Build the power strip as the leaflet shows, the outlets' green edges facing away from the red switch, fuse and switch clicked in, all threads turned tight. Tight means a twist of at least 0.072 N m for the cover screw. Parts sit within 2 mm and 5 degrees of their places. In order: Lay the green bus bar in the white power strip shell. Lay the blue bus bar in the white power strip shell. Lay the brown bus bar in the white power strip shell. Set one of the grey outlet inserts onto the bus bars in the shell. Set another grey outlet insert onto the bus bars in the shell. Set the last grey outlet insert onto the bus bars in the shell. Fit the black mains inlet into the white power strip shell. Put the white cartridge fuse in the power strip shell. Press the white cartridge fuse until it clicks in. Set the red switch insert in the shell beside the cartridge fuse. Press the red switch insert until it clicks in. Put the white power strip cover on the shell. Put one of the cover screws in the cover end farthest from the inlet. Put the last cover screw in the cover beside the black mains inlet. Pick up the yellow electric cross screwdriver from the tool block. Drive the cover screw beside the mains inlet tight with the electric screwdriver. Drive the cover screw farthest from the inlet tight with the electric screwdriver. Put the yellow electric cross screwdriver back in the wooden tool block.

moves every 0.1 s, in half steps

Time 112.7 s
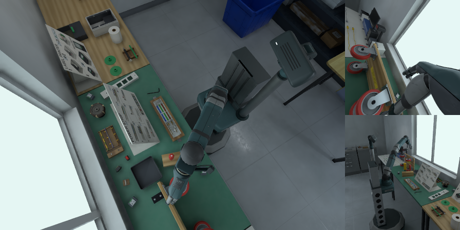C568 R508697248500600500453500411096t515488623i521606624m504606625e554688344

hold
Rm500498500
Ri498500500m500481499
Ri496500500m500456485
Ri495500500m501445462
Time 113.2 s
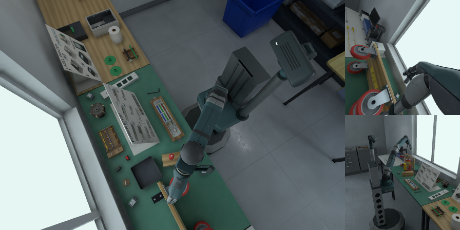C568 R508697248500600500453500411091t515488623i519605624m504583622e554688344

Rm502460457
Ri498500500m502483470
hold
Rm500499494
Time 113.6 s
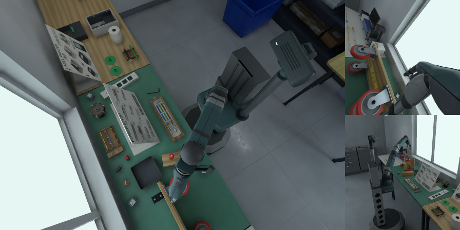C568 R508697248500600500453500411072t515488623i516605624m506543579e554688344

Rm500500495
R500498500
R500492500e500494500
R500486500e500484500
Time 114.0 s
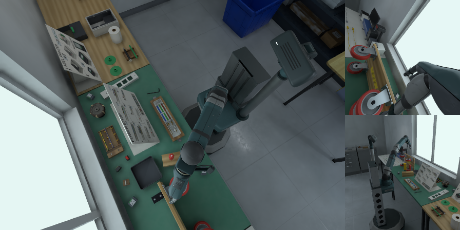C568 R508696248500600500453500411072t515488623i516605624m506544574e554688344

R500480500e502476502
R500472500e500470502
R500464500e500464500
R500458502e500458500
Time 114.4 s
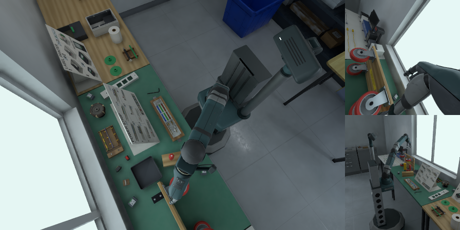C568 R508690248500600500453500411072t515488623i516605624m506544574e554682344

R500454502e498458498
R500448500e495464493
R500448500e496466491
R500454500e497462495
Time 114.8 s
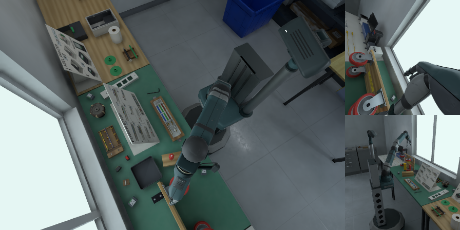C568 R508679248500600500453500411072t515488623i516605624m506544574e554674343

R500458500e500458500
R500460500e500456502
R500458500e500458500
R500456500e498460498
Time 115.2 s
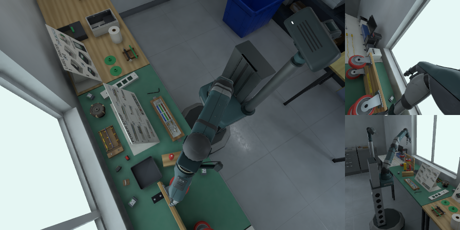C568 R508670248500600500453500411072t515488623i516605624m506544574e554665343

R498458500e500458500
R498458500e500456502
R500456502e500456500
R500456502e500458500
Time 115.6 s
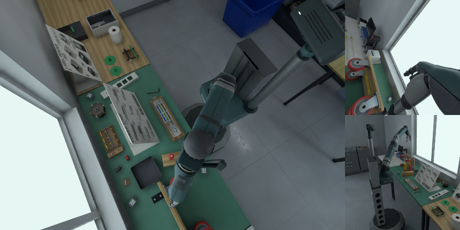C568 R508661248500600500453500411072t515488623i516605624m506544574e554656343

R500458500e500458500
R500460500e502456502
R500460500e502456502
R500456500e500458498
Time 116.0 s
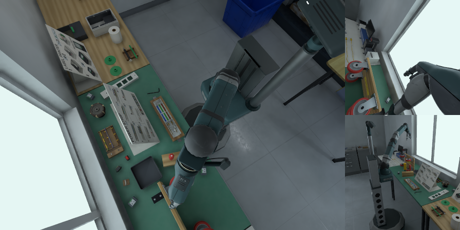C568 R508653248500600500453500411072t515488623i516605624m506544574e554647343

R500456500e500458500
R500458500e500456500
R500458500e502456502
R500456500e500456500
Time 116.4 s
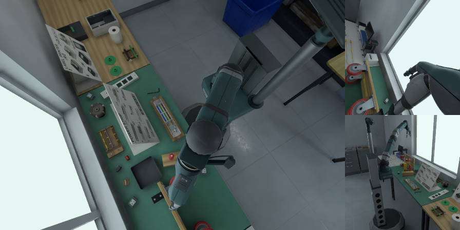C568 R508644248500600500453500411072t515488623i516605624m506544574e554638343

R500456500e502456502
R500456500e500456500
R500454502e500456500
R500456502e500456500
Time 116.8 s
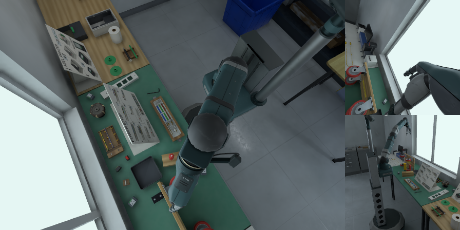C568 R508635248500600500453500411072t515488623i516605624m506544574e554629343

R500456500e500456500
R500456500e500456500
R500458500e500456500
R500458500e502456502
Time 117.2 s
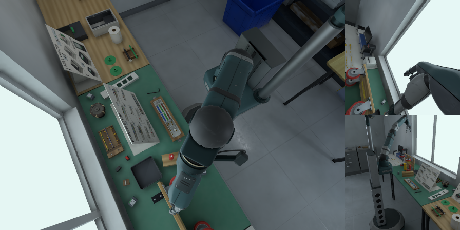C568 R508625248500600500453500411072t515488623i516605624m506544574e554620343

R500456500e500456500
R500456500e500456500
R500458502e500456500
R500456502e500458500
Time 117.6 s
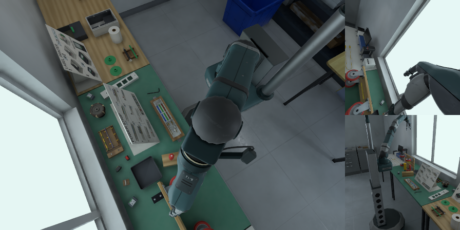C568 R508616248500600500453500411072t515488623i516605624m506544574e554611343

R500456502e500458500
R500458500e500458500
R500460500e500456500
R500462500e503454505
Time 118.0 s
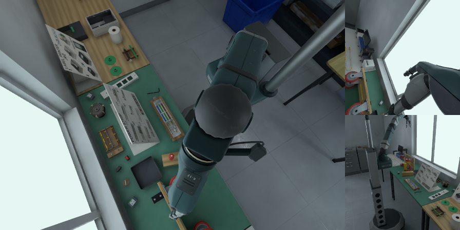C568 R508607248500600500453500411072t515488623i516605624m506544574e554602343

R500468500e504450509
R500476500e504460509
R500484500e501476504
R500490500e500490500
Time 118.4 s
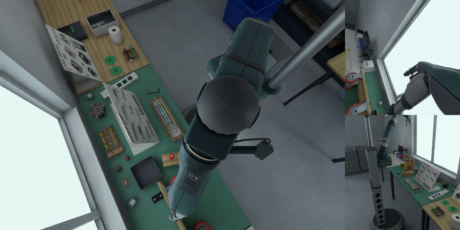C568 R508603248500600500453500411072t515488623i516605624m506544574e554594345

Re500498500
hold
hold
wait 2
R488520520500502500500t500510501i500490501
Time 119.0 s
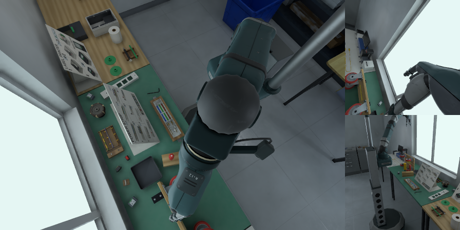C568 R508603248500600500453500411072t515488623i516605624m506544574e554593344

R478544540502504500500t500512501i500489501
R471560561502506500500t500514501i500486501
R465568570502508502500t500512500i500487500
R461574572504510503500t500513500i500487500
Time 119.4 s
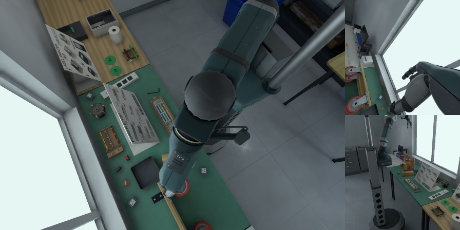C568 R503614259499600501450500414048t515503625i516589625m506544574e559585358

R459576571504510501500t500512500i500488500
R459576571504510501500t500511500i500488500
R461576572504510501500t500510500i500488500
R461576572504510501500t500509500i500488500
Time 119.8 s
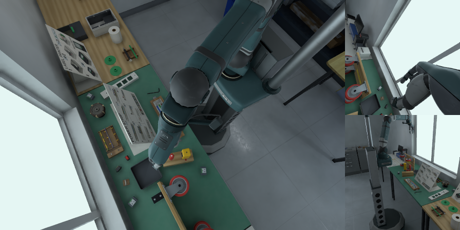C568 R495630273499600504443502418026t515518625i516573625m506543574e562582368

R459576571504510503500t500509500i500489500
R459576573504510501500t500510500i499495500
R459574573504512501500t500503499i500495499
R459574573504512501500t501519494i503480493m500500498
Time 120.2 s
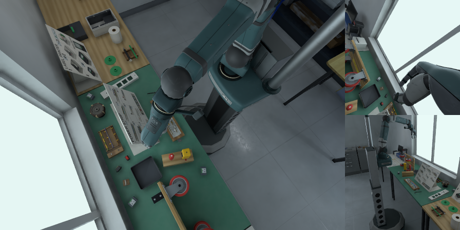C568 R487647288498600506437503422011t515528624i515563625m506543574e563580373

R459574573504512501500t500505499i501495499m500500499
R461576574504512501500t502520493i503483493m500500498
R461576574504512501500t499494503i498511504m500500501
R459576573504512501500t500504499i500497499m499500500
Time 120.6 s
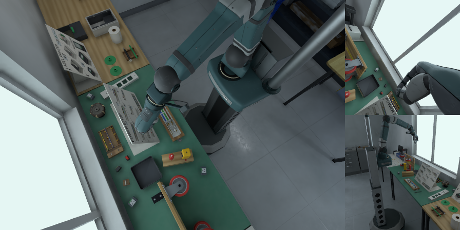C568 R480661301498600508431505428000t516540621i517551622m506544573e562580375

R459576573504512501500t499492503i498510503m500500502
R459576573504512501500m500500501
R459574573504514501500
R459574573504514501500
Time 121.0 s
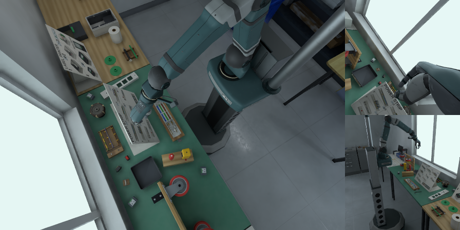C568 R471679317499599511424507436005t515532624i515561625m506544574e556582375

R461576574504514501500i500502500
R461576574504514501500
R461576574504512501500i500501500
R461576574504512501500
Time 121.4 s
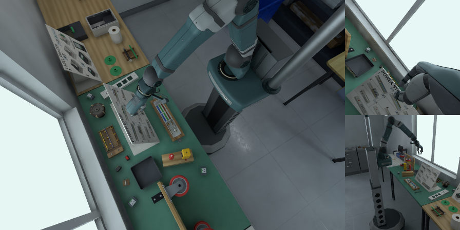C568 R463695332500599514418508443007t515531624i516562625m506544574e547585374

R460576576504514501500
R460574576504514501500
R461572572504512501500
R468560559502510500500
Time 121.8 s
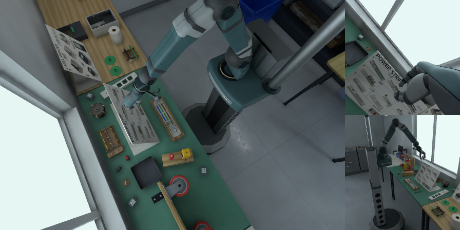C568 R455710347502599516413510452007t515531624i516562625m506544574e534591374

R477544544502508500500
R489524526
hold
hold
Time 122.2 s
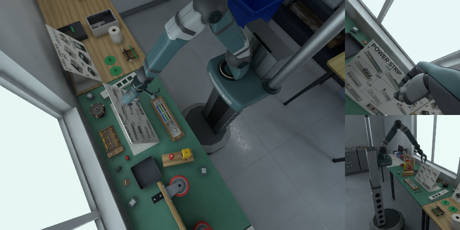C568 R452717353503599517411510455007t515531624i516562625m506544574e529594375

hold
B503500502
B513500508
B527500518
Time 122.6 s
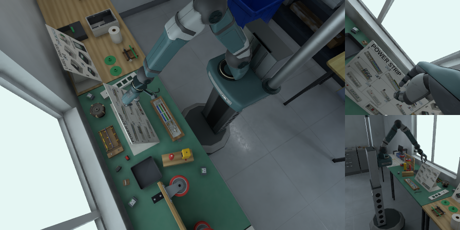C568 R451716351502599517412509454007t515531624i516562625m506544574e528594374

B541501527
B552502534
R497502497 B559502538
R501500498 B563502539
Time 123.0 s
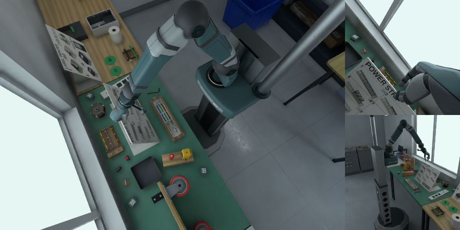C568 R438716328501599517416510446007t515531624i516562625m506544574e513594358

B562502539
B558502538
B551502533
B540501525
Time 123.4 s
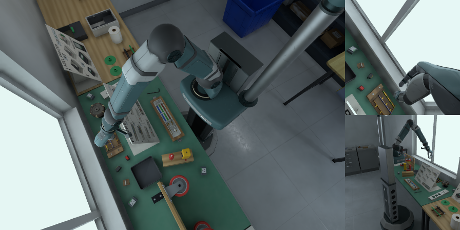C568 R425717298499599517423510437007t515531624i516562625m506544574e496594337

B526501516
R502498505 B512500507
hold
hold
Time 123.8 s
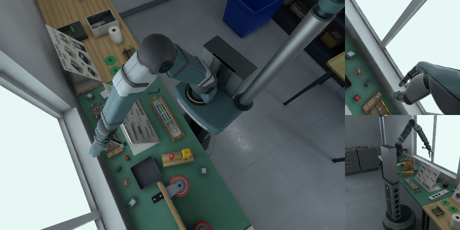C568 R422717291498599517425510435007t515531624i516562625m506544574e492594331

hold
hold
R483518512500504500500
R469538529502506501500
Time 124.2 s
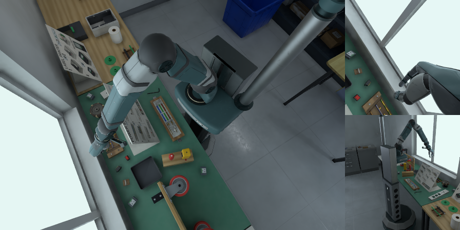C568 R421718292498599517424510436007t515531624i516562625m506544574e491595331

R454556542503508499500
R446566550503510499500
R442570552503512499500
R441570554502510501500
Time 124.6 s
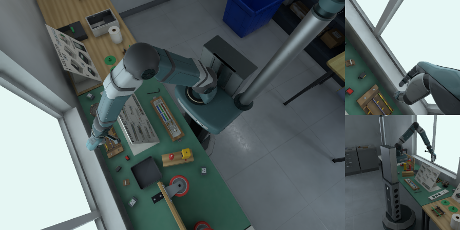C568 R411731301501598519420512442007t515531624i516562625m506544574e479604331

R441568554502510501500
R441570554503510499500
R441570554503508499500
R445566551502508501500
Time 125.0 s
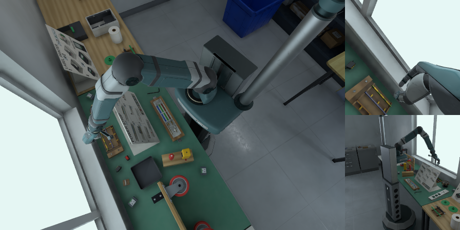C568 R398745312503598521416514448007t515531624i516562625m506544574e467617334

R455554543502506501500
R467540533502504501500
R482520520
hold
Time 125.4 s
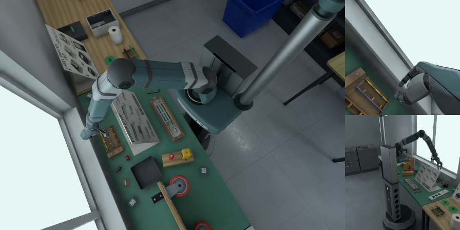C568 R391754318504597522414514451007t515531624i516562625m506544574e461626336

hold
hold
R500526500
R500554500
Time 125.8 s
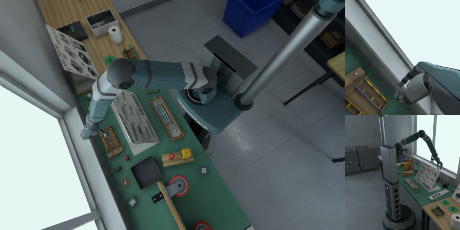C568 R391756319503597522414514451007t515531624i516562625m506544574e460627336

R501572498
R498574499
R500574500
R500574500
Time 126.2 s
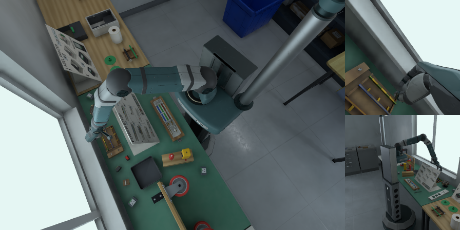C568 R391771319504597522414514451007t515531624i516562625m506544574e456639335

R501572498
R501568498
R501558498
R500546500
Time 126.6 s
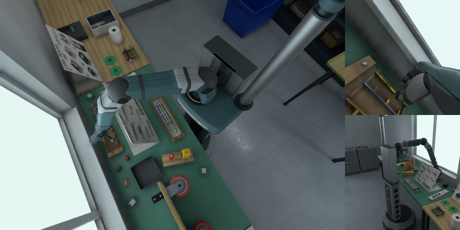C568 R391785319504597522414514451007t515531624i516562625m506544574e453652335

R500536500500502500500
R498530499
R500520500500500500500
hold
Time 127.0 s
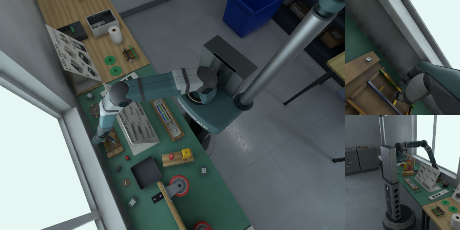C568 R391792319503598522414514451007t515531624i516562625m506544574e453658334

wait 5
R499500502
hold
hold
hold
Rt500506500i500496500
hold
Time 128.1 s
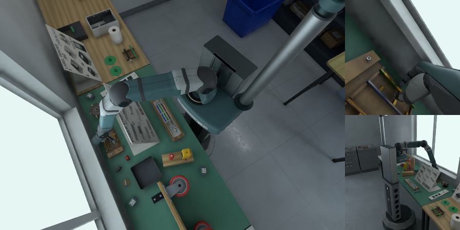C568 R391792319503598522414514451007t515531625i516562625m506544574e452658334

Rt500506500i500496500
Rt500505500i500495500
Rt500505500
Rt500501500i500495500
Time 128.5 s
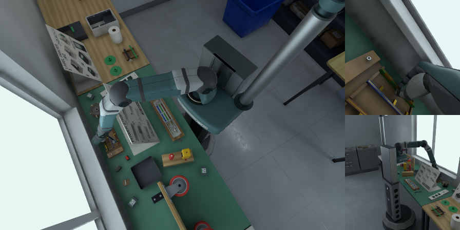C568 R391792319503598522414514451000t515538625i516556626m506544574e452658334

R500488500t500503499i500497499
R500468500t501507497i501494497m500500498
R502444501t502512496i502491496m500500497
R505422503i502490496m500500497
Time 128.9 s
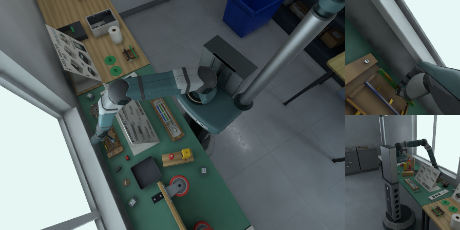C568 R391786319503598522414514451000t515539624i516555625m506544573e453652335

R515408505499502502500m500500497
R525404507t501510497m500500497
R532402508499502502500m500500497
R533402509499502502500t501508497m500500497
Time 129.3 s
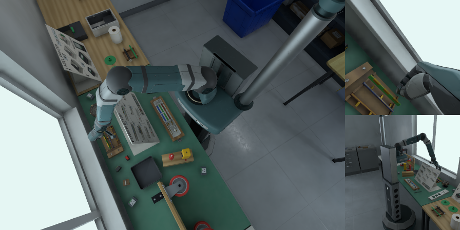C568 R396766320502598521413512452000t515542624i517553624m506544569e458633336

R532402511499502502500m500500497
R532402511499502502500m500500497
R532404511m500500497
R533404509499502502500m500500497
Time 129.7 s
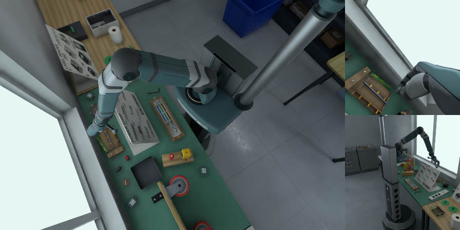C568 R403745322500598520412510453000t515542623i517553624m506544565e468614338

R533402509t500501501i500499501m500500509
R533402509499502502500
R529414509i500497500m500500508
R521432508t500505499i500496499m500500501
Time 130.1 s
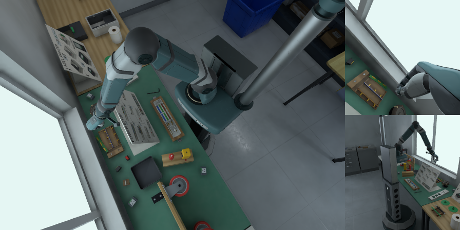C568 R409726324498598519412507454000t515541625i517553626m506544574e482598342

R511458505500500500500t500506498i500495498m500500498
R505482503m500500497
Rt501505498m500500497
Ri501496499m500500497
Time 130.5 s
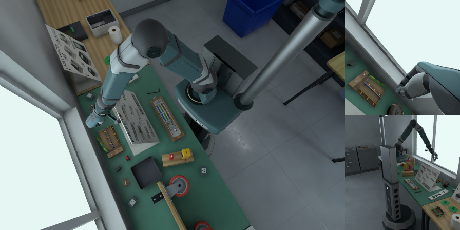C568 R411720324498598519412507454000t515542625i516553625m506544570e486594343

R500500500
Rt500501499i500501500m500500501
Rt500486502i500513502m499500515
Rt499471503i499534502m498514540
Rt501459501i503542500m498544551
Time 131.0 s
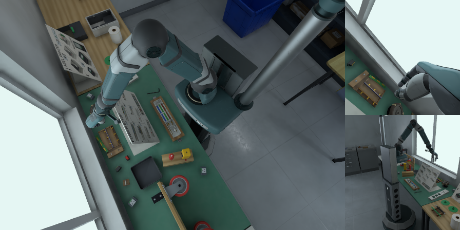C568 R411720324498598519412507454012t515529626i516568628m505544588e486594343

Rt501463498i504537496m499555537
Rt501473496i505521496
Rt500485496m500519501
Rt500493498m500513500
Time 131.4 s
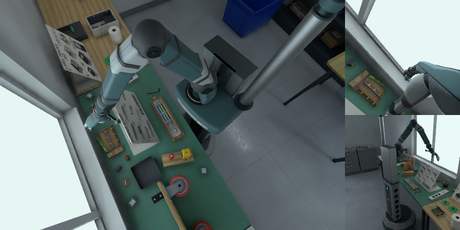C568 R411720324498598519412507454096t515491624i521605624m504598625e486594343

Rm500509500
hold
R503500495t500513501i500493501m500490499
R507500477500496500500t500512501i500488501m500488500
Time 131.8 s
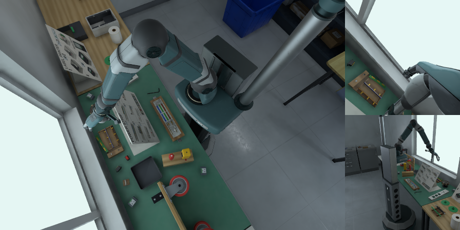C568 R411720324498598519412507454096t515491624i521603625m504603625e486594343

R512500455499490502500t500514500i500486500m500488500
R518500433499486502500t500512500i500489500m500488500
R521500422497484501500t500514500i500488500m500488500
R523500418497484501500t500514500i500487500m500488500
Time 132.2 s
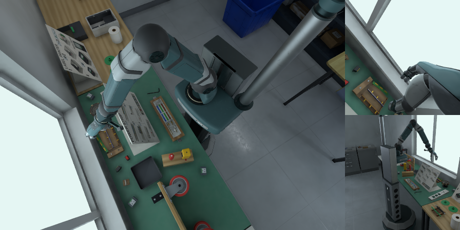C568 R414720312496598518416506446063t515509624i521586625m504586625e488594338

R521500422497484501500t500512500i500488500m500488500
R516498437498488499500t500510500i500488500m500488500
R511498457498492499500t500509500i500490500m500488500
R508500477t500501500i500498500m500499500
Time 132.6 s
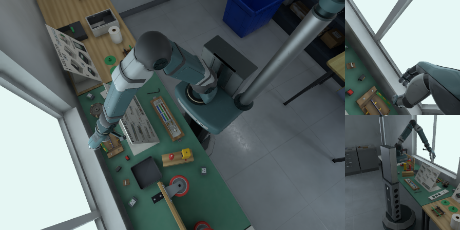C568 R418720299494598516421506439034t515523624i521571625m504571625e489595333

Ri500498500m500499500
R501500498t500499500m500499500
Rt500505499i500495499m500496499
Rt500505500i500498500m500497500
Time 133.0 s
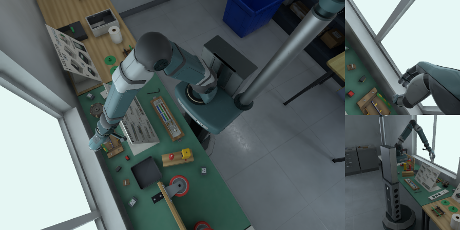C568 R418720298494599516422505438031t515523624i521568625m504569625e489595333

Rt500503500i500498500m500499500
Rt500499500i500501500
R501500498t500501500i500499500m500499500
Rt499500500i500501500
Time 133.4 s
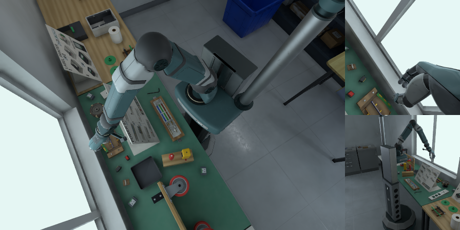C568 R418720298494599516422505438027t516526624i521567625m504568625e489595333

Rt500501500
hold
hold
B497500496
B490500486
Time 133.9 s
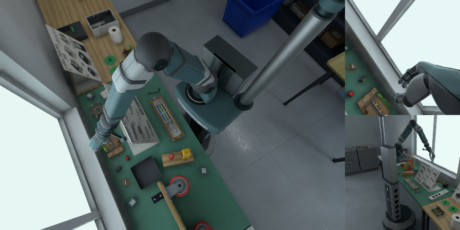C568 R418720299494599516421505439026t515526624i521568625m504567625e489595333

B480500473
R502498505 B471501459
B462502447
R501498503 B455503438
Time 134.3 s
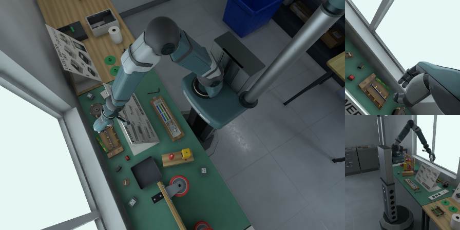C568 R421720324496599517414506449026t515526624i521568625m504567625e495595346

R501498503 B449503432
B445504427
B442504422
R500500500 B441505420
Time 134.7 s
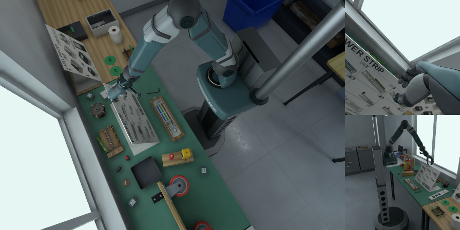C568 R434720366500599517405505469026t515526624i521568625m504567625e510595371

B441505421
B443504425
B446504431
B452503436
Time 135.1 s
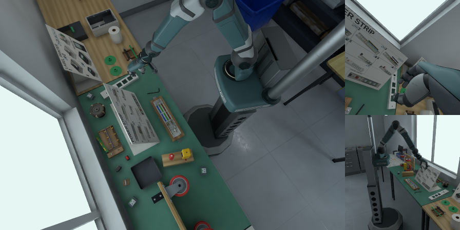C568 R457720404504599517401505490026t515526624i521568625m504567625e532595393

B458503444
B466502455
R498502498 B474502467
B484501480
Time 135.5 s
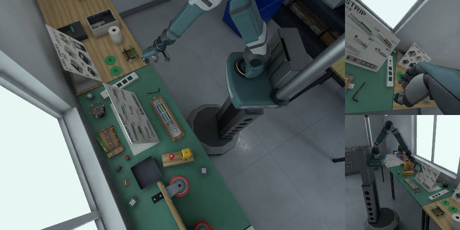C568 R473720423506599516400505503026t515526624i521568625m504567625e548595404

R498502499
B505501500
R496500499 B516501504
B528501505
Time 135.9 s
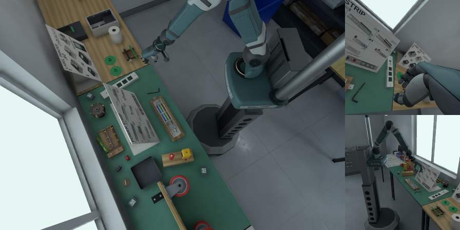C568 R471720422505599516400505502026t515526624i521568625m504567625e547595404

B538501506
B547501508
B555501512
R500502500 B562501515
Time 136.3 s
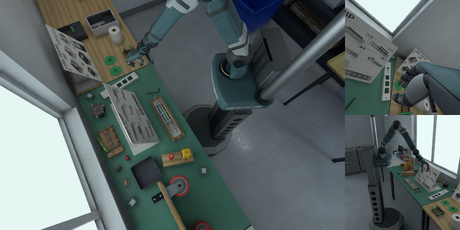C568 R448720415505599516400505498026t515526624i521568625m504567625e528595400

B566501517
B568501518
B569501519
B568501518
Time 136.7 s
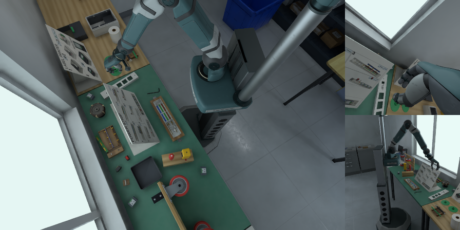C568 R418720404504599517400505492026t515526624i521568625m504567625e500595394

B565501518
B559501516
B552501514
B544500512
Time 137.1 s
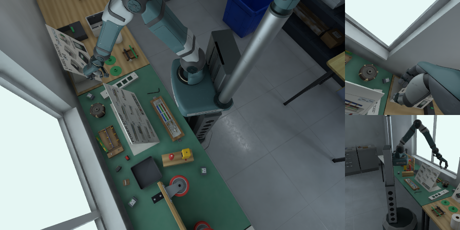C568 R393720393503599517401505488026t515526624i521568625m504567625e474595387

R502498500 B535500509
B524500507
B512500504
hold
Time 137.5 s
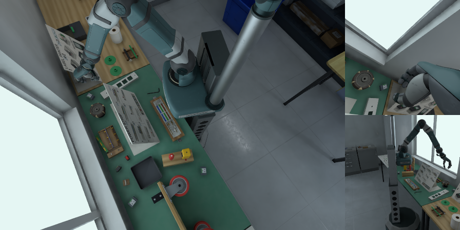C568 R384720389503599517401506486026t515526624i521568625m504567625e463595384

hold
hold
hold
hold
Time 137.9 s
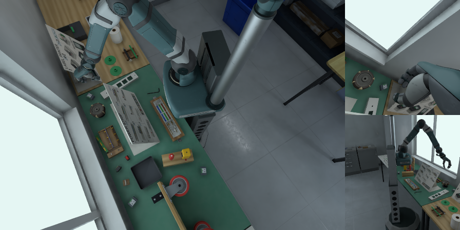C568 R385720389503599517401505486026t515526624i521568625m504567625e464595384

hold
hold
hold
R500502496
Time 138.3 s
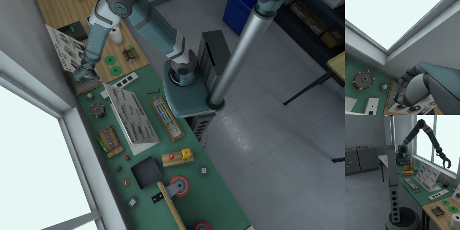C568 R385720389503599517401505486026t515526624i521568625m504567625e464595383

R502514478500496500500
R506528455500492500500
R510544433500486500500
R511552419498484502500
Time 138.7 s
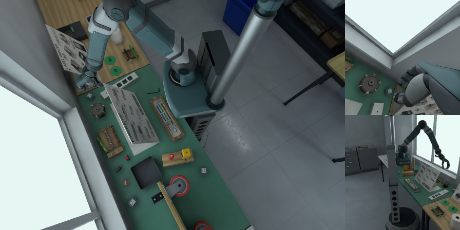C568 R386727379502599517402505479026t515526624i521568625m504567625e460597380

R510556411498484502500
R512556409498482502500
R512556409498482502500
R512556409498482502500
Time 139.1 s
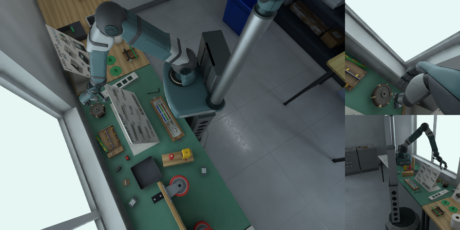C568 R389739361498599515406503466026t515526624i521568625m504567625e453604372

R512556409498482500500
R512556409498482500500
R512556409496484500500
R512554409496484502500
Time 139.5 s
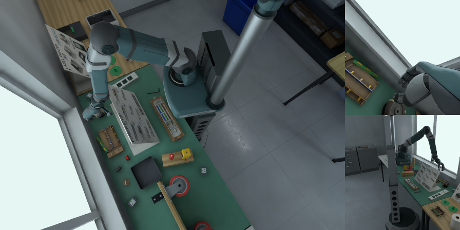C568 R391751342496599514411503455026t515526624i521568625m504567625e448614361

R512556409498482502500
R514556408498482502500
R514556408498484500500
R512554409496484500500
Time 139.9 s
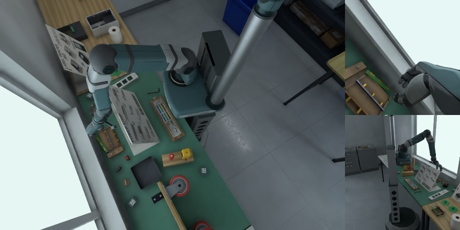C568 R393762324494599512417502444026t515526624i521568625m504567625e445624350

R512554411496484500500
R513552415496486500500
R512544429498488500500
R509532447498490502500
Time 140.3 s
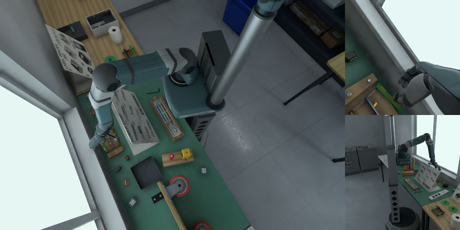C568 R395772308493599510423501436025t515526624i521568625m504563624e444636339

R506516471
Rm500507502
Rm500508502
Rm500510502
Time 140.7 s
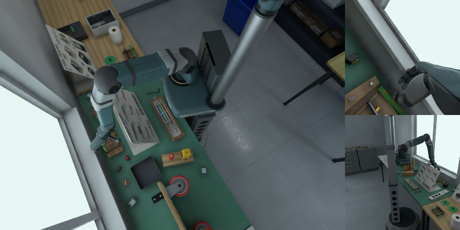C568 R396773306491599509423499436023t515526624i521568625m504561623e445638337

R497502494m500511503
R502496498m500513503
R506488501m501513503
R506472503502500498500m501512502
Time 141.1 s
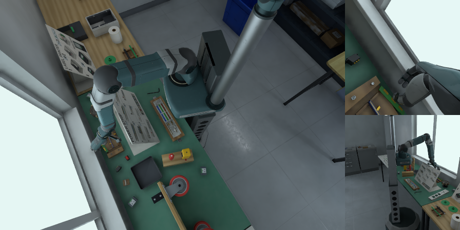C568 R397772306491599509424499435028t515527624i521568625m504570626e445637337

R504460504
R504456504m500502500
R504460504m499494499
R502476502m499493499
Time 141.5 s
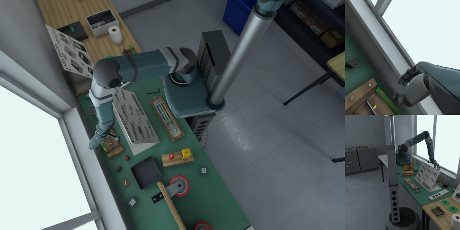C568 R398763307492599509424500435029t515526624i521568625m504572626e448629339

Rm500494499
hold
hold
Rt500499501i500502501m500499499
Rt500491502i499510502m500491494
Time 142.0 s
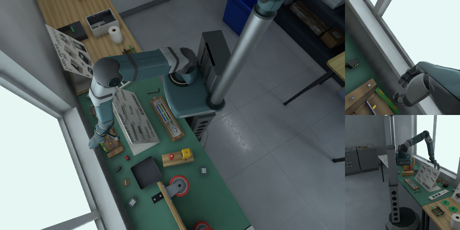C568 R398763307492599509424500436028t515525625i521569626m504567625e448628339

Rt500481502i497520502m501479477
Rt500470500i495530499m501478462
Rt500474498i495527496m503488460
Rt500482497m501499476
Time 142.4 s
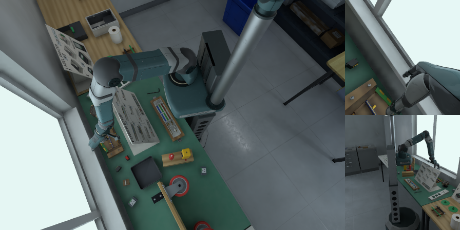C568 R398763307492599509424500436063t515495625i516602625m506544581e448628339

Rt500490497m500500489
Rm500499496
hold
hold
hold
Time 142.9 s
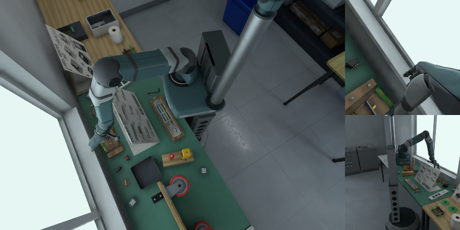C568 R398763307492599509424500436070t515488623i515603625m506543575e448628339

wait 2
Rt500513502i500493501
Rt500518502i500488501
Ri500490500
Rt500511500
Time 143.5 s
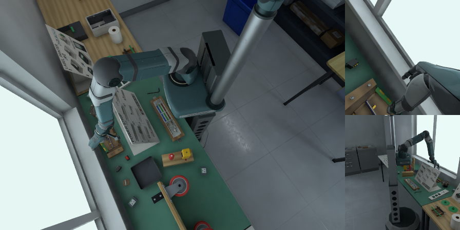C568 R398763307492599509424500436049t515503625i515590626m506543575e448628339

Rt500511500i500493499
Rt500512500i500490500
Rt500511500i500489500
Rt500509500i500489500
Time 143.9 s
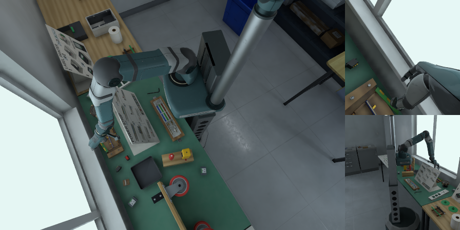C568 R398763307492599509424500436031t515516625i515580626m506543575e448628339

Rt500508500i500488500
Rt500500499i500497499m500500499
Rt501506499i501492499m500500498
Rt500500499i500498500m500501500
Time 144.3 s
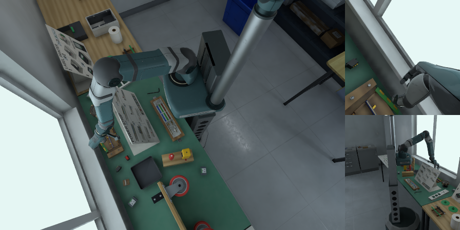C568 R398763307492599509424500436020t515522624i516571625m506543574e448628339

Rt500504499i500494499m500500499
Rt500501500i499500500m500500501
Ri500498500
Rt500505499i500495499m500500498
Rt500500501i500499500m500500501
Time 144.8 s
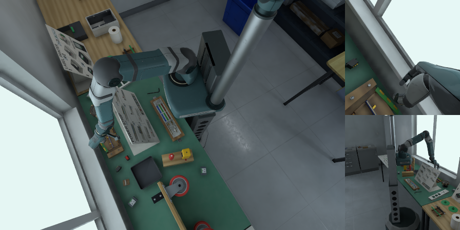C568 R398763307492599509424500436012t515527623i516565624m506543573e448628339

Rt500504500i500496500m500500499
Rt500498501i500504501m500500502
hold
hold
hold
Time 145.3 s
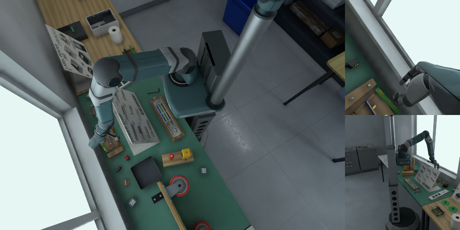C568 R398763307492599509424500436015t515526624i516568625m506543575e448628339

R500502502
R500516502503500494500
R498532502507498489500
R496542502507498491500
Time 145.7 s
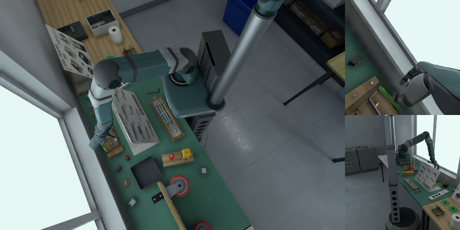C568 R398768307497599513424506435016t515526624i516569625m506543575e447630339

R498546502
R500548500
R500546500
R498544498
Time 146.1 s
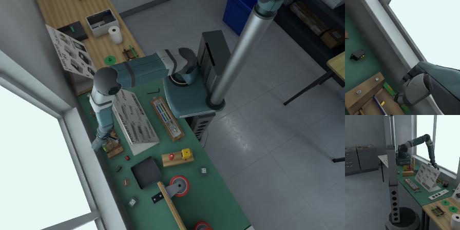C568 R398777307497599514424507435016t515526624i516569625m506543575e444639337

R498542498
R498538498498500502500
R498536498496500504500
R496532498496500504500
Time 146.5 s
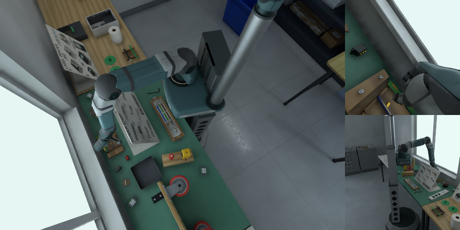C568 R397786307496599512424505435016t515526624i516569625m506543575e443647336

R496530496498500504500
R496526496498500504500
R498522498
R500516498498500502500
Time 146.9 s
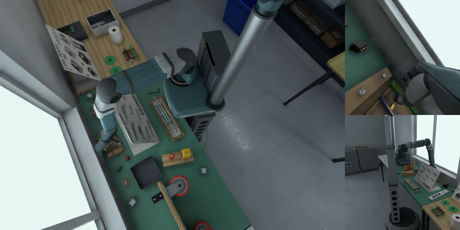C568 R396791306494599511424503435016t515526624i516569625m506543575e442653336

R500514500
R500508500
R500504500
hold
R500500500
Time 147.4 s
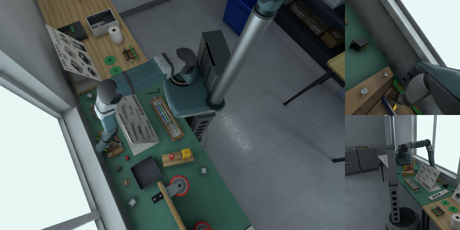C568 R396792306493599511424502435016t515526624i516569625m506543575e442655335

Rt500506500i500495500
hold
Ri500495500
Rt500504500i500495500
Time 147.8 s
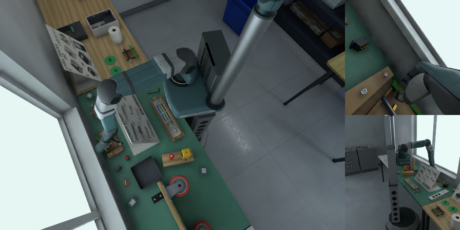C568 R396792306493599511424502435007t515531624i516563626m506543575e442655335

Rt500504500i500495500
Rt500504500i500494500
Rt500502499i500497499
Rt500508497i501491497m500500498
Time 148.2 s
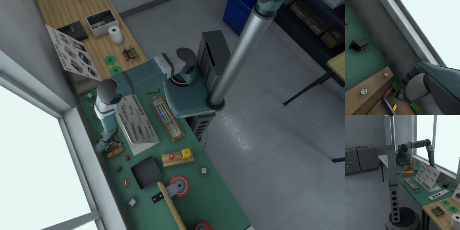C568 R396792306493599511424502435004t515533625i515560626m506543575e442655335

Rt501515495i502486494m500500497
Rt502517494i503485494m500500497
Rt502512496i502488495m500500497
R502496502i502488496m500500497
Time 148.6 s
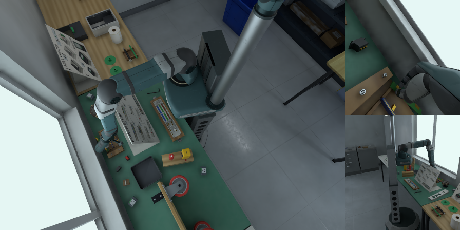C568 R396792306493599511424502435000t515538623i516556624m507544571e442655335

R504488502t502511496m500500497
R504482504502500498500t502512496i502488496m500500497
R504480504t501504499i501496499m500500497
R502484502502500498500t500500501i500499500m500500497
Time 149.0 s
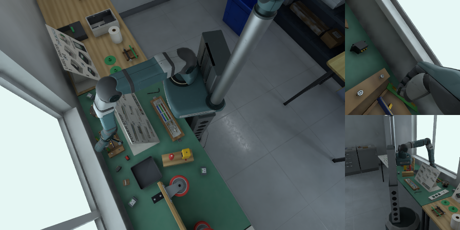C568 R397788307494599512424503435000t515542622i517552623m507544567e442651336

Rt500502500i500497499m500501498
Rt500498502i499502502m500500508
Rt500500502
Ri500499501
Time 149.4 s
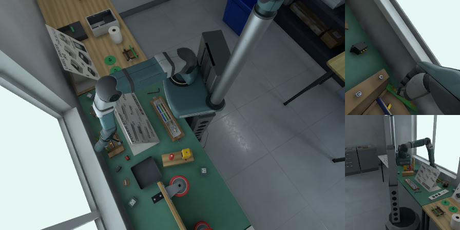C568 R397788307495599512424504435000t515540624i516554626m507543573e442650336

Rt500502500i500497500
Rt501507498i501492498m500500499
Rt502514495i503486495m500500497
Rt502515494i503484494
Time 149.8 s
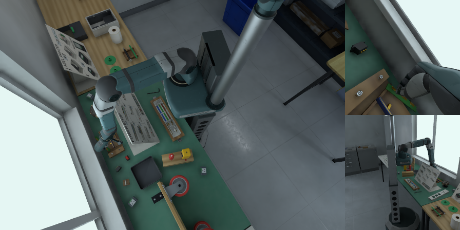C568 R397788307495599512424504435000t515542624i518552626m507544572e442650336

R500498500t501507498i501493498m500500497
R502484502502500498500t500502499i499497499m500500497
R502480502m500500497
R502488502t501504499m500500497
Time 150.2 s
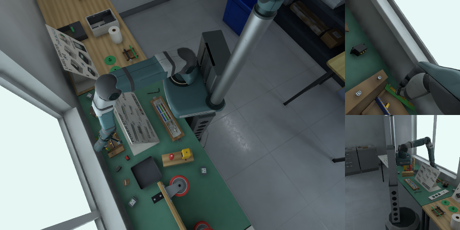C568 R397785307496599513424505435000t514540624i517551625m507544569e443648336

Rt501505498m500500499
Rt501504499i501499500m500500501
Ri501500500m500500503
Rt501506498i501498499
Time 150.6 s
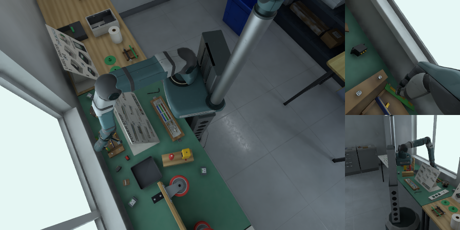C568 R397785307496599513424505435000t514540624i518551626m507544570e443647336

Ri500497499m500500501
Rt500503499i499500500
Rm500500501
R500498500i500499500
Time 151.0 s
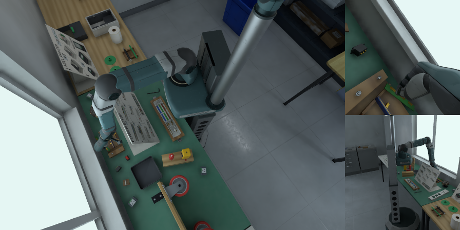C568 R397785307496599513424505435000t514540624i517552626m507544571e443647336

R502484502500500498500t501501499i501501500
R504464504502500496500t501496499i500505500m500500502
R504448504t501493500i499509500m500500503
R504442504t500493500
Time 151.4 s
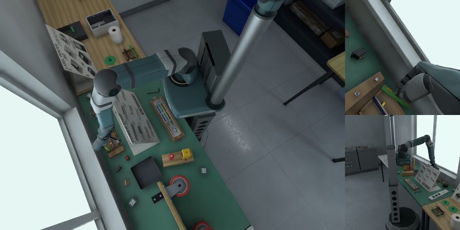C568 R398777307497599513424507435000t515536624i517558626m507544573e444641337

R502440504502498500500
R501440508504494502500t500499500i499501500
R497448516508486505500
R496458522515478507500
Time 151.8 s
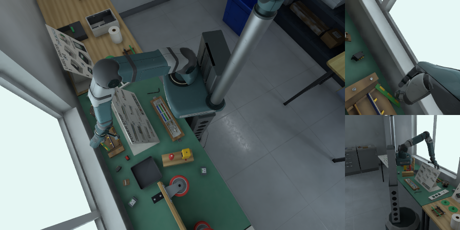C568 R398766310493598517429508430004t515533624i516561626m507544574e447630339

R494470521515478507500
R495478516510484505500
R497488510506492503500
hold
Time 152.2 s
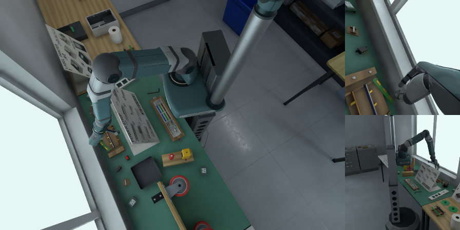C568 R397762313488597523436510424004t515533624i516560626m507544574e448625341

hold
R500500500500500500500
R500500500
Rt500497501i499505501
Rt500484503i499520502
Rt500468502i499535500
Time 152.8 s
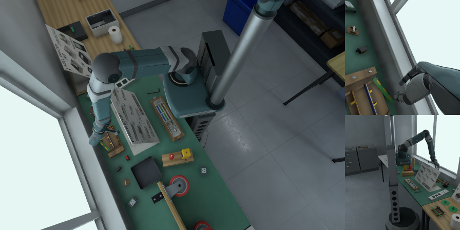C568 R397762313488596523436510424020t515524626i515574628m507544574e448625341

Rt500461499i500537497
Rt501470496i501526495
Ri501511497
hold
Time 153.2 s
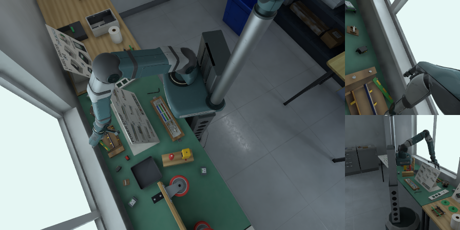C568 R397762313488597523436510424069t516489623i515603625m507544574e448625341

hold
hold
hold
Rt500515501i500489500
Rt500517499i500488500
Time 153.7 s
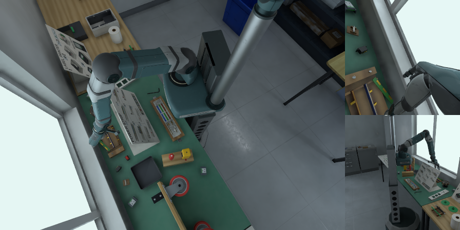C568 R397762313488597523436510424059t516496624i515595626m507544574e448625341

Rt500515496i500489498
Rt500511489i500489486
Rt500511485i500488483
Rt501512487i501490486
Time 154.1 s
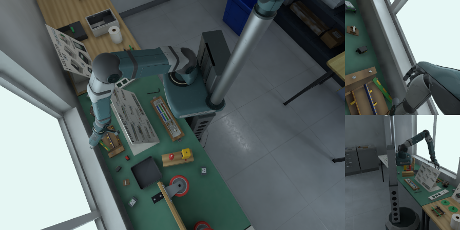C568 R397762313488597523436510424033t516514611i516578611m507544574e448625341

Rt501513492i502490494
Ri501490499
Rt500504500i500495500
Ri501496500
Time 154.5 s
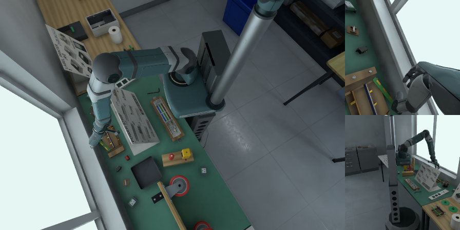C568 R397762313488597523436510424018t517524606i517569608m507544574e448625341

hold
Rt500502500i500498500
Rt501503499
Rt500501499i500497499
Rt500502500i500499500
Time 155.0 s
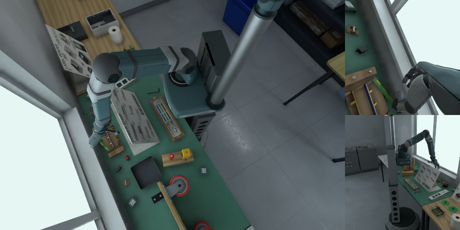C568 R397762313488597523436510424014t517526606i517566607m507544574e448625341

Rt500502499i501497499
Rt500501500i500501500
hold
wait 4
R495520506502500500500t500501500i500499500
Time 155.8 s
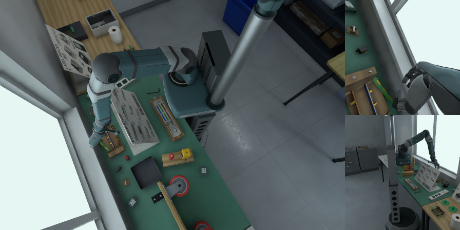C568 R397762313488597523436510424013t517527606i518566607m507544574e448625341

R489540515504498500500t500504499i500496499m500500498
R487552515t500502500i500498500m499500500
R489552513502498502500t501505499i501496499m500500498
R495552508t500499501i500502501m500500501
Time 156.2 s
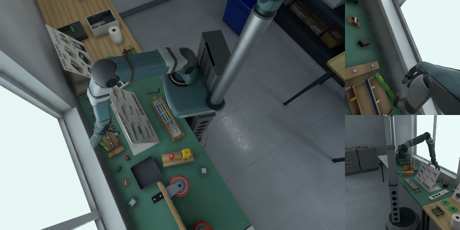C568 R395771316488596525437512424008t517530606i518563607m506544573e444634341

R498554504500500500500
R500554500i499502501
R498552498
R495548494498500502500
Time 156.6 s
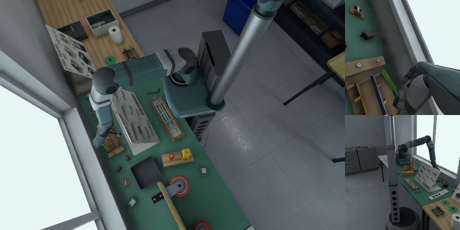C568 R394781316488596526436512424011t517529607i517565608m506544574e441644340

R495542492498500504500
R493536491498500504500
R493532491496500504500
R493528493
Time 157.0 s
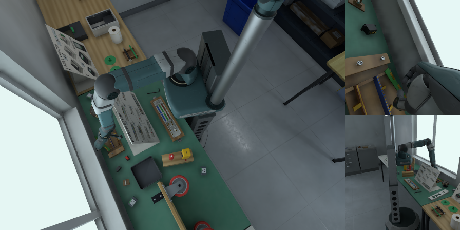C568 R393791314485596524436510424011t517529607i517565608m506544574e440653339

R495524492498500504500
R495520492
R495518494498500502500
R496516496
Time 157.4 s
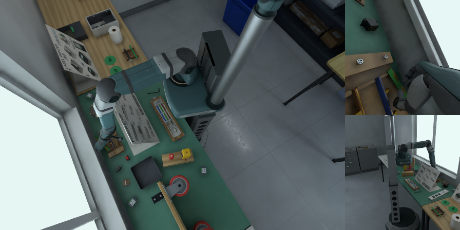C568 R392795313484596523436507423011t517529607i517565608m506544574e440658338

R500514498
R500512498
R500510500
hold
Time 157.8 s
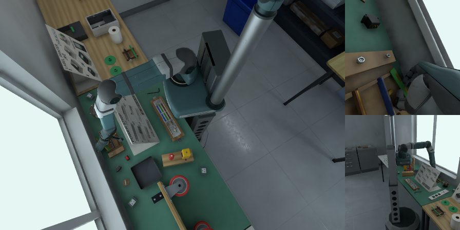C568 R391798312484596523436507423011t517529606i517565608m506544574e440660338

hold
hold
Rt501505500i501495500
hold
Ri501495500
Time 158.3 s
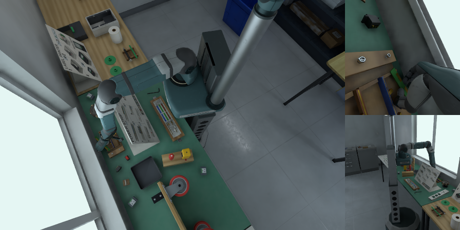C568 R392798313484596523436507423005t517533606i518561608m506544574e440661338

Ri500495500
Rt500498500i500499499
Rt500500499i500497498m500500498
R500500500m500500497
R500494500t501503500i501497499m500500497
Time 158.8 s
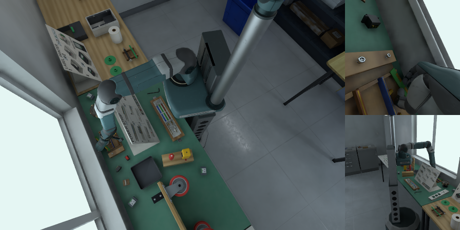C568 R392798312484596523436507423005t517532605i518559607m506544572e440661338

R500488502m500500497
R500484502i500497499m500500497
R502484502i500498500m500500497
R504484504t500502499m500500497
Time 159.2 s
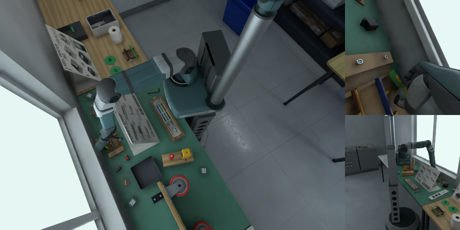C568 R392795313484596523436507423004t518533606i518558608m507544568e440658338

R505486506m500500499
hold
hold
hold
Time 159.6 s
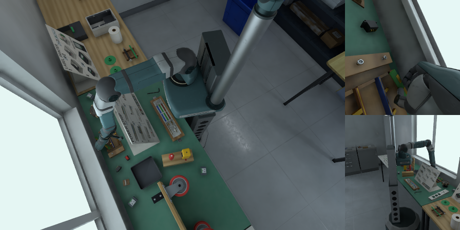C568 R392793313484596523436507423003t518533606i518559608m507544567e440656338

R502496504502500496500
R507492509503500494500
R509490511503502494500
R511492511501502494500
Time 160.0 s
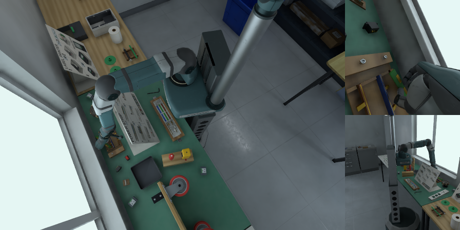C568 R394792315487596525436511424003t518533606i518559608m507544567e440654339

R509492511502502496500
R507492511504502496500
R505494508
R502498502502500498500
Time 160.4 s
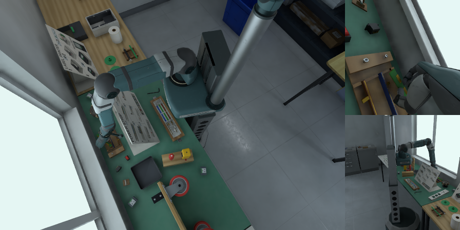C568 R395791317490596526436514425003t518533606i518559608m507544567e440651340

hold
R500500500500500500500
R500496502
R502474504502500498500
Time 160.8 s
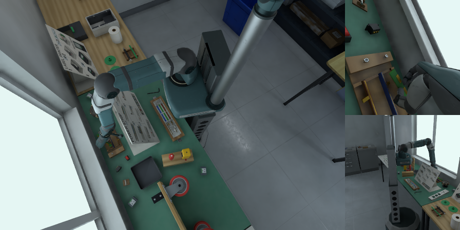C568 R396790317490596526436514425003t518533606i518559608m507544567e440651340

R505452506504500496500
R507438507503500494500
R509434509503502494500
R507428509503502494500
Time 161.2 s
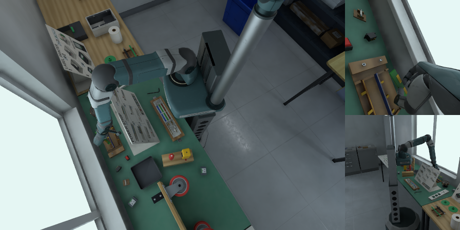C568 R397777319494596528436518425003t518533606i518559608m507544567e442639341

R507424509503500494500
R507416509
R507410507
R507406507t499503498
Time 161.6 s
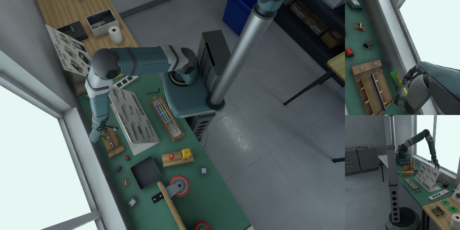C568 R399759320496595530436520426003t518533606i518559608m507544567e447624344

R506402505502496500500t499504498i500497499
R506398499504492500500t500504498m500500499
R507394493506488501500i501496499m500500498
R509392489506484501500
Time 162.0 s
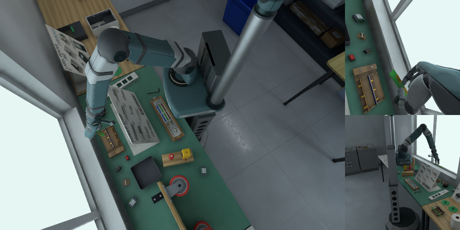C568 R400737320493595532441522422003t517533606i518558608m507544566e458608349

R511394489506484501500m500501498
R507412489506486499500
R505436492506488499500
R502466496i500497499
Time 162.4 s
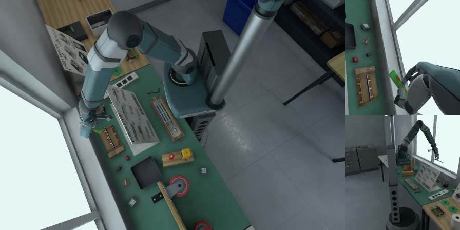C568 R402721318489593535449525417004t517533607i519558608m507545564e468597353

Rt501503498i500498499m500499501
R500500500m500499502
Rt500503498m500499503
hold
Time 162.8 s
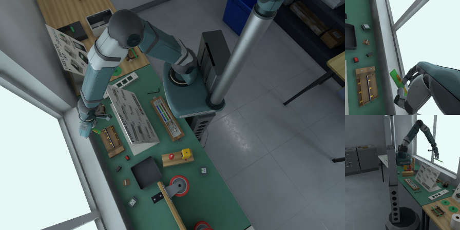C568 R402720318489593535449525417003t518533606i518559609m507544567e469596353

B497500505
B493500515
B487500527
R504498500 B482499538
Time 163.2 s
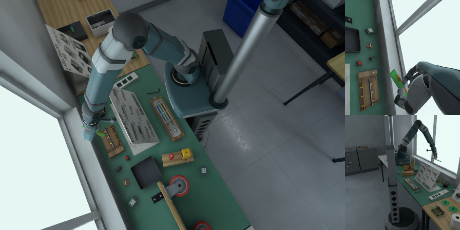C568 R409720312488593534454525415003t517533606i518559609m507544567e473596351

B477499548
R502498500 B473499556
R502498500 B469498563
B466498571
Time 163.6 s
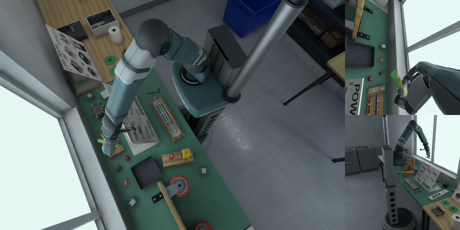C568 R434720295482593531469525408003t517533606i518559609m507544567e489596346

R504500500 B464497575
R502500500 B462497578
B461497581
B460497581
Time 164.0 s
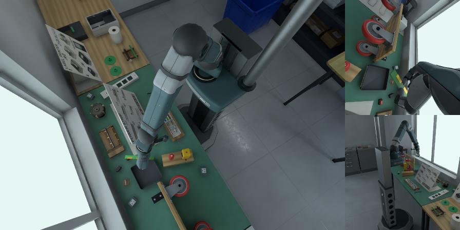C568 R472720280475593526491525404003t517533606i518559609m507544567e513596342

B461497581
B462497578
B464497574
B467498568
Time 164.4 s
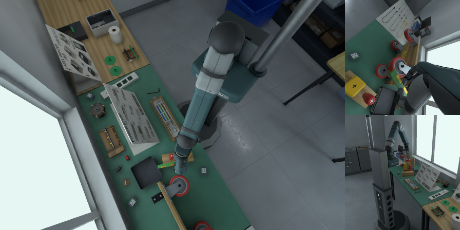C568 R512720275470593520513525404003t517533606i518559609m507544567e538596344

B470498561
B474498553
R498500499 B478498545
R498500499 B484499534
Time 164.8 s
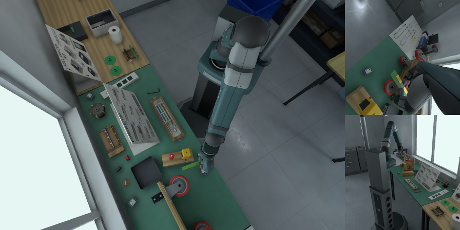C568 R538720277467593515527525407003t517533606i518559609m507544567e555596350

B489499524
R496502499 B494499513
hold
hold
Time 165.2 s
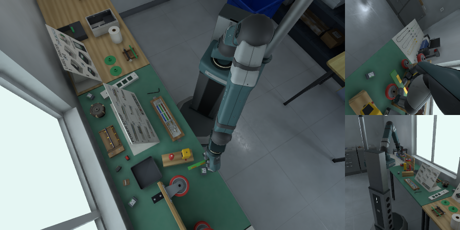C568 R543720277467593514530525408003t517533606i518559609m507544567e559596351

hold
hold
hold
hold
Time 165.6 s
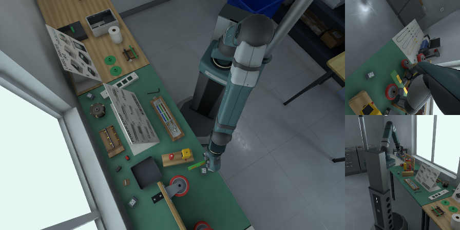C568 R543720277467593514530525408003t517533606i518559609m507544567e559596351

hold
R506522500501494501500 B500500500
R511548500501488504500
R516574499503484506500
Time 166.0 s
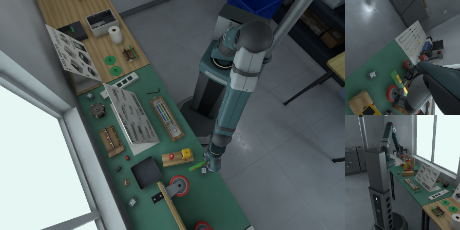C568 R544727277464592513535526410003t517533606i518559609m507544567e559598348

R518588499501480507500
R520596500503478508500
R523598500503476508500
R524600501503476508500
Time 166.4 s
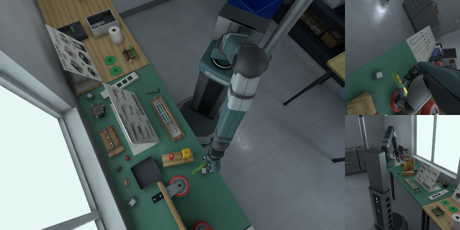C568 R548747277457590509547531417003t517533606i518559609m507544567e560610337

R524600501501476507500i500497499
R523598500501478507500t501504498m500500499
R523598500501478507500i501496498m500501499
R523596500501478507500m500501498
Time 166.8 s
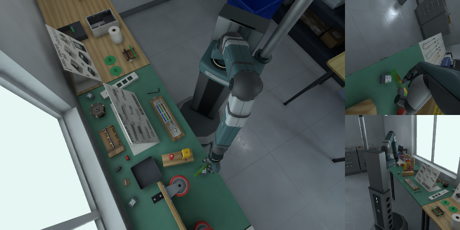C568 R552768277451587503558535427003t518533606i518558608m507544567e561626327

R523588500501478507500
R518570501501482507500
R513550501501488504500m500500499
R507526501500494503500i500497499
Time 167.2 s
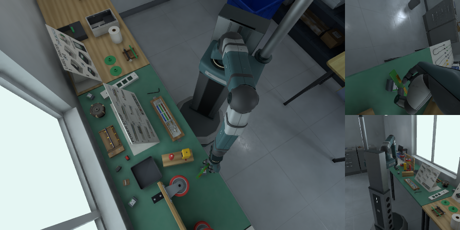C568 R555781277448585499565539434003t518533606i519558608m507545565e563640321

Rt500503498i500498499m500500501
hold
Rm500499502
R503502500499500499500
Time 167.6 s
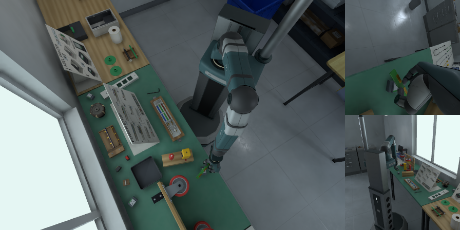C568 R555782277448585498565538434003t518534606i518559608m507544567e564641321

R507518499493502499500
R510534499489504497500
R511542497486506497500
R510538499487506496500
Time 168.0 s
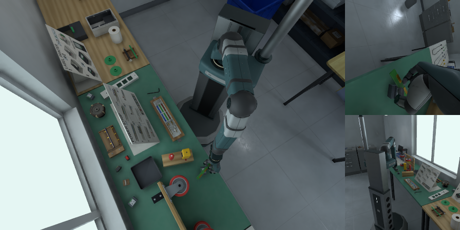C568 R557789276449586493563532429003t518534606i518559608m507544567e565646320

R506530500
R503520500497500500500
R501510499
hold
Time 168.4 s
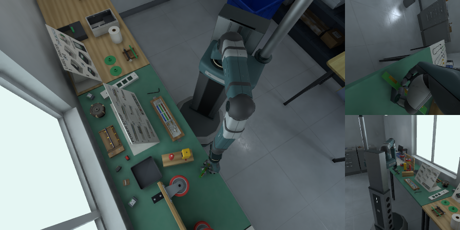C568 R558792276449586491563530428000t518535605i519557608m507544567e565651319

R500500500t500501500i500497499m500500501
hold
hold
hold
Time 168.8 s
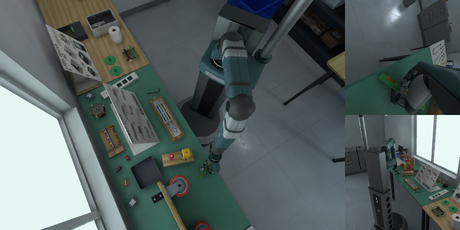C568 R558792276449586491563530428000t518536605i519555607m507543568e565651319

R500488500t500501500i500499500
R500476500i500500501m500500502
R500460500t500500501i500502501
R500448500t500499501i500504501m500500502
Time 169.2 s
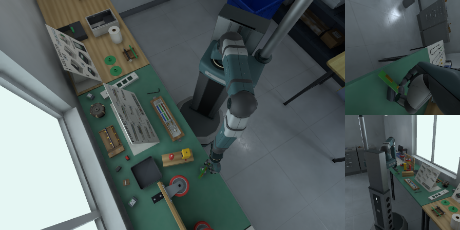C568 R558786276449586491563530428000t518536606i519556608m507543569e565647319

R499438501m500500502
R499436501m500500505
R500440500
R499450499
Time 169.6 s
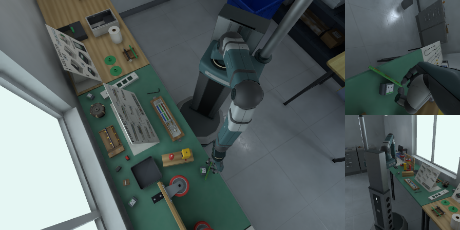C568 R558773276449586491563530428001t518535606i519559608m507543574e565635323

R497470500
hold
hold
hold
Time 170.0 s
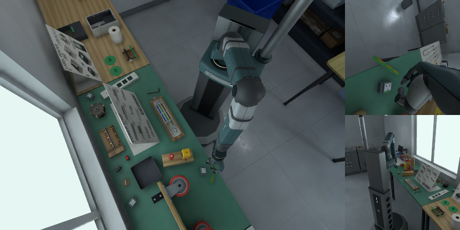C568 R558771276449586491563530428001t518535606i519559608m507543574e565631324

R500500500
hold
hold
Rt500496505i498505506
Rt500484514i497519515
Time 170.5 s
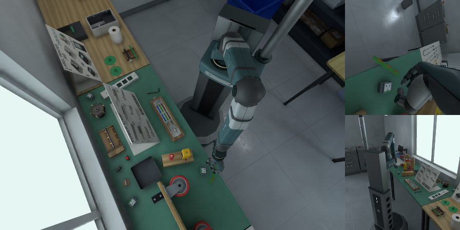C568 R558771276449586491563530428005t518533610i518562613m507543574e565631324

Rt500470518i496535516
Rt500463511i499536508
Rt498470503i500526499
Rt498482498
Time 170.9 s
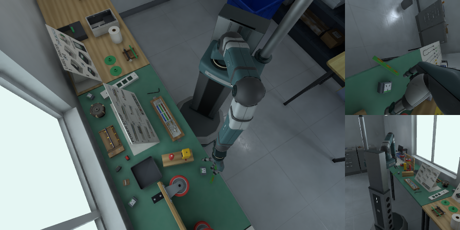C568 R558771276449586491563530428066t517493624i515603624m507543574e565631324

Rt498492498
hold
hold
R501500501t500502501i500498501
R507502513499490504500t500517501i500481502
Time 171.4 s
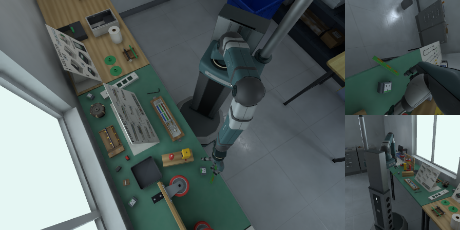C568 R558771276449586491563530428072t515488623i515606623m507543574e565631324

R513506527499480510500i500482502
R517508540499472513500t500512500i500487500
R520510545497468514500t500511500i500490500
R521510547497466517500t500515500i500489500
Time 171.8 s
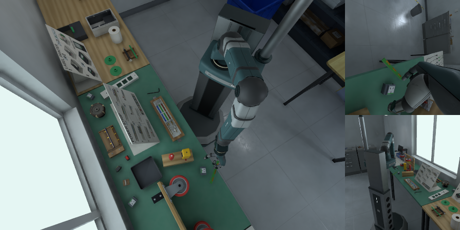C568 R561772283445581480572535440043t515506624i515585625m507543574e568631324

R520510548497466517500t500514500i500488500
R520510548497466517500t500511500i500488500
R520512548497468517500t500509500i500488500
R521512547497468517500t500508500i500494500
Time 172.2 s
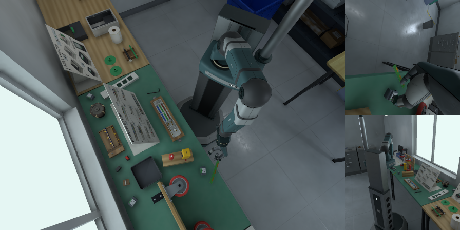C568 R565774292442573465580543458020t515522625i515570626m507543574e572633323

R521510547497466517500t500499500
R519510547497466517500t500503499i500493499m500500498
R519512547496468516500t500503500i500498500m499500500
R519510547496468516500t500504499i500497499
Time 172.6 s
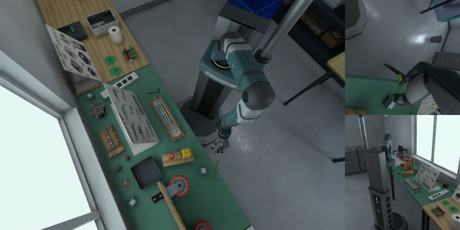C568 R569776301444565449582552477013t515526624i515564625m506543573e576637322

R519510547496466516500t500502500i500502500m500500501
R517510545494466517500i500501500
R516512544496468516500
R514510537496474513500
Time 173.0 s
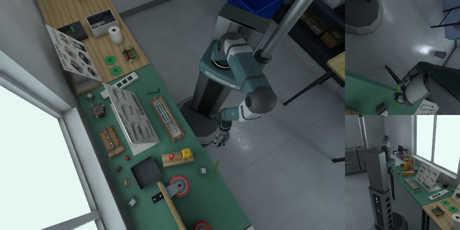C568 R573778310451557434579562494011t515528624i515565625m506543574e581643321

R511506528496480510500
R507502516497488506500
hold
hold
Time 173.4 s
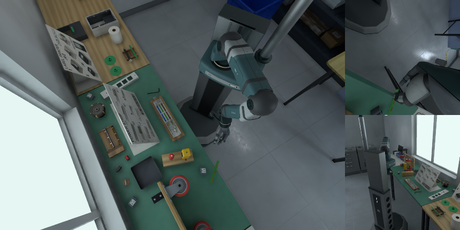C568 R575779314455553428576565501011t515528624i515565625m506543574e583646321

hold
B500500498
B500500494
B500500487
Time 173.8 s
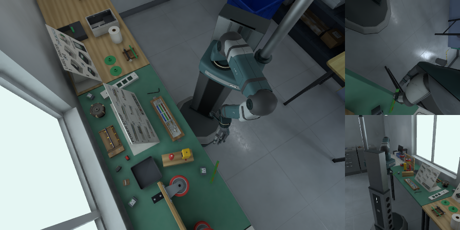C568 R574779314454553429576565500011t515528624i515565625m506543574e583646321

B500500479
R497500500 B500500471
B500500465
B500500459
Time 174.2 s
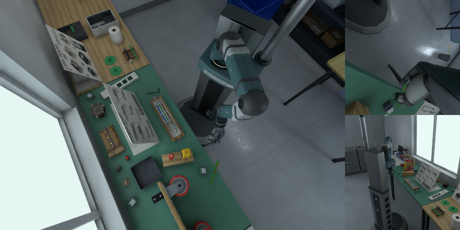C568 R565779314448553433576565493011t515528624i515565625m506543574e575646320

B500500453
B500500447
B500500441
R497500501 B500500435
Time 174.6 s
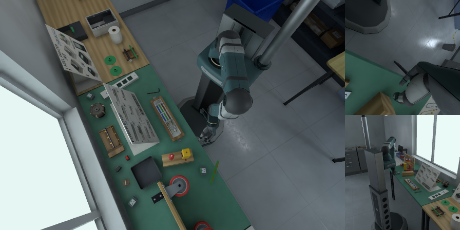C568 R549779317438553442573565481011t515528624i515565625m506543574e561646322

B500500431
B500500427
B500500423
B500500420
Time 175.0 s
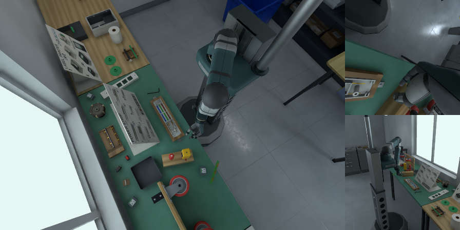C568 R528779326427553457568565466011t515528624i515565625m506543574e541646327

B500500417
B500500415
B500500413
B500500412
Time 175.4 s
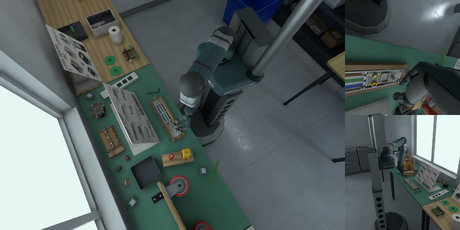C568 R507779340419553477557565450011t515528624i515565625m506543574e520646339

B500500412
B500500412
B499500413
B499500415
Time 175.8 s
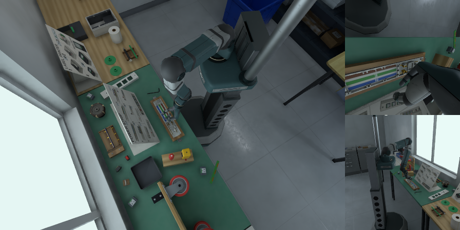C568 R490779361415553498543565437011t515528624i515565625m506543574e502646355

B500500417
B500500419
B500500422
B500500426
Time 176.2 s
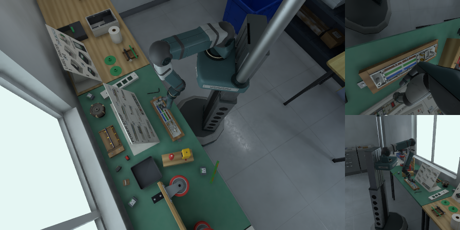C568 R480779382417553518527565429011t515528624i515565625m506543574e490646374

B500500431
B500500435
B500500440
B500500445
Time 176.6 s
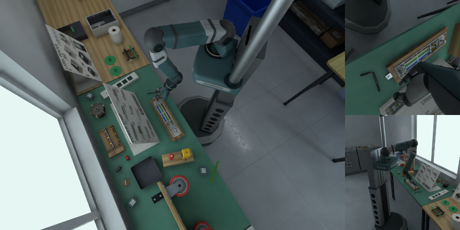C568 R475779401422553533513565425011t515528624i515565625m506543574e484646392

R500500500 B500500452
B500500458
B500500465
B500500471
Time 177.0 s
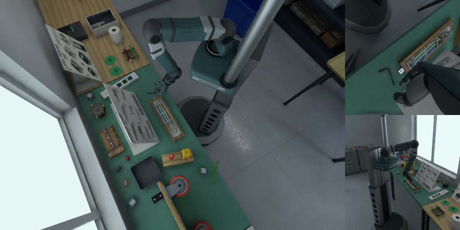C568 R474779413426553542504565424011t515528624i515565625m506543574e482646404

B500500478
R501500499 B500500485
B500500493
B498500498
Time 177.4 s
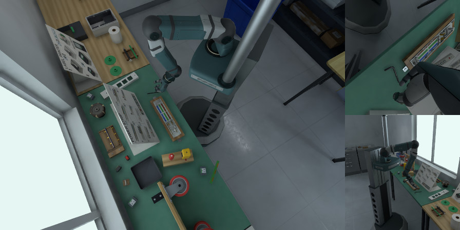C568 R474779416428553544502565424011t515528624i515565625m506543574e481646408

B494500501
B488500502
B482500503
B475500503
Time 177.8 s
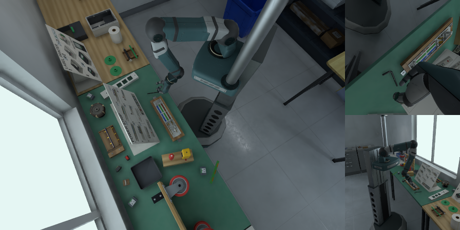C568 R479779413428553544502565424011t515528624i515565625m506543574e485646406

B469500504
B464500504
B459500505
B453500506
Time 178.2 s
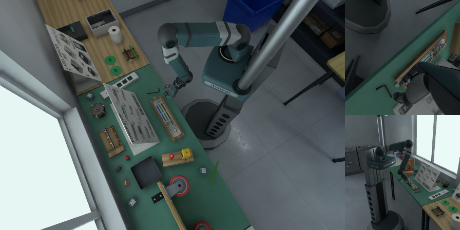C568 R493779404427553543503565424011t515528624i515565625m506543574e498646398

B448499507
B444499507
B440500506
B436500506
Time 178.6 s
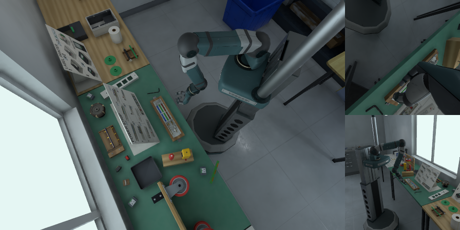C568 R515779392426553542504565424011t515528624i515565625m506543574e519646386

B433499508
B430499510
B428499508
B426499508
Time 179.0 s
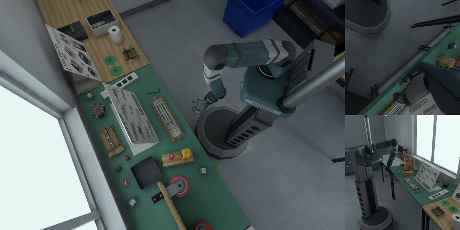C568 R542779376425553539507565424011t515528624i515565625m506543574e546646371

B425499508
B423499508
B423499508
B424499509
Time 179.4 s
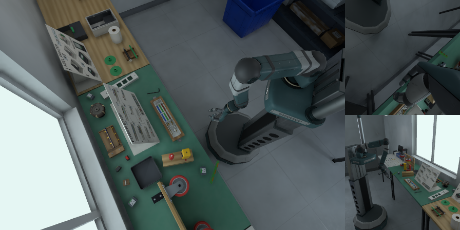C568 R571779361424553537509565425011t515528624i515565625m506543574e575646355

B425500508
B426500508
B427499509
B430499510
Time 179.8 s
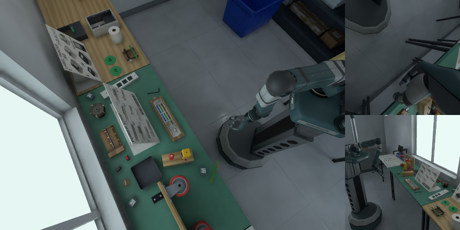C568 R600779346423553535511565425011t515528624i515565625m506543574e605646341

B433499508
B436500507
B439500507
B443500507
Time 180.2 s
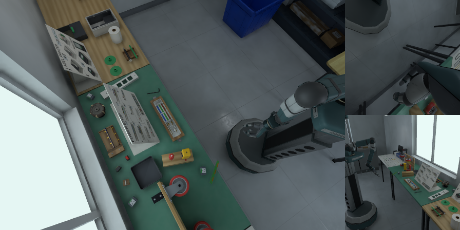C568 R625779335422553534512565425011t515528624i515565625m506543574e631646329

B447500508
B452500506
B458500505
B463500505
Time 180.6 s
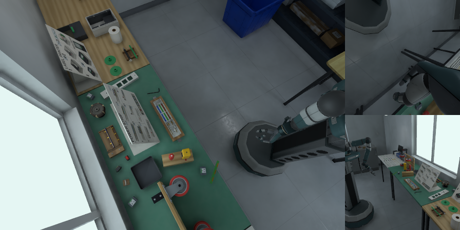C568 R644779327422553533513565425011t515528624i515565625m506543574e650646321

B469500505
B474500504
B480500503
B486500501
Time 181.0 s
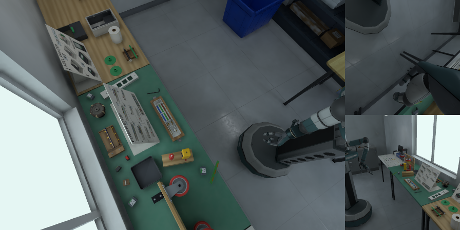C568 R654779322421553532514565425011t515528624i515565625m506543574e661646316

B493500501
hold
hold
hold
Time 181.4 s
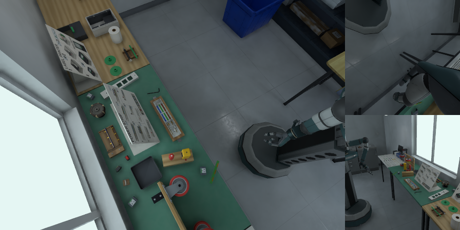C568 R655779322422553532514565425011t515528624i515565625m506543574e663646315

hold
R486502490504492502500
R466504480508486504500
R448508468512478506500
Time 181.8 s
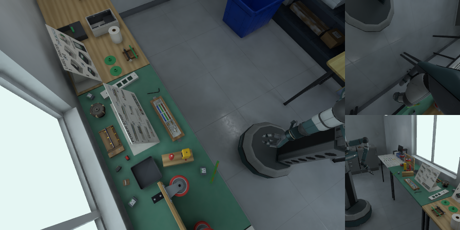C568 R650779319418551528518568429011t515528624i515565625m506543574e663646314

R437510459513472508500
R432510455516470509500
R431510453516470509500
R428510453517470510500
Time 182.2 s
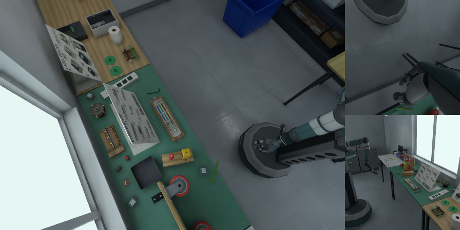C568 R635781309411542515527577442011t515528624i515565625m506543574e664647312

R427510451517470510500
R427510451517470510500
R427510451517472510500
R424510451517472510500
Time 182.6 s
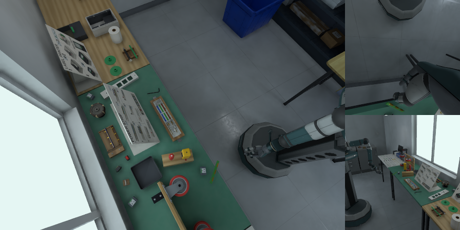C568 R619783299406535500531585459011t515528624i515565625m506543574e664650310

R424510451517472510500
R424510451518472512500
R426510449518472512500
R426510449517472510500
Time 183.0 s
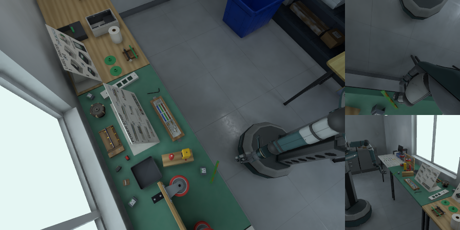C568 R603785288405528485531592477011t515528624i515565625m506543574e664657308

R431510453517474510500
R446508465513480508500
R461504476509486506500
R479500488
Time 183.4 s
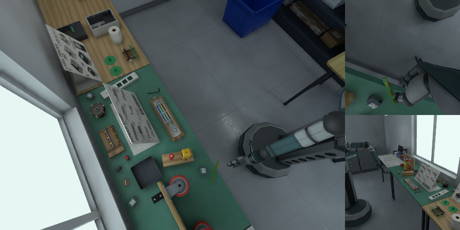C568 R592786280406525475528595489011t515528624i515565625m506543574e664663307

R495500496
hold
hold
R488516504500502500500
R473532504499504498500
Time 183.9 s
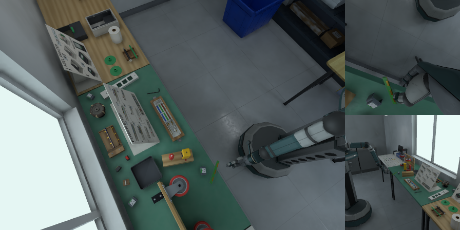C568 R591788280406525475528595489011t515528624i515565625m506543574e664665308

R467538506499504498500
R468536503499504498500
R470528502499504498500
R470520499
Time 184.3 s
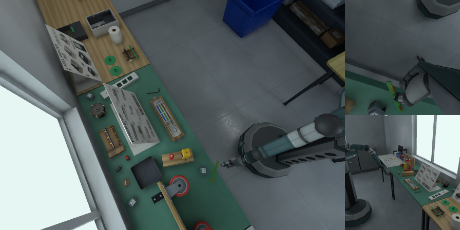C568 R584795281406526478529595487011t515528624i515565625m506543574e664676310

R473510497
R479504498
R481500497500500500500
R481500497
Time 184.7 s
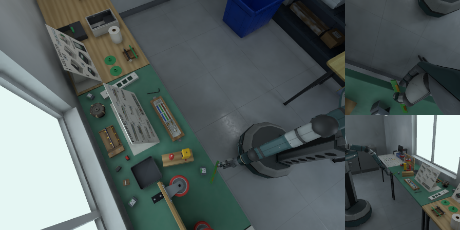C568 R579797280406526478529595487011t515528624i515565625m506543574e665681311

hold
hold
hold
hold
R500500500t500504500i500496500
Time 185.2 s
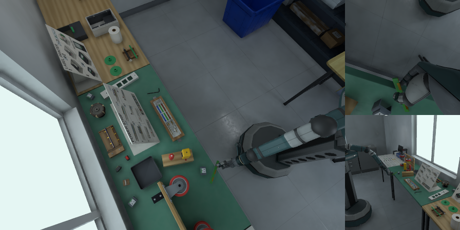C568 R578796280406526479529595487011t515528624i515565625m506543574e665682311

hold
Rt500504500i500496500
Rt499504500i500496500
Ri500496500
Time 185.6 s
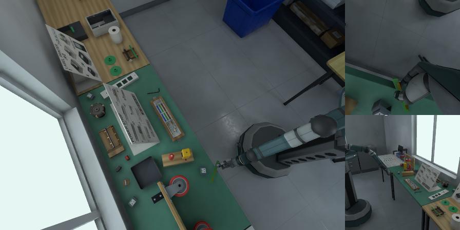C568 R578797280406526479529595487004t515533624i515560625m506543574e665682311

Rt500504500i501495500
Rt500504500i500495500
Rt500504500i500495500
Rt500504500i501495500
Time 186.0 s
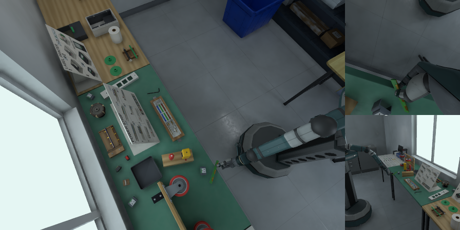C568 R578797280406526479529595487000t515537624i516556626m506543574e665682311

Rt500501500i500497499
Rt501506498i501492497m500500498
Rt502511496i502488495m500500497
R500496500t502513495i502488495m500500497
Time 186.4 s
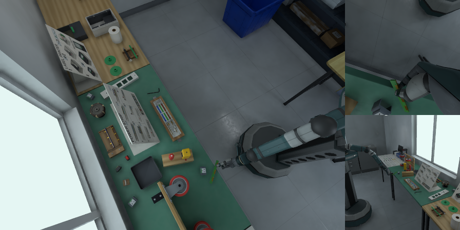C568 R578797280406526479529595487000t515538624i516553626m506543573e665682311

R497490500t501514495i502487495m500500497
R493482497m500500497
R490476497t502513496m500500497
R485472496m500500497
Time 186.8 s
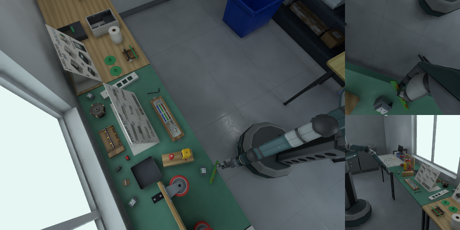C568 R577793279406526478529595487000t514538624i516553626m507543569e664679311

R481472494
R479470495500502500500m500500497
R479470495
R485478496m500500497
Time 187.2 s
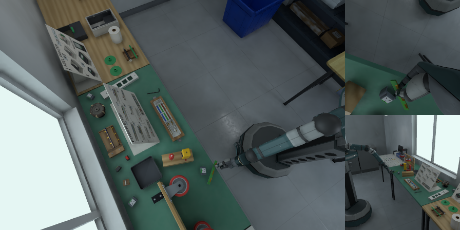C568 R573788278406526479529595487000t514538624i516554626m507544566e664676311

R493490497500500500500
hold
Rm500501499
hold
R505496511497504500500
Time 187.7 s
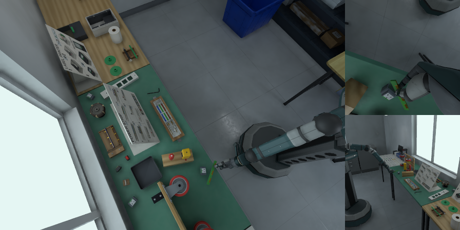C568 R572786278406526479529595487000t514538624i516554626m507544563e664675311

R514492527494510499500
R523486547489518498500
R531480566485526496500
R535478578483530497500
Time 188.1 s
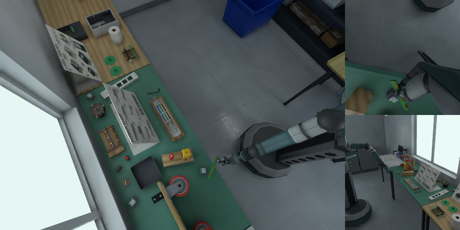C568 R576783287404526489528593477000t514538624i516554626m507545563e662667313

R537478581482532498500
R537478581482532498500
R536476580482532498500
R533476579482532498500
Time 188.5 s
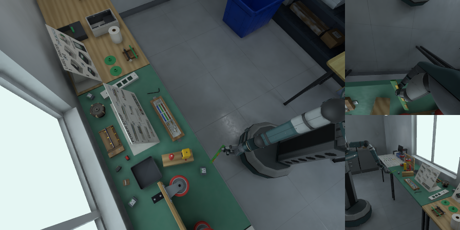C568 R584779304404527507522588459000t515538624i516554626m507545563e660656319

R533478579482532498500
R533478579482532498500
R532478578482532498500
R532478578483532500500
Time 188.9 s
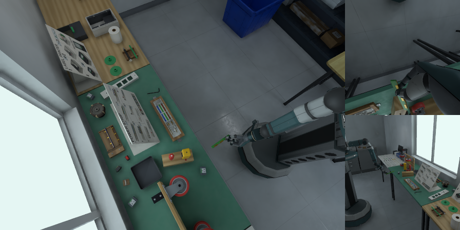C568 R591774321408531525512582443000t515538624i516554626m507545563e659648326

R532478578481532501500
R531480576481532501500t503513495
R530480574481532501500
R530484574484532501500
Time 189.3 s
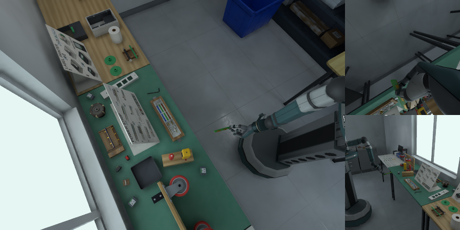C568 R598770337416535542497573432000t515539624i516554626m507545563e659642334

R531490576482532503500
R530496574482532503500
R530502574482532503500
R529506573482532503500
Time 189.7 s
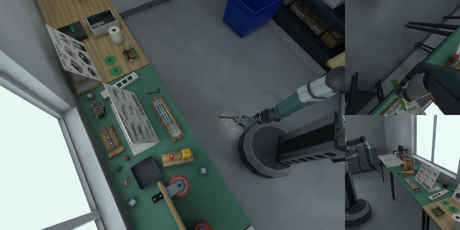C568 R605769352427540555479564426000t515539624i516554626m507545563e660640343

R529508573483532504500
R530508571483532504500
R529506570483532504500
R528506571483532504500
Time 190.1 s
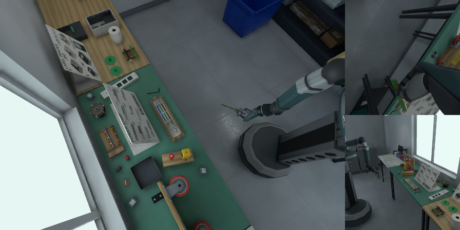C568 R612771367440546566459553426000t515539624i516554626m507545563e660640353

R528506571485532506500
R528506571485532506500
R529506570483534507500
R529506570483534507500
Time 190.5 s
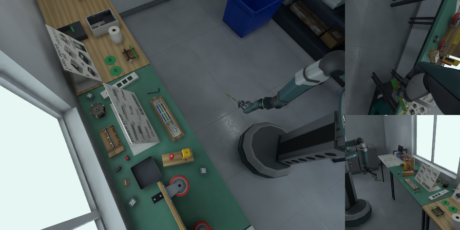C568 R618772381455552572440543432000t515539624i516554626m507545563e661642362

R529506570486532508500
R528506571486532508500
R528506571486532508500
R526506569487532509500
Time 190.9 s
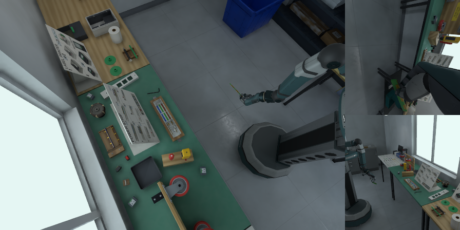C568 R624774396469558575424532444000t515539624i516554626m507545563e664643373

R528506568485532510500
R525504560487528509500
R519502548490522507500
R512502531495514503500
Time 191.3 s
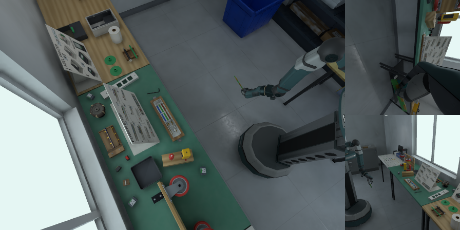C568 R629775407480563575413523457000t515539624i516554626m507545563e667644381

R508502514
hold
hold
hold
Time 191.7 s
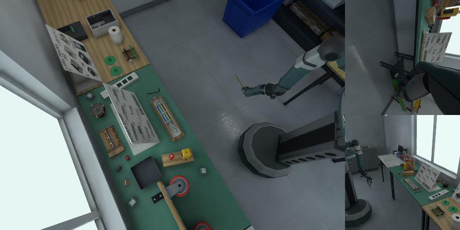C568 R630775410482564575411521460000t515539624i516554626m507545563e668644382

B502500503
Rt503513496 B510500511
B521500524
R494502499500500500500 B533501537
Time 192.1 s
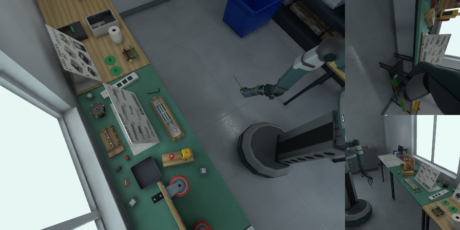C568 R625775407479564574412521457000t515538624i516554626m507545563e663644381

B543502549
B551503558
R499500498 B558503565
B564504570
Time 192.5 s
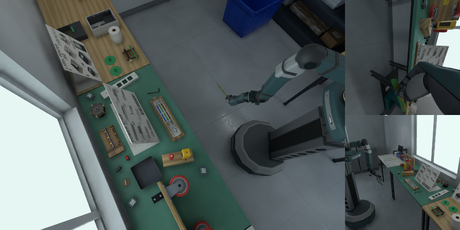C568 R595775390468564570420521444000t515538624i516554626m507545563e637644370

B568505575
B569505578
B568505576
B566505573
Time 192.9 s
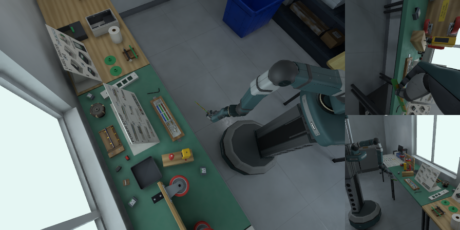C568 R564775363455564562433521429000t515538624i516554626m507545563e605644349

B562504568
B556504561
B547503553
B538502542
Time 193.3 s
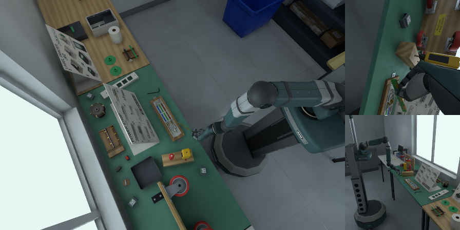C568 R536776327442564551450521416000t515538624i516554626m507545563e583644326

B528501529
R502498502 B517501518
hold
R502498502
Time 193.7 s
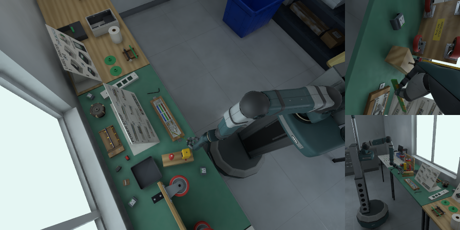C568 R529776316440564548454521414000t515538624i516554626m507545563e576644318

hold
hold
hold
R500500500
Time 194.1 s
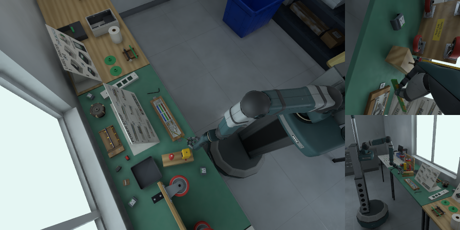C568 R530775316440564548454521414000t515538624i516554626m507545563e576644318

hold
hold
hold
R487502515496508500500 B500500500
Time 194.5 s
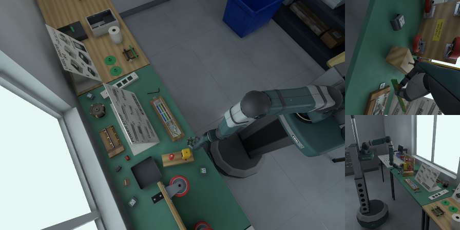C568 R530775316440564547455521413000t515538624i516554626m507545563e576644318

R474504533492516500500
R459508550486524501500
R450510561484528501500
R444510569482530501500
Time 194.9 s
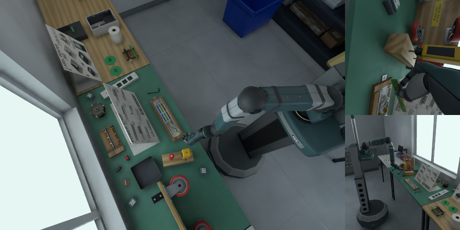C568 R522777326447568550442514420000t516538624i516554626m507545563e575647325

R444510571482530503500
R444512573482530503500
R442510575480530503500
R440510575480530505500
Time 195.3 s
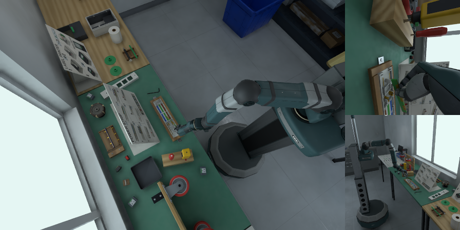C568 R512779339456574552427504432000t516538624i516554626m507545563e574652335

R440510575480530505500
R444512575482528505500
R446510571482526505500
R457508558486522505500
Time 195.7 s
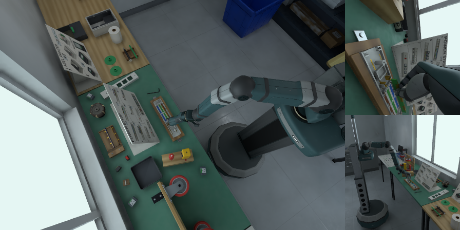C568 R499782356465580549413492451000t516538624i516554626m507545563e574659343

R470506540490514503500
R485502521496508504500
hold
R500500500500500500500
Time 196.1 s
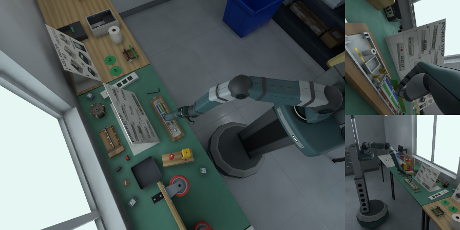C568 R495783361467582547410488458000t516538624i516554626m507545563e574662346

hold
hold
R500508500506496498500
R498518500512490499500
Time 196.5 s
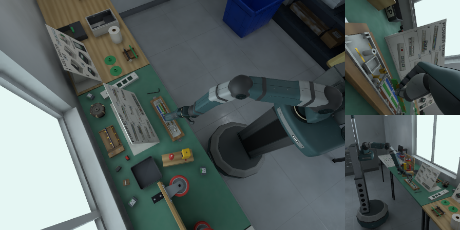C568 R494784361467581548410489457000t516538624i516554626m507545563e574662346

R498522498512490497500
R498520498510492497500
R500510498506494498500
hold
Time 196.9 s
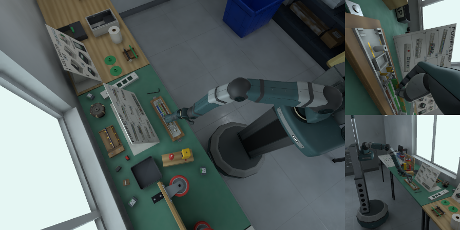C568 R494788361466578552413494451000t516538624i516554626m507545563e574666346

hold
R500500500
hold
R500506502500500502500
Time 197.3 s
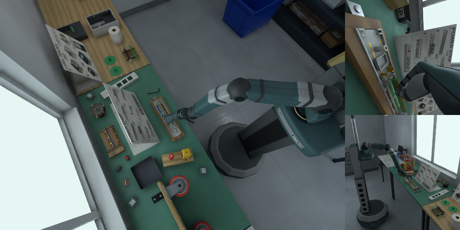C568 R494788361465578552413494451000t516538624i516554626m507545563e574666345

R500512502
R502514500
R500512500
hold
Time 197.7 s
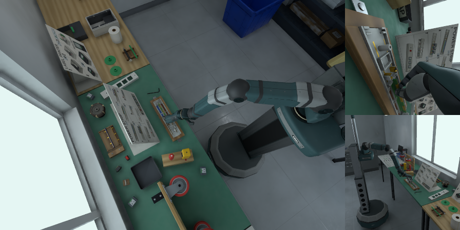C568 R494790361465578552413493451000t516538624i516554626m507545563e574669346

hold
hold
Rt501507498i501494498
Rt499500500i500499500
Rt500498500i500502500
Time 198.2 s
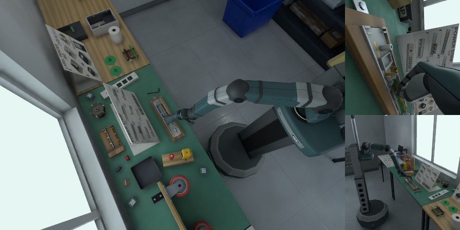C568 R494790361465578552413493451000t515538624i516554626m507545563e574669346

Rt500496500i499504500
Rt500495499i499506499m500500502
Rt500495500i499506500m500499505
Rt500498500i499504500m500499504
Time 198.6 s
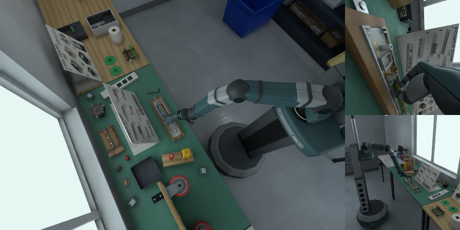C568 R494790361465578552413493451005t515533624i516560625m507544565e574669346

Ri500501500m500499507
R500488500t500501500
R500468500m500500505
R500454500
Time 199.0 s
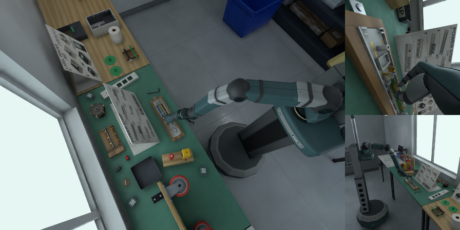C568 R494788361465578552413493451005t515532624i516561625m507543572e574666346

R500452500
R500466500m499500501
R500484502
hold
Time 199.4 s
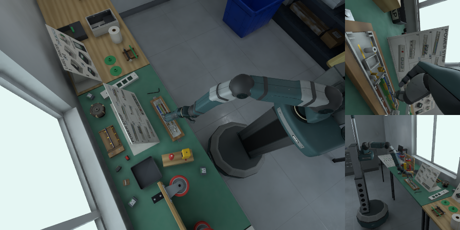C568 R494780361465578552413493451005t515533624i516561625m506543574e574659345

hold
R500500500
R502494500496504500500t500499500i499501500
R506482498488510497500
R510472499478516493500i500501500
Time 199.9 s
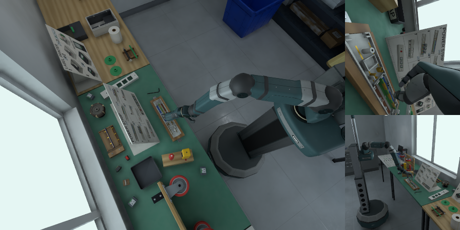C568 R495779361467580550412492454006t515532624i515561625m506543574e574657346

R512466499474520491500t500499500i500501500
R512464499472522490500
R512462499472524490500
R512462499472526490500
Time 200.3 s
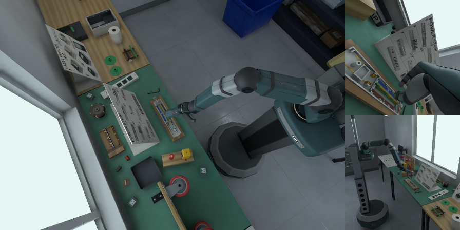C568 R498772360479590537405491470007t515531624i516562625m506543574e575647346

R512464499472526490500
R512464499472526490500
R512464499475526489500
R512462499475526489500
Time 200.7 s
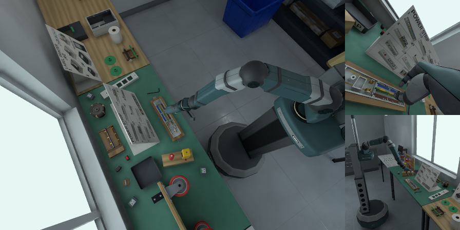C568 R501765359492597522401494490007t515531624i516562625m506543574e578639347

R514464499474528491500
R514464499476528491500
R514464501476528491500
R514464501479530489500
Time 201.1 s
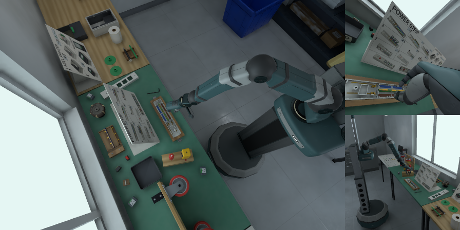C568 R504757358501600505401501511007t515531624i516562625m506543574e581631347

R514466499479530489500
R514466499478530491500
R514466499480530491500
R514466499481530489500
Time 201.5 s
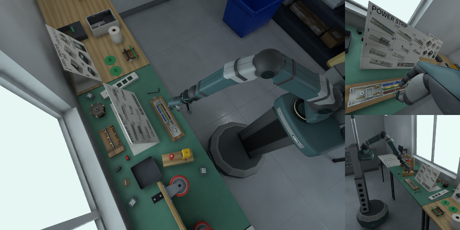C568 R508750357507599489406511532007t515531624i516562625m506543574e584624348

R514466499481532489500
R514464499481532489500
R514466499483532489500
R514466499483532489500
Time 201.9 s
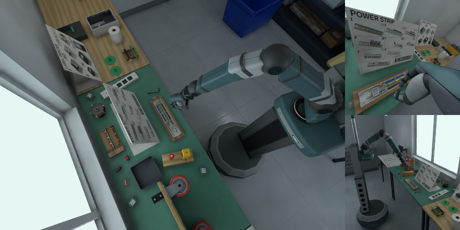C568 R511743356510596473417523550007t515531624i516562625m506543574e587619348

R516466499485532489500
R516466499485532489500
R516466497485532489500
R516466497487534487500
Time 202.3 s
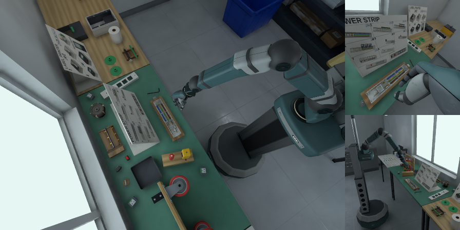C568 R513736356510592461431534563007t515531624i516562625m506543574e590614348

R516464499487534487500
R516466499487534487500
R516466497489534489500
R516466497489534487500
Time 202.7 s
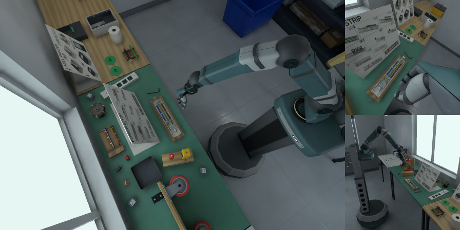C568 R517729355506587450451546574007t515531624i516562625m506543574e594609347

R516464497491534487500
R518464497491534487500
R518464495491534487500
R518464495493534486500
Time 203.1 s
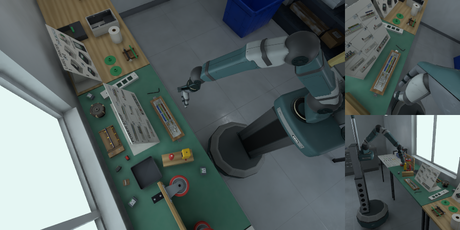C568 R521720353499582443479555580007t515531624i516562625m506543574e597605346

R516464495493534486500
R516464495495534486500
R516464495495534486500
R518464495497534486500
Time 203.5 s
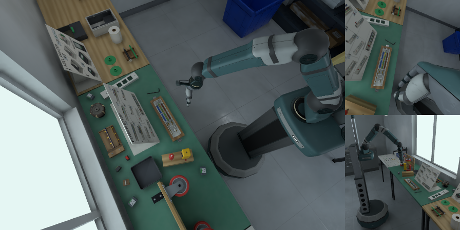C568 R524713352493580441505560580007t515531624i516562625m506543574e601602345

R518462495497534486500
R518464493499534484500
R516462493499534484500
R516466493501532486500
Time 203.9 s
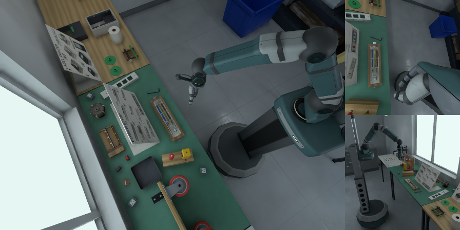C568 R527705351486580442531559574007t515531624i516562625m506543574e604599344

R514472495501526488500
R508482496500516492500
R502492500500508496500
R500498500
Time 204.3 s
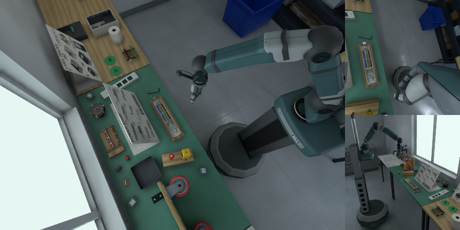C568 R529701350483581445544557569007t515531624i516562625m506543574e605597343

hold
hold
B501500498
B503500493
B507500484
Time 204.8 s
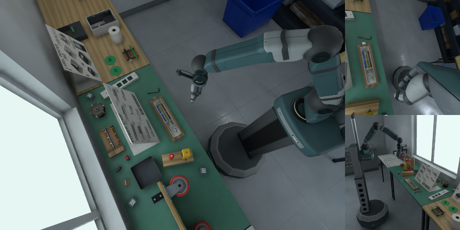C568 R529700351483581445545557569007t515531624i516562625m506543574e604597344

B511500474
R498502502 B514500466
B517499458
R500500502 B521499451
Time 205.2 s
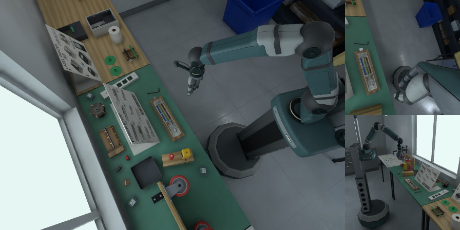C568 R526701363477581447551557565007t515531624i516562625m506543574e600598348

B524499444
R498500502 B527498438
B529498431
B531498427
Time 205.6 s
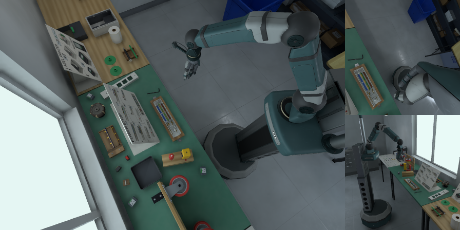C568 R522700386468581452562557554007t515531624i516562625m506543574e592597358

B532498425
B534497420
R501500502 B536497417
B537497416
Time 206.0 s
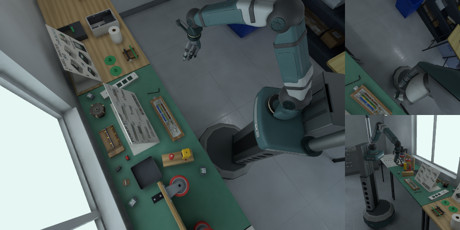C568 R523700417458581460573557539007t515531624i516562625m506543574e585597373

B537497416
B537497414
B536497415
B535497418
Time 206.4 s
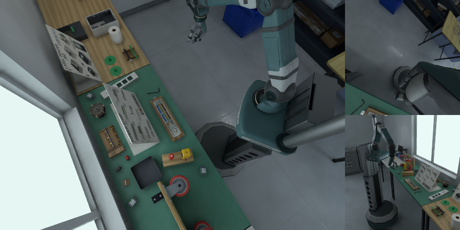C568 R532700448449581472580557519007t515531624i516562625m506543574e582598390

B534497421
B533497425
B531497429
B528498435
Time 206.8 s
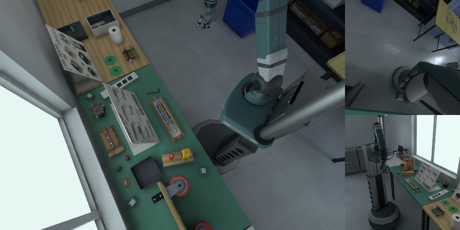C568 R547701474444581484582557501007t515531624i516562625m506543574e582598406

B526498441
R499500497 B523498446
B520498452
R498500499 B517499461
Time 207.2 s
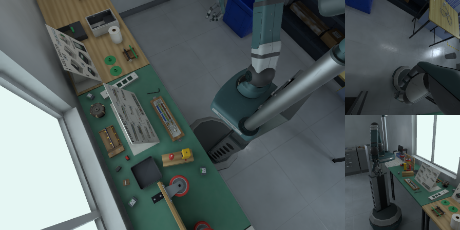C568 R559701488443581492582557489007t515531624i516562625m506543574e585598418

B514499469
B510499476
B506499484
R499498497 B503499492
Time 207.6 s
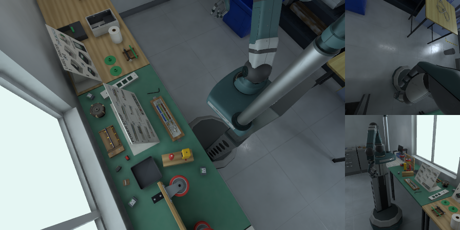C568 R567701496442581497580557482007t515531624i516562625m506543574e586598422

B502499500
R498500499 B502499507
B504499516
B506499524
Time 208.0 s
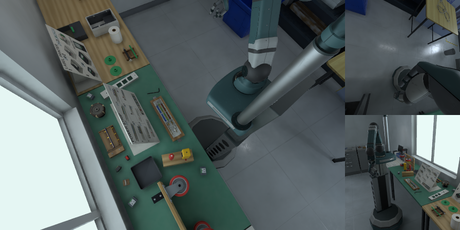C568 R564701496442581496581557483007t515531624i516562625m506543574e584598423

R498500499 B509499531
B510499538
B512500546
R498500499 B514500553
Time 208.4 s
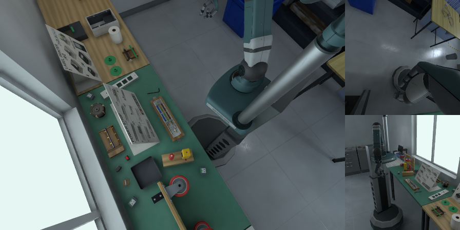C568 R551701495443581492582557490007t515531624i516562625m506543574e575597424

B516500559
R497500501 B517500565
B518500571
R498500499500498500500 B520501576
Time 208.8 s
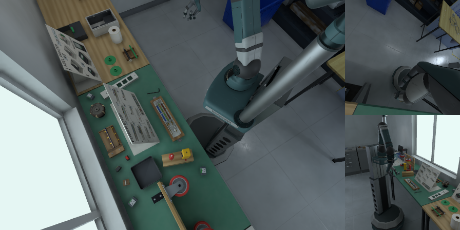C568 R521701488445581481582557505007t515531624i516562625m506543574e560597423

B521501582
B523501586
B523502589
B524502593
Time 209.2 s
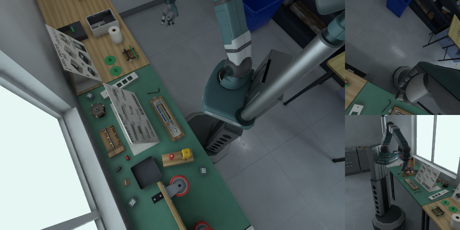C568 R488701473451581469579557523007t515531624i516562625m506543574e540598418

B524502595
B525502594
R499500498 B525502596
B526503596
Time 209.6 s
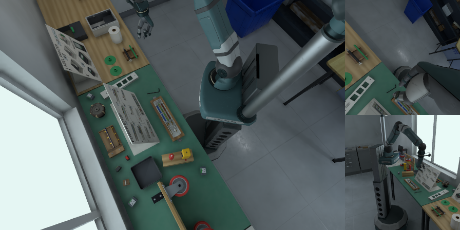C568 R455701446460581458571557543007t515531624i516562625m506543574e520598407

B525503596
B525503593
B524503590
B524503587
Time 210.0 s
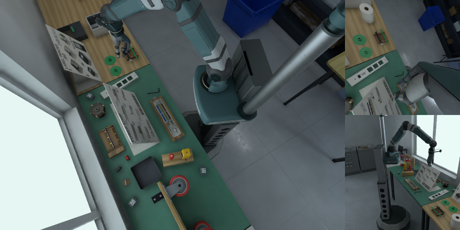C568 R432701416471581450559557558007t515531624i516562625m506543574e502597390

B523503584
B522502579
B521502575
R502498502 B520502570
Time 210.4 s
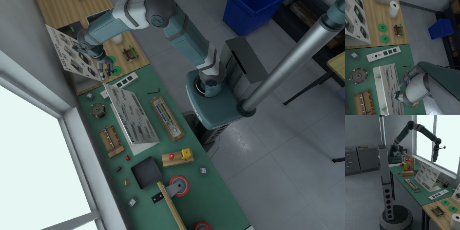C568 R417701381484581444544557570007t515531624i516562625m506543574e491597372

B519502565
R500500502 B517502559
B515502553
B513502547
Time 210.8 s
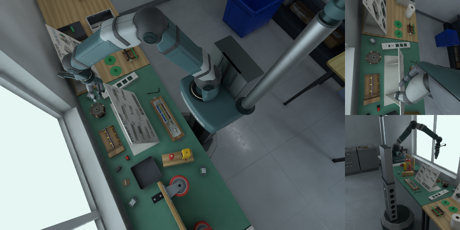C568 R410701348495581442529557577007t515531624i516562625m506543574e485598357

B511501540
R501500503 B510501533
B508501527
B506501521
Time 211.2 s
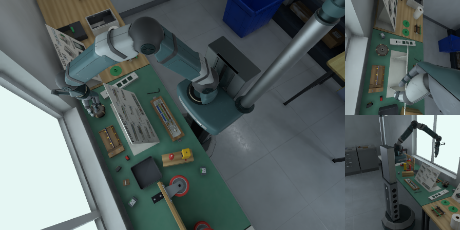C568 R409701331501581442520557580007t515531624i516562625m506543574e483597348

R499498502500502500500 B504501514
R500498504 B502501507
hold
hold
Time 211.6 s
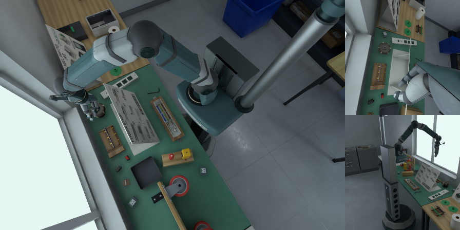C568 R409701327502581442519557580007t515531624i516562625m506543574e483597346

R500500500
hold
hold
hold
R500520500502506496500 B500500500
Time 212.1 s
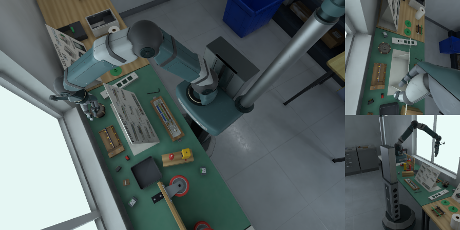C568 R409701327502581442519557580007t515531624i516562625m506543574e483597346

R501544498502514494500
R500568496506524492500
R500584496506528490500
R502592496509530489500
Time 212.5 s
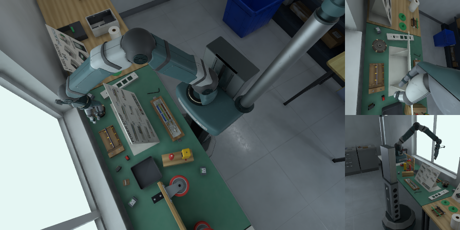C568 R409713327499583445534552578007t515531624i516562625m506543574e476604344

R502596496510532487500
R500596494512532488500
R500596494511530489500
R500594494513530490500
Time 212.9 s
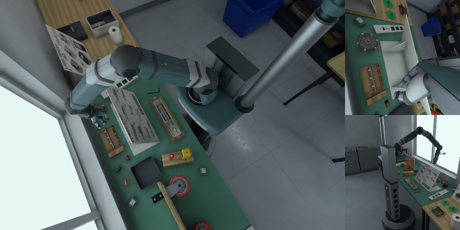C568 R409734326495588453555542572007t515531624i516562625m506543574e465618341

R500594494514530488500
R500596494515530489500
R500596496515530491500
R500592496515528491500
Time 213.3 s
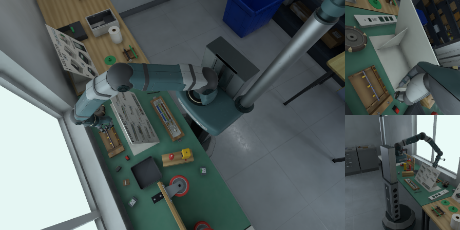C568 R409754325493593464573529562007t515531624i516562625m506543574e457635337

R500584494515526491500
R500566496511520494500
R499546497508514497500
R500524500
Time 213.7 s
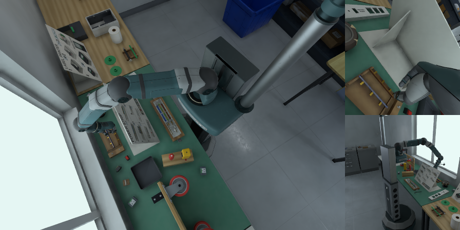C568 R409769325493596473583520552007t515531624i516562625m506543574e454651335

R500508500503502499500
R500500500
R500500500500500500500
hold
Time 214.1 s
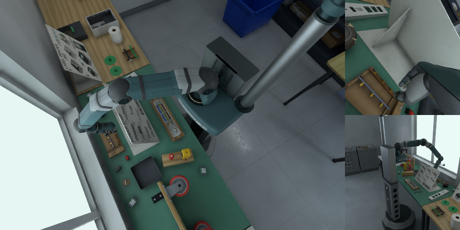C568 R409770325494596474583519552007t515531624i516562625m506543574e454653335

R493506497500502500500
R486512492503504499500
R487516490
R490514494503502499500
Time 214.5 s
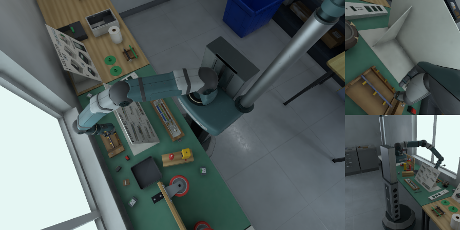C568 R407772324494597476584518550007t515531624i516562625m506543574e453658334

R493508497
hold
R500500500500500500500
hold
R498504499
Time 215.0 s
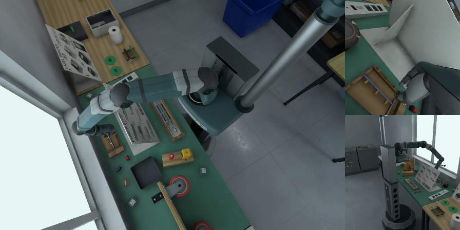C568 R406773323494597476585518550007t515531624i516562625m506543574e453660334

R492522499
R486544498
R483556499
R483558499
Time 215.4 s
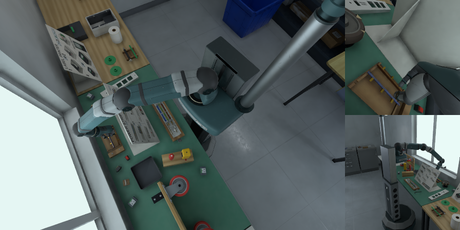C568 R403781323494597476585517550007t515531624i516562625m506543574e454672334

R489550500
R496542500
R498534499
R500530500
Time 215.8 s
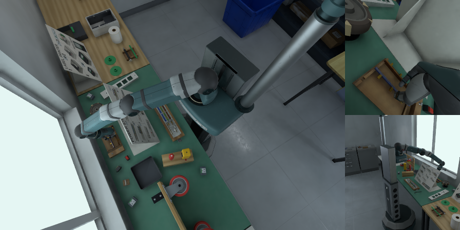C568 R402790323494597476585517550007t515531624i516562625m506543574e457687335

R500518500
hold
hold
hold
Rt500505500i500495500
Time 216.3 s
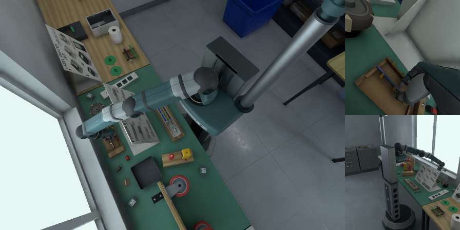C568 R402792323494597476585518550007t515531624i516562625m506543574e458691335

hold
Rt500505500i500495500
Rt500504500i500495500
Rt500504500i500495500
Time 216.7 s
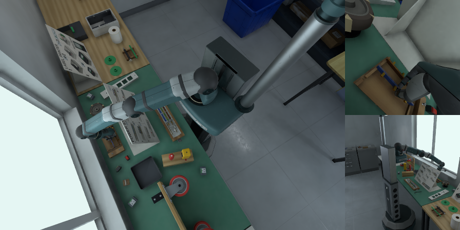C568 R402792323494597476585518550000t515537624i516555626m506543574e458691335

Rt500504500i501494500
R500488500t500501499i500497499
R498468499t501504498i501494497m500500499
R498452499t501509497i501492497m501500497
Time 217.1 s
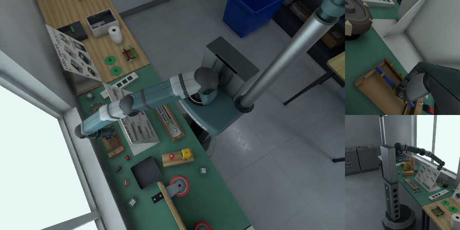C568 R402789323494597476585518550000t515536625i517551625m506543574e456686335

R500446500t501513496i501493497
R502456501m500500497
R502476501t502512496i501495497m500500497
Ri501495497m500500497
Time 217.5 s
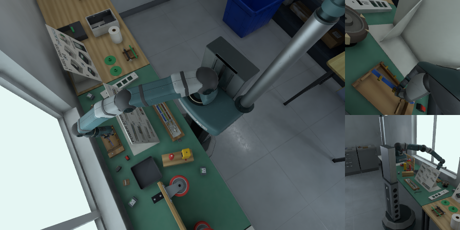C568 R402781323494597476585518550000t515536625i517550625m506543569e454673335

hold
Ri501495497m500500497
R502492501497496501500
R506476502492488503500i501495497m500500497
R508456506487480505500
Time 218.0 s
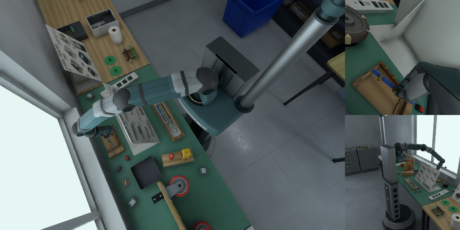C568 R402779323494596473583520553000t515536624i517550625m506543566e453669335

R512442507484474508500i501495497m500501498
R517436507483470510500
R517434507483470510500
R517434507485470509500m500501499
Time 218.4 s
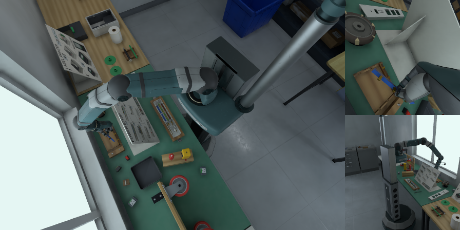C568 R405766324494592461569532565000t515536624i517550625m506544564e454647337

R515434506485468509500
R515434506485468509500
R515434506487468510500
R515436506487468510500
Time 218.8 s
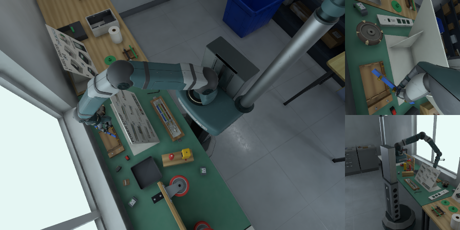C568 R409752325498587450550544575000t515536624i517550625m506545563e459629339

R513436505489466511500
R513436505489466511500
R515434506491466511500
R515434506491466511500
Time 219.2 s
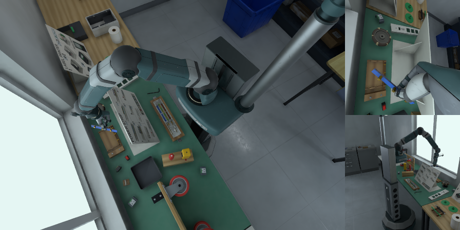C568 R412738326504583444526554580000t515536624i517550625m506545563e467615342

R513434505493466512500
R513440505493468512500
R513450505495468513500
R513464505495466511500
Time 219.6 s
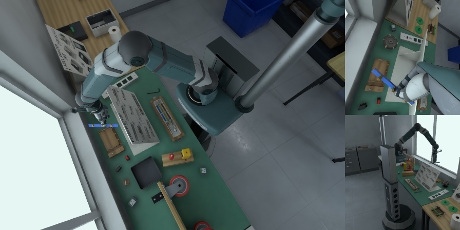C568 R415727327509580441505559581000t515536624i517550625m506545563e475604344

R513478505495466511500
R512488503497466512500
R512494503496466514500t503513496i501496498
R514496504499466513500
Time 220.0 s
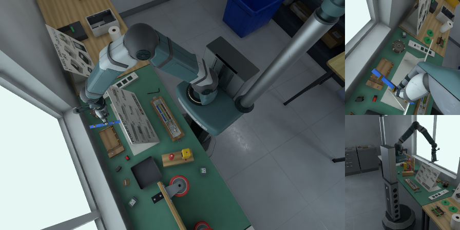C568 R418723328518580442476560576000t515537624i517550625m506545563e480600346

R514496504499466513500
R514498504499466513500
R514496504501466513500
R514496504501466513500
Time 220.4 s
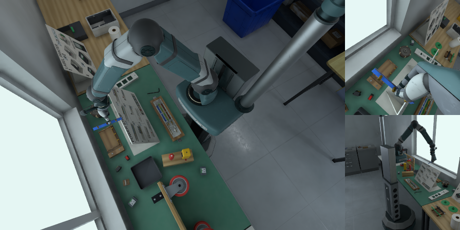C568 R421722329524582448453557567000t515537624i517550625m506545563e483597347

R514496502503466514500
R514498502504466512500
R514496502504466512500
R512496503505466513500
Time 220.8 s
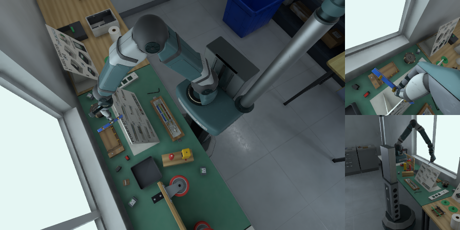C568 R424721330528585456432550554000t515537624i517550625m506545563e487594347

R514496502505466513500
R514496502505468513500
R513496501507468514500
R513498501507470514500
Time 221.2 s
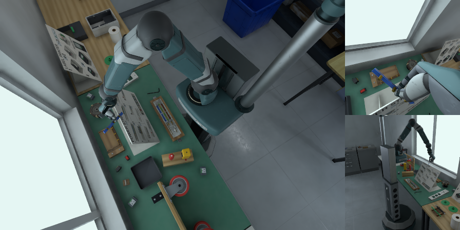C568 R427721331529590467417540538000t515537624i517550625m506545563e490592348

R511496500506474511500
R509498499504482506500
hold
hold
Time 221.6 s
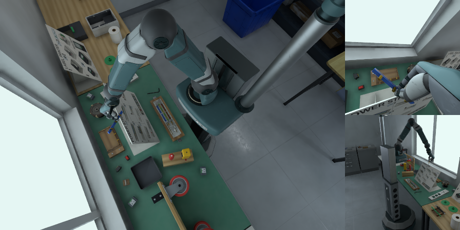C568 R429720331528592474410535527000t515537624i517550625m506545563e492591348

hold
B497500500
B489500501
B476500502
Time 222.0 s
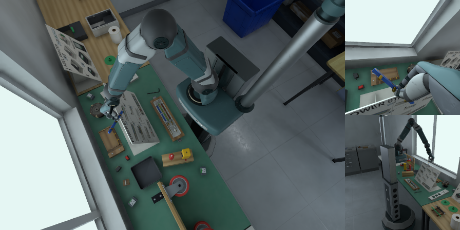C568 R429721331528592474410535527000t515537624i517550625m506545563e493591349

B464500503
B453500505
B444500506
B438500506
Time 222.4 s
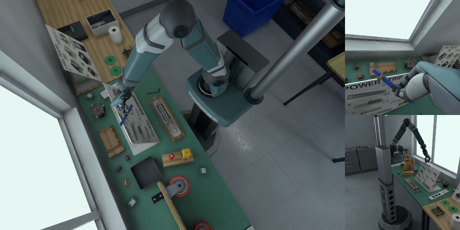C568 R444721342528592474410535526000t515537624i517550625m506545563e508591360

B435500506
B434499506
B434499506
B439500504
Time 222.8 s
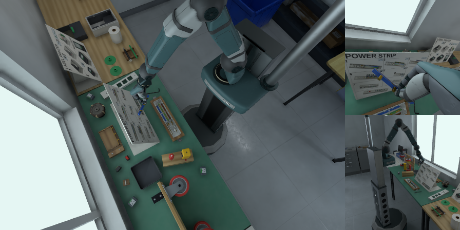C568 R466720358529592475409535525000t515537624i517550625m506545563e529591376

B446500502
B456500503
Rt504513496 B466500503
B478500502
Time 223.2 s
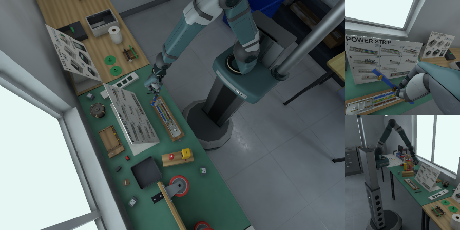C568 R482720370528592475409535524000t516537624i517550625m506545563e544591389

hold
hold
hold
R498500499
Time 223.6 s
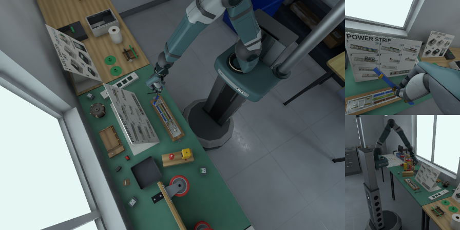C568 R483721371529592475409535524000t516537624i517551625m506545563e546591390

hold
hold
hold
hold
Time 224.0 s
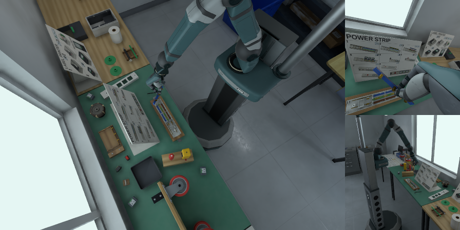C568 R483720371529592475409535524000t516537624i517551625m506545563e546591390

hold
hold
R500518500501494503500
R501540498504486506500
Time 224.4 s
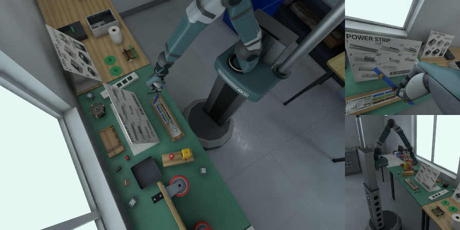C568 R483722371528593476409534523000t516537624i517551625m506545563e545591390

R501564498506478511500
R502578496507474514500
R502584496509472515500
R502586496509472515500
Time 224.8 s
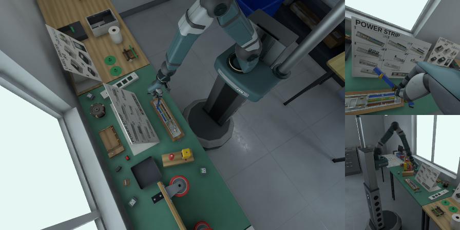C568 R483735371525595483404526510000t516537624i517551625m506545563e534599387

R502586496510472516500
R503588497510472516500
R503588497510472516500
R502586496510472516500
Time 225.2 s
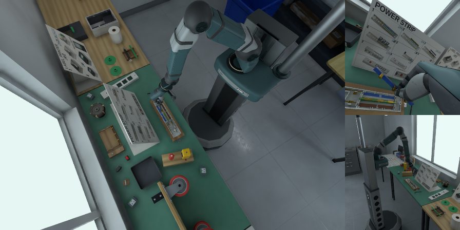C568 R483755371515599496402515489000t516537624i517551625m506545563e522613384

R502586496511472518500
R503586497512474517500
R503584497512474517500
R503578497510476516500
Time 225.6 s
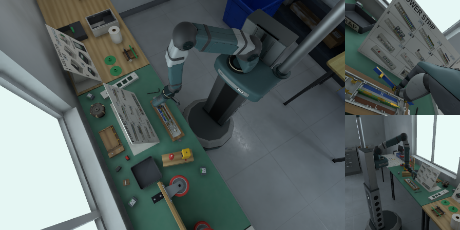C568 R483774370503600507405505470000t516537624i517551625m506545563e513631380

R503562497509482513500t502513496i501495498
R503542499507488510500
R501520498
R501506498502498501500
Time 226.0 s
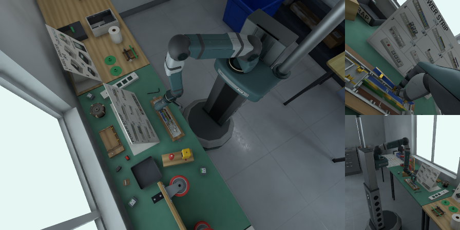C568 R483783370495599512408500461000t516537625i517551625m506545563e509642379

hold
R500500500500500500500
R500502500
R498510499503498493500
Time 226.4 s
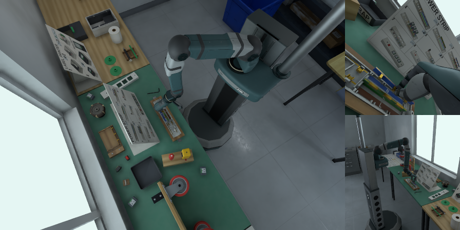C568 R483784370495599512408500461000t516537625i517551625m506545563e509643379

R498516499506496487500
R496518498507494485500
R498516499506494487500
R498508499
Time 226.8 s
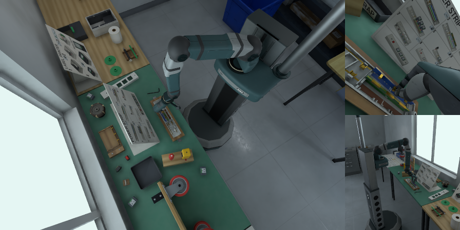C568 R483787370504599516410511458000t516537625i517551625m506545563e509644378

hold
R500500500
hold
R500500500501500498500
R498504499502500496500
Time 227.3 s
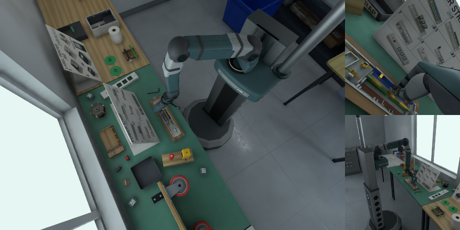C568 R483788370505598517410512457000t516537625i517551625m506545563e509644378

R496508498503498495500
R496510498503498495500
R496510498
hold
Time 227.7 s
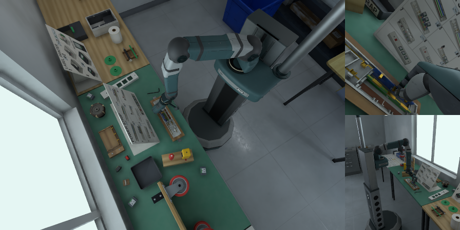C568 R482789370508598518411515457000t516537625i517551625m506545563e509645378

hold
hold
Rt501506498i500497499
R498500499t499500500i500501500
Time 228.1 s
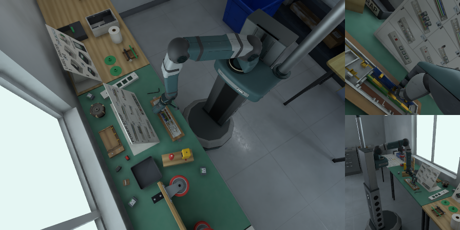C568 R482790370508598518411515457000t516537625i517551625m506545563e509645378

Rt500498500i500502501
Rt500497500i499505502
Rt500492500i498514501m500499503
Rt500492499i498514499m500499506
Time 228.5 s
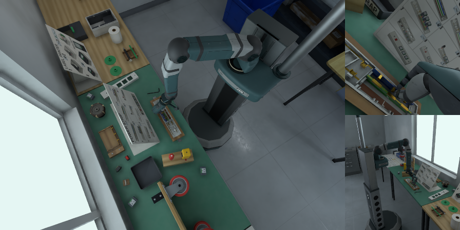C568 R482789370508598518411515457003t516532625i517555626m506545564e509645378

R498502499t500496499i498512498m500498505
R498500499i499502499m500498504
Ri500497500m500499504
R500496500t499500501i500496501m500499503
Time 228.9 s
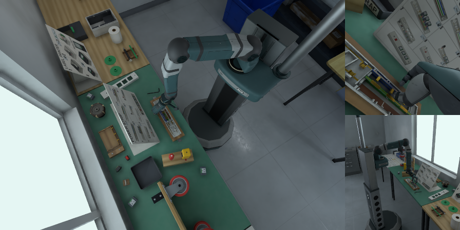C568 R482790370508598518411515457010t516529624i515564625m507542570e509645378

R500494500t499504501m500500502
R500494500t500504500m500501502
R500496500
R500496500
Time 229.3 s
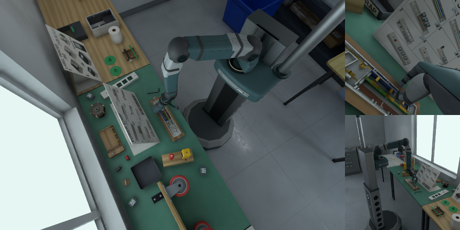C568 R482788370508598518411515457005t515532624i515561626m507543573e509644378

R500494500m500501501
R500492500
R500486500
R500476500
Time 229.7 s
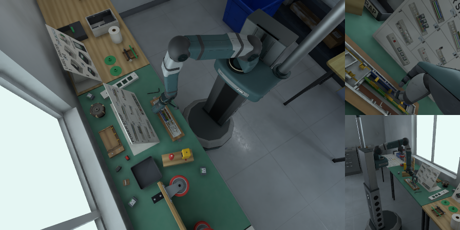C568 R482787370508598518411515457005t515533624i515561626m507544574e509642378

R500464500
R502456501
R502470501
R500488500
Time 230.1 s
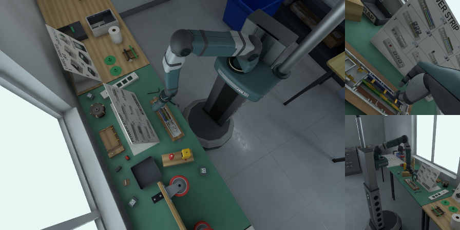C568 R482780370508598518411515457005t515533624i515561626m507544574e511635379

hold
hold
R497492503495510496500t500499500i500501500
R491482505493520490500
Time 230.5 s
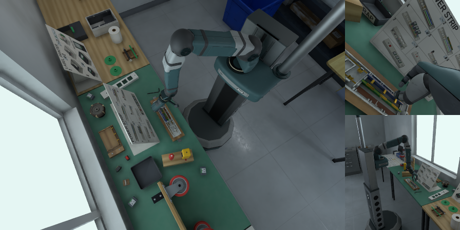C568 R482779370509598517410516459005t515532624i515561626m507544574e512635379

R488474508491528487500
R488472508489532486500
R488472508489534486500
R487472509491532485500
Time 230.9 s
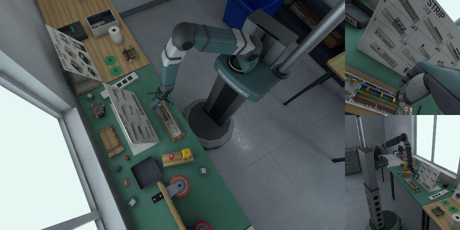C568 R480773371521597506405522478006t515532624i515562626m507544574e513629382

R487472509491532485500
R487470509491534485500
R487470509491534485500
R487470509493534486500
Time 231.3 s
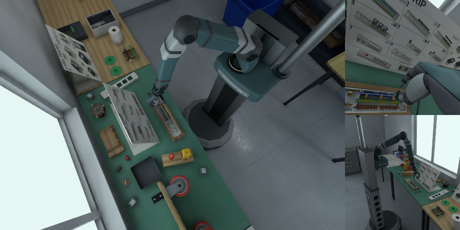C568 R477767372532595493405532499006t515532624i515562626m507544574e515624384

R490472508493534486500
R488472508492534488500
R489472510495534487500
R489472510495534487500
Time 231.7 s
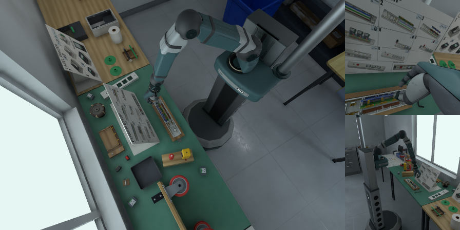C568 R475761373538590480411541520006t515532624i515562626m507544574e517621387

R487470509495534487500
R490470508495534487500
R490470508497534488500
R490472508497534488500
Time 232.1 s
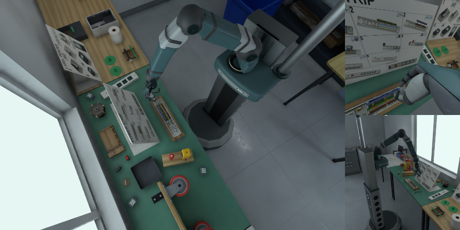C568 R473754374539586467423550540006t515532624i515562626m507544574e518617389

R490472508498534486500
R490470508498536486500
R490470508500536487500
R490470507499534488500
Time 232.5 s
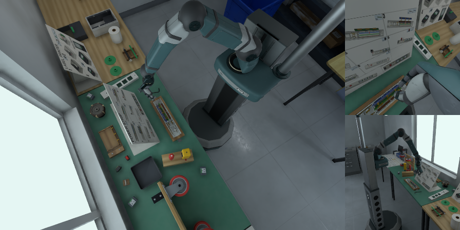C568 R471748376537582456441557557006t515532624i515562626m507544574e520615390

R490470507501534487500
R490470508501534487500
R490470508501534487500
R490470507501534487500
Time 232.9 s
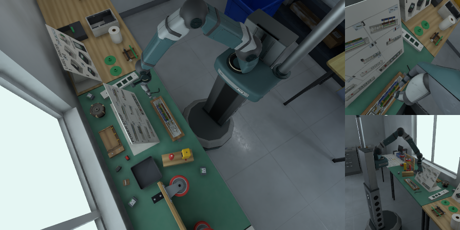C568 R468742377532579448463561570006t515532624i515562626m507544574e521613391

R490468507504536486500
R490468507504536486500
R490470507504534486500
R491470505506534487500
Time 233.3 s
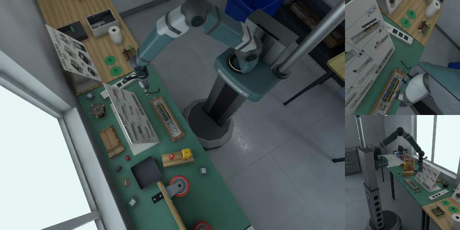C568 R466735378525578443488561578006t515532624i515562626m507544574e521612392

R491468505506534487500
R489468504508534488500
R489468506509534486500
R490468507509532486500
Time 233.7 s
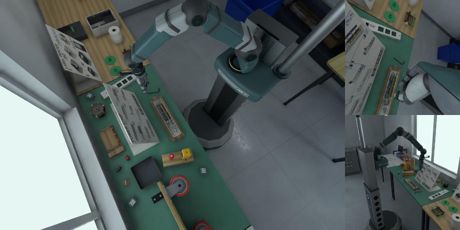C568 R464729379519579441510558581006t515532624i515562626m507544574e522612392

R491468505510532487500
R491468505510532487500
R492472503510528489500
R492478503508520493500
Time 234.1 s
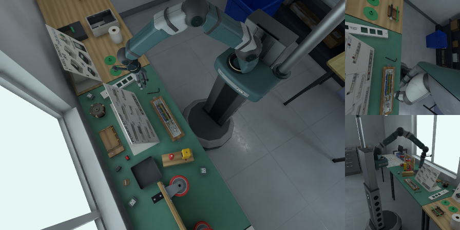C568 R462722380512581443534550579006t515532624i515562626m507544574e521613392

R495488502504512495500
hold
hold
hold
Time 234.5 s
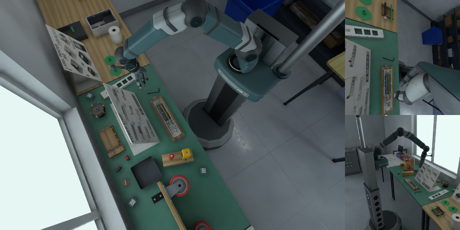C568 R461720381510583445542547578006t515532624i515562626m507544574e521613392

B503500500
B511500502
B523500503
B536500505
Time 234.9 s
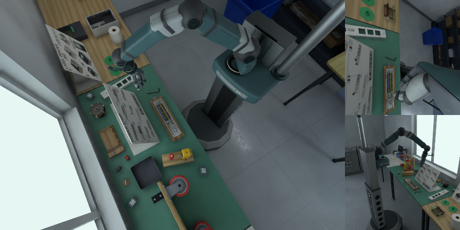C568 R457720376510583445541547578006t515532624i515562626m507544574e518613389

B547500506
B556500508
B562501509
B566501510
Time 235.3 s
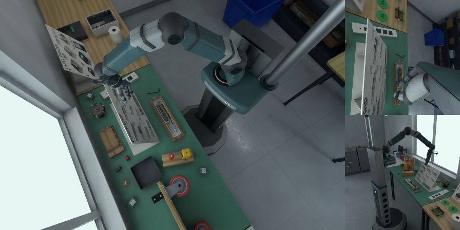C568 R439720356512583445539547579006t515532624i515562626m507544574e501613372

B567501509
B565500507
R502500501 B561500508
B556500508
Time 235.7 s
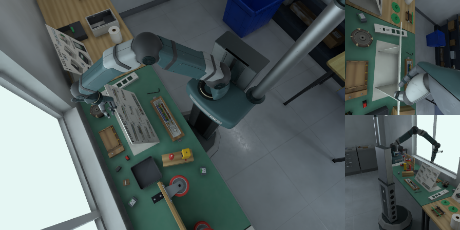C568 R421721334513583445537547580006t515532624i515562626m507544574e482613352

B548500508
B537500506
B525500504
B512500502
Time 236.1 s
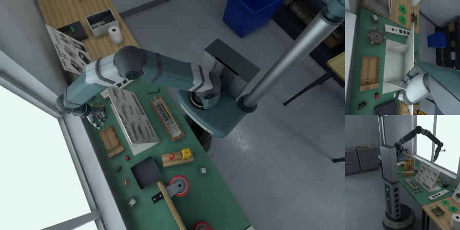C568 R411721323514583446536547581006t515532624i515562626m507544574e471613339

hold
hold
hold
hold
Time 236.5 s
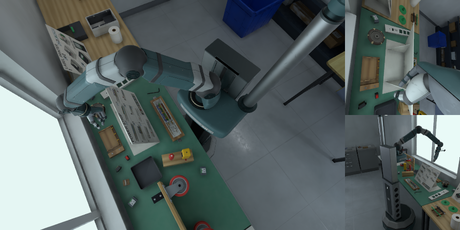C568 R411720322514583446536547581006t515532624i515562626m507544574e470613338

R500520500504508497500
R500540504507516495500
R499562506509522491500
R499576506513528489500
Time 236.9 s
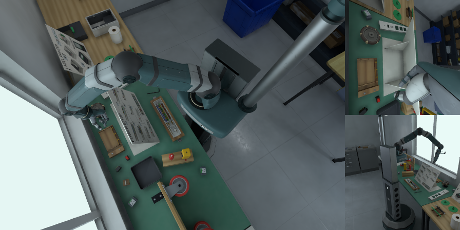C568 R411730323512585449548541578006t515532624i515562626m507544574e467619338

R499582506515530490500
R499582506516530491500
R499582506516530491500
R499582506517530489500
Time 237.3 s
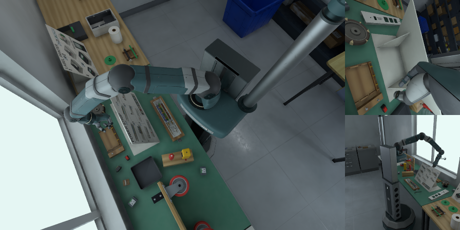C568 R411748325508590457567527569006t515532624i515562626m507544574e459634336

R499582506519530490500
R499582506519528490500
R499582506518528492500
R499578506518526492500
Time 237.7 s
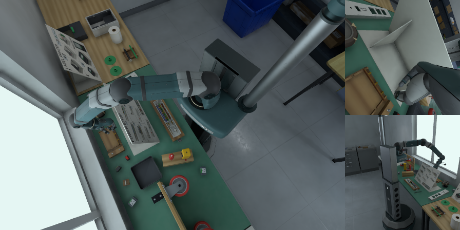C568 R410765327507595468581513557006t515532624i515562626m507544574e455653335

R498562504515520494500
R499544502511514497500
R499522502505508498500
hold
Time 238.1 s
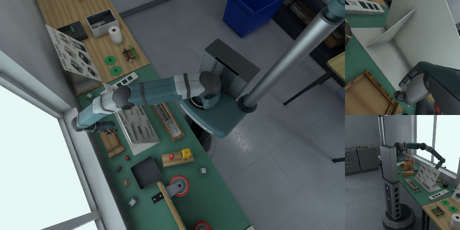C568 R410773328507596474586507550006t515532624i515562626m507544574e454667335

hold
R500500500500500500500
hold
hold
hold
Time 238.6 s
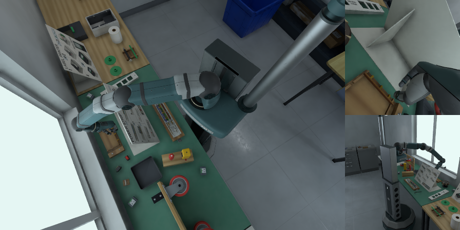C568 R410773328507596474587507550006t515532624i515562626m507544574e454667335

R500510500e500508500
R500524500e500524500
R500536500e500536500
R498534499e501534498
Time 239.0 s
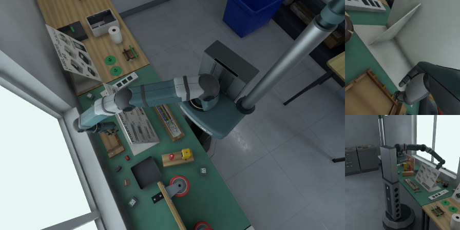C568 R410779328507596474586507550006t515532624i515562626m507544574e454672335

R500522500
hold
hold
hold
hold
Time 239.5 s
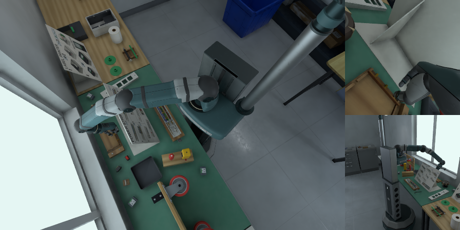C568 R410780328507596474586507550006t515532624i515562626m507544574e454674335

R496522498
R492540498498498499500
R495544497
R496538498499498502500
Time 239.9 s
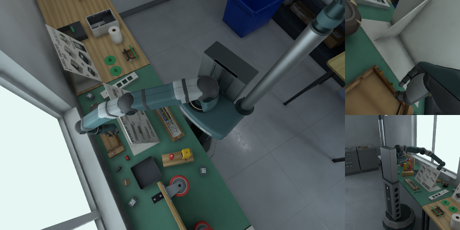C568 R409787327508596474586506551006t515532624i515562626m507544574e455684335

R500532500
R500528500
R499518502500500500500
hold
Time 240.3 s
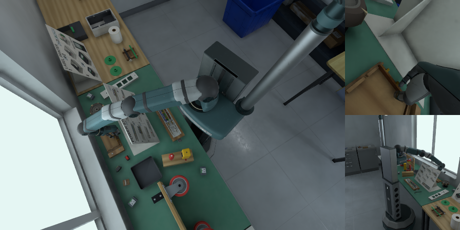C568 R409792327508596473586507551006t515532624i515562626m507544574e457691335

hold
hold
Rt500504500i501495500
hold
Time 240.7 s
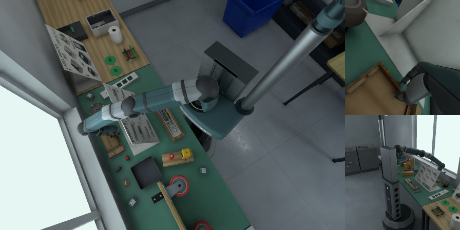C568 R409792327508596473586507551004t515533624i516560626m507544574e457691336

Rt500504500i501494500
Rt500504500i500494500
Ri500495500
Rt500504500i501495499
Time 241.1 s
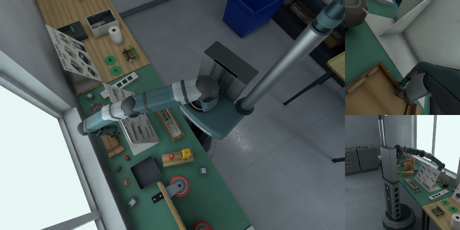C568 R409792327508596473586507551000t515537624i516554626m507544574e457691336

Rt500501500i501497499
Rt500505498i501493497m500500499
Rt500509497i501490497m500500497
Rt501510496i502489496
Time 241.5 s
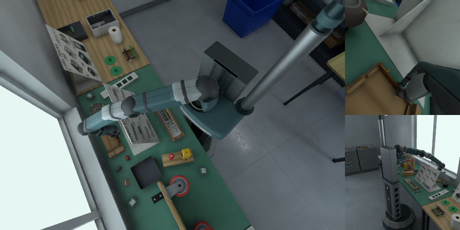C568 R409792327508596473586507551000t515538624i516553626m507544572e457691336

R500488500i502489496m500500497
R500464500t501510497i502489496m500500497
R498440499497496501500m500500497
R501424498491490504500m500500497
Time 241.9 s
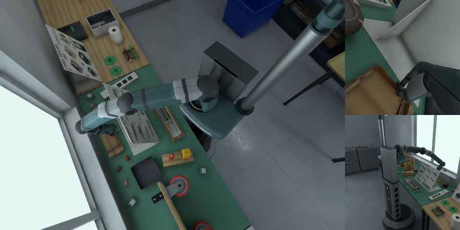C568 R409784327507596472585509552000t515538624i517552626m507544568e455682335

R504420497486482508500
R504424497483476511500m500500497
R504432497480472512500
R502436496480470512500t502510497m500500497
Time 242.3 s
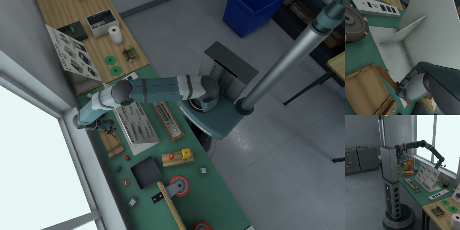C568 R409768326506592461573523564000t515538624i517552626m507544565e455658336

R502438496482470513500
R502438496483470511500
R502436496484470512500m500501499
R502436496484470512500
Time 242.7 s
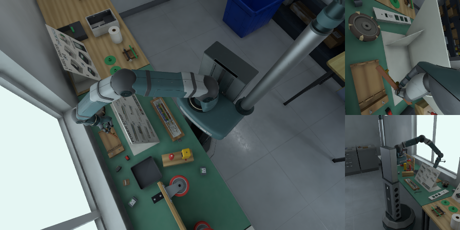C568 R410755325507587451555538575000t515539624i517552626m507545563e459641337

R502438496486468513500
R500438496486468513500
R500436496488468514500
R500436496488468514500
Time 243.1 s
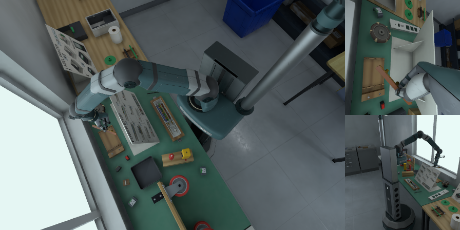C568 R410743324510583445535549580000t515539624i517552626m507545563e466628338

R502438496488466514500
R500438496490466515500
R500438496491466513500
R500436496492466514500
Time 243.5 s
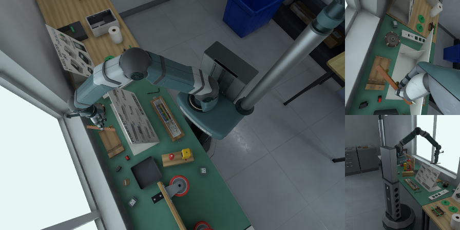C568 R411728323517580442506558581000t515539624i517552626m507545563e473617340

R500438496492466514500
R500438496494466515500
R500438496494466515500
R501438494495466513500
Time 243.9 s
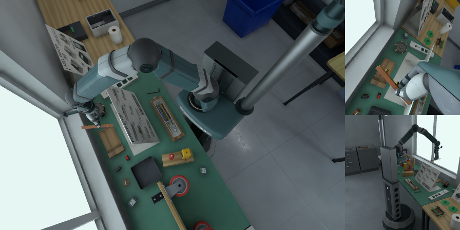C568 R411715322522579443480561577000t515539624i517552626m507545563e481608341

R501438494497466514500
R501438494497466514500
R500444496498470512500
R500456496499476511500
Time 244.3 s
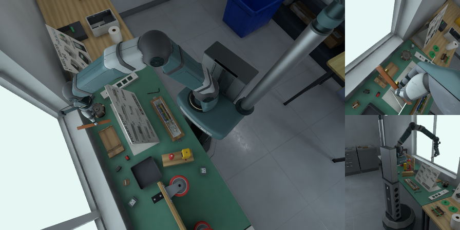C568 R411703321527581448457559569000t515539624i517552626m507545563e489602342

R500472496499484506500
hold
R500498500500498500500
hold
hold
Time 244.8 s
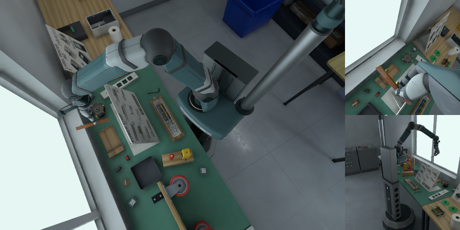C568 R411701321528581449452558566000t515539624i517552626m507545563e491600342

B497500500
B488500498
Rt503510496 B475500496
R504496505499500502500 B462500494
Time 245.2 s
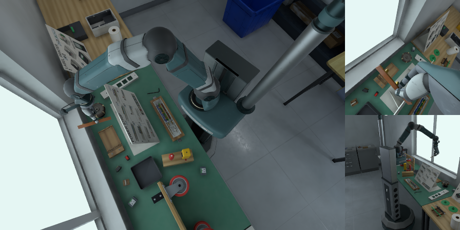C568 R414701324528581449453558566000t516539624i517552626m507545563e494600345

R504496505 B452500492
B444501490
B437501489
B434501490
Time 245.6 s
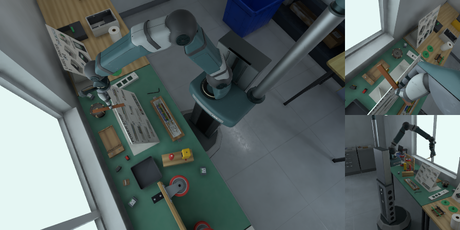C568 R429701344526581448454558568000t516539624i517552626m507545563e510600363

B434501491
B436501490
B442501491
B450500493
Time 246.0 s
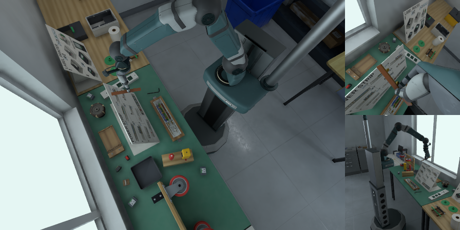C568 R449701366525581447456558569000t516539624i517552626m507545563e529600382

B460500495
B472500496
B486500496
hold
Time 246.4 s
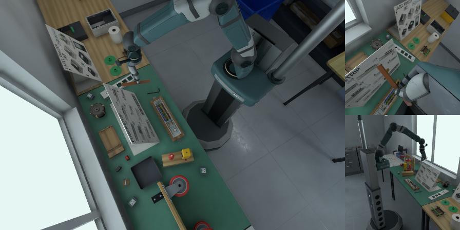C568 R458700377524581447457558569000t516539624i517552626m507545563e539600391

hold
hold
hold
hold
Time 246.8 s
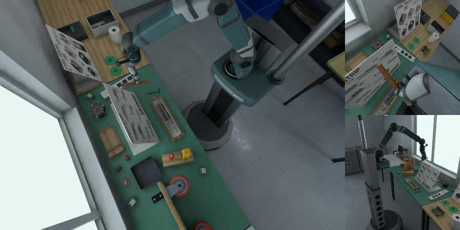C568 R457701376524581447457558569000t516539624i517552626m507545563e539600391

R500500500
hold
hold
R502502501500498500500
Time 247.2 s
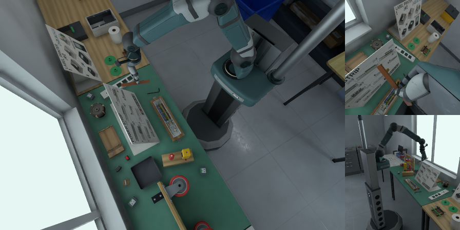C568 R457701376524581447457558569000t516539624i517552626m507545563e539600391

R507516499500492504500
R513532500500484509500
R521546498502476514500
R525556498503470517500
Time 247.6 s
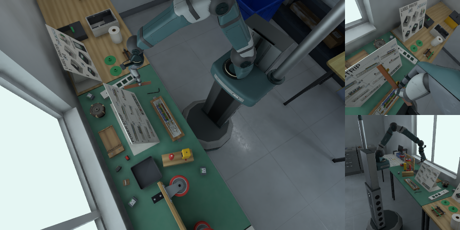C568 R460707376525583450447555565000t516539624i517552626m507545563e539600391

R526560496503468517500
R526560496505468518500
R526560496505468518500
R527560499505468518500
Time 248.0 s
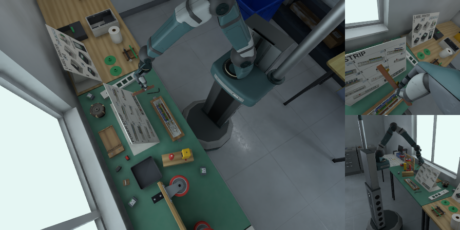C568 R465720376525588459427545551000t516539624i517552626m507545563e539600391

R525560498508470517500
R526560496508470517500
R526558496508470517500
R528558497510470518500
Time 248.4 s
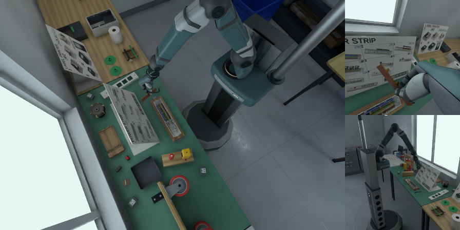C568 R471732376522593469412533535000t516539624i517552626m507545563e536602390

R528558497510470518500
R528560497511470518500
R526560496511470518500
R527558495511470518500
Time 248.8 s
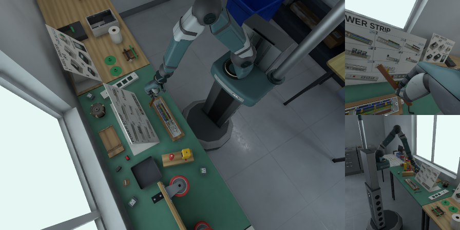C568 R476745376515597481403518516000t516539624i517552626m507545563e529608388

R528558495512472517500
R528558497514472517500
R528558497513472519500
R527558495513472519500
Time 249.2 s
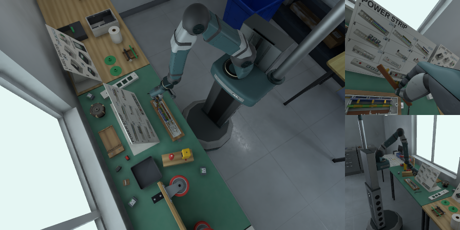C568 R481757375505600493400505497000t516539624i517552626m507545563e521617386

R527560495516472518500
R528560495516472518500
R528560497516474518500
R528558497516474518500
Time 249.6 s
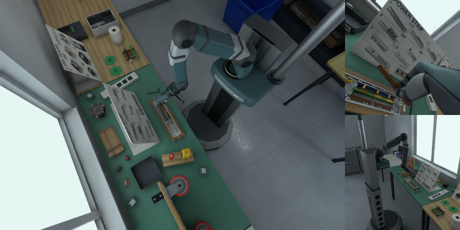C568 R486770375492600504403493477000t516539624i517552626m507545563e512631382

R528558495517474521500
R528556495515476520500
R523548497513480515500
R516534499510486511500
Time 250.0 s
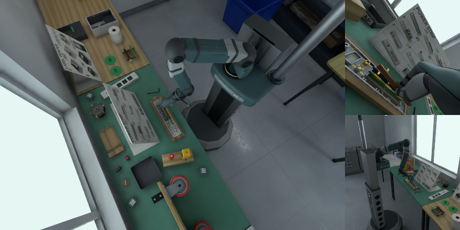C568 R491781375478597513410485459000t516539624i517552626m507545563e506648379

R509518500506492507500
hold
hold
hold
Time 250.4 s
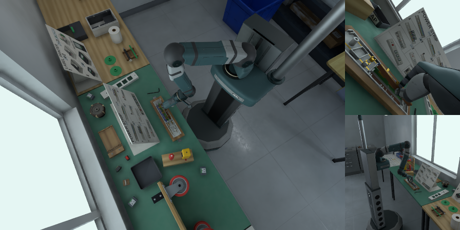C568 R492783375474595515412483456000t516539624i517552626m507545563e505652378

R498508499504496491500
R496518498510494483500
R495520498511492481500
R496514498509494484500
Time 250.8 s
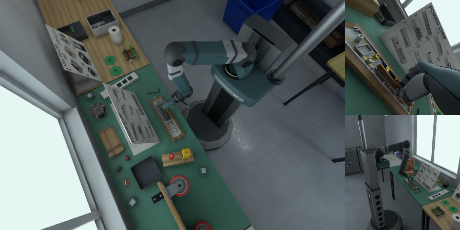C568 R492787375482597519413494452000t516539624i517552626m507545563e505650378

R496508498505496489500
hold
R500500500
hold
hold
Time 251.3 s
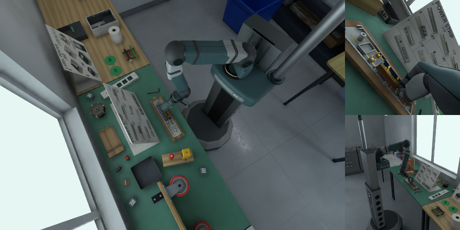C568 R492788375487597521413499450000t516539624i517552626m507545563e506649378

R500506500
R500510500
R504510502
R505508504
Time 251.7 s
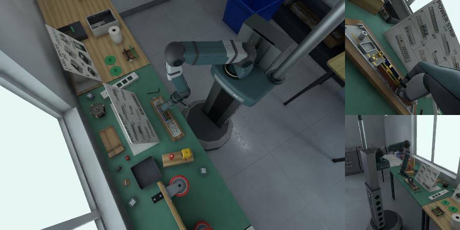C568 R492789375487597521413499450000t516539624i517552626m507545563e505651378

hold
hold
Rt502508498
hold
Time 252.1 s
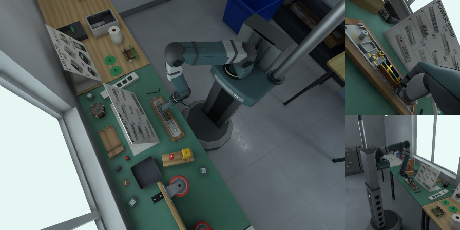C568 R492789375486597521413498450000t516539623i517553626m507545563e505651378

hold
R502506501
R500506500
hold
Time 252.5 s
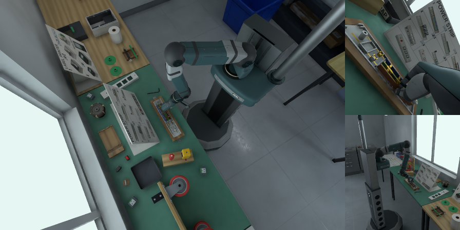C568 R492789375486597521413498450000t516539624i517553626m507545563e505651378

hold
R500502500
R500498500
R498498499
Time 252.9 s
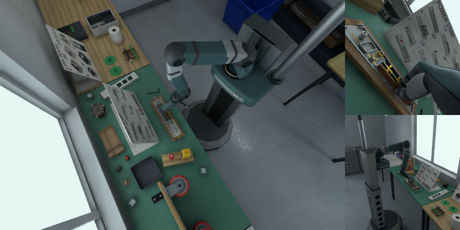C568 R492789375487597521413499450000t516539624i517553626m507545563e505651378

hold
R498502499
R498504499
R500504500
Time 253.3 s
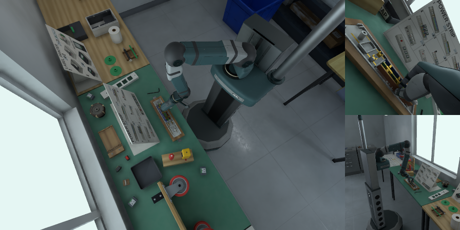C568 R492789375487597521413499450000t516538624i517552626m507545563e505651378

R500504500
hold
R500504500
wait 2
R500500500
R500494500
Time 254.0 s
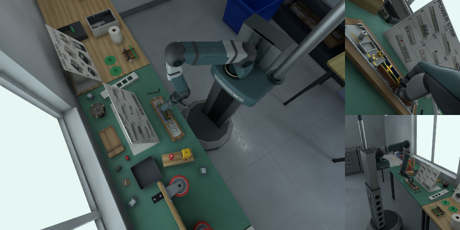C568 R492789375487597521413499450000t516539624i517552626m507545563e505651378

R500490500
R502488501
hold
hold
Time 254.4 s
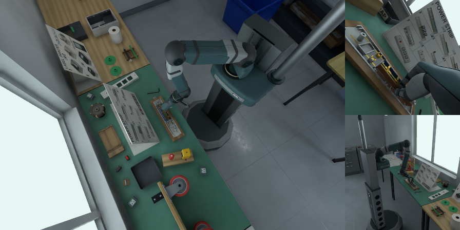C568 R492788375487597521413499450000t516539624i517552626m507545563e506649378

hold
R498504499
R498508499
R500510500
R500508500
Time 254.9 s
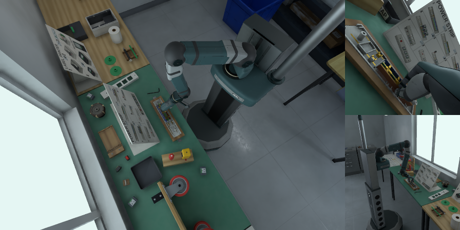C568 R492789375487597521413499450000t516539624i517552626m507545563e505651378

R500504500
hold
hold
R505502502t501505498i500494498
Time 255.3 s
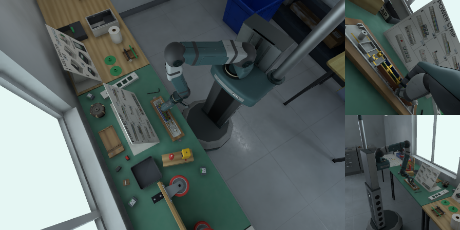C568 R492789375487597521413499450000t516539624i517553626m507545563e505651378

R509502504t501500500i500499500
R511500505t500497500i500502500
R508500506t500495500i500503499
Rt500494500i500507499m500499503
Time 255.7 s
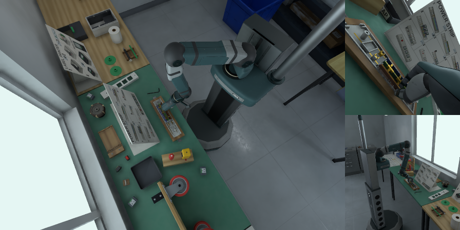C568 R493789376487597521413499451002t516535624i516558627m507545563e505651378

Rt499497500i499506497m500499506
R502500501i499505497m500499503
R502500501500498500500i499501499m500499506
R502498501i500499501m500500505
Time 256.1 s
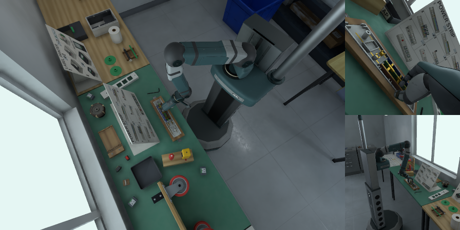C568 R494789376487597521413499450005t515533624i515563624m507543570e505652378

R500496500500500500500m499500505
R500494500
R500494500m500500502
R500494500
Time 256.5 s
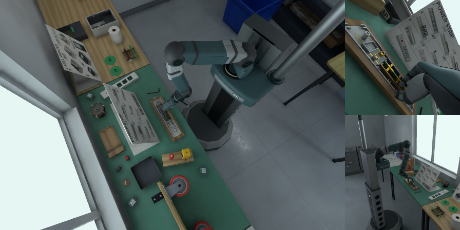C568 R494788376487597521413499450005t515533624i516561625m506543574e505651378

R500494500m500500501
R500496500
R500494500
R500486500
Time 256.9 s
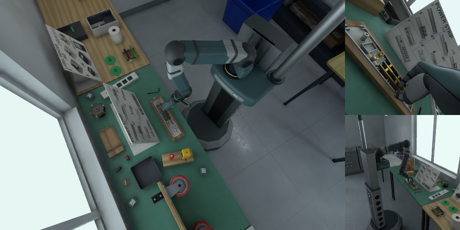C568 R494787376487597521413499450004t515533624i516561625m506543574e505649378

R499476502
R499464502
R500456500
R500468500
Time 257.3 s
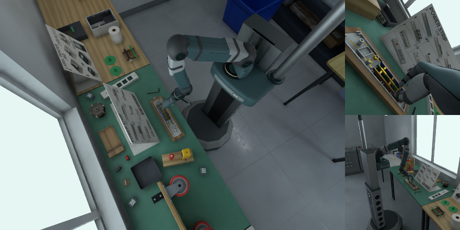C568 R494779376486597521413499450004t515533624i516561625m506543574e508642379

R500488500
hold
hold
hold
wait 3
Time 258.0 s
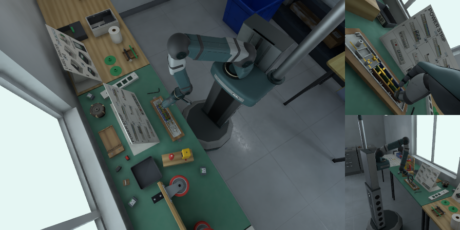C568 R494779376487597521413499450004t515533624i516561625m506543574e508640379

R473488496t500486500i499513500
R445474490t500475500i499525500
R421462486t500475500i500525500
R410456481i500515500
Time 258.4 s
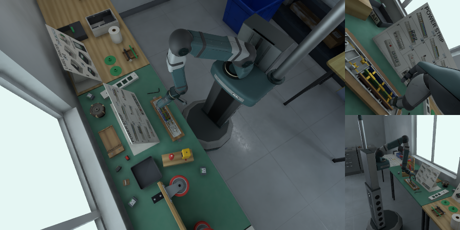C568 R484774374487597521413499450036t515512624i515583625m506543574e511635380

R410446475500498500500
R420436468500496500500
R447424456500492500500
R478416448500490500500
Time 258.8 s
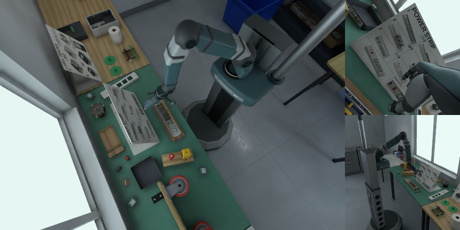C568 R468761367486597521415499448046t515505624i515588625m506543574e517624379

R509412442500486500500
R529414441500486500500
R538416440500486500500
R540418441498484499500
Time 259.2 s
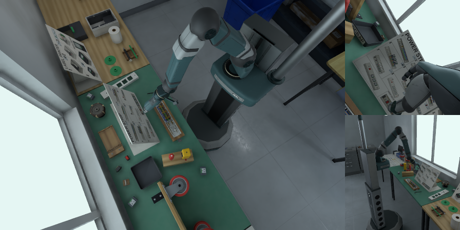C568 R472743356484597520420499440046t515505624i515588625m506543574e531609376

R543418440498484499500
R543422438499484497500
R549432432499482497500
R555446424498478499500
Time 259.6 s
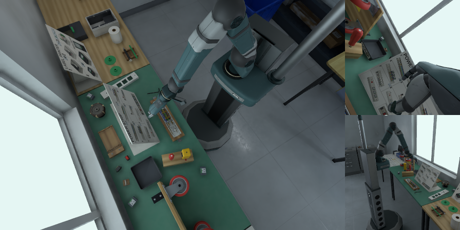C568 R481727343482597517428499430046t515505624i515588625m506543574e546598375

R561468416498476499500
R563486410499476497500
R566498409499474497500
R567502407499474497500
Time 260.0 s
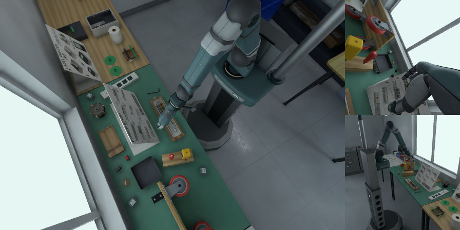C568 R494723326480597514442500419046t515505624i515588625m506543574e554595371

R573502412498474499500
R578500415498474499500
R585500420499474497500
R588502423499474497500
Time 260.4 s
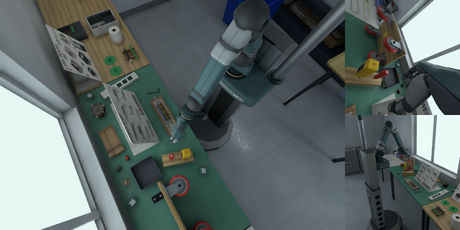C568 R507723311479597510456500410046t515505624i515588625m506543574e560595365

R588506428498474499500
R587514430498476499500
R581536434499478497500
R573560441499480497500
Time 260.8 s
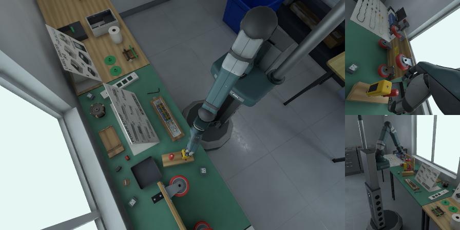C568 R526726295478597506474500403046t515505624i515588625m506543574e564597358

R563578448499482497500
R557588456498484499500
R554592459498486499500
R551592460498486499500
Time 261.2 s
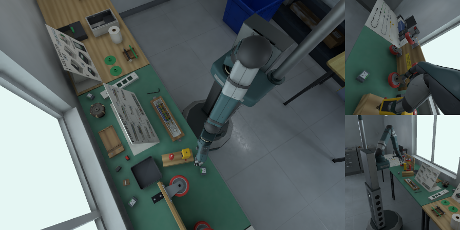C568 R537743285478598503486500401046t515505624i515588625m506543574e562609342

R551590460501486498500
R551590460501486498500
R551588460498488499500
R550586463498488499500
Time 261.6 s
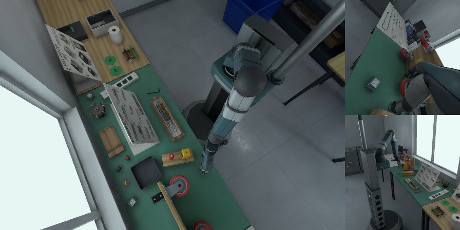C568 R547762277479598502496501400046t515505624i515588625m506543574e563625327

R543570469498490499500
R532550477498492499500
R518526489
hold
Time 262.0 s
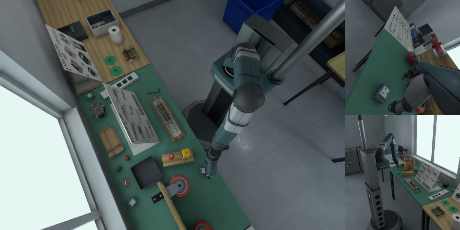C568 R554773272479598500501500400046t515505624i515588625m506543574e566635320

R503500499
hold
R500500500
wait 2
R498500499
hold
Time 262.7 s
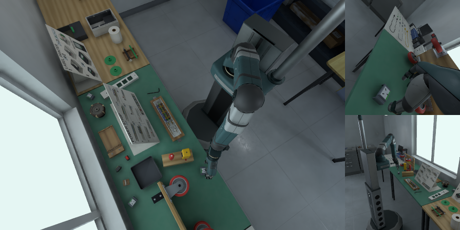C568 R554774272479598500501500400046t515505624i515588625m506543574e566636320

hold
hold
R499522502499498502500
R499546502501496503500
R497560501501496503500
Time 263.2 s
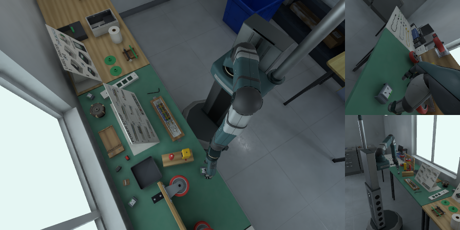C568 R554778272478597500502500400046t515505624i515588625m506543574e566640318

R497560501
R498550504499498502500
R499540502
R499534502
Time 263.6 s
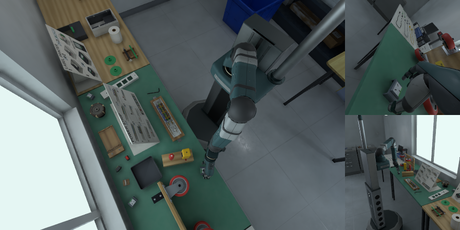C568 R553789272476597499504500400046t515505624i515588625m506543574e565650315

R500528500
R500516500
R502506501
hold
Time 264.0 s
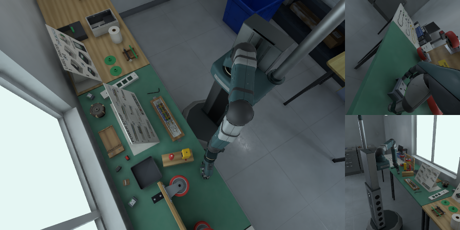C568 R553793272476597499504500400046t515505624i515588625m506543574e564654314

hold
Rt500507500i500495500
hold
Rt500506500i500495500
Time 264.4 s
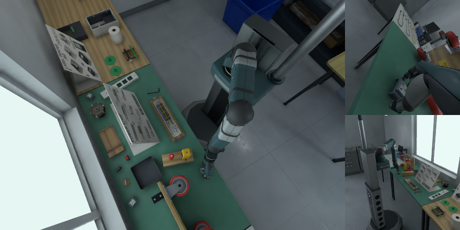C568 R554793272477597499504500400038t515511624i515584625m506543574e564654314

Rt500504500i500495500
Rt500504500i500495500
Ri500495500
Rt500503500i500495500
Rt500499500i500499500
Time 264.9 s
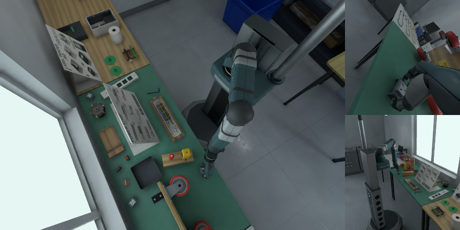C568 R554793272477597499504500400032t515514624i515578626m506543574e564654314

Rt501505500i501495500m500500499
Rt501512499i501489499m500500497
R500496500t501517498i501485497
R500478500m500500497
R500458500t501517497i502483497m500500497
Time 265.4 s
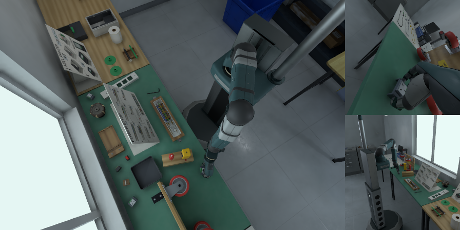C568 R554791272477597499504500400030t515515624i515576625m506543571e565652315

R500448500t501518497i502484497m500500497
R500450500m500500497
R498468499
Rm500500497
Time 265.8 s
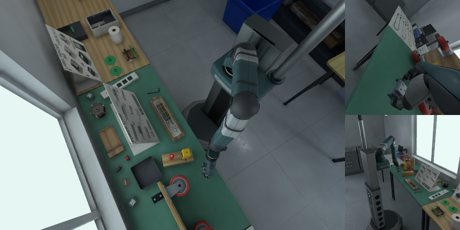C568 R554782272476597499504500400029t515516624i515576625m506544568e565643317

R499498502
Rm500500497
R500494500
R500472500
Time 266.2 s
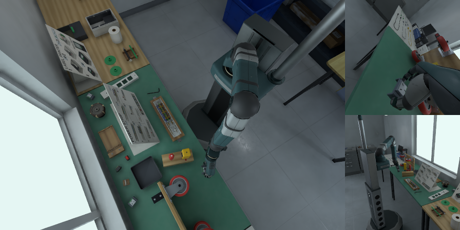C568 R553781272476597499504500400029t515516624i515576625m506544564e565643317

R498446504m500501498
R490434526500504500500
R482438553500508500500
R473462578500510500500
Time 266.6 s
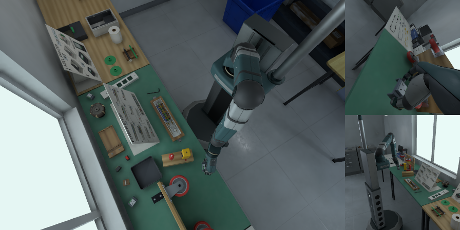C568 R552771276476597499502500400030t515516624i515576625m506545563e565631323

R468488593502514501500
R465500601502516501500
R463500600502518501500
R460500598500520500500
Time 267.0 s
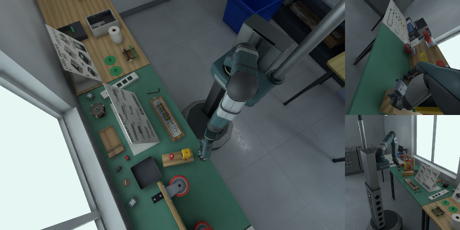C568 R545768297476597503490500400030t515516624i515576625m506545562e558627327

R454502596500524500500
R441502590503526499500
R428502581503528499500
R420502574502530501500
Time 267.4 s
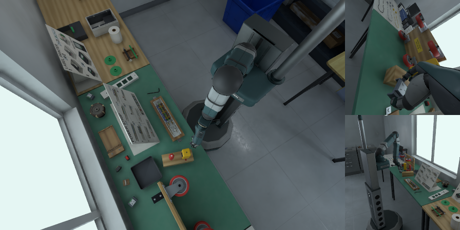C568 R534768316478597507472501404030t515516624i515576625m506545562e546628334

R417506572502532501500
R423512577502532501500
R432520581502530501500
R442524583502530501500
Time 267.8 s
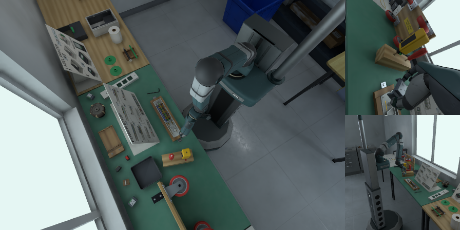C568 R519770331480597513451502413030t515516624i515576625m506545562e532630343

R450526581502528501500
R463522567502522501500
R474516547502516501500
R487508525
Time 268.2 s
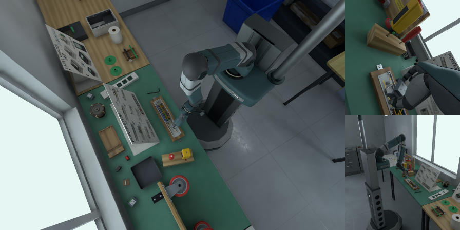C568 R512775345483597516438502422030t515516624i515576625m506545562e522636352

R495502511
hold
hold
R500500500 B499500499
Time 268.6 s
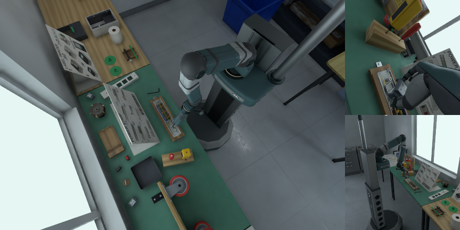C568 R511775346483597517437502422030t515516624i515576625m506545562e521636353

B495500489
B487500472
B480501456
R500498504 B478501452
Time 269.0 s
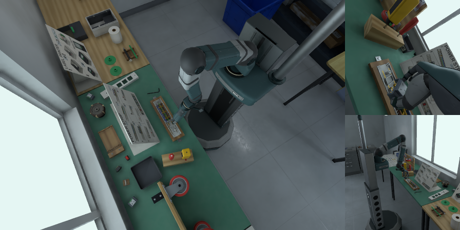C568 R511775355484597518432502427030t515516624i515576625m506545562e521636361

B483501461
B491500481
R499502496500500500500
hold
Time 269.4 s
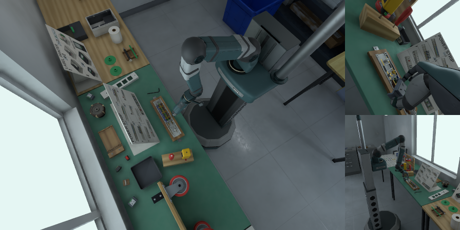C568 R511775364485597519427502432030t515516624i515576625m506545562e522636370

R500500500
hold
hold
R480504511500506500500
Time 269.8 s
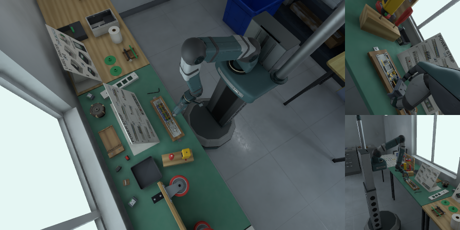C568 R511775364485597519427502432030t515516624i515576625m506545562e522636369

R457508525500512500500
R434512541500518500500
R421514549500522500500
R413514553500522500500
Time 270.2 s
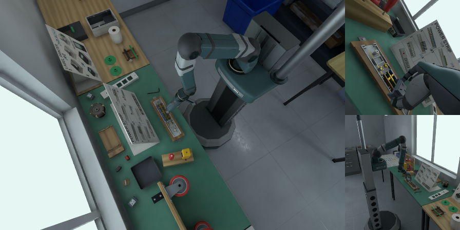C568 R499778371488597520419502441030t515516624i515576625m506545562e518637378

R416514552500520500500
R431512544500516500500
R451508531500510500500
R474504517
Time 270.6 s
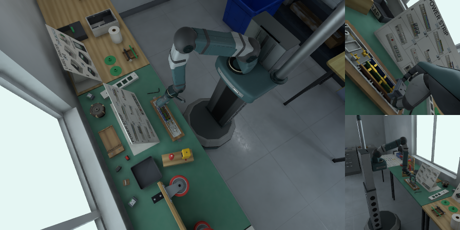C568 R485780380491597522413502451030t515516624i515576625m506545562e515639386

hold
hold
R501500502500500500500
hold
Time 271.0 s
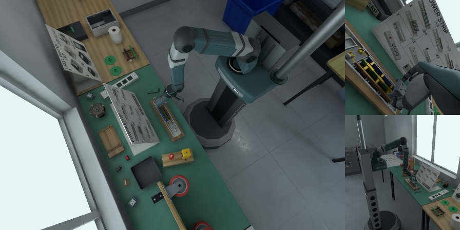C568 R483781381491597522413502451030t515516624i515576625m506545562e515640387

R500500500
R500510500
R500528500
R500534500
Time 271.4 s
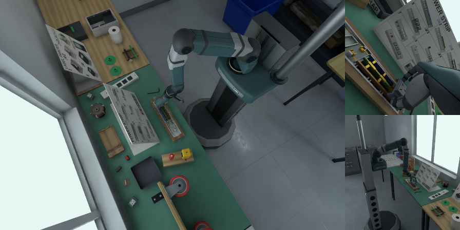C568 R484784381491597522413503451030t515516624i515576625m506545562e514642387

R500528500499500502500
R500518500
R500512500
R500510500
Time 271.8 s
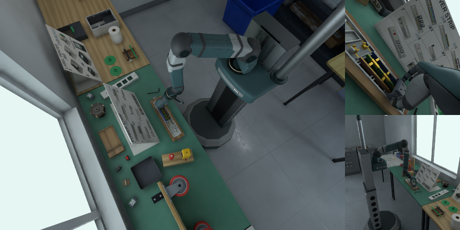C568 R483788381490597522413502451030t515516624i515576625m506545562e512647386

R500512500
R500510500
hold
hold
Rt500513498i501488498
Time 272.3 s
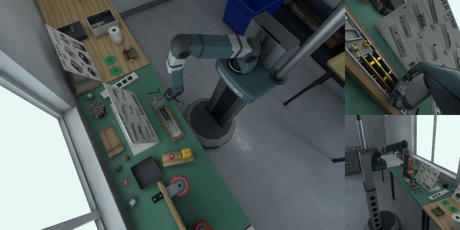C568 R483790381490597522413502451030t515516624i515577625m506545562e512649386

Rt500504500i500496500
Rt500499500i500501500
Rt500497500i500503500
Rt500495500i500505500
Rt500493500i500508500m500499505
Rt500495500i500506500m500498507
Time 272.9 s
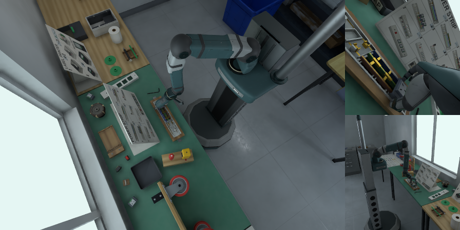C568 R483790381490597522413502451038t515510624i515583626m506544564e512649386

Ri500503500m500498507
R500496500m500500506
R500476500m500501505
R501454496t500497500i500503500
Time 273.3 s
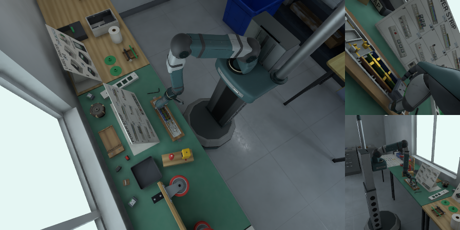C568 R483788381490597522413502451042t515508624i515586626m506543572e512647386

R501440477496500499500
R502440452490502497500t500498500i500502500
R500452429486502498500
R501468413484500497500
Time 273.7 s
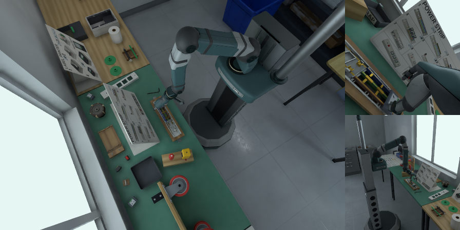C568 R484776372491598516412500452046t515505624i515588626m506543574e517636382

R501476404482500497500
R502476402480502496500
R502474402480502496500
R504474403481502494500
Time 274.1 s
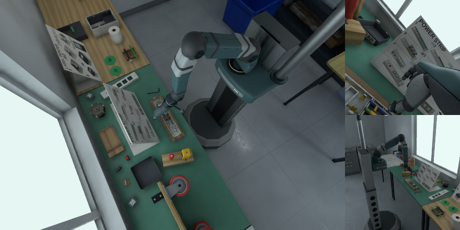C568 R484771352493600504412496453046t515505624i515588626m506543574e523632372

R504476403483504495500
R503478407483504495500
R503482426487502496500
R501486446490502497500
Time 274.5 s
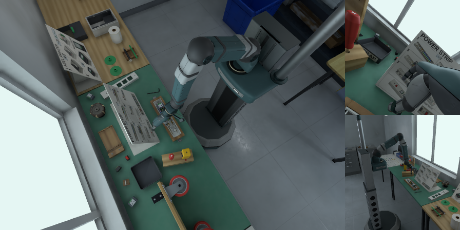C568 R484766333497600492411494456046t515505624i515588626m506543574e528630364

R502494471494502498500
R502498488
hold
R500500500500500500500
B500500499
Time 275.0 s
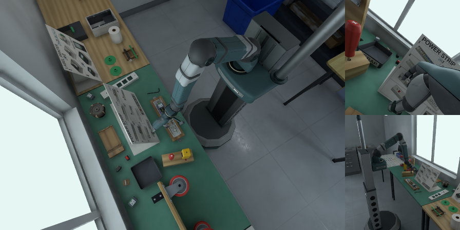C568 R485765329498599490410494456046t515505624i515588626m506543574e529630363

R500500500 B500500493
B500500482
B500500469
R499500502 B500500457
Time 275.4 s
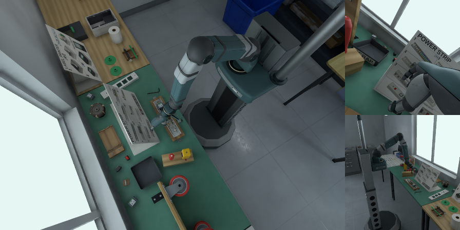C568 R481765335498599490408494461046t515505624i515588626m506543574e527630366

R500500502 B500500446
R500500502 B500500437
B500500430
R500500502 B500500425
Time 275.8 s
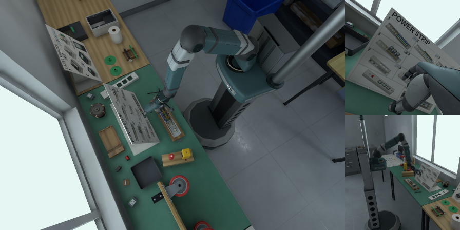C568 R470765358496599490403494477046t515505624i515588626m506543574e520630381

B500500421
B500500420
B500500422
B500500425
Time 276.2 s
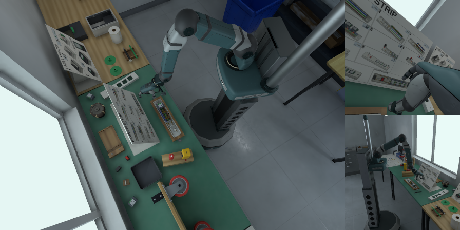C568 R461766391494599492400494500046t515505624i515588626m506543574e515630401

B499500430
B499500438
B500500448
B500500459
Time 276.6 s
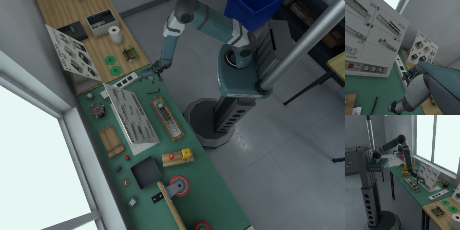C568 R460765417492599493402494519046t515505624i515588626m506543574e515630418

R497500499 B500500471
B500500484
R501500497 B503500493
B512500493
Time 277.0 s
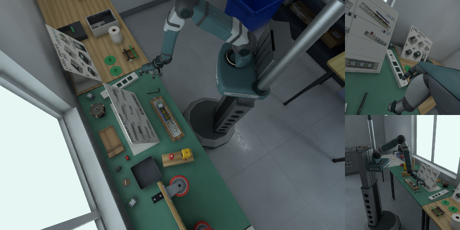C568 R461765426492599493403494524046t515505624i515588626m506543574e516630423

B527500486
B542499479
R493504503 B553499473
B559498470
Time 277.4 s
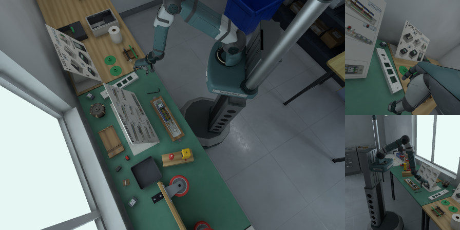C568 R446766436491599494405494530046t515505624i515588626m506543574e501630430

R501498502 B560498469
B557498470
B550499475
R502500499 B539499480
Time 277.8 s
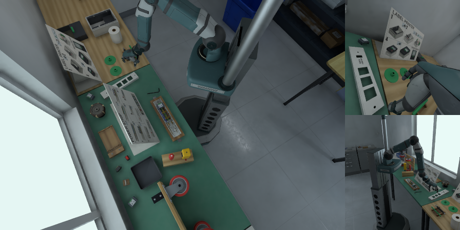C568 R428765453491599494408494538046t515505624i515588626m506543574e480630443

B525500487
hold
R505496497
hold
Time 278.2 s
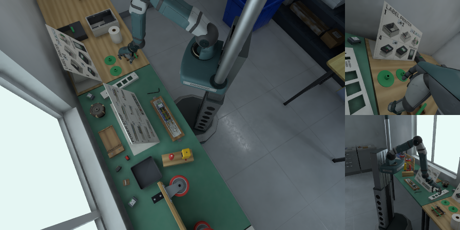C568 R420766459491599495409494540046t515505624i515588626m506543574e474630447

hold
hold
hold
hold
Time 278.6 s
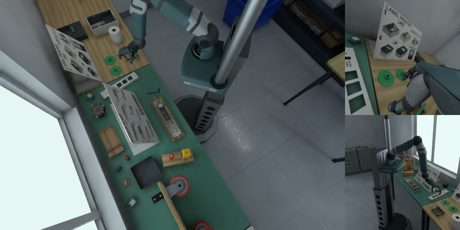C568 R420766459491599495409494540046t515505624i515588626m506543574e474630447

hold
hold
R478502481497498502500
R457502459492498503500
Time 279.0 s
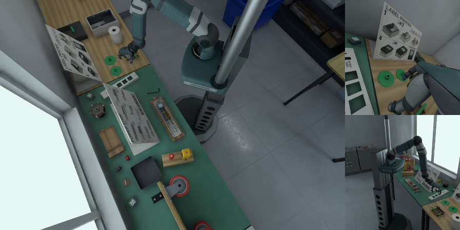C568 R419766458490599494409493540046t515505624i515588626m506543574e474630446

R437502441491498504500
R426502431489496505500
R422504424489496505500
R421504423486498504500
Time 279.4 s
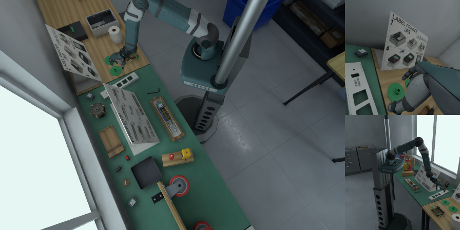C568 R405766444488598486408494538046t515505624i515588626m506543574e470635438

R419502424486500504500
R420502425486500504500
R422504424486500504500
R422504424486500504500
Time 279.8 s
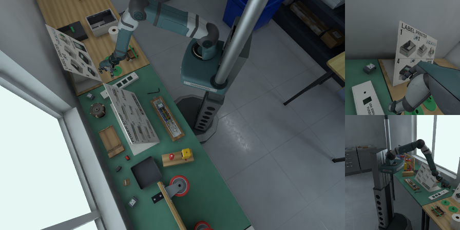C568 R388767428486596476408496539046t515505624i515588626m506543574e466642429

R420502425486502504500
R420502425486502504500
R420504425487502502500
R424508428487502502500
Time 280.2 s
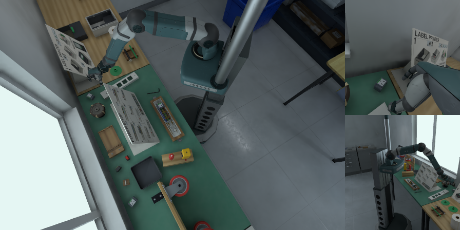C568 R371768412484593468408498540046t515505624i515588626m506543574e463652422

R435528437488504503500
R450550452489504502500
R471562474
R490558492
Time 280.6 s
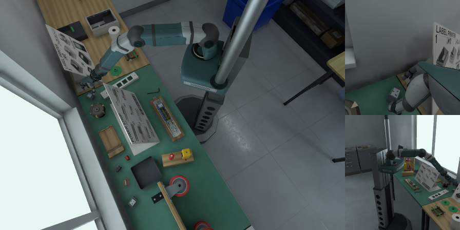C568 R360776401483591462409501542046t515505624i515588626m506543574e461669417

R501536502
hold
hold
hold
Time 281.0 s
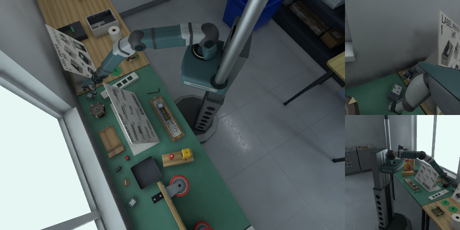C568 R360781401483591461409501542046t515505624i515588626m506543574e461674417

R484520501
R471538502
R475546502
R487540502
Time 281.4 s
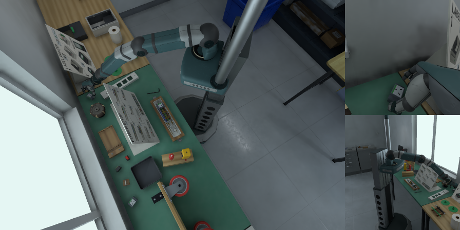C568 R356787401483591462409501542046t515505624i515588626m506543574e462686418

R497536502
R498532501
R500520500
hold
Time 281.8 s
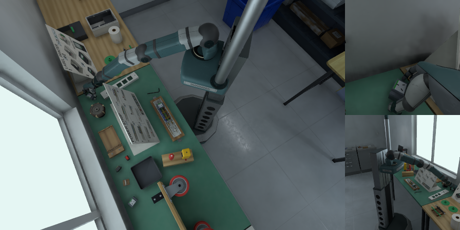C568 R355793401483591462409501542046t515505624i515588626m506543574e465698418

hold
R501500502
Rt500504500i500496500
hold
Rt500504500i500496500
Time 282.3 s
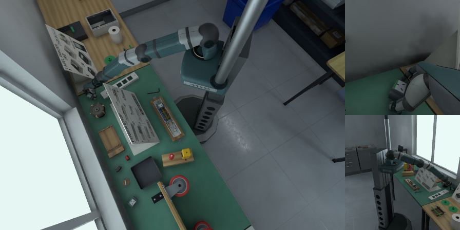C568 R355793401482591462409500542042t515508624i515585626m506543574e465697418

Rt500504500i500496500
Rt500504500i500496500
Ri500495500
Rt500503500i500495500
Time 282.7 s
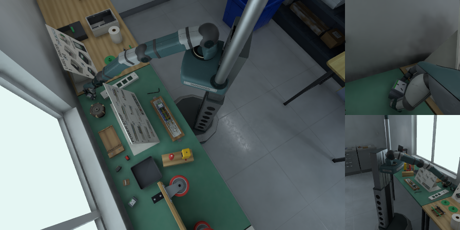C568 R355793401482591462409500542035t515512624i515580626m506543574e465697418

Rt500503500i500495500
Rt500504500i500495500
Rt500499500i500499500
Rt501506499i501494499m500500499
Rt501512499i501488498m500500497
R500496500t501517498i502485497
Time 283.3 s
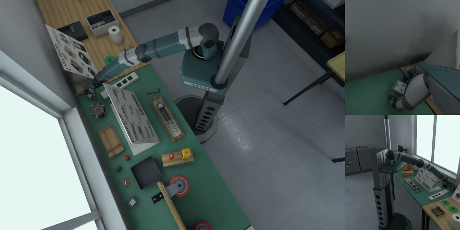C568 R355793401482591462409500542030t515514624i515576625m506544572e465697418

R500476500i501485497m500500497
R500450500t501517497i502483497m500500497
R507426493503494498500m500500497
R521416484510488493500m500500497
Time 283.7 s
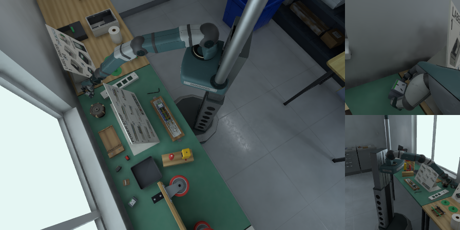C568 R357782401484591463408500540030t515515624i516576625m506544568e462684417

R532412477515480490500
R541416468518474488500i501483497m500500497
R545420466520470487500
R545420466520468487500m500500497
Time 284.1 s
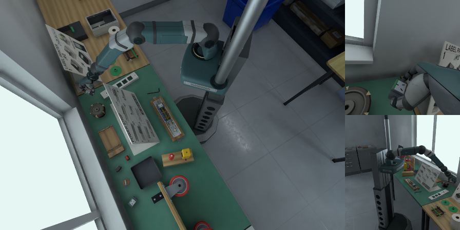C568 R365765395497596474403503523030t515515624i515576625m506544565e462659414

R544422464520468487500
R544422464519468485500
R545424463519468485500m500501499
R545424463517468486500
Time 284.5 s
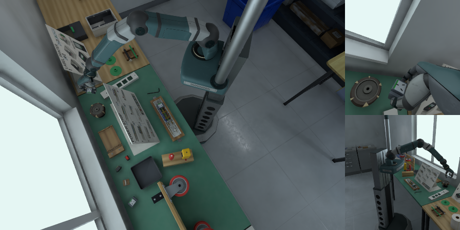C568 R374751390508599486400509504030t515515624i515576625m506544563e466642411

R545424466517468486500
R545424466516468487500
R543426467516466487500
R542426466516466487500
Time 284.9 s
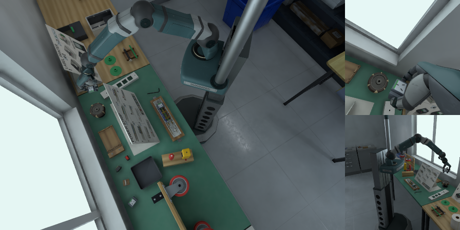C568 R384736384518598501403517483030t515515624i515576625m506545563e473630408

R544426464514466489500
R545428466514466489500
R543428467514466489500
R543430467514466489500
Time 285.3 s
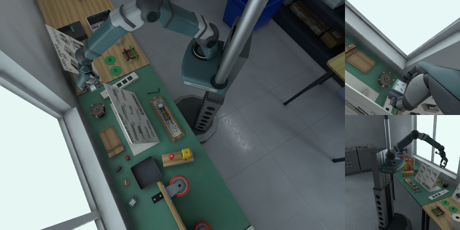C568 R394719377523596518413529460030t515515624i515576625m506545563e480620405

R543430467512466490500
R542432470512466490500
R544442472511466488500
R544456476511466488500
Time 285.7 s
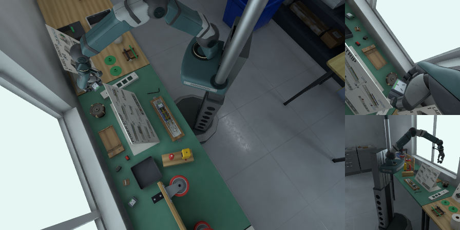C568 R402707372524592530425537445030t515515624i515576625m506545563e486614403

R546474479511464488500
R547486484511466488500
R548496486510466489500
R546500487510466489500
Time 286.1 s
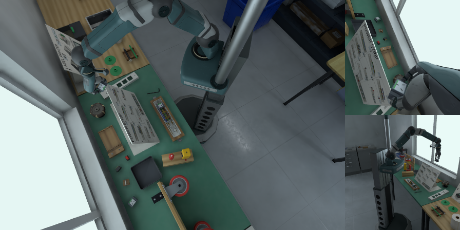C568 R413703369521587545447548430030t515515624i515576625m506545563e490611400

R547502488510466489500
R547502488508466487500
R547500488508466487500
R546500489507466488500
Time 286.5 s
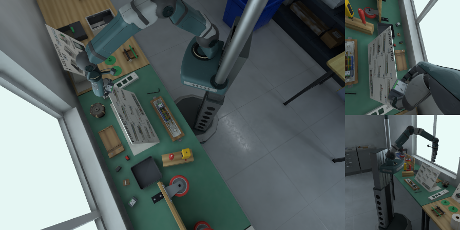C568 R422703367515582555470556423030t515515624i515576625m506545563e493609398

R547500491507464488500
R547500491507464488500
R547502491507466488500
R546500489506466487500t500516498
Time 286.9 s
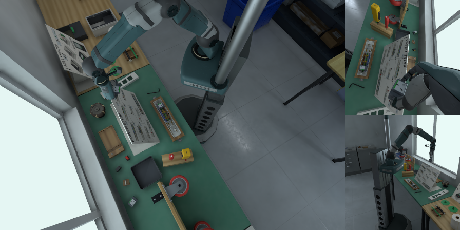C568 R432703365507579561495561421030t515515624i515576625m506545563e496607396

R547500491506466487500
R547500491506466487500
R547500491504466488500
R545500492504464488500
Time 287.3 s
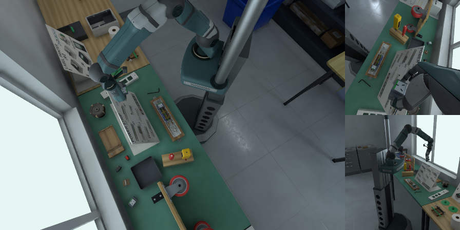C568 R441703363497576564521564426030t515515624i515575625m506545563e499606394

R545500492504466488500
R545500492505466485500
R544504495505466485500
R543510496503466486500
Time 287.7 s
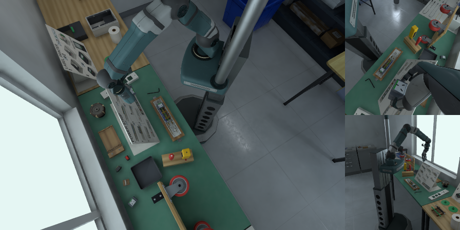C568 R450704362488575565545562436030t515515624i515575625m506545563e503605392

R543522500503466486500
R544536502502466484500
R543552508504466483500
R542562509504466483500
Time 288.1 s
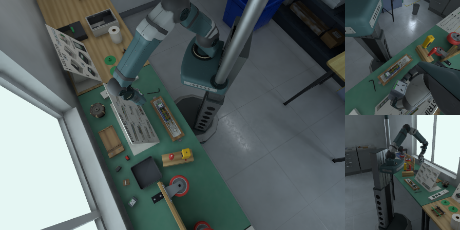C568 R460712362480576562566557451030t515515624i515575625m506545563e504606389

R541568512502468484500
R542568513501468483500
R542568513501466483500
R541566512501466483500
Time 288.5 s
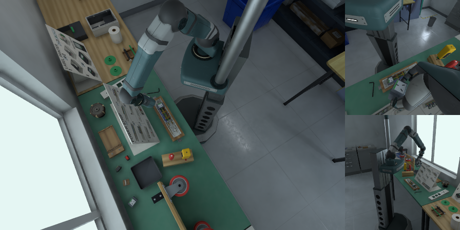C568 R468727364475578557582548470030t515515624i515575625m506545563e502610383

R541566512501468483500
R540566514500468481500
R540566514500468481500
R541566512500468481500
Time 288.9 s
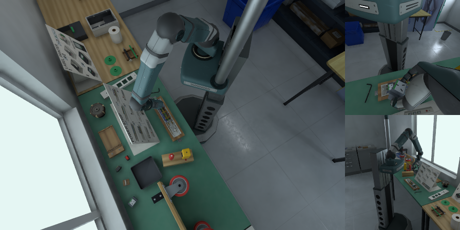C568 R477741366473581552593537491030t515515624i515575625m506545563e500617377

R541566512500468481500
R539566513500468478500
R539566513500470478500
R538564511499470479500
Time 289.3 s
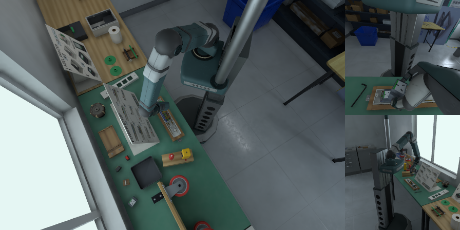C568 R486755368475585546597522513030t515515624i515575625m506545563e498626369

R538564511499470479500
R539564513499470479500
R538564511500470478500
R535562510500472478500
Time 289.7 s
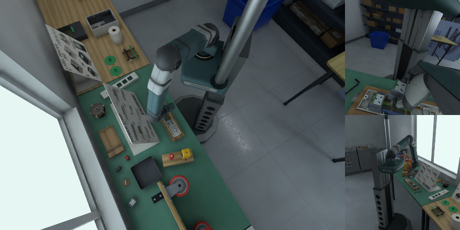C568 R494769370479589541594507534030t515515624i515575625m506545563e498637362

R530550509498476482500
R522536507498484487500
R510518505498492494500
hold
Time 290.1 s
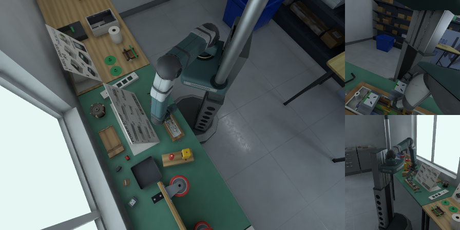C568 R498776371482591538590500543030t515515624i515575625m506545563e499645358

R500500500
R500500500500500500500
B501500500
B509500496
B522500490
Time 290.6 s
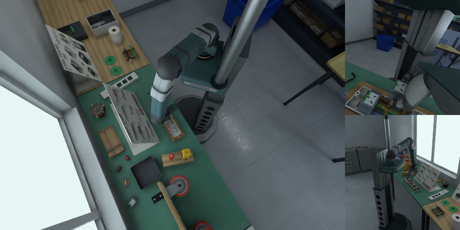C568 R498776371481591538590500543030t515515624i515575625m506545563e498645358

B532499484
B529499482
Rt502517498 B515500489
hold
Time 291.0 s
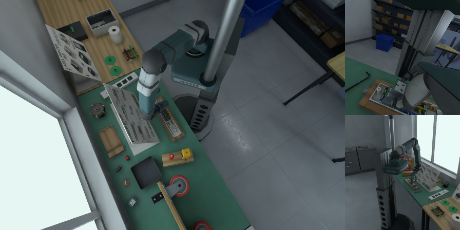C568 R484776377484591538592500540030t515515624i515575625m506545563e485645363

hold
hold
hold
hold
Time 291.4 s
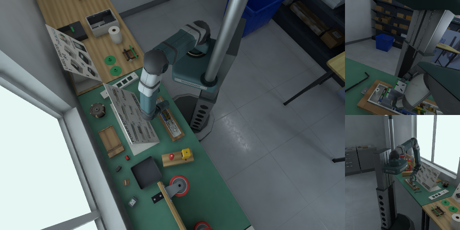C568 R485776376483591538592500540030t515515625i515575625m506545563e486645363

hold
hold
hold
R504480492500496500500
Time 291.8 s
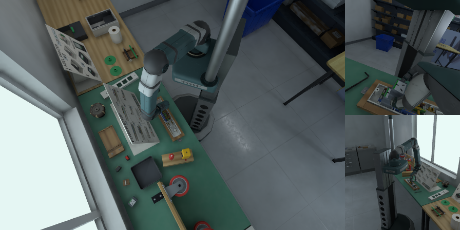C568 R486776376483591538592500540030t515515625i515575625m506545563e486645363

R511468485500492500500
R517494479500490500500
R516532477500490500500
R512548482500492500500
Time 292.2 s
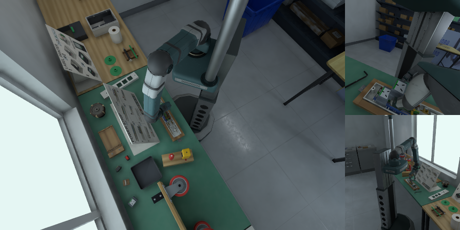C568 R489775372480591537589500546030t515515625i515575625m506545563e490645360

R506542488500494500500
R505524497
hold
hold
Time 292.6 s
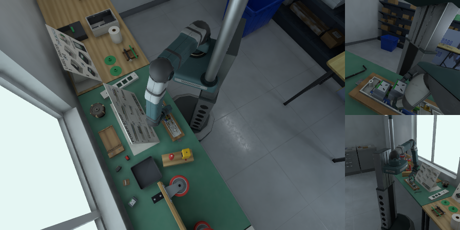C568 R490781371480591537588500548030t515515625i515575625m506545563e491651358

R498500501
R500504500
R500518500499498498500
R500534500
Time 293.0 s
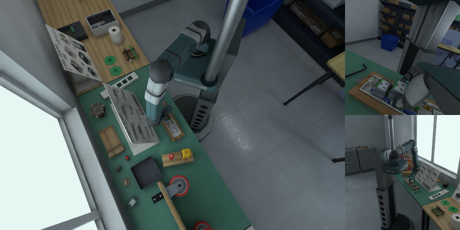C568 R490783370480591536587500549030t515515625i515575625m506545563e491652357

R500534500
R500524500
R500514500
R500510500
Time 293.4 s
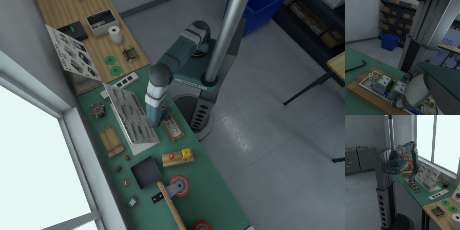C568 R490788370480591536587500549030t515515625i515575625m506545563e490657356

R500510500
R500510500
R500508500
hold
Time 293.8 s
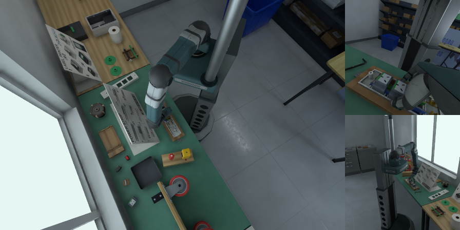C568 R490790370480591536587500549030t516515625i515575625m506545563e490659356

hold
Rt500513498i501487498
Rt500504500i500496500
Rt500499500i500501500
Rt500497500i500503500
Rt500495500i500505500
Rt500492500i500509500m500499505
Rt500496500i500509500m500498507
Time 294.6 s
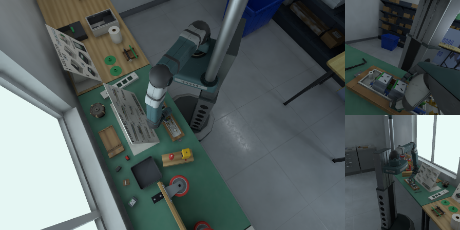C568 R490790370480591536587500549039t515509625i515582626m506544564e490659356

Ri500504500m500499507
R501494502m500500506
R500472500i500499500m500501504
R498448501t499498500i500502500m500501503
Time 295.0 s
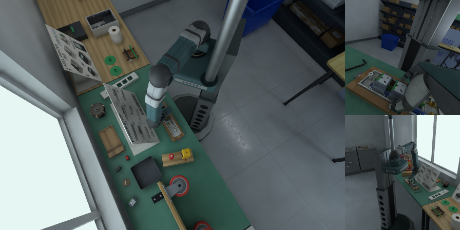C568 R490788370480591536587500549042t516508625i515586626m506543573e490657356

R489436508499510506500
R476438514498520511500t500498500m500500501
R467450518499528516500
R463462521500530517500
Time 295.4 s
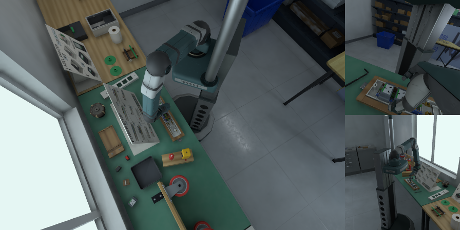C568 R485776373478590537592507538045t515506625i515588626m506544574e488644362

R462470519500532517500
R462470519500532517500
R462470519500532517500
R462470519500532517500
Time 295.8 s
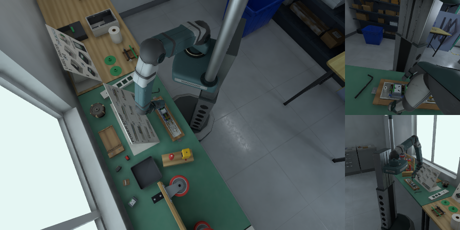C568 R478770377476588542597517518046t515506625i515588626m506544574e482636370

R462470519501532516500
R462470519501534516500
R462470519501534516500
R462470519500532517500
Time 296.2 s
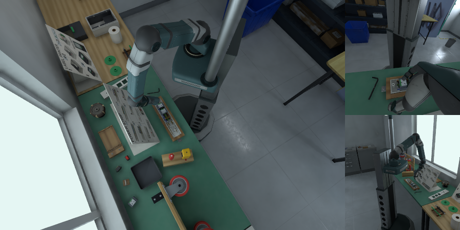C568 R468763382477584549595530492046t515506625i515588626m506544574e479630379

R462468519500532517500
R462468519501534516500
R462470519501534516500
R461470518500532514500
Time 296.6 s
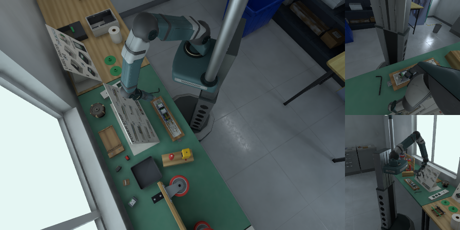C568 R460756387480582554586541470046t515506625i515588626m506544574e477624387

R459468519500532514500
R461468520500534514500
R461468520501534516500
R459470519500534514500
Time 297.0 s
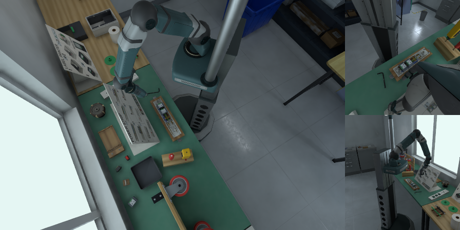C568 R452749391485579559571550451046t515506625i515588626m506544574e476619395

R459468519500534514500
R458468520500534514500
R458468520500532514500
R458468520500532514500
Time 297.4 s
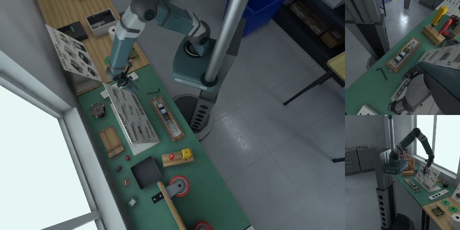C568 R443743396491578562552557436046t515506625i515588626m506544574e477615402

R459466521500534514500
R457466523500534514500
R456466521499534513500
R456466521499534513500
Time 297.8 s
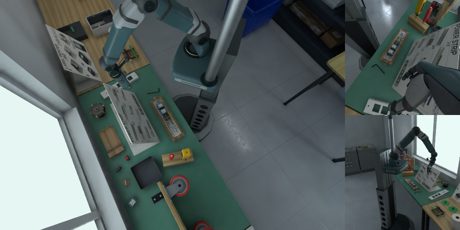C568 R434736401499578563528561426046t515506625i515588626m506544574e478611408

R454466522499534513500
R456466524499534513500
R456466524498534514500
R454464525498534514500
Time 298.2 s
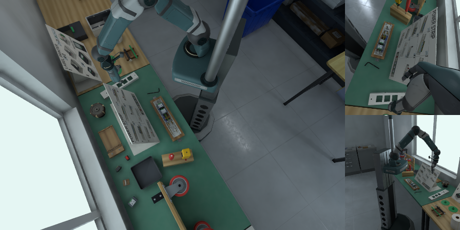C568 R425728406507578562503562421046t515506625i515588626m506544574e478609413

R454464525498534514500
R454464525498534514500
R454464525498534514500
R453464528498532514500
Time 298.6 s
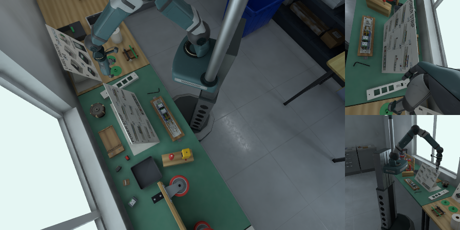C568 R415721411515580558477559423046t515506625i515588626m506544574e479607417

R453464528498532514500
R453462528496534515500
R452462529496534515500
R452462529495534513500
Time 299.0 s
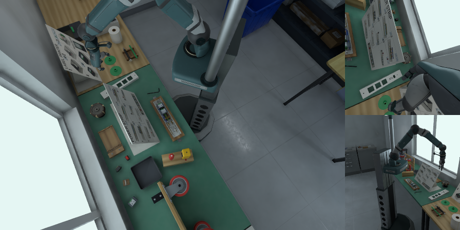C568 R406713416520584551453554430046t515506625i515588626m506544574e480606421

R452462529495532513500
R452462529495532513500
R453462530493532515500
R455464529493532515500
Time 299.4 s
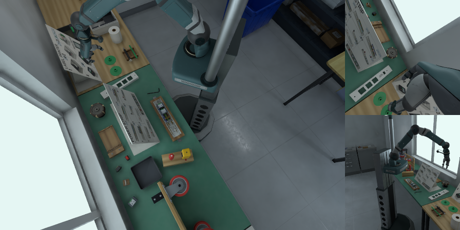C568 R395705422523588542433546442046t515506625i515588626m506544574e479606424

R461470525495526513500
R471478518497518510500
R485488510498510504500
hold
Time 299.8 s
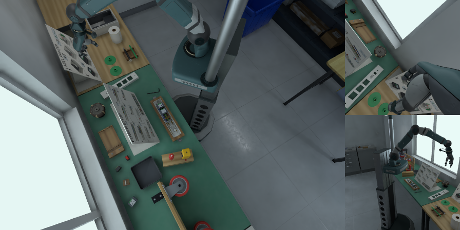C568 R389701425523591536422539451046t515506625i515588626m506544574e479607426

hold
hold
B497500502
B489500507
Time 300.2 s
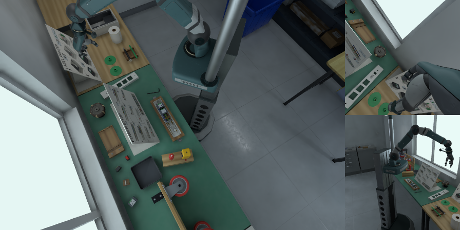C568 R390701425523591536422539451046t515506625i515588626m506544574e479607426

B477500515
B465499525
R507496496 B455498534
R504496495 B446498538
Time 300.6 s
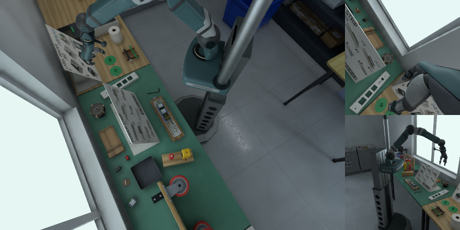C568 R405701408520590537426539445046t515506625i515588626m506544574e492607418

B439498540
B434497543
B432497546
B433497544
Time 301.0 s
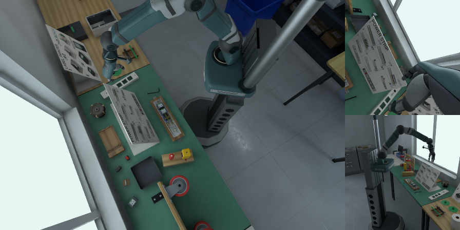C568 R435700383515590540433539436046t515506625i515588626m506544574e519607404

B436497541
B441497539
B447498533
B457498527
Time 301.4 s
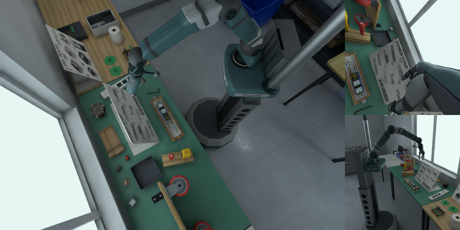C568 R463700364511591541441539429046t515506625i515588626m506544574e546607393

B468499520
R494504502 B479499513
R495504504500500500500 B491499505
B502499506
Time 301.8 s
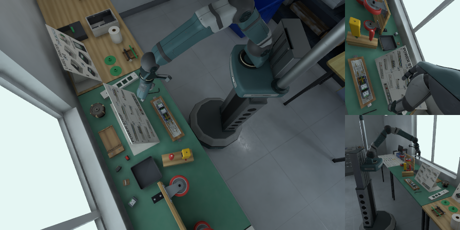C568 R472700359509591541443539427046t515506625i515588626m506544574e556607391

B510500514
B516500528
R499500496 B522500540
R501498496 B528501549
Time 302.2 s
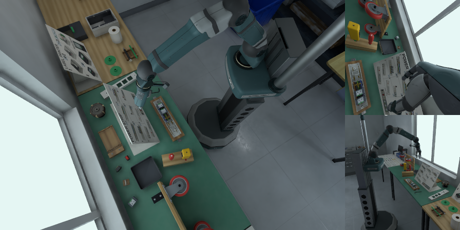C568 R469700347506591542449539423046t515506625i515588626m506544574e552606386

B533501559
R498502498 B538502567
R500502498 B542502573
B545503579
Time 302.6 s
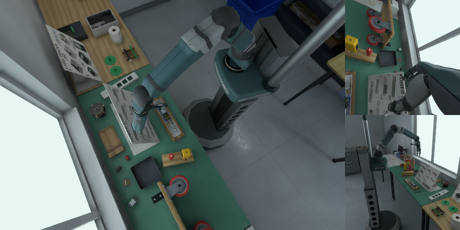C568 R468701317498591542465539415046t515506625i515588626m506544574e542607372

B547504582
B549504585
B549504583
B548504582
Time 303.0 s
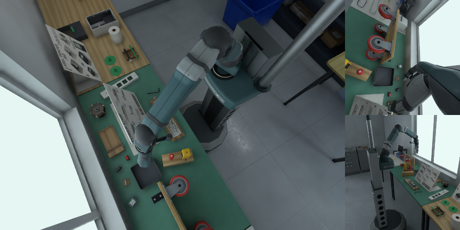C568 R475701280488591540486539409046t515506625i515588626m506544574e534607351

B547504580
B545504576
B541503569
B537503561
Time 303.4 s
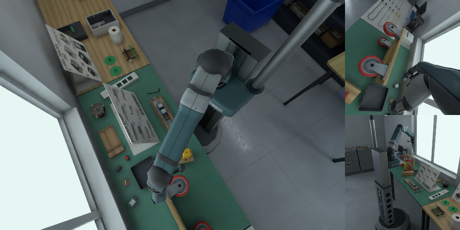C568 R489701249479591537506539408046t515506625i515588626m506544574e531607331

B532502553
B527502544
R499498502 B520502534
B514501524
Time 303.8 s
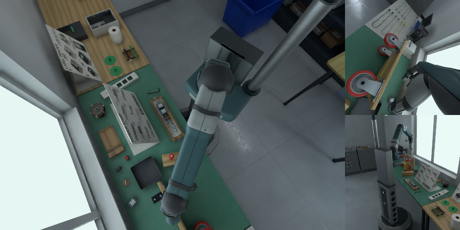C568 R500701232475591534518539410046t515506625i515588626m506544574e531607318

B508501512
R499498504
R499500502
hold
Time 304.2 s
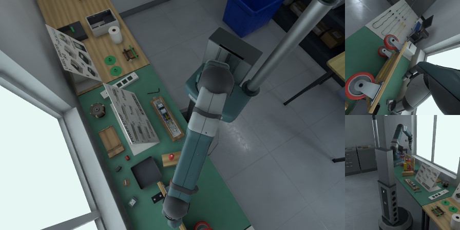C568 R500701231474591534519539410046t515506625i515588626m506544574e531606316

hold
hold
hold
hold
R483512500496508499500 B500500500
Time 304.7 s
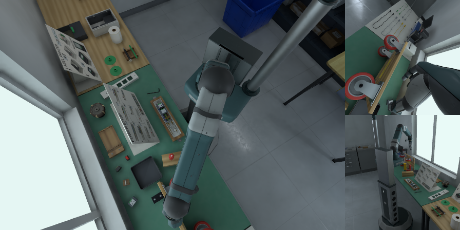C568 R501701231474591534519539410046t515506625i515588626m506544574e531606316

R465526498493518500500
R448540498489528498500
R439546497487532498500
R432550497484534499500
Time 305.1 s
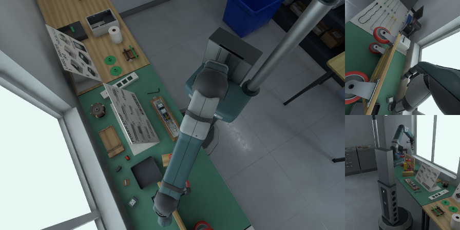C568 R491708230481593531503532405046t515506625i515588626m506544574e527609314

R431552498482534498500
R430558500482534498500
R430564500482534498500
R432576504484532499500
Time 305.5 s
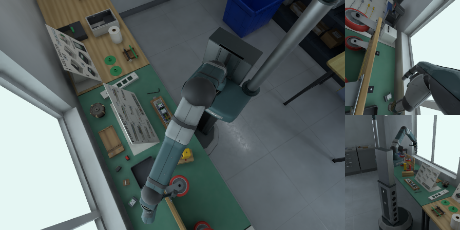C568 R477720230490597523479521404046t515506625i515588626m506544574e519615312

R435588506484530499500
R438596509484528499500
R440598510484526499500
R441598508484526499500
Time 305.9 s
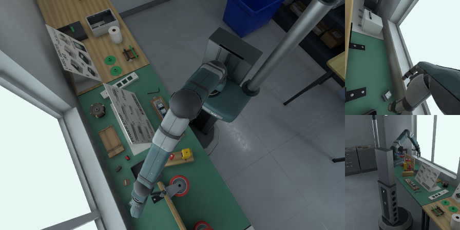C568 R465740231496599514460511409046t515506625i515588626m506544574e510626307

R443598509485526497500
R443598509485524497500
R446592509486522500500
R455574508488518499500
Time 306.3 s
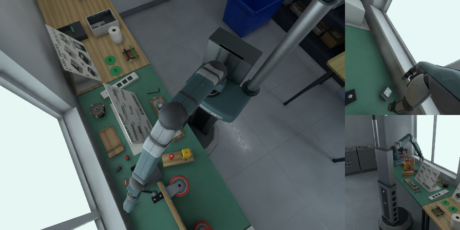C568 R453760232500600504444503417046t515506625i515588626m506544574e502642304

R469552506490514500500
R483528503
hold
R499500502500500500500
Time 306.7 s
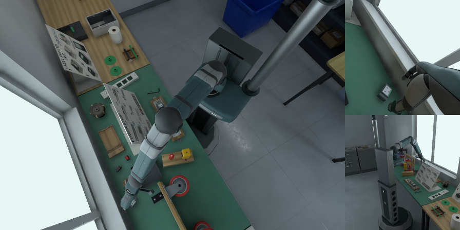C568 R449767232500600500439500421046t515506625i515588626m506544574e499648304

hold
R500504500
R499524494
R497548491500498500500
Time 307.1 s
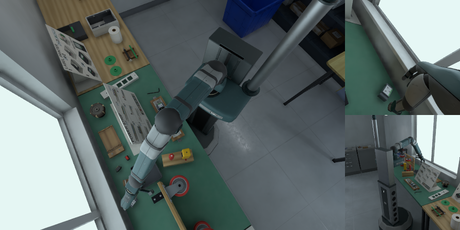C568 R449770232500600500439500421046t515506625i515588626m506544574e499650303

R497566491502498501500
R495570489
R495566489499498502500
R495556489
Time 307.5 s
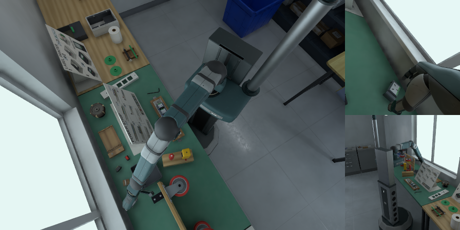C568 R448783230500600501440500420046t515506625i515588626m506544574e498664301

R494546491
R493538493
R493532493
R496526495
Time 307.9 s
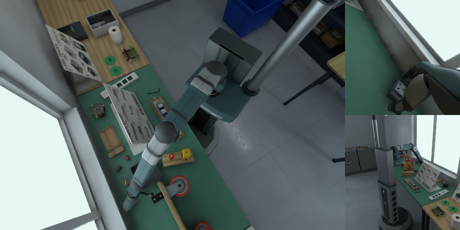C568 R447791228499600500440500420046t515506625i515588626m506544574e498674301

R498516499
hold
R500500500
hold
Rt500504500i500497500
hold
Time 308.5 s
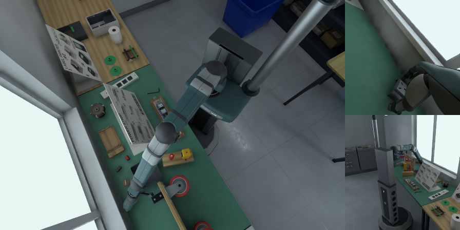C568 R446793228499600500440500420043t515507625i515587626m506544574e498676301

Ri500497500
Rt500503500i500496500
Rt500503500
Rt500503500i500496500
Rt500503500i500496500
Rt500503500i500496500
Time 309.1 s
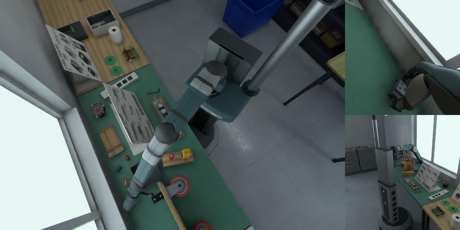C568 R446793228499600500440500420034t515513625i515580626m506544574e498676301

Rt500503500i500495500
Rt500504500i500495500
Rt500499500i500499500
Rt501505499i501494499m500500499
Rt501512498i501488498m500500497
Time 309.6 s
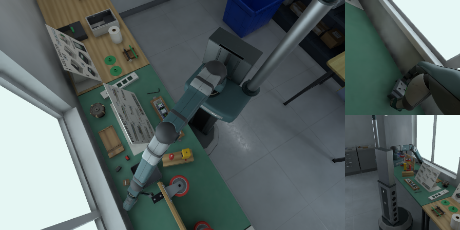C568 R446793228499600500440500420031t515514624i515576626m506544574e498676301

Rt501517498i502484497
R500496500m500500497
R500476500t501517498i502483497m500500497
R500452500i501483497m500500497
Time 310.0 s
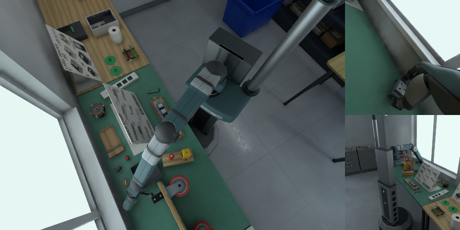C568 R446790228499600500440500420030t515515624i516576625m506544569e498674301

R500424500m500500497
R500406500
R500394500m500500497
R502394504
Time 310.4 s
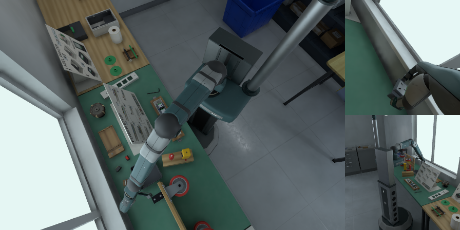C568 R447770228499600500440499420030t515515625i515576625m506544566e498657302

R512400518m500500497
R526414537
R545446562
R559480580m500501499
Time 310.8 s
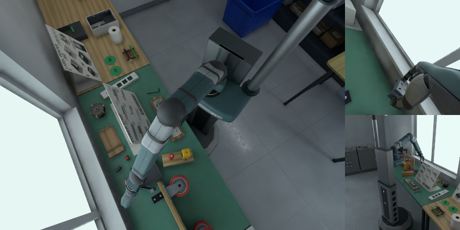C568 R452756235499600500440499420030t515515625i515576625m506544564e502637306

R565508586
R562522586
R560534585
R558540579501502498500
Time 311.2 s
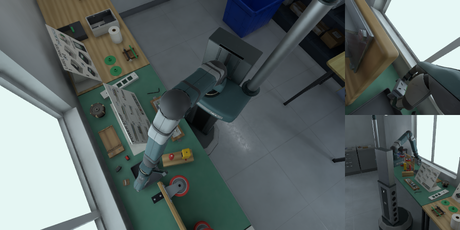C568 R466761255499600500440499420030t515515625i515576625m506545563e504629310

R548536565
R536528549
R520516528
hold
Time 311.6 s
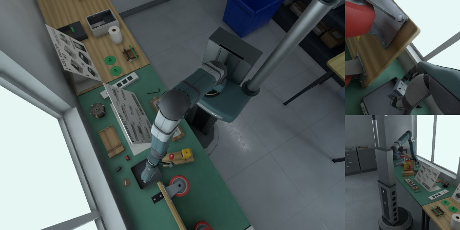C568 R473765264499600500439499420030t515515625i515576625m506545563e504629310

hold
hold
B497500499
B489500495
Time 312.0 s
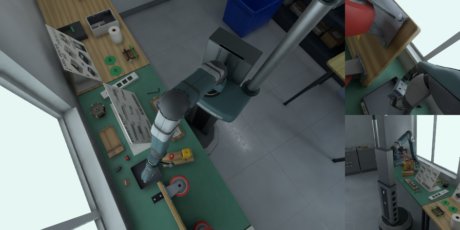C568 R473766264499600500439500420030t515515625i515576625m506545563e504629310

B477500489
B464501483
B453501478
B445501475
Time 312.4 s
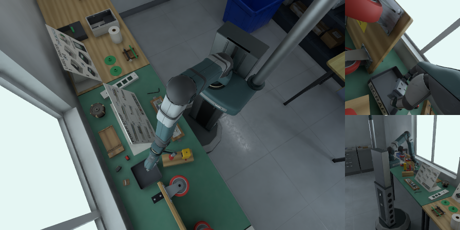C568 R477765281499600500435500424030t515515625i515576625m506545563e509629323

B439501472
Rt500517497 B435502468
B432502467
B433502468
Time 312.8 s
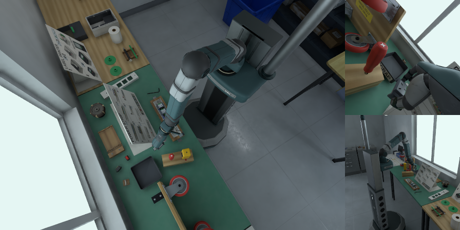C568 R487765310499600500428500430030t515516624i515576625m506545563e522629348

B436502470
R500500500 B442502472
B451501477
B461501483
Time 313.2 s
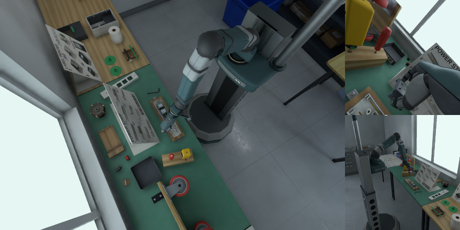C568 R497765333499600500423499436030t515516624i515576625m506545563e536629370

R499502497 B472501487
B484500492
hold
hold
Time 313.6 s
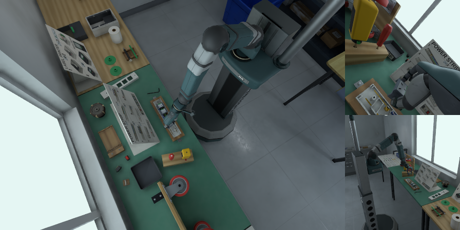C568 R500765339499600500422500437030t515516624i515576625m506545563e541629376

hold
hold
hold
hold
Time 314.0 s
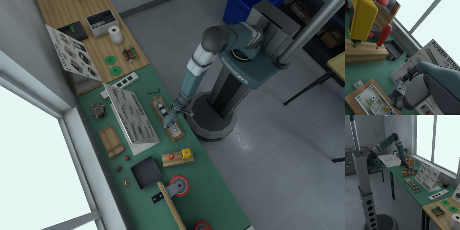C568 R500765339499600500422500437030t515516624i515576625m506545563e541629376

hold
R496512518500504500500
R493524536500506500500
R489538553500510500500
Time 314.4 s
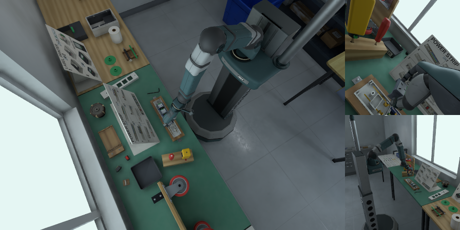C568 R499769344499600500420500440030t515516624i515576625m506545563e539630377

R484546565500512500500
R483548568502514501500
R484546567502514501500
R487536553500510500500
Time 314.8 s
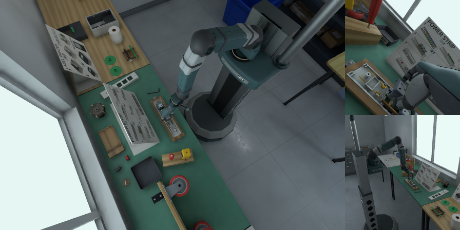C568 R495779357500600501415500448030t515516624i515576625m506545563e532638381

R492526538500508500500
R494512521
R497504507
hold
hold
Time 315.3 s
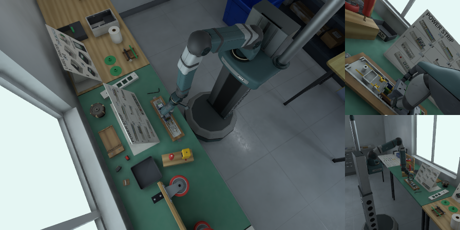C568 R495781360499600501413500450030t515516624i515576625m506545563e529641383

R499500502
hold
R499510502501500498500
R502526501
R502534501
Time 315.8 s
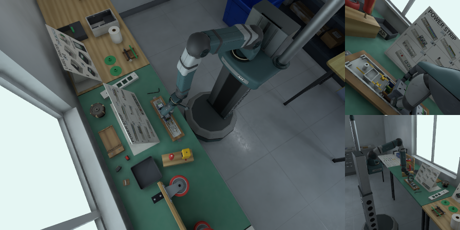C568 R495785361500600502413501450030t515516624i515576625m506545563e528643383

R500528500
R499518502
R499512502
R500510500
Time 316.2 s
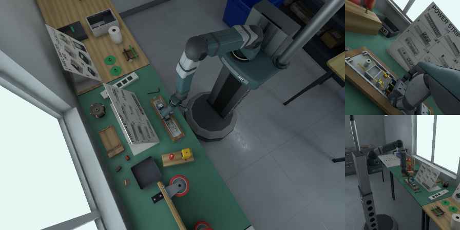C568 R495788361500600502413501450030t515516624i515576625m506545563e527648383

R500512500
R500510500
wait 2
Rt501512498i501487498
Rt500504500i500496500
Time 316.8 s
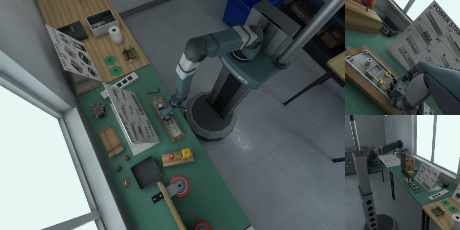C568 R495790361500600502413501450030t515515624i515576625m506545563e527649382

Rt500499500i500501500
Rt500497500i500503500
Rt500495500i500505500
Rt500492500i500509500m500499505
Rt500495500i500507500m500498507
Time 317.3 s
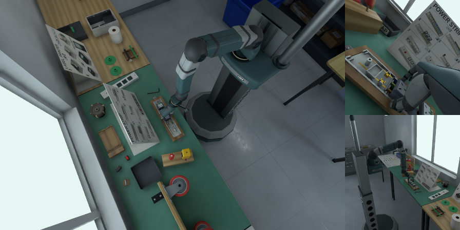C568 R495790361500600502413501450039t515509625i514582626m506544564e527649382

Rt501498500i501503500m500499507
R500496500t501501500m500500506
R500472500
R499448504500502500500t500505500i500496500m500500503
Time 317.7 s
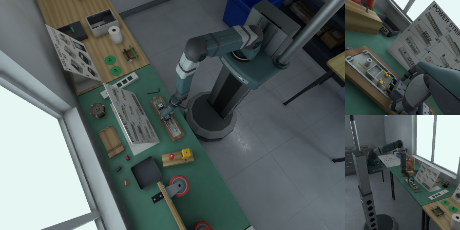C568 R495788361500600502413501450042t515508624i515585626m506543573e527647383

R486432525502504501500
R473432550505506504500t500504500i500496500
R460442568507508505500t500503500i500496500
R453452581507510505500t500503500i500496500
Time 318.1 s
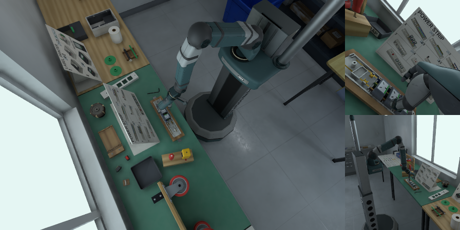C568 R490774369498600504411500454034t515513624i515581626m506543574e529635390

R449458586508510507500t500503500
R448458587508508507500i500497500
R450458588509508505500t500507499i500492499m500500498
R449458590509508505500t500502500i500497500m500501500
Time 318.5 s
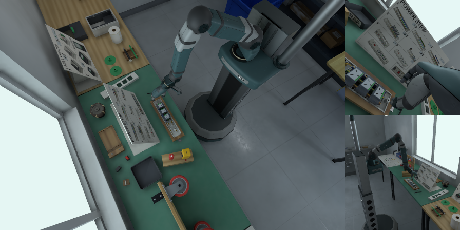C568 R479765387494599510408499460028t515517624i515575625m506543574e528628403

R447458591511508506500t500499500i500502500
R449460590511508506500t500498500m500500501
R449460590511508506500
R450458588511506504500
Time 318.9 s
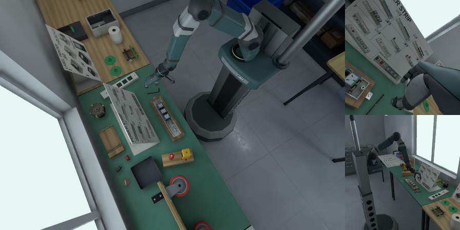C568 R468757405491598517406497465029t515517624i515577625m506544574e529623414

R449458590511506504500
R449458590509506503500
R450458588509506503500
R450458588511504504500
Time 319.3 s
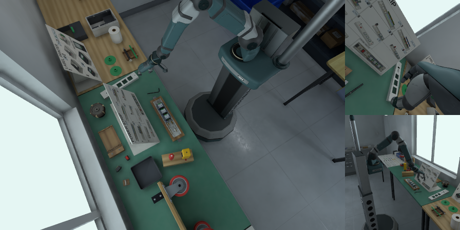C568 R458748423489596524405497469029t515517624i515577625m506543574e531619423

R450458588511504504500
R451460584511504504500
R461466571510502502500
R472476553
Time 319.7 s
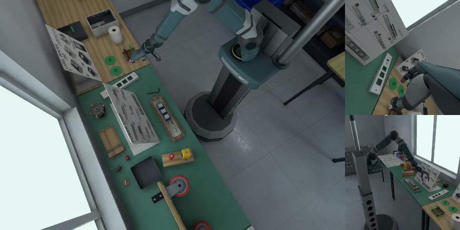C568 R448740440488594532404498471029t515517624i515577625m506543574e532618430

R484488530504502501500
hold
hold
hold
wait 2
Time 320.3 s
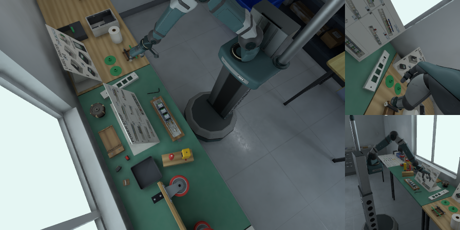C568 R446738444488594533404497471029t515517624i515577625m506543574e532619431

R501500498
hold
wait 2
B500500503
B500500510
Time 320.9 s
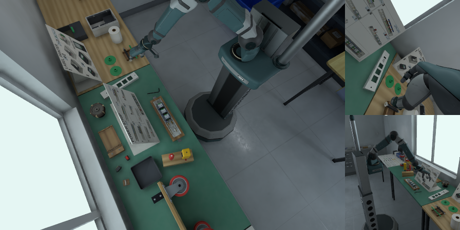C568 R446738444487594533404497471029t515517624i515577625m506543574e532619431

B500500521
R501500498 B500500533
B500500543
R501500498 B500500552
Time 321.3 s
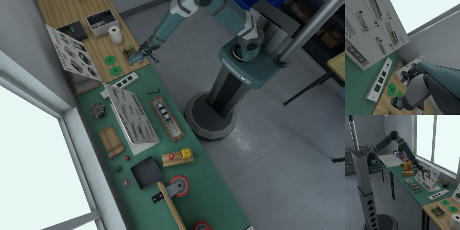C568 R445738429485594532407497463029t515517624i515577625m506543574e533619424

B500500560
R501498498500498500500 B500500568
B500500574
R501500498 B500500578
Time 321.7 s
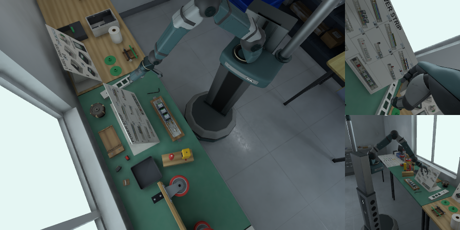C568 R449738397479593528416497445029t515517624i515577625m506543574e536618409

R501500498500500500500 B500500581
R500500500 B500500582
B500500583
B500500581
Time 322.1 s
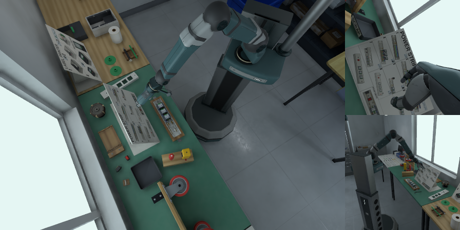C568 R462738360473593523432498427029t515517624i515577625m506543574e543619392

B500500577
B501500572
B501500566
B500500559
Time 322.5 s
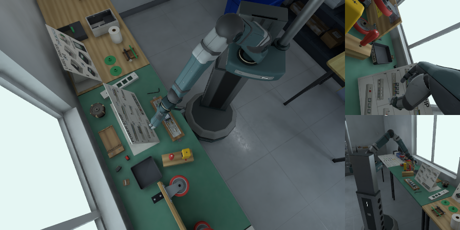C568 R480738329468593516449498414029t515517624i515577625m506543574e553619378

R500500500 B500500550
B500500540
B500500529
R500500500 B500500518
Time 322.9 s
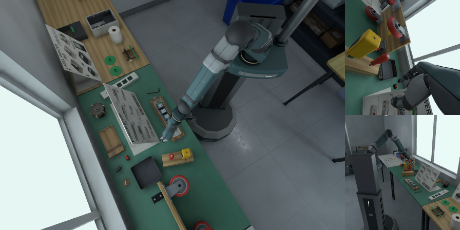C568 R494738314467593512460498409029t515517624i515577625m506543574e560619371

R499500503
B505500500
B515500495
B527500492
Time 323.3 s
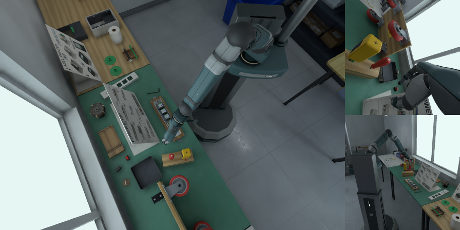C568 R494738312466593512460497408029t515517624i515577625m506543574e560619369

B538499489
R499502496 B547499487
B555499486
B561499485
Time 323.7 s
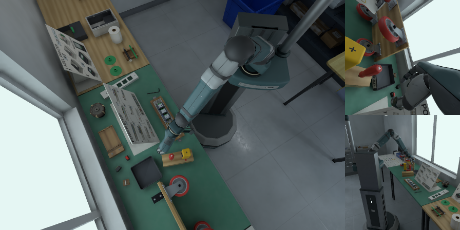C568 R489738300467593513457497410029t515517624i515577625m506543574e556619352

B566499482
B569499481
B569499481
R499500503 B568499480
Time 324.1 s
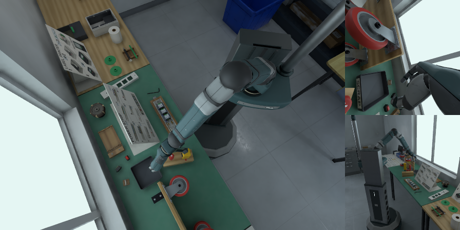C568 R479738275468593515452498412029t515517624i515577625m506543574e550619327

B566499481
R500500500 B562499482
B555499484
B547499487
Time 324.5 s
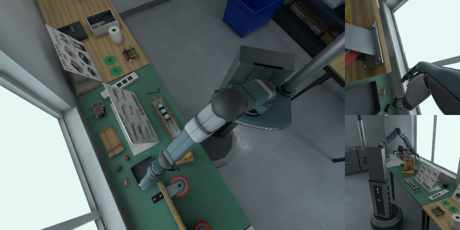C568 R469738256469593517447498415029t515517624i515577625m506543574e542619304

B538499490
B528500493
B516500496
hold
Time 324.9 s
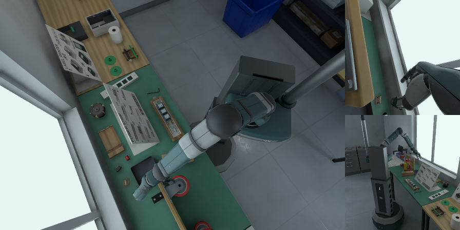C568 R464739247469593518446498416029t515517624i515577625m506543574e538619293

hold
hold
hold
hold
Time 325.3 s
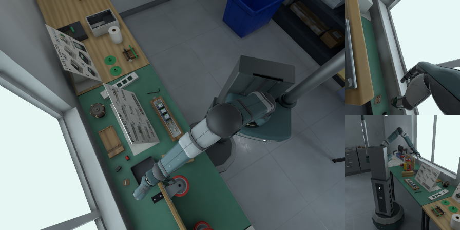C568 R464738248469593517445498416029t515517624i515577625m506543574e538619293

hold
hold
hold
R500500500
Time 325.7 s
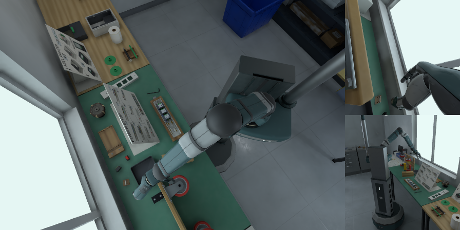C568 R464738248469593518445498416029t515517624i515577625m506543574e538619293

hold
hold
R482508508501502502500
R456518520502504503500
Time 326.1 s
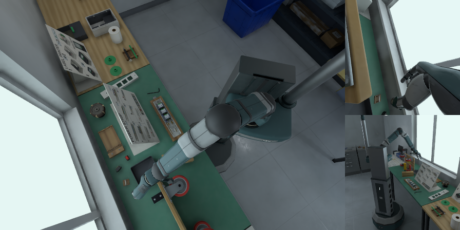C568 R461739249468593518445497417029t515517624i515577625m506543574e537619294

R432530534505504504500
R418538542506506506500
R416548546506506506500
R418558547506506506500
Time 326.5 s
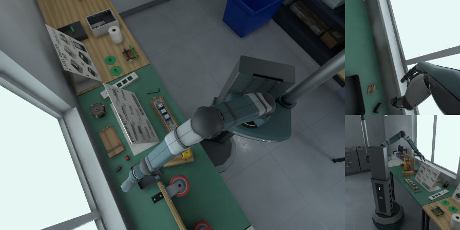C568 R445748258466591523442499419029t515517624i515577625m506543574e529630296

R425568545506506506500
R433576545
R440582544505504504500
R441582543503504505500
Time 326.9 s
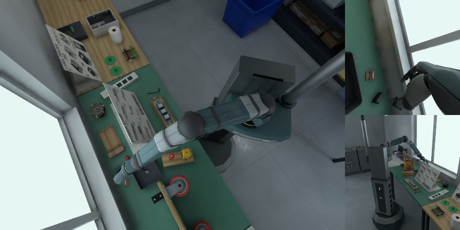C568 R431764267465590527439500421029t515517624i515577625m506543574e519647299

R448572539503504505500
R460556530503502505500
R476534518
R491514508
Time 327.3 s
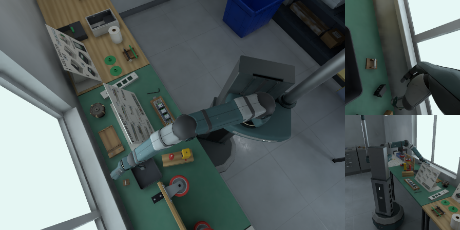C568 R423774272463588530437500422029t515517624i515577625m506543574e515661301

hold
hold
R493522504500502500500
R484544509
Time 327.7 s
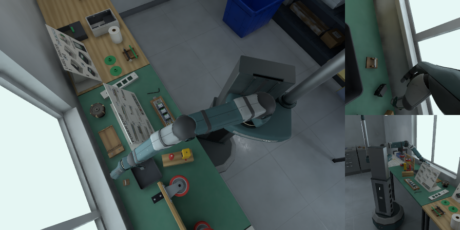C568 R422777273464588530437500422029t515517624i515577625m506543574e515664301

R482558513
R485556511501502502500
R491550508
R495540503
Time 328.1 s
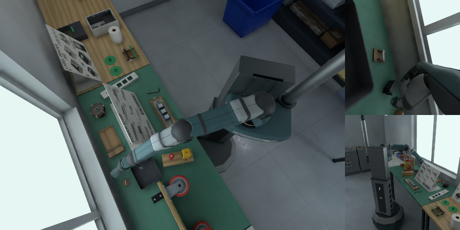C568 R419788275464588530436500423029t515517624i515577625m506543574e514677303

R498534501
R500528500
R502518499
hold
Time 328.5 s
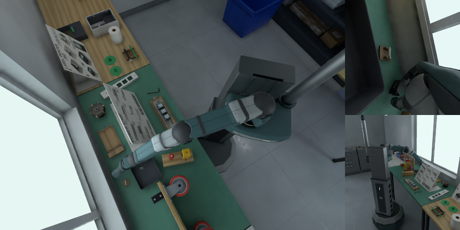C568 R419793275463588530436500423029t515517624i515577625m506543574e515684303

hold
hold
Rt500505500i500495500
hold
Rt500505500i500495500
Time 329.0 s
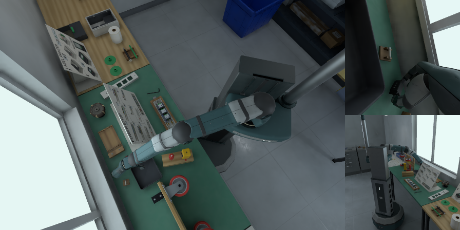C568 R419793275463588530436500423024t515520624i515574625m506543574e515684303

Rt500504500i500495500
Rt500503500i500495500
Rt500503500i500495500
Rt500503500i500495500
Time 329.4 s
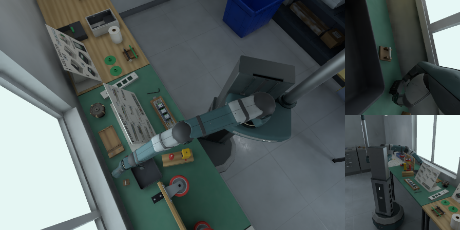C568 R419793275463588530436500423017t515524624i515567626m506543574e515684303

Rt500504500i500495500
Rt500502500i500497499
Rt500507499i501492498m500500498
Rt501512497i502487496m500500497
Rt501514496i502487496m500500497
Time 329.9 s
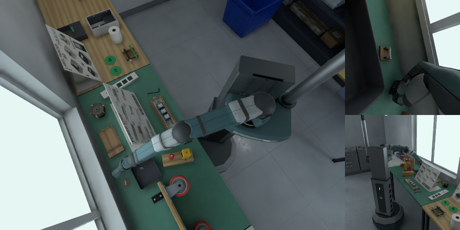C568 R419793275463588530436500423015t515525624i516565625m506543572e515684303

R500486500t501515496i502486496m500500497
R500462500t501510498i501491498m500500497
R509438504t500507499i500493499m500500497
R531424510m500500497
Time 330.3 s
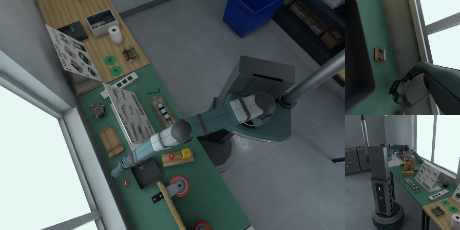C568 R420786275463588530436500423015t515525624i516566626m506544569e514676303

R554420518i501492498m500500497
R576426524t501510498i501490497m500500497
R587432527t501512498i501489497m500500497
R589434527t502514497i502488497
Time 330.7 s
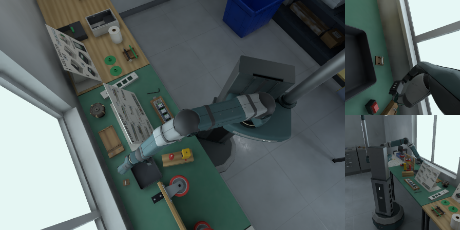C568 R434771279463588530436499423015t515525624i515565625m507544565e517650303

R590436529t501515496i502486496m500501498
R590436529t502516495i503484495
R589434530t501516496m500501499
R589434530502500499500
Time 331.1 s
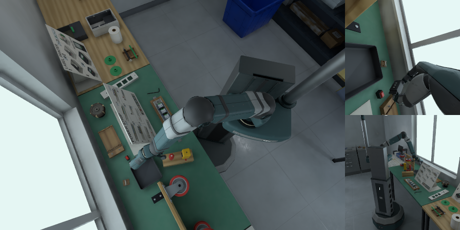C568 R451759284463588530437499423014t515526624i515565626m507545563e524630306

R588440537
R587452547501504497500
R576472565501510497500
R562500584500514500500
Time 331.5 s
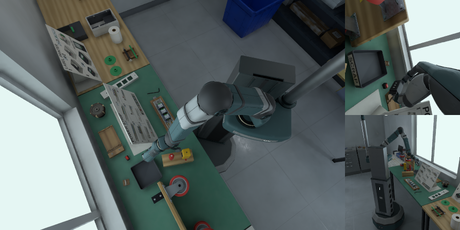C568 R471747294464588531434500424015t515526624i516565625m507545563e533615311

R549520599500518500500
R543528604501522497500
R541530604501524497500t502513497i501487496
R541530603500524500500t502512497i501489497
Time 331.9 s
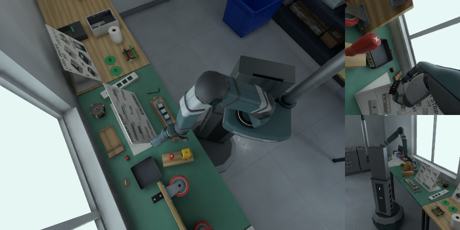C568 R481752315469588536424500435015t515526624i516565625m507545563e530617319

R542530605501524502500t501514497i501487496
R542530605502526499500t501512497i502488497
R542530605502526499500t501514496i502487496
R542530605502528499500t501515496i502485496
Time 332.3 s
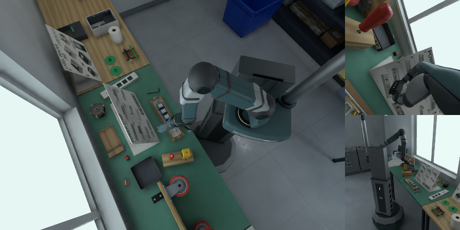C568 R489758336476588541413500450015t516526624i515565625m507545563e525622332

R542530605500530500500t501516496i502485495
R540528602500530500500
R534524589502526499500
R528518569502520499500
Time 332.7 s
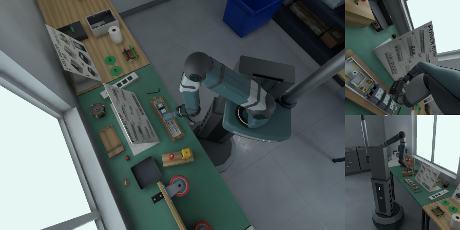C568 R498764356485588545405500468015t516526624i515565625m507545563e524628347

R518512543503512501500
R507504521t501511497i502489497
R502500508500502500500t500507499i501493499
R501500502
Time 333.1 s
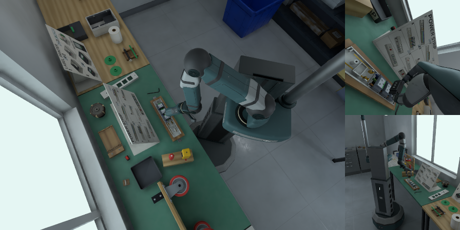C568 R500765362487588546403500474015t516525624i515566625m507545563e524630351

R500500500
Rm500500501 B497500500
B489500500
B477500500
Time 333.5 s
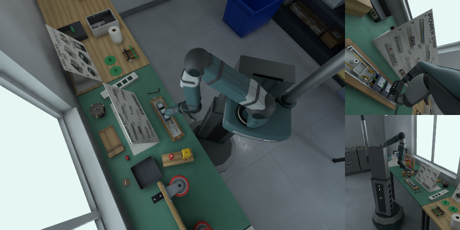C568 R500766363488588546403500474015t515525625i515566626m507545563e524630353

B465500500
B454500500
B446500501
B439500501
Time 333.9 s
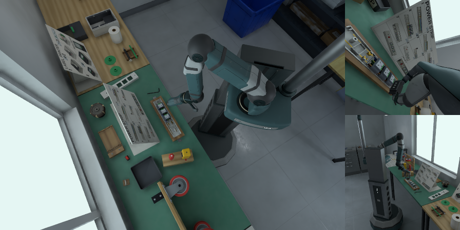C568 R505766381488588546403500474015t515525625i515566626m507545563e528630370

B435500500
B432500500
B432500500
B435500500
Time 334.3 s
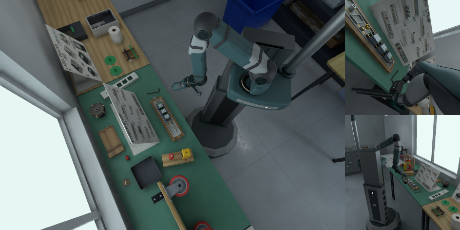C568 R511766408488588546403500474015t515525625i515566626m507545563e535630398

B440500500
B448500500
B457500500
B468500500
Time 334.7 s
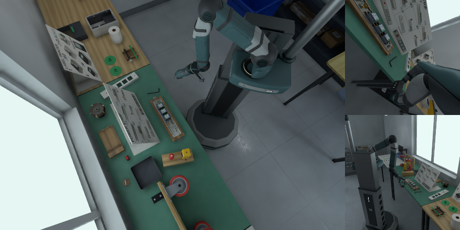C568 R516766428487588546403500474015t515525625i515566626m507545563e540630419

B479500500
hold
B504500503
B517500508
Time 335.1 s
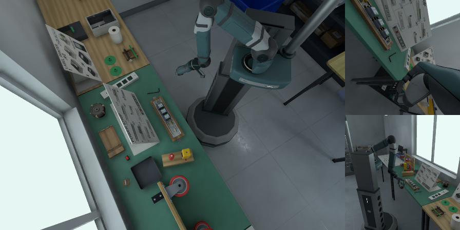C568 R517766434487588546404500474015t515525625i515566626m507545563e541630424

B530500514
B541501520
B550501525
B558501528
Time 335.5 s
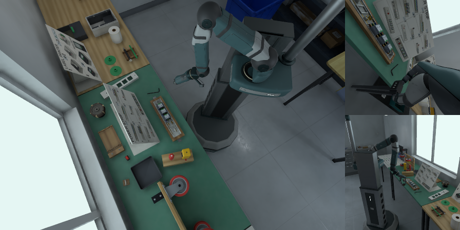C568 R513766413485588545405500468015t515525625i515566626m507545563e537630404

B564502530
B567502534
R501500497 B568502533
B566502532
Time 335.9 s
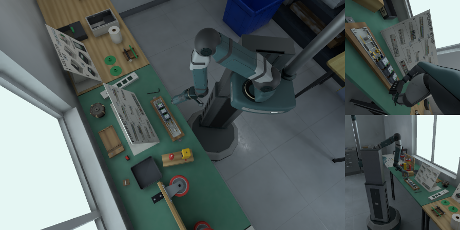C568 R509766377481588543408500460015t515525625i515566626m507545563e534630370

B562502531
B556501527
B548501522
B538501519
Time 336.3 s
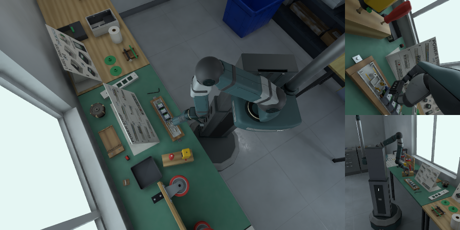C568 R508766347478588542412500453015t515525625i515566626m507545563e533630340

B527501514
B515500507
R499500504
hold
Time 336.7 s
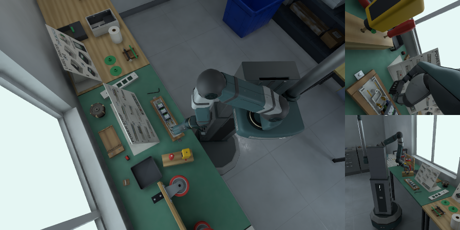C568 R508766334476588541413500450015t515525625i515566626m507545563e534630330

hold
hold
hold
R503520497
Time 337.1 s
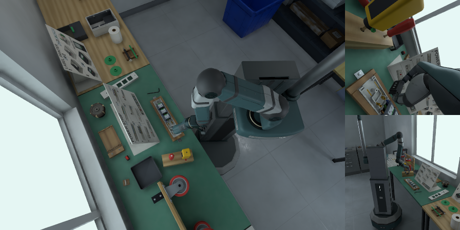C568 R508766334476588541413500450015t515525625i515566626m507545563e534630331

R507540494500498500500
R509558487
R510564483500496500500
R511558487
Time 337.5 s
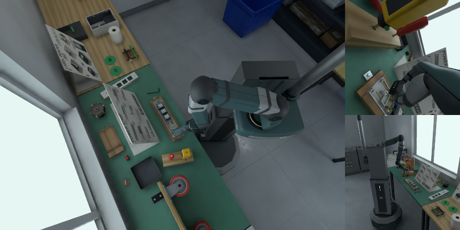C568 R510776332476588541414500449015t515525625i515566626m507545563e528642329

R508542492
R505522495
R503506495500500500500
R499500498
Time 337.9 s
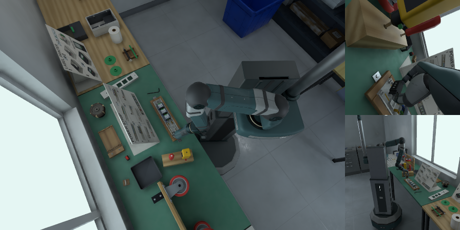C568 R511782331475588540415500448015t515525625i515566626m507545563e526648328

hold
hold
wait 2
R498498501
hold
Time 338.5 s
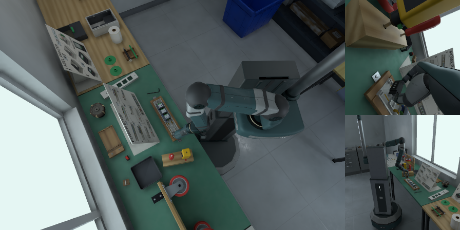C568 R511782331475588540415500448015t515525625i515566626m507545563e526648328

hold
hold
R502518499
R502534499
R502532499
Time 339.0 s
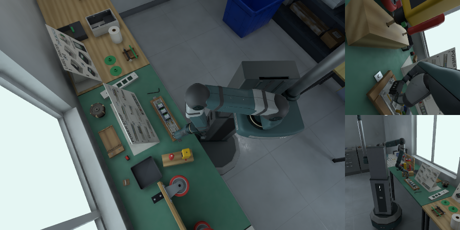C568 R511786331475588540415500448015t515525625i515566626m507545563e525652328

R500518500
R502514499
R502514499
hold
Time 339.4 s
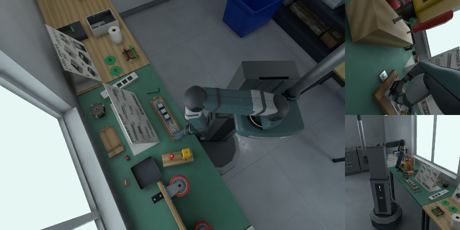C568 R511789331475588540415500448015t515525625i515566626m507545563e525656328

hold
R500500500
hold
Rt500506499i501494499
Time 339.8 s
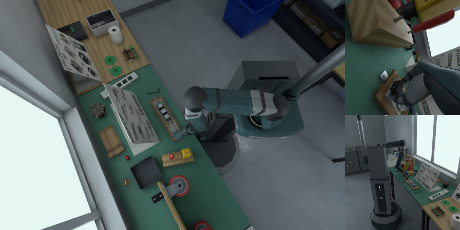C568 R511789331475588540415500448015t515525625i515566626m507545563e525656328

Rt500502500i500498500
Rt500499500i500501500
Rt500497500i500503500
Rt500495500i500505500
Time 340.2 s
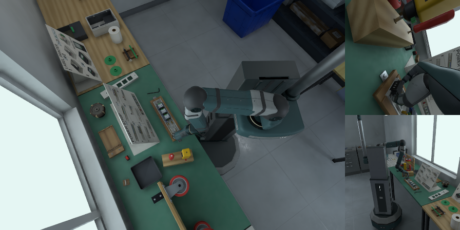C568 R511789331475588540415500448018t515524625i515567626m507545564e525656328

Rt500492499i500510499m500501503
Rt500495499i500507499m500500506
Rt501496500m500500506
R500496500t501500500m500499505
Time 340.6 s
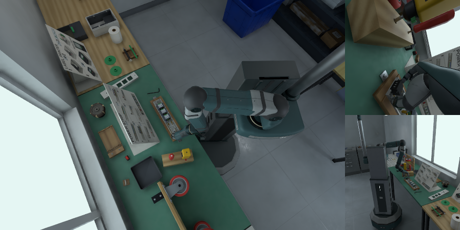C568 R511790331475588540415500448028t515517624i515576625m507545569e525656328

R500472500t500501500i500499500m500499505
R494446500t500507500i500495500
R465434501t500512500i500489500
R434434501t500511500i500489500
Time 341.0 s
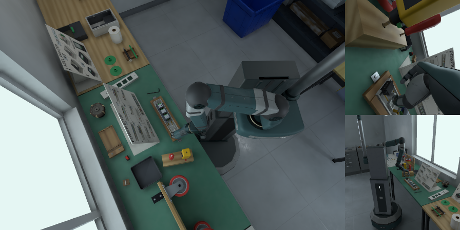C568 R509780331475588540415500448019t515523624i515571625m507544574e527646328

R411442501t500510500i501490500
R402446499t500502499i500496499
R406442490498500499500t500501500i500497500
R421434475493502498500i500498500
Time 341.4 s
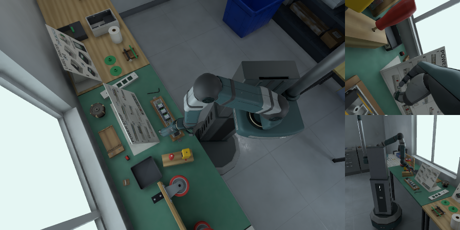C568 R489768331476589540415500448008t515531624i515562625m507544574e533632328

R457426454486504495500t500506498i501493498m500500498
R491422436480506495500t500501500i500499500m500500501
R521424424478508494500t501505499i501495499m500500499
R533430421478508494500t500499501i500503501m500500501
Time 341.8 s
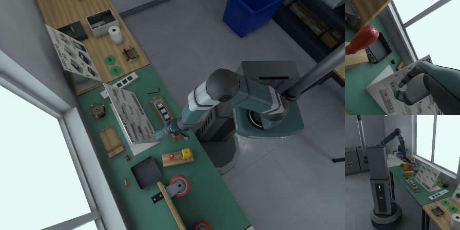C568 R486753318481594529412497452003t515534623i516558625m507544574e542618322

R532436419479506491500t500502500i500498500
R521442414479504491500t499497501i499503501
R489460410481504491500t500503499i500496499m500500499
R455478408485502491500t500499501i500502501m500500501
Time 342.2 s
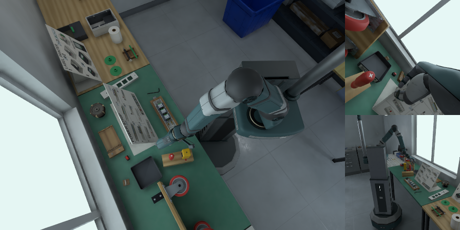C568 R489741301487598516410495456002t515534624i516558625m507544574e552608315

R433492410488502493500
R427498412488502495500
R425500412488502495500
R427500414490504494500
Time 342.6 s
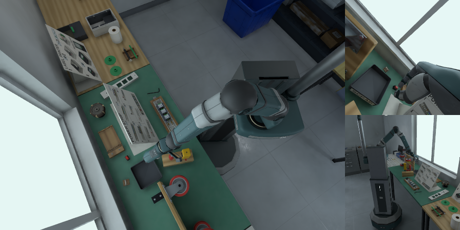C568 R475740282493599508410497457004t515533625i516560626m507544575e548614308

R426498414490504494500
R424498415490506494500
R426500414490506494500
R428504416490506494500
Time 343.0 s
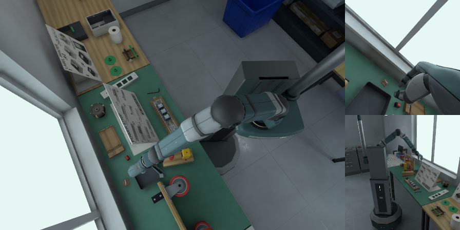C568 R461740267498600502408499460004t515533625i516560626m507544575e542625301

R430516421490506494500
R436534430491508496500
R459568453
R482596478496502501500
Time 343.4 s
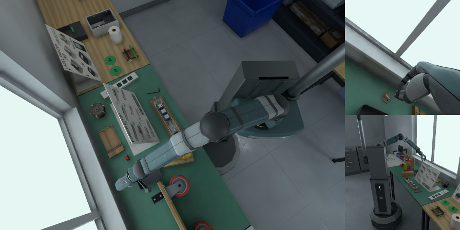C568 R447748250502600496406501465004t515533625i516560626m507544575e535642295

R494612493
R500610500
R501594502
R501570502500500500500
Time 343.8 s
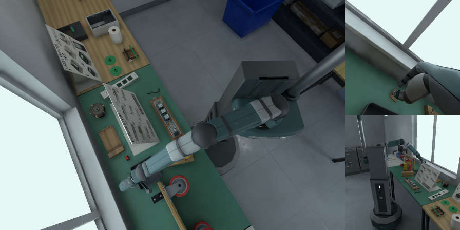C568 R446770249502600495406500465004t515533625i516560626m507544575e532659293

R501538502
hold
hold
hold
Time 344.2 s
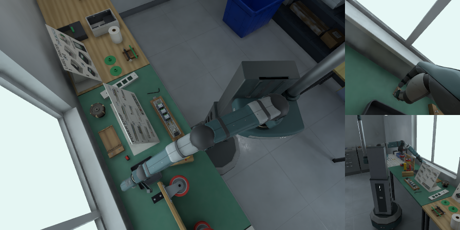C568 R446774249502600495406500465004t515533625i516560626m507544575e531664293

R500500500
B501500498
B507500488
B518500471
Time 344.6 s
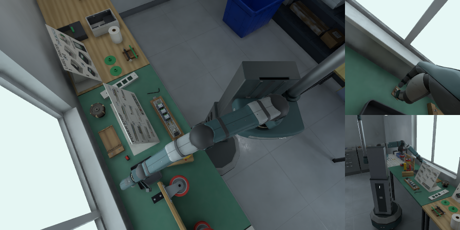C568 R444774252502600495406500467004t515533625i516560626m507544575e531664293

R498500501 B528499457
B530499453
B524499463
B512500482
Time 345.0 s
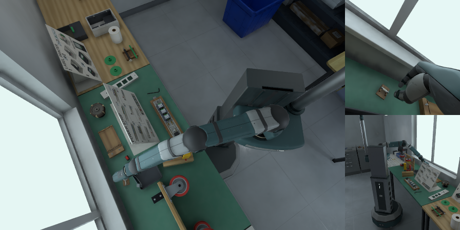C568 R434775260501600495402500479004t515533625i516560626m507544575e525664292

R503498501
hold
hold
hold
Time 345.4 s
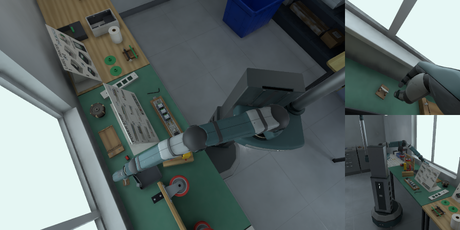C568 R434774260501600495402500479004t515533625i516560626m507544575e524664291

hold
hold
R499518492500498500500
R497540482500496500500
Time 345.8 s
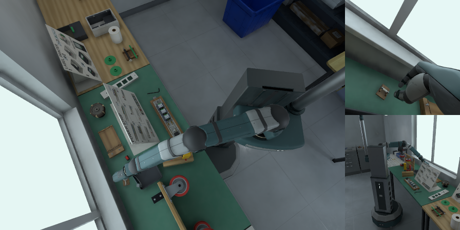C568 R434777259502600495402500478004t515533625i516560626m507544575e524665291

R497554477501496502500
R497552477501496502500
R497546484501496502500
R498540490
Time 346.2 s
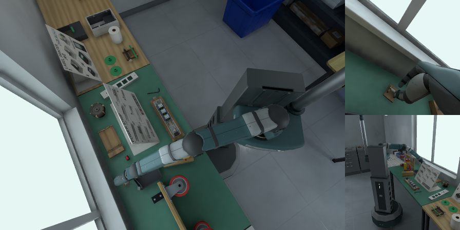C568 R433787255501600496403500475004t515533625i516560626m507544575e525678289

R500532496
R501524497500500500500
R500518500
R500514500
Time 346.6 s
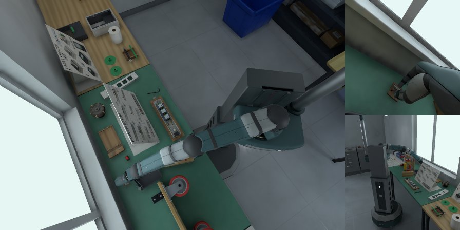C568 R433792255501600496403500475004t515533625i516560626m507544575e526685289

hold
R500502500
R500500500
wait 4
R502500499
hold
hold
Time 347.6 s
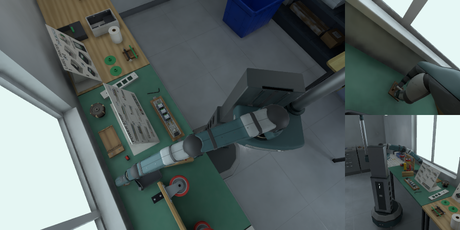C568 R433793255501600496403500475004t515533625i516560626m507544575e526686289

hold
Rt500506500i500494500
hold
Rt500506500i501493500
Rt500502499
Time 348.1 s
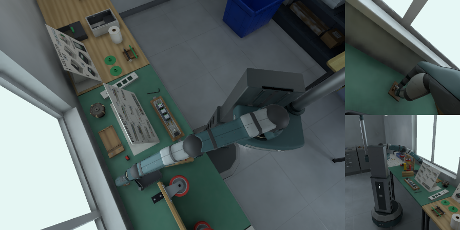C568 R433793255501600496403500475000t515538625i516556627m507544575e526686289

Rt500504498i501494498m500500499
Rt500507497i501491496m500500497
R500488500t501508498i501493497
R500464500t501509498i501493498m500500497
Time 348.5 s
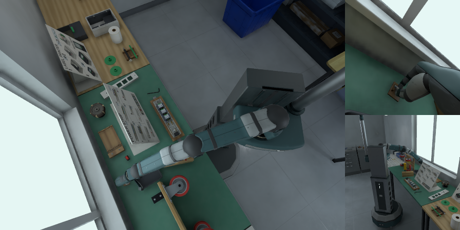C568 R433791255501600496403500475000t515538624i516554626m507544572e526685289

R506436504t501508498m500500497
R520416511498502501500m500500497
R536406519497506499500
R550406527497508497500i501491497m500500497
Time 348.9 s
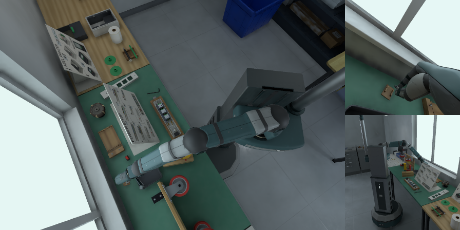C568 R438774257500600494403499477000t515538624i516555626m507544569e525663289

R559410532495510498500
R562410533495510498500m500500497
R564412534495510498500
R567414535497510497500
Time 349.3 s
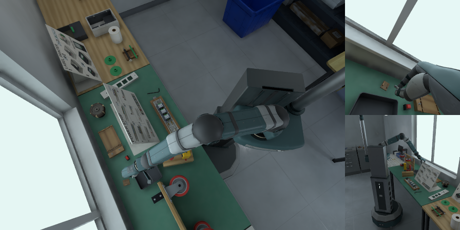C568 R451755264500599490401498484000t515538624i516554626m507544565e531638293

R572422537495510498500
R580434540494512496500
R590448544492514497500
R596460546492514497500
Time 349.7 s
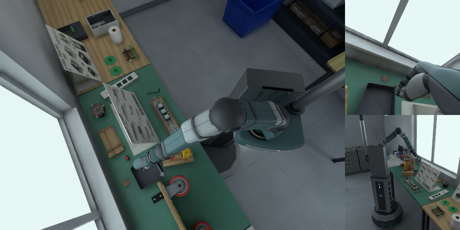C568 R469742273500599485400499493000t515538624i516554626m507544565e541618298

R587468541492514497500
R568476532495510498500
R543486521497506497500
R519496509
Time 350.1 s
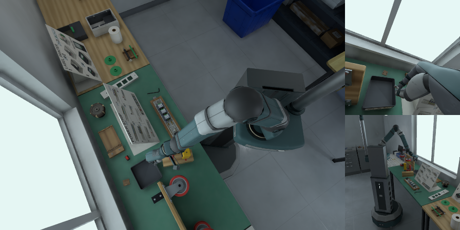C568 R481738278499598482400499500000t515538624i516554626m507544565e549609301

R503500503
hold
R500500500500500500500
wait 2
B501500498
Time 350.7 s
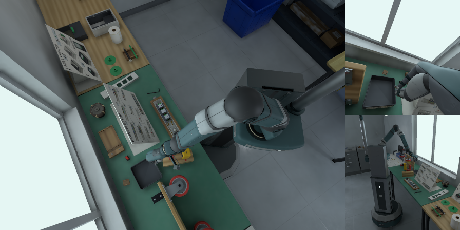C568 R481738279500598482400500500000t515538624i516554626m507544565e549609301

B503500492
B506500481
B510500470
R498500501 B513499459
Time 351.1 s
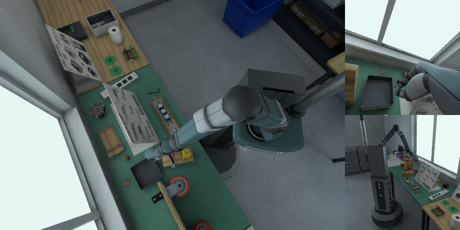C568 R479738282499598482400500504000t515538624i516554626m507544565e548609302

B516499450
B519499442
B522499436
R500500500 B524498429
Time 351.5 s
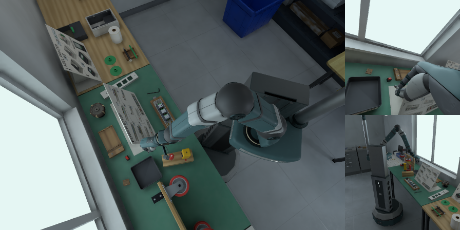C568 R471738296496598482402500520000t515538624i516554626m507544565e543609304

Rt502507498i501492497m500501499 B526498424
R500500503 B527498420
B528498417
B528498415
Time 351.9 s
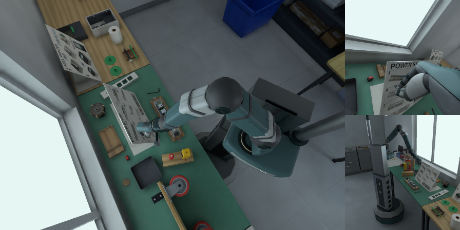C568 R465738317492598484409500542000t516538625i516554626m507545565e536609309

B528497415
B528497416
B527498420
B526498425
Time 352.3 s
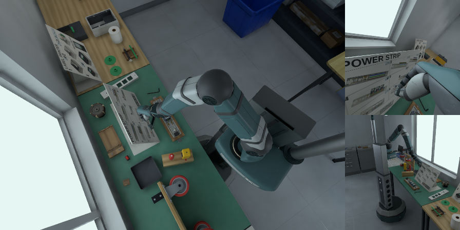C568 R463738340489598486422500563000t516538625i516554626m507545565e530609315

B524498428
B523498433
B520498442
R500500500 B517499451
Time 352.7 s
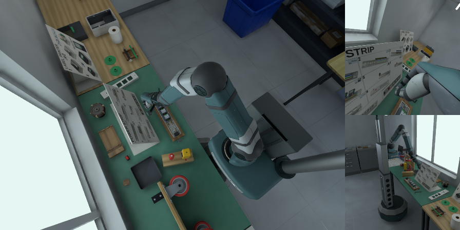C568 R466738359486598488436500577000t516538625i516554626m507545565e527609321

B514499460
B511499468
R500500500 B507499478
B504499488
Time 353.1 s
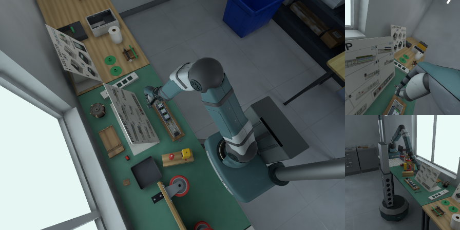C568 R468738368485598490443500582000t516538625i516554626m507545565e526609325

R500500498
hold
hold
hold
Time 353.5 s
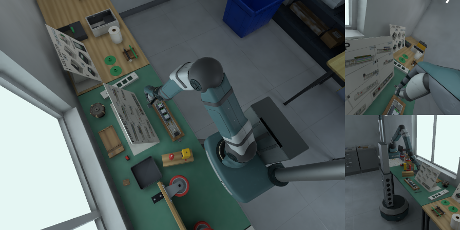C568 R469738368485598490444500583000t516538625i516554626m507545565e525609325

R516522491 B500500500
R534548480500502500500
R548570471
R555578468502504500500
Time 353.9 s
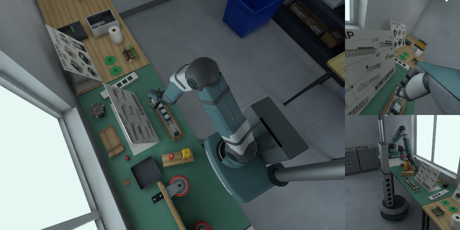C568 R475747365485598490445500584000t516538625i516554626m507545564e523613328

R559582467
R560584465502504500500
R560584465500504500500
R560584465500506500500
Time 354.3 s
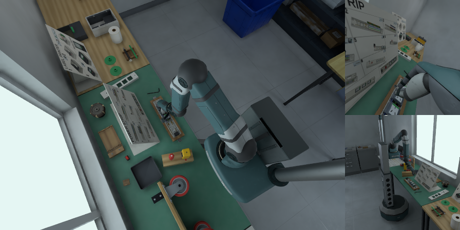C568 R487764358484598491447499585000t516538625i516554626m507545564e517625336

R559582467502506500500
R559580469502504500500
R548566473502504500500
R537550479500504500500
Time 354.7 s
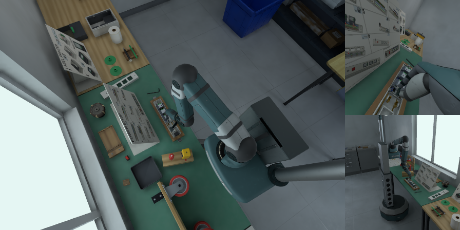C568 R499780351483598493450498587000t516538625i516554626m507545564e513643344

R520528490
hold
hold
R500498500
hold
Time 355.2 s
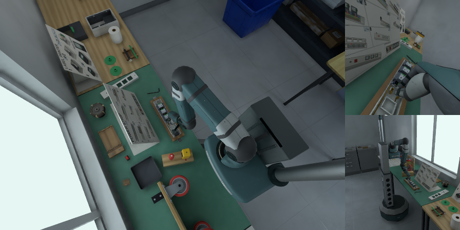C568 R501784350483598493451498587000t516538625i516554626m507545564e513647346

hold
R500514500502500500500
R500524502
R500524502
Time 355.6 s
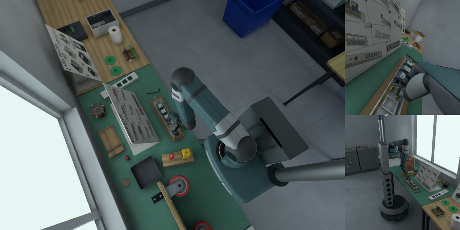C568 R501786350483598493451497587000t516538625i516554626m507545564e512650346

R500516500
R500512500
R500510500t501506498i501494498
R500508500t500502499i500498499
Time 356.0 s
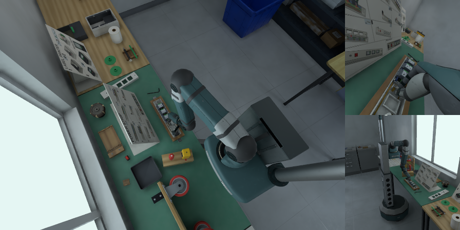C568 R501789350483598493451497587000t516538625i516554626m507545564e512653347

Rt500499500i500501500
Rt500497500i500503500
Rt500496500i499504500
hold
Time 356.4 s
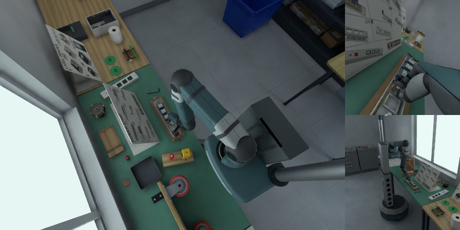C568 R501790350483598493451497587002t516534624i516558626m507545564e512654347

Rt500499500i500503500m500500502
Ri500501500m500499505
R500498500m500500504
R500492500m499499506
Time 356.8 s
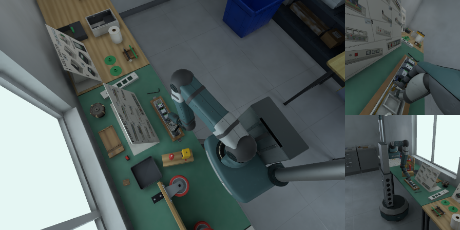C568 R501789350483598493451497587003t516534624i516559626m507544569e512654347

R500484500m499499505
R500474500
R500468500m500500502
R500462500
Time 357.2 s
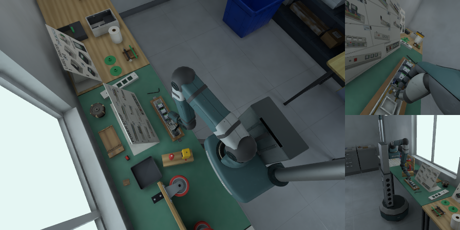C568 R501784350483598493451497587003t516534624i516559626m506543574e513649346

R500464500
R500476498
hold
hold
hold
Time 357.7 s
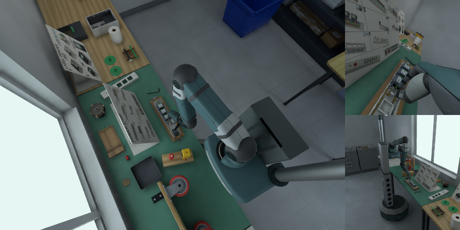C568 R501780350483598493451497587003t516534624i516559626m506543574e514643345

hold
R500518500t500505500i501494500
R500534500
R502538500500502502500t500505500i501493500
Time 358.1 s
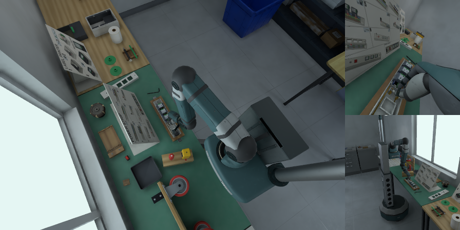C568 R501784350483598493451497587000t516538625i517554626m506543574e513647346

R500532500t499505500i500495499
R502526500t499502500i500498500
R502522498t501510496i502489496m500500499
R502522498t501510496i502489496m500500497
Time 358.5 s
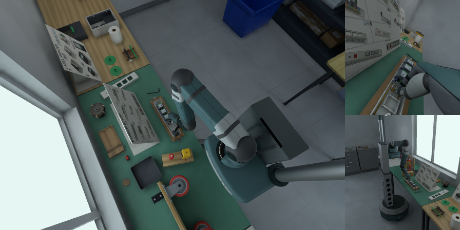C568 R501788350482598494452497588000t515541624i517552626m506544574e512653347

R502522498t500506498i501492497
R502510498
R500498498
R500478500
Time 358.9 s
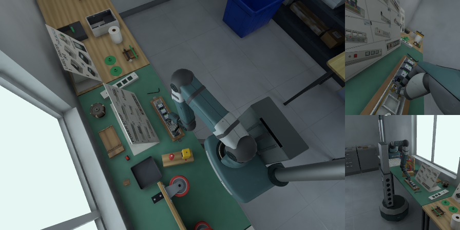C568 R501788350482598493452497588000t515542624i517550625m506544571e512653347

R500458500
R500446500t500506498i501493498
R500450500t501508497i501492497m500500499
R500470500t501509497i502490496
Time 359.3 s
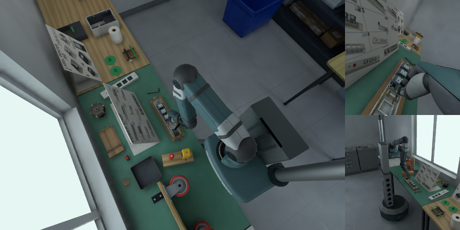C568 R501778350482598494452497588000t515541624i517551625m506544571e514643345

Rt502510497i502488496m500500499
Rt502512496i502488495m500500499
Ri502487495
R497498504t502509497i502490497m500500497
R480486521t501501498i501499499m500500499
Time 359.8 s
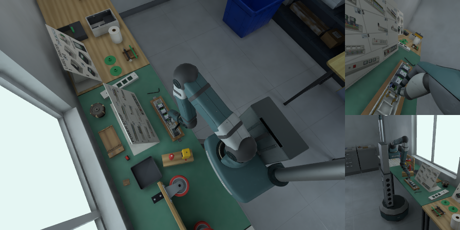C568 R501778350482598493452497588000t515541624i517551625m506544569e514642345

R461472543t500488500i499513501m500500503
R443460562t500480500i498524501m500500506
R436454569500498498500i498523500m500500505
R429444564502494498500i499514499
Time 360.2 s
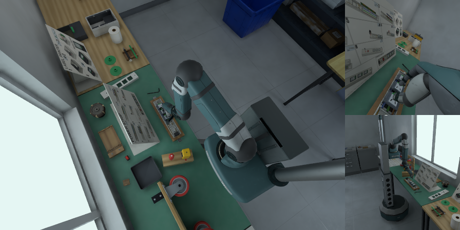C568 R491771362483598493451497587018t515524624i516570626m506543573e517632341

R427436549505488497500
R434430516509480496500
R443430481511472494500
R456436455514466492500i500499500
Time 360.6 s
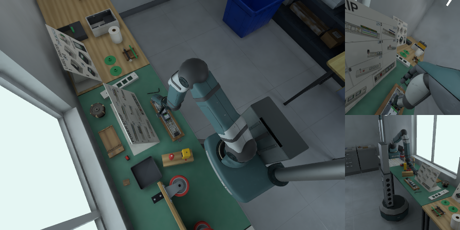C568 R477757366487599497440495580025t515520624i515575626m506543574e519621333

R464442442514464492500
R469446437514466492500
R470446435513466494500i500499500
R470446435515466495500
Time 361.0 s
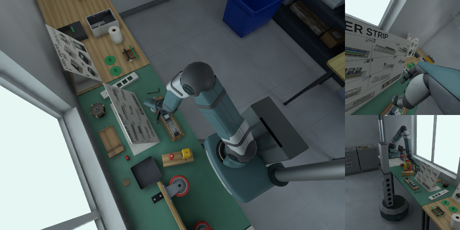C568 R471745354492600505421491561024t515520624i515574626m506543574e520611322

R472446435515466495500
R472446435513466494500
R472448433513466494500
R472448433515466495500
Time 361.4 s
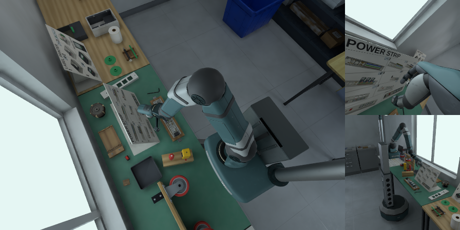C568 R465733342494599514409489539024t515520624i515574626m506543574e524602311

R470450435515466495500
R472458435515466497500
R472468435515466497500
R472480433515466497500
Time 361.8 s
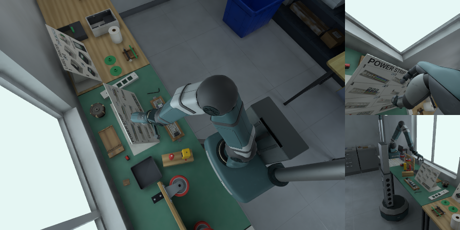C568 R460724329492597524402488514024t515520624i515574626m506543574e529597302

R472488433517466497500
R472496435516466499500
R474500436516466499500
R474502434516466499500
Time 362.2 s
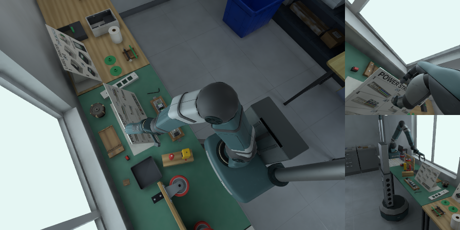C568 R454723317486593533401490487024t515520624i515574626m506543574e528597296

R475500432516466501500
R475500432516466501500
R474502434516468501500
R474502434518468501500
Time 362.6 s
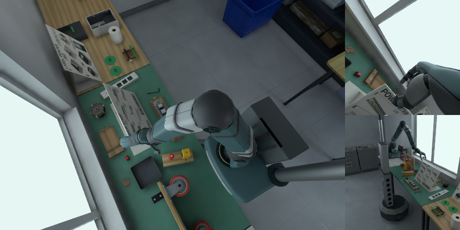C568 R448723303477589540407493463024t515520624i515574626m506543574e525598291

R474502434518466501500
R473504432518466503500
R475512432518468503500
R480544443514474503500
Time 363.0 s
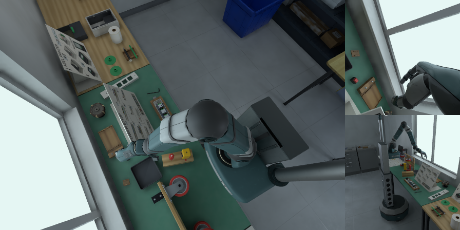C568 R443724290465582545419498441024t515520624i515574626m506543574e521600286

R484576456510480502500
R491600474506488501500
R496608489
R501612496
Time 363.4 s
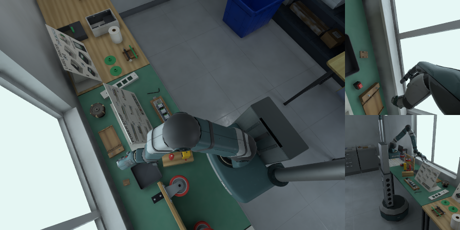C568 R440743285460579546425501434024t515520624i515574626m506543574e505613283

R502612498
R500612498
R500608498
R502592498
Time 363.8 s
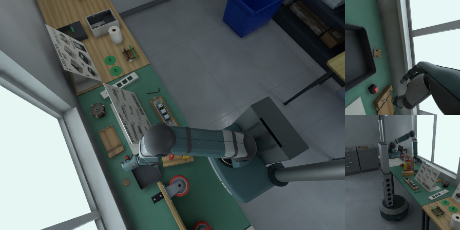C568 R440763285460580546425501434024t515520624i515574626m506543574e492634282

R502570498
R500536500
R500512500
hold
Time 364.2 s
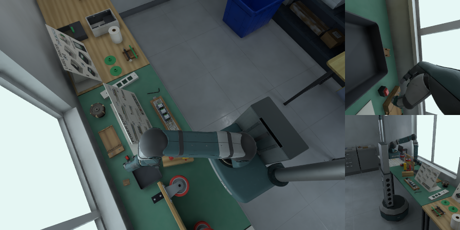C568 R440776285460579546425501434024t515520624i515574626m506543574e488643282

hold
hold
hold
R488518510502502502500
R473538521
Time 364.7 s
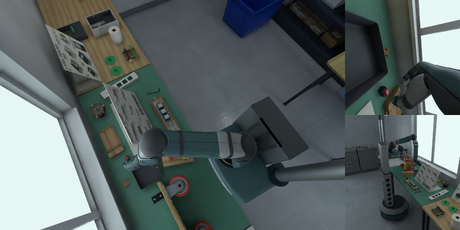C568 R439777285460579546425500434024t515520624i515574626m506543574e487645282

R468552526504504503500
R471552525504502503500
R482546517
R492540509
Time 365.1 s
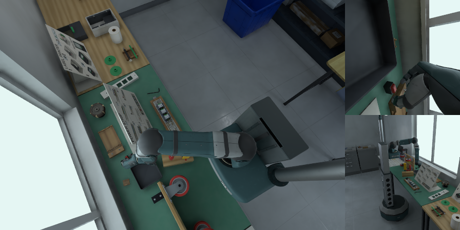C568 R434787290460577549423500436024t515520624i515574626m506543574e484656285

R497536504
R500532500500500502500
R500518500
R500506498500500500500
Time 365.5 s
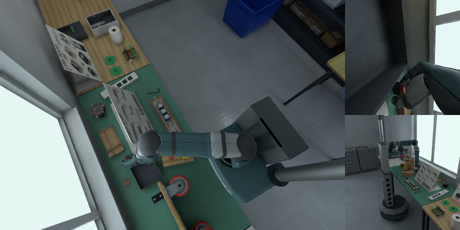C568 R433793291459577549423500436024t515520624i515574626m506543574e484662286

hold
R500500500
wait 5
Rt501505500i500495500
hold
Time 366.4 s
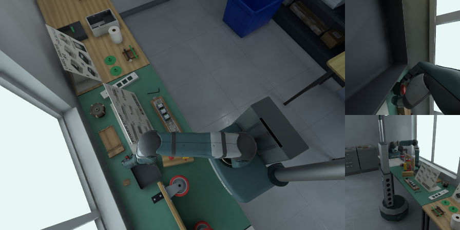C568 R433793291459577549423500436023t515521624i515572626m506543574e484662286

Rt500505500i499494500
Rt500504500i500494500
Rt500504500i500494500
Rt500504500i500494500
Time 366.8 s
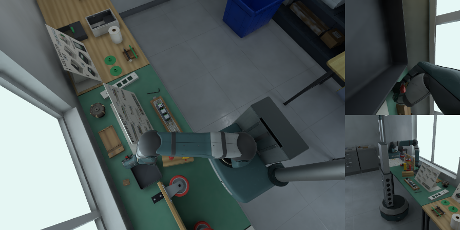C568 R433793291459577549423500436013t515526624i515565626m506543574e484662286

Rt500504500i500494500
Rt500504500i501494500
Rt500501500i501497500
Rt500505499i501494498m500500499
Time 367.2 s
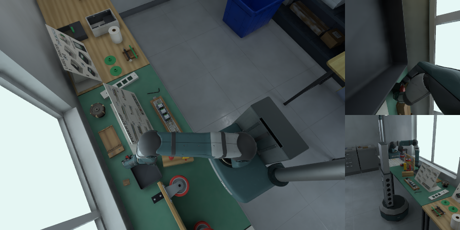C568 R433793291459577549423500436009t515529625i516561626m506543574e484662286

R500500502t501511497i502489496m500500497
Rt501514496i502487495
R500488500m500500497
R500464500t501514496i501486496m500500497
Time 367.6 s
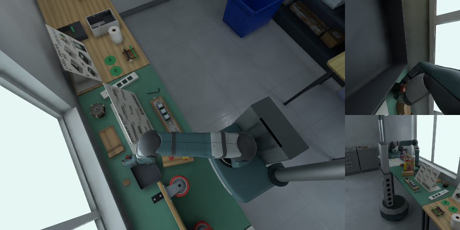C568 R433793291459577549423500436007t515530624i516559625m506544571e484662286

R498438498m500500497
R495416495i502486495m500500497
R490402490500498500500
R482396486500496500500m500500497
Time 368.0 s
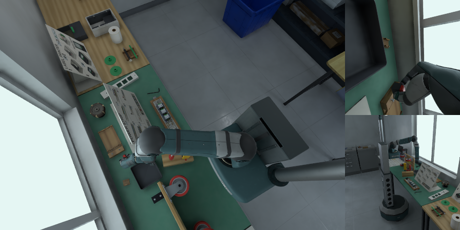C568 R432776289459577548424500435007t515530624i516559626m506544568e487646285

R479394484
R479394482500496500500m500500497
R483394484
R487394491
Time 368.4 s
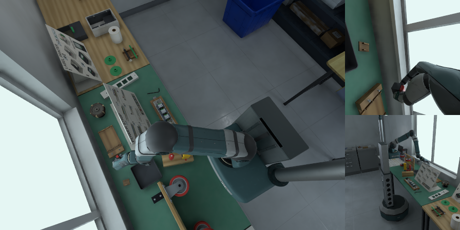C568 R428754286457577547426500433007t515530624i516559626m506544564e495627283

R498396508m500501498
R513400525500504500500
R525404541500508500500
R531408551500510500500
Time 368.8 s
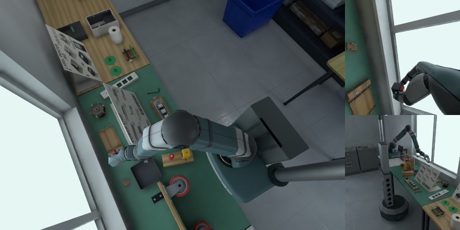C568 R430733290459577549424500435008t515530624i516559626m506545563e509610285

R534412556500512500500
R536412556500512498500
R536412556500512498500
R536412556500514500500
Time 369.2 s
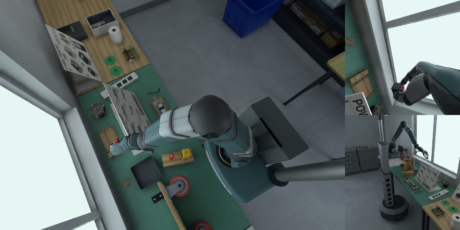C568 R438714301463577552419500442008t515530624i516559626m506545562e526597289

R531422551500512500500
R525438541500510500500
R515462529
R505482515
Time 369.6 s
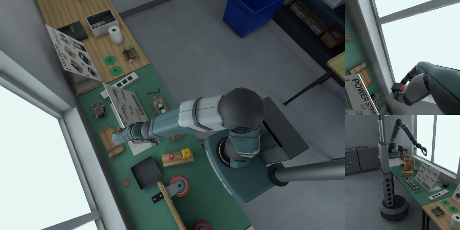C568 R443701309467577554415500448008t515530624i516559626m506545562e540591290

R501496506
R500500502500500500500
hold
B500500501
B498500506
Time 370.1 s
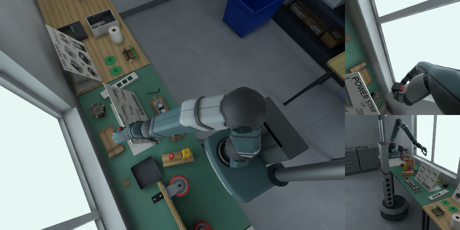C568 R443700309467577554415500448008t515530624i516559626m506545562e540590290

B495500513
B493500521
B491500528
B489500535
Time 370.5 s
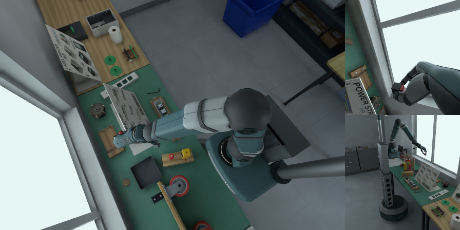C568 R445700304465577553417500444008t515530624i516559626m506545562e543590289

B486499542
R501500498 B484499548
B482499553
B481499557
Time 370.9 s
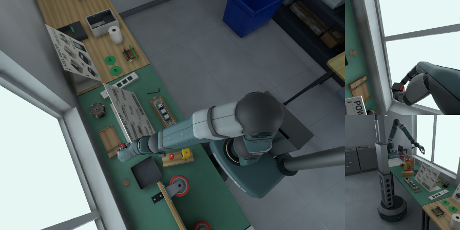C568 R450701287457577547426500433008t515530624i516559626m506545562e549591287

B479499564
B477498569
B475498573
Rt502514496i502487496 B474498576
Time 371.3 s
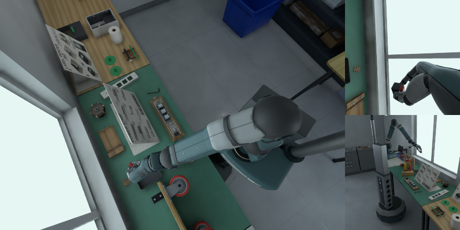C568 R462701266449577538441500419008t515530624i516559626m506545562e559591285

B474498578
B473498582
R501500498 B472498584
B471497587
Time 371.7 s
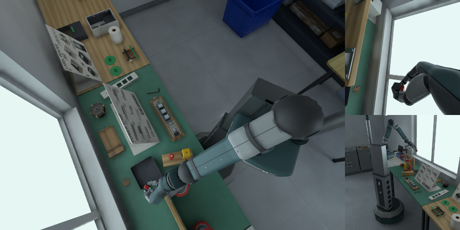C568 R480701245441577524462500408008t516530624i516560626m506545562e571591287

B471497588
B471497586
R499500498 B471497584
B471497585
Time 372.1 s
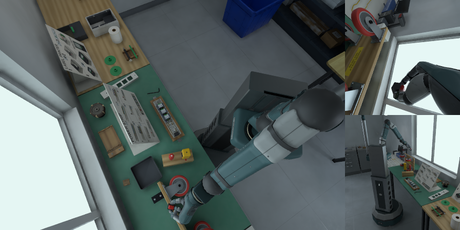C568 R503701230437577510483500401008t516530624i516560626m506545562e583590291

B472497584
B473497582
B473497579
B474498576
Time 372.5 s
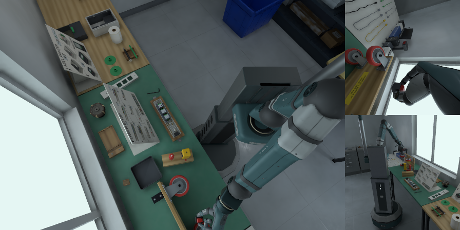C568 R534701218437577493511500401008t516530624i516560626m506545562e593590298

B476498572
R500500500 B477498569
B478498565
B480498560
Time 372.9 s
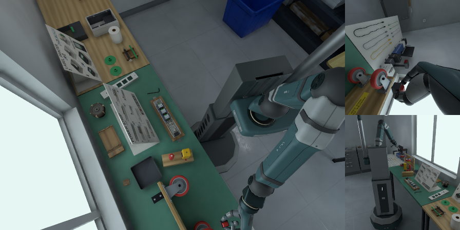C568 R558701215440577480531500405008t516530624i516560626m506545562e599590306

B483498554
R498500498 B484498549
B486498543
B488499536
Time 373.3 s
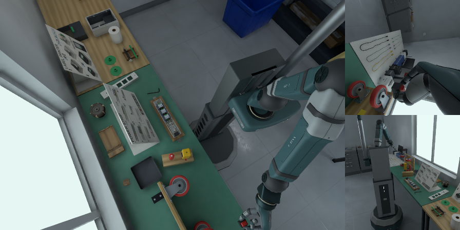C568 R576700216443577471545500411008t516530624i516560626m506545562e603591312

B491499529
B493499523
B495499517
R498500500 B497499510
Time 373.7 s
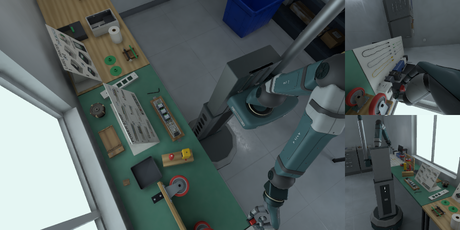C568 R583700218445577468551500414008t516530624i516560626m506545562e605591315

B498499504
B495499501
B488499499
B480499495
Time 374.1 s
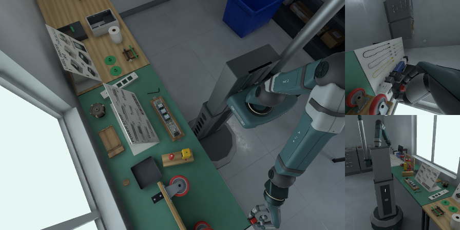C568 R584701219445577467552500414008t516530624i516560626m506545562e604591317

R499498506 B473499489
B466500484
B460500480
B454501479
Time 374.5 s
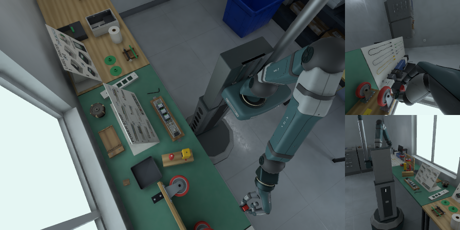C568 R576701232445577468551500414008t516530624i516560626m506545562e597591329

R498498502 B449501479
B444502478
B439502478
R500500502 B435502478
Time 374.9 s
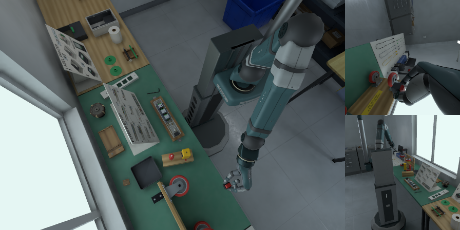C568 R560701254444577470547500412008t516530624i516560626m506545562e586591350

B432503480
B429503479
B427503481
B425503483
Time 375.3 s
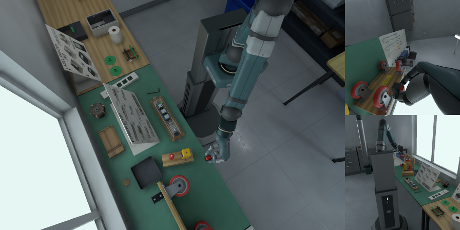C568 R541701283442577473542500409008t516530624i516560626m506545562e572591377

B425503483
B424503484
B424503485
B426502487
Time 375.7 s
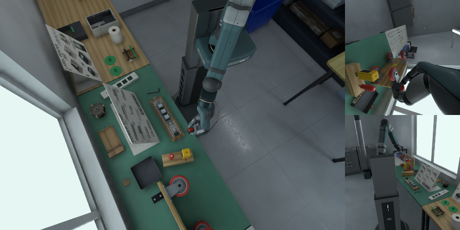C568 R523701315441577477537500407008t516530624i516560626m506545562e559591407

B428502488
R502500498 B430502487
B433502487
B437502489
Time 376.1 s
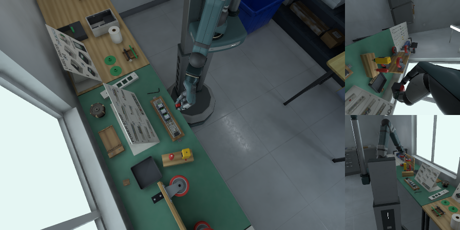C568 R509700345440577479533500406008t516530624i516560626m506545562e549591436

B441502489
B446502490
B452501492
B457501494
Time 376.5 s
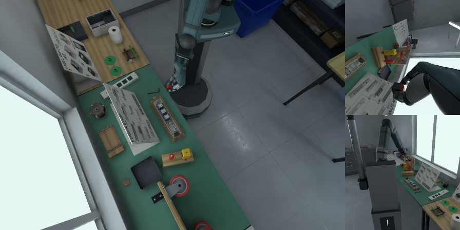C568 R499700369439577481529500404008t516530624i516560626m506545562e542591458

B463501495
B469501496
B476501498
B483501500
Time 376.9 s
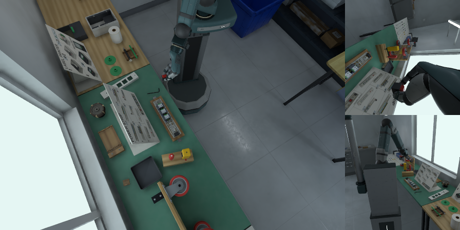C568 R493700384439577482527500404008t516530624i516560626m506545562e538591472

B490501501
hold
hold
hold
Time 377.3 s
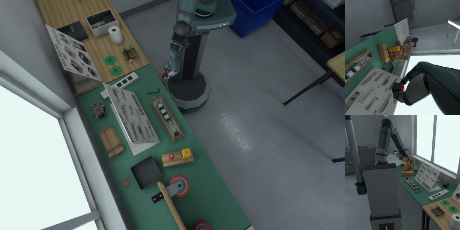C568 R494700386439577482528500404008t516530624i516560626m506545562e538591474

hold
hold
hold
hold
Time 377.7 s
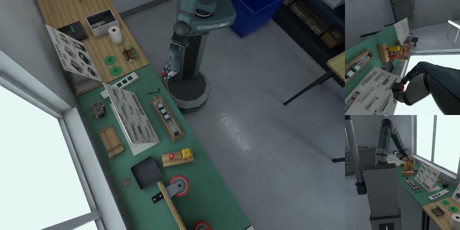C568 R493700386439577482528500404008t516530624i516560626m506545562e538591474

hold
R491524513500504500500 B500500500
R480550528500506500500
R471572540500510500500
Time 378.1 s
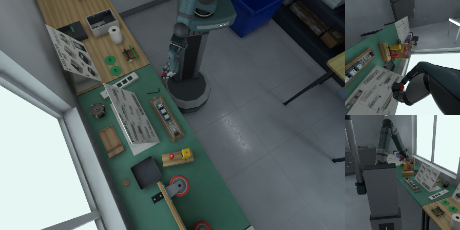C568 R491705388438577484525500403008t516530624i516560626m506545562e536592472

R467584547500512500500
R466590551500512500500
R466590551500512500500
R464590551500514500500
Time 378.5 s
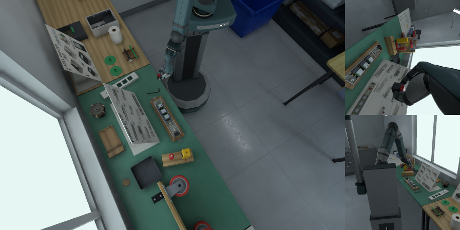C568 R485723398437577489517500401008t516530624i516560626m506545562e526599461

R464590551500514500500
R466588551500514500500
R468588553500514500500
R472590554500512502500
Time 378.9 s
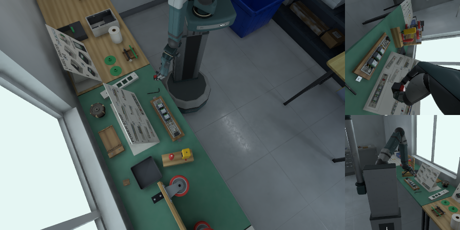C568 R478742409437577495507500400008t516530624i516560626m506545562e513612450

R474592554500512502500
R478592554500512500500
R480592554500514500500
R480590556500514500500
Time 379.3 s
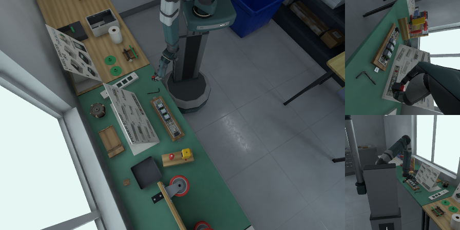C568 R473762420436577501498499400008t516530624i516560626m506545562e500631444

R480590556502514500500
R480590554502514500500
R482590552500514500500
R487582539500510500500
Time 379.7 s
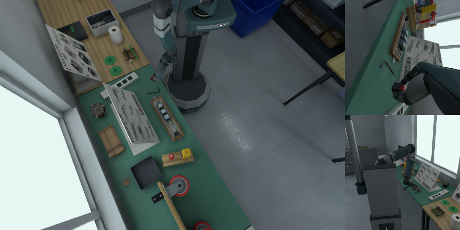C568 R469781432437577508488500401008t516530624i516560626m506545562e489651444

R492572525500506500500
R497554510
R498536504
R500516500i502486495
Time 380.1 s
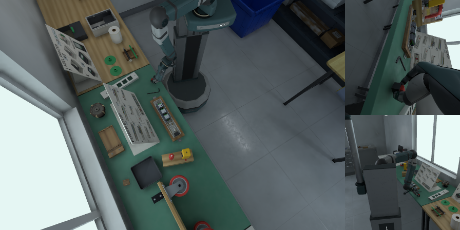C568 R468793435437577510485500401008t516530624i516560626m506545562e485664444

R500504500500500500500
hold
hold
Rt501507499i501493498
Rt500501500i500500501
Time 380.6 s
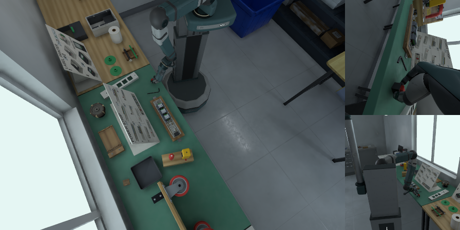C568 R468793435437577510485500401008t516529625i515560626m506545562e485665444

Rt500498500i500502500
Rt500496499i500504499
Rt500490500i500512499m500500502
Rt500487500i500516499m500497504
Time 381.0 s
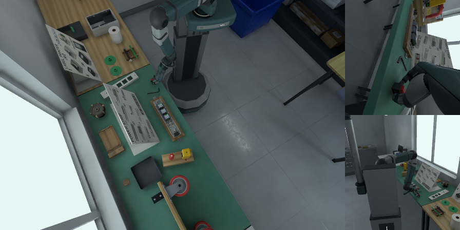C568 R468793435437577510485500401019t515522624i515569626m506545564e485665444

Rt500493500i500511500m500499507
Ri500504500m500500506
Rt500501500m500500506
Rm500500505
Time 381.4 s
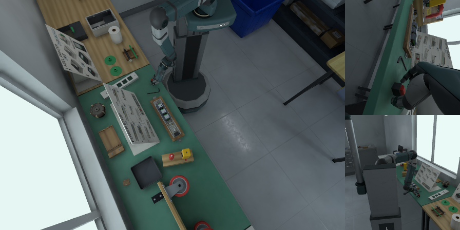C568 R468793435437577510485500401027t515518624i515576626m506543572e485665444

R500486500
R500460500
R500442502498504498500t500498500i500501500
R500440506491512493500
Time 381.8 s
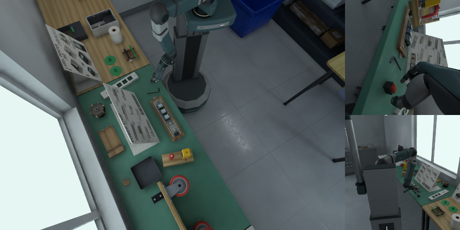C568 R468785435438578510483499401028t515517624i515576626m506543574e486658445

R499454508485518487500
R497478510481524485500i500501500
R497494512479526484500
R497498512479526484500
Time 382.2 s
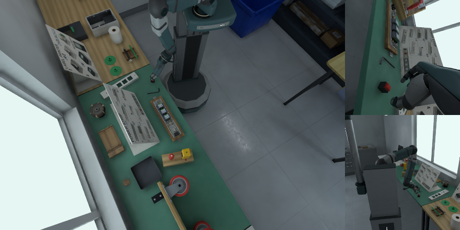C568 R468781437449586508465488407029t515516624i515577625m506543574e485651448

R499498512479526484500
R499500512479526484500
R499500512479526486500
R499500512479526486500
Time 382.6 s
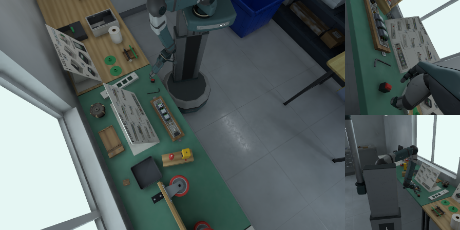C568 R468781440460592502447479418029t515516624i515577625m506543574e483651450

R499498514479526484500
R499498514479526486500
R499500514477526486500
R499500512477526486500
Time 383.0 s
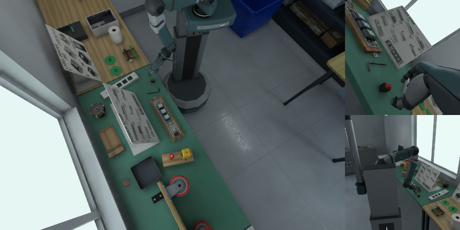C568 R469781442471595494430474433029t515516624i515577625m506543574e481652453

R499500512477526486500
R499500514477526486500
R499500516477526486500
R499500514477526486500
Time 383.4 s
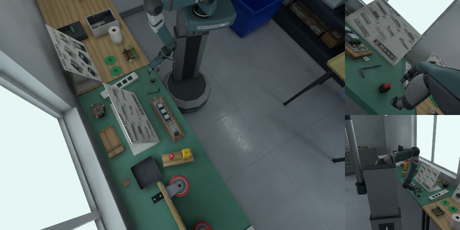C568 R469781444479596482416473453029t515516624i515577625m506543574e479654455

R499500514477526486500
R501500514477526486500
R501502514477526488500
R501502516477524488500
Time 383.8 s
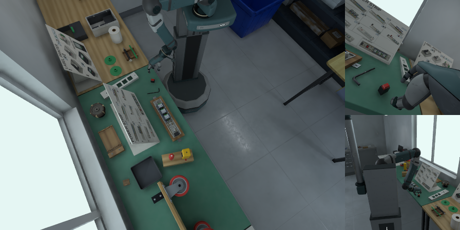C568 R469781447484594469407475474029t515516624i515577625m506543574e477656458

R501500514477526488500
R501500514477526488500
R501502514477526488500
R501502516475526488500
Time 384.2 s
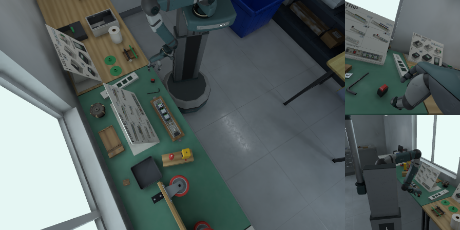C568 R469781449486590458402481493029t515516624i515577625m506543574e475659460

R501502514475526488500
R501502514475524488500
R501502514475524488500
R501502516475524488500
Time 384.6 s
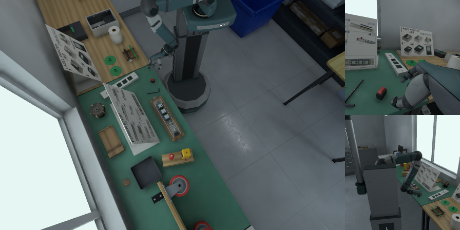C568 R470781451484581443402492516029t515516624i515577625m506543574e474662462

R501502514477522490500
R503502512481518491500
R503500508486514495500
R500500504
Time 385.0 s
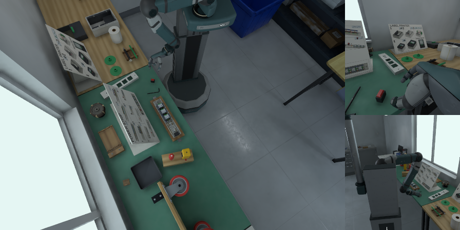C568 R470781453481574436404500529029t515516624i515577625m506543574e472665464

hold
hold
hold
R496506476500494500500
R490514451498488500500
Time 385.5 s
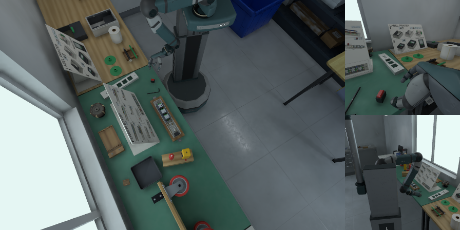C568 R470781453481574436404500528029t515516624i515577625m506543574e473665463

R487520433498486500500
R487522431498486500500
R490530449498488500500
R496536468
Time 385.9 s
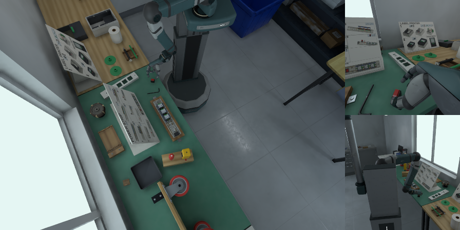C568 R467786438487573433402500518029t515516624i515577625m506543574e477667455

R499536486
R500532496
R500520500
hold
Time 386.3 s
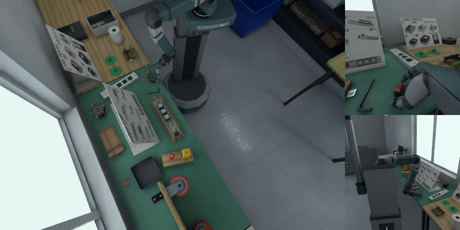C568 R467793437488573432401500517029t515516624i515577625m506543574e478673454

hold
hold
Rt500505500i500495500
hold
Rt500505500i500495500
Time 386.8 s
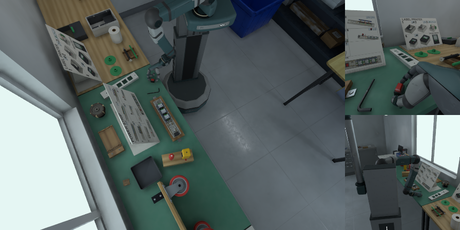C568 R467793437488573432401500517024t515520624i515574626m506543574e478673454

Rt500504500i500495500
Rt500504500i500495500
Rt500504500i500495500
Rt500504500i500495500
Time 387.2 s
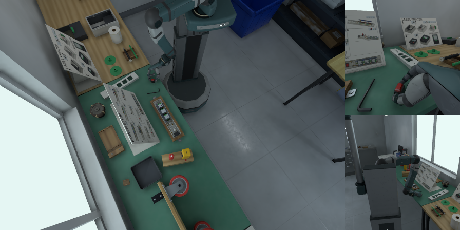C568 R467793437488573432401500517016t516525625i516567626m507543574e478673454

Rt500505500i500495500
Rt500502500
Rt500505498i501494498
Rt500511497i501488496m500500497
Rt501516495i502485495
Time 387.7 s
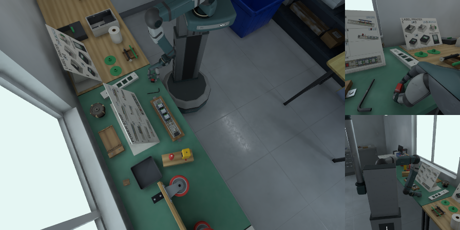C568 R467793437488573432401500517013t515526624i515564625m507544572e478673454

R500490500t501516496m500500497
R500470500m500500497
R496450494500498500500m500500497
R487436483m500500497
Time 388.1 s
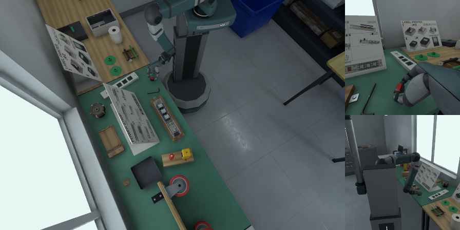C568 R466786436489573432401500517013t515527624i515564625m507544569e478668454

R471436464500496500500
R456446443500494500500m500500497
R445456430500494500500
R442460428500494500500m500500497
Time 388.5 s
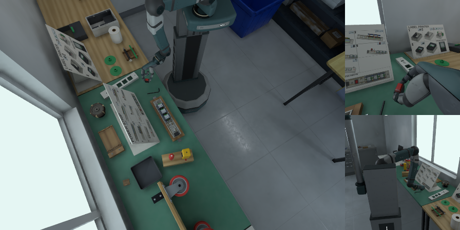C568 R458776426491573432401500513013t515527624i515564625m507544566e481653453

R442460428500494500500
R442460428500494500500
R449464438500496500500m500501499
R460470451500496500500
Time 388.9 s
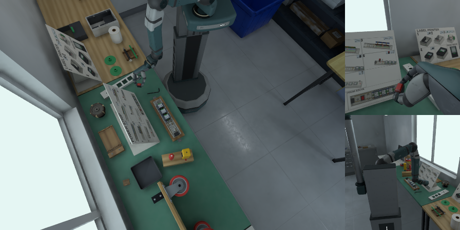C568 R447768411494573432400500509013t515527624i515564625m507544564e485644452

R474482470
R487490487
R498498498
hold
hold
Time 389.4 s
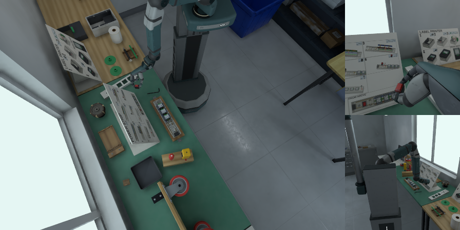C568 R444765407494573432400500508013t515527624i515564625m507545563e486642451

hold
B500500501
B499500508
B496500522
R502500500 B493500539
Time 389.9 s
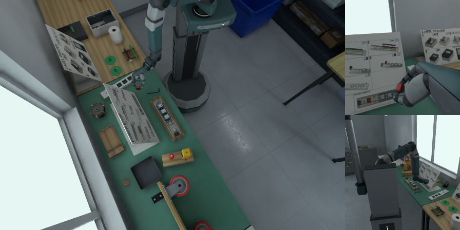C568 R448766404497573432400500504013t515527624i515564625m507545563e487642450

B490500554
R502500500 B489499564
B488499571
B487499573
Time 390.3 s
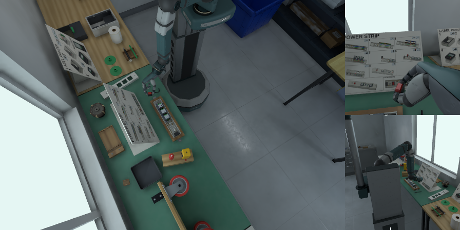C568 R469766392510573432401500486013t515527624i515564625m507545563e498642445

B487499572
R500498500 B488499567
B490499559
R501500498 B492500546
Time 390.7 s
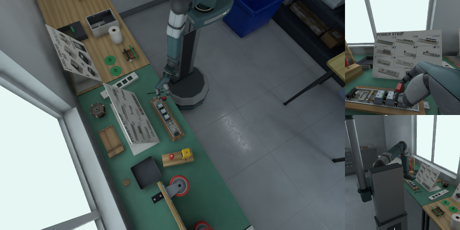C568 R492765384523573435406500467013t515527624i515564625m507545563e511642442

B495500531
R497500501 B497500514
R497500501
hold
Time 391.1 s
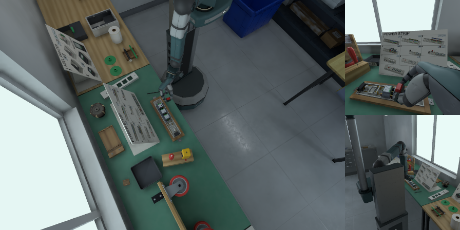C568 R496766384525573436407500464013t515527624i515564625m507545563e515642442

hold
hold
R505510476500496500500
R509520450500494500500
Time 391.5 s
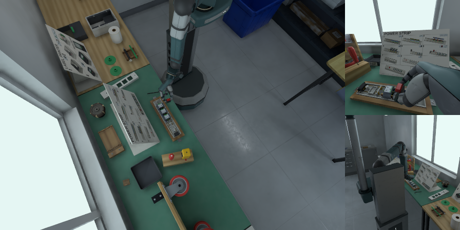C568 R497767381526573437407500462013t515527624i515564625m507545563e515643441

R512530425500492500500
R515534413500490500500
R517536408500490500500
R517538408500490500500
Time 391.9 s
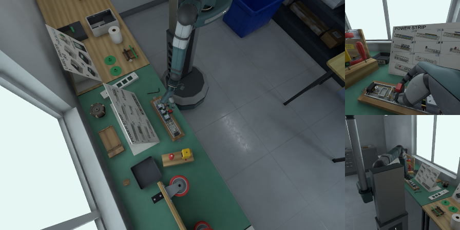C568 R500774362530573439410500456013t515527624i515564625m507545563e519653436

R515538409500492500500
R516536412500492500500
R512528427498494499500
R511520446497496501500
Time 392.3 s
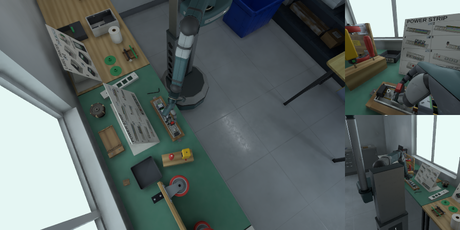C568 R504781346533573440412500452013t515527624i515564625m507545563e523666433

R505510472
hold
R498498499500500500500
hold
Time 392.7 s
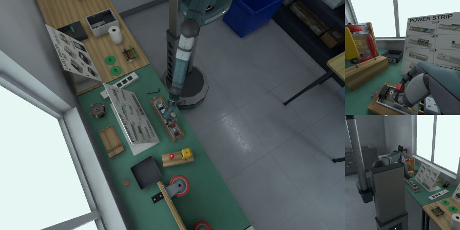C568 R504782343534573440413500451013t515527624i515564625m507545563e524670432

Rt502516496
R499504502
R499520502
R500534500
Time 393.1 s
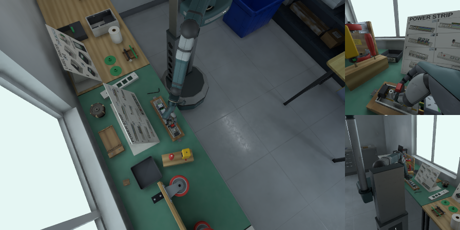C568 R504784343534573440413500451013t516527624i515564625m507545563e524671432

R500530500
R500518500
R499512502
R499512502
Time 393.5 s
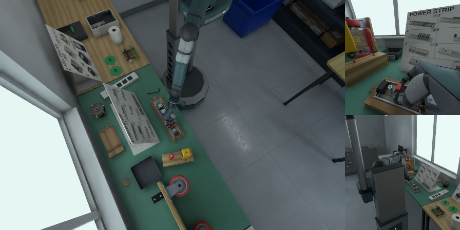C568 R504788343534573440413500451013t516527624i515564625m507545563e524676433

R500510500
hold
hold
R500502500503500499500t501512497i502489497
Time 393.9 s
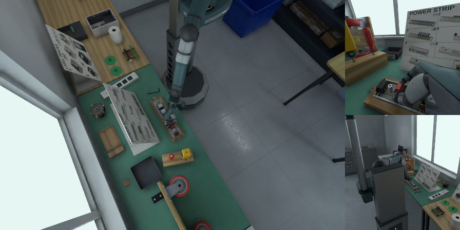C568 R504789343534573440413500451013t516527624i516564625m507545563e524677433

Rt500504499i500496499
R500500500500500500500t500499500i500501500
Rt500497500i500503500
Rt500495500i500505500
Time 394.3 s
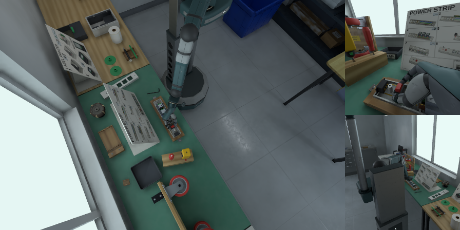C568 R504789343534573440413500451017t516524624i516567625m507545563e524677433

Rt500493500i500508500m500499505
R500500500t499496500m500500506
Ri500503500m500500506
R500496500m499500506
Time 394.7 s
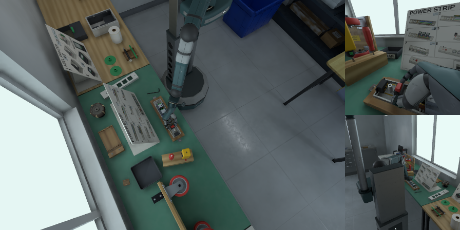C568 R504790343534573440413500451025t515519624i515574625m507544570e524677433

R500478500
R500460500m500500503
R500452500
R500458500m500500501
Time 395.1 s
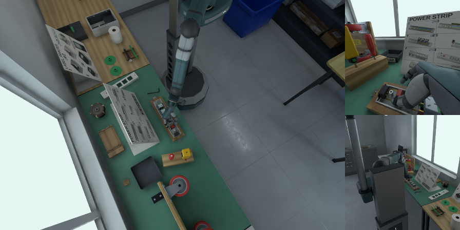C568 R504782343534573440413500451025t515519624i515574625m506544574e524670432

R500474500
hold
hold
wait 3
R503500499
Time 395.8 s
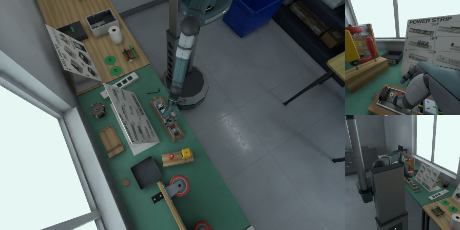C568 R504780343534573440413500451025t515519624i515574625m506544574e524667433

hold
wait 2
Rt504502500i500504500m500500501
Rt529516498i500520499m499502517
Rt548537486i501546490m498527545
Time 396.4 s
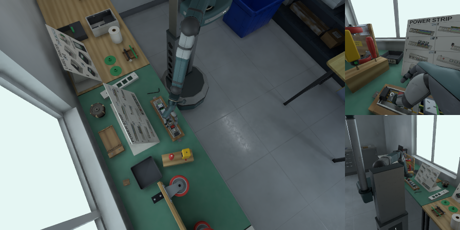C568 R504780343534573440413500451024t525523625i515581625m506543579e524667432

Rt546556469i509554480m498579544
Rt519563457i509545475m499598513
Rt492551461i509523483m500580481
Rt486527480i504510490
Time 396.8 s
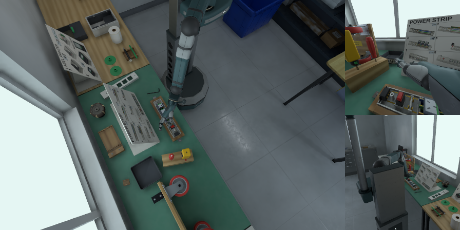C568 R504780343534573440413500451033t568592582i524639602m504641614e524667432

Rt492508496i501500500m500510491
Rt498493506i494478518m500479514
Rt493479512i491445529m500431520
Rt481466511i492420521m501402487
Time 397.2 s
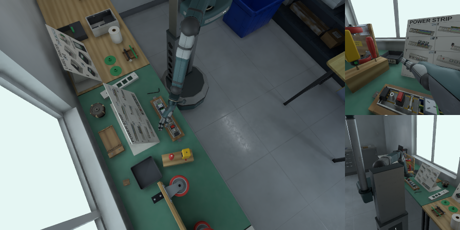C568 R504780343534573440413500451014t560591584i520617619m504622622e524667432

Rt468460500i498433507m502422458
Rt465457495i501461497m501463457
Rt469458495i500486497m501492479
Rt473459492
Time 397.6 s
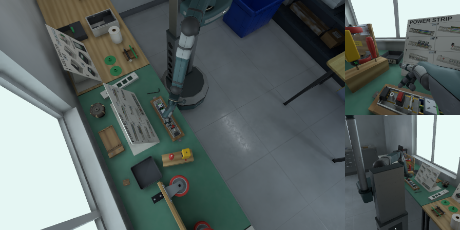C568 R504780343534573440413500451000t551587590i516559627m506544582e524667432

Rt475460491i499494499m500499498
R500498500502496505500t474458490m500499498
R502498501504490512500t474457490i498494498m500499498
R503496499505486519500t476459490i498494498m500499498
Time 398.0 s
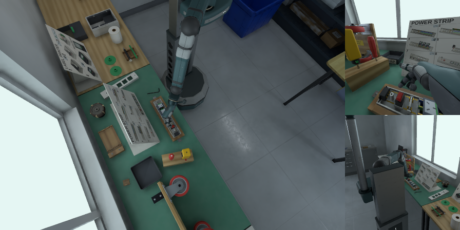C568 R504779343533575442414498448000t551587590i515559627m506543578e524667433

R503496499506482524500t477459491i497494498m500500498
R501496498507480526500t478458490
R503498499507480526500t477456489m500500499
R503496499507480526500t479458490i496494498m500500499
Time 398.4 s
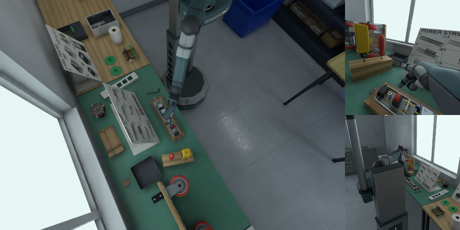C568 R504779343526583450424485437000t551587590i515560627m506543576e524666432

R503496499507480526500t480458490
R503498499507480526500t479456489i496495499m500501499
R504498500507480526500t480458490
R504496500507480526500t480457489
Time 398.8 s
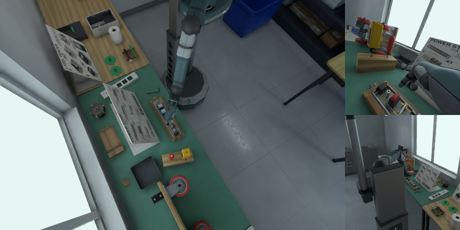C568 R504779343515589457438475426000t551587590i515563628m506544575e525665432

R504496500507480526500t478456489i496493498
R503498499507480526500t478456489
R503498499507480526500t478456489
R503498499507482524500t480458490
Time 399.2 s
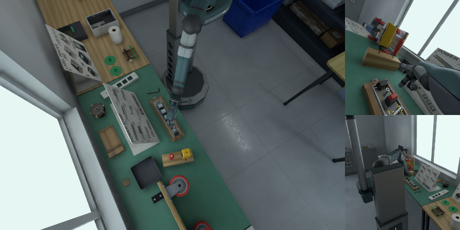C568 R504778343503593463455468416000t551587590i515562628m506544575e526664432

R503498499505486519500t480457489
R503498499504490512500t478456489i496493498
Rt480457490
Rt480457490
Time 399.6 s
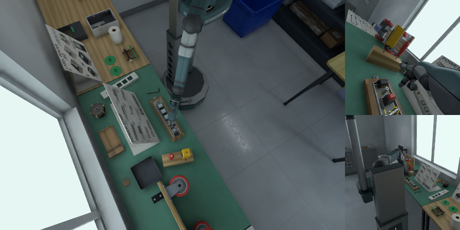C568 R505778343497594466465467412000t551587590i515562628m506544575e526663432

R500502500500500500500t479456489
Rt480457489
Rt481459494i496496499
Rt479455509i495509500
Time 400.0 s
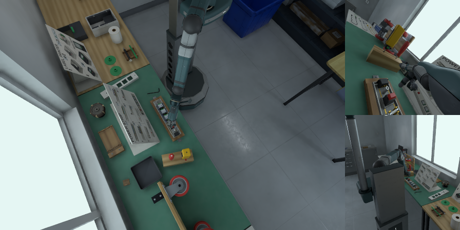C568 R505778343497594466465467412000t551587590i515563628m506544575e526664432

Rt479447523i495526499
Rt477430532i495536495
Rt475412536i496533494
Rt471395536
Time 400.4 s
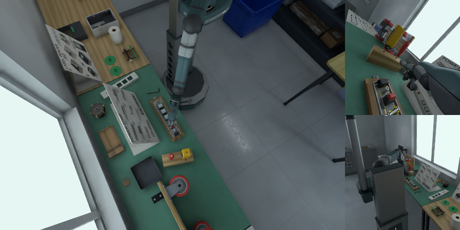C568 R505778343497594466465467412000t559584592i511596626m506544575e526664432

Rt467403529
Rt452444508
Rt480484498i500502499
Ri501501500
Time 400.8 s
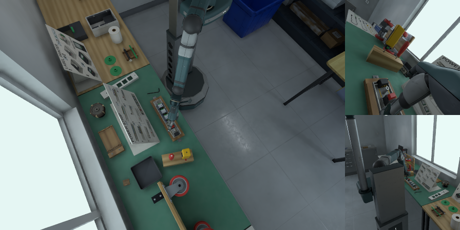C568 R505778343497594466465467412071t523489622i510605623m506544575e526664432

Rt495499501i499502499
Rt513511503i502508497m500499505
Rt543539497i506521490m499512533
Rt556568480i510532481m497556550
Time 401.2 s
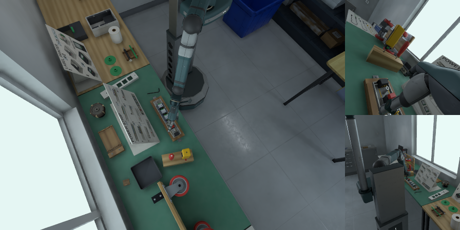C568 R505778343497594466465467412063t539500625i513613620m506543586e526664432

Rt535586460i508530478m498600525
Rt495579456i508517486m500595491
Ri506506494
Rt483521488
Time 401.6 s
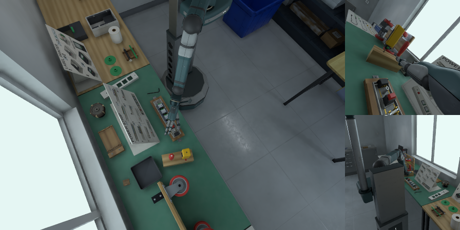C568 R505778343497594466465467412035t567595579i524641601m504649607e526664432

Rt496501501i498487511m500494505
Rt494486510i492458525m499448522
Rt486472512i493426525m500406503
Rt474461505i496429512m502409462
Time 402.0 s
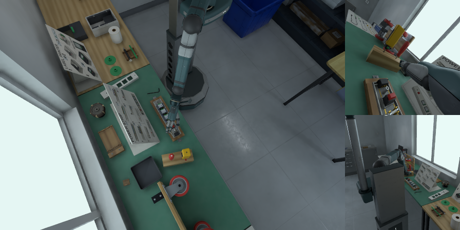C568 R505778343497594466465467412000t554587588i517599626m503595625e526664432

Rt469459494i500449499m503448453
Rt477471492
Rt488486495
Rt494495498i500495499m500499495
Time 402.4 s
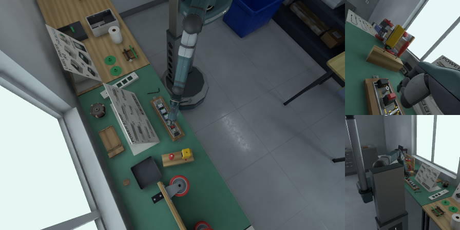C568 R505778343497594466465467412000t524547582i517550625m506544579e526664432

Rt497498499i500498500m500500496
hold
Rt499499499
hold
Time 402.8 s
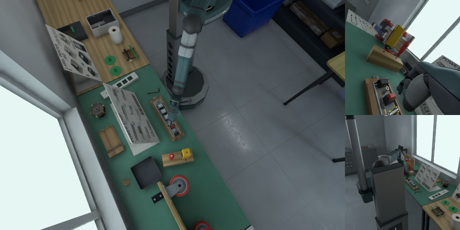C568 R505778343497594466465467412000t521545580i517548624m506544575e526664432

Ri500499500
hold
R500502500i500499500
R499518502
R501532503
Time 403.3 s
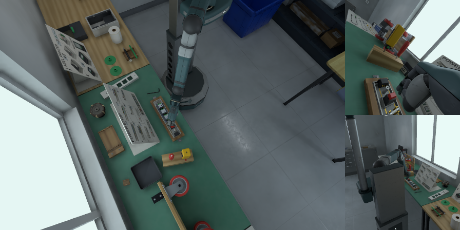C568 R505780344497594466465467412000t521544580i517547624m506544575e526665432

R501532503
R501526503
R499520502
R501522503
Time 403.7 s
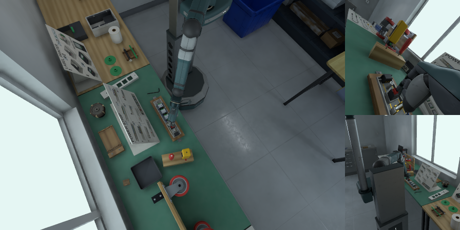C568 R505784344496594466465467413000t521544580i517547624m506544575e526670432

R501530503
R500534504
R500536504
R500534504
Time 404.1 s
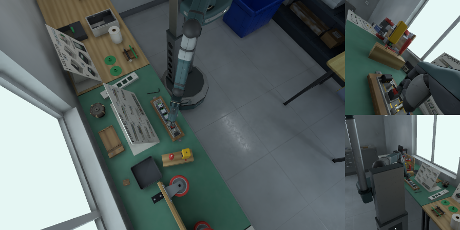C568 R505785344496593464465465413000t521544580i517547624m506544575e526671432

R501520503i500501500
R500506500
R498488499i500502501
R500468500i500501500
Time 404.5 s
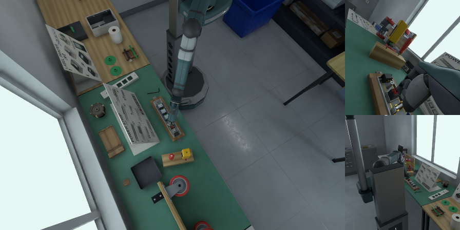C568 R505784344497594466465467413000t521544580i518546624m506544575e526669432

R500452500i499502501
R500454500
R500472500i500502501
hold
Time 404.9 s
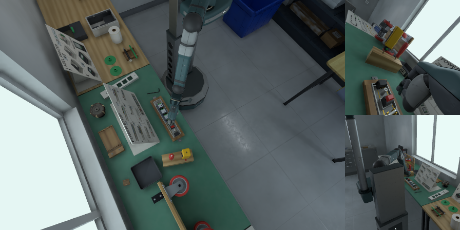C568 R505776344497594466465467413000t521544580i517547624m506544575e526661432

hold
hold
Rt500500503i499504501
Rt499497520i498519504
Rt496479539i497539503
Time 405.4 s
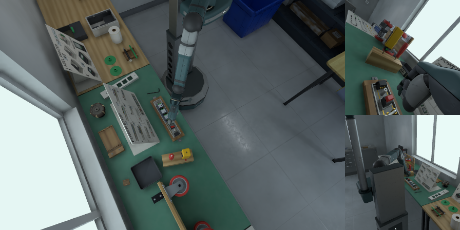C568 R505776344497594466465467412000t521544587i516554626m506544575e526661432

Rt495455539i499548499
Rt496451522i500538495
Rt498463504
hold
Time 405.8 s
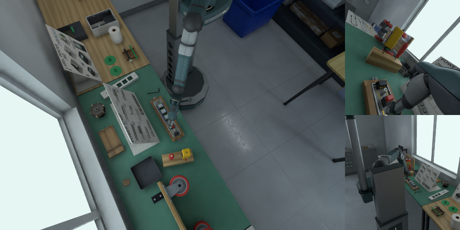C568 R505776344497594466465467412064t516495625i515603625m506544575e526661432

hold
R499500502t500501500i500499500
R490502515500506494500t500515501i500489502
R478504534503512488500i500488502
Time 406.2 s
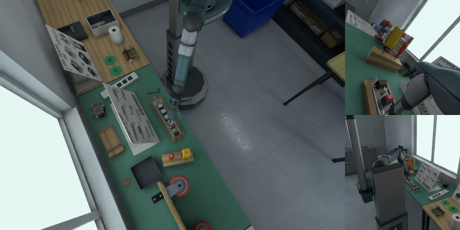C568 R504776345497594466463468413064t516494624i515601625m506544575e526661432

R468506554502518484500t500512500i500485501
R461508566504524480500t500511500i500489500
R459508572504526478500t500513500i500490500
R459510572504528478500t500513500i500490500
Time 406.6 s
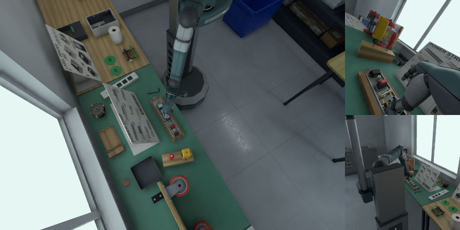C568 R497778358505595468446476420039t516511625i515585626m506544575e521656435

R457508571503528477500t500511500i500489500
R457510571504528480500t500509500i500489500
R457510571504528480500t500508500i500487500
R457508569502528479500t500509500i500487500
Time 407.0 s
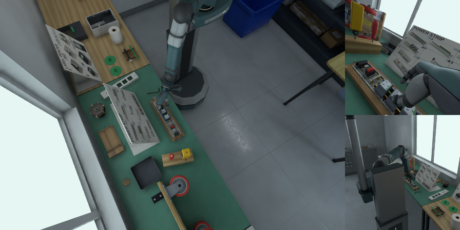C568 R490779371512594468430486430022t515522625i515573626m506544575e514652439

R460508568501528481500t500510500i501488500
R462508564503528482500t499509500
R469506552501522486500t501511497i502486496m500500499
R477504536502516490500t500503500i500499500m500500499
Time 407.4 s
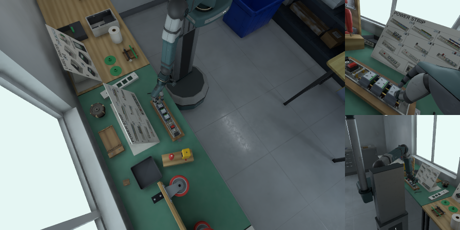C568 R481781385519592466415498448001t515535624i517557625m506544574e508650443

R488504519i499502500m499500500
R495502507m500500501
R499500502500500500500
hold
Rt500502499i500499500
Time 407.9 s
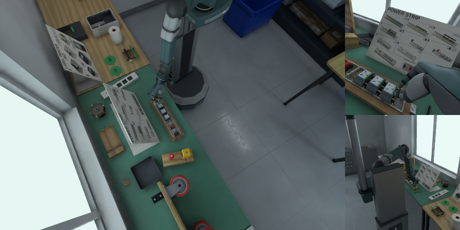C568 R480781387520592465413500451002t515535625i516558625m506544575e506650444

Rt500506498i500497499m500500499
Rt500503500i500498501
Rt500503499i500498499
Rt501506498i501495498m500500497
Rt500499500i500500501m500500501
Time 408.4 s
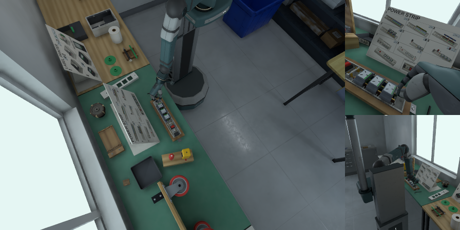C568 R480781387520592465413500451000t516540623i516554624m506544573e506650444

Ri500502501m500500501
hold
R500502500t500499501
R497514501
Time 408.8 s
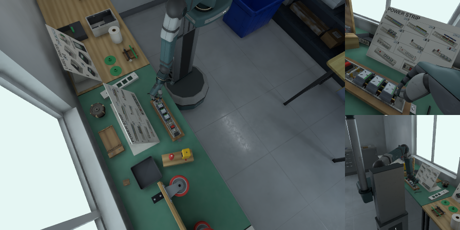C568 R480781387520592465413500451000t515538624i516556625m506544574e506650444

R496528500
R497532501
R497526501
R497518501
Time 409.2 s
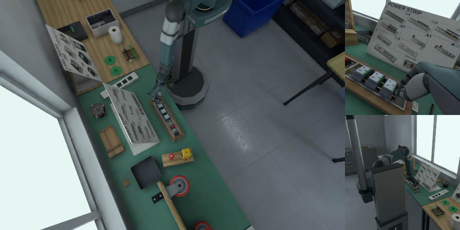C568 R479787387520592465413500451000t515538624i516556625m506544574e506655443

R499514502
R500510500
R500506500t500497500i499502500
hold
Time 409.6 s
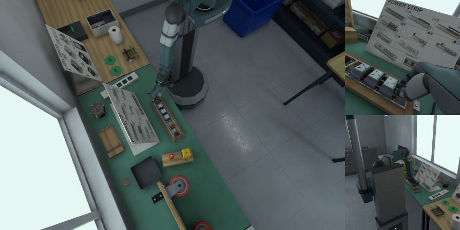C568 R479789387520592465413500451000t515538624i516556625m506544574e505657443

hold
hold
R500498500i500502501
R500496500
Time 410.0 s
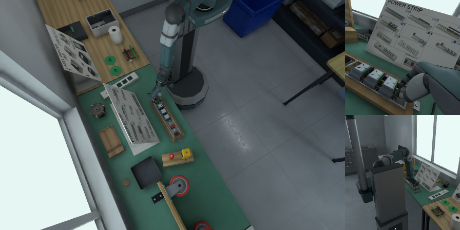C568 R479789387520592465413500451000t515536624i516557625m506544574e505657443

R500494500t500498501
Rt500499500
R500496500
R500496500
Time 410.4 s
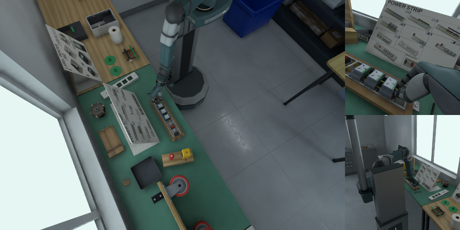C568 R479788388520592465413500451001t515535624i516559626m506544574e505657443

R500492500i500499500
R500480500
R500468500
R500456500
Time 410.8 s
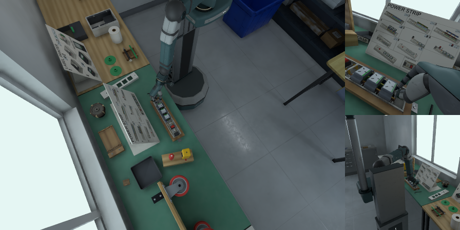C568 R479784388520592465413500451001t515535624i516558626m506544574e506653443

R500454500
R500470500500500500500
R500488500
hold
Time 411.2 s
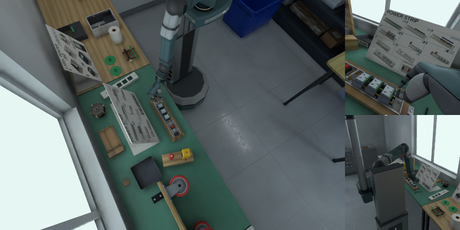C568 R479778388519592465413500451001t515535624i516558626m506544574e506647445

hold
Ri500501500
Rt500495501i500508501m500500504
Rt499481503i501523503m499504522
Rt500465502i502537501m498527543
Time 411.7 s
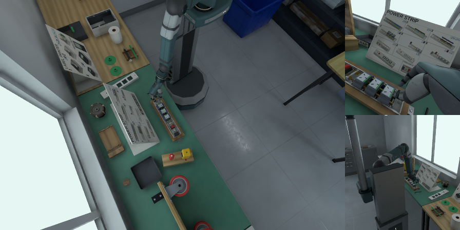C568 R479778388519592465413500451012t515529626i516568628m506543582e506647445

Rt500461498i507537497m498552544
Rt501471496i506524496m499555526
Ri505511497m503536506
Rt500494498m502516499
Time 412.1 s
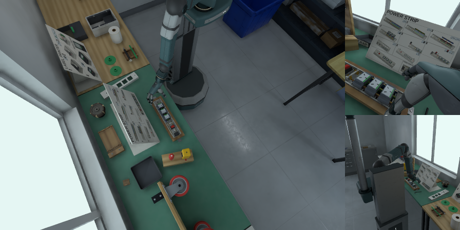C568 R479778388519592465413500451096t515490624i523603625m505600626e506647445

hold
R499500504498502499500t500505501i501495500m501493500
R488498515496506499500t500509501i500490500m500488500
R475498531494512498500t500509501m500494500
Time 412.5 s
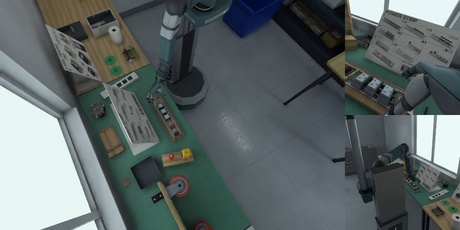C568 R478778389519591464412500453090t516493624i524597627m506598625e506647445

R460496551493520497500t500506500m500495500
R451494564489526496500t500502500i500503499m500499500
R442494570489530496500t500505500i500501500m500495500
R441494573489530496500t499502500m500499500
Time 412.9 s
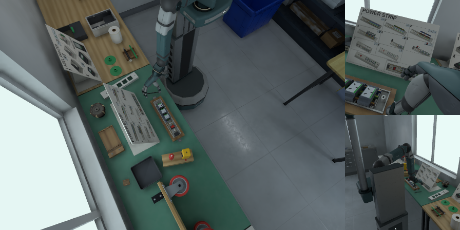C568 R469777400515588455405500469080t516499624i523595625m506594625e499646450

R444496570488528497500
R448496566488526497500t500499500
R459496550490522498500
R471498536494514500500
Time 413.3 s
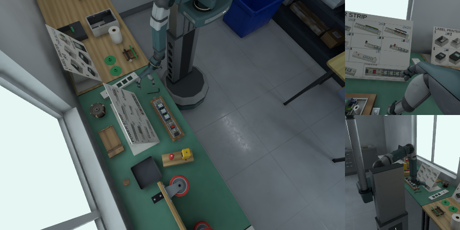C568 R459776412508584446401500485078t515501624i523594625m506593625e492646457

R486500520498506499500
R494500509500502500500
hold
hold
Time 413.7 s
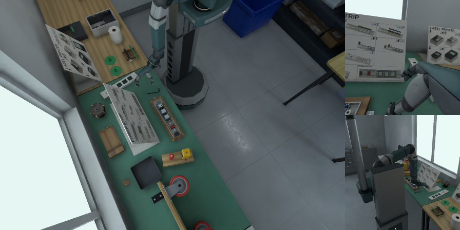C568 R456776415506583444401500490079t515500624i523594625m506593625e490647458

hold
B504500496
B510500488
B518500477
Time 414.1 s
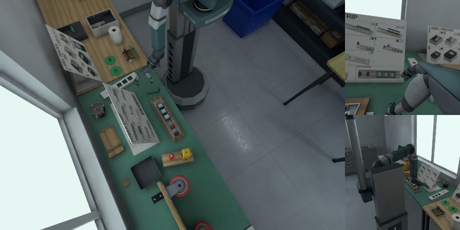C568 R455776415505583444400500492079t515500624i523594625m506593625e491647458

R501500498 B525499466
B533499457
B539498450
B545498443
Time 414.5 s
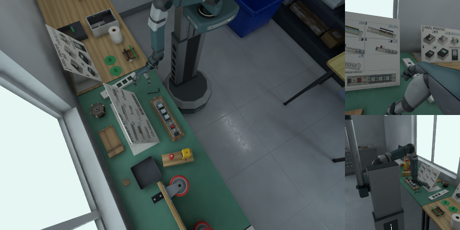C568 R450775415497583444400500505079t515500624i523594625m506593625e491646453

R498500500 B550497435
B555496430
B559496425
B562495422
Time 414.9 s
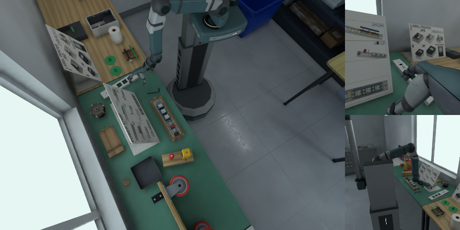C568 R442775417486583446403500525079t515500624i523594625m506593625e489646446

B565495419
B566495417
B567495417
B566494416
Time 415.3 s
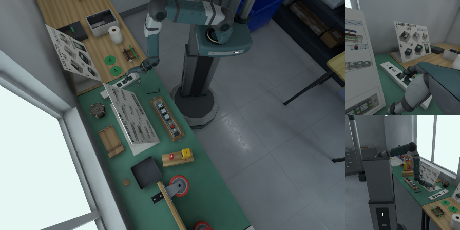C568 R434775420475583451411500546079t515500624i523594625m506593625e486646438

B565494417
B563495422
B560495427
B557496430
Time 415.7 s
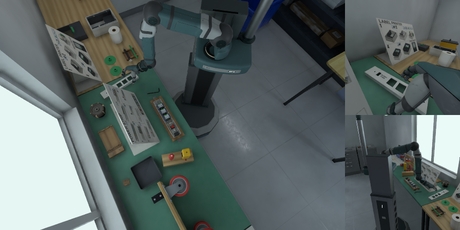C568 R425775427462583459426500567079t515500624i523594625m506593625e481646431

B552496435
B547497442
B541497449
R501500502 B535498458
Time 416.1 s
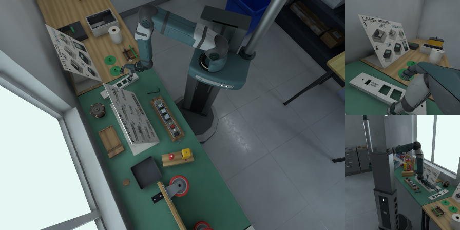C568 R420776432456583466439500579079t515500624i523594625m506593625e476646426

B528498466
R500500500 B520498476
B513499484
R502500499
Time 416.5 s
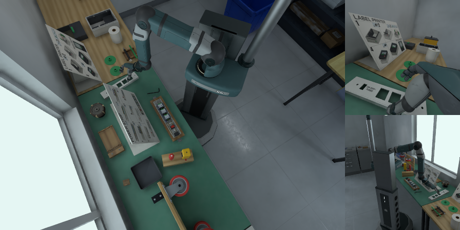C568 R419776433454583469444500583079t515500624i523594625m506593625e473647424

hold
hold
hold
hold
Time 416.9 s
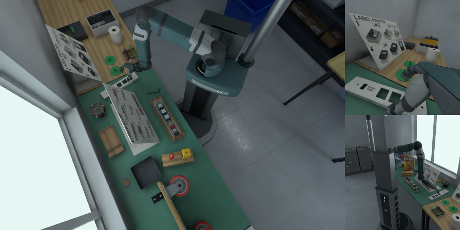C568 R419776433454583468443500582079t515500624i523594625m506593625e473647423

hold
hold
hold
hold
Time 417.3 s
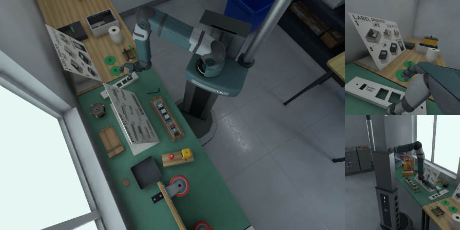C568 R419776433454583469444500583079t515500624i523594625m506593625e473647424

R485514492500498500500
R469528482500494500500
R458538475500492500500
R457540473500492500500
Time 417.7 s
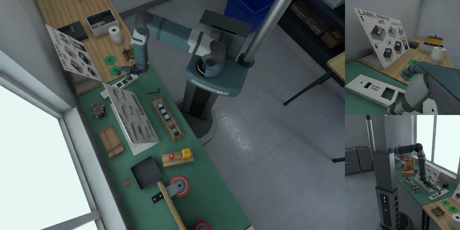C568 R412782429455583467440500580079t515500624i523594625m506593625e471652421

R460540477500494500500
R468540480500494500500
R480536488
R491534495
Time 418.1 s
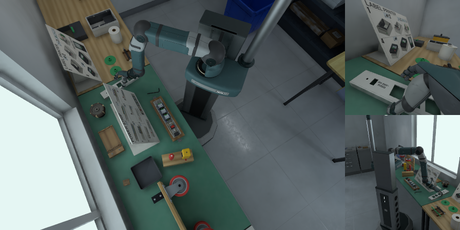C568 R407790426457583465438500578079t515500624i523594625m506593625e469661419

R497532497
R502528499
R500516500
hold
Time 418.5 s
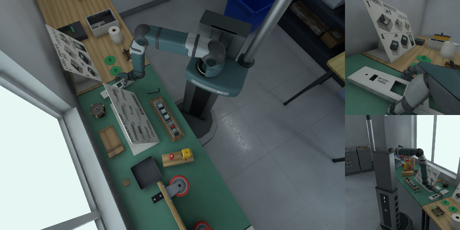C568 R406794426456583465437500578078t515500624i523594625m507592625e468666419

hold
hold
Rt500506500i500495500m499495501
hold
Rt500506500i500495500m499495500
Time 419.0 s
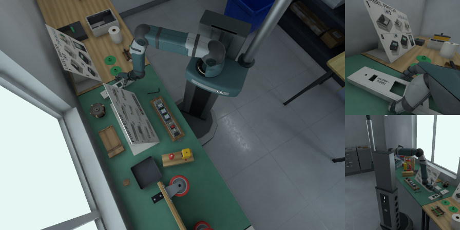C568 R406794426456583465437499578070t515505624i523590625m507591625e468667419

Rt500505500i500495500m499495500
Rt500505500i500495500m499495500
Rt500505500i501495500m499495500
Rt500505500i501495500m499495500
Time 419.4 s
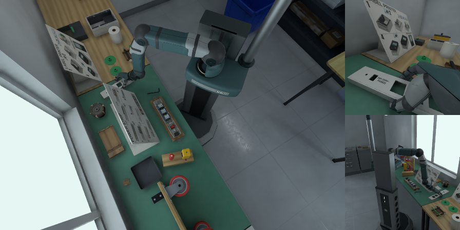C568 R406794426456583465437499578060t515511624i524583625m507587625e468667419

Rt500504500i500495500m499495500
Rt500499500i499500500m500495500
Ri500501500
Rm499495500
Rm499495500
hold
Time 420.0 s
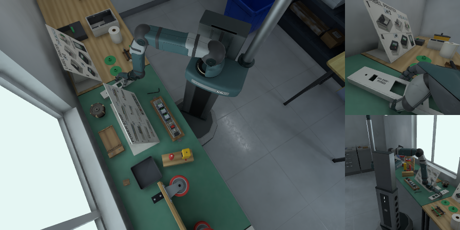C568 R406794426456583465437499578059t515509624i524584625m507583625e468667419

Rt500505500i500498500m499498500
Rt501516499i499493500m499494500
Rt501526496i499488499m499490498
R502490499t501527496i499487499m499487498
R502466499t502527495i499485498m499485497
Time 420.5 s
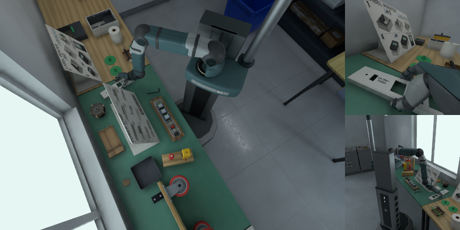C568 R406794426456583465437500578055t515513624i524582626m506583625e468666419

R499436496
R501412494
R498398491500498500500
R497390487
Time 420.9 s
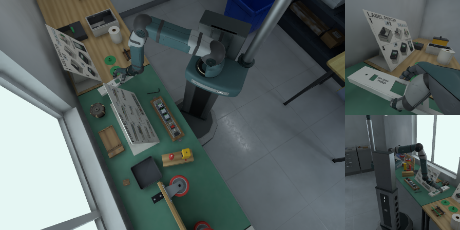C568 R406780425456583465437500578054t515513624i524582625m506582625e470650418

R496388483500496500500
R496388483
R496388483500496500500
R496388483
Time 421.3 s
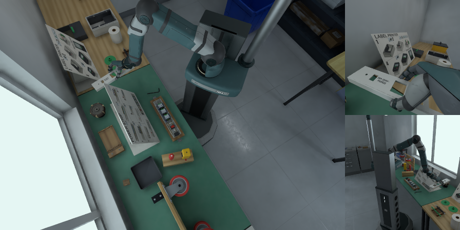C568 R406754422457583464435500576054t515512624i524582625m506582625e478629414

R496388483500496500500
R496388483
R496388483500496500500
R496388483
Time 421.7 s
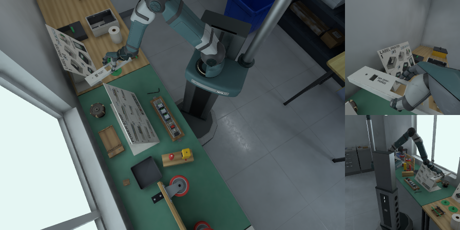C568 R405730419458583463434500575054t515512625i524582625m506582625e490612410

R494388484499496498500
R494388484
R494398484
R497418487500498500500
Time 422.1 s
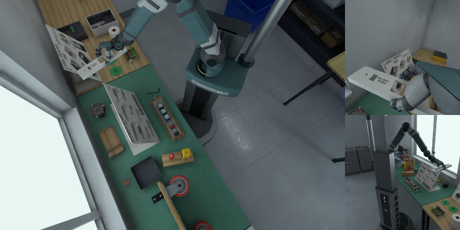C568 R404707416459583462432500574054t515512625i524582625m506582625e505599406

R498448491
R499476496
hold
hold
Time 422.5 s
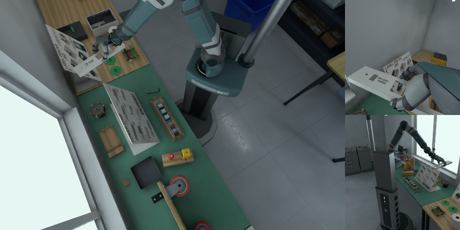C568 R404700415459583462432500573054t515512625i524582625m506582625e509597404

hold
B498500502
B495500508
R500500500 B489500516
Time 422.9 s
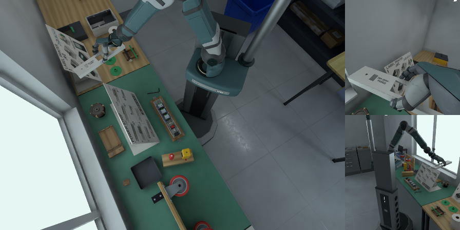C568 R404701412460583461430500572054t515512625i524582625m506582625e509597405

B483500523
B477500528
R501500502500500500500 B472500534
R502500499 B467499542
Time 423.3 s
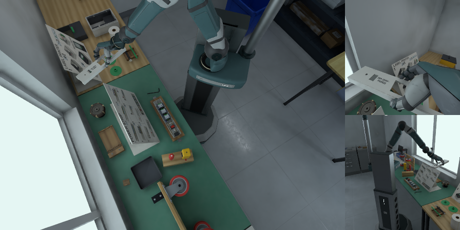C568 R408701406464583457424500565054t515512625i524582625m506582625e513597408

B463499550
R502498499 B459499556
B455498563
B452498570
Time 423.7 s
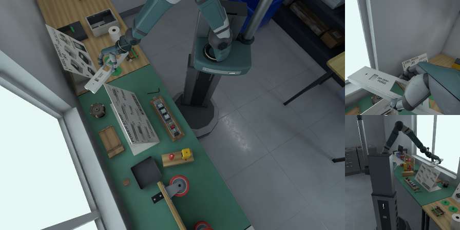C568 R418701394474583451412500548054t515512625i524582625m506582625e520597417

B449498575
B448497578
R499500498 B446497583
B445497583
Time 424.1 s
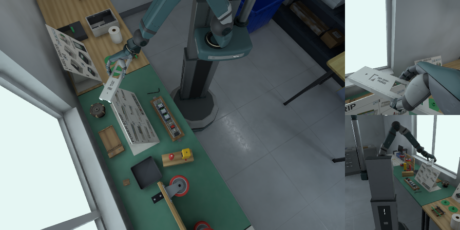C568 R432701384486583446403500526054t515512625i524582625m506582625e526597429

B444496584
B445496586
B446496584
B448496580
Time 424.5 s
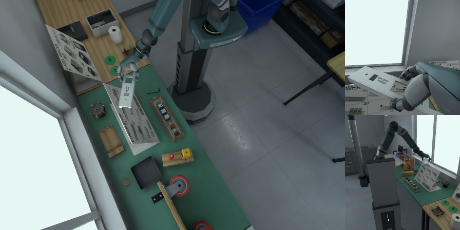C568 R449701377499583444400500502054t515512625i524582625m506582625e528597444

B450496577
B453497572
B456497566
B460497561
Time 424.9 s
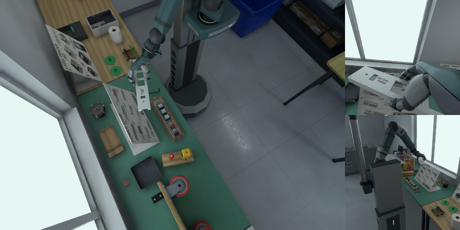C568 R464701374511583445402500481054t515512625i524582625m506582625e528597456

R501500498 B465498554
R500500500 B470498546
B474498538
B479499530
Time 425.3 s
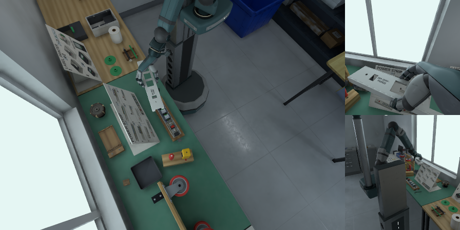C568 R474701374518583447405500468054t515512625i524582625m506582625e527597464

B485499520
R498500499 B492499513
hold
hold
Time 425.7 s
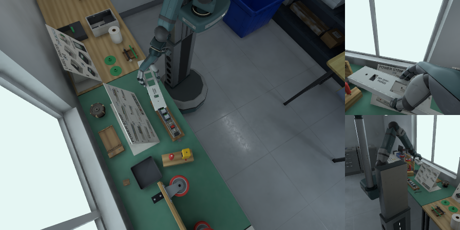C568 R475701374520583448406500465054t515512625i524582625m506582625e525597467

hold
hold
hold
hold
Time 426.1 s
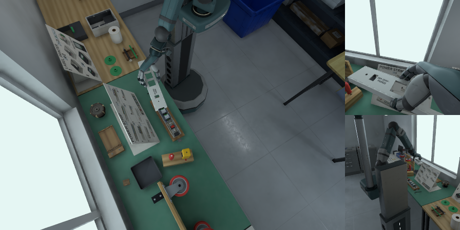C568 R476701374520583448406500465054t515512625i524582625m506582625e526597467

hold
hold
hold
R506528497500498500500 B500500500
R514558491500496500500
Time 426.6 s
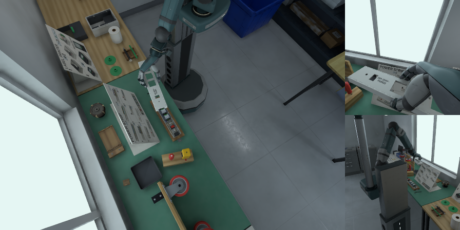C568 R477702374520583448407500464054t515512625i524582625m506582625e525598466

R519584485500496500500
R523596483500494500500
R524602483500494500500
R524602483499494502500
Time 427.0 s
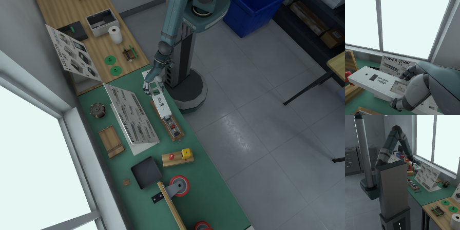C568 R481722371522583449408500461054t515512625i524582625m506582625e520607454

R524602483499494502500
R524602483500494500500
R524602485500496500500
R524602483500494500500
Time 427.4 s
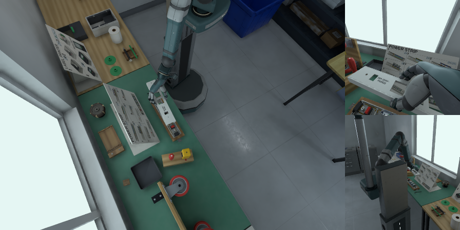C568 R485741368524583450410500457054t515512625i524582625m506582625e516622441

R524602483500494500500
R522602484500494500500
R522600484
R524596485497494501500
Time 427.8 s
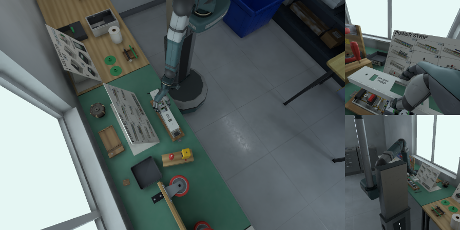C568 R491765364526583451412500453054t515512625i524581625m506582625e514640431

R520582488
R514560491500496500500
R506532497
hold
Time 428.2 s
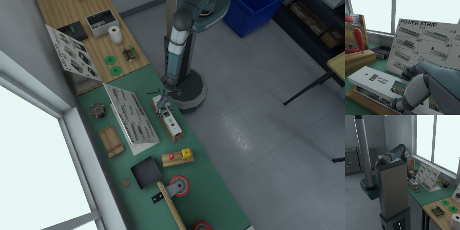C568 R494779361527583452413500451054t515512625i524581625m506582625e514652427

hold
hold
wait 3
R498498499
hold
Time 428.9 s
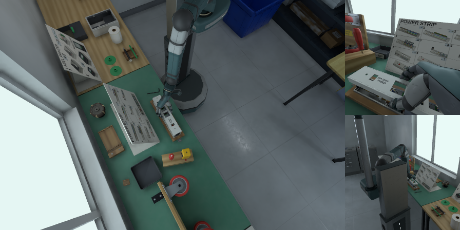C568 R494778361527583452413500451054t515512625i524581625m506582625e514652427

hold
hold
R501518503
R501536503
R501538503
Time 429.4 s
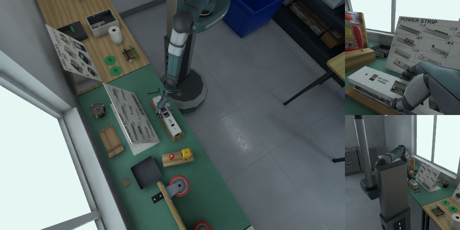C568 R494782362527583452413500451054t515512625i524581625m506582625e514656426

R500524500499500502500t501527494i498486498m500486497
R499514502
R500510500
R500508500
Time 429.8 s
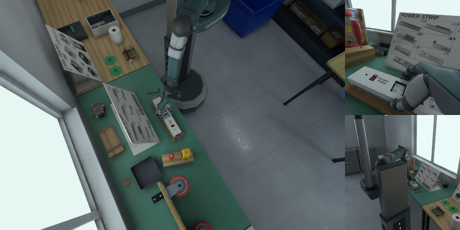C568 R494786362526583451413499451054t514512624i523581625m507582625e513660425

R500508500
R499508502
R500510500
R500506500
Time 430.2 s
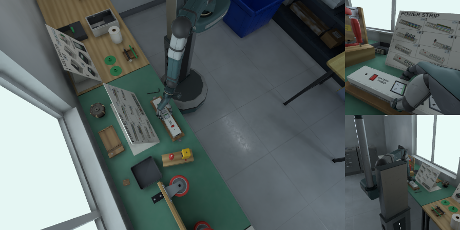C568 R494788362526583451413499451054t514512624i523581625m507582625e513662425

hold
R500500500500500500500
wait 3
Rt501514499i500493500m500493499
Rt499500500i500499500m500499500
Rt500498500i500502500m500502500
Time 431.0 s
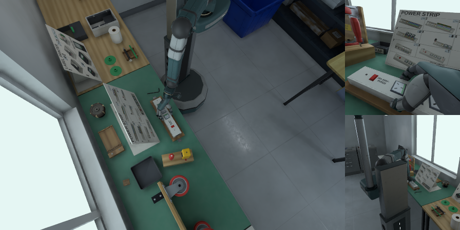C568 R494788362527583451413499451056t515511624i523582625m507582625e513662425

Rt500497500i500504500m500504500
Rt500490500i500510500m500510500
hold
Rt501495500i500503500m500504500
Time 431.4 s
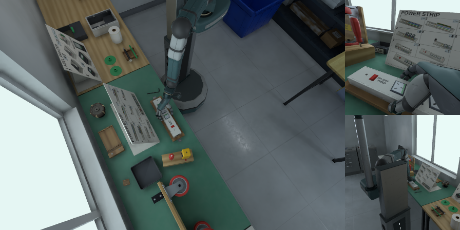C568 R494789362527583451413499451074t514503624i523591626m507591625e513662425

Rt501500500
R500490500m500499500
R500472500
R500460500t500501500
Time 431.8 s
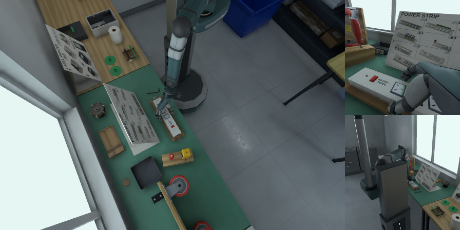C568 R494786362526583451413499451074t515502624i523590626m507591625e513660426

R502458501
R500468500
hold
hold
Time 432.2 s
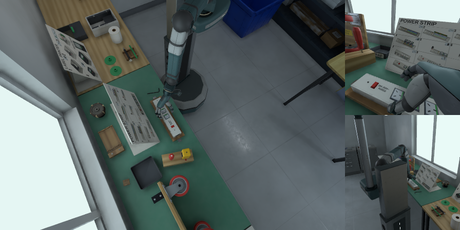C568 R494780362526583451413499451073t515503624i523590626m507591625e514654426

hold
hold
R519480499502494501500t500506500i500495500m500494500
R540458496504488505500t500513500i500489500m500488500
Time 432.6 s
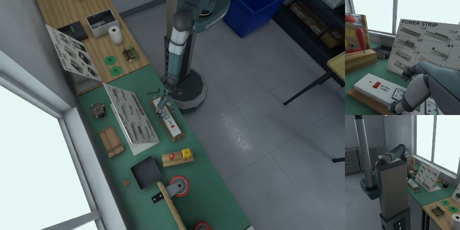C568 R496777361527584453414499449066t515506624i523587626m507587625e515652426

R560436493508480506500t500512500i500489500m500488500
R573426491510476507500t500511500i500489500m500488500
R579420487509474509500t500510500i500488500m500488500
R583418489509472509500t500509500i500488500m500488500
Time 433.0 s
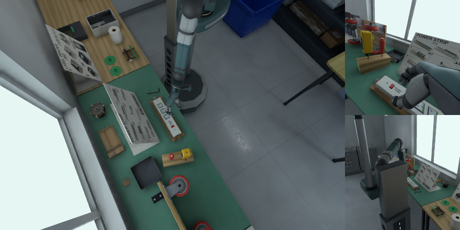C568 R511762360529588463424497435036t515520624i523572626m507571625e523637428

R583418489511472510500t500509500i500494500m500495500
R583418489509472509500t500508500i500494500m500495500
R585418488509472509500t500504499i500496499m500496499
R585418488509472509500t500503500i500497500m500497500
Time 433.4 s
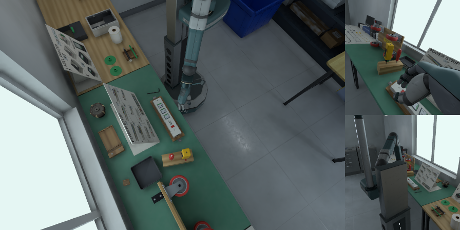C568 R525747359529592473437497422022t515528624i523565626m507565625e534621435

R584418490509472509500t500506499i500496499m500497499
R583418489509472509500t501515496i499492498m499493498
R583420489507472508500t500503499i500498499m500498499
R578424489506474510500t499495501i501503501m500502501
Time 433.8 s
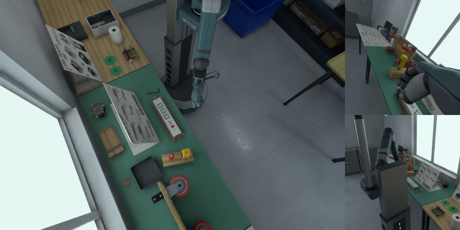C568 R542730357526595484454498411006t516538622i523559624m506560624e543610443

R565440493505478507500
R546458495504484505500m500503501
R527478496i500501500
hold
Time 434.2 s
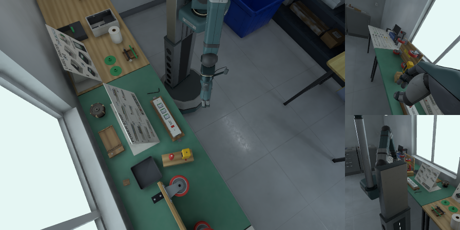C568 R552720356524597490465499406019t515530624i524563625m506564625e547605448

hold
hold
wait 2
B501500499
B506500495
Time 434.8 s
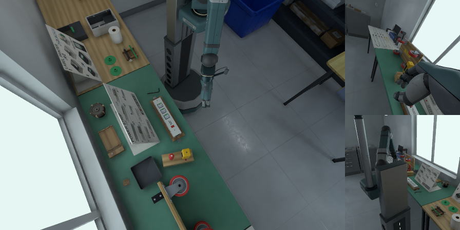C568 R552720356524596490465499406019t515530624i524564625m506564625e547605448

B513500490
B520500485
B526500480
R500500500 B532499475
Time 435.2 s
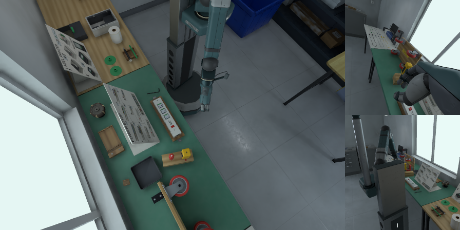C568 R550720349524596488461499408019t515530624i524564625m506564625e550605442

B538499470
R499500497 B544499467
B550498463
B555498457
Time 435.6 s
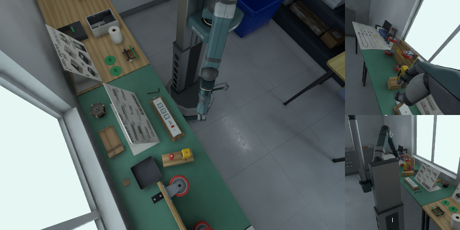C568 R546720337522596486453499412019t515530624i524564625m506564625e554605428

R498502499 B559498454
B563497451
B567497447
B570496445
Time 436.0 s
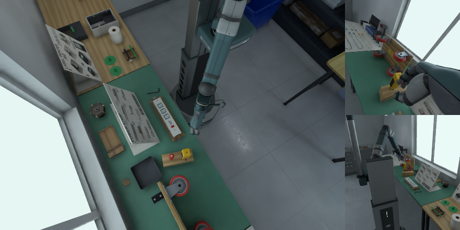C568 R536720315520597483439499421019t515530624i524564625m506564625e559605407

B572496444
B574496442
R498500500 B575496443
B576496442
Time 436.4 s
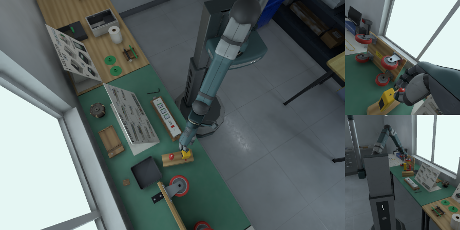C568 R522720294517597480426499433019t515530624i524564625m506564625e560605381

B576496441
B575496442
B573496442
B571496444
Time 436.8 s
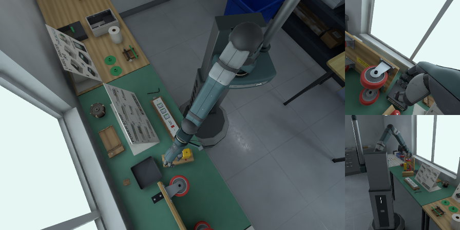C568 R504720275513597477416499446019t515530624i524564625m506564625e557605354

B569496446
B567496449
B563497452
B558497456
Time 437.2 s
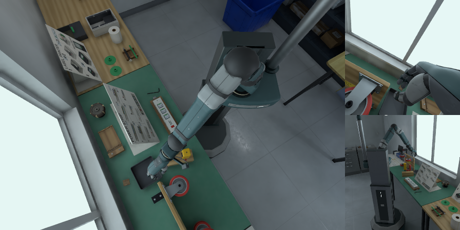C568 R486721262509597476409499459019t515530624i524564625m506564625e550605332

B554497459
B549498463
R500500500 B543498468
B537498472
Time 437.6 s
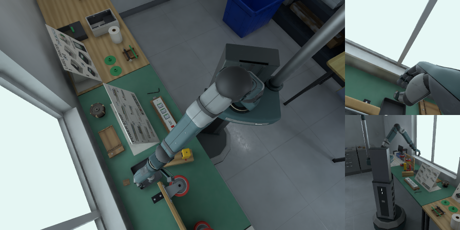C568 R472721254507597475405499470019t515530624i524564625m506564625e543605316

R502498504 B532498476
R501498502 B526499483
R502498499 B519499489
B511499493
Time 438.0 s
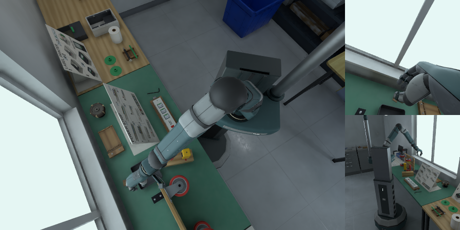C568 R465721250506597475403499475019t515530624i524564625m506564625e538605307

B505499496
B502499493
B503499484
B506499473
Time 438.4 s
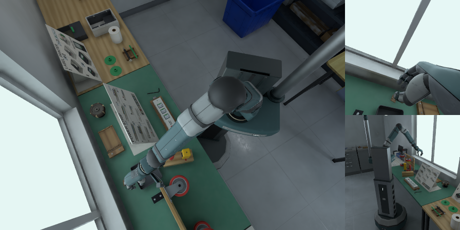C568 R463720251505596474403499476019t515530624i524564625m506564625e537605306

R497502499 B510499463
B513499455
B516499447
R500500500 B517498440
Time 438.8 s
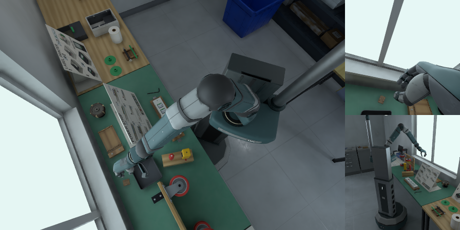C568 R447720266501597474400499492019t515530624i524564625m506564625e530605308

B519498434
R498500501 B520498429
B522498425
R499500501 B522498422
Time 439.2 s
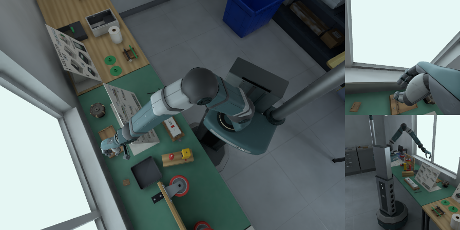C568 R429720290495597474401499514019t515530624i524564625m506564625e520605313

B522498421
B522498421
B522498423
B521498427
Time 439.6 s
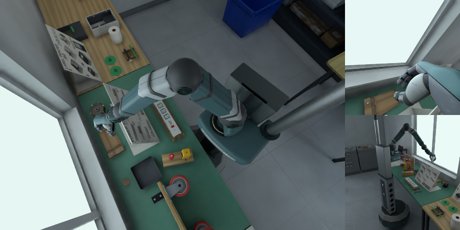C568 R416720320489597476407499537019t515530624i524564625m506564625e510605321

B519498432
R502500501 B517498437
B515498444
B513498453
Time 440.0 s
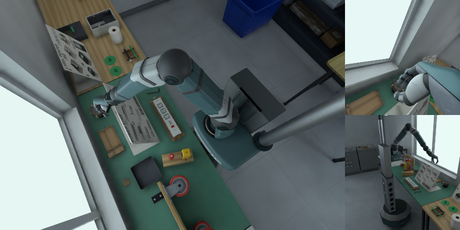C568 R412720344485597479416499553019t515530624i524564625m506564625e503605328

R500500500 B510499462
B507499472
B505499481
R502498498
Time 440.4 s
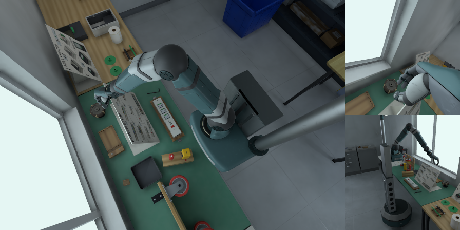C568 R411720353484597480420499559019t515530624i524564625m506564625e500605332

hold
R500500498
hold
hold
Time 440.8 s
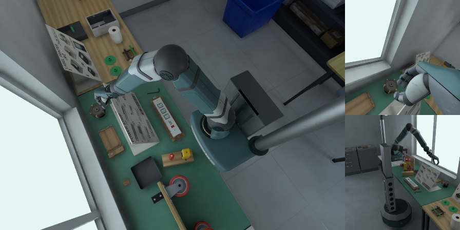C568 R411720353484596480419499559019t515530624i524564625m506564625e500605332

hold
hold
hold
hold
hold
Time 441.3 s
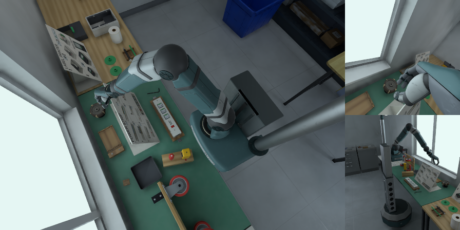C568 R411720353483596480420499559019t515530624i524564625m506564625e500605332

R500518482502494498500 B500500500
R498540461505486497500
R495562442506480493500
R494572429508474491500
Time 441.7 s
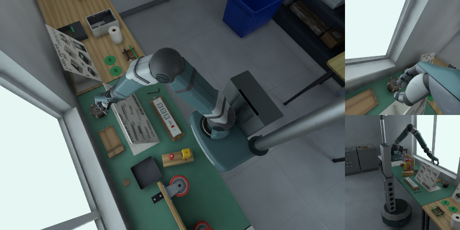C568 R411726348486597481416499554019t515530624i524564625m506564625e496608331

R496578422508472491500
R496580420509470494500
R494582419509470494500
R494582419507470493500
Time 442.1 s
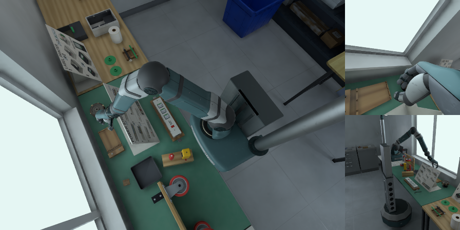C568 R410745331497599486406502533019t515530624i524564625m506564625e486618326

R494580419507472493500
R496580418509470496500
R496580418509470496500
R496580418509470494500
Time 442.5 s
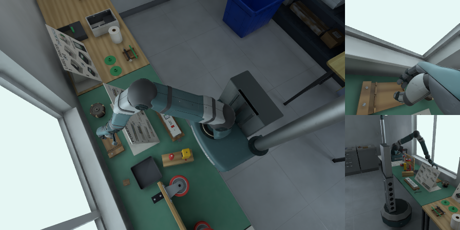C568 R409762315504600493401505512019t515530624i524564625m506564625e477630318

R496578420507472493500
R497574424507474495500
R498560440507478497500
R499542457504484499500
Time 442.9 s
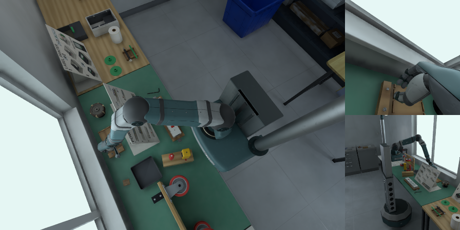C568 R409777300509600500401509493019t515530624i524564625m506564625e472643309

R500520478502492500500
R502506492
hold
R500500498
hold
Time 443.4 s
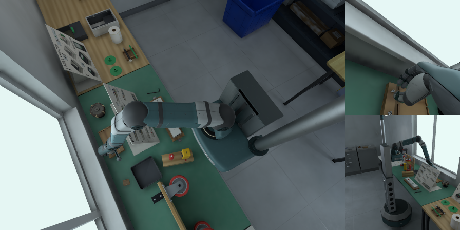C568 R409780297509600501401509490019t515530624i524564625m506564625e471646308

hold
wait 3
R498516500
R498532500
R500536500
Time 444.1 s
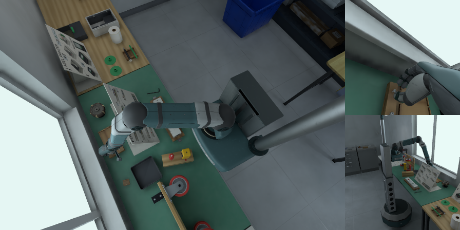C568 R409783297509600501401509490019t515530624i524564625m506564625e470649307

R502528500
R502522500
R500518500
R500512500
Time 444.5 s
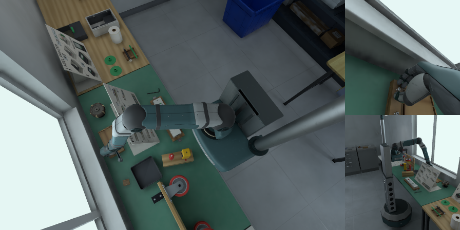C568 R409788297509600501401509490019t515530624i524563625m506564625e469653307

hold
hold
R502504502500500502500
R504504503499500504500i500502501
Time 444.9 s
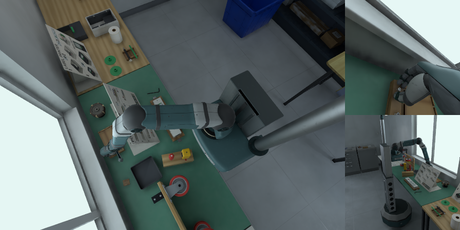C568 R409788297508600501401508490019t515530624i524563625m506564625e469654307

hold
hold
hold
R502502502500500500500i500503500
R502500500500500502500
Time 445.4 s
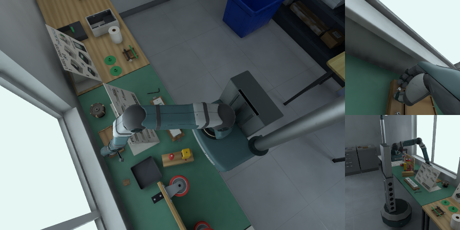C568 R409788297506600500401506490019t515530624i524564625m506564625e469653307

Ri500503501
R498500500500500502500
R498502502i501501501
hold
hold
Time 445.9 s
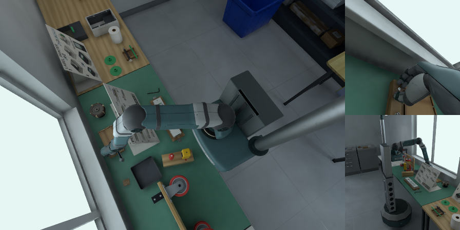C568 R409788297504600500401504490019t515530624i524564626m506564625e469654307

hold
Rt500504500i500494500m500496500
hold
Rt500504500i500493499m500495500
Rt500504500i499493499m500495500
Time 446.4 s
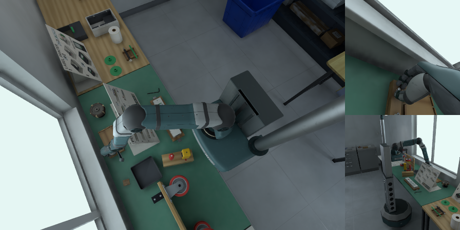C568 R408788297504600500401504490012t515533624i524559626m506561625e469654307

R502502500i500494499m500495500
Rt500503500i500495500m500495500
Rt500504500i500496500m500495500
Rt500502500m500495500
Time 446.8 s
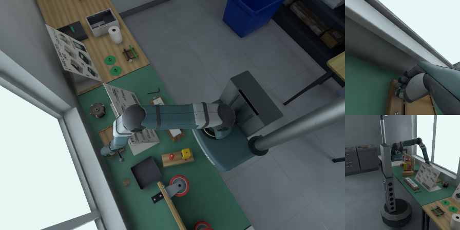C568 R409788297504600500401504490002t515537624i524552625m506554626e469654307

Ri499500499m500500499
Rt500501499m500501499
R500496500i500501500
R500484500
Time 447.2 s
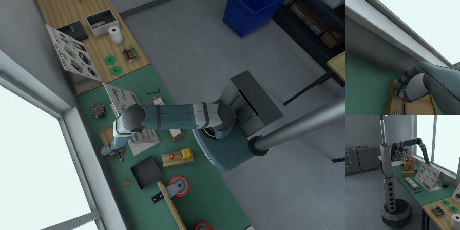C568 R409788297505600500401505490003t515536624i524553625m506555625e469653307

R500474500
R500468500
R500462500
R500454500
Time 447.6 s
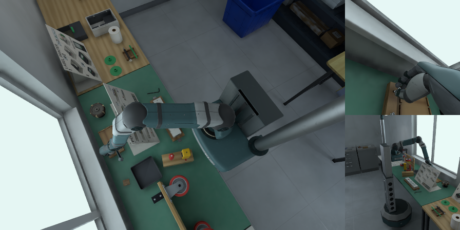C568 R409782297504600500401504490003t515537624i524553625m506555625e470648308

R500460500
R500478500
hold
hold
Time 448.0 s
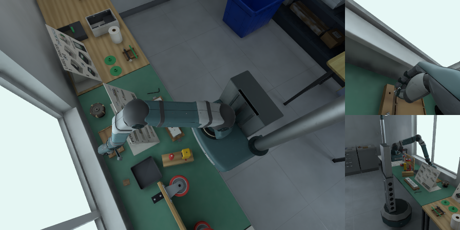C568 R409777297504600500401504490003t515537624i524553625m506555625e472643308

R510474512500502500500
R521446529500504500500
R529422540500508500500
R533414548500510500500
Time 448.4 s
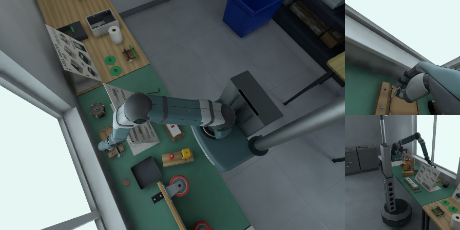C568 R412767302504600500400504493003t515537624i524553625m506555625e476633310

R535408550500510500500
R534408552500510500500
R535408550500510498500
R536408552500512498500
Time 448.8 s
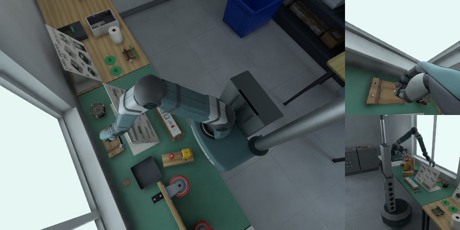C568 R420748312504600500400504500003t515537624i524553625m506555625e487616316

R534406552500512500500
R534406552500512500500
R534408552500512498500
R534408552500512498500
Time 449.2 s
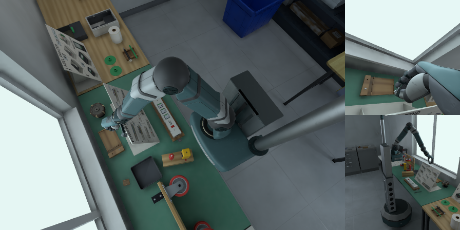C568 R426731321503600499400503508003t515537624i524553625m506555625e503601320

R534408552500512500500
R536410554500512500500
R538416563500516500500
R538428573500518500500
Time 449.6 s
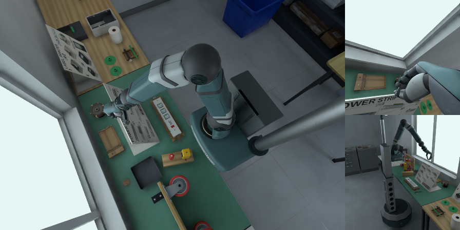C568 R434709334502600499402503519003t515537624i524553625m506555625e521592322

R537454589500522500500
R537480601500526500500
R537494610500528500500
R537502611500528500500
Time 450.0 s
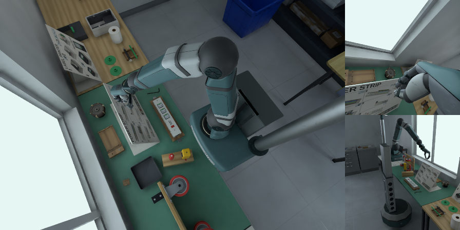C568 R442703353502600498407502536003t515537624i524553625m506555625e529589324

R542520604500526500500
R544542595502524500500
R544568574502520500500
R544588554502516500500
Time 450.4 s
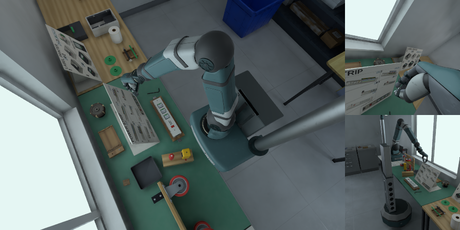C568 R450711371501600498414502552003t515537624i524553625m506555625e526591331

R543600539502514500500
R542602533500512500500
R543600531500512500500
R543600531502512500500
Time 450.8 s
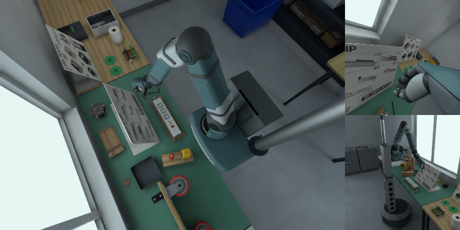C568 R458729377501600498419502559003t515537624i524553625m506555625e515599343

R543600531502512500500
R543600531502512500500
R541598531502514500500
R541598531500514500500
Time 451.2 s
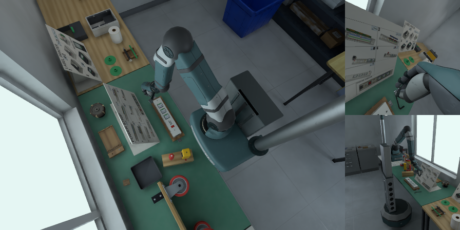C568 R467752384500600498425501566003t515537624i524553625m506555625e504613357

R543598529500514500500
R541594529502512500500
R534578523502510500500
R525558517502508500500
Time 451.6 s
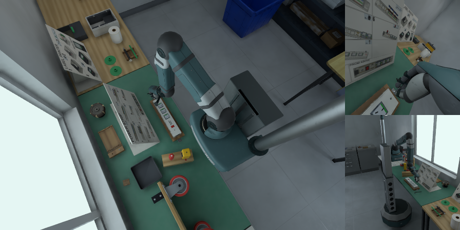C568 R475772389500600498431501573003t515537624i524553625m506555625e499631370

R514532511
hold
hold
R502498500
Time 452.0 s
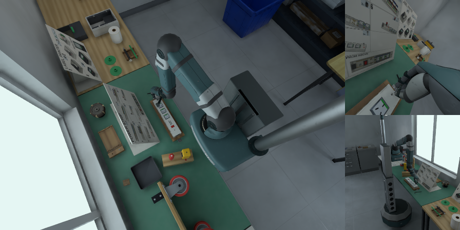C568 R477776391499600499433500574003t515537624i524553625m506555625e499635372

hold
hold
R503510496
R505518495
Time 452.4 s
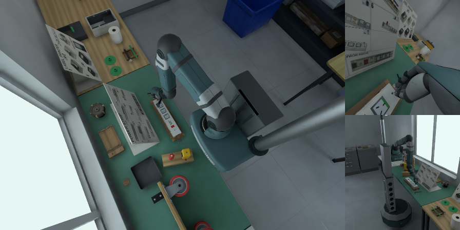C568 R477777390500600499433501574003t515537624i524553625m506555625e499635373

R503518496
R502510500
R502506500
R500504502498502500500
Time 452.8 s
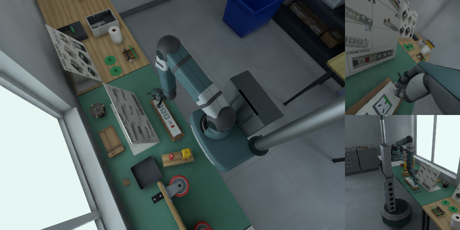C568 R478779390500600499433501574003t515537624i524553625m506555625e498638374

R500504502
R500504502
R500504502
R500504502
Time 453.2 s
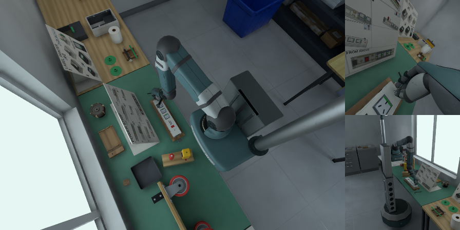C568 R477780390500600498433501575003t515537624i524553625m506555625e498639374

R500506500
R500508500
R500506498
hold
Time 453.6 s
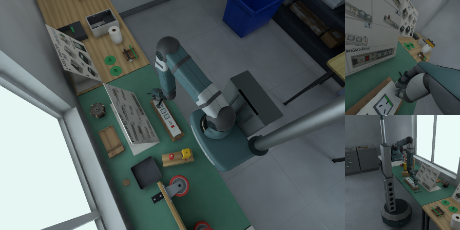C568 R477781390500600498433501575003t515537624i524553625m506555625e498640374

hold
R500500500
R500502500
R500510500
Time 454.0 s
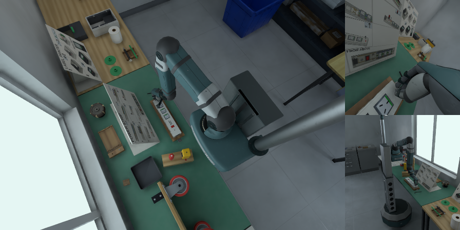C568 R477782390500600498433501575003t515537624i524553625m506555625e498640374

R500516500
hold
R500504500t500499500i500501500m500501500
Rt500496500i500504500m500504500
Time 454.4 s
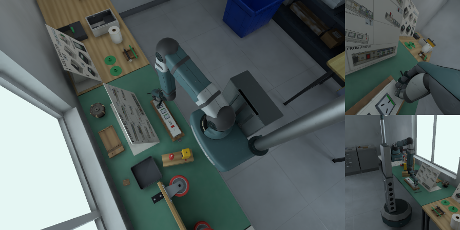C568 R477784390500600498433501575003t515536624i524553625m506555625e497643375

Rt500495500i500505500m500505500
Rt500497500i500507500m500505500
hold
Ri500504500m500502500
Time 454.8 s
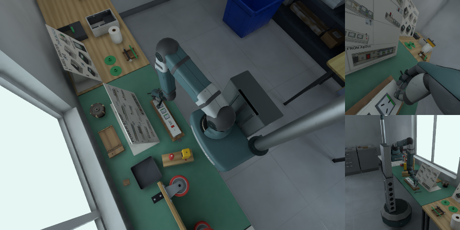C568 R477784390500600498433501575014t515532624i524561625m506561625e497643375

R500496500
R500482500
R500468500
R502464500
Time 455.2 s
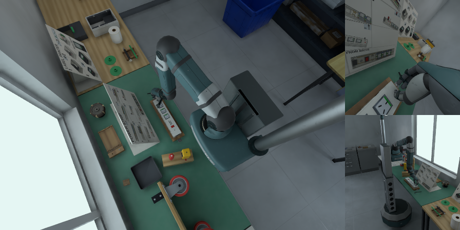C568 R477779390500600498433501575015t515532624i524562625m506562625e498639374

R502466500
R500478500
hold
hold
hold
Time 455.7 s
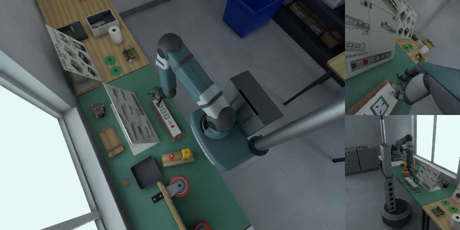C568 R478776390500600498433501575015t515532624i524562625m506562625e500634373

R493480494501492496500t500498500i500502500m500502500
R486458489502484490500
R478436485503476486500
R475422483503470484500
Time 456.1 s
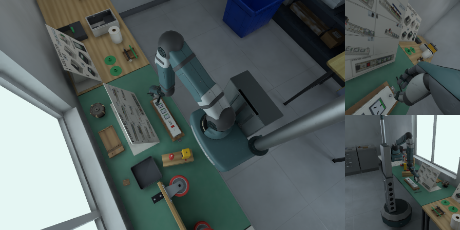C568 R475768389505600500426504567018t515531624i524564625m506563625e501626368

R473414480502468482500
R472414478502468482500
R472416478502466482500
R472416478502466482500
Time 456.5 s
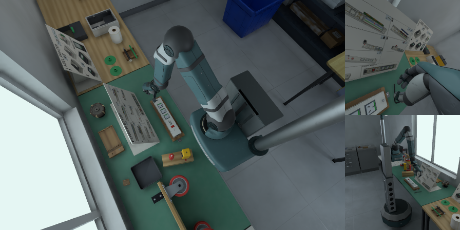C568 R470750385518598505414513548019t515530624i524564625m506564625e507610355

R471416480502466482500
R471414480501468484500
R472416478501468484500
R472416478501466484500
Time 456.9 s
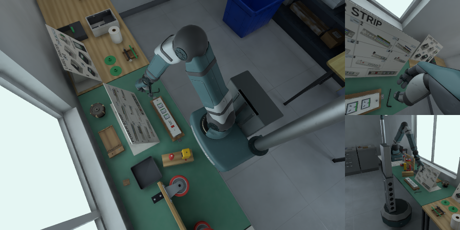C568 R465732381528595512407524527019t515530624i524564625m506564625e515599344

R472416478501466484500
R472416478501466486500
R474416478501466486500
R474416478501466486500
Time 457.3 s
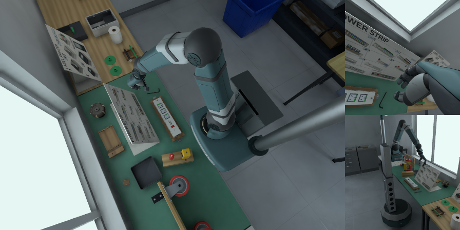C568 R460717377533592520406533506019t515530624i524564625m506564625e522593335

R474416478501466486500
R472416478501466486500
R474416478501466486500
R476418479501466486500
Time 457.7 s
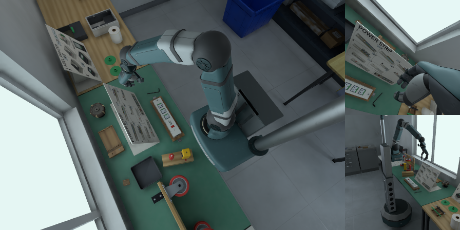C568 R455696373536588531412543481019t515530624i524564625m506564625e526591330

R476428477501466486500
R477446475501466486500
R477466473499464485500
R479482473498464487500
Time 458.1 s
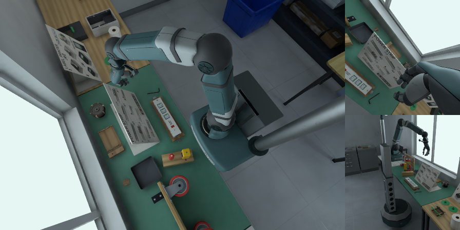C568 R450684368535584540424551459019t515530624i524564625m506564625e526591328

R481494472500466488500
R483498472498466487500
R482502470498464487500
R481502472498464489500
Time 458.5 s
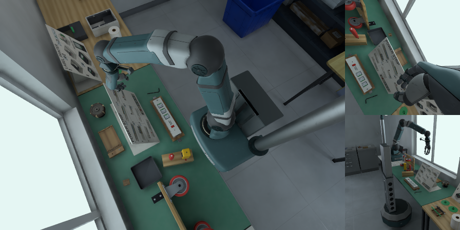C568 R446683363531582549442557442019t515530624i524564625m506564625e521592328

R481502472498466489500
R484500470498466489500
R484500470498464489500
R484500470498464489500
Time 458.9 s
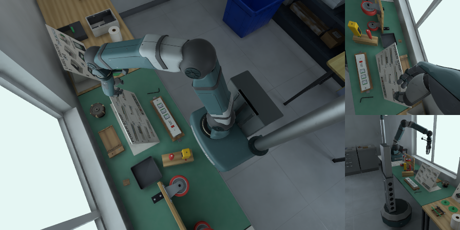C568 R442683357524580555464560429019t515530624i524564625m506564625e517594326

R481500472496464489500
R481500472496466489500
R483500472496466489500
R483500472496464489500
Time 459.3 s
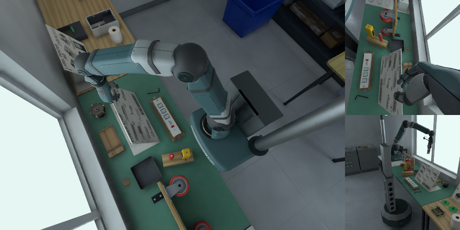C568 R438683351516580558488560421019t515530624i524564625m506564625e512596325

R483500472496464489500
R481500472494466489500
R481502474494466489500
R481502472494464489500
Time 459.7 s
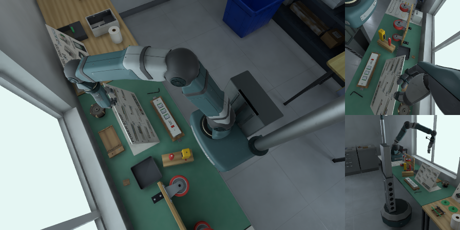C568 R434683345507581558514557419019t515530624i524564625m506564625e506599324

R483510472494464489500
R486522471494466489500
R488544469492466488500
R488564467492466488500
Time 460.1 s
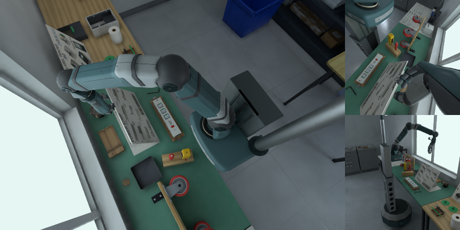C568 R430688338500584555539551423019t515530624i524564625m506564625e500604322

R488578467492466490500
R490584467492466490500
R490586467490464490500
R490586467490466490500
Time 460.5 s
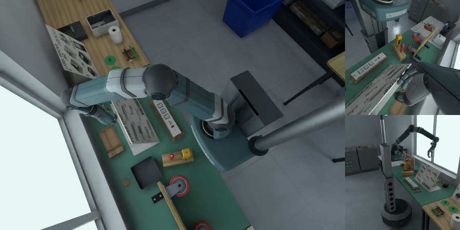C568 R428705331493587549561542433019t515530624i524564625m506564625e491611319

R490588467490466490500
R490588467490466488500
R490588467488466487500
R488588467488466489500
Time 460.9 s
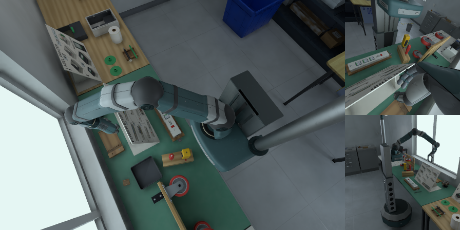C568 R426724323491591540579531448019t515530624i524564625m506564625e482623315

R488588467488466489500
R488588467488468487500
R489590465488468487500
R489590465486468489500
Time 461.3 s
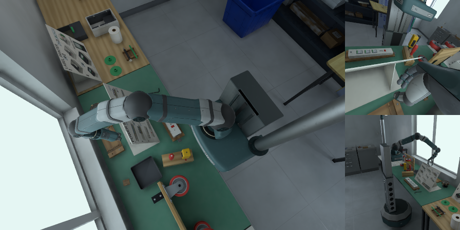C568 R423741317491595531591521463019t515530624i524564625m506564625e473638311

R489592465486468489500
R489592465486468487500
R486590467486470487500
R488584469486472489500
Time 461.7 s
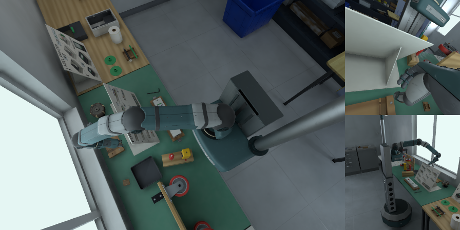C568 R421762308495598518599507486019t515530624i524564625m506564625e468660307

R491568474487476491500
R493548482491484494500
R496524491496492497500
hold
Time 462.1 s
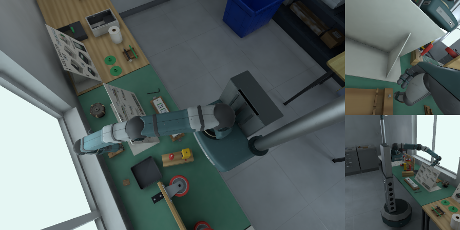C568 R419773303499599511600502499019t515530624i524564625m506564625e468676305

hold
R500498500500500500500
hold
hold
R500502500
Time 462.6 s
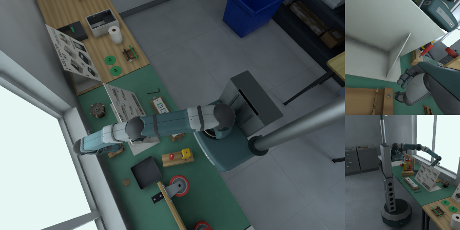C568 R419773303499599511600501499019t515530624i524564625m506564625e468676304

R500510500e500508500
R500526500e500522500
R500536500
R500534500e500532500
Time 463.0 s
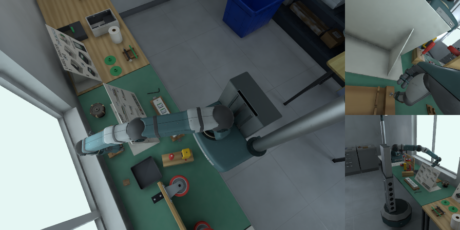C568 R419778303499599511600501499019t515530624i524564625m506564625e468681304

R500522500
hold
hold
hold
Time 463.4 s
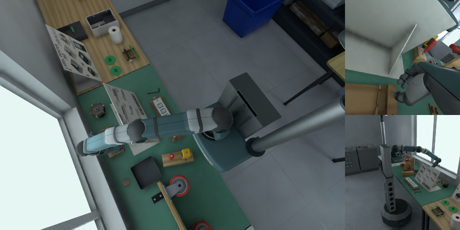C568 R419781303499599511600501499019t515530624i524564625m506564625e468684304

hold
R499514504498498500500
R497526505496496501500
R497530504
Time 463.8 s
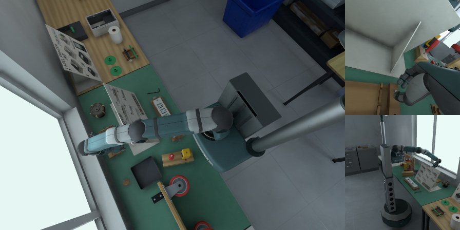C568 R419784304498600509600502500019t515530624i524564625m506564625e468687305

R500524502
R500520500
R500516500
R500510500
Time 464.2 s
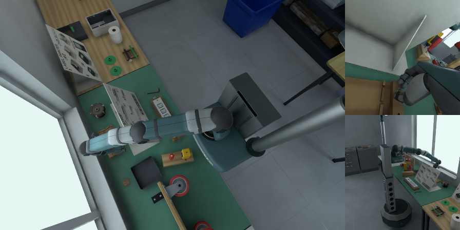C568 R419788304498600509600502500019t515530624i524564625m506564625e469692305

hold
R500500500
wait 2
R500500498
R498500498
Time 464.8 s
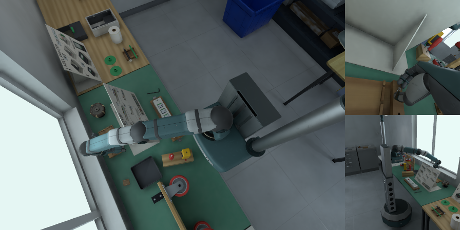C568 R419788304498600509600502501019t515530624i524564625m506564625e469693305

R498500498
hold
hold
Rt500504500i500495500m500495500
hold
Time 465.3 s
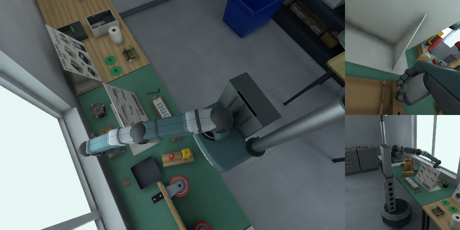C568 R419788303498600509600502501017t515531624i524563625m506563625e469694305

Rt500504500i500495500m500495500
Rt500503500i500495500m500495500
Rt500503500i500495500m500495500
Rt500503500i500495500m500495500
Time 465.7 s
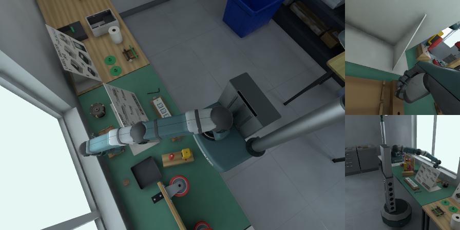C568 R419788303498600509600502501004t515536624i524555626m507555625e469694305

Rt500503500i500495500m500495500
Rt500502500i500495500
R500498500t500501499i499499499m500500499
R500490500
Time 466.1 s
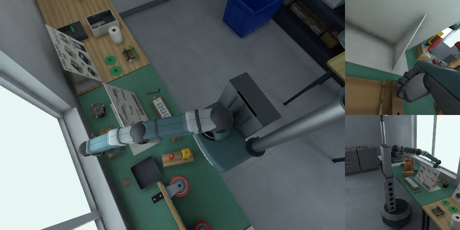C568 R419788303498600509600502501002t515536624i524552626m507553625e469693305

R500480500i499501499
R500470500t500501500
R500464500
R500456500502502500500
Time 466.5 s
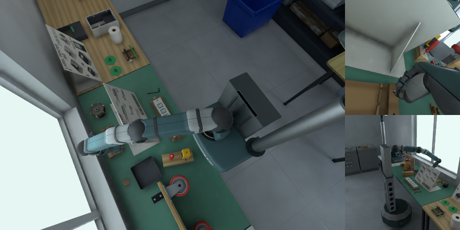C568 R419781303498600509600502500003t515536624i524554625m507553625e468686305

R500454500504504499500
R500468500
hold
R502500500500500500500
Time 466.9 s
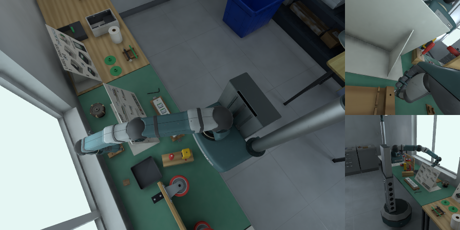C568 R419776304498599511600502499003t515536624i524554625m507553625e468680305

hold
hold
R504480499505506503500
R513460498509514508500
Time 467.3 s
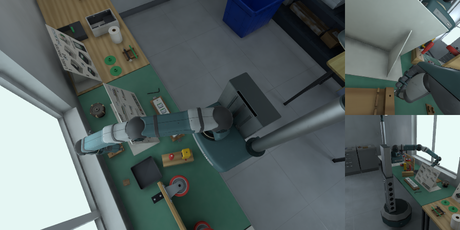C568 R419774303497599513600504496003t515536624i524554625m507553625e467677305

R519438498514520513500
R525426499515524515500
R527420499517528518500
R527420499515528515500
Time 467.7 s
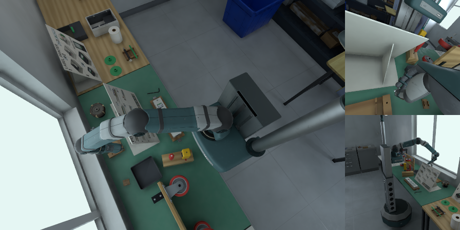C568 R424758303489596525596517479003t515536624i524554625m507553625e471654304

R525420499515528515500
R525420499513530515500
R524420501513530515500
R524422501511530515500
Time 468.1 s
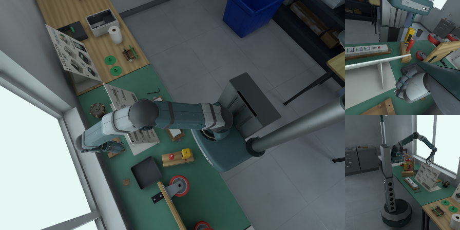C568 R429742304484591537587531462003t515536624i524554625m507553625e480634304

R524422501511532515500
R525422499511532515500
R523422498509532514500
R522422500509532516500
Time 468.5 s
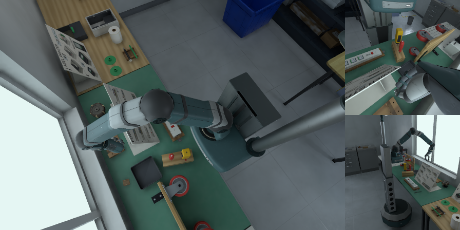C568 R434725304484586548572543446003t515536624i524554625m507553625e490620305

R522422500507532516500
R522424500507532514500
R522428500505532513500
R520436500505532513500
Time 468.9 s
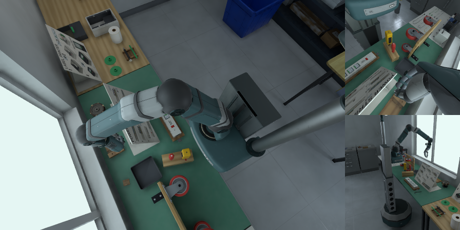C568 R439709304486582555552553433003t515536624i524554625m507553625e503609307

R522456500503534513500
R522480500503534513500
R520500500503534513500
R520512502501534515500
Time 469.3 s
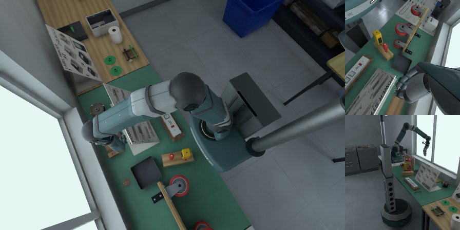C568 R444706304493580560529559425003t515536624i524554625m507553625e511603308

R520518502501534515500
R522518502499532514500
R520518500500532512500
R520518502500534512500
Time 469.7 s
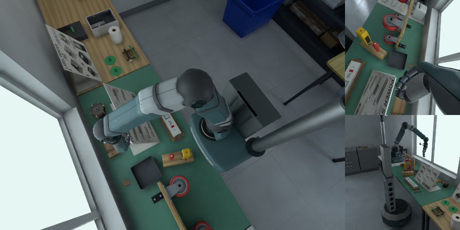C568 R449710304500580560504560420003t515536624i524554625m507553625e516601309

R520518502497534514500
R522518502497534514500
R522516502495534513500
R520516502496534511500
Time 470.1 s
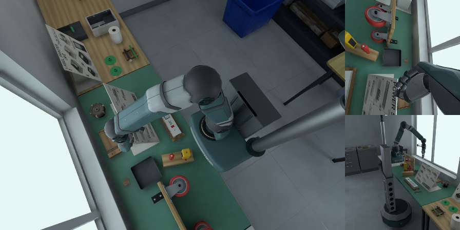C568 R453713305507581558478558421003t515536624i524554625m507553625e520599310

R520516502496534511500
R520516502493534513500
R522516502493532513500
R522516500494532511500
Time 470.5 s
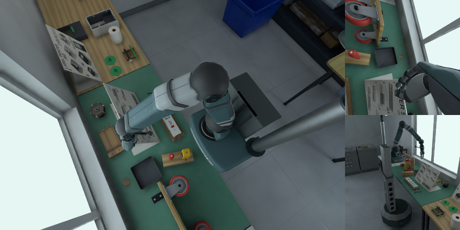C568 R457716305512584552457552426003t515536624i524554625m507553625e524597311

R520516500492534511500
R518516502491532513500
R518514504492528511500
R514510503494522507500
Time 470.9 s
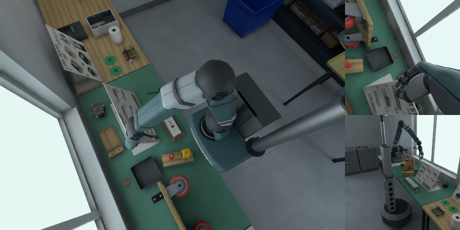C568 R462720305517589543436543436003t515536624i524554625m507553625e528596312

R508506502497512504500
R502502500
hold
hold
hold
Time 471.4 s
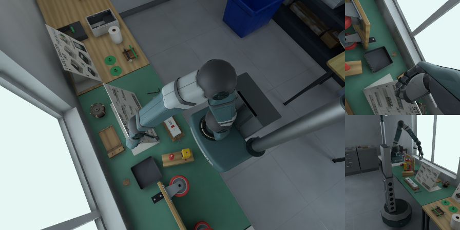C568 R463721305517589542433542438003t515536624i524554625m507553625e529596313

B494500500
B484500500
B472500500
B461500500
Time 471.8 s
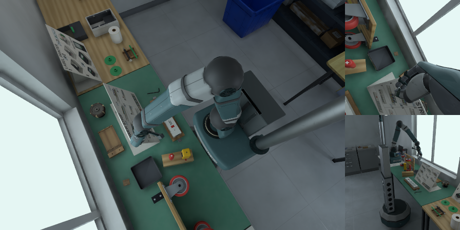C568 R469721309517589542434542438003t515536624i524554625m507553625e534596315

B451500500
B443500500
B437500500
B433500500
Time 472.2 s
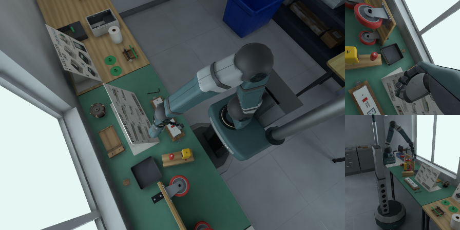C568 R491721320517589542434542438003t515536624i524554625m507553625e554596326

B431500500
B432500500
B435500500
R500500500500500500500 B439500500
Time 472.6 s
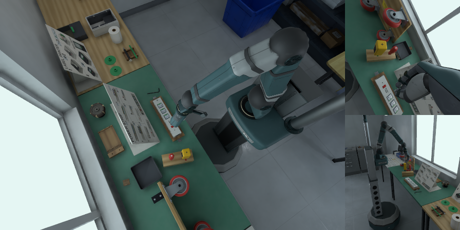C568 R516720333517589542434542438003t515536624i524554625m507553625e579596339

B445500500
B454500500
B465500500
B476500500
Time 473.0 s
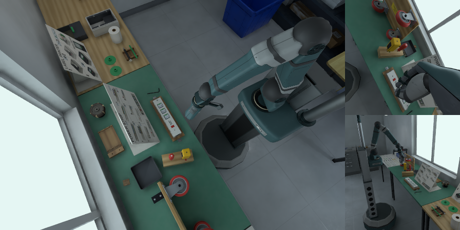C568 R532720342517589542433542438003t515536624i524554625m507553625e597596349

B487500500
hold
hold
hold
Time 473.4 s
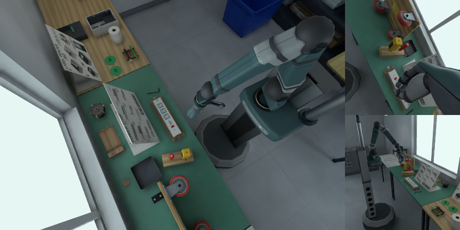C568 R534721343517589542434542438003t515536624i524554625m507553625e600596350

R500500500
hold
hold
hold
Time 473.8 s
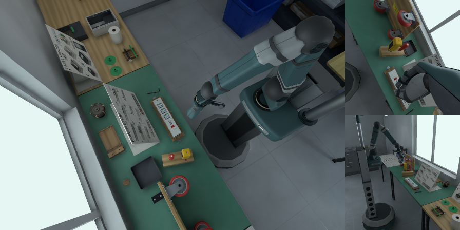C568 R534721343517589542434542438003t515536624i524554625m507553625e600596350

R490516500498506502500
R482536498495514505500
R470554496492522509500
R464566497490528510500
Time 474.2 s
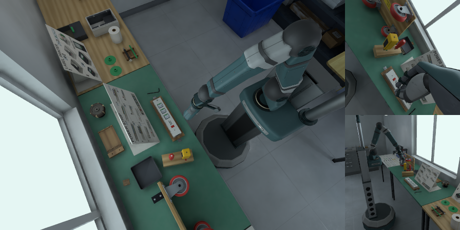C568 R530727342518591537427538443003t515536624i524554625m507553625e593598349

R462572496490530510500
R462574496487530512500
R460576496487530512500
R460576496487530512500
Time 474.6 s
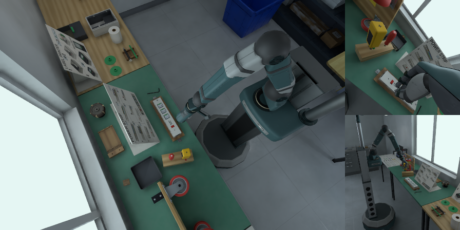C568 R521745341519595524412527460003t515536624i524554625m507553625e577606348

R460576496485530511500
R460576496485530513500
R460576496485530513500
R462576496485528511500
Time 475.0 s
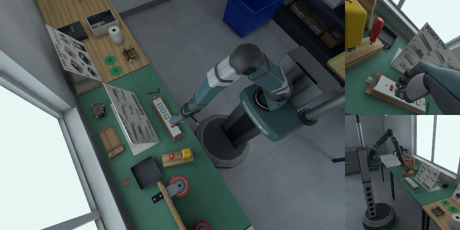C568 R512761339515598510404516478003t515536624i524554625m507553625e562619347

R462574496485528511500
R464570497485526511500
R472556496488520510500
R480538498490514508500
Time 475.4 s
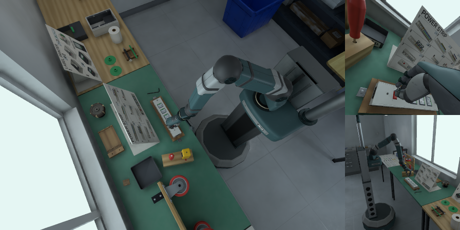C568 R506774338509600499401509493003t515536624i524554625m507553625e551633347

R490518500495508505500
R498506502
hold
hold
R509504498500500498500
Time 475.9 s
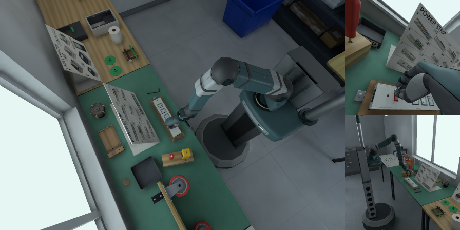C568 R505776338507600497400507495003t515536624i524554625m507553625e549635347

R515510495498500498500
R520514492498502498500
R518514493498502498500
R511510496
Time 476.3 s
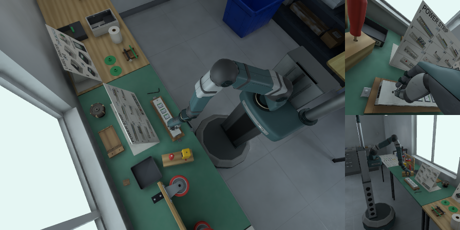C568 R508778337509600496400509496003t515536624i524554625m507553625e549637346

R504506499
R500504500
R498504500
R498504502
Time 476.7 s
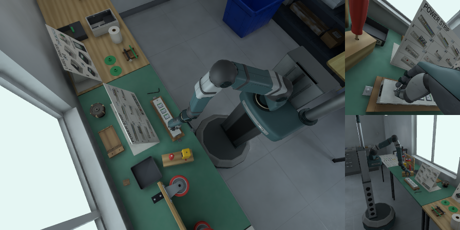C568 R509779337509599496400509496003t515536624i524554625m507553625e548638346

R498504502
hold
R500504500
R500508500
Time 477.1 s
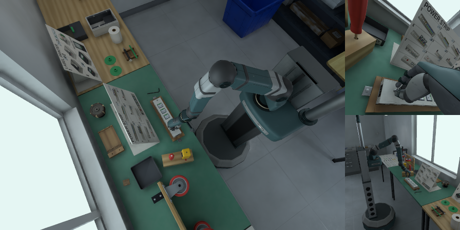C568 R508780337509599496400509496003t515536624i524554625m507553625e548638346

R500510500
hold
hold
hold
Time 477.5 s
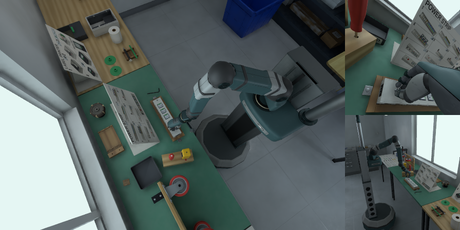C568 R508781337509599496400509496003t515536624i524554625m507553625e547640346

R500506500
R500512500
hold
R500502500t500499500i500501500m500501500
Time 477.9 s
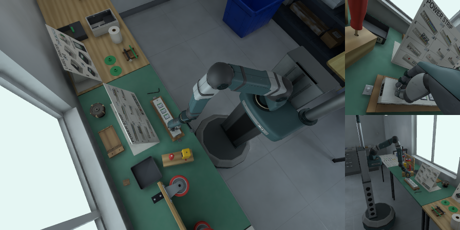C568 R508783337509599496400509496003t515536624i524554625m507553625e546641346

Rt500496500i500504500m500504500
Rt500494500i500505500m500506500
Rt500496500i500506500m500506500
Rt500499500m500504500
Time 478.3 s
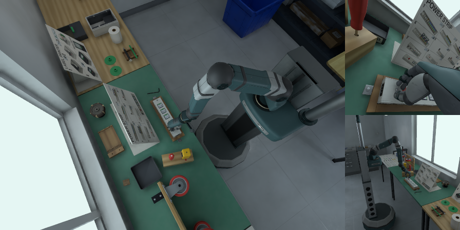C568 R508783337509599496400509496014t515531624i524560625m507560625e546641346

Ri500503500
R500498500m500502500
R500486500m500501501
R500470500
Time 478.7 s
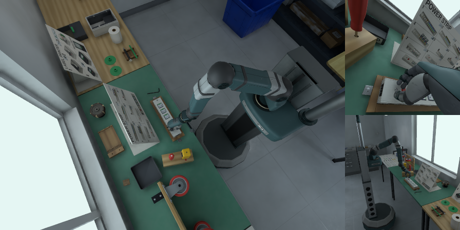C568 R508781337509599496400509496015t515532624i524562625m507562625e547640346

R500464500
R502468500
R500482500
hold
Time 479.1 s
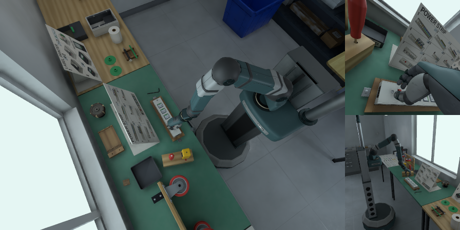C568 R508776337509599496400509496015t515532624i524562625m507562626e550635346

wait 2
Rt500495501i500506502m500503500
Rt500482503i500521503m500514502
Rt500468501i499532501m499529502
Rt501464498i497533497m498533501
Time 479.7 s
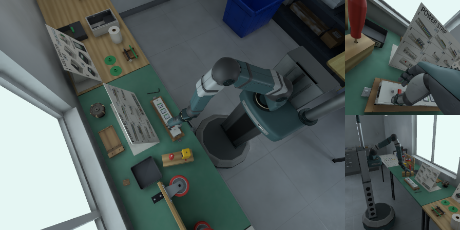C568 R508776337509599496400509496050t515515627i524582628m507577628e550635346

Rt501473496i497524496m498530498
hold
Rm499508498
R500498500
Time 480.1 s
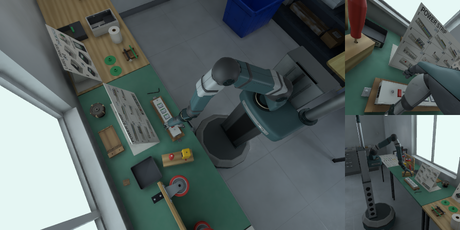C568 R508776337509599496400509496096t516488623i521606624m504606626e550635346

hold
hold
R504474489500498500500t500517502i500485502m500488500
R507446477500496500500
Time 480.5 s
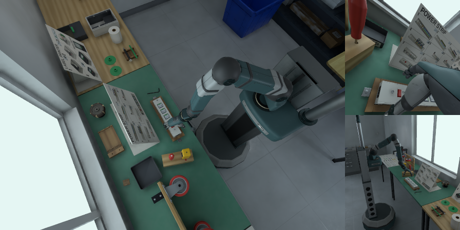C568 R509774336509599496401509496096t516492624i521602625m504603626e551633346

R511420467500494502500i500487500m500489500
R512410462500492502500t499500500i500502500m500500499
R513404458500490502500t499500500i500502500m500499500
R513402458498490502500t500502499i500497499m500495500
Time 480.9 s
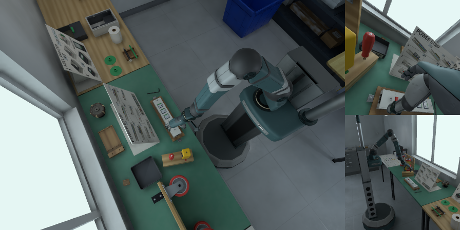C568 R511756329508600496401508490078t515502625i521594626m504595625e563618343

R513402458498492502500t500502499i500498499m500495500
R515404458498492502500t500502500i500497500m500496500
R515404454498490502500t500502500
R515412448498488502500t500501500
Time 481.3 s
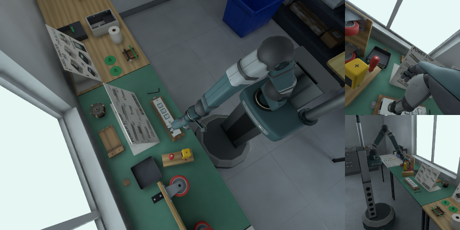C568 R514735320506600495402506483069t515505624i521589626m504589625e580605342

R520442433497484504500m500499500
R525480415497482504500t500499500
R527516408495480503500
R526536411495482503500
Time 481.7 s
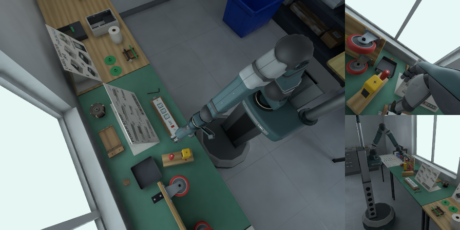C568 R518729305505600494404503471068t515505624i521589626m504589625e587602338

R523538427495484503500
R519530447497488504500
R510516469
hold
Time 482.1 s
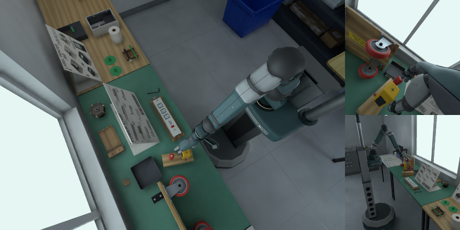C568 R522735294503600492407500463069t515505624i521589626m504589625e583606332

hold
hold
R502524498500500500500
R505546497
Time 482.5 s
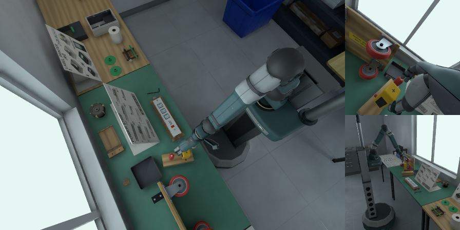C568 R522737293503600492407500463069t515505624i521589626m504589625e582607331

R503558495500498500500
R501558494
R503556496
R503548496
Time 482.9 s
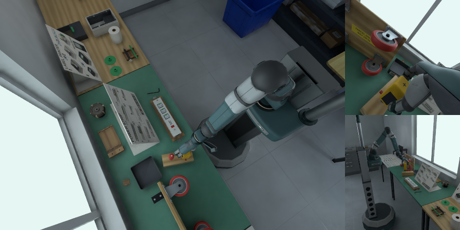C568 R523749292503600492408500462069t515505624i521589626m504588625e573614326

R500530498
hold
hold
R502498500
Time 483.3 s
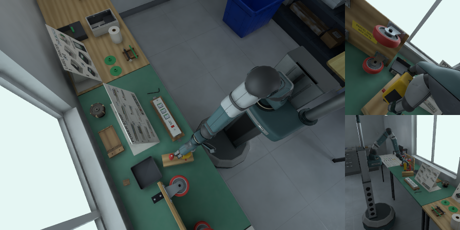C568 R523753292503600492408500462069t515505624i521589626m504588625e571617324

Rt500505500i500497500m500495500
hold
Rt500505500i500497500m500495500
Rt500504500i501496500m500495500
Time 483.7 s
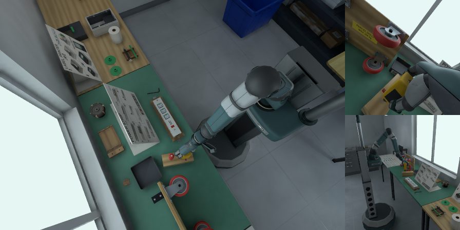C568 R523753292503600492408500462060t515510624i521586626m504584625e571617324

Rt500504500m500495500
Rt500504500i500496500m500495500
Rt500504500i500495500m500495500
Rt500504500m500495500
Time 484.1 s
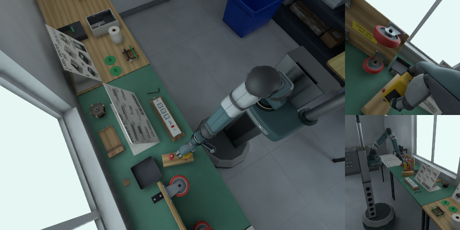C568 R523753292503600492408500462050t515514624i521581626m504577625e571617324

Rt500504500i500495500m500495500
Rt500504500i500495500m500495500
Rt500504500i500494500m500495500
Rt499500500i500494500m500495500
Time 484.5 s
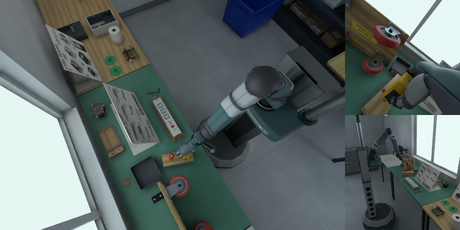C568 R523753292503600492408500462041t515518625i521575626m504572625e571617324

Rt500503499i500497499m500499499
Rt501512498i500493498m500498499
Rt502521496i499489497m500496498
Rt502522495i499487497m500494498
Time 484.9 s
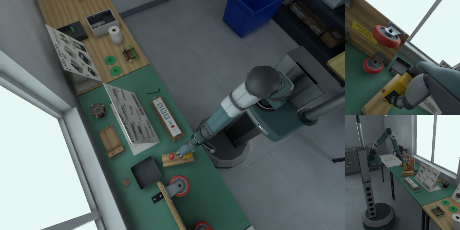C568 R523753292503600492408500462038t515519624i521573625m504571625e571617324

R500496500t501522495i499486497m500493498
R500484500i500486497
R498468500
R500450500t502521495m500492498
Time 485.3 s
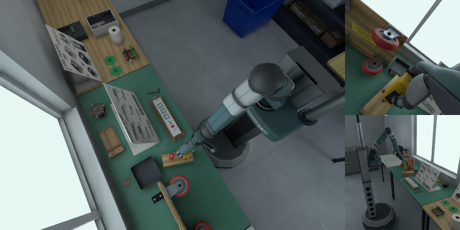C568 R523749292504600492408500462037t515520624i521573625m504571625e573615326

R502436500
R502432500
R500434500
R500442500
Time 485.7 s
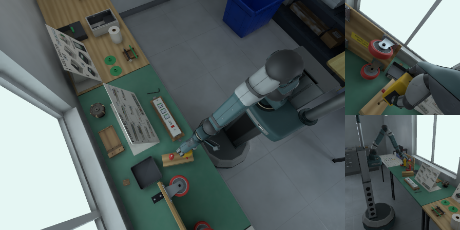C568 R523737292503600492408500462037t515520624i521573625m504571625e582607331

R500452500
R500472500
hold
hold
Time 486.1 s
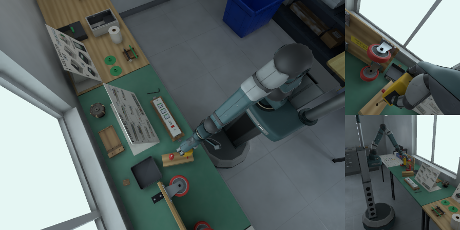C568 R523731292503600492408500462037t515520624i521573625m504570625e587603333

hold
R473498484
R445496468
R419498455
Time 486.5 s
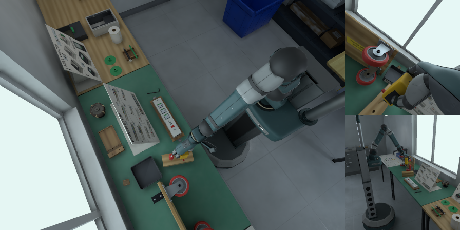C568 R515731288504600492408500462037t515520624i521573625m504570625e584605332

R410494451t504521495
R410476451
R417454455
R441426468
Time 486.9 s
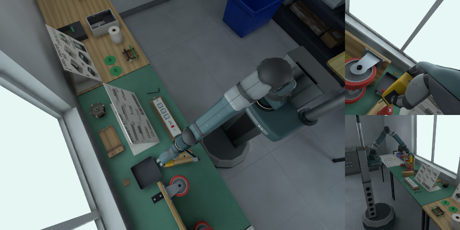C568 R497725278504600492408501462037t516520624i521573625m504570625e576611328

R465404481
R485390493
R496388499
R500386502t501521495
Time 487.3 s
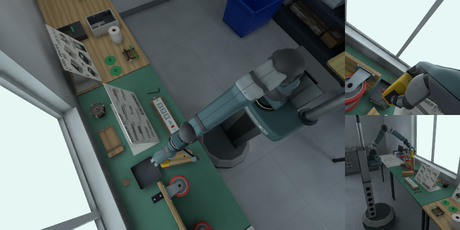C568 R494703276503600492408500462037t516519624i521573625m504570625e583606331

R503390505
R511402527500504500500
R518418553500508500500
R524450580500512500500
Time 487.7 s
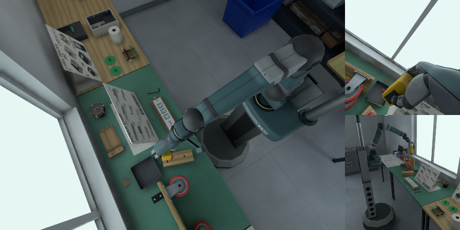C568 R497684283503600492406500465037t516520624i521573625m504570625e593600338

R531480598500514500500
R533498607500516500500
R533500607500518500500
R533500609500520498500
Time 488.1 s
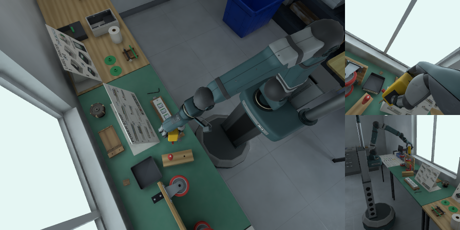C568 R504683305501600491403499477037t516520624i521573625m504570625e604595346

R533498611500520498500
R533498611502522498500
R533500611502522498500
R533500611502524500500
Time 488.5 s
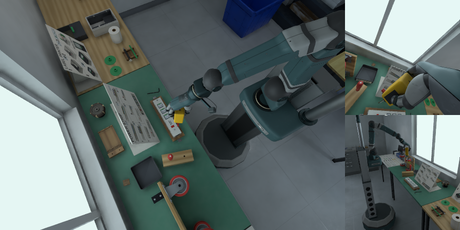C568 R511683327501600491400500493037t516520624i521573625m504570625e616593352

R533500611500526500500
R534500613500526498500
R534502613502526498500
R532506613502528498500
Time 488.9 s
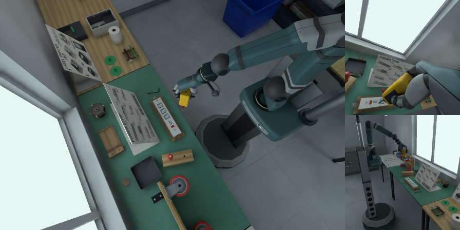C568 R518683348499600491401500512037t516520624i521573625m504570625e626593354

R532512613500530500500
R534516613500530500500
R534520613502530498500
R535522611502530498500
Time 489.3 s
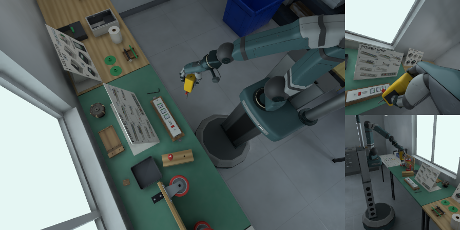C568 R524687370498600491406501533037t516520624i521573625m504570625e630593352

R535524611502532500500
R534524613500532500500
R536524613500532498500
R537522612502530498500
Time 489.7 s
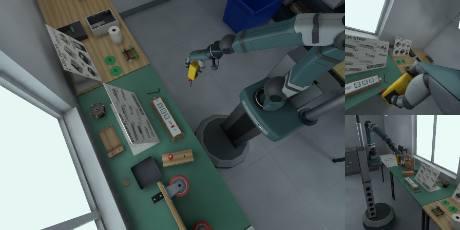C568 R531692392496600492416501554037t516520624i521573625m504570625e628593352

R537522612502530500500t500521495
R537522612502530500500
R537524612500530500500
R537524610500528498500
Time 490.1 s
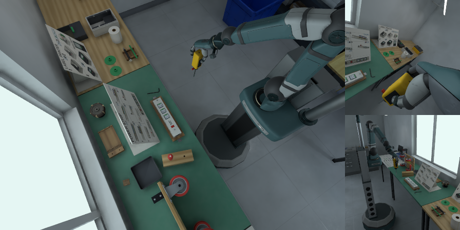C568 R538697413494600493429501570037t514520624i521573625m504570625e621592355

R536522605502526500500
R532516586502520500500
R524512562502514500500
R515506536
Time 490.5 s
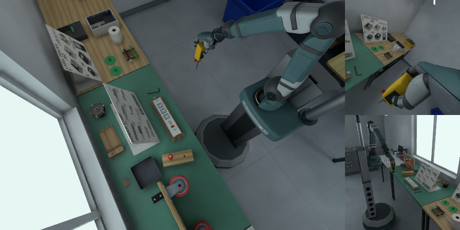C568 R543700428493600494439501579037t514520624i521573625m504570625e616593361

R507502516500502500500
Rt503521495
R502498502500500500500
hold
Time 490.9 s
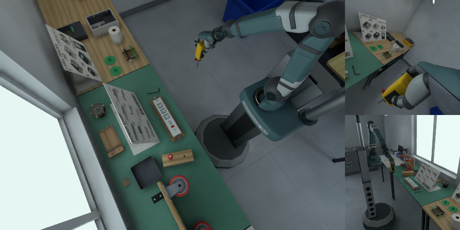C568 R543701429494600494439501579037t515520624i521573625m504570625e615593362

hold
B500500502
B499500507
B499500515
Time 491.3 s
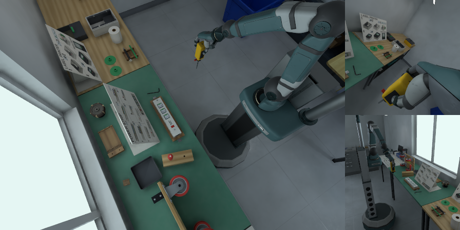C568 R542701428494600494438501579037t515520624i521573625m504570625e615593362

B498500523
R500498498 B497500531
B496500538
B495500545
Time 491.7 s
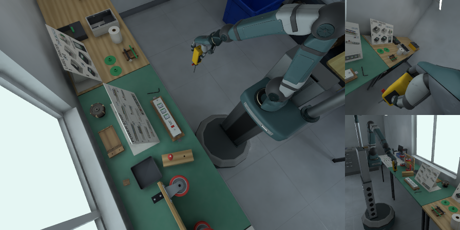C568 R538701419494600494431501572037t515520624i521573625m504570625e616593361

B495500552
B494500558
B493500564
R501498498 B493500569
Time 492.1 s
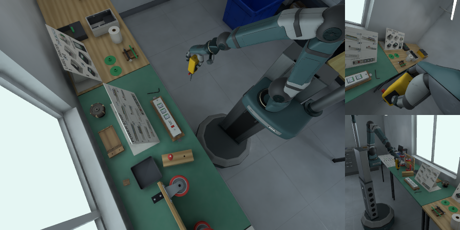C568 R531701403496600493419501559037t515520624i521573625m504570625e618593359

B493500574
B492499577
R498498499 B491499580
B491499584
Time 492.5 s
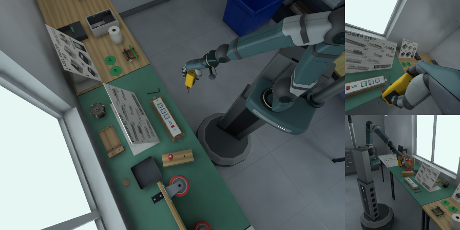C568 R527701383497600492409501542037t515520624i521573625m504570625e622593357

B492499586
B491499587
B491499587
B491499586
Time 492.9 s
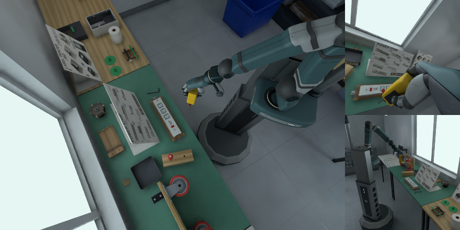C568 R529701354499600491401501515037t515520624i521573625m504570625e626593355

B492499586
B491499584
B492499581
B492499578
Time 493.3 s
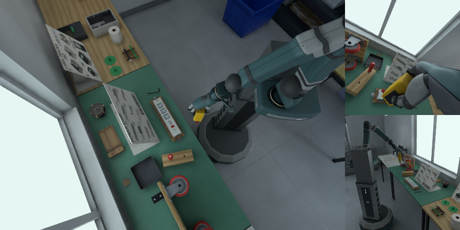C568 R537701330502600491400501491037t515520624i521573625m504570625e631593355

B493499574
B493499570
B493499564
B494499558
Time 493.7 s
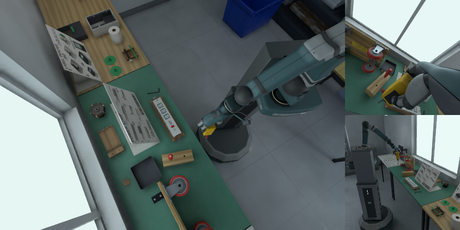C568 R546701314503600492404501473037t515520624i521573625m504570625e635593356

B495500552
B496500546
B496500540
Rt503521495i499487497m501492496 B496500533
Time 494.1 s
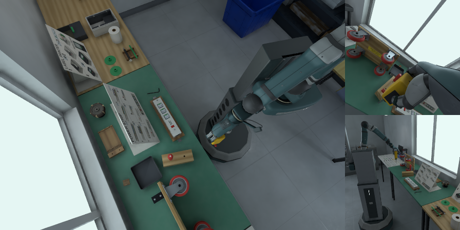C568 R556701302504600492409501459037t515520624i521573625m504570625e637593356

R500498502 B497500524
B499500516
R498498500 B500500508
hold
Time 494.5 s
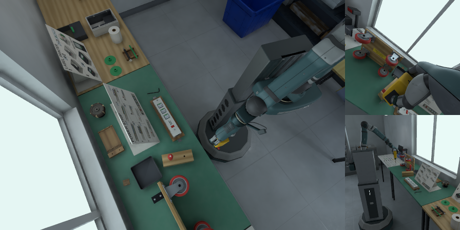C568 R558701299504600493410501455037t516520624i521573625m505570624e638593357

hold
R496500504
R482512516500506500500
R462526530500512500500
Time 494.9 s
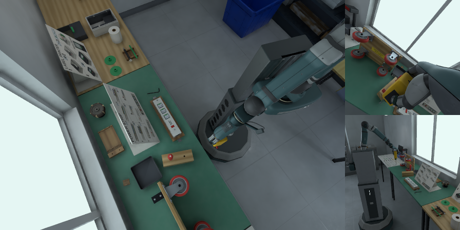C568 R557702300504600493410501457037t516520624i521573625m505570624e637593356

R440540544500518500500
R426548555500520500500
R422554561500522500500
R422554563500520500500
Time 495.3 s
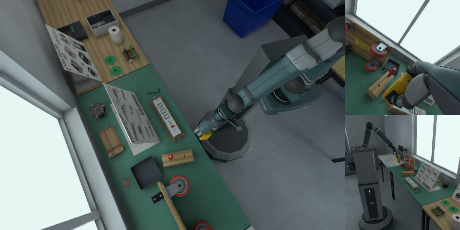C568 R541713312504600492404501472037t516520624i521573625m505570624e624597352

R420554563500520502500
R418554565500520502500
R420554565500518500500
R422554565502518500500
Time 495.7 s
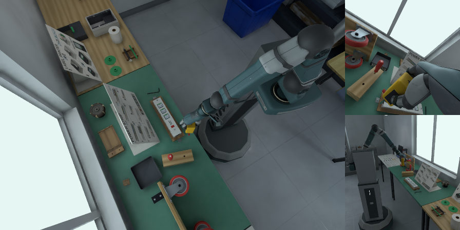C568 R525725324503600492401502485037t516519624i521573625m505570624e608604351

R422554565500516502500
R424552563500516502500
R436542552500512502500
R452530540500508502500t501521495m500493498
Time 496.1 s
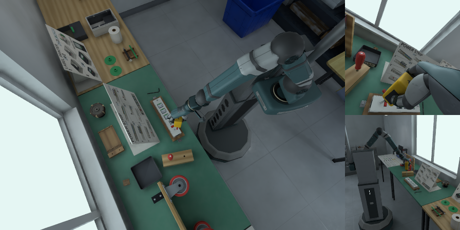C568 R510735335502600491400501495037t516519624i521573625m505570624e593613354

R476514524
R492502510500502500500
hold
hold
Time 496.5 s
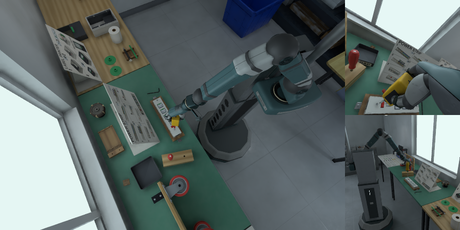C568 R508736337502600491400501496037t516520624i521573625m505570625e590615354

R502508502500502500500
R502518502498504500500
R500522502498504500500
R498516502498504500500
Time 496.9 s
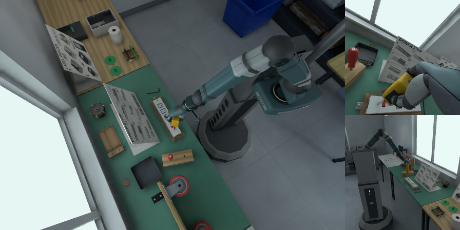C568 R508740337501600490400501498037t516520624i521573625m505570625e589617354

R500508502
R502502500
hold
hold
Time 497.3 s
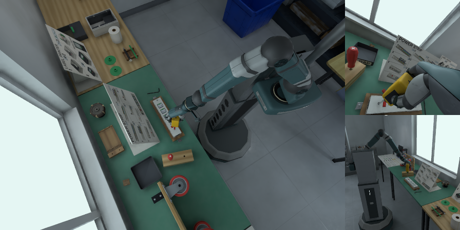C568 R508741337502599490400501499037t516520624i521573625m505570625e588618354

R500498500498502500500
R500500498498504500500
R502500498498502500500
hold
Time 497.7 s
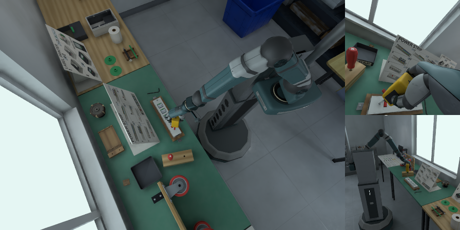C568 R508742337502599488400502501037t516520624i521573625m505570625e588618354

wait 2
R500500502
R498504502
R500508502
R500510500
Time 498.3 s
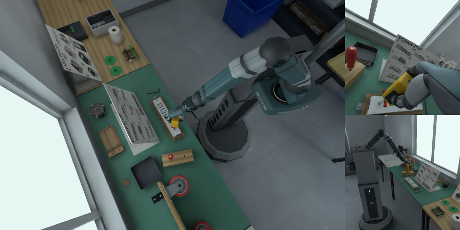C568 R508743337501599488400501501037t516520624i521573625m505570625e587619354

R502512500
R504518500
R504524500
R504530500
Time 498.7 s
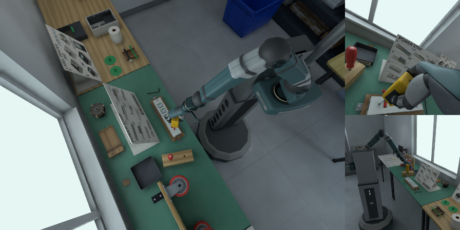C568 R508743337500599488400500501037t516520624i521572625m505570624e586619354

hold
hold
hold
hold
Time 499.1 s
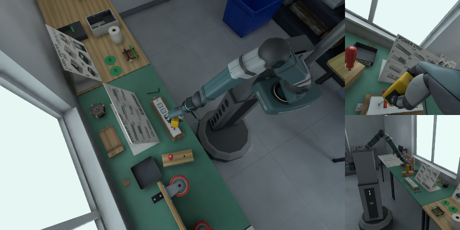C568 R507743337500599488400500501037t516519624i521572625m505570624e586620354

hold
R506526500
hold
hold
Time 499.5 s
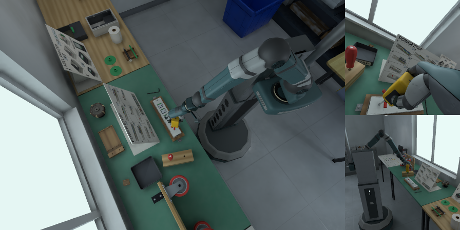C568 R508744337500599488400500501037t516519624i521572625m505570624e586620354

hold
hold
hold
hold
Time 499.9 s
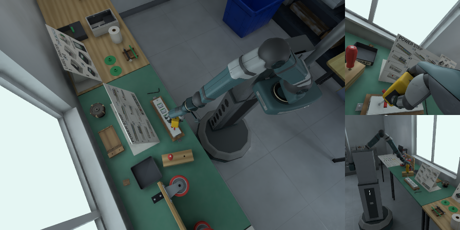C568 R508744337500599488400500501037t516519624i521572625m505570624e586620354

hold
hold
hold
hold
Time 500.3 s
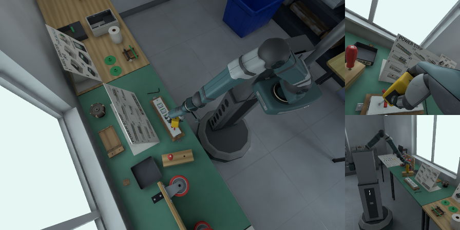C568 R508744337500599488400500501037t516519624i521572625m505570624e586620354

hold
hold
hold
hold
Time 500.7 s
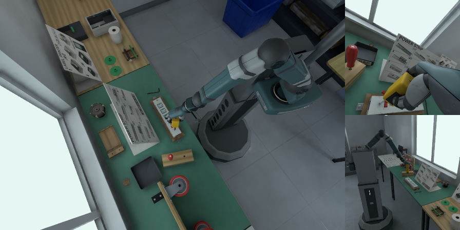C568 R508744337500599488400500500037t509520623i521570625m505571624e586620354

hold
hold
hold
hold
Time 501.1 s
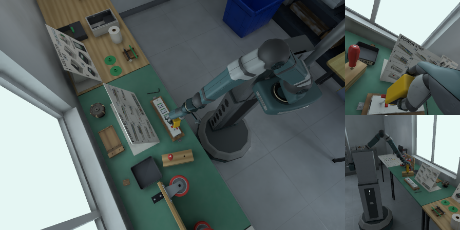C568 R508745336501599489400501499035t500521622i521567624m507573625e586620353

hold
hold
hold
hold
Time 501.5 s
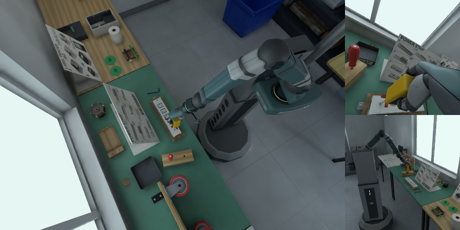C568 R508745336501599489400501499035t501521622i521567624m506573625e586620354

Rt518520498
hold
hold
R500506506
R500498506
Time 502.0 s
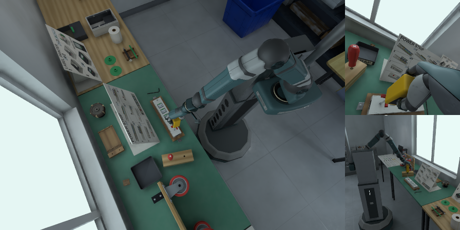C568 R508744336501599489400501499035t501520622i521568624m506573625e586620354

R500496506t519521497i499491498m498489498
hold
R502498506
hold
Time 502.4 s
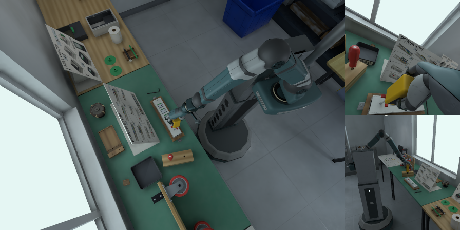C568 R508744336501599489400501499036t501521622i521568625m506574626e586620353

hold
B499500502
B492500509
R498500512 B478500523
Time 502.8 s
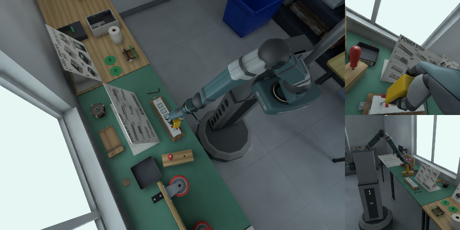C568 R508744335501599489400501498036t502520622i521568625m506574626e586620354

R498500512 B462499539
B450498552
B443497558
R497500508500502500500 B441497560
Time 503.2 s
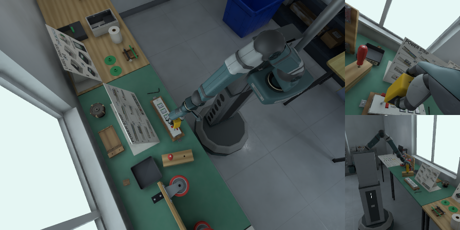C568 R509744335503599489401501485037t507519623i521569625m505573626e583620364

B445497556
Rt510522496m499491497 B453498548
Rt507522495 B465499535
B480499520
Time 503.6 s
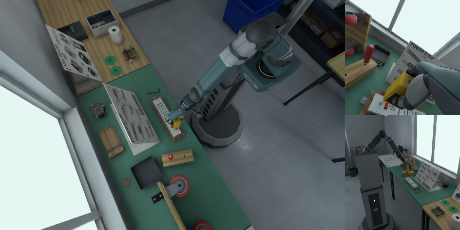C568 R508744336504599489404501471037t511519624i521570625m505571625e579620375

R499498502t504522495m500492498
R499498502500502500500
Rt502522495
R499500504
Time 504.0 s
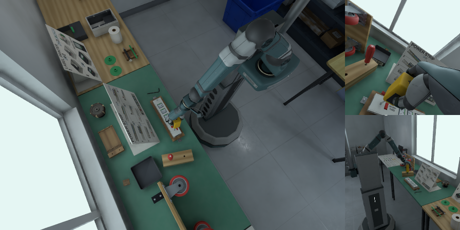C568 R509744336504599490404501471037t511519624i521570625m505572625e578620376

Rt501521495
hold
Rt500521495
hold
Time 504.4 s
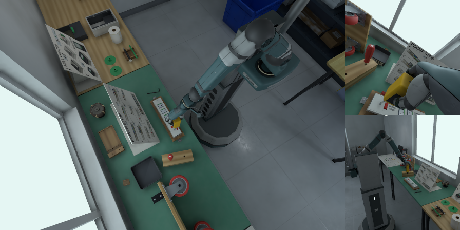C568 R508744336504599489404501471037t509519624i521570625m505572626e578620376

hold
R500494500
R500490500t501520496i500489497m500491497
R500488500
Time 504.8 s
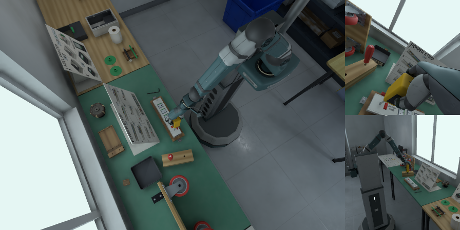C568 R508743336504599489404501471037t507520623i521570625m505572626e578619376

R500488500
hold
hold
Rt502520495
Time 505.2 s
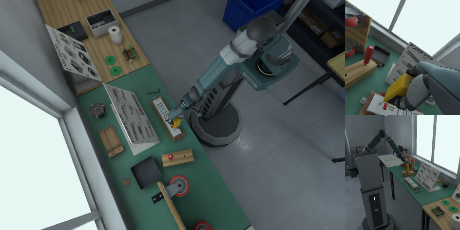C568 R508742336505599489404501471037t505520623i521569625m505572626e579619376

hold
R500492500
R498472499
R496448499501500498500
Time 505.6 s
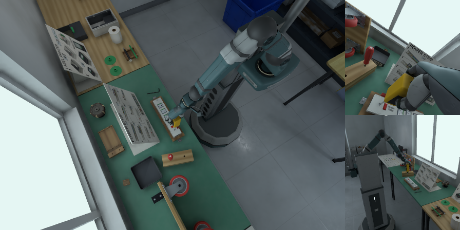C568 R508740336505599489404501471036t504520623i521569625m505573626e580617377

R495424496t502519496
R494412494
R494420494
R495440496
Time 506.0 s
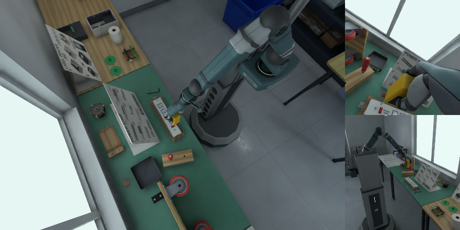C568 R507724335505599490404502471036t502520622i521569625m505573626e587610380

R496468499
R498488499
hold
hold
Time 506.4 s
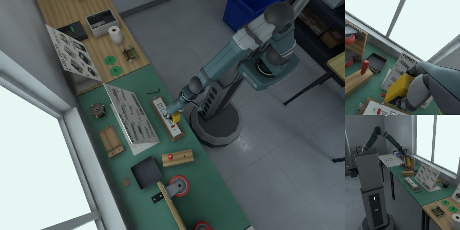C568 R506720335505599490404502471036t502520622i521569625m505573626e589609381

R502498501 B497500495
B488500482
R499498504 B476501462
B466502443
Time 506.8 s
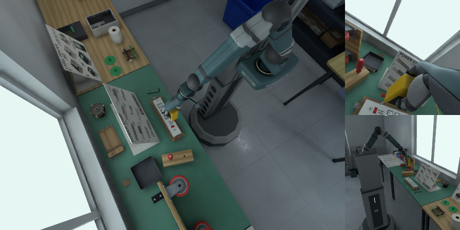C568 R502720343505599490403502474036t502520622i521569625m505573626e585609386

B460503431
R500498502 B459503431
B463503438
B472502453
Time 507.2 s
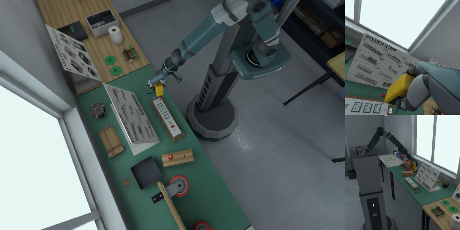C568 R482721381503599489400502492036t502520622i521569625m505573626e573609408

B485501473
R504498494
R504498492502498500500
hold
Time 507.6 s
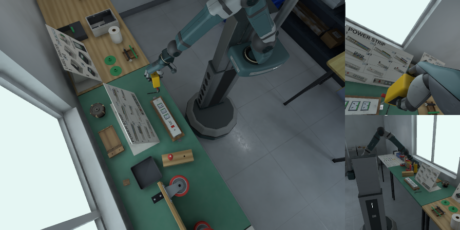C568 R478721391503599489400502497036t502520622i521569625m505573626e570609414

Rt505519497m500489497
hold
hold
hold
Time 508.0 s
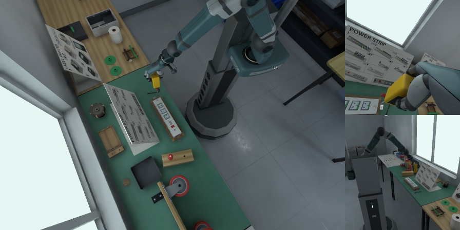C568 R478721390503599489400502496036t503520623i521568625m505573626e570609414

hold
R500500502
R498518500
R498538498
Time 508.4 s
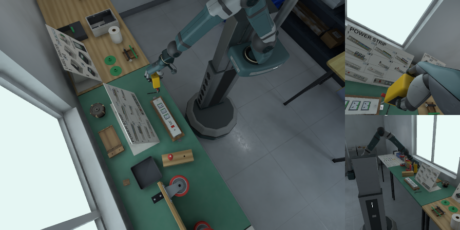C568 R478722390503599489400502496036t503520623i521568625m505573626e569610413

R496554498
R494562500
R494554500
R496540500
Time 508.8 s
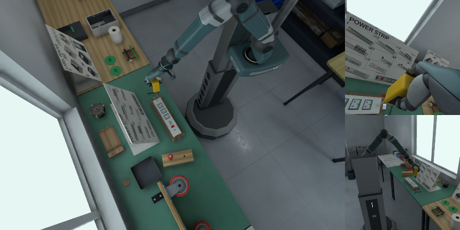C568 R477734390503599489400503496036t503520623i521568625m505573626e562616412

R498520500
hold
hold
hold
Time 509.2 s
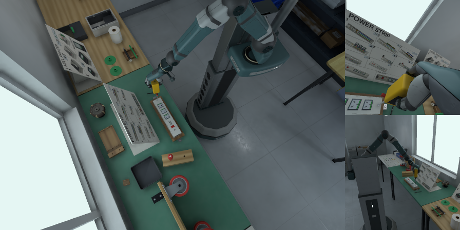C568 R477737390503599489400502496036t503520623i521568625m505573626e560617412

R502506500
R502516500
R500520500
R498518500500500502500
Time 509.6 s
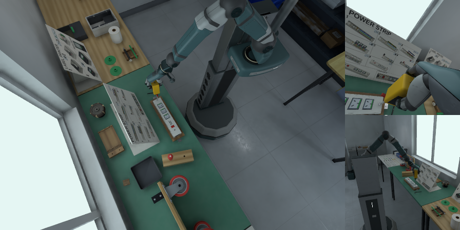C568 R477740390503599489400502496036t503520623i521568625m505573626e559619411

R500510500
hold
hold
hold
hold
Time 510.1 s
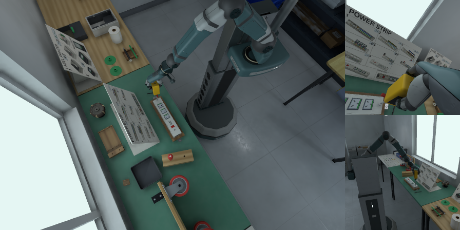C568 R477742390502599489400502496036t503520623i521568625m505573626e558620411

R500500500
R500504500502498500500
R500508500
R500510500
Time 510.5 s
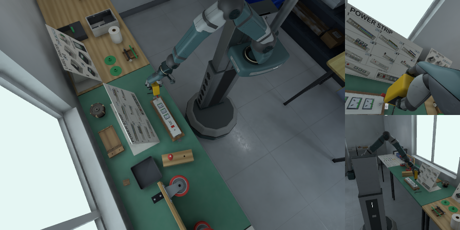C568 R477743390502599490400502495036t503520623i521568625m505573626e557621411

R500512500
R502518500
R504524500
R504528500
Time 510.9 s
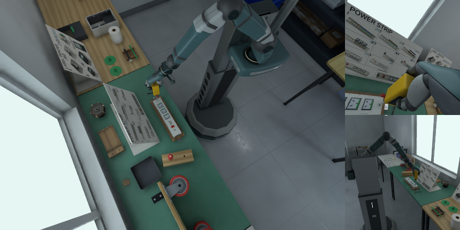C568 R476744390501599490400501495035t502520622i521568624m505572625e556622411

R506528498t514521497m499491498
hold
hold
hold
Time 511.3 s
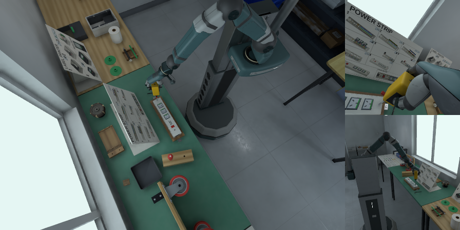C568 R477744390501599490400501495037t511519624i521569625m504571625e556622411

hold
hold
hold
hold
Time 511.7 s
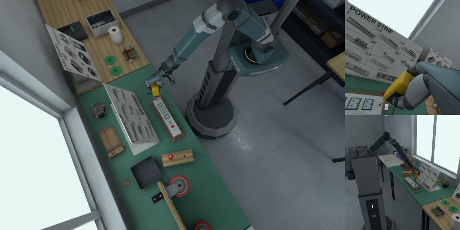C568 R477744390501599490400501495037t512519624i521570625m504571625e556622411

hold
hold
hold
hold
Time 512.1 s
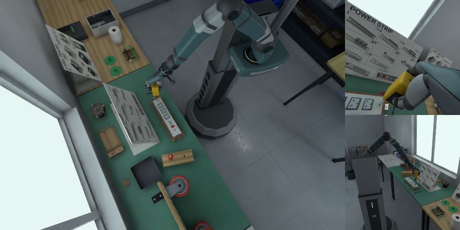C568 R477744390501599490400501495037t512519624i521570625m504571625e556622411

R504522500
hold
hold
hold
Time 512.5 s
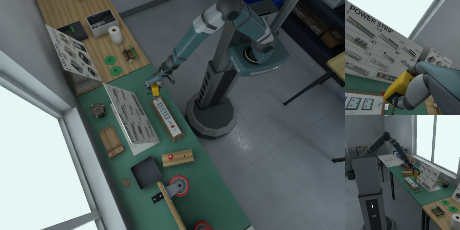C568 R476745390501599490400501495037t512519624i521570625m504571625e556622411

hold
hold
hold
hold
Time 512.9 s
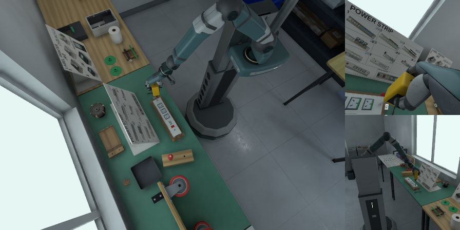C568 R476745390501599490400501494036t506520623i521569625m505573626e556622411

hold
Rt515520497m499489497
Rt522520497i499492498m499487496
Rt526521498i499494499m498488497
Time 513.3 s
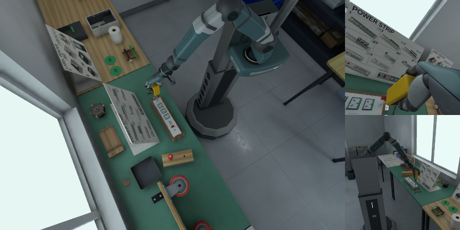C568 R477745389501600490400500493034t497521621i521566624m506574625e556622410

Rt527521497m498489497
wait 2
R504518508
Rt527521497i499493498m497488497
R504518510498506496500
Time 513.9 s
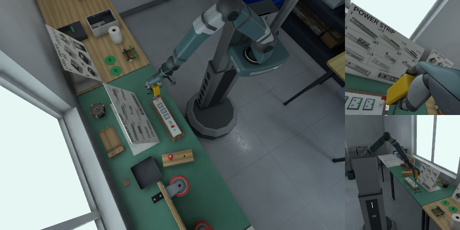C568 R477745389501600490400500493035t498521621i521566624m506574625e556622410

hold
hold
hold
R501518512
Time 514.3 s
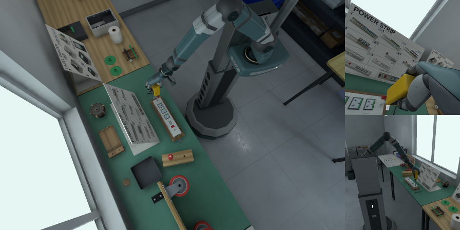C568 R477745388501599490400501493035t500520622i522567624m505574625e556622410

hold
hold
R502512510
R502506510
R502502508498504498500
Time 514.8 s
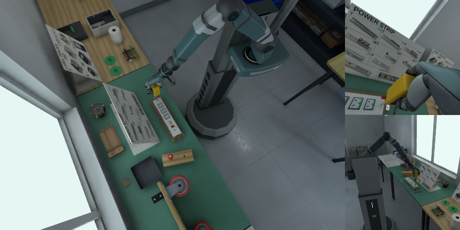C568 R477745388502599490400501493036t501520622i522567624m505574626e556622410

R502498508i498492497m498487496
R502496510
R499498512
hold
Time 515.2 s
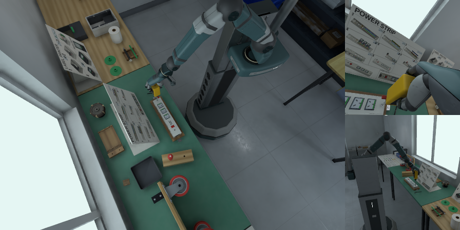C568 R477744387502599490400501492036t501520622i521567624m505574626e557622410

hold
B499500501
B492500508
B479500521
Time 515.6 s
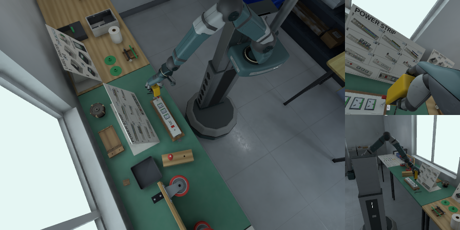C568 R477745388502599490400502492036t502520622i521567624m504574625e556622410

R497498518 B464499539
R497498522498506498500 B451497557
B442496566
B439495569
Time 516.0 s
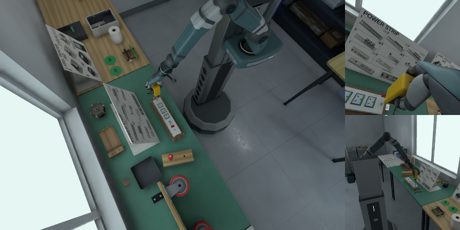C568 R477745389504599490402502481037t506519623i521568624m504573625e553622421

Rt520523495i499491498m499489497 B440495567
B444495561
B452496550
B465496537
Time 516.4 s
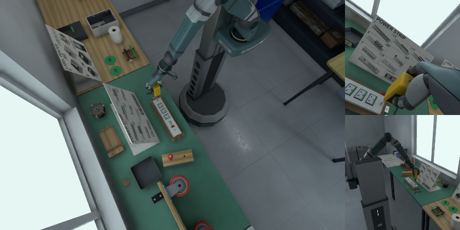C568 R478744389506599491406502465037t513519624i520569625m503572625e548622433

R498498506m500491498 B481497520
hold
R500498504500504500500
hold
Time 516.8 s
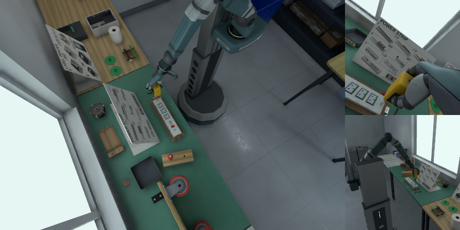C568 R478744389505599491407502462037t514519624i520570625m503572625e546622435

Rt510523495
hold
hold
R500498500500502500500 B499500501
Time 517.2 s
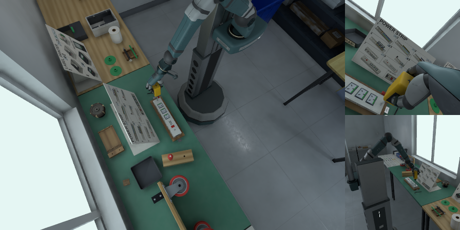C568 R478744389505599491407502462037t514519624i520570625m503572625e546622435

Rt508523495i500489497 B490500510
B476499524
R497498507 B463499535
R496498509 B459499533
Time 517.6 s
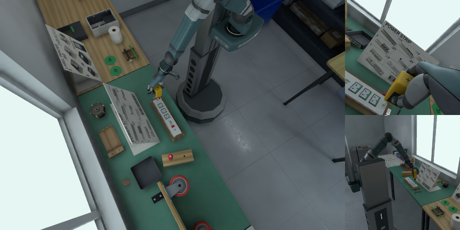C568 R480744387506599491410501456037t515519625i520570625m503571625e544622438

Rt505522495 B466500527
B482500514
R504498497t501521495i500487497
hold
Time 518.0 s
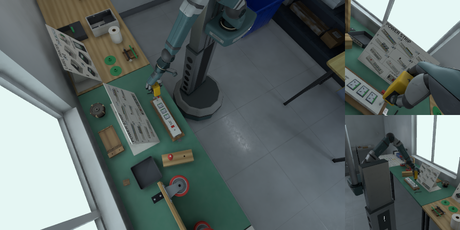C568 R477744390506599491412501452037t517519625i520571625m503571625e540622443

hold
Rt500521494m501492497
hold
Rt499521495
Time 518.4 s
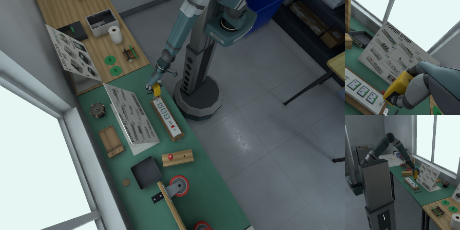C568 R478744389506599491412501452037t515519624i520570625m503571625e540622443

hold
hold
R502496501501500498500
Rt500522495i500488497
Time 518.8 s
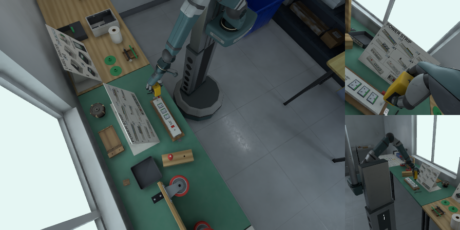C568 R478744389507599491412502452037t514519624i521570625m504571625e541622443

R500496500500500500500
R500494500
R500490500
R502488501
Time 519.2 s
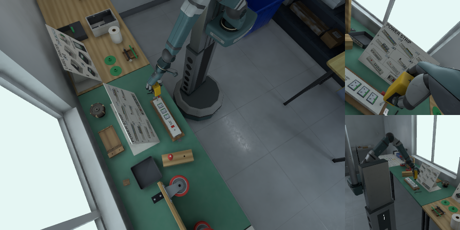C568 R478744389506599491412501452037t512519624i521570625m504572625e541621443

R502490501t500521495
R500494500
hold
hold
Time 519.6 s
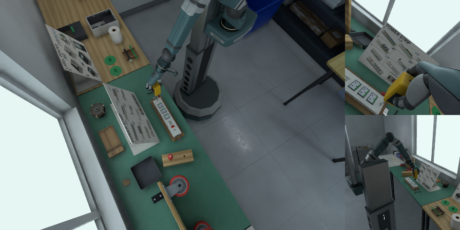C568 R478743389507599491412502452037t511519624i521570625m504572625e541621444

hold
R500472504496504500500
R498444504494508499500
R498420487496504500500
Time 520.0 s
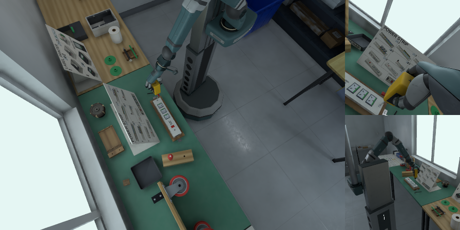C568 R478737389506599489411501455037t510519624i521570625m504572625e543617446

R499412468498498499500
R497420462500494500500
R498438470
R500464484
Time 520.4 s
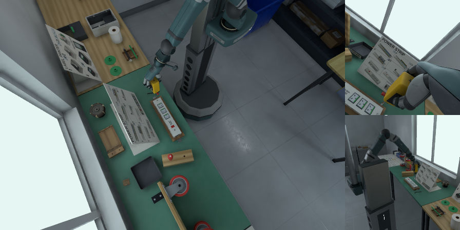C568 R477722383507599488412500453037t510519624i521570625m504572625e549612448

hold
hold
hold
hold
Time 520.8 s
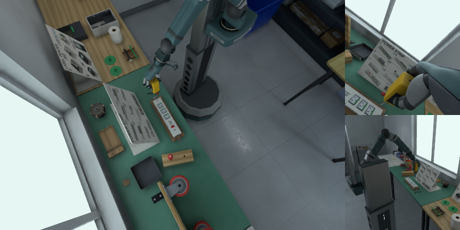C568 R477720382507599488412501452037t510519624i521570625m504572625e550612448

hold
B503500499
B509500496
B516500493
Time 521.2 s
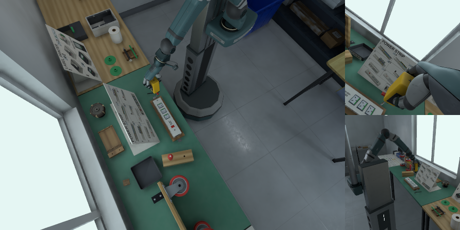C568 R478720382507599488412501453037t510519624i521570625m504572625e551612447

B523500490
B529500488
B535500485
B541499482
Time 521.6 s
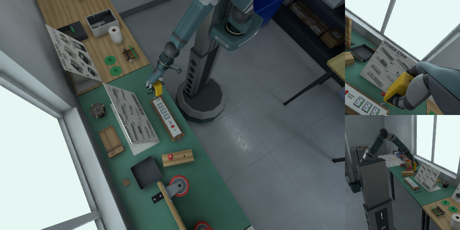C568 R482720378507599488411500455037t510519624i521570625m504572625e557612440

B546499479
B551499478
R500498500 B556499478
B561499475
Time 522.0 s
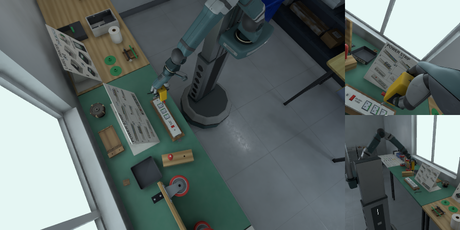C568 R489720368506599487408500462037t510519624i521570625m504572625e568612426

B565498473
B568498470
R500498500 B570498470
B573498471
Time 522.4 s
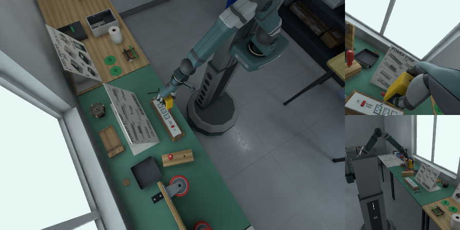C568 R498720355505599487405500469037t510519624i521570625m504572625e581612406

B575498469
B576498468
B576498468
B575498468
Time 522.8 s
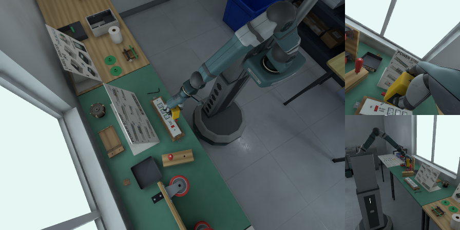C568 R507720340503599487402500478037t510519624i521570625m504572625e594612383

B575498468
B574498469
Rt501521495 B572498470
B569498471
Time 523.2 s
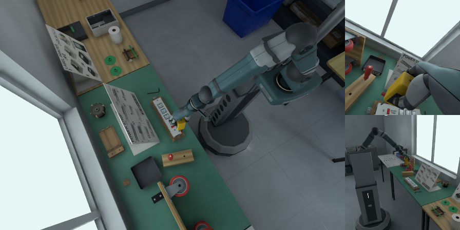C568 R514720324502599486401500487037t510519624i521570625m504572625e605612359

B566498472
B563498474
B559498476
B554498478
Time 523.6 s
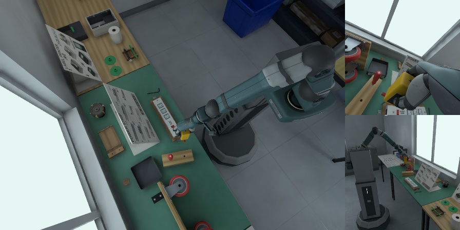C568 R519720310501599486400500495037t509519624i521570625m504572625e612612338

B548499481
B543499484
R500498500 B538499485
B532499486
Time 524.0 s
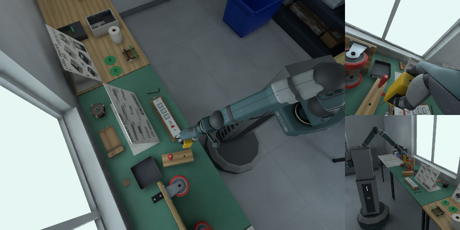C568 R522720300500599486400500501037t509519624i521570625m504572625e617612323

B525499490
B519499494
B513499496
hold
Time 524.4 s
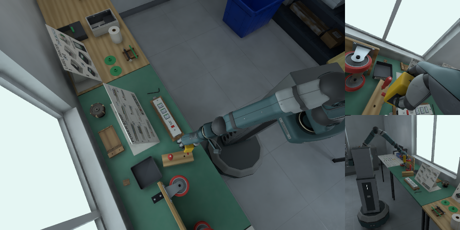C568 R523721295500599486400500503037t509519624i521570625m504572625e618612316

hold
hold
hold
hold
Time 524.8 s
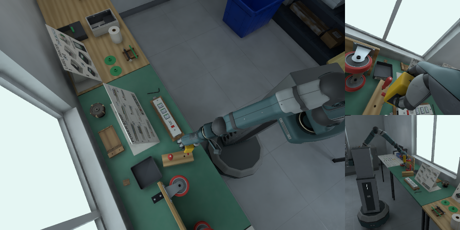C568 R523720295500599486400500503037t509519624i521570625m504572625e618612315

hold
Rt503521495m501490497
hold
hold
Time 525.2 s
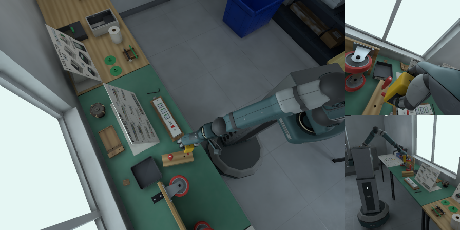C568 R523720295500599486400500503037t509520624i521570625m504572625e618612315

hold
R500522492500498500500 B500500500
R499544486
R499552484500496500500t504521495
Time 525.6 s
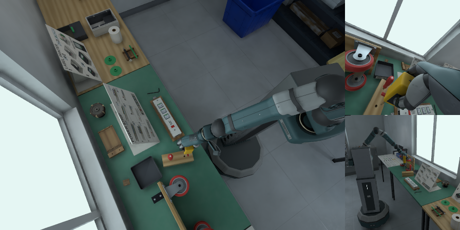C568 R523725294500599486400501502037t509519624i521570625m505572625e616614314

R499544486
R502526492
hold
hold
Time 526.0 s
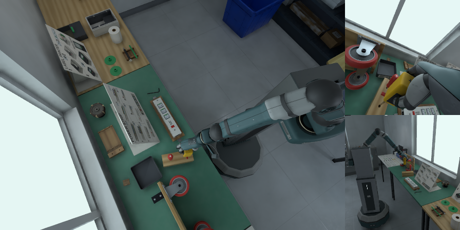C568 R523732292500599486400500501037t510519624i521570625m505572625e613617313

hold
R500512502
R500528502
R498530502
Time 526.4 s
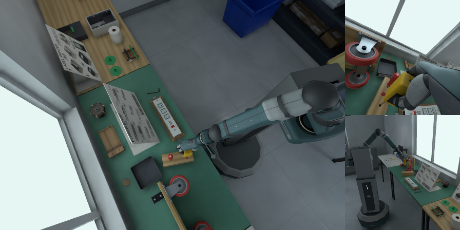C568 R523735292500599486400500501037t510519624i521570625m505572625e611619313

R498522502
R500518502500500502500
R502514502
R502508500
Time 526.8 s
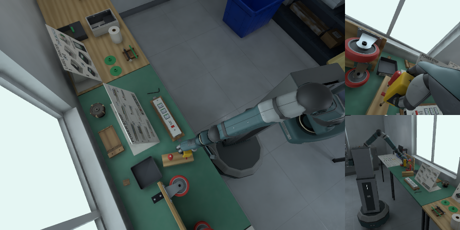C568 R522739292499599486400500501037t510519624i521570625m505572625e609621313

hold
hold
hold
R500520500
R500544500t504521495
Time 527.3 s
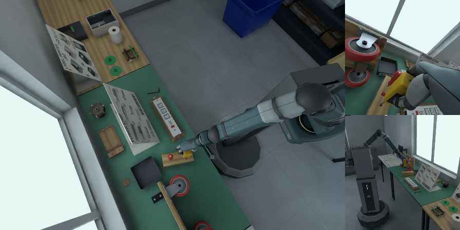C568 R522741292499599486400499501037t510519624i521570625m505572625e608622313

R500556500
R500552500
R502540502
R502524502
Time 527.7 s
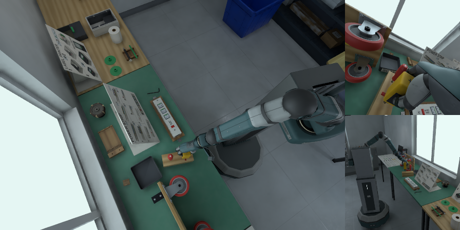C568 R522752292500599486400500501037t511519624i521570625m505572625e603629312

R500510500
hold
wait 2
R500500500t502511498i500494499m500495499
Rt499500500i500499500m500499500
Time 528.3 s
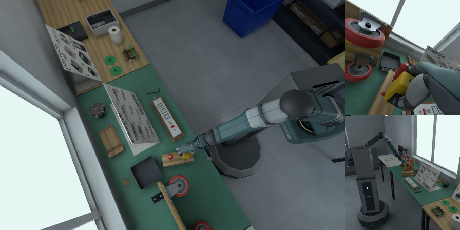C568 R522754292499599486400499501039t511518624i521570625m505572626e602630311

Rt500498500i500502500m500502500
Rt500496500i500504500m500504500
Rt501491500i500512500m500511500
Rt503486500i500517500m500516500
Rt503490500m500512499
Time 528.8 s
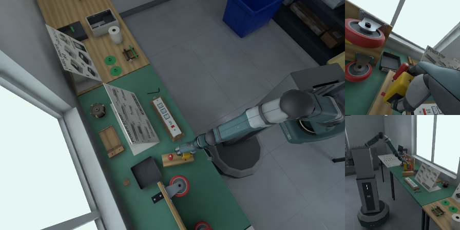C568 R522754292499599486400500501059t512509624i521582625m505583626e602630311

Rt503495500i500507500
Rm500501500
hold
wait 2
R502490502
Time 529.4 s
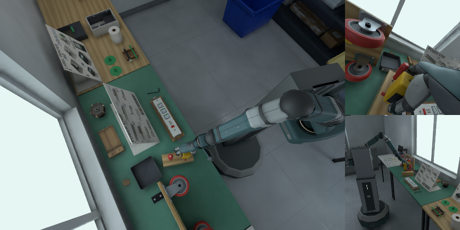C568 R522754292499599486400500501071t515504624i521589625m504589625e602630311

R502472504
R500456506
R500444508
R500436508
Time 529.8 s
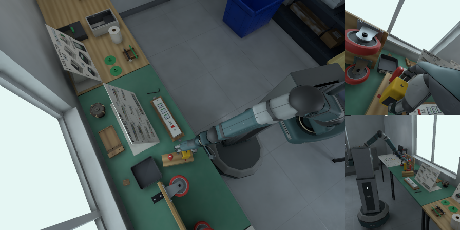C568 R522746293499599486400499501071t515504624i521589625m504589625e606625313

R500428508500502500500
R510426508
R526432511
R546446512
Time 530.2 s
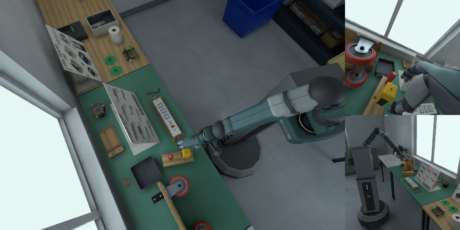C568 R526729295499599486400499502071t515504624i521589625m504589625e614615315

R563466514
R565480514500502498500
R556488512
R538492509
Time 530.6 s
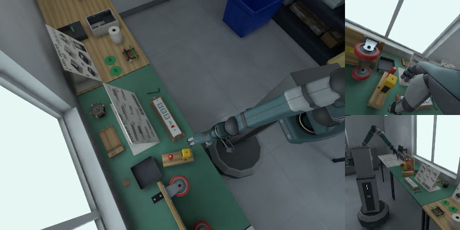C568 R538725298499599486400499503071t515504624i521589625m504589625e624607316

R518496503
hold
hold
hold
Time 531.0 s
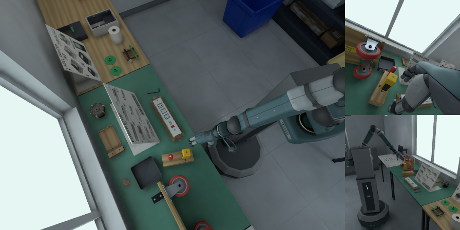C568 R540725298499599486400500503071t515504624i521589625m504589625e626606317

hold
hold
hold
hold
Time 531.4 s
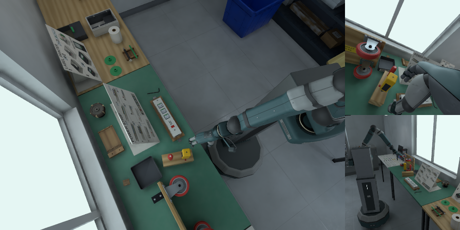C568 R540725298499599486400500503071t515504624i521589625m504589625e625606317

hold
hold
hold
hold
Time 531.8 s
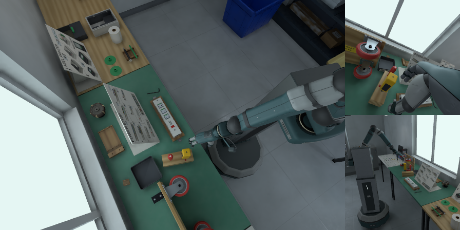C568 R540725298499599486400500503071t515504624i521589625m504589625e625606317

done
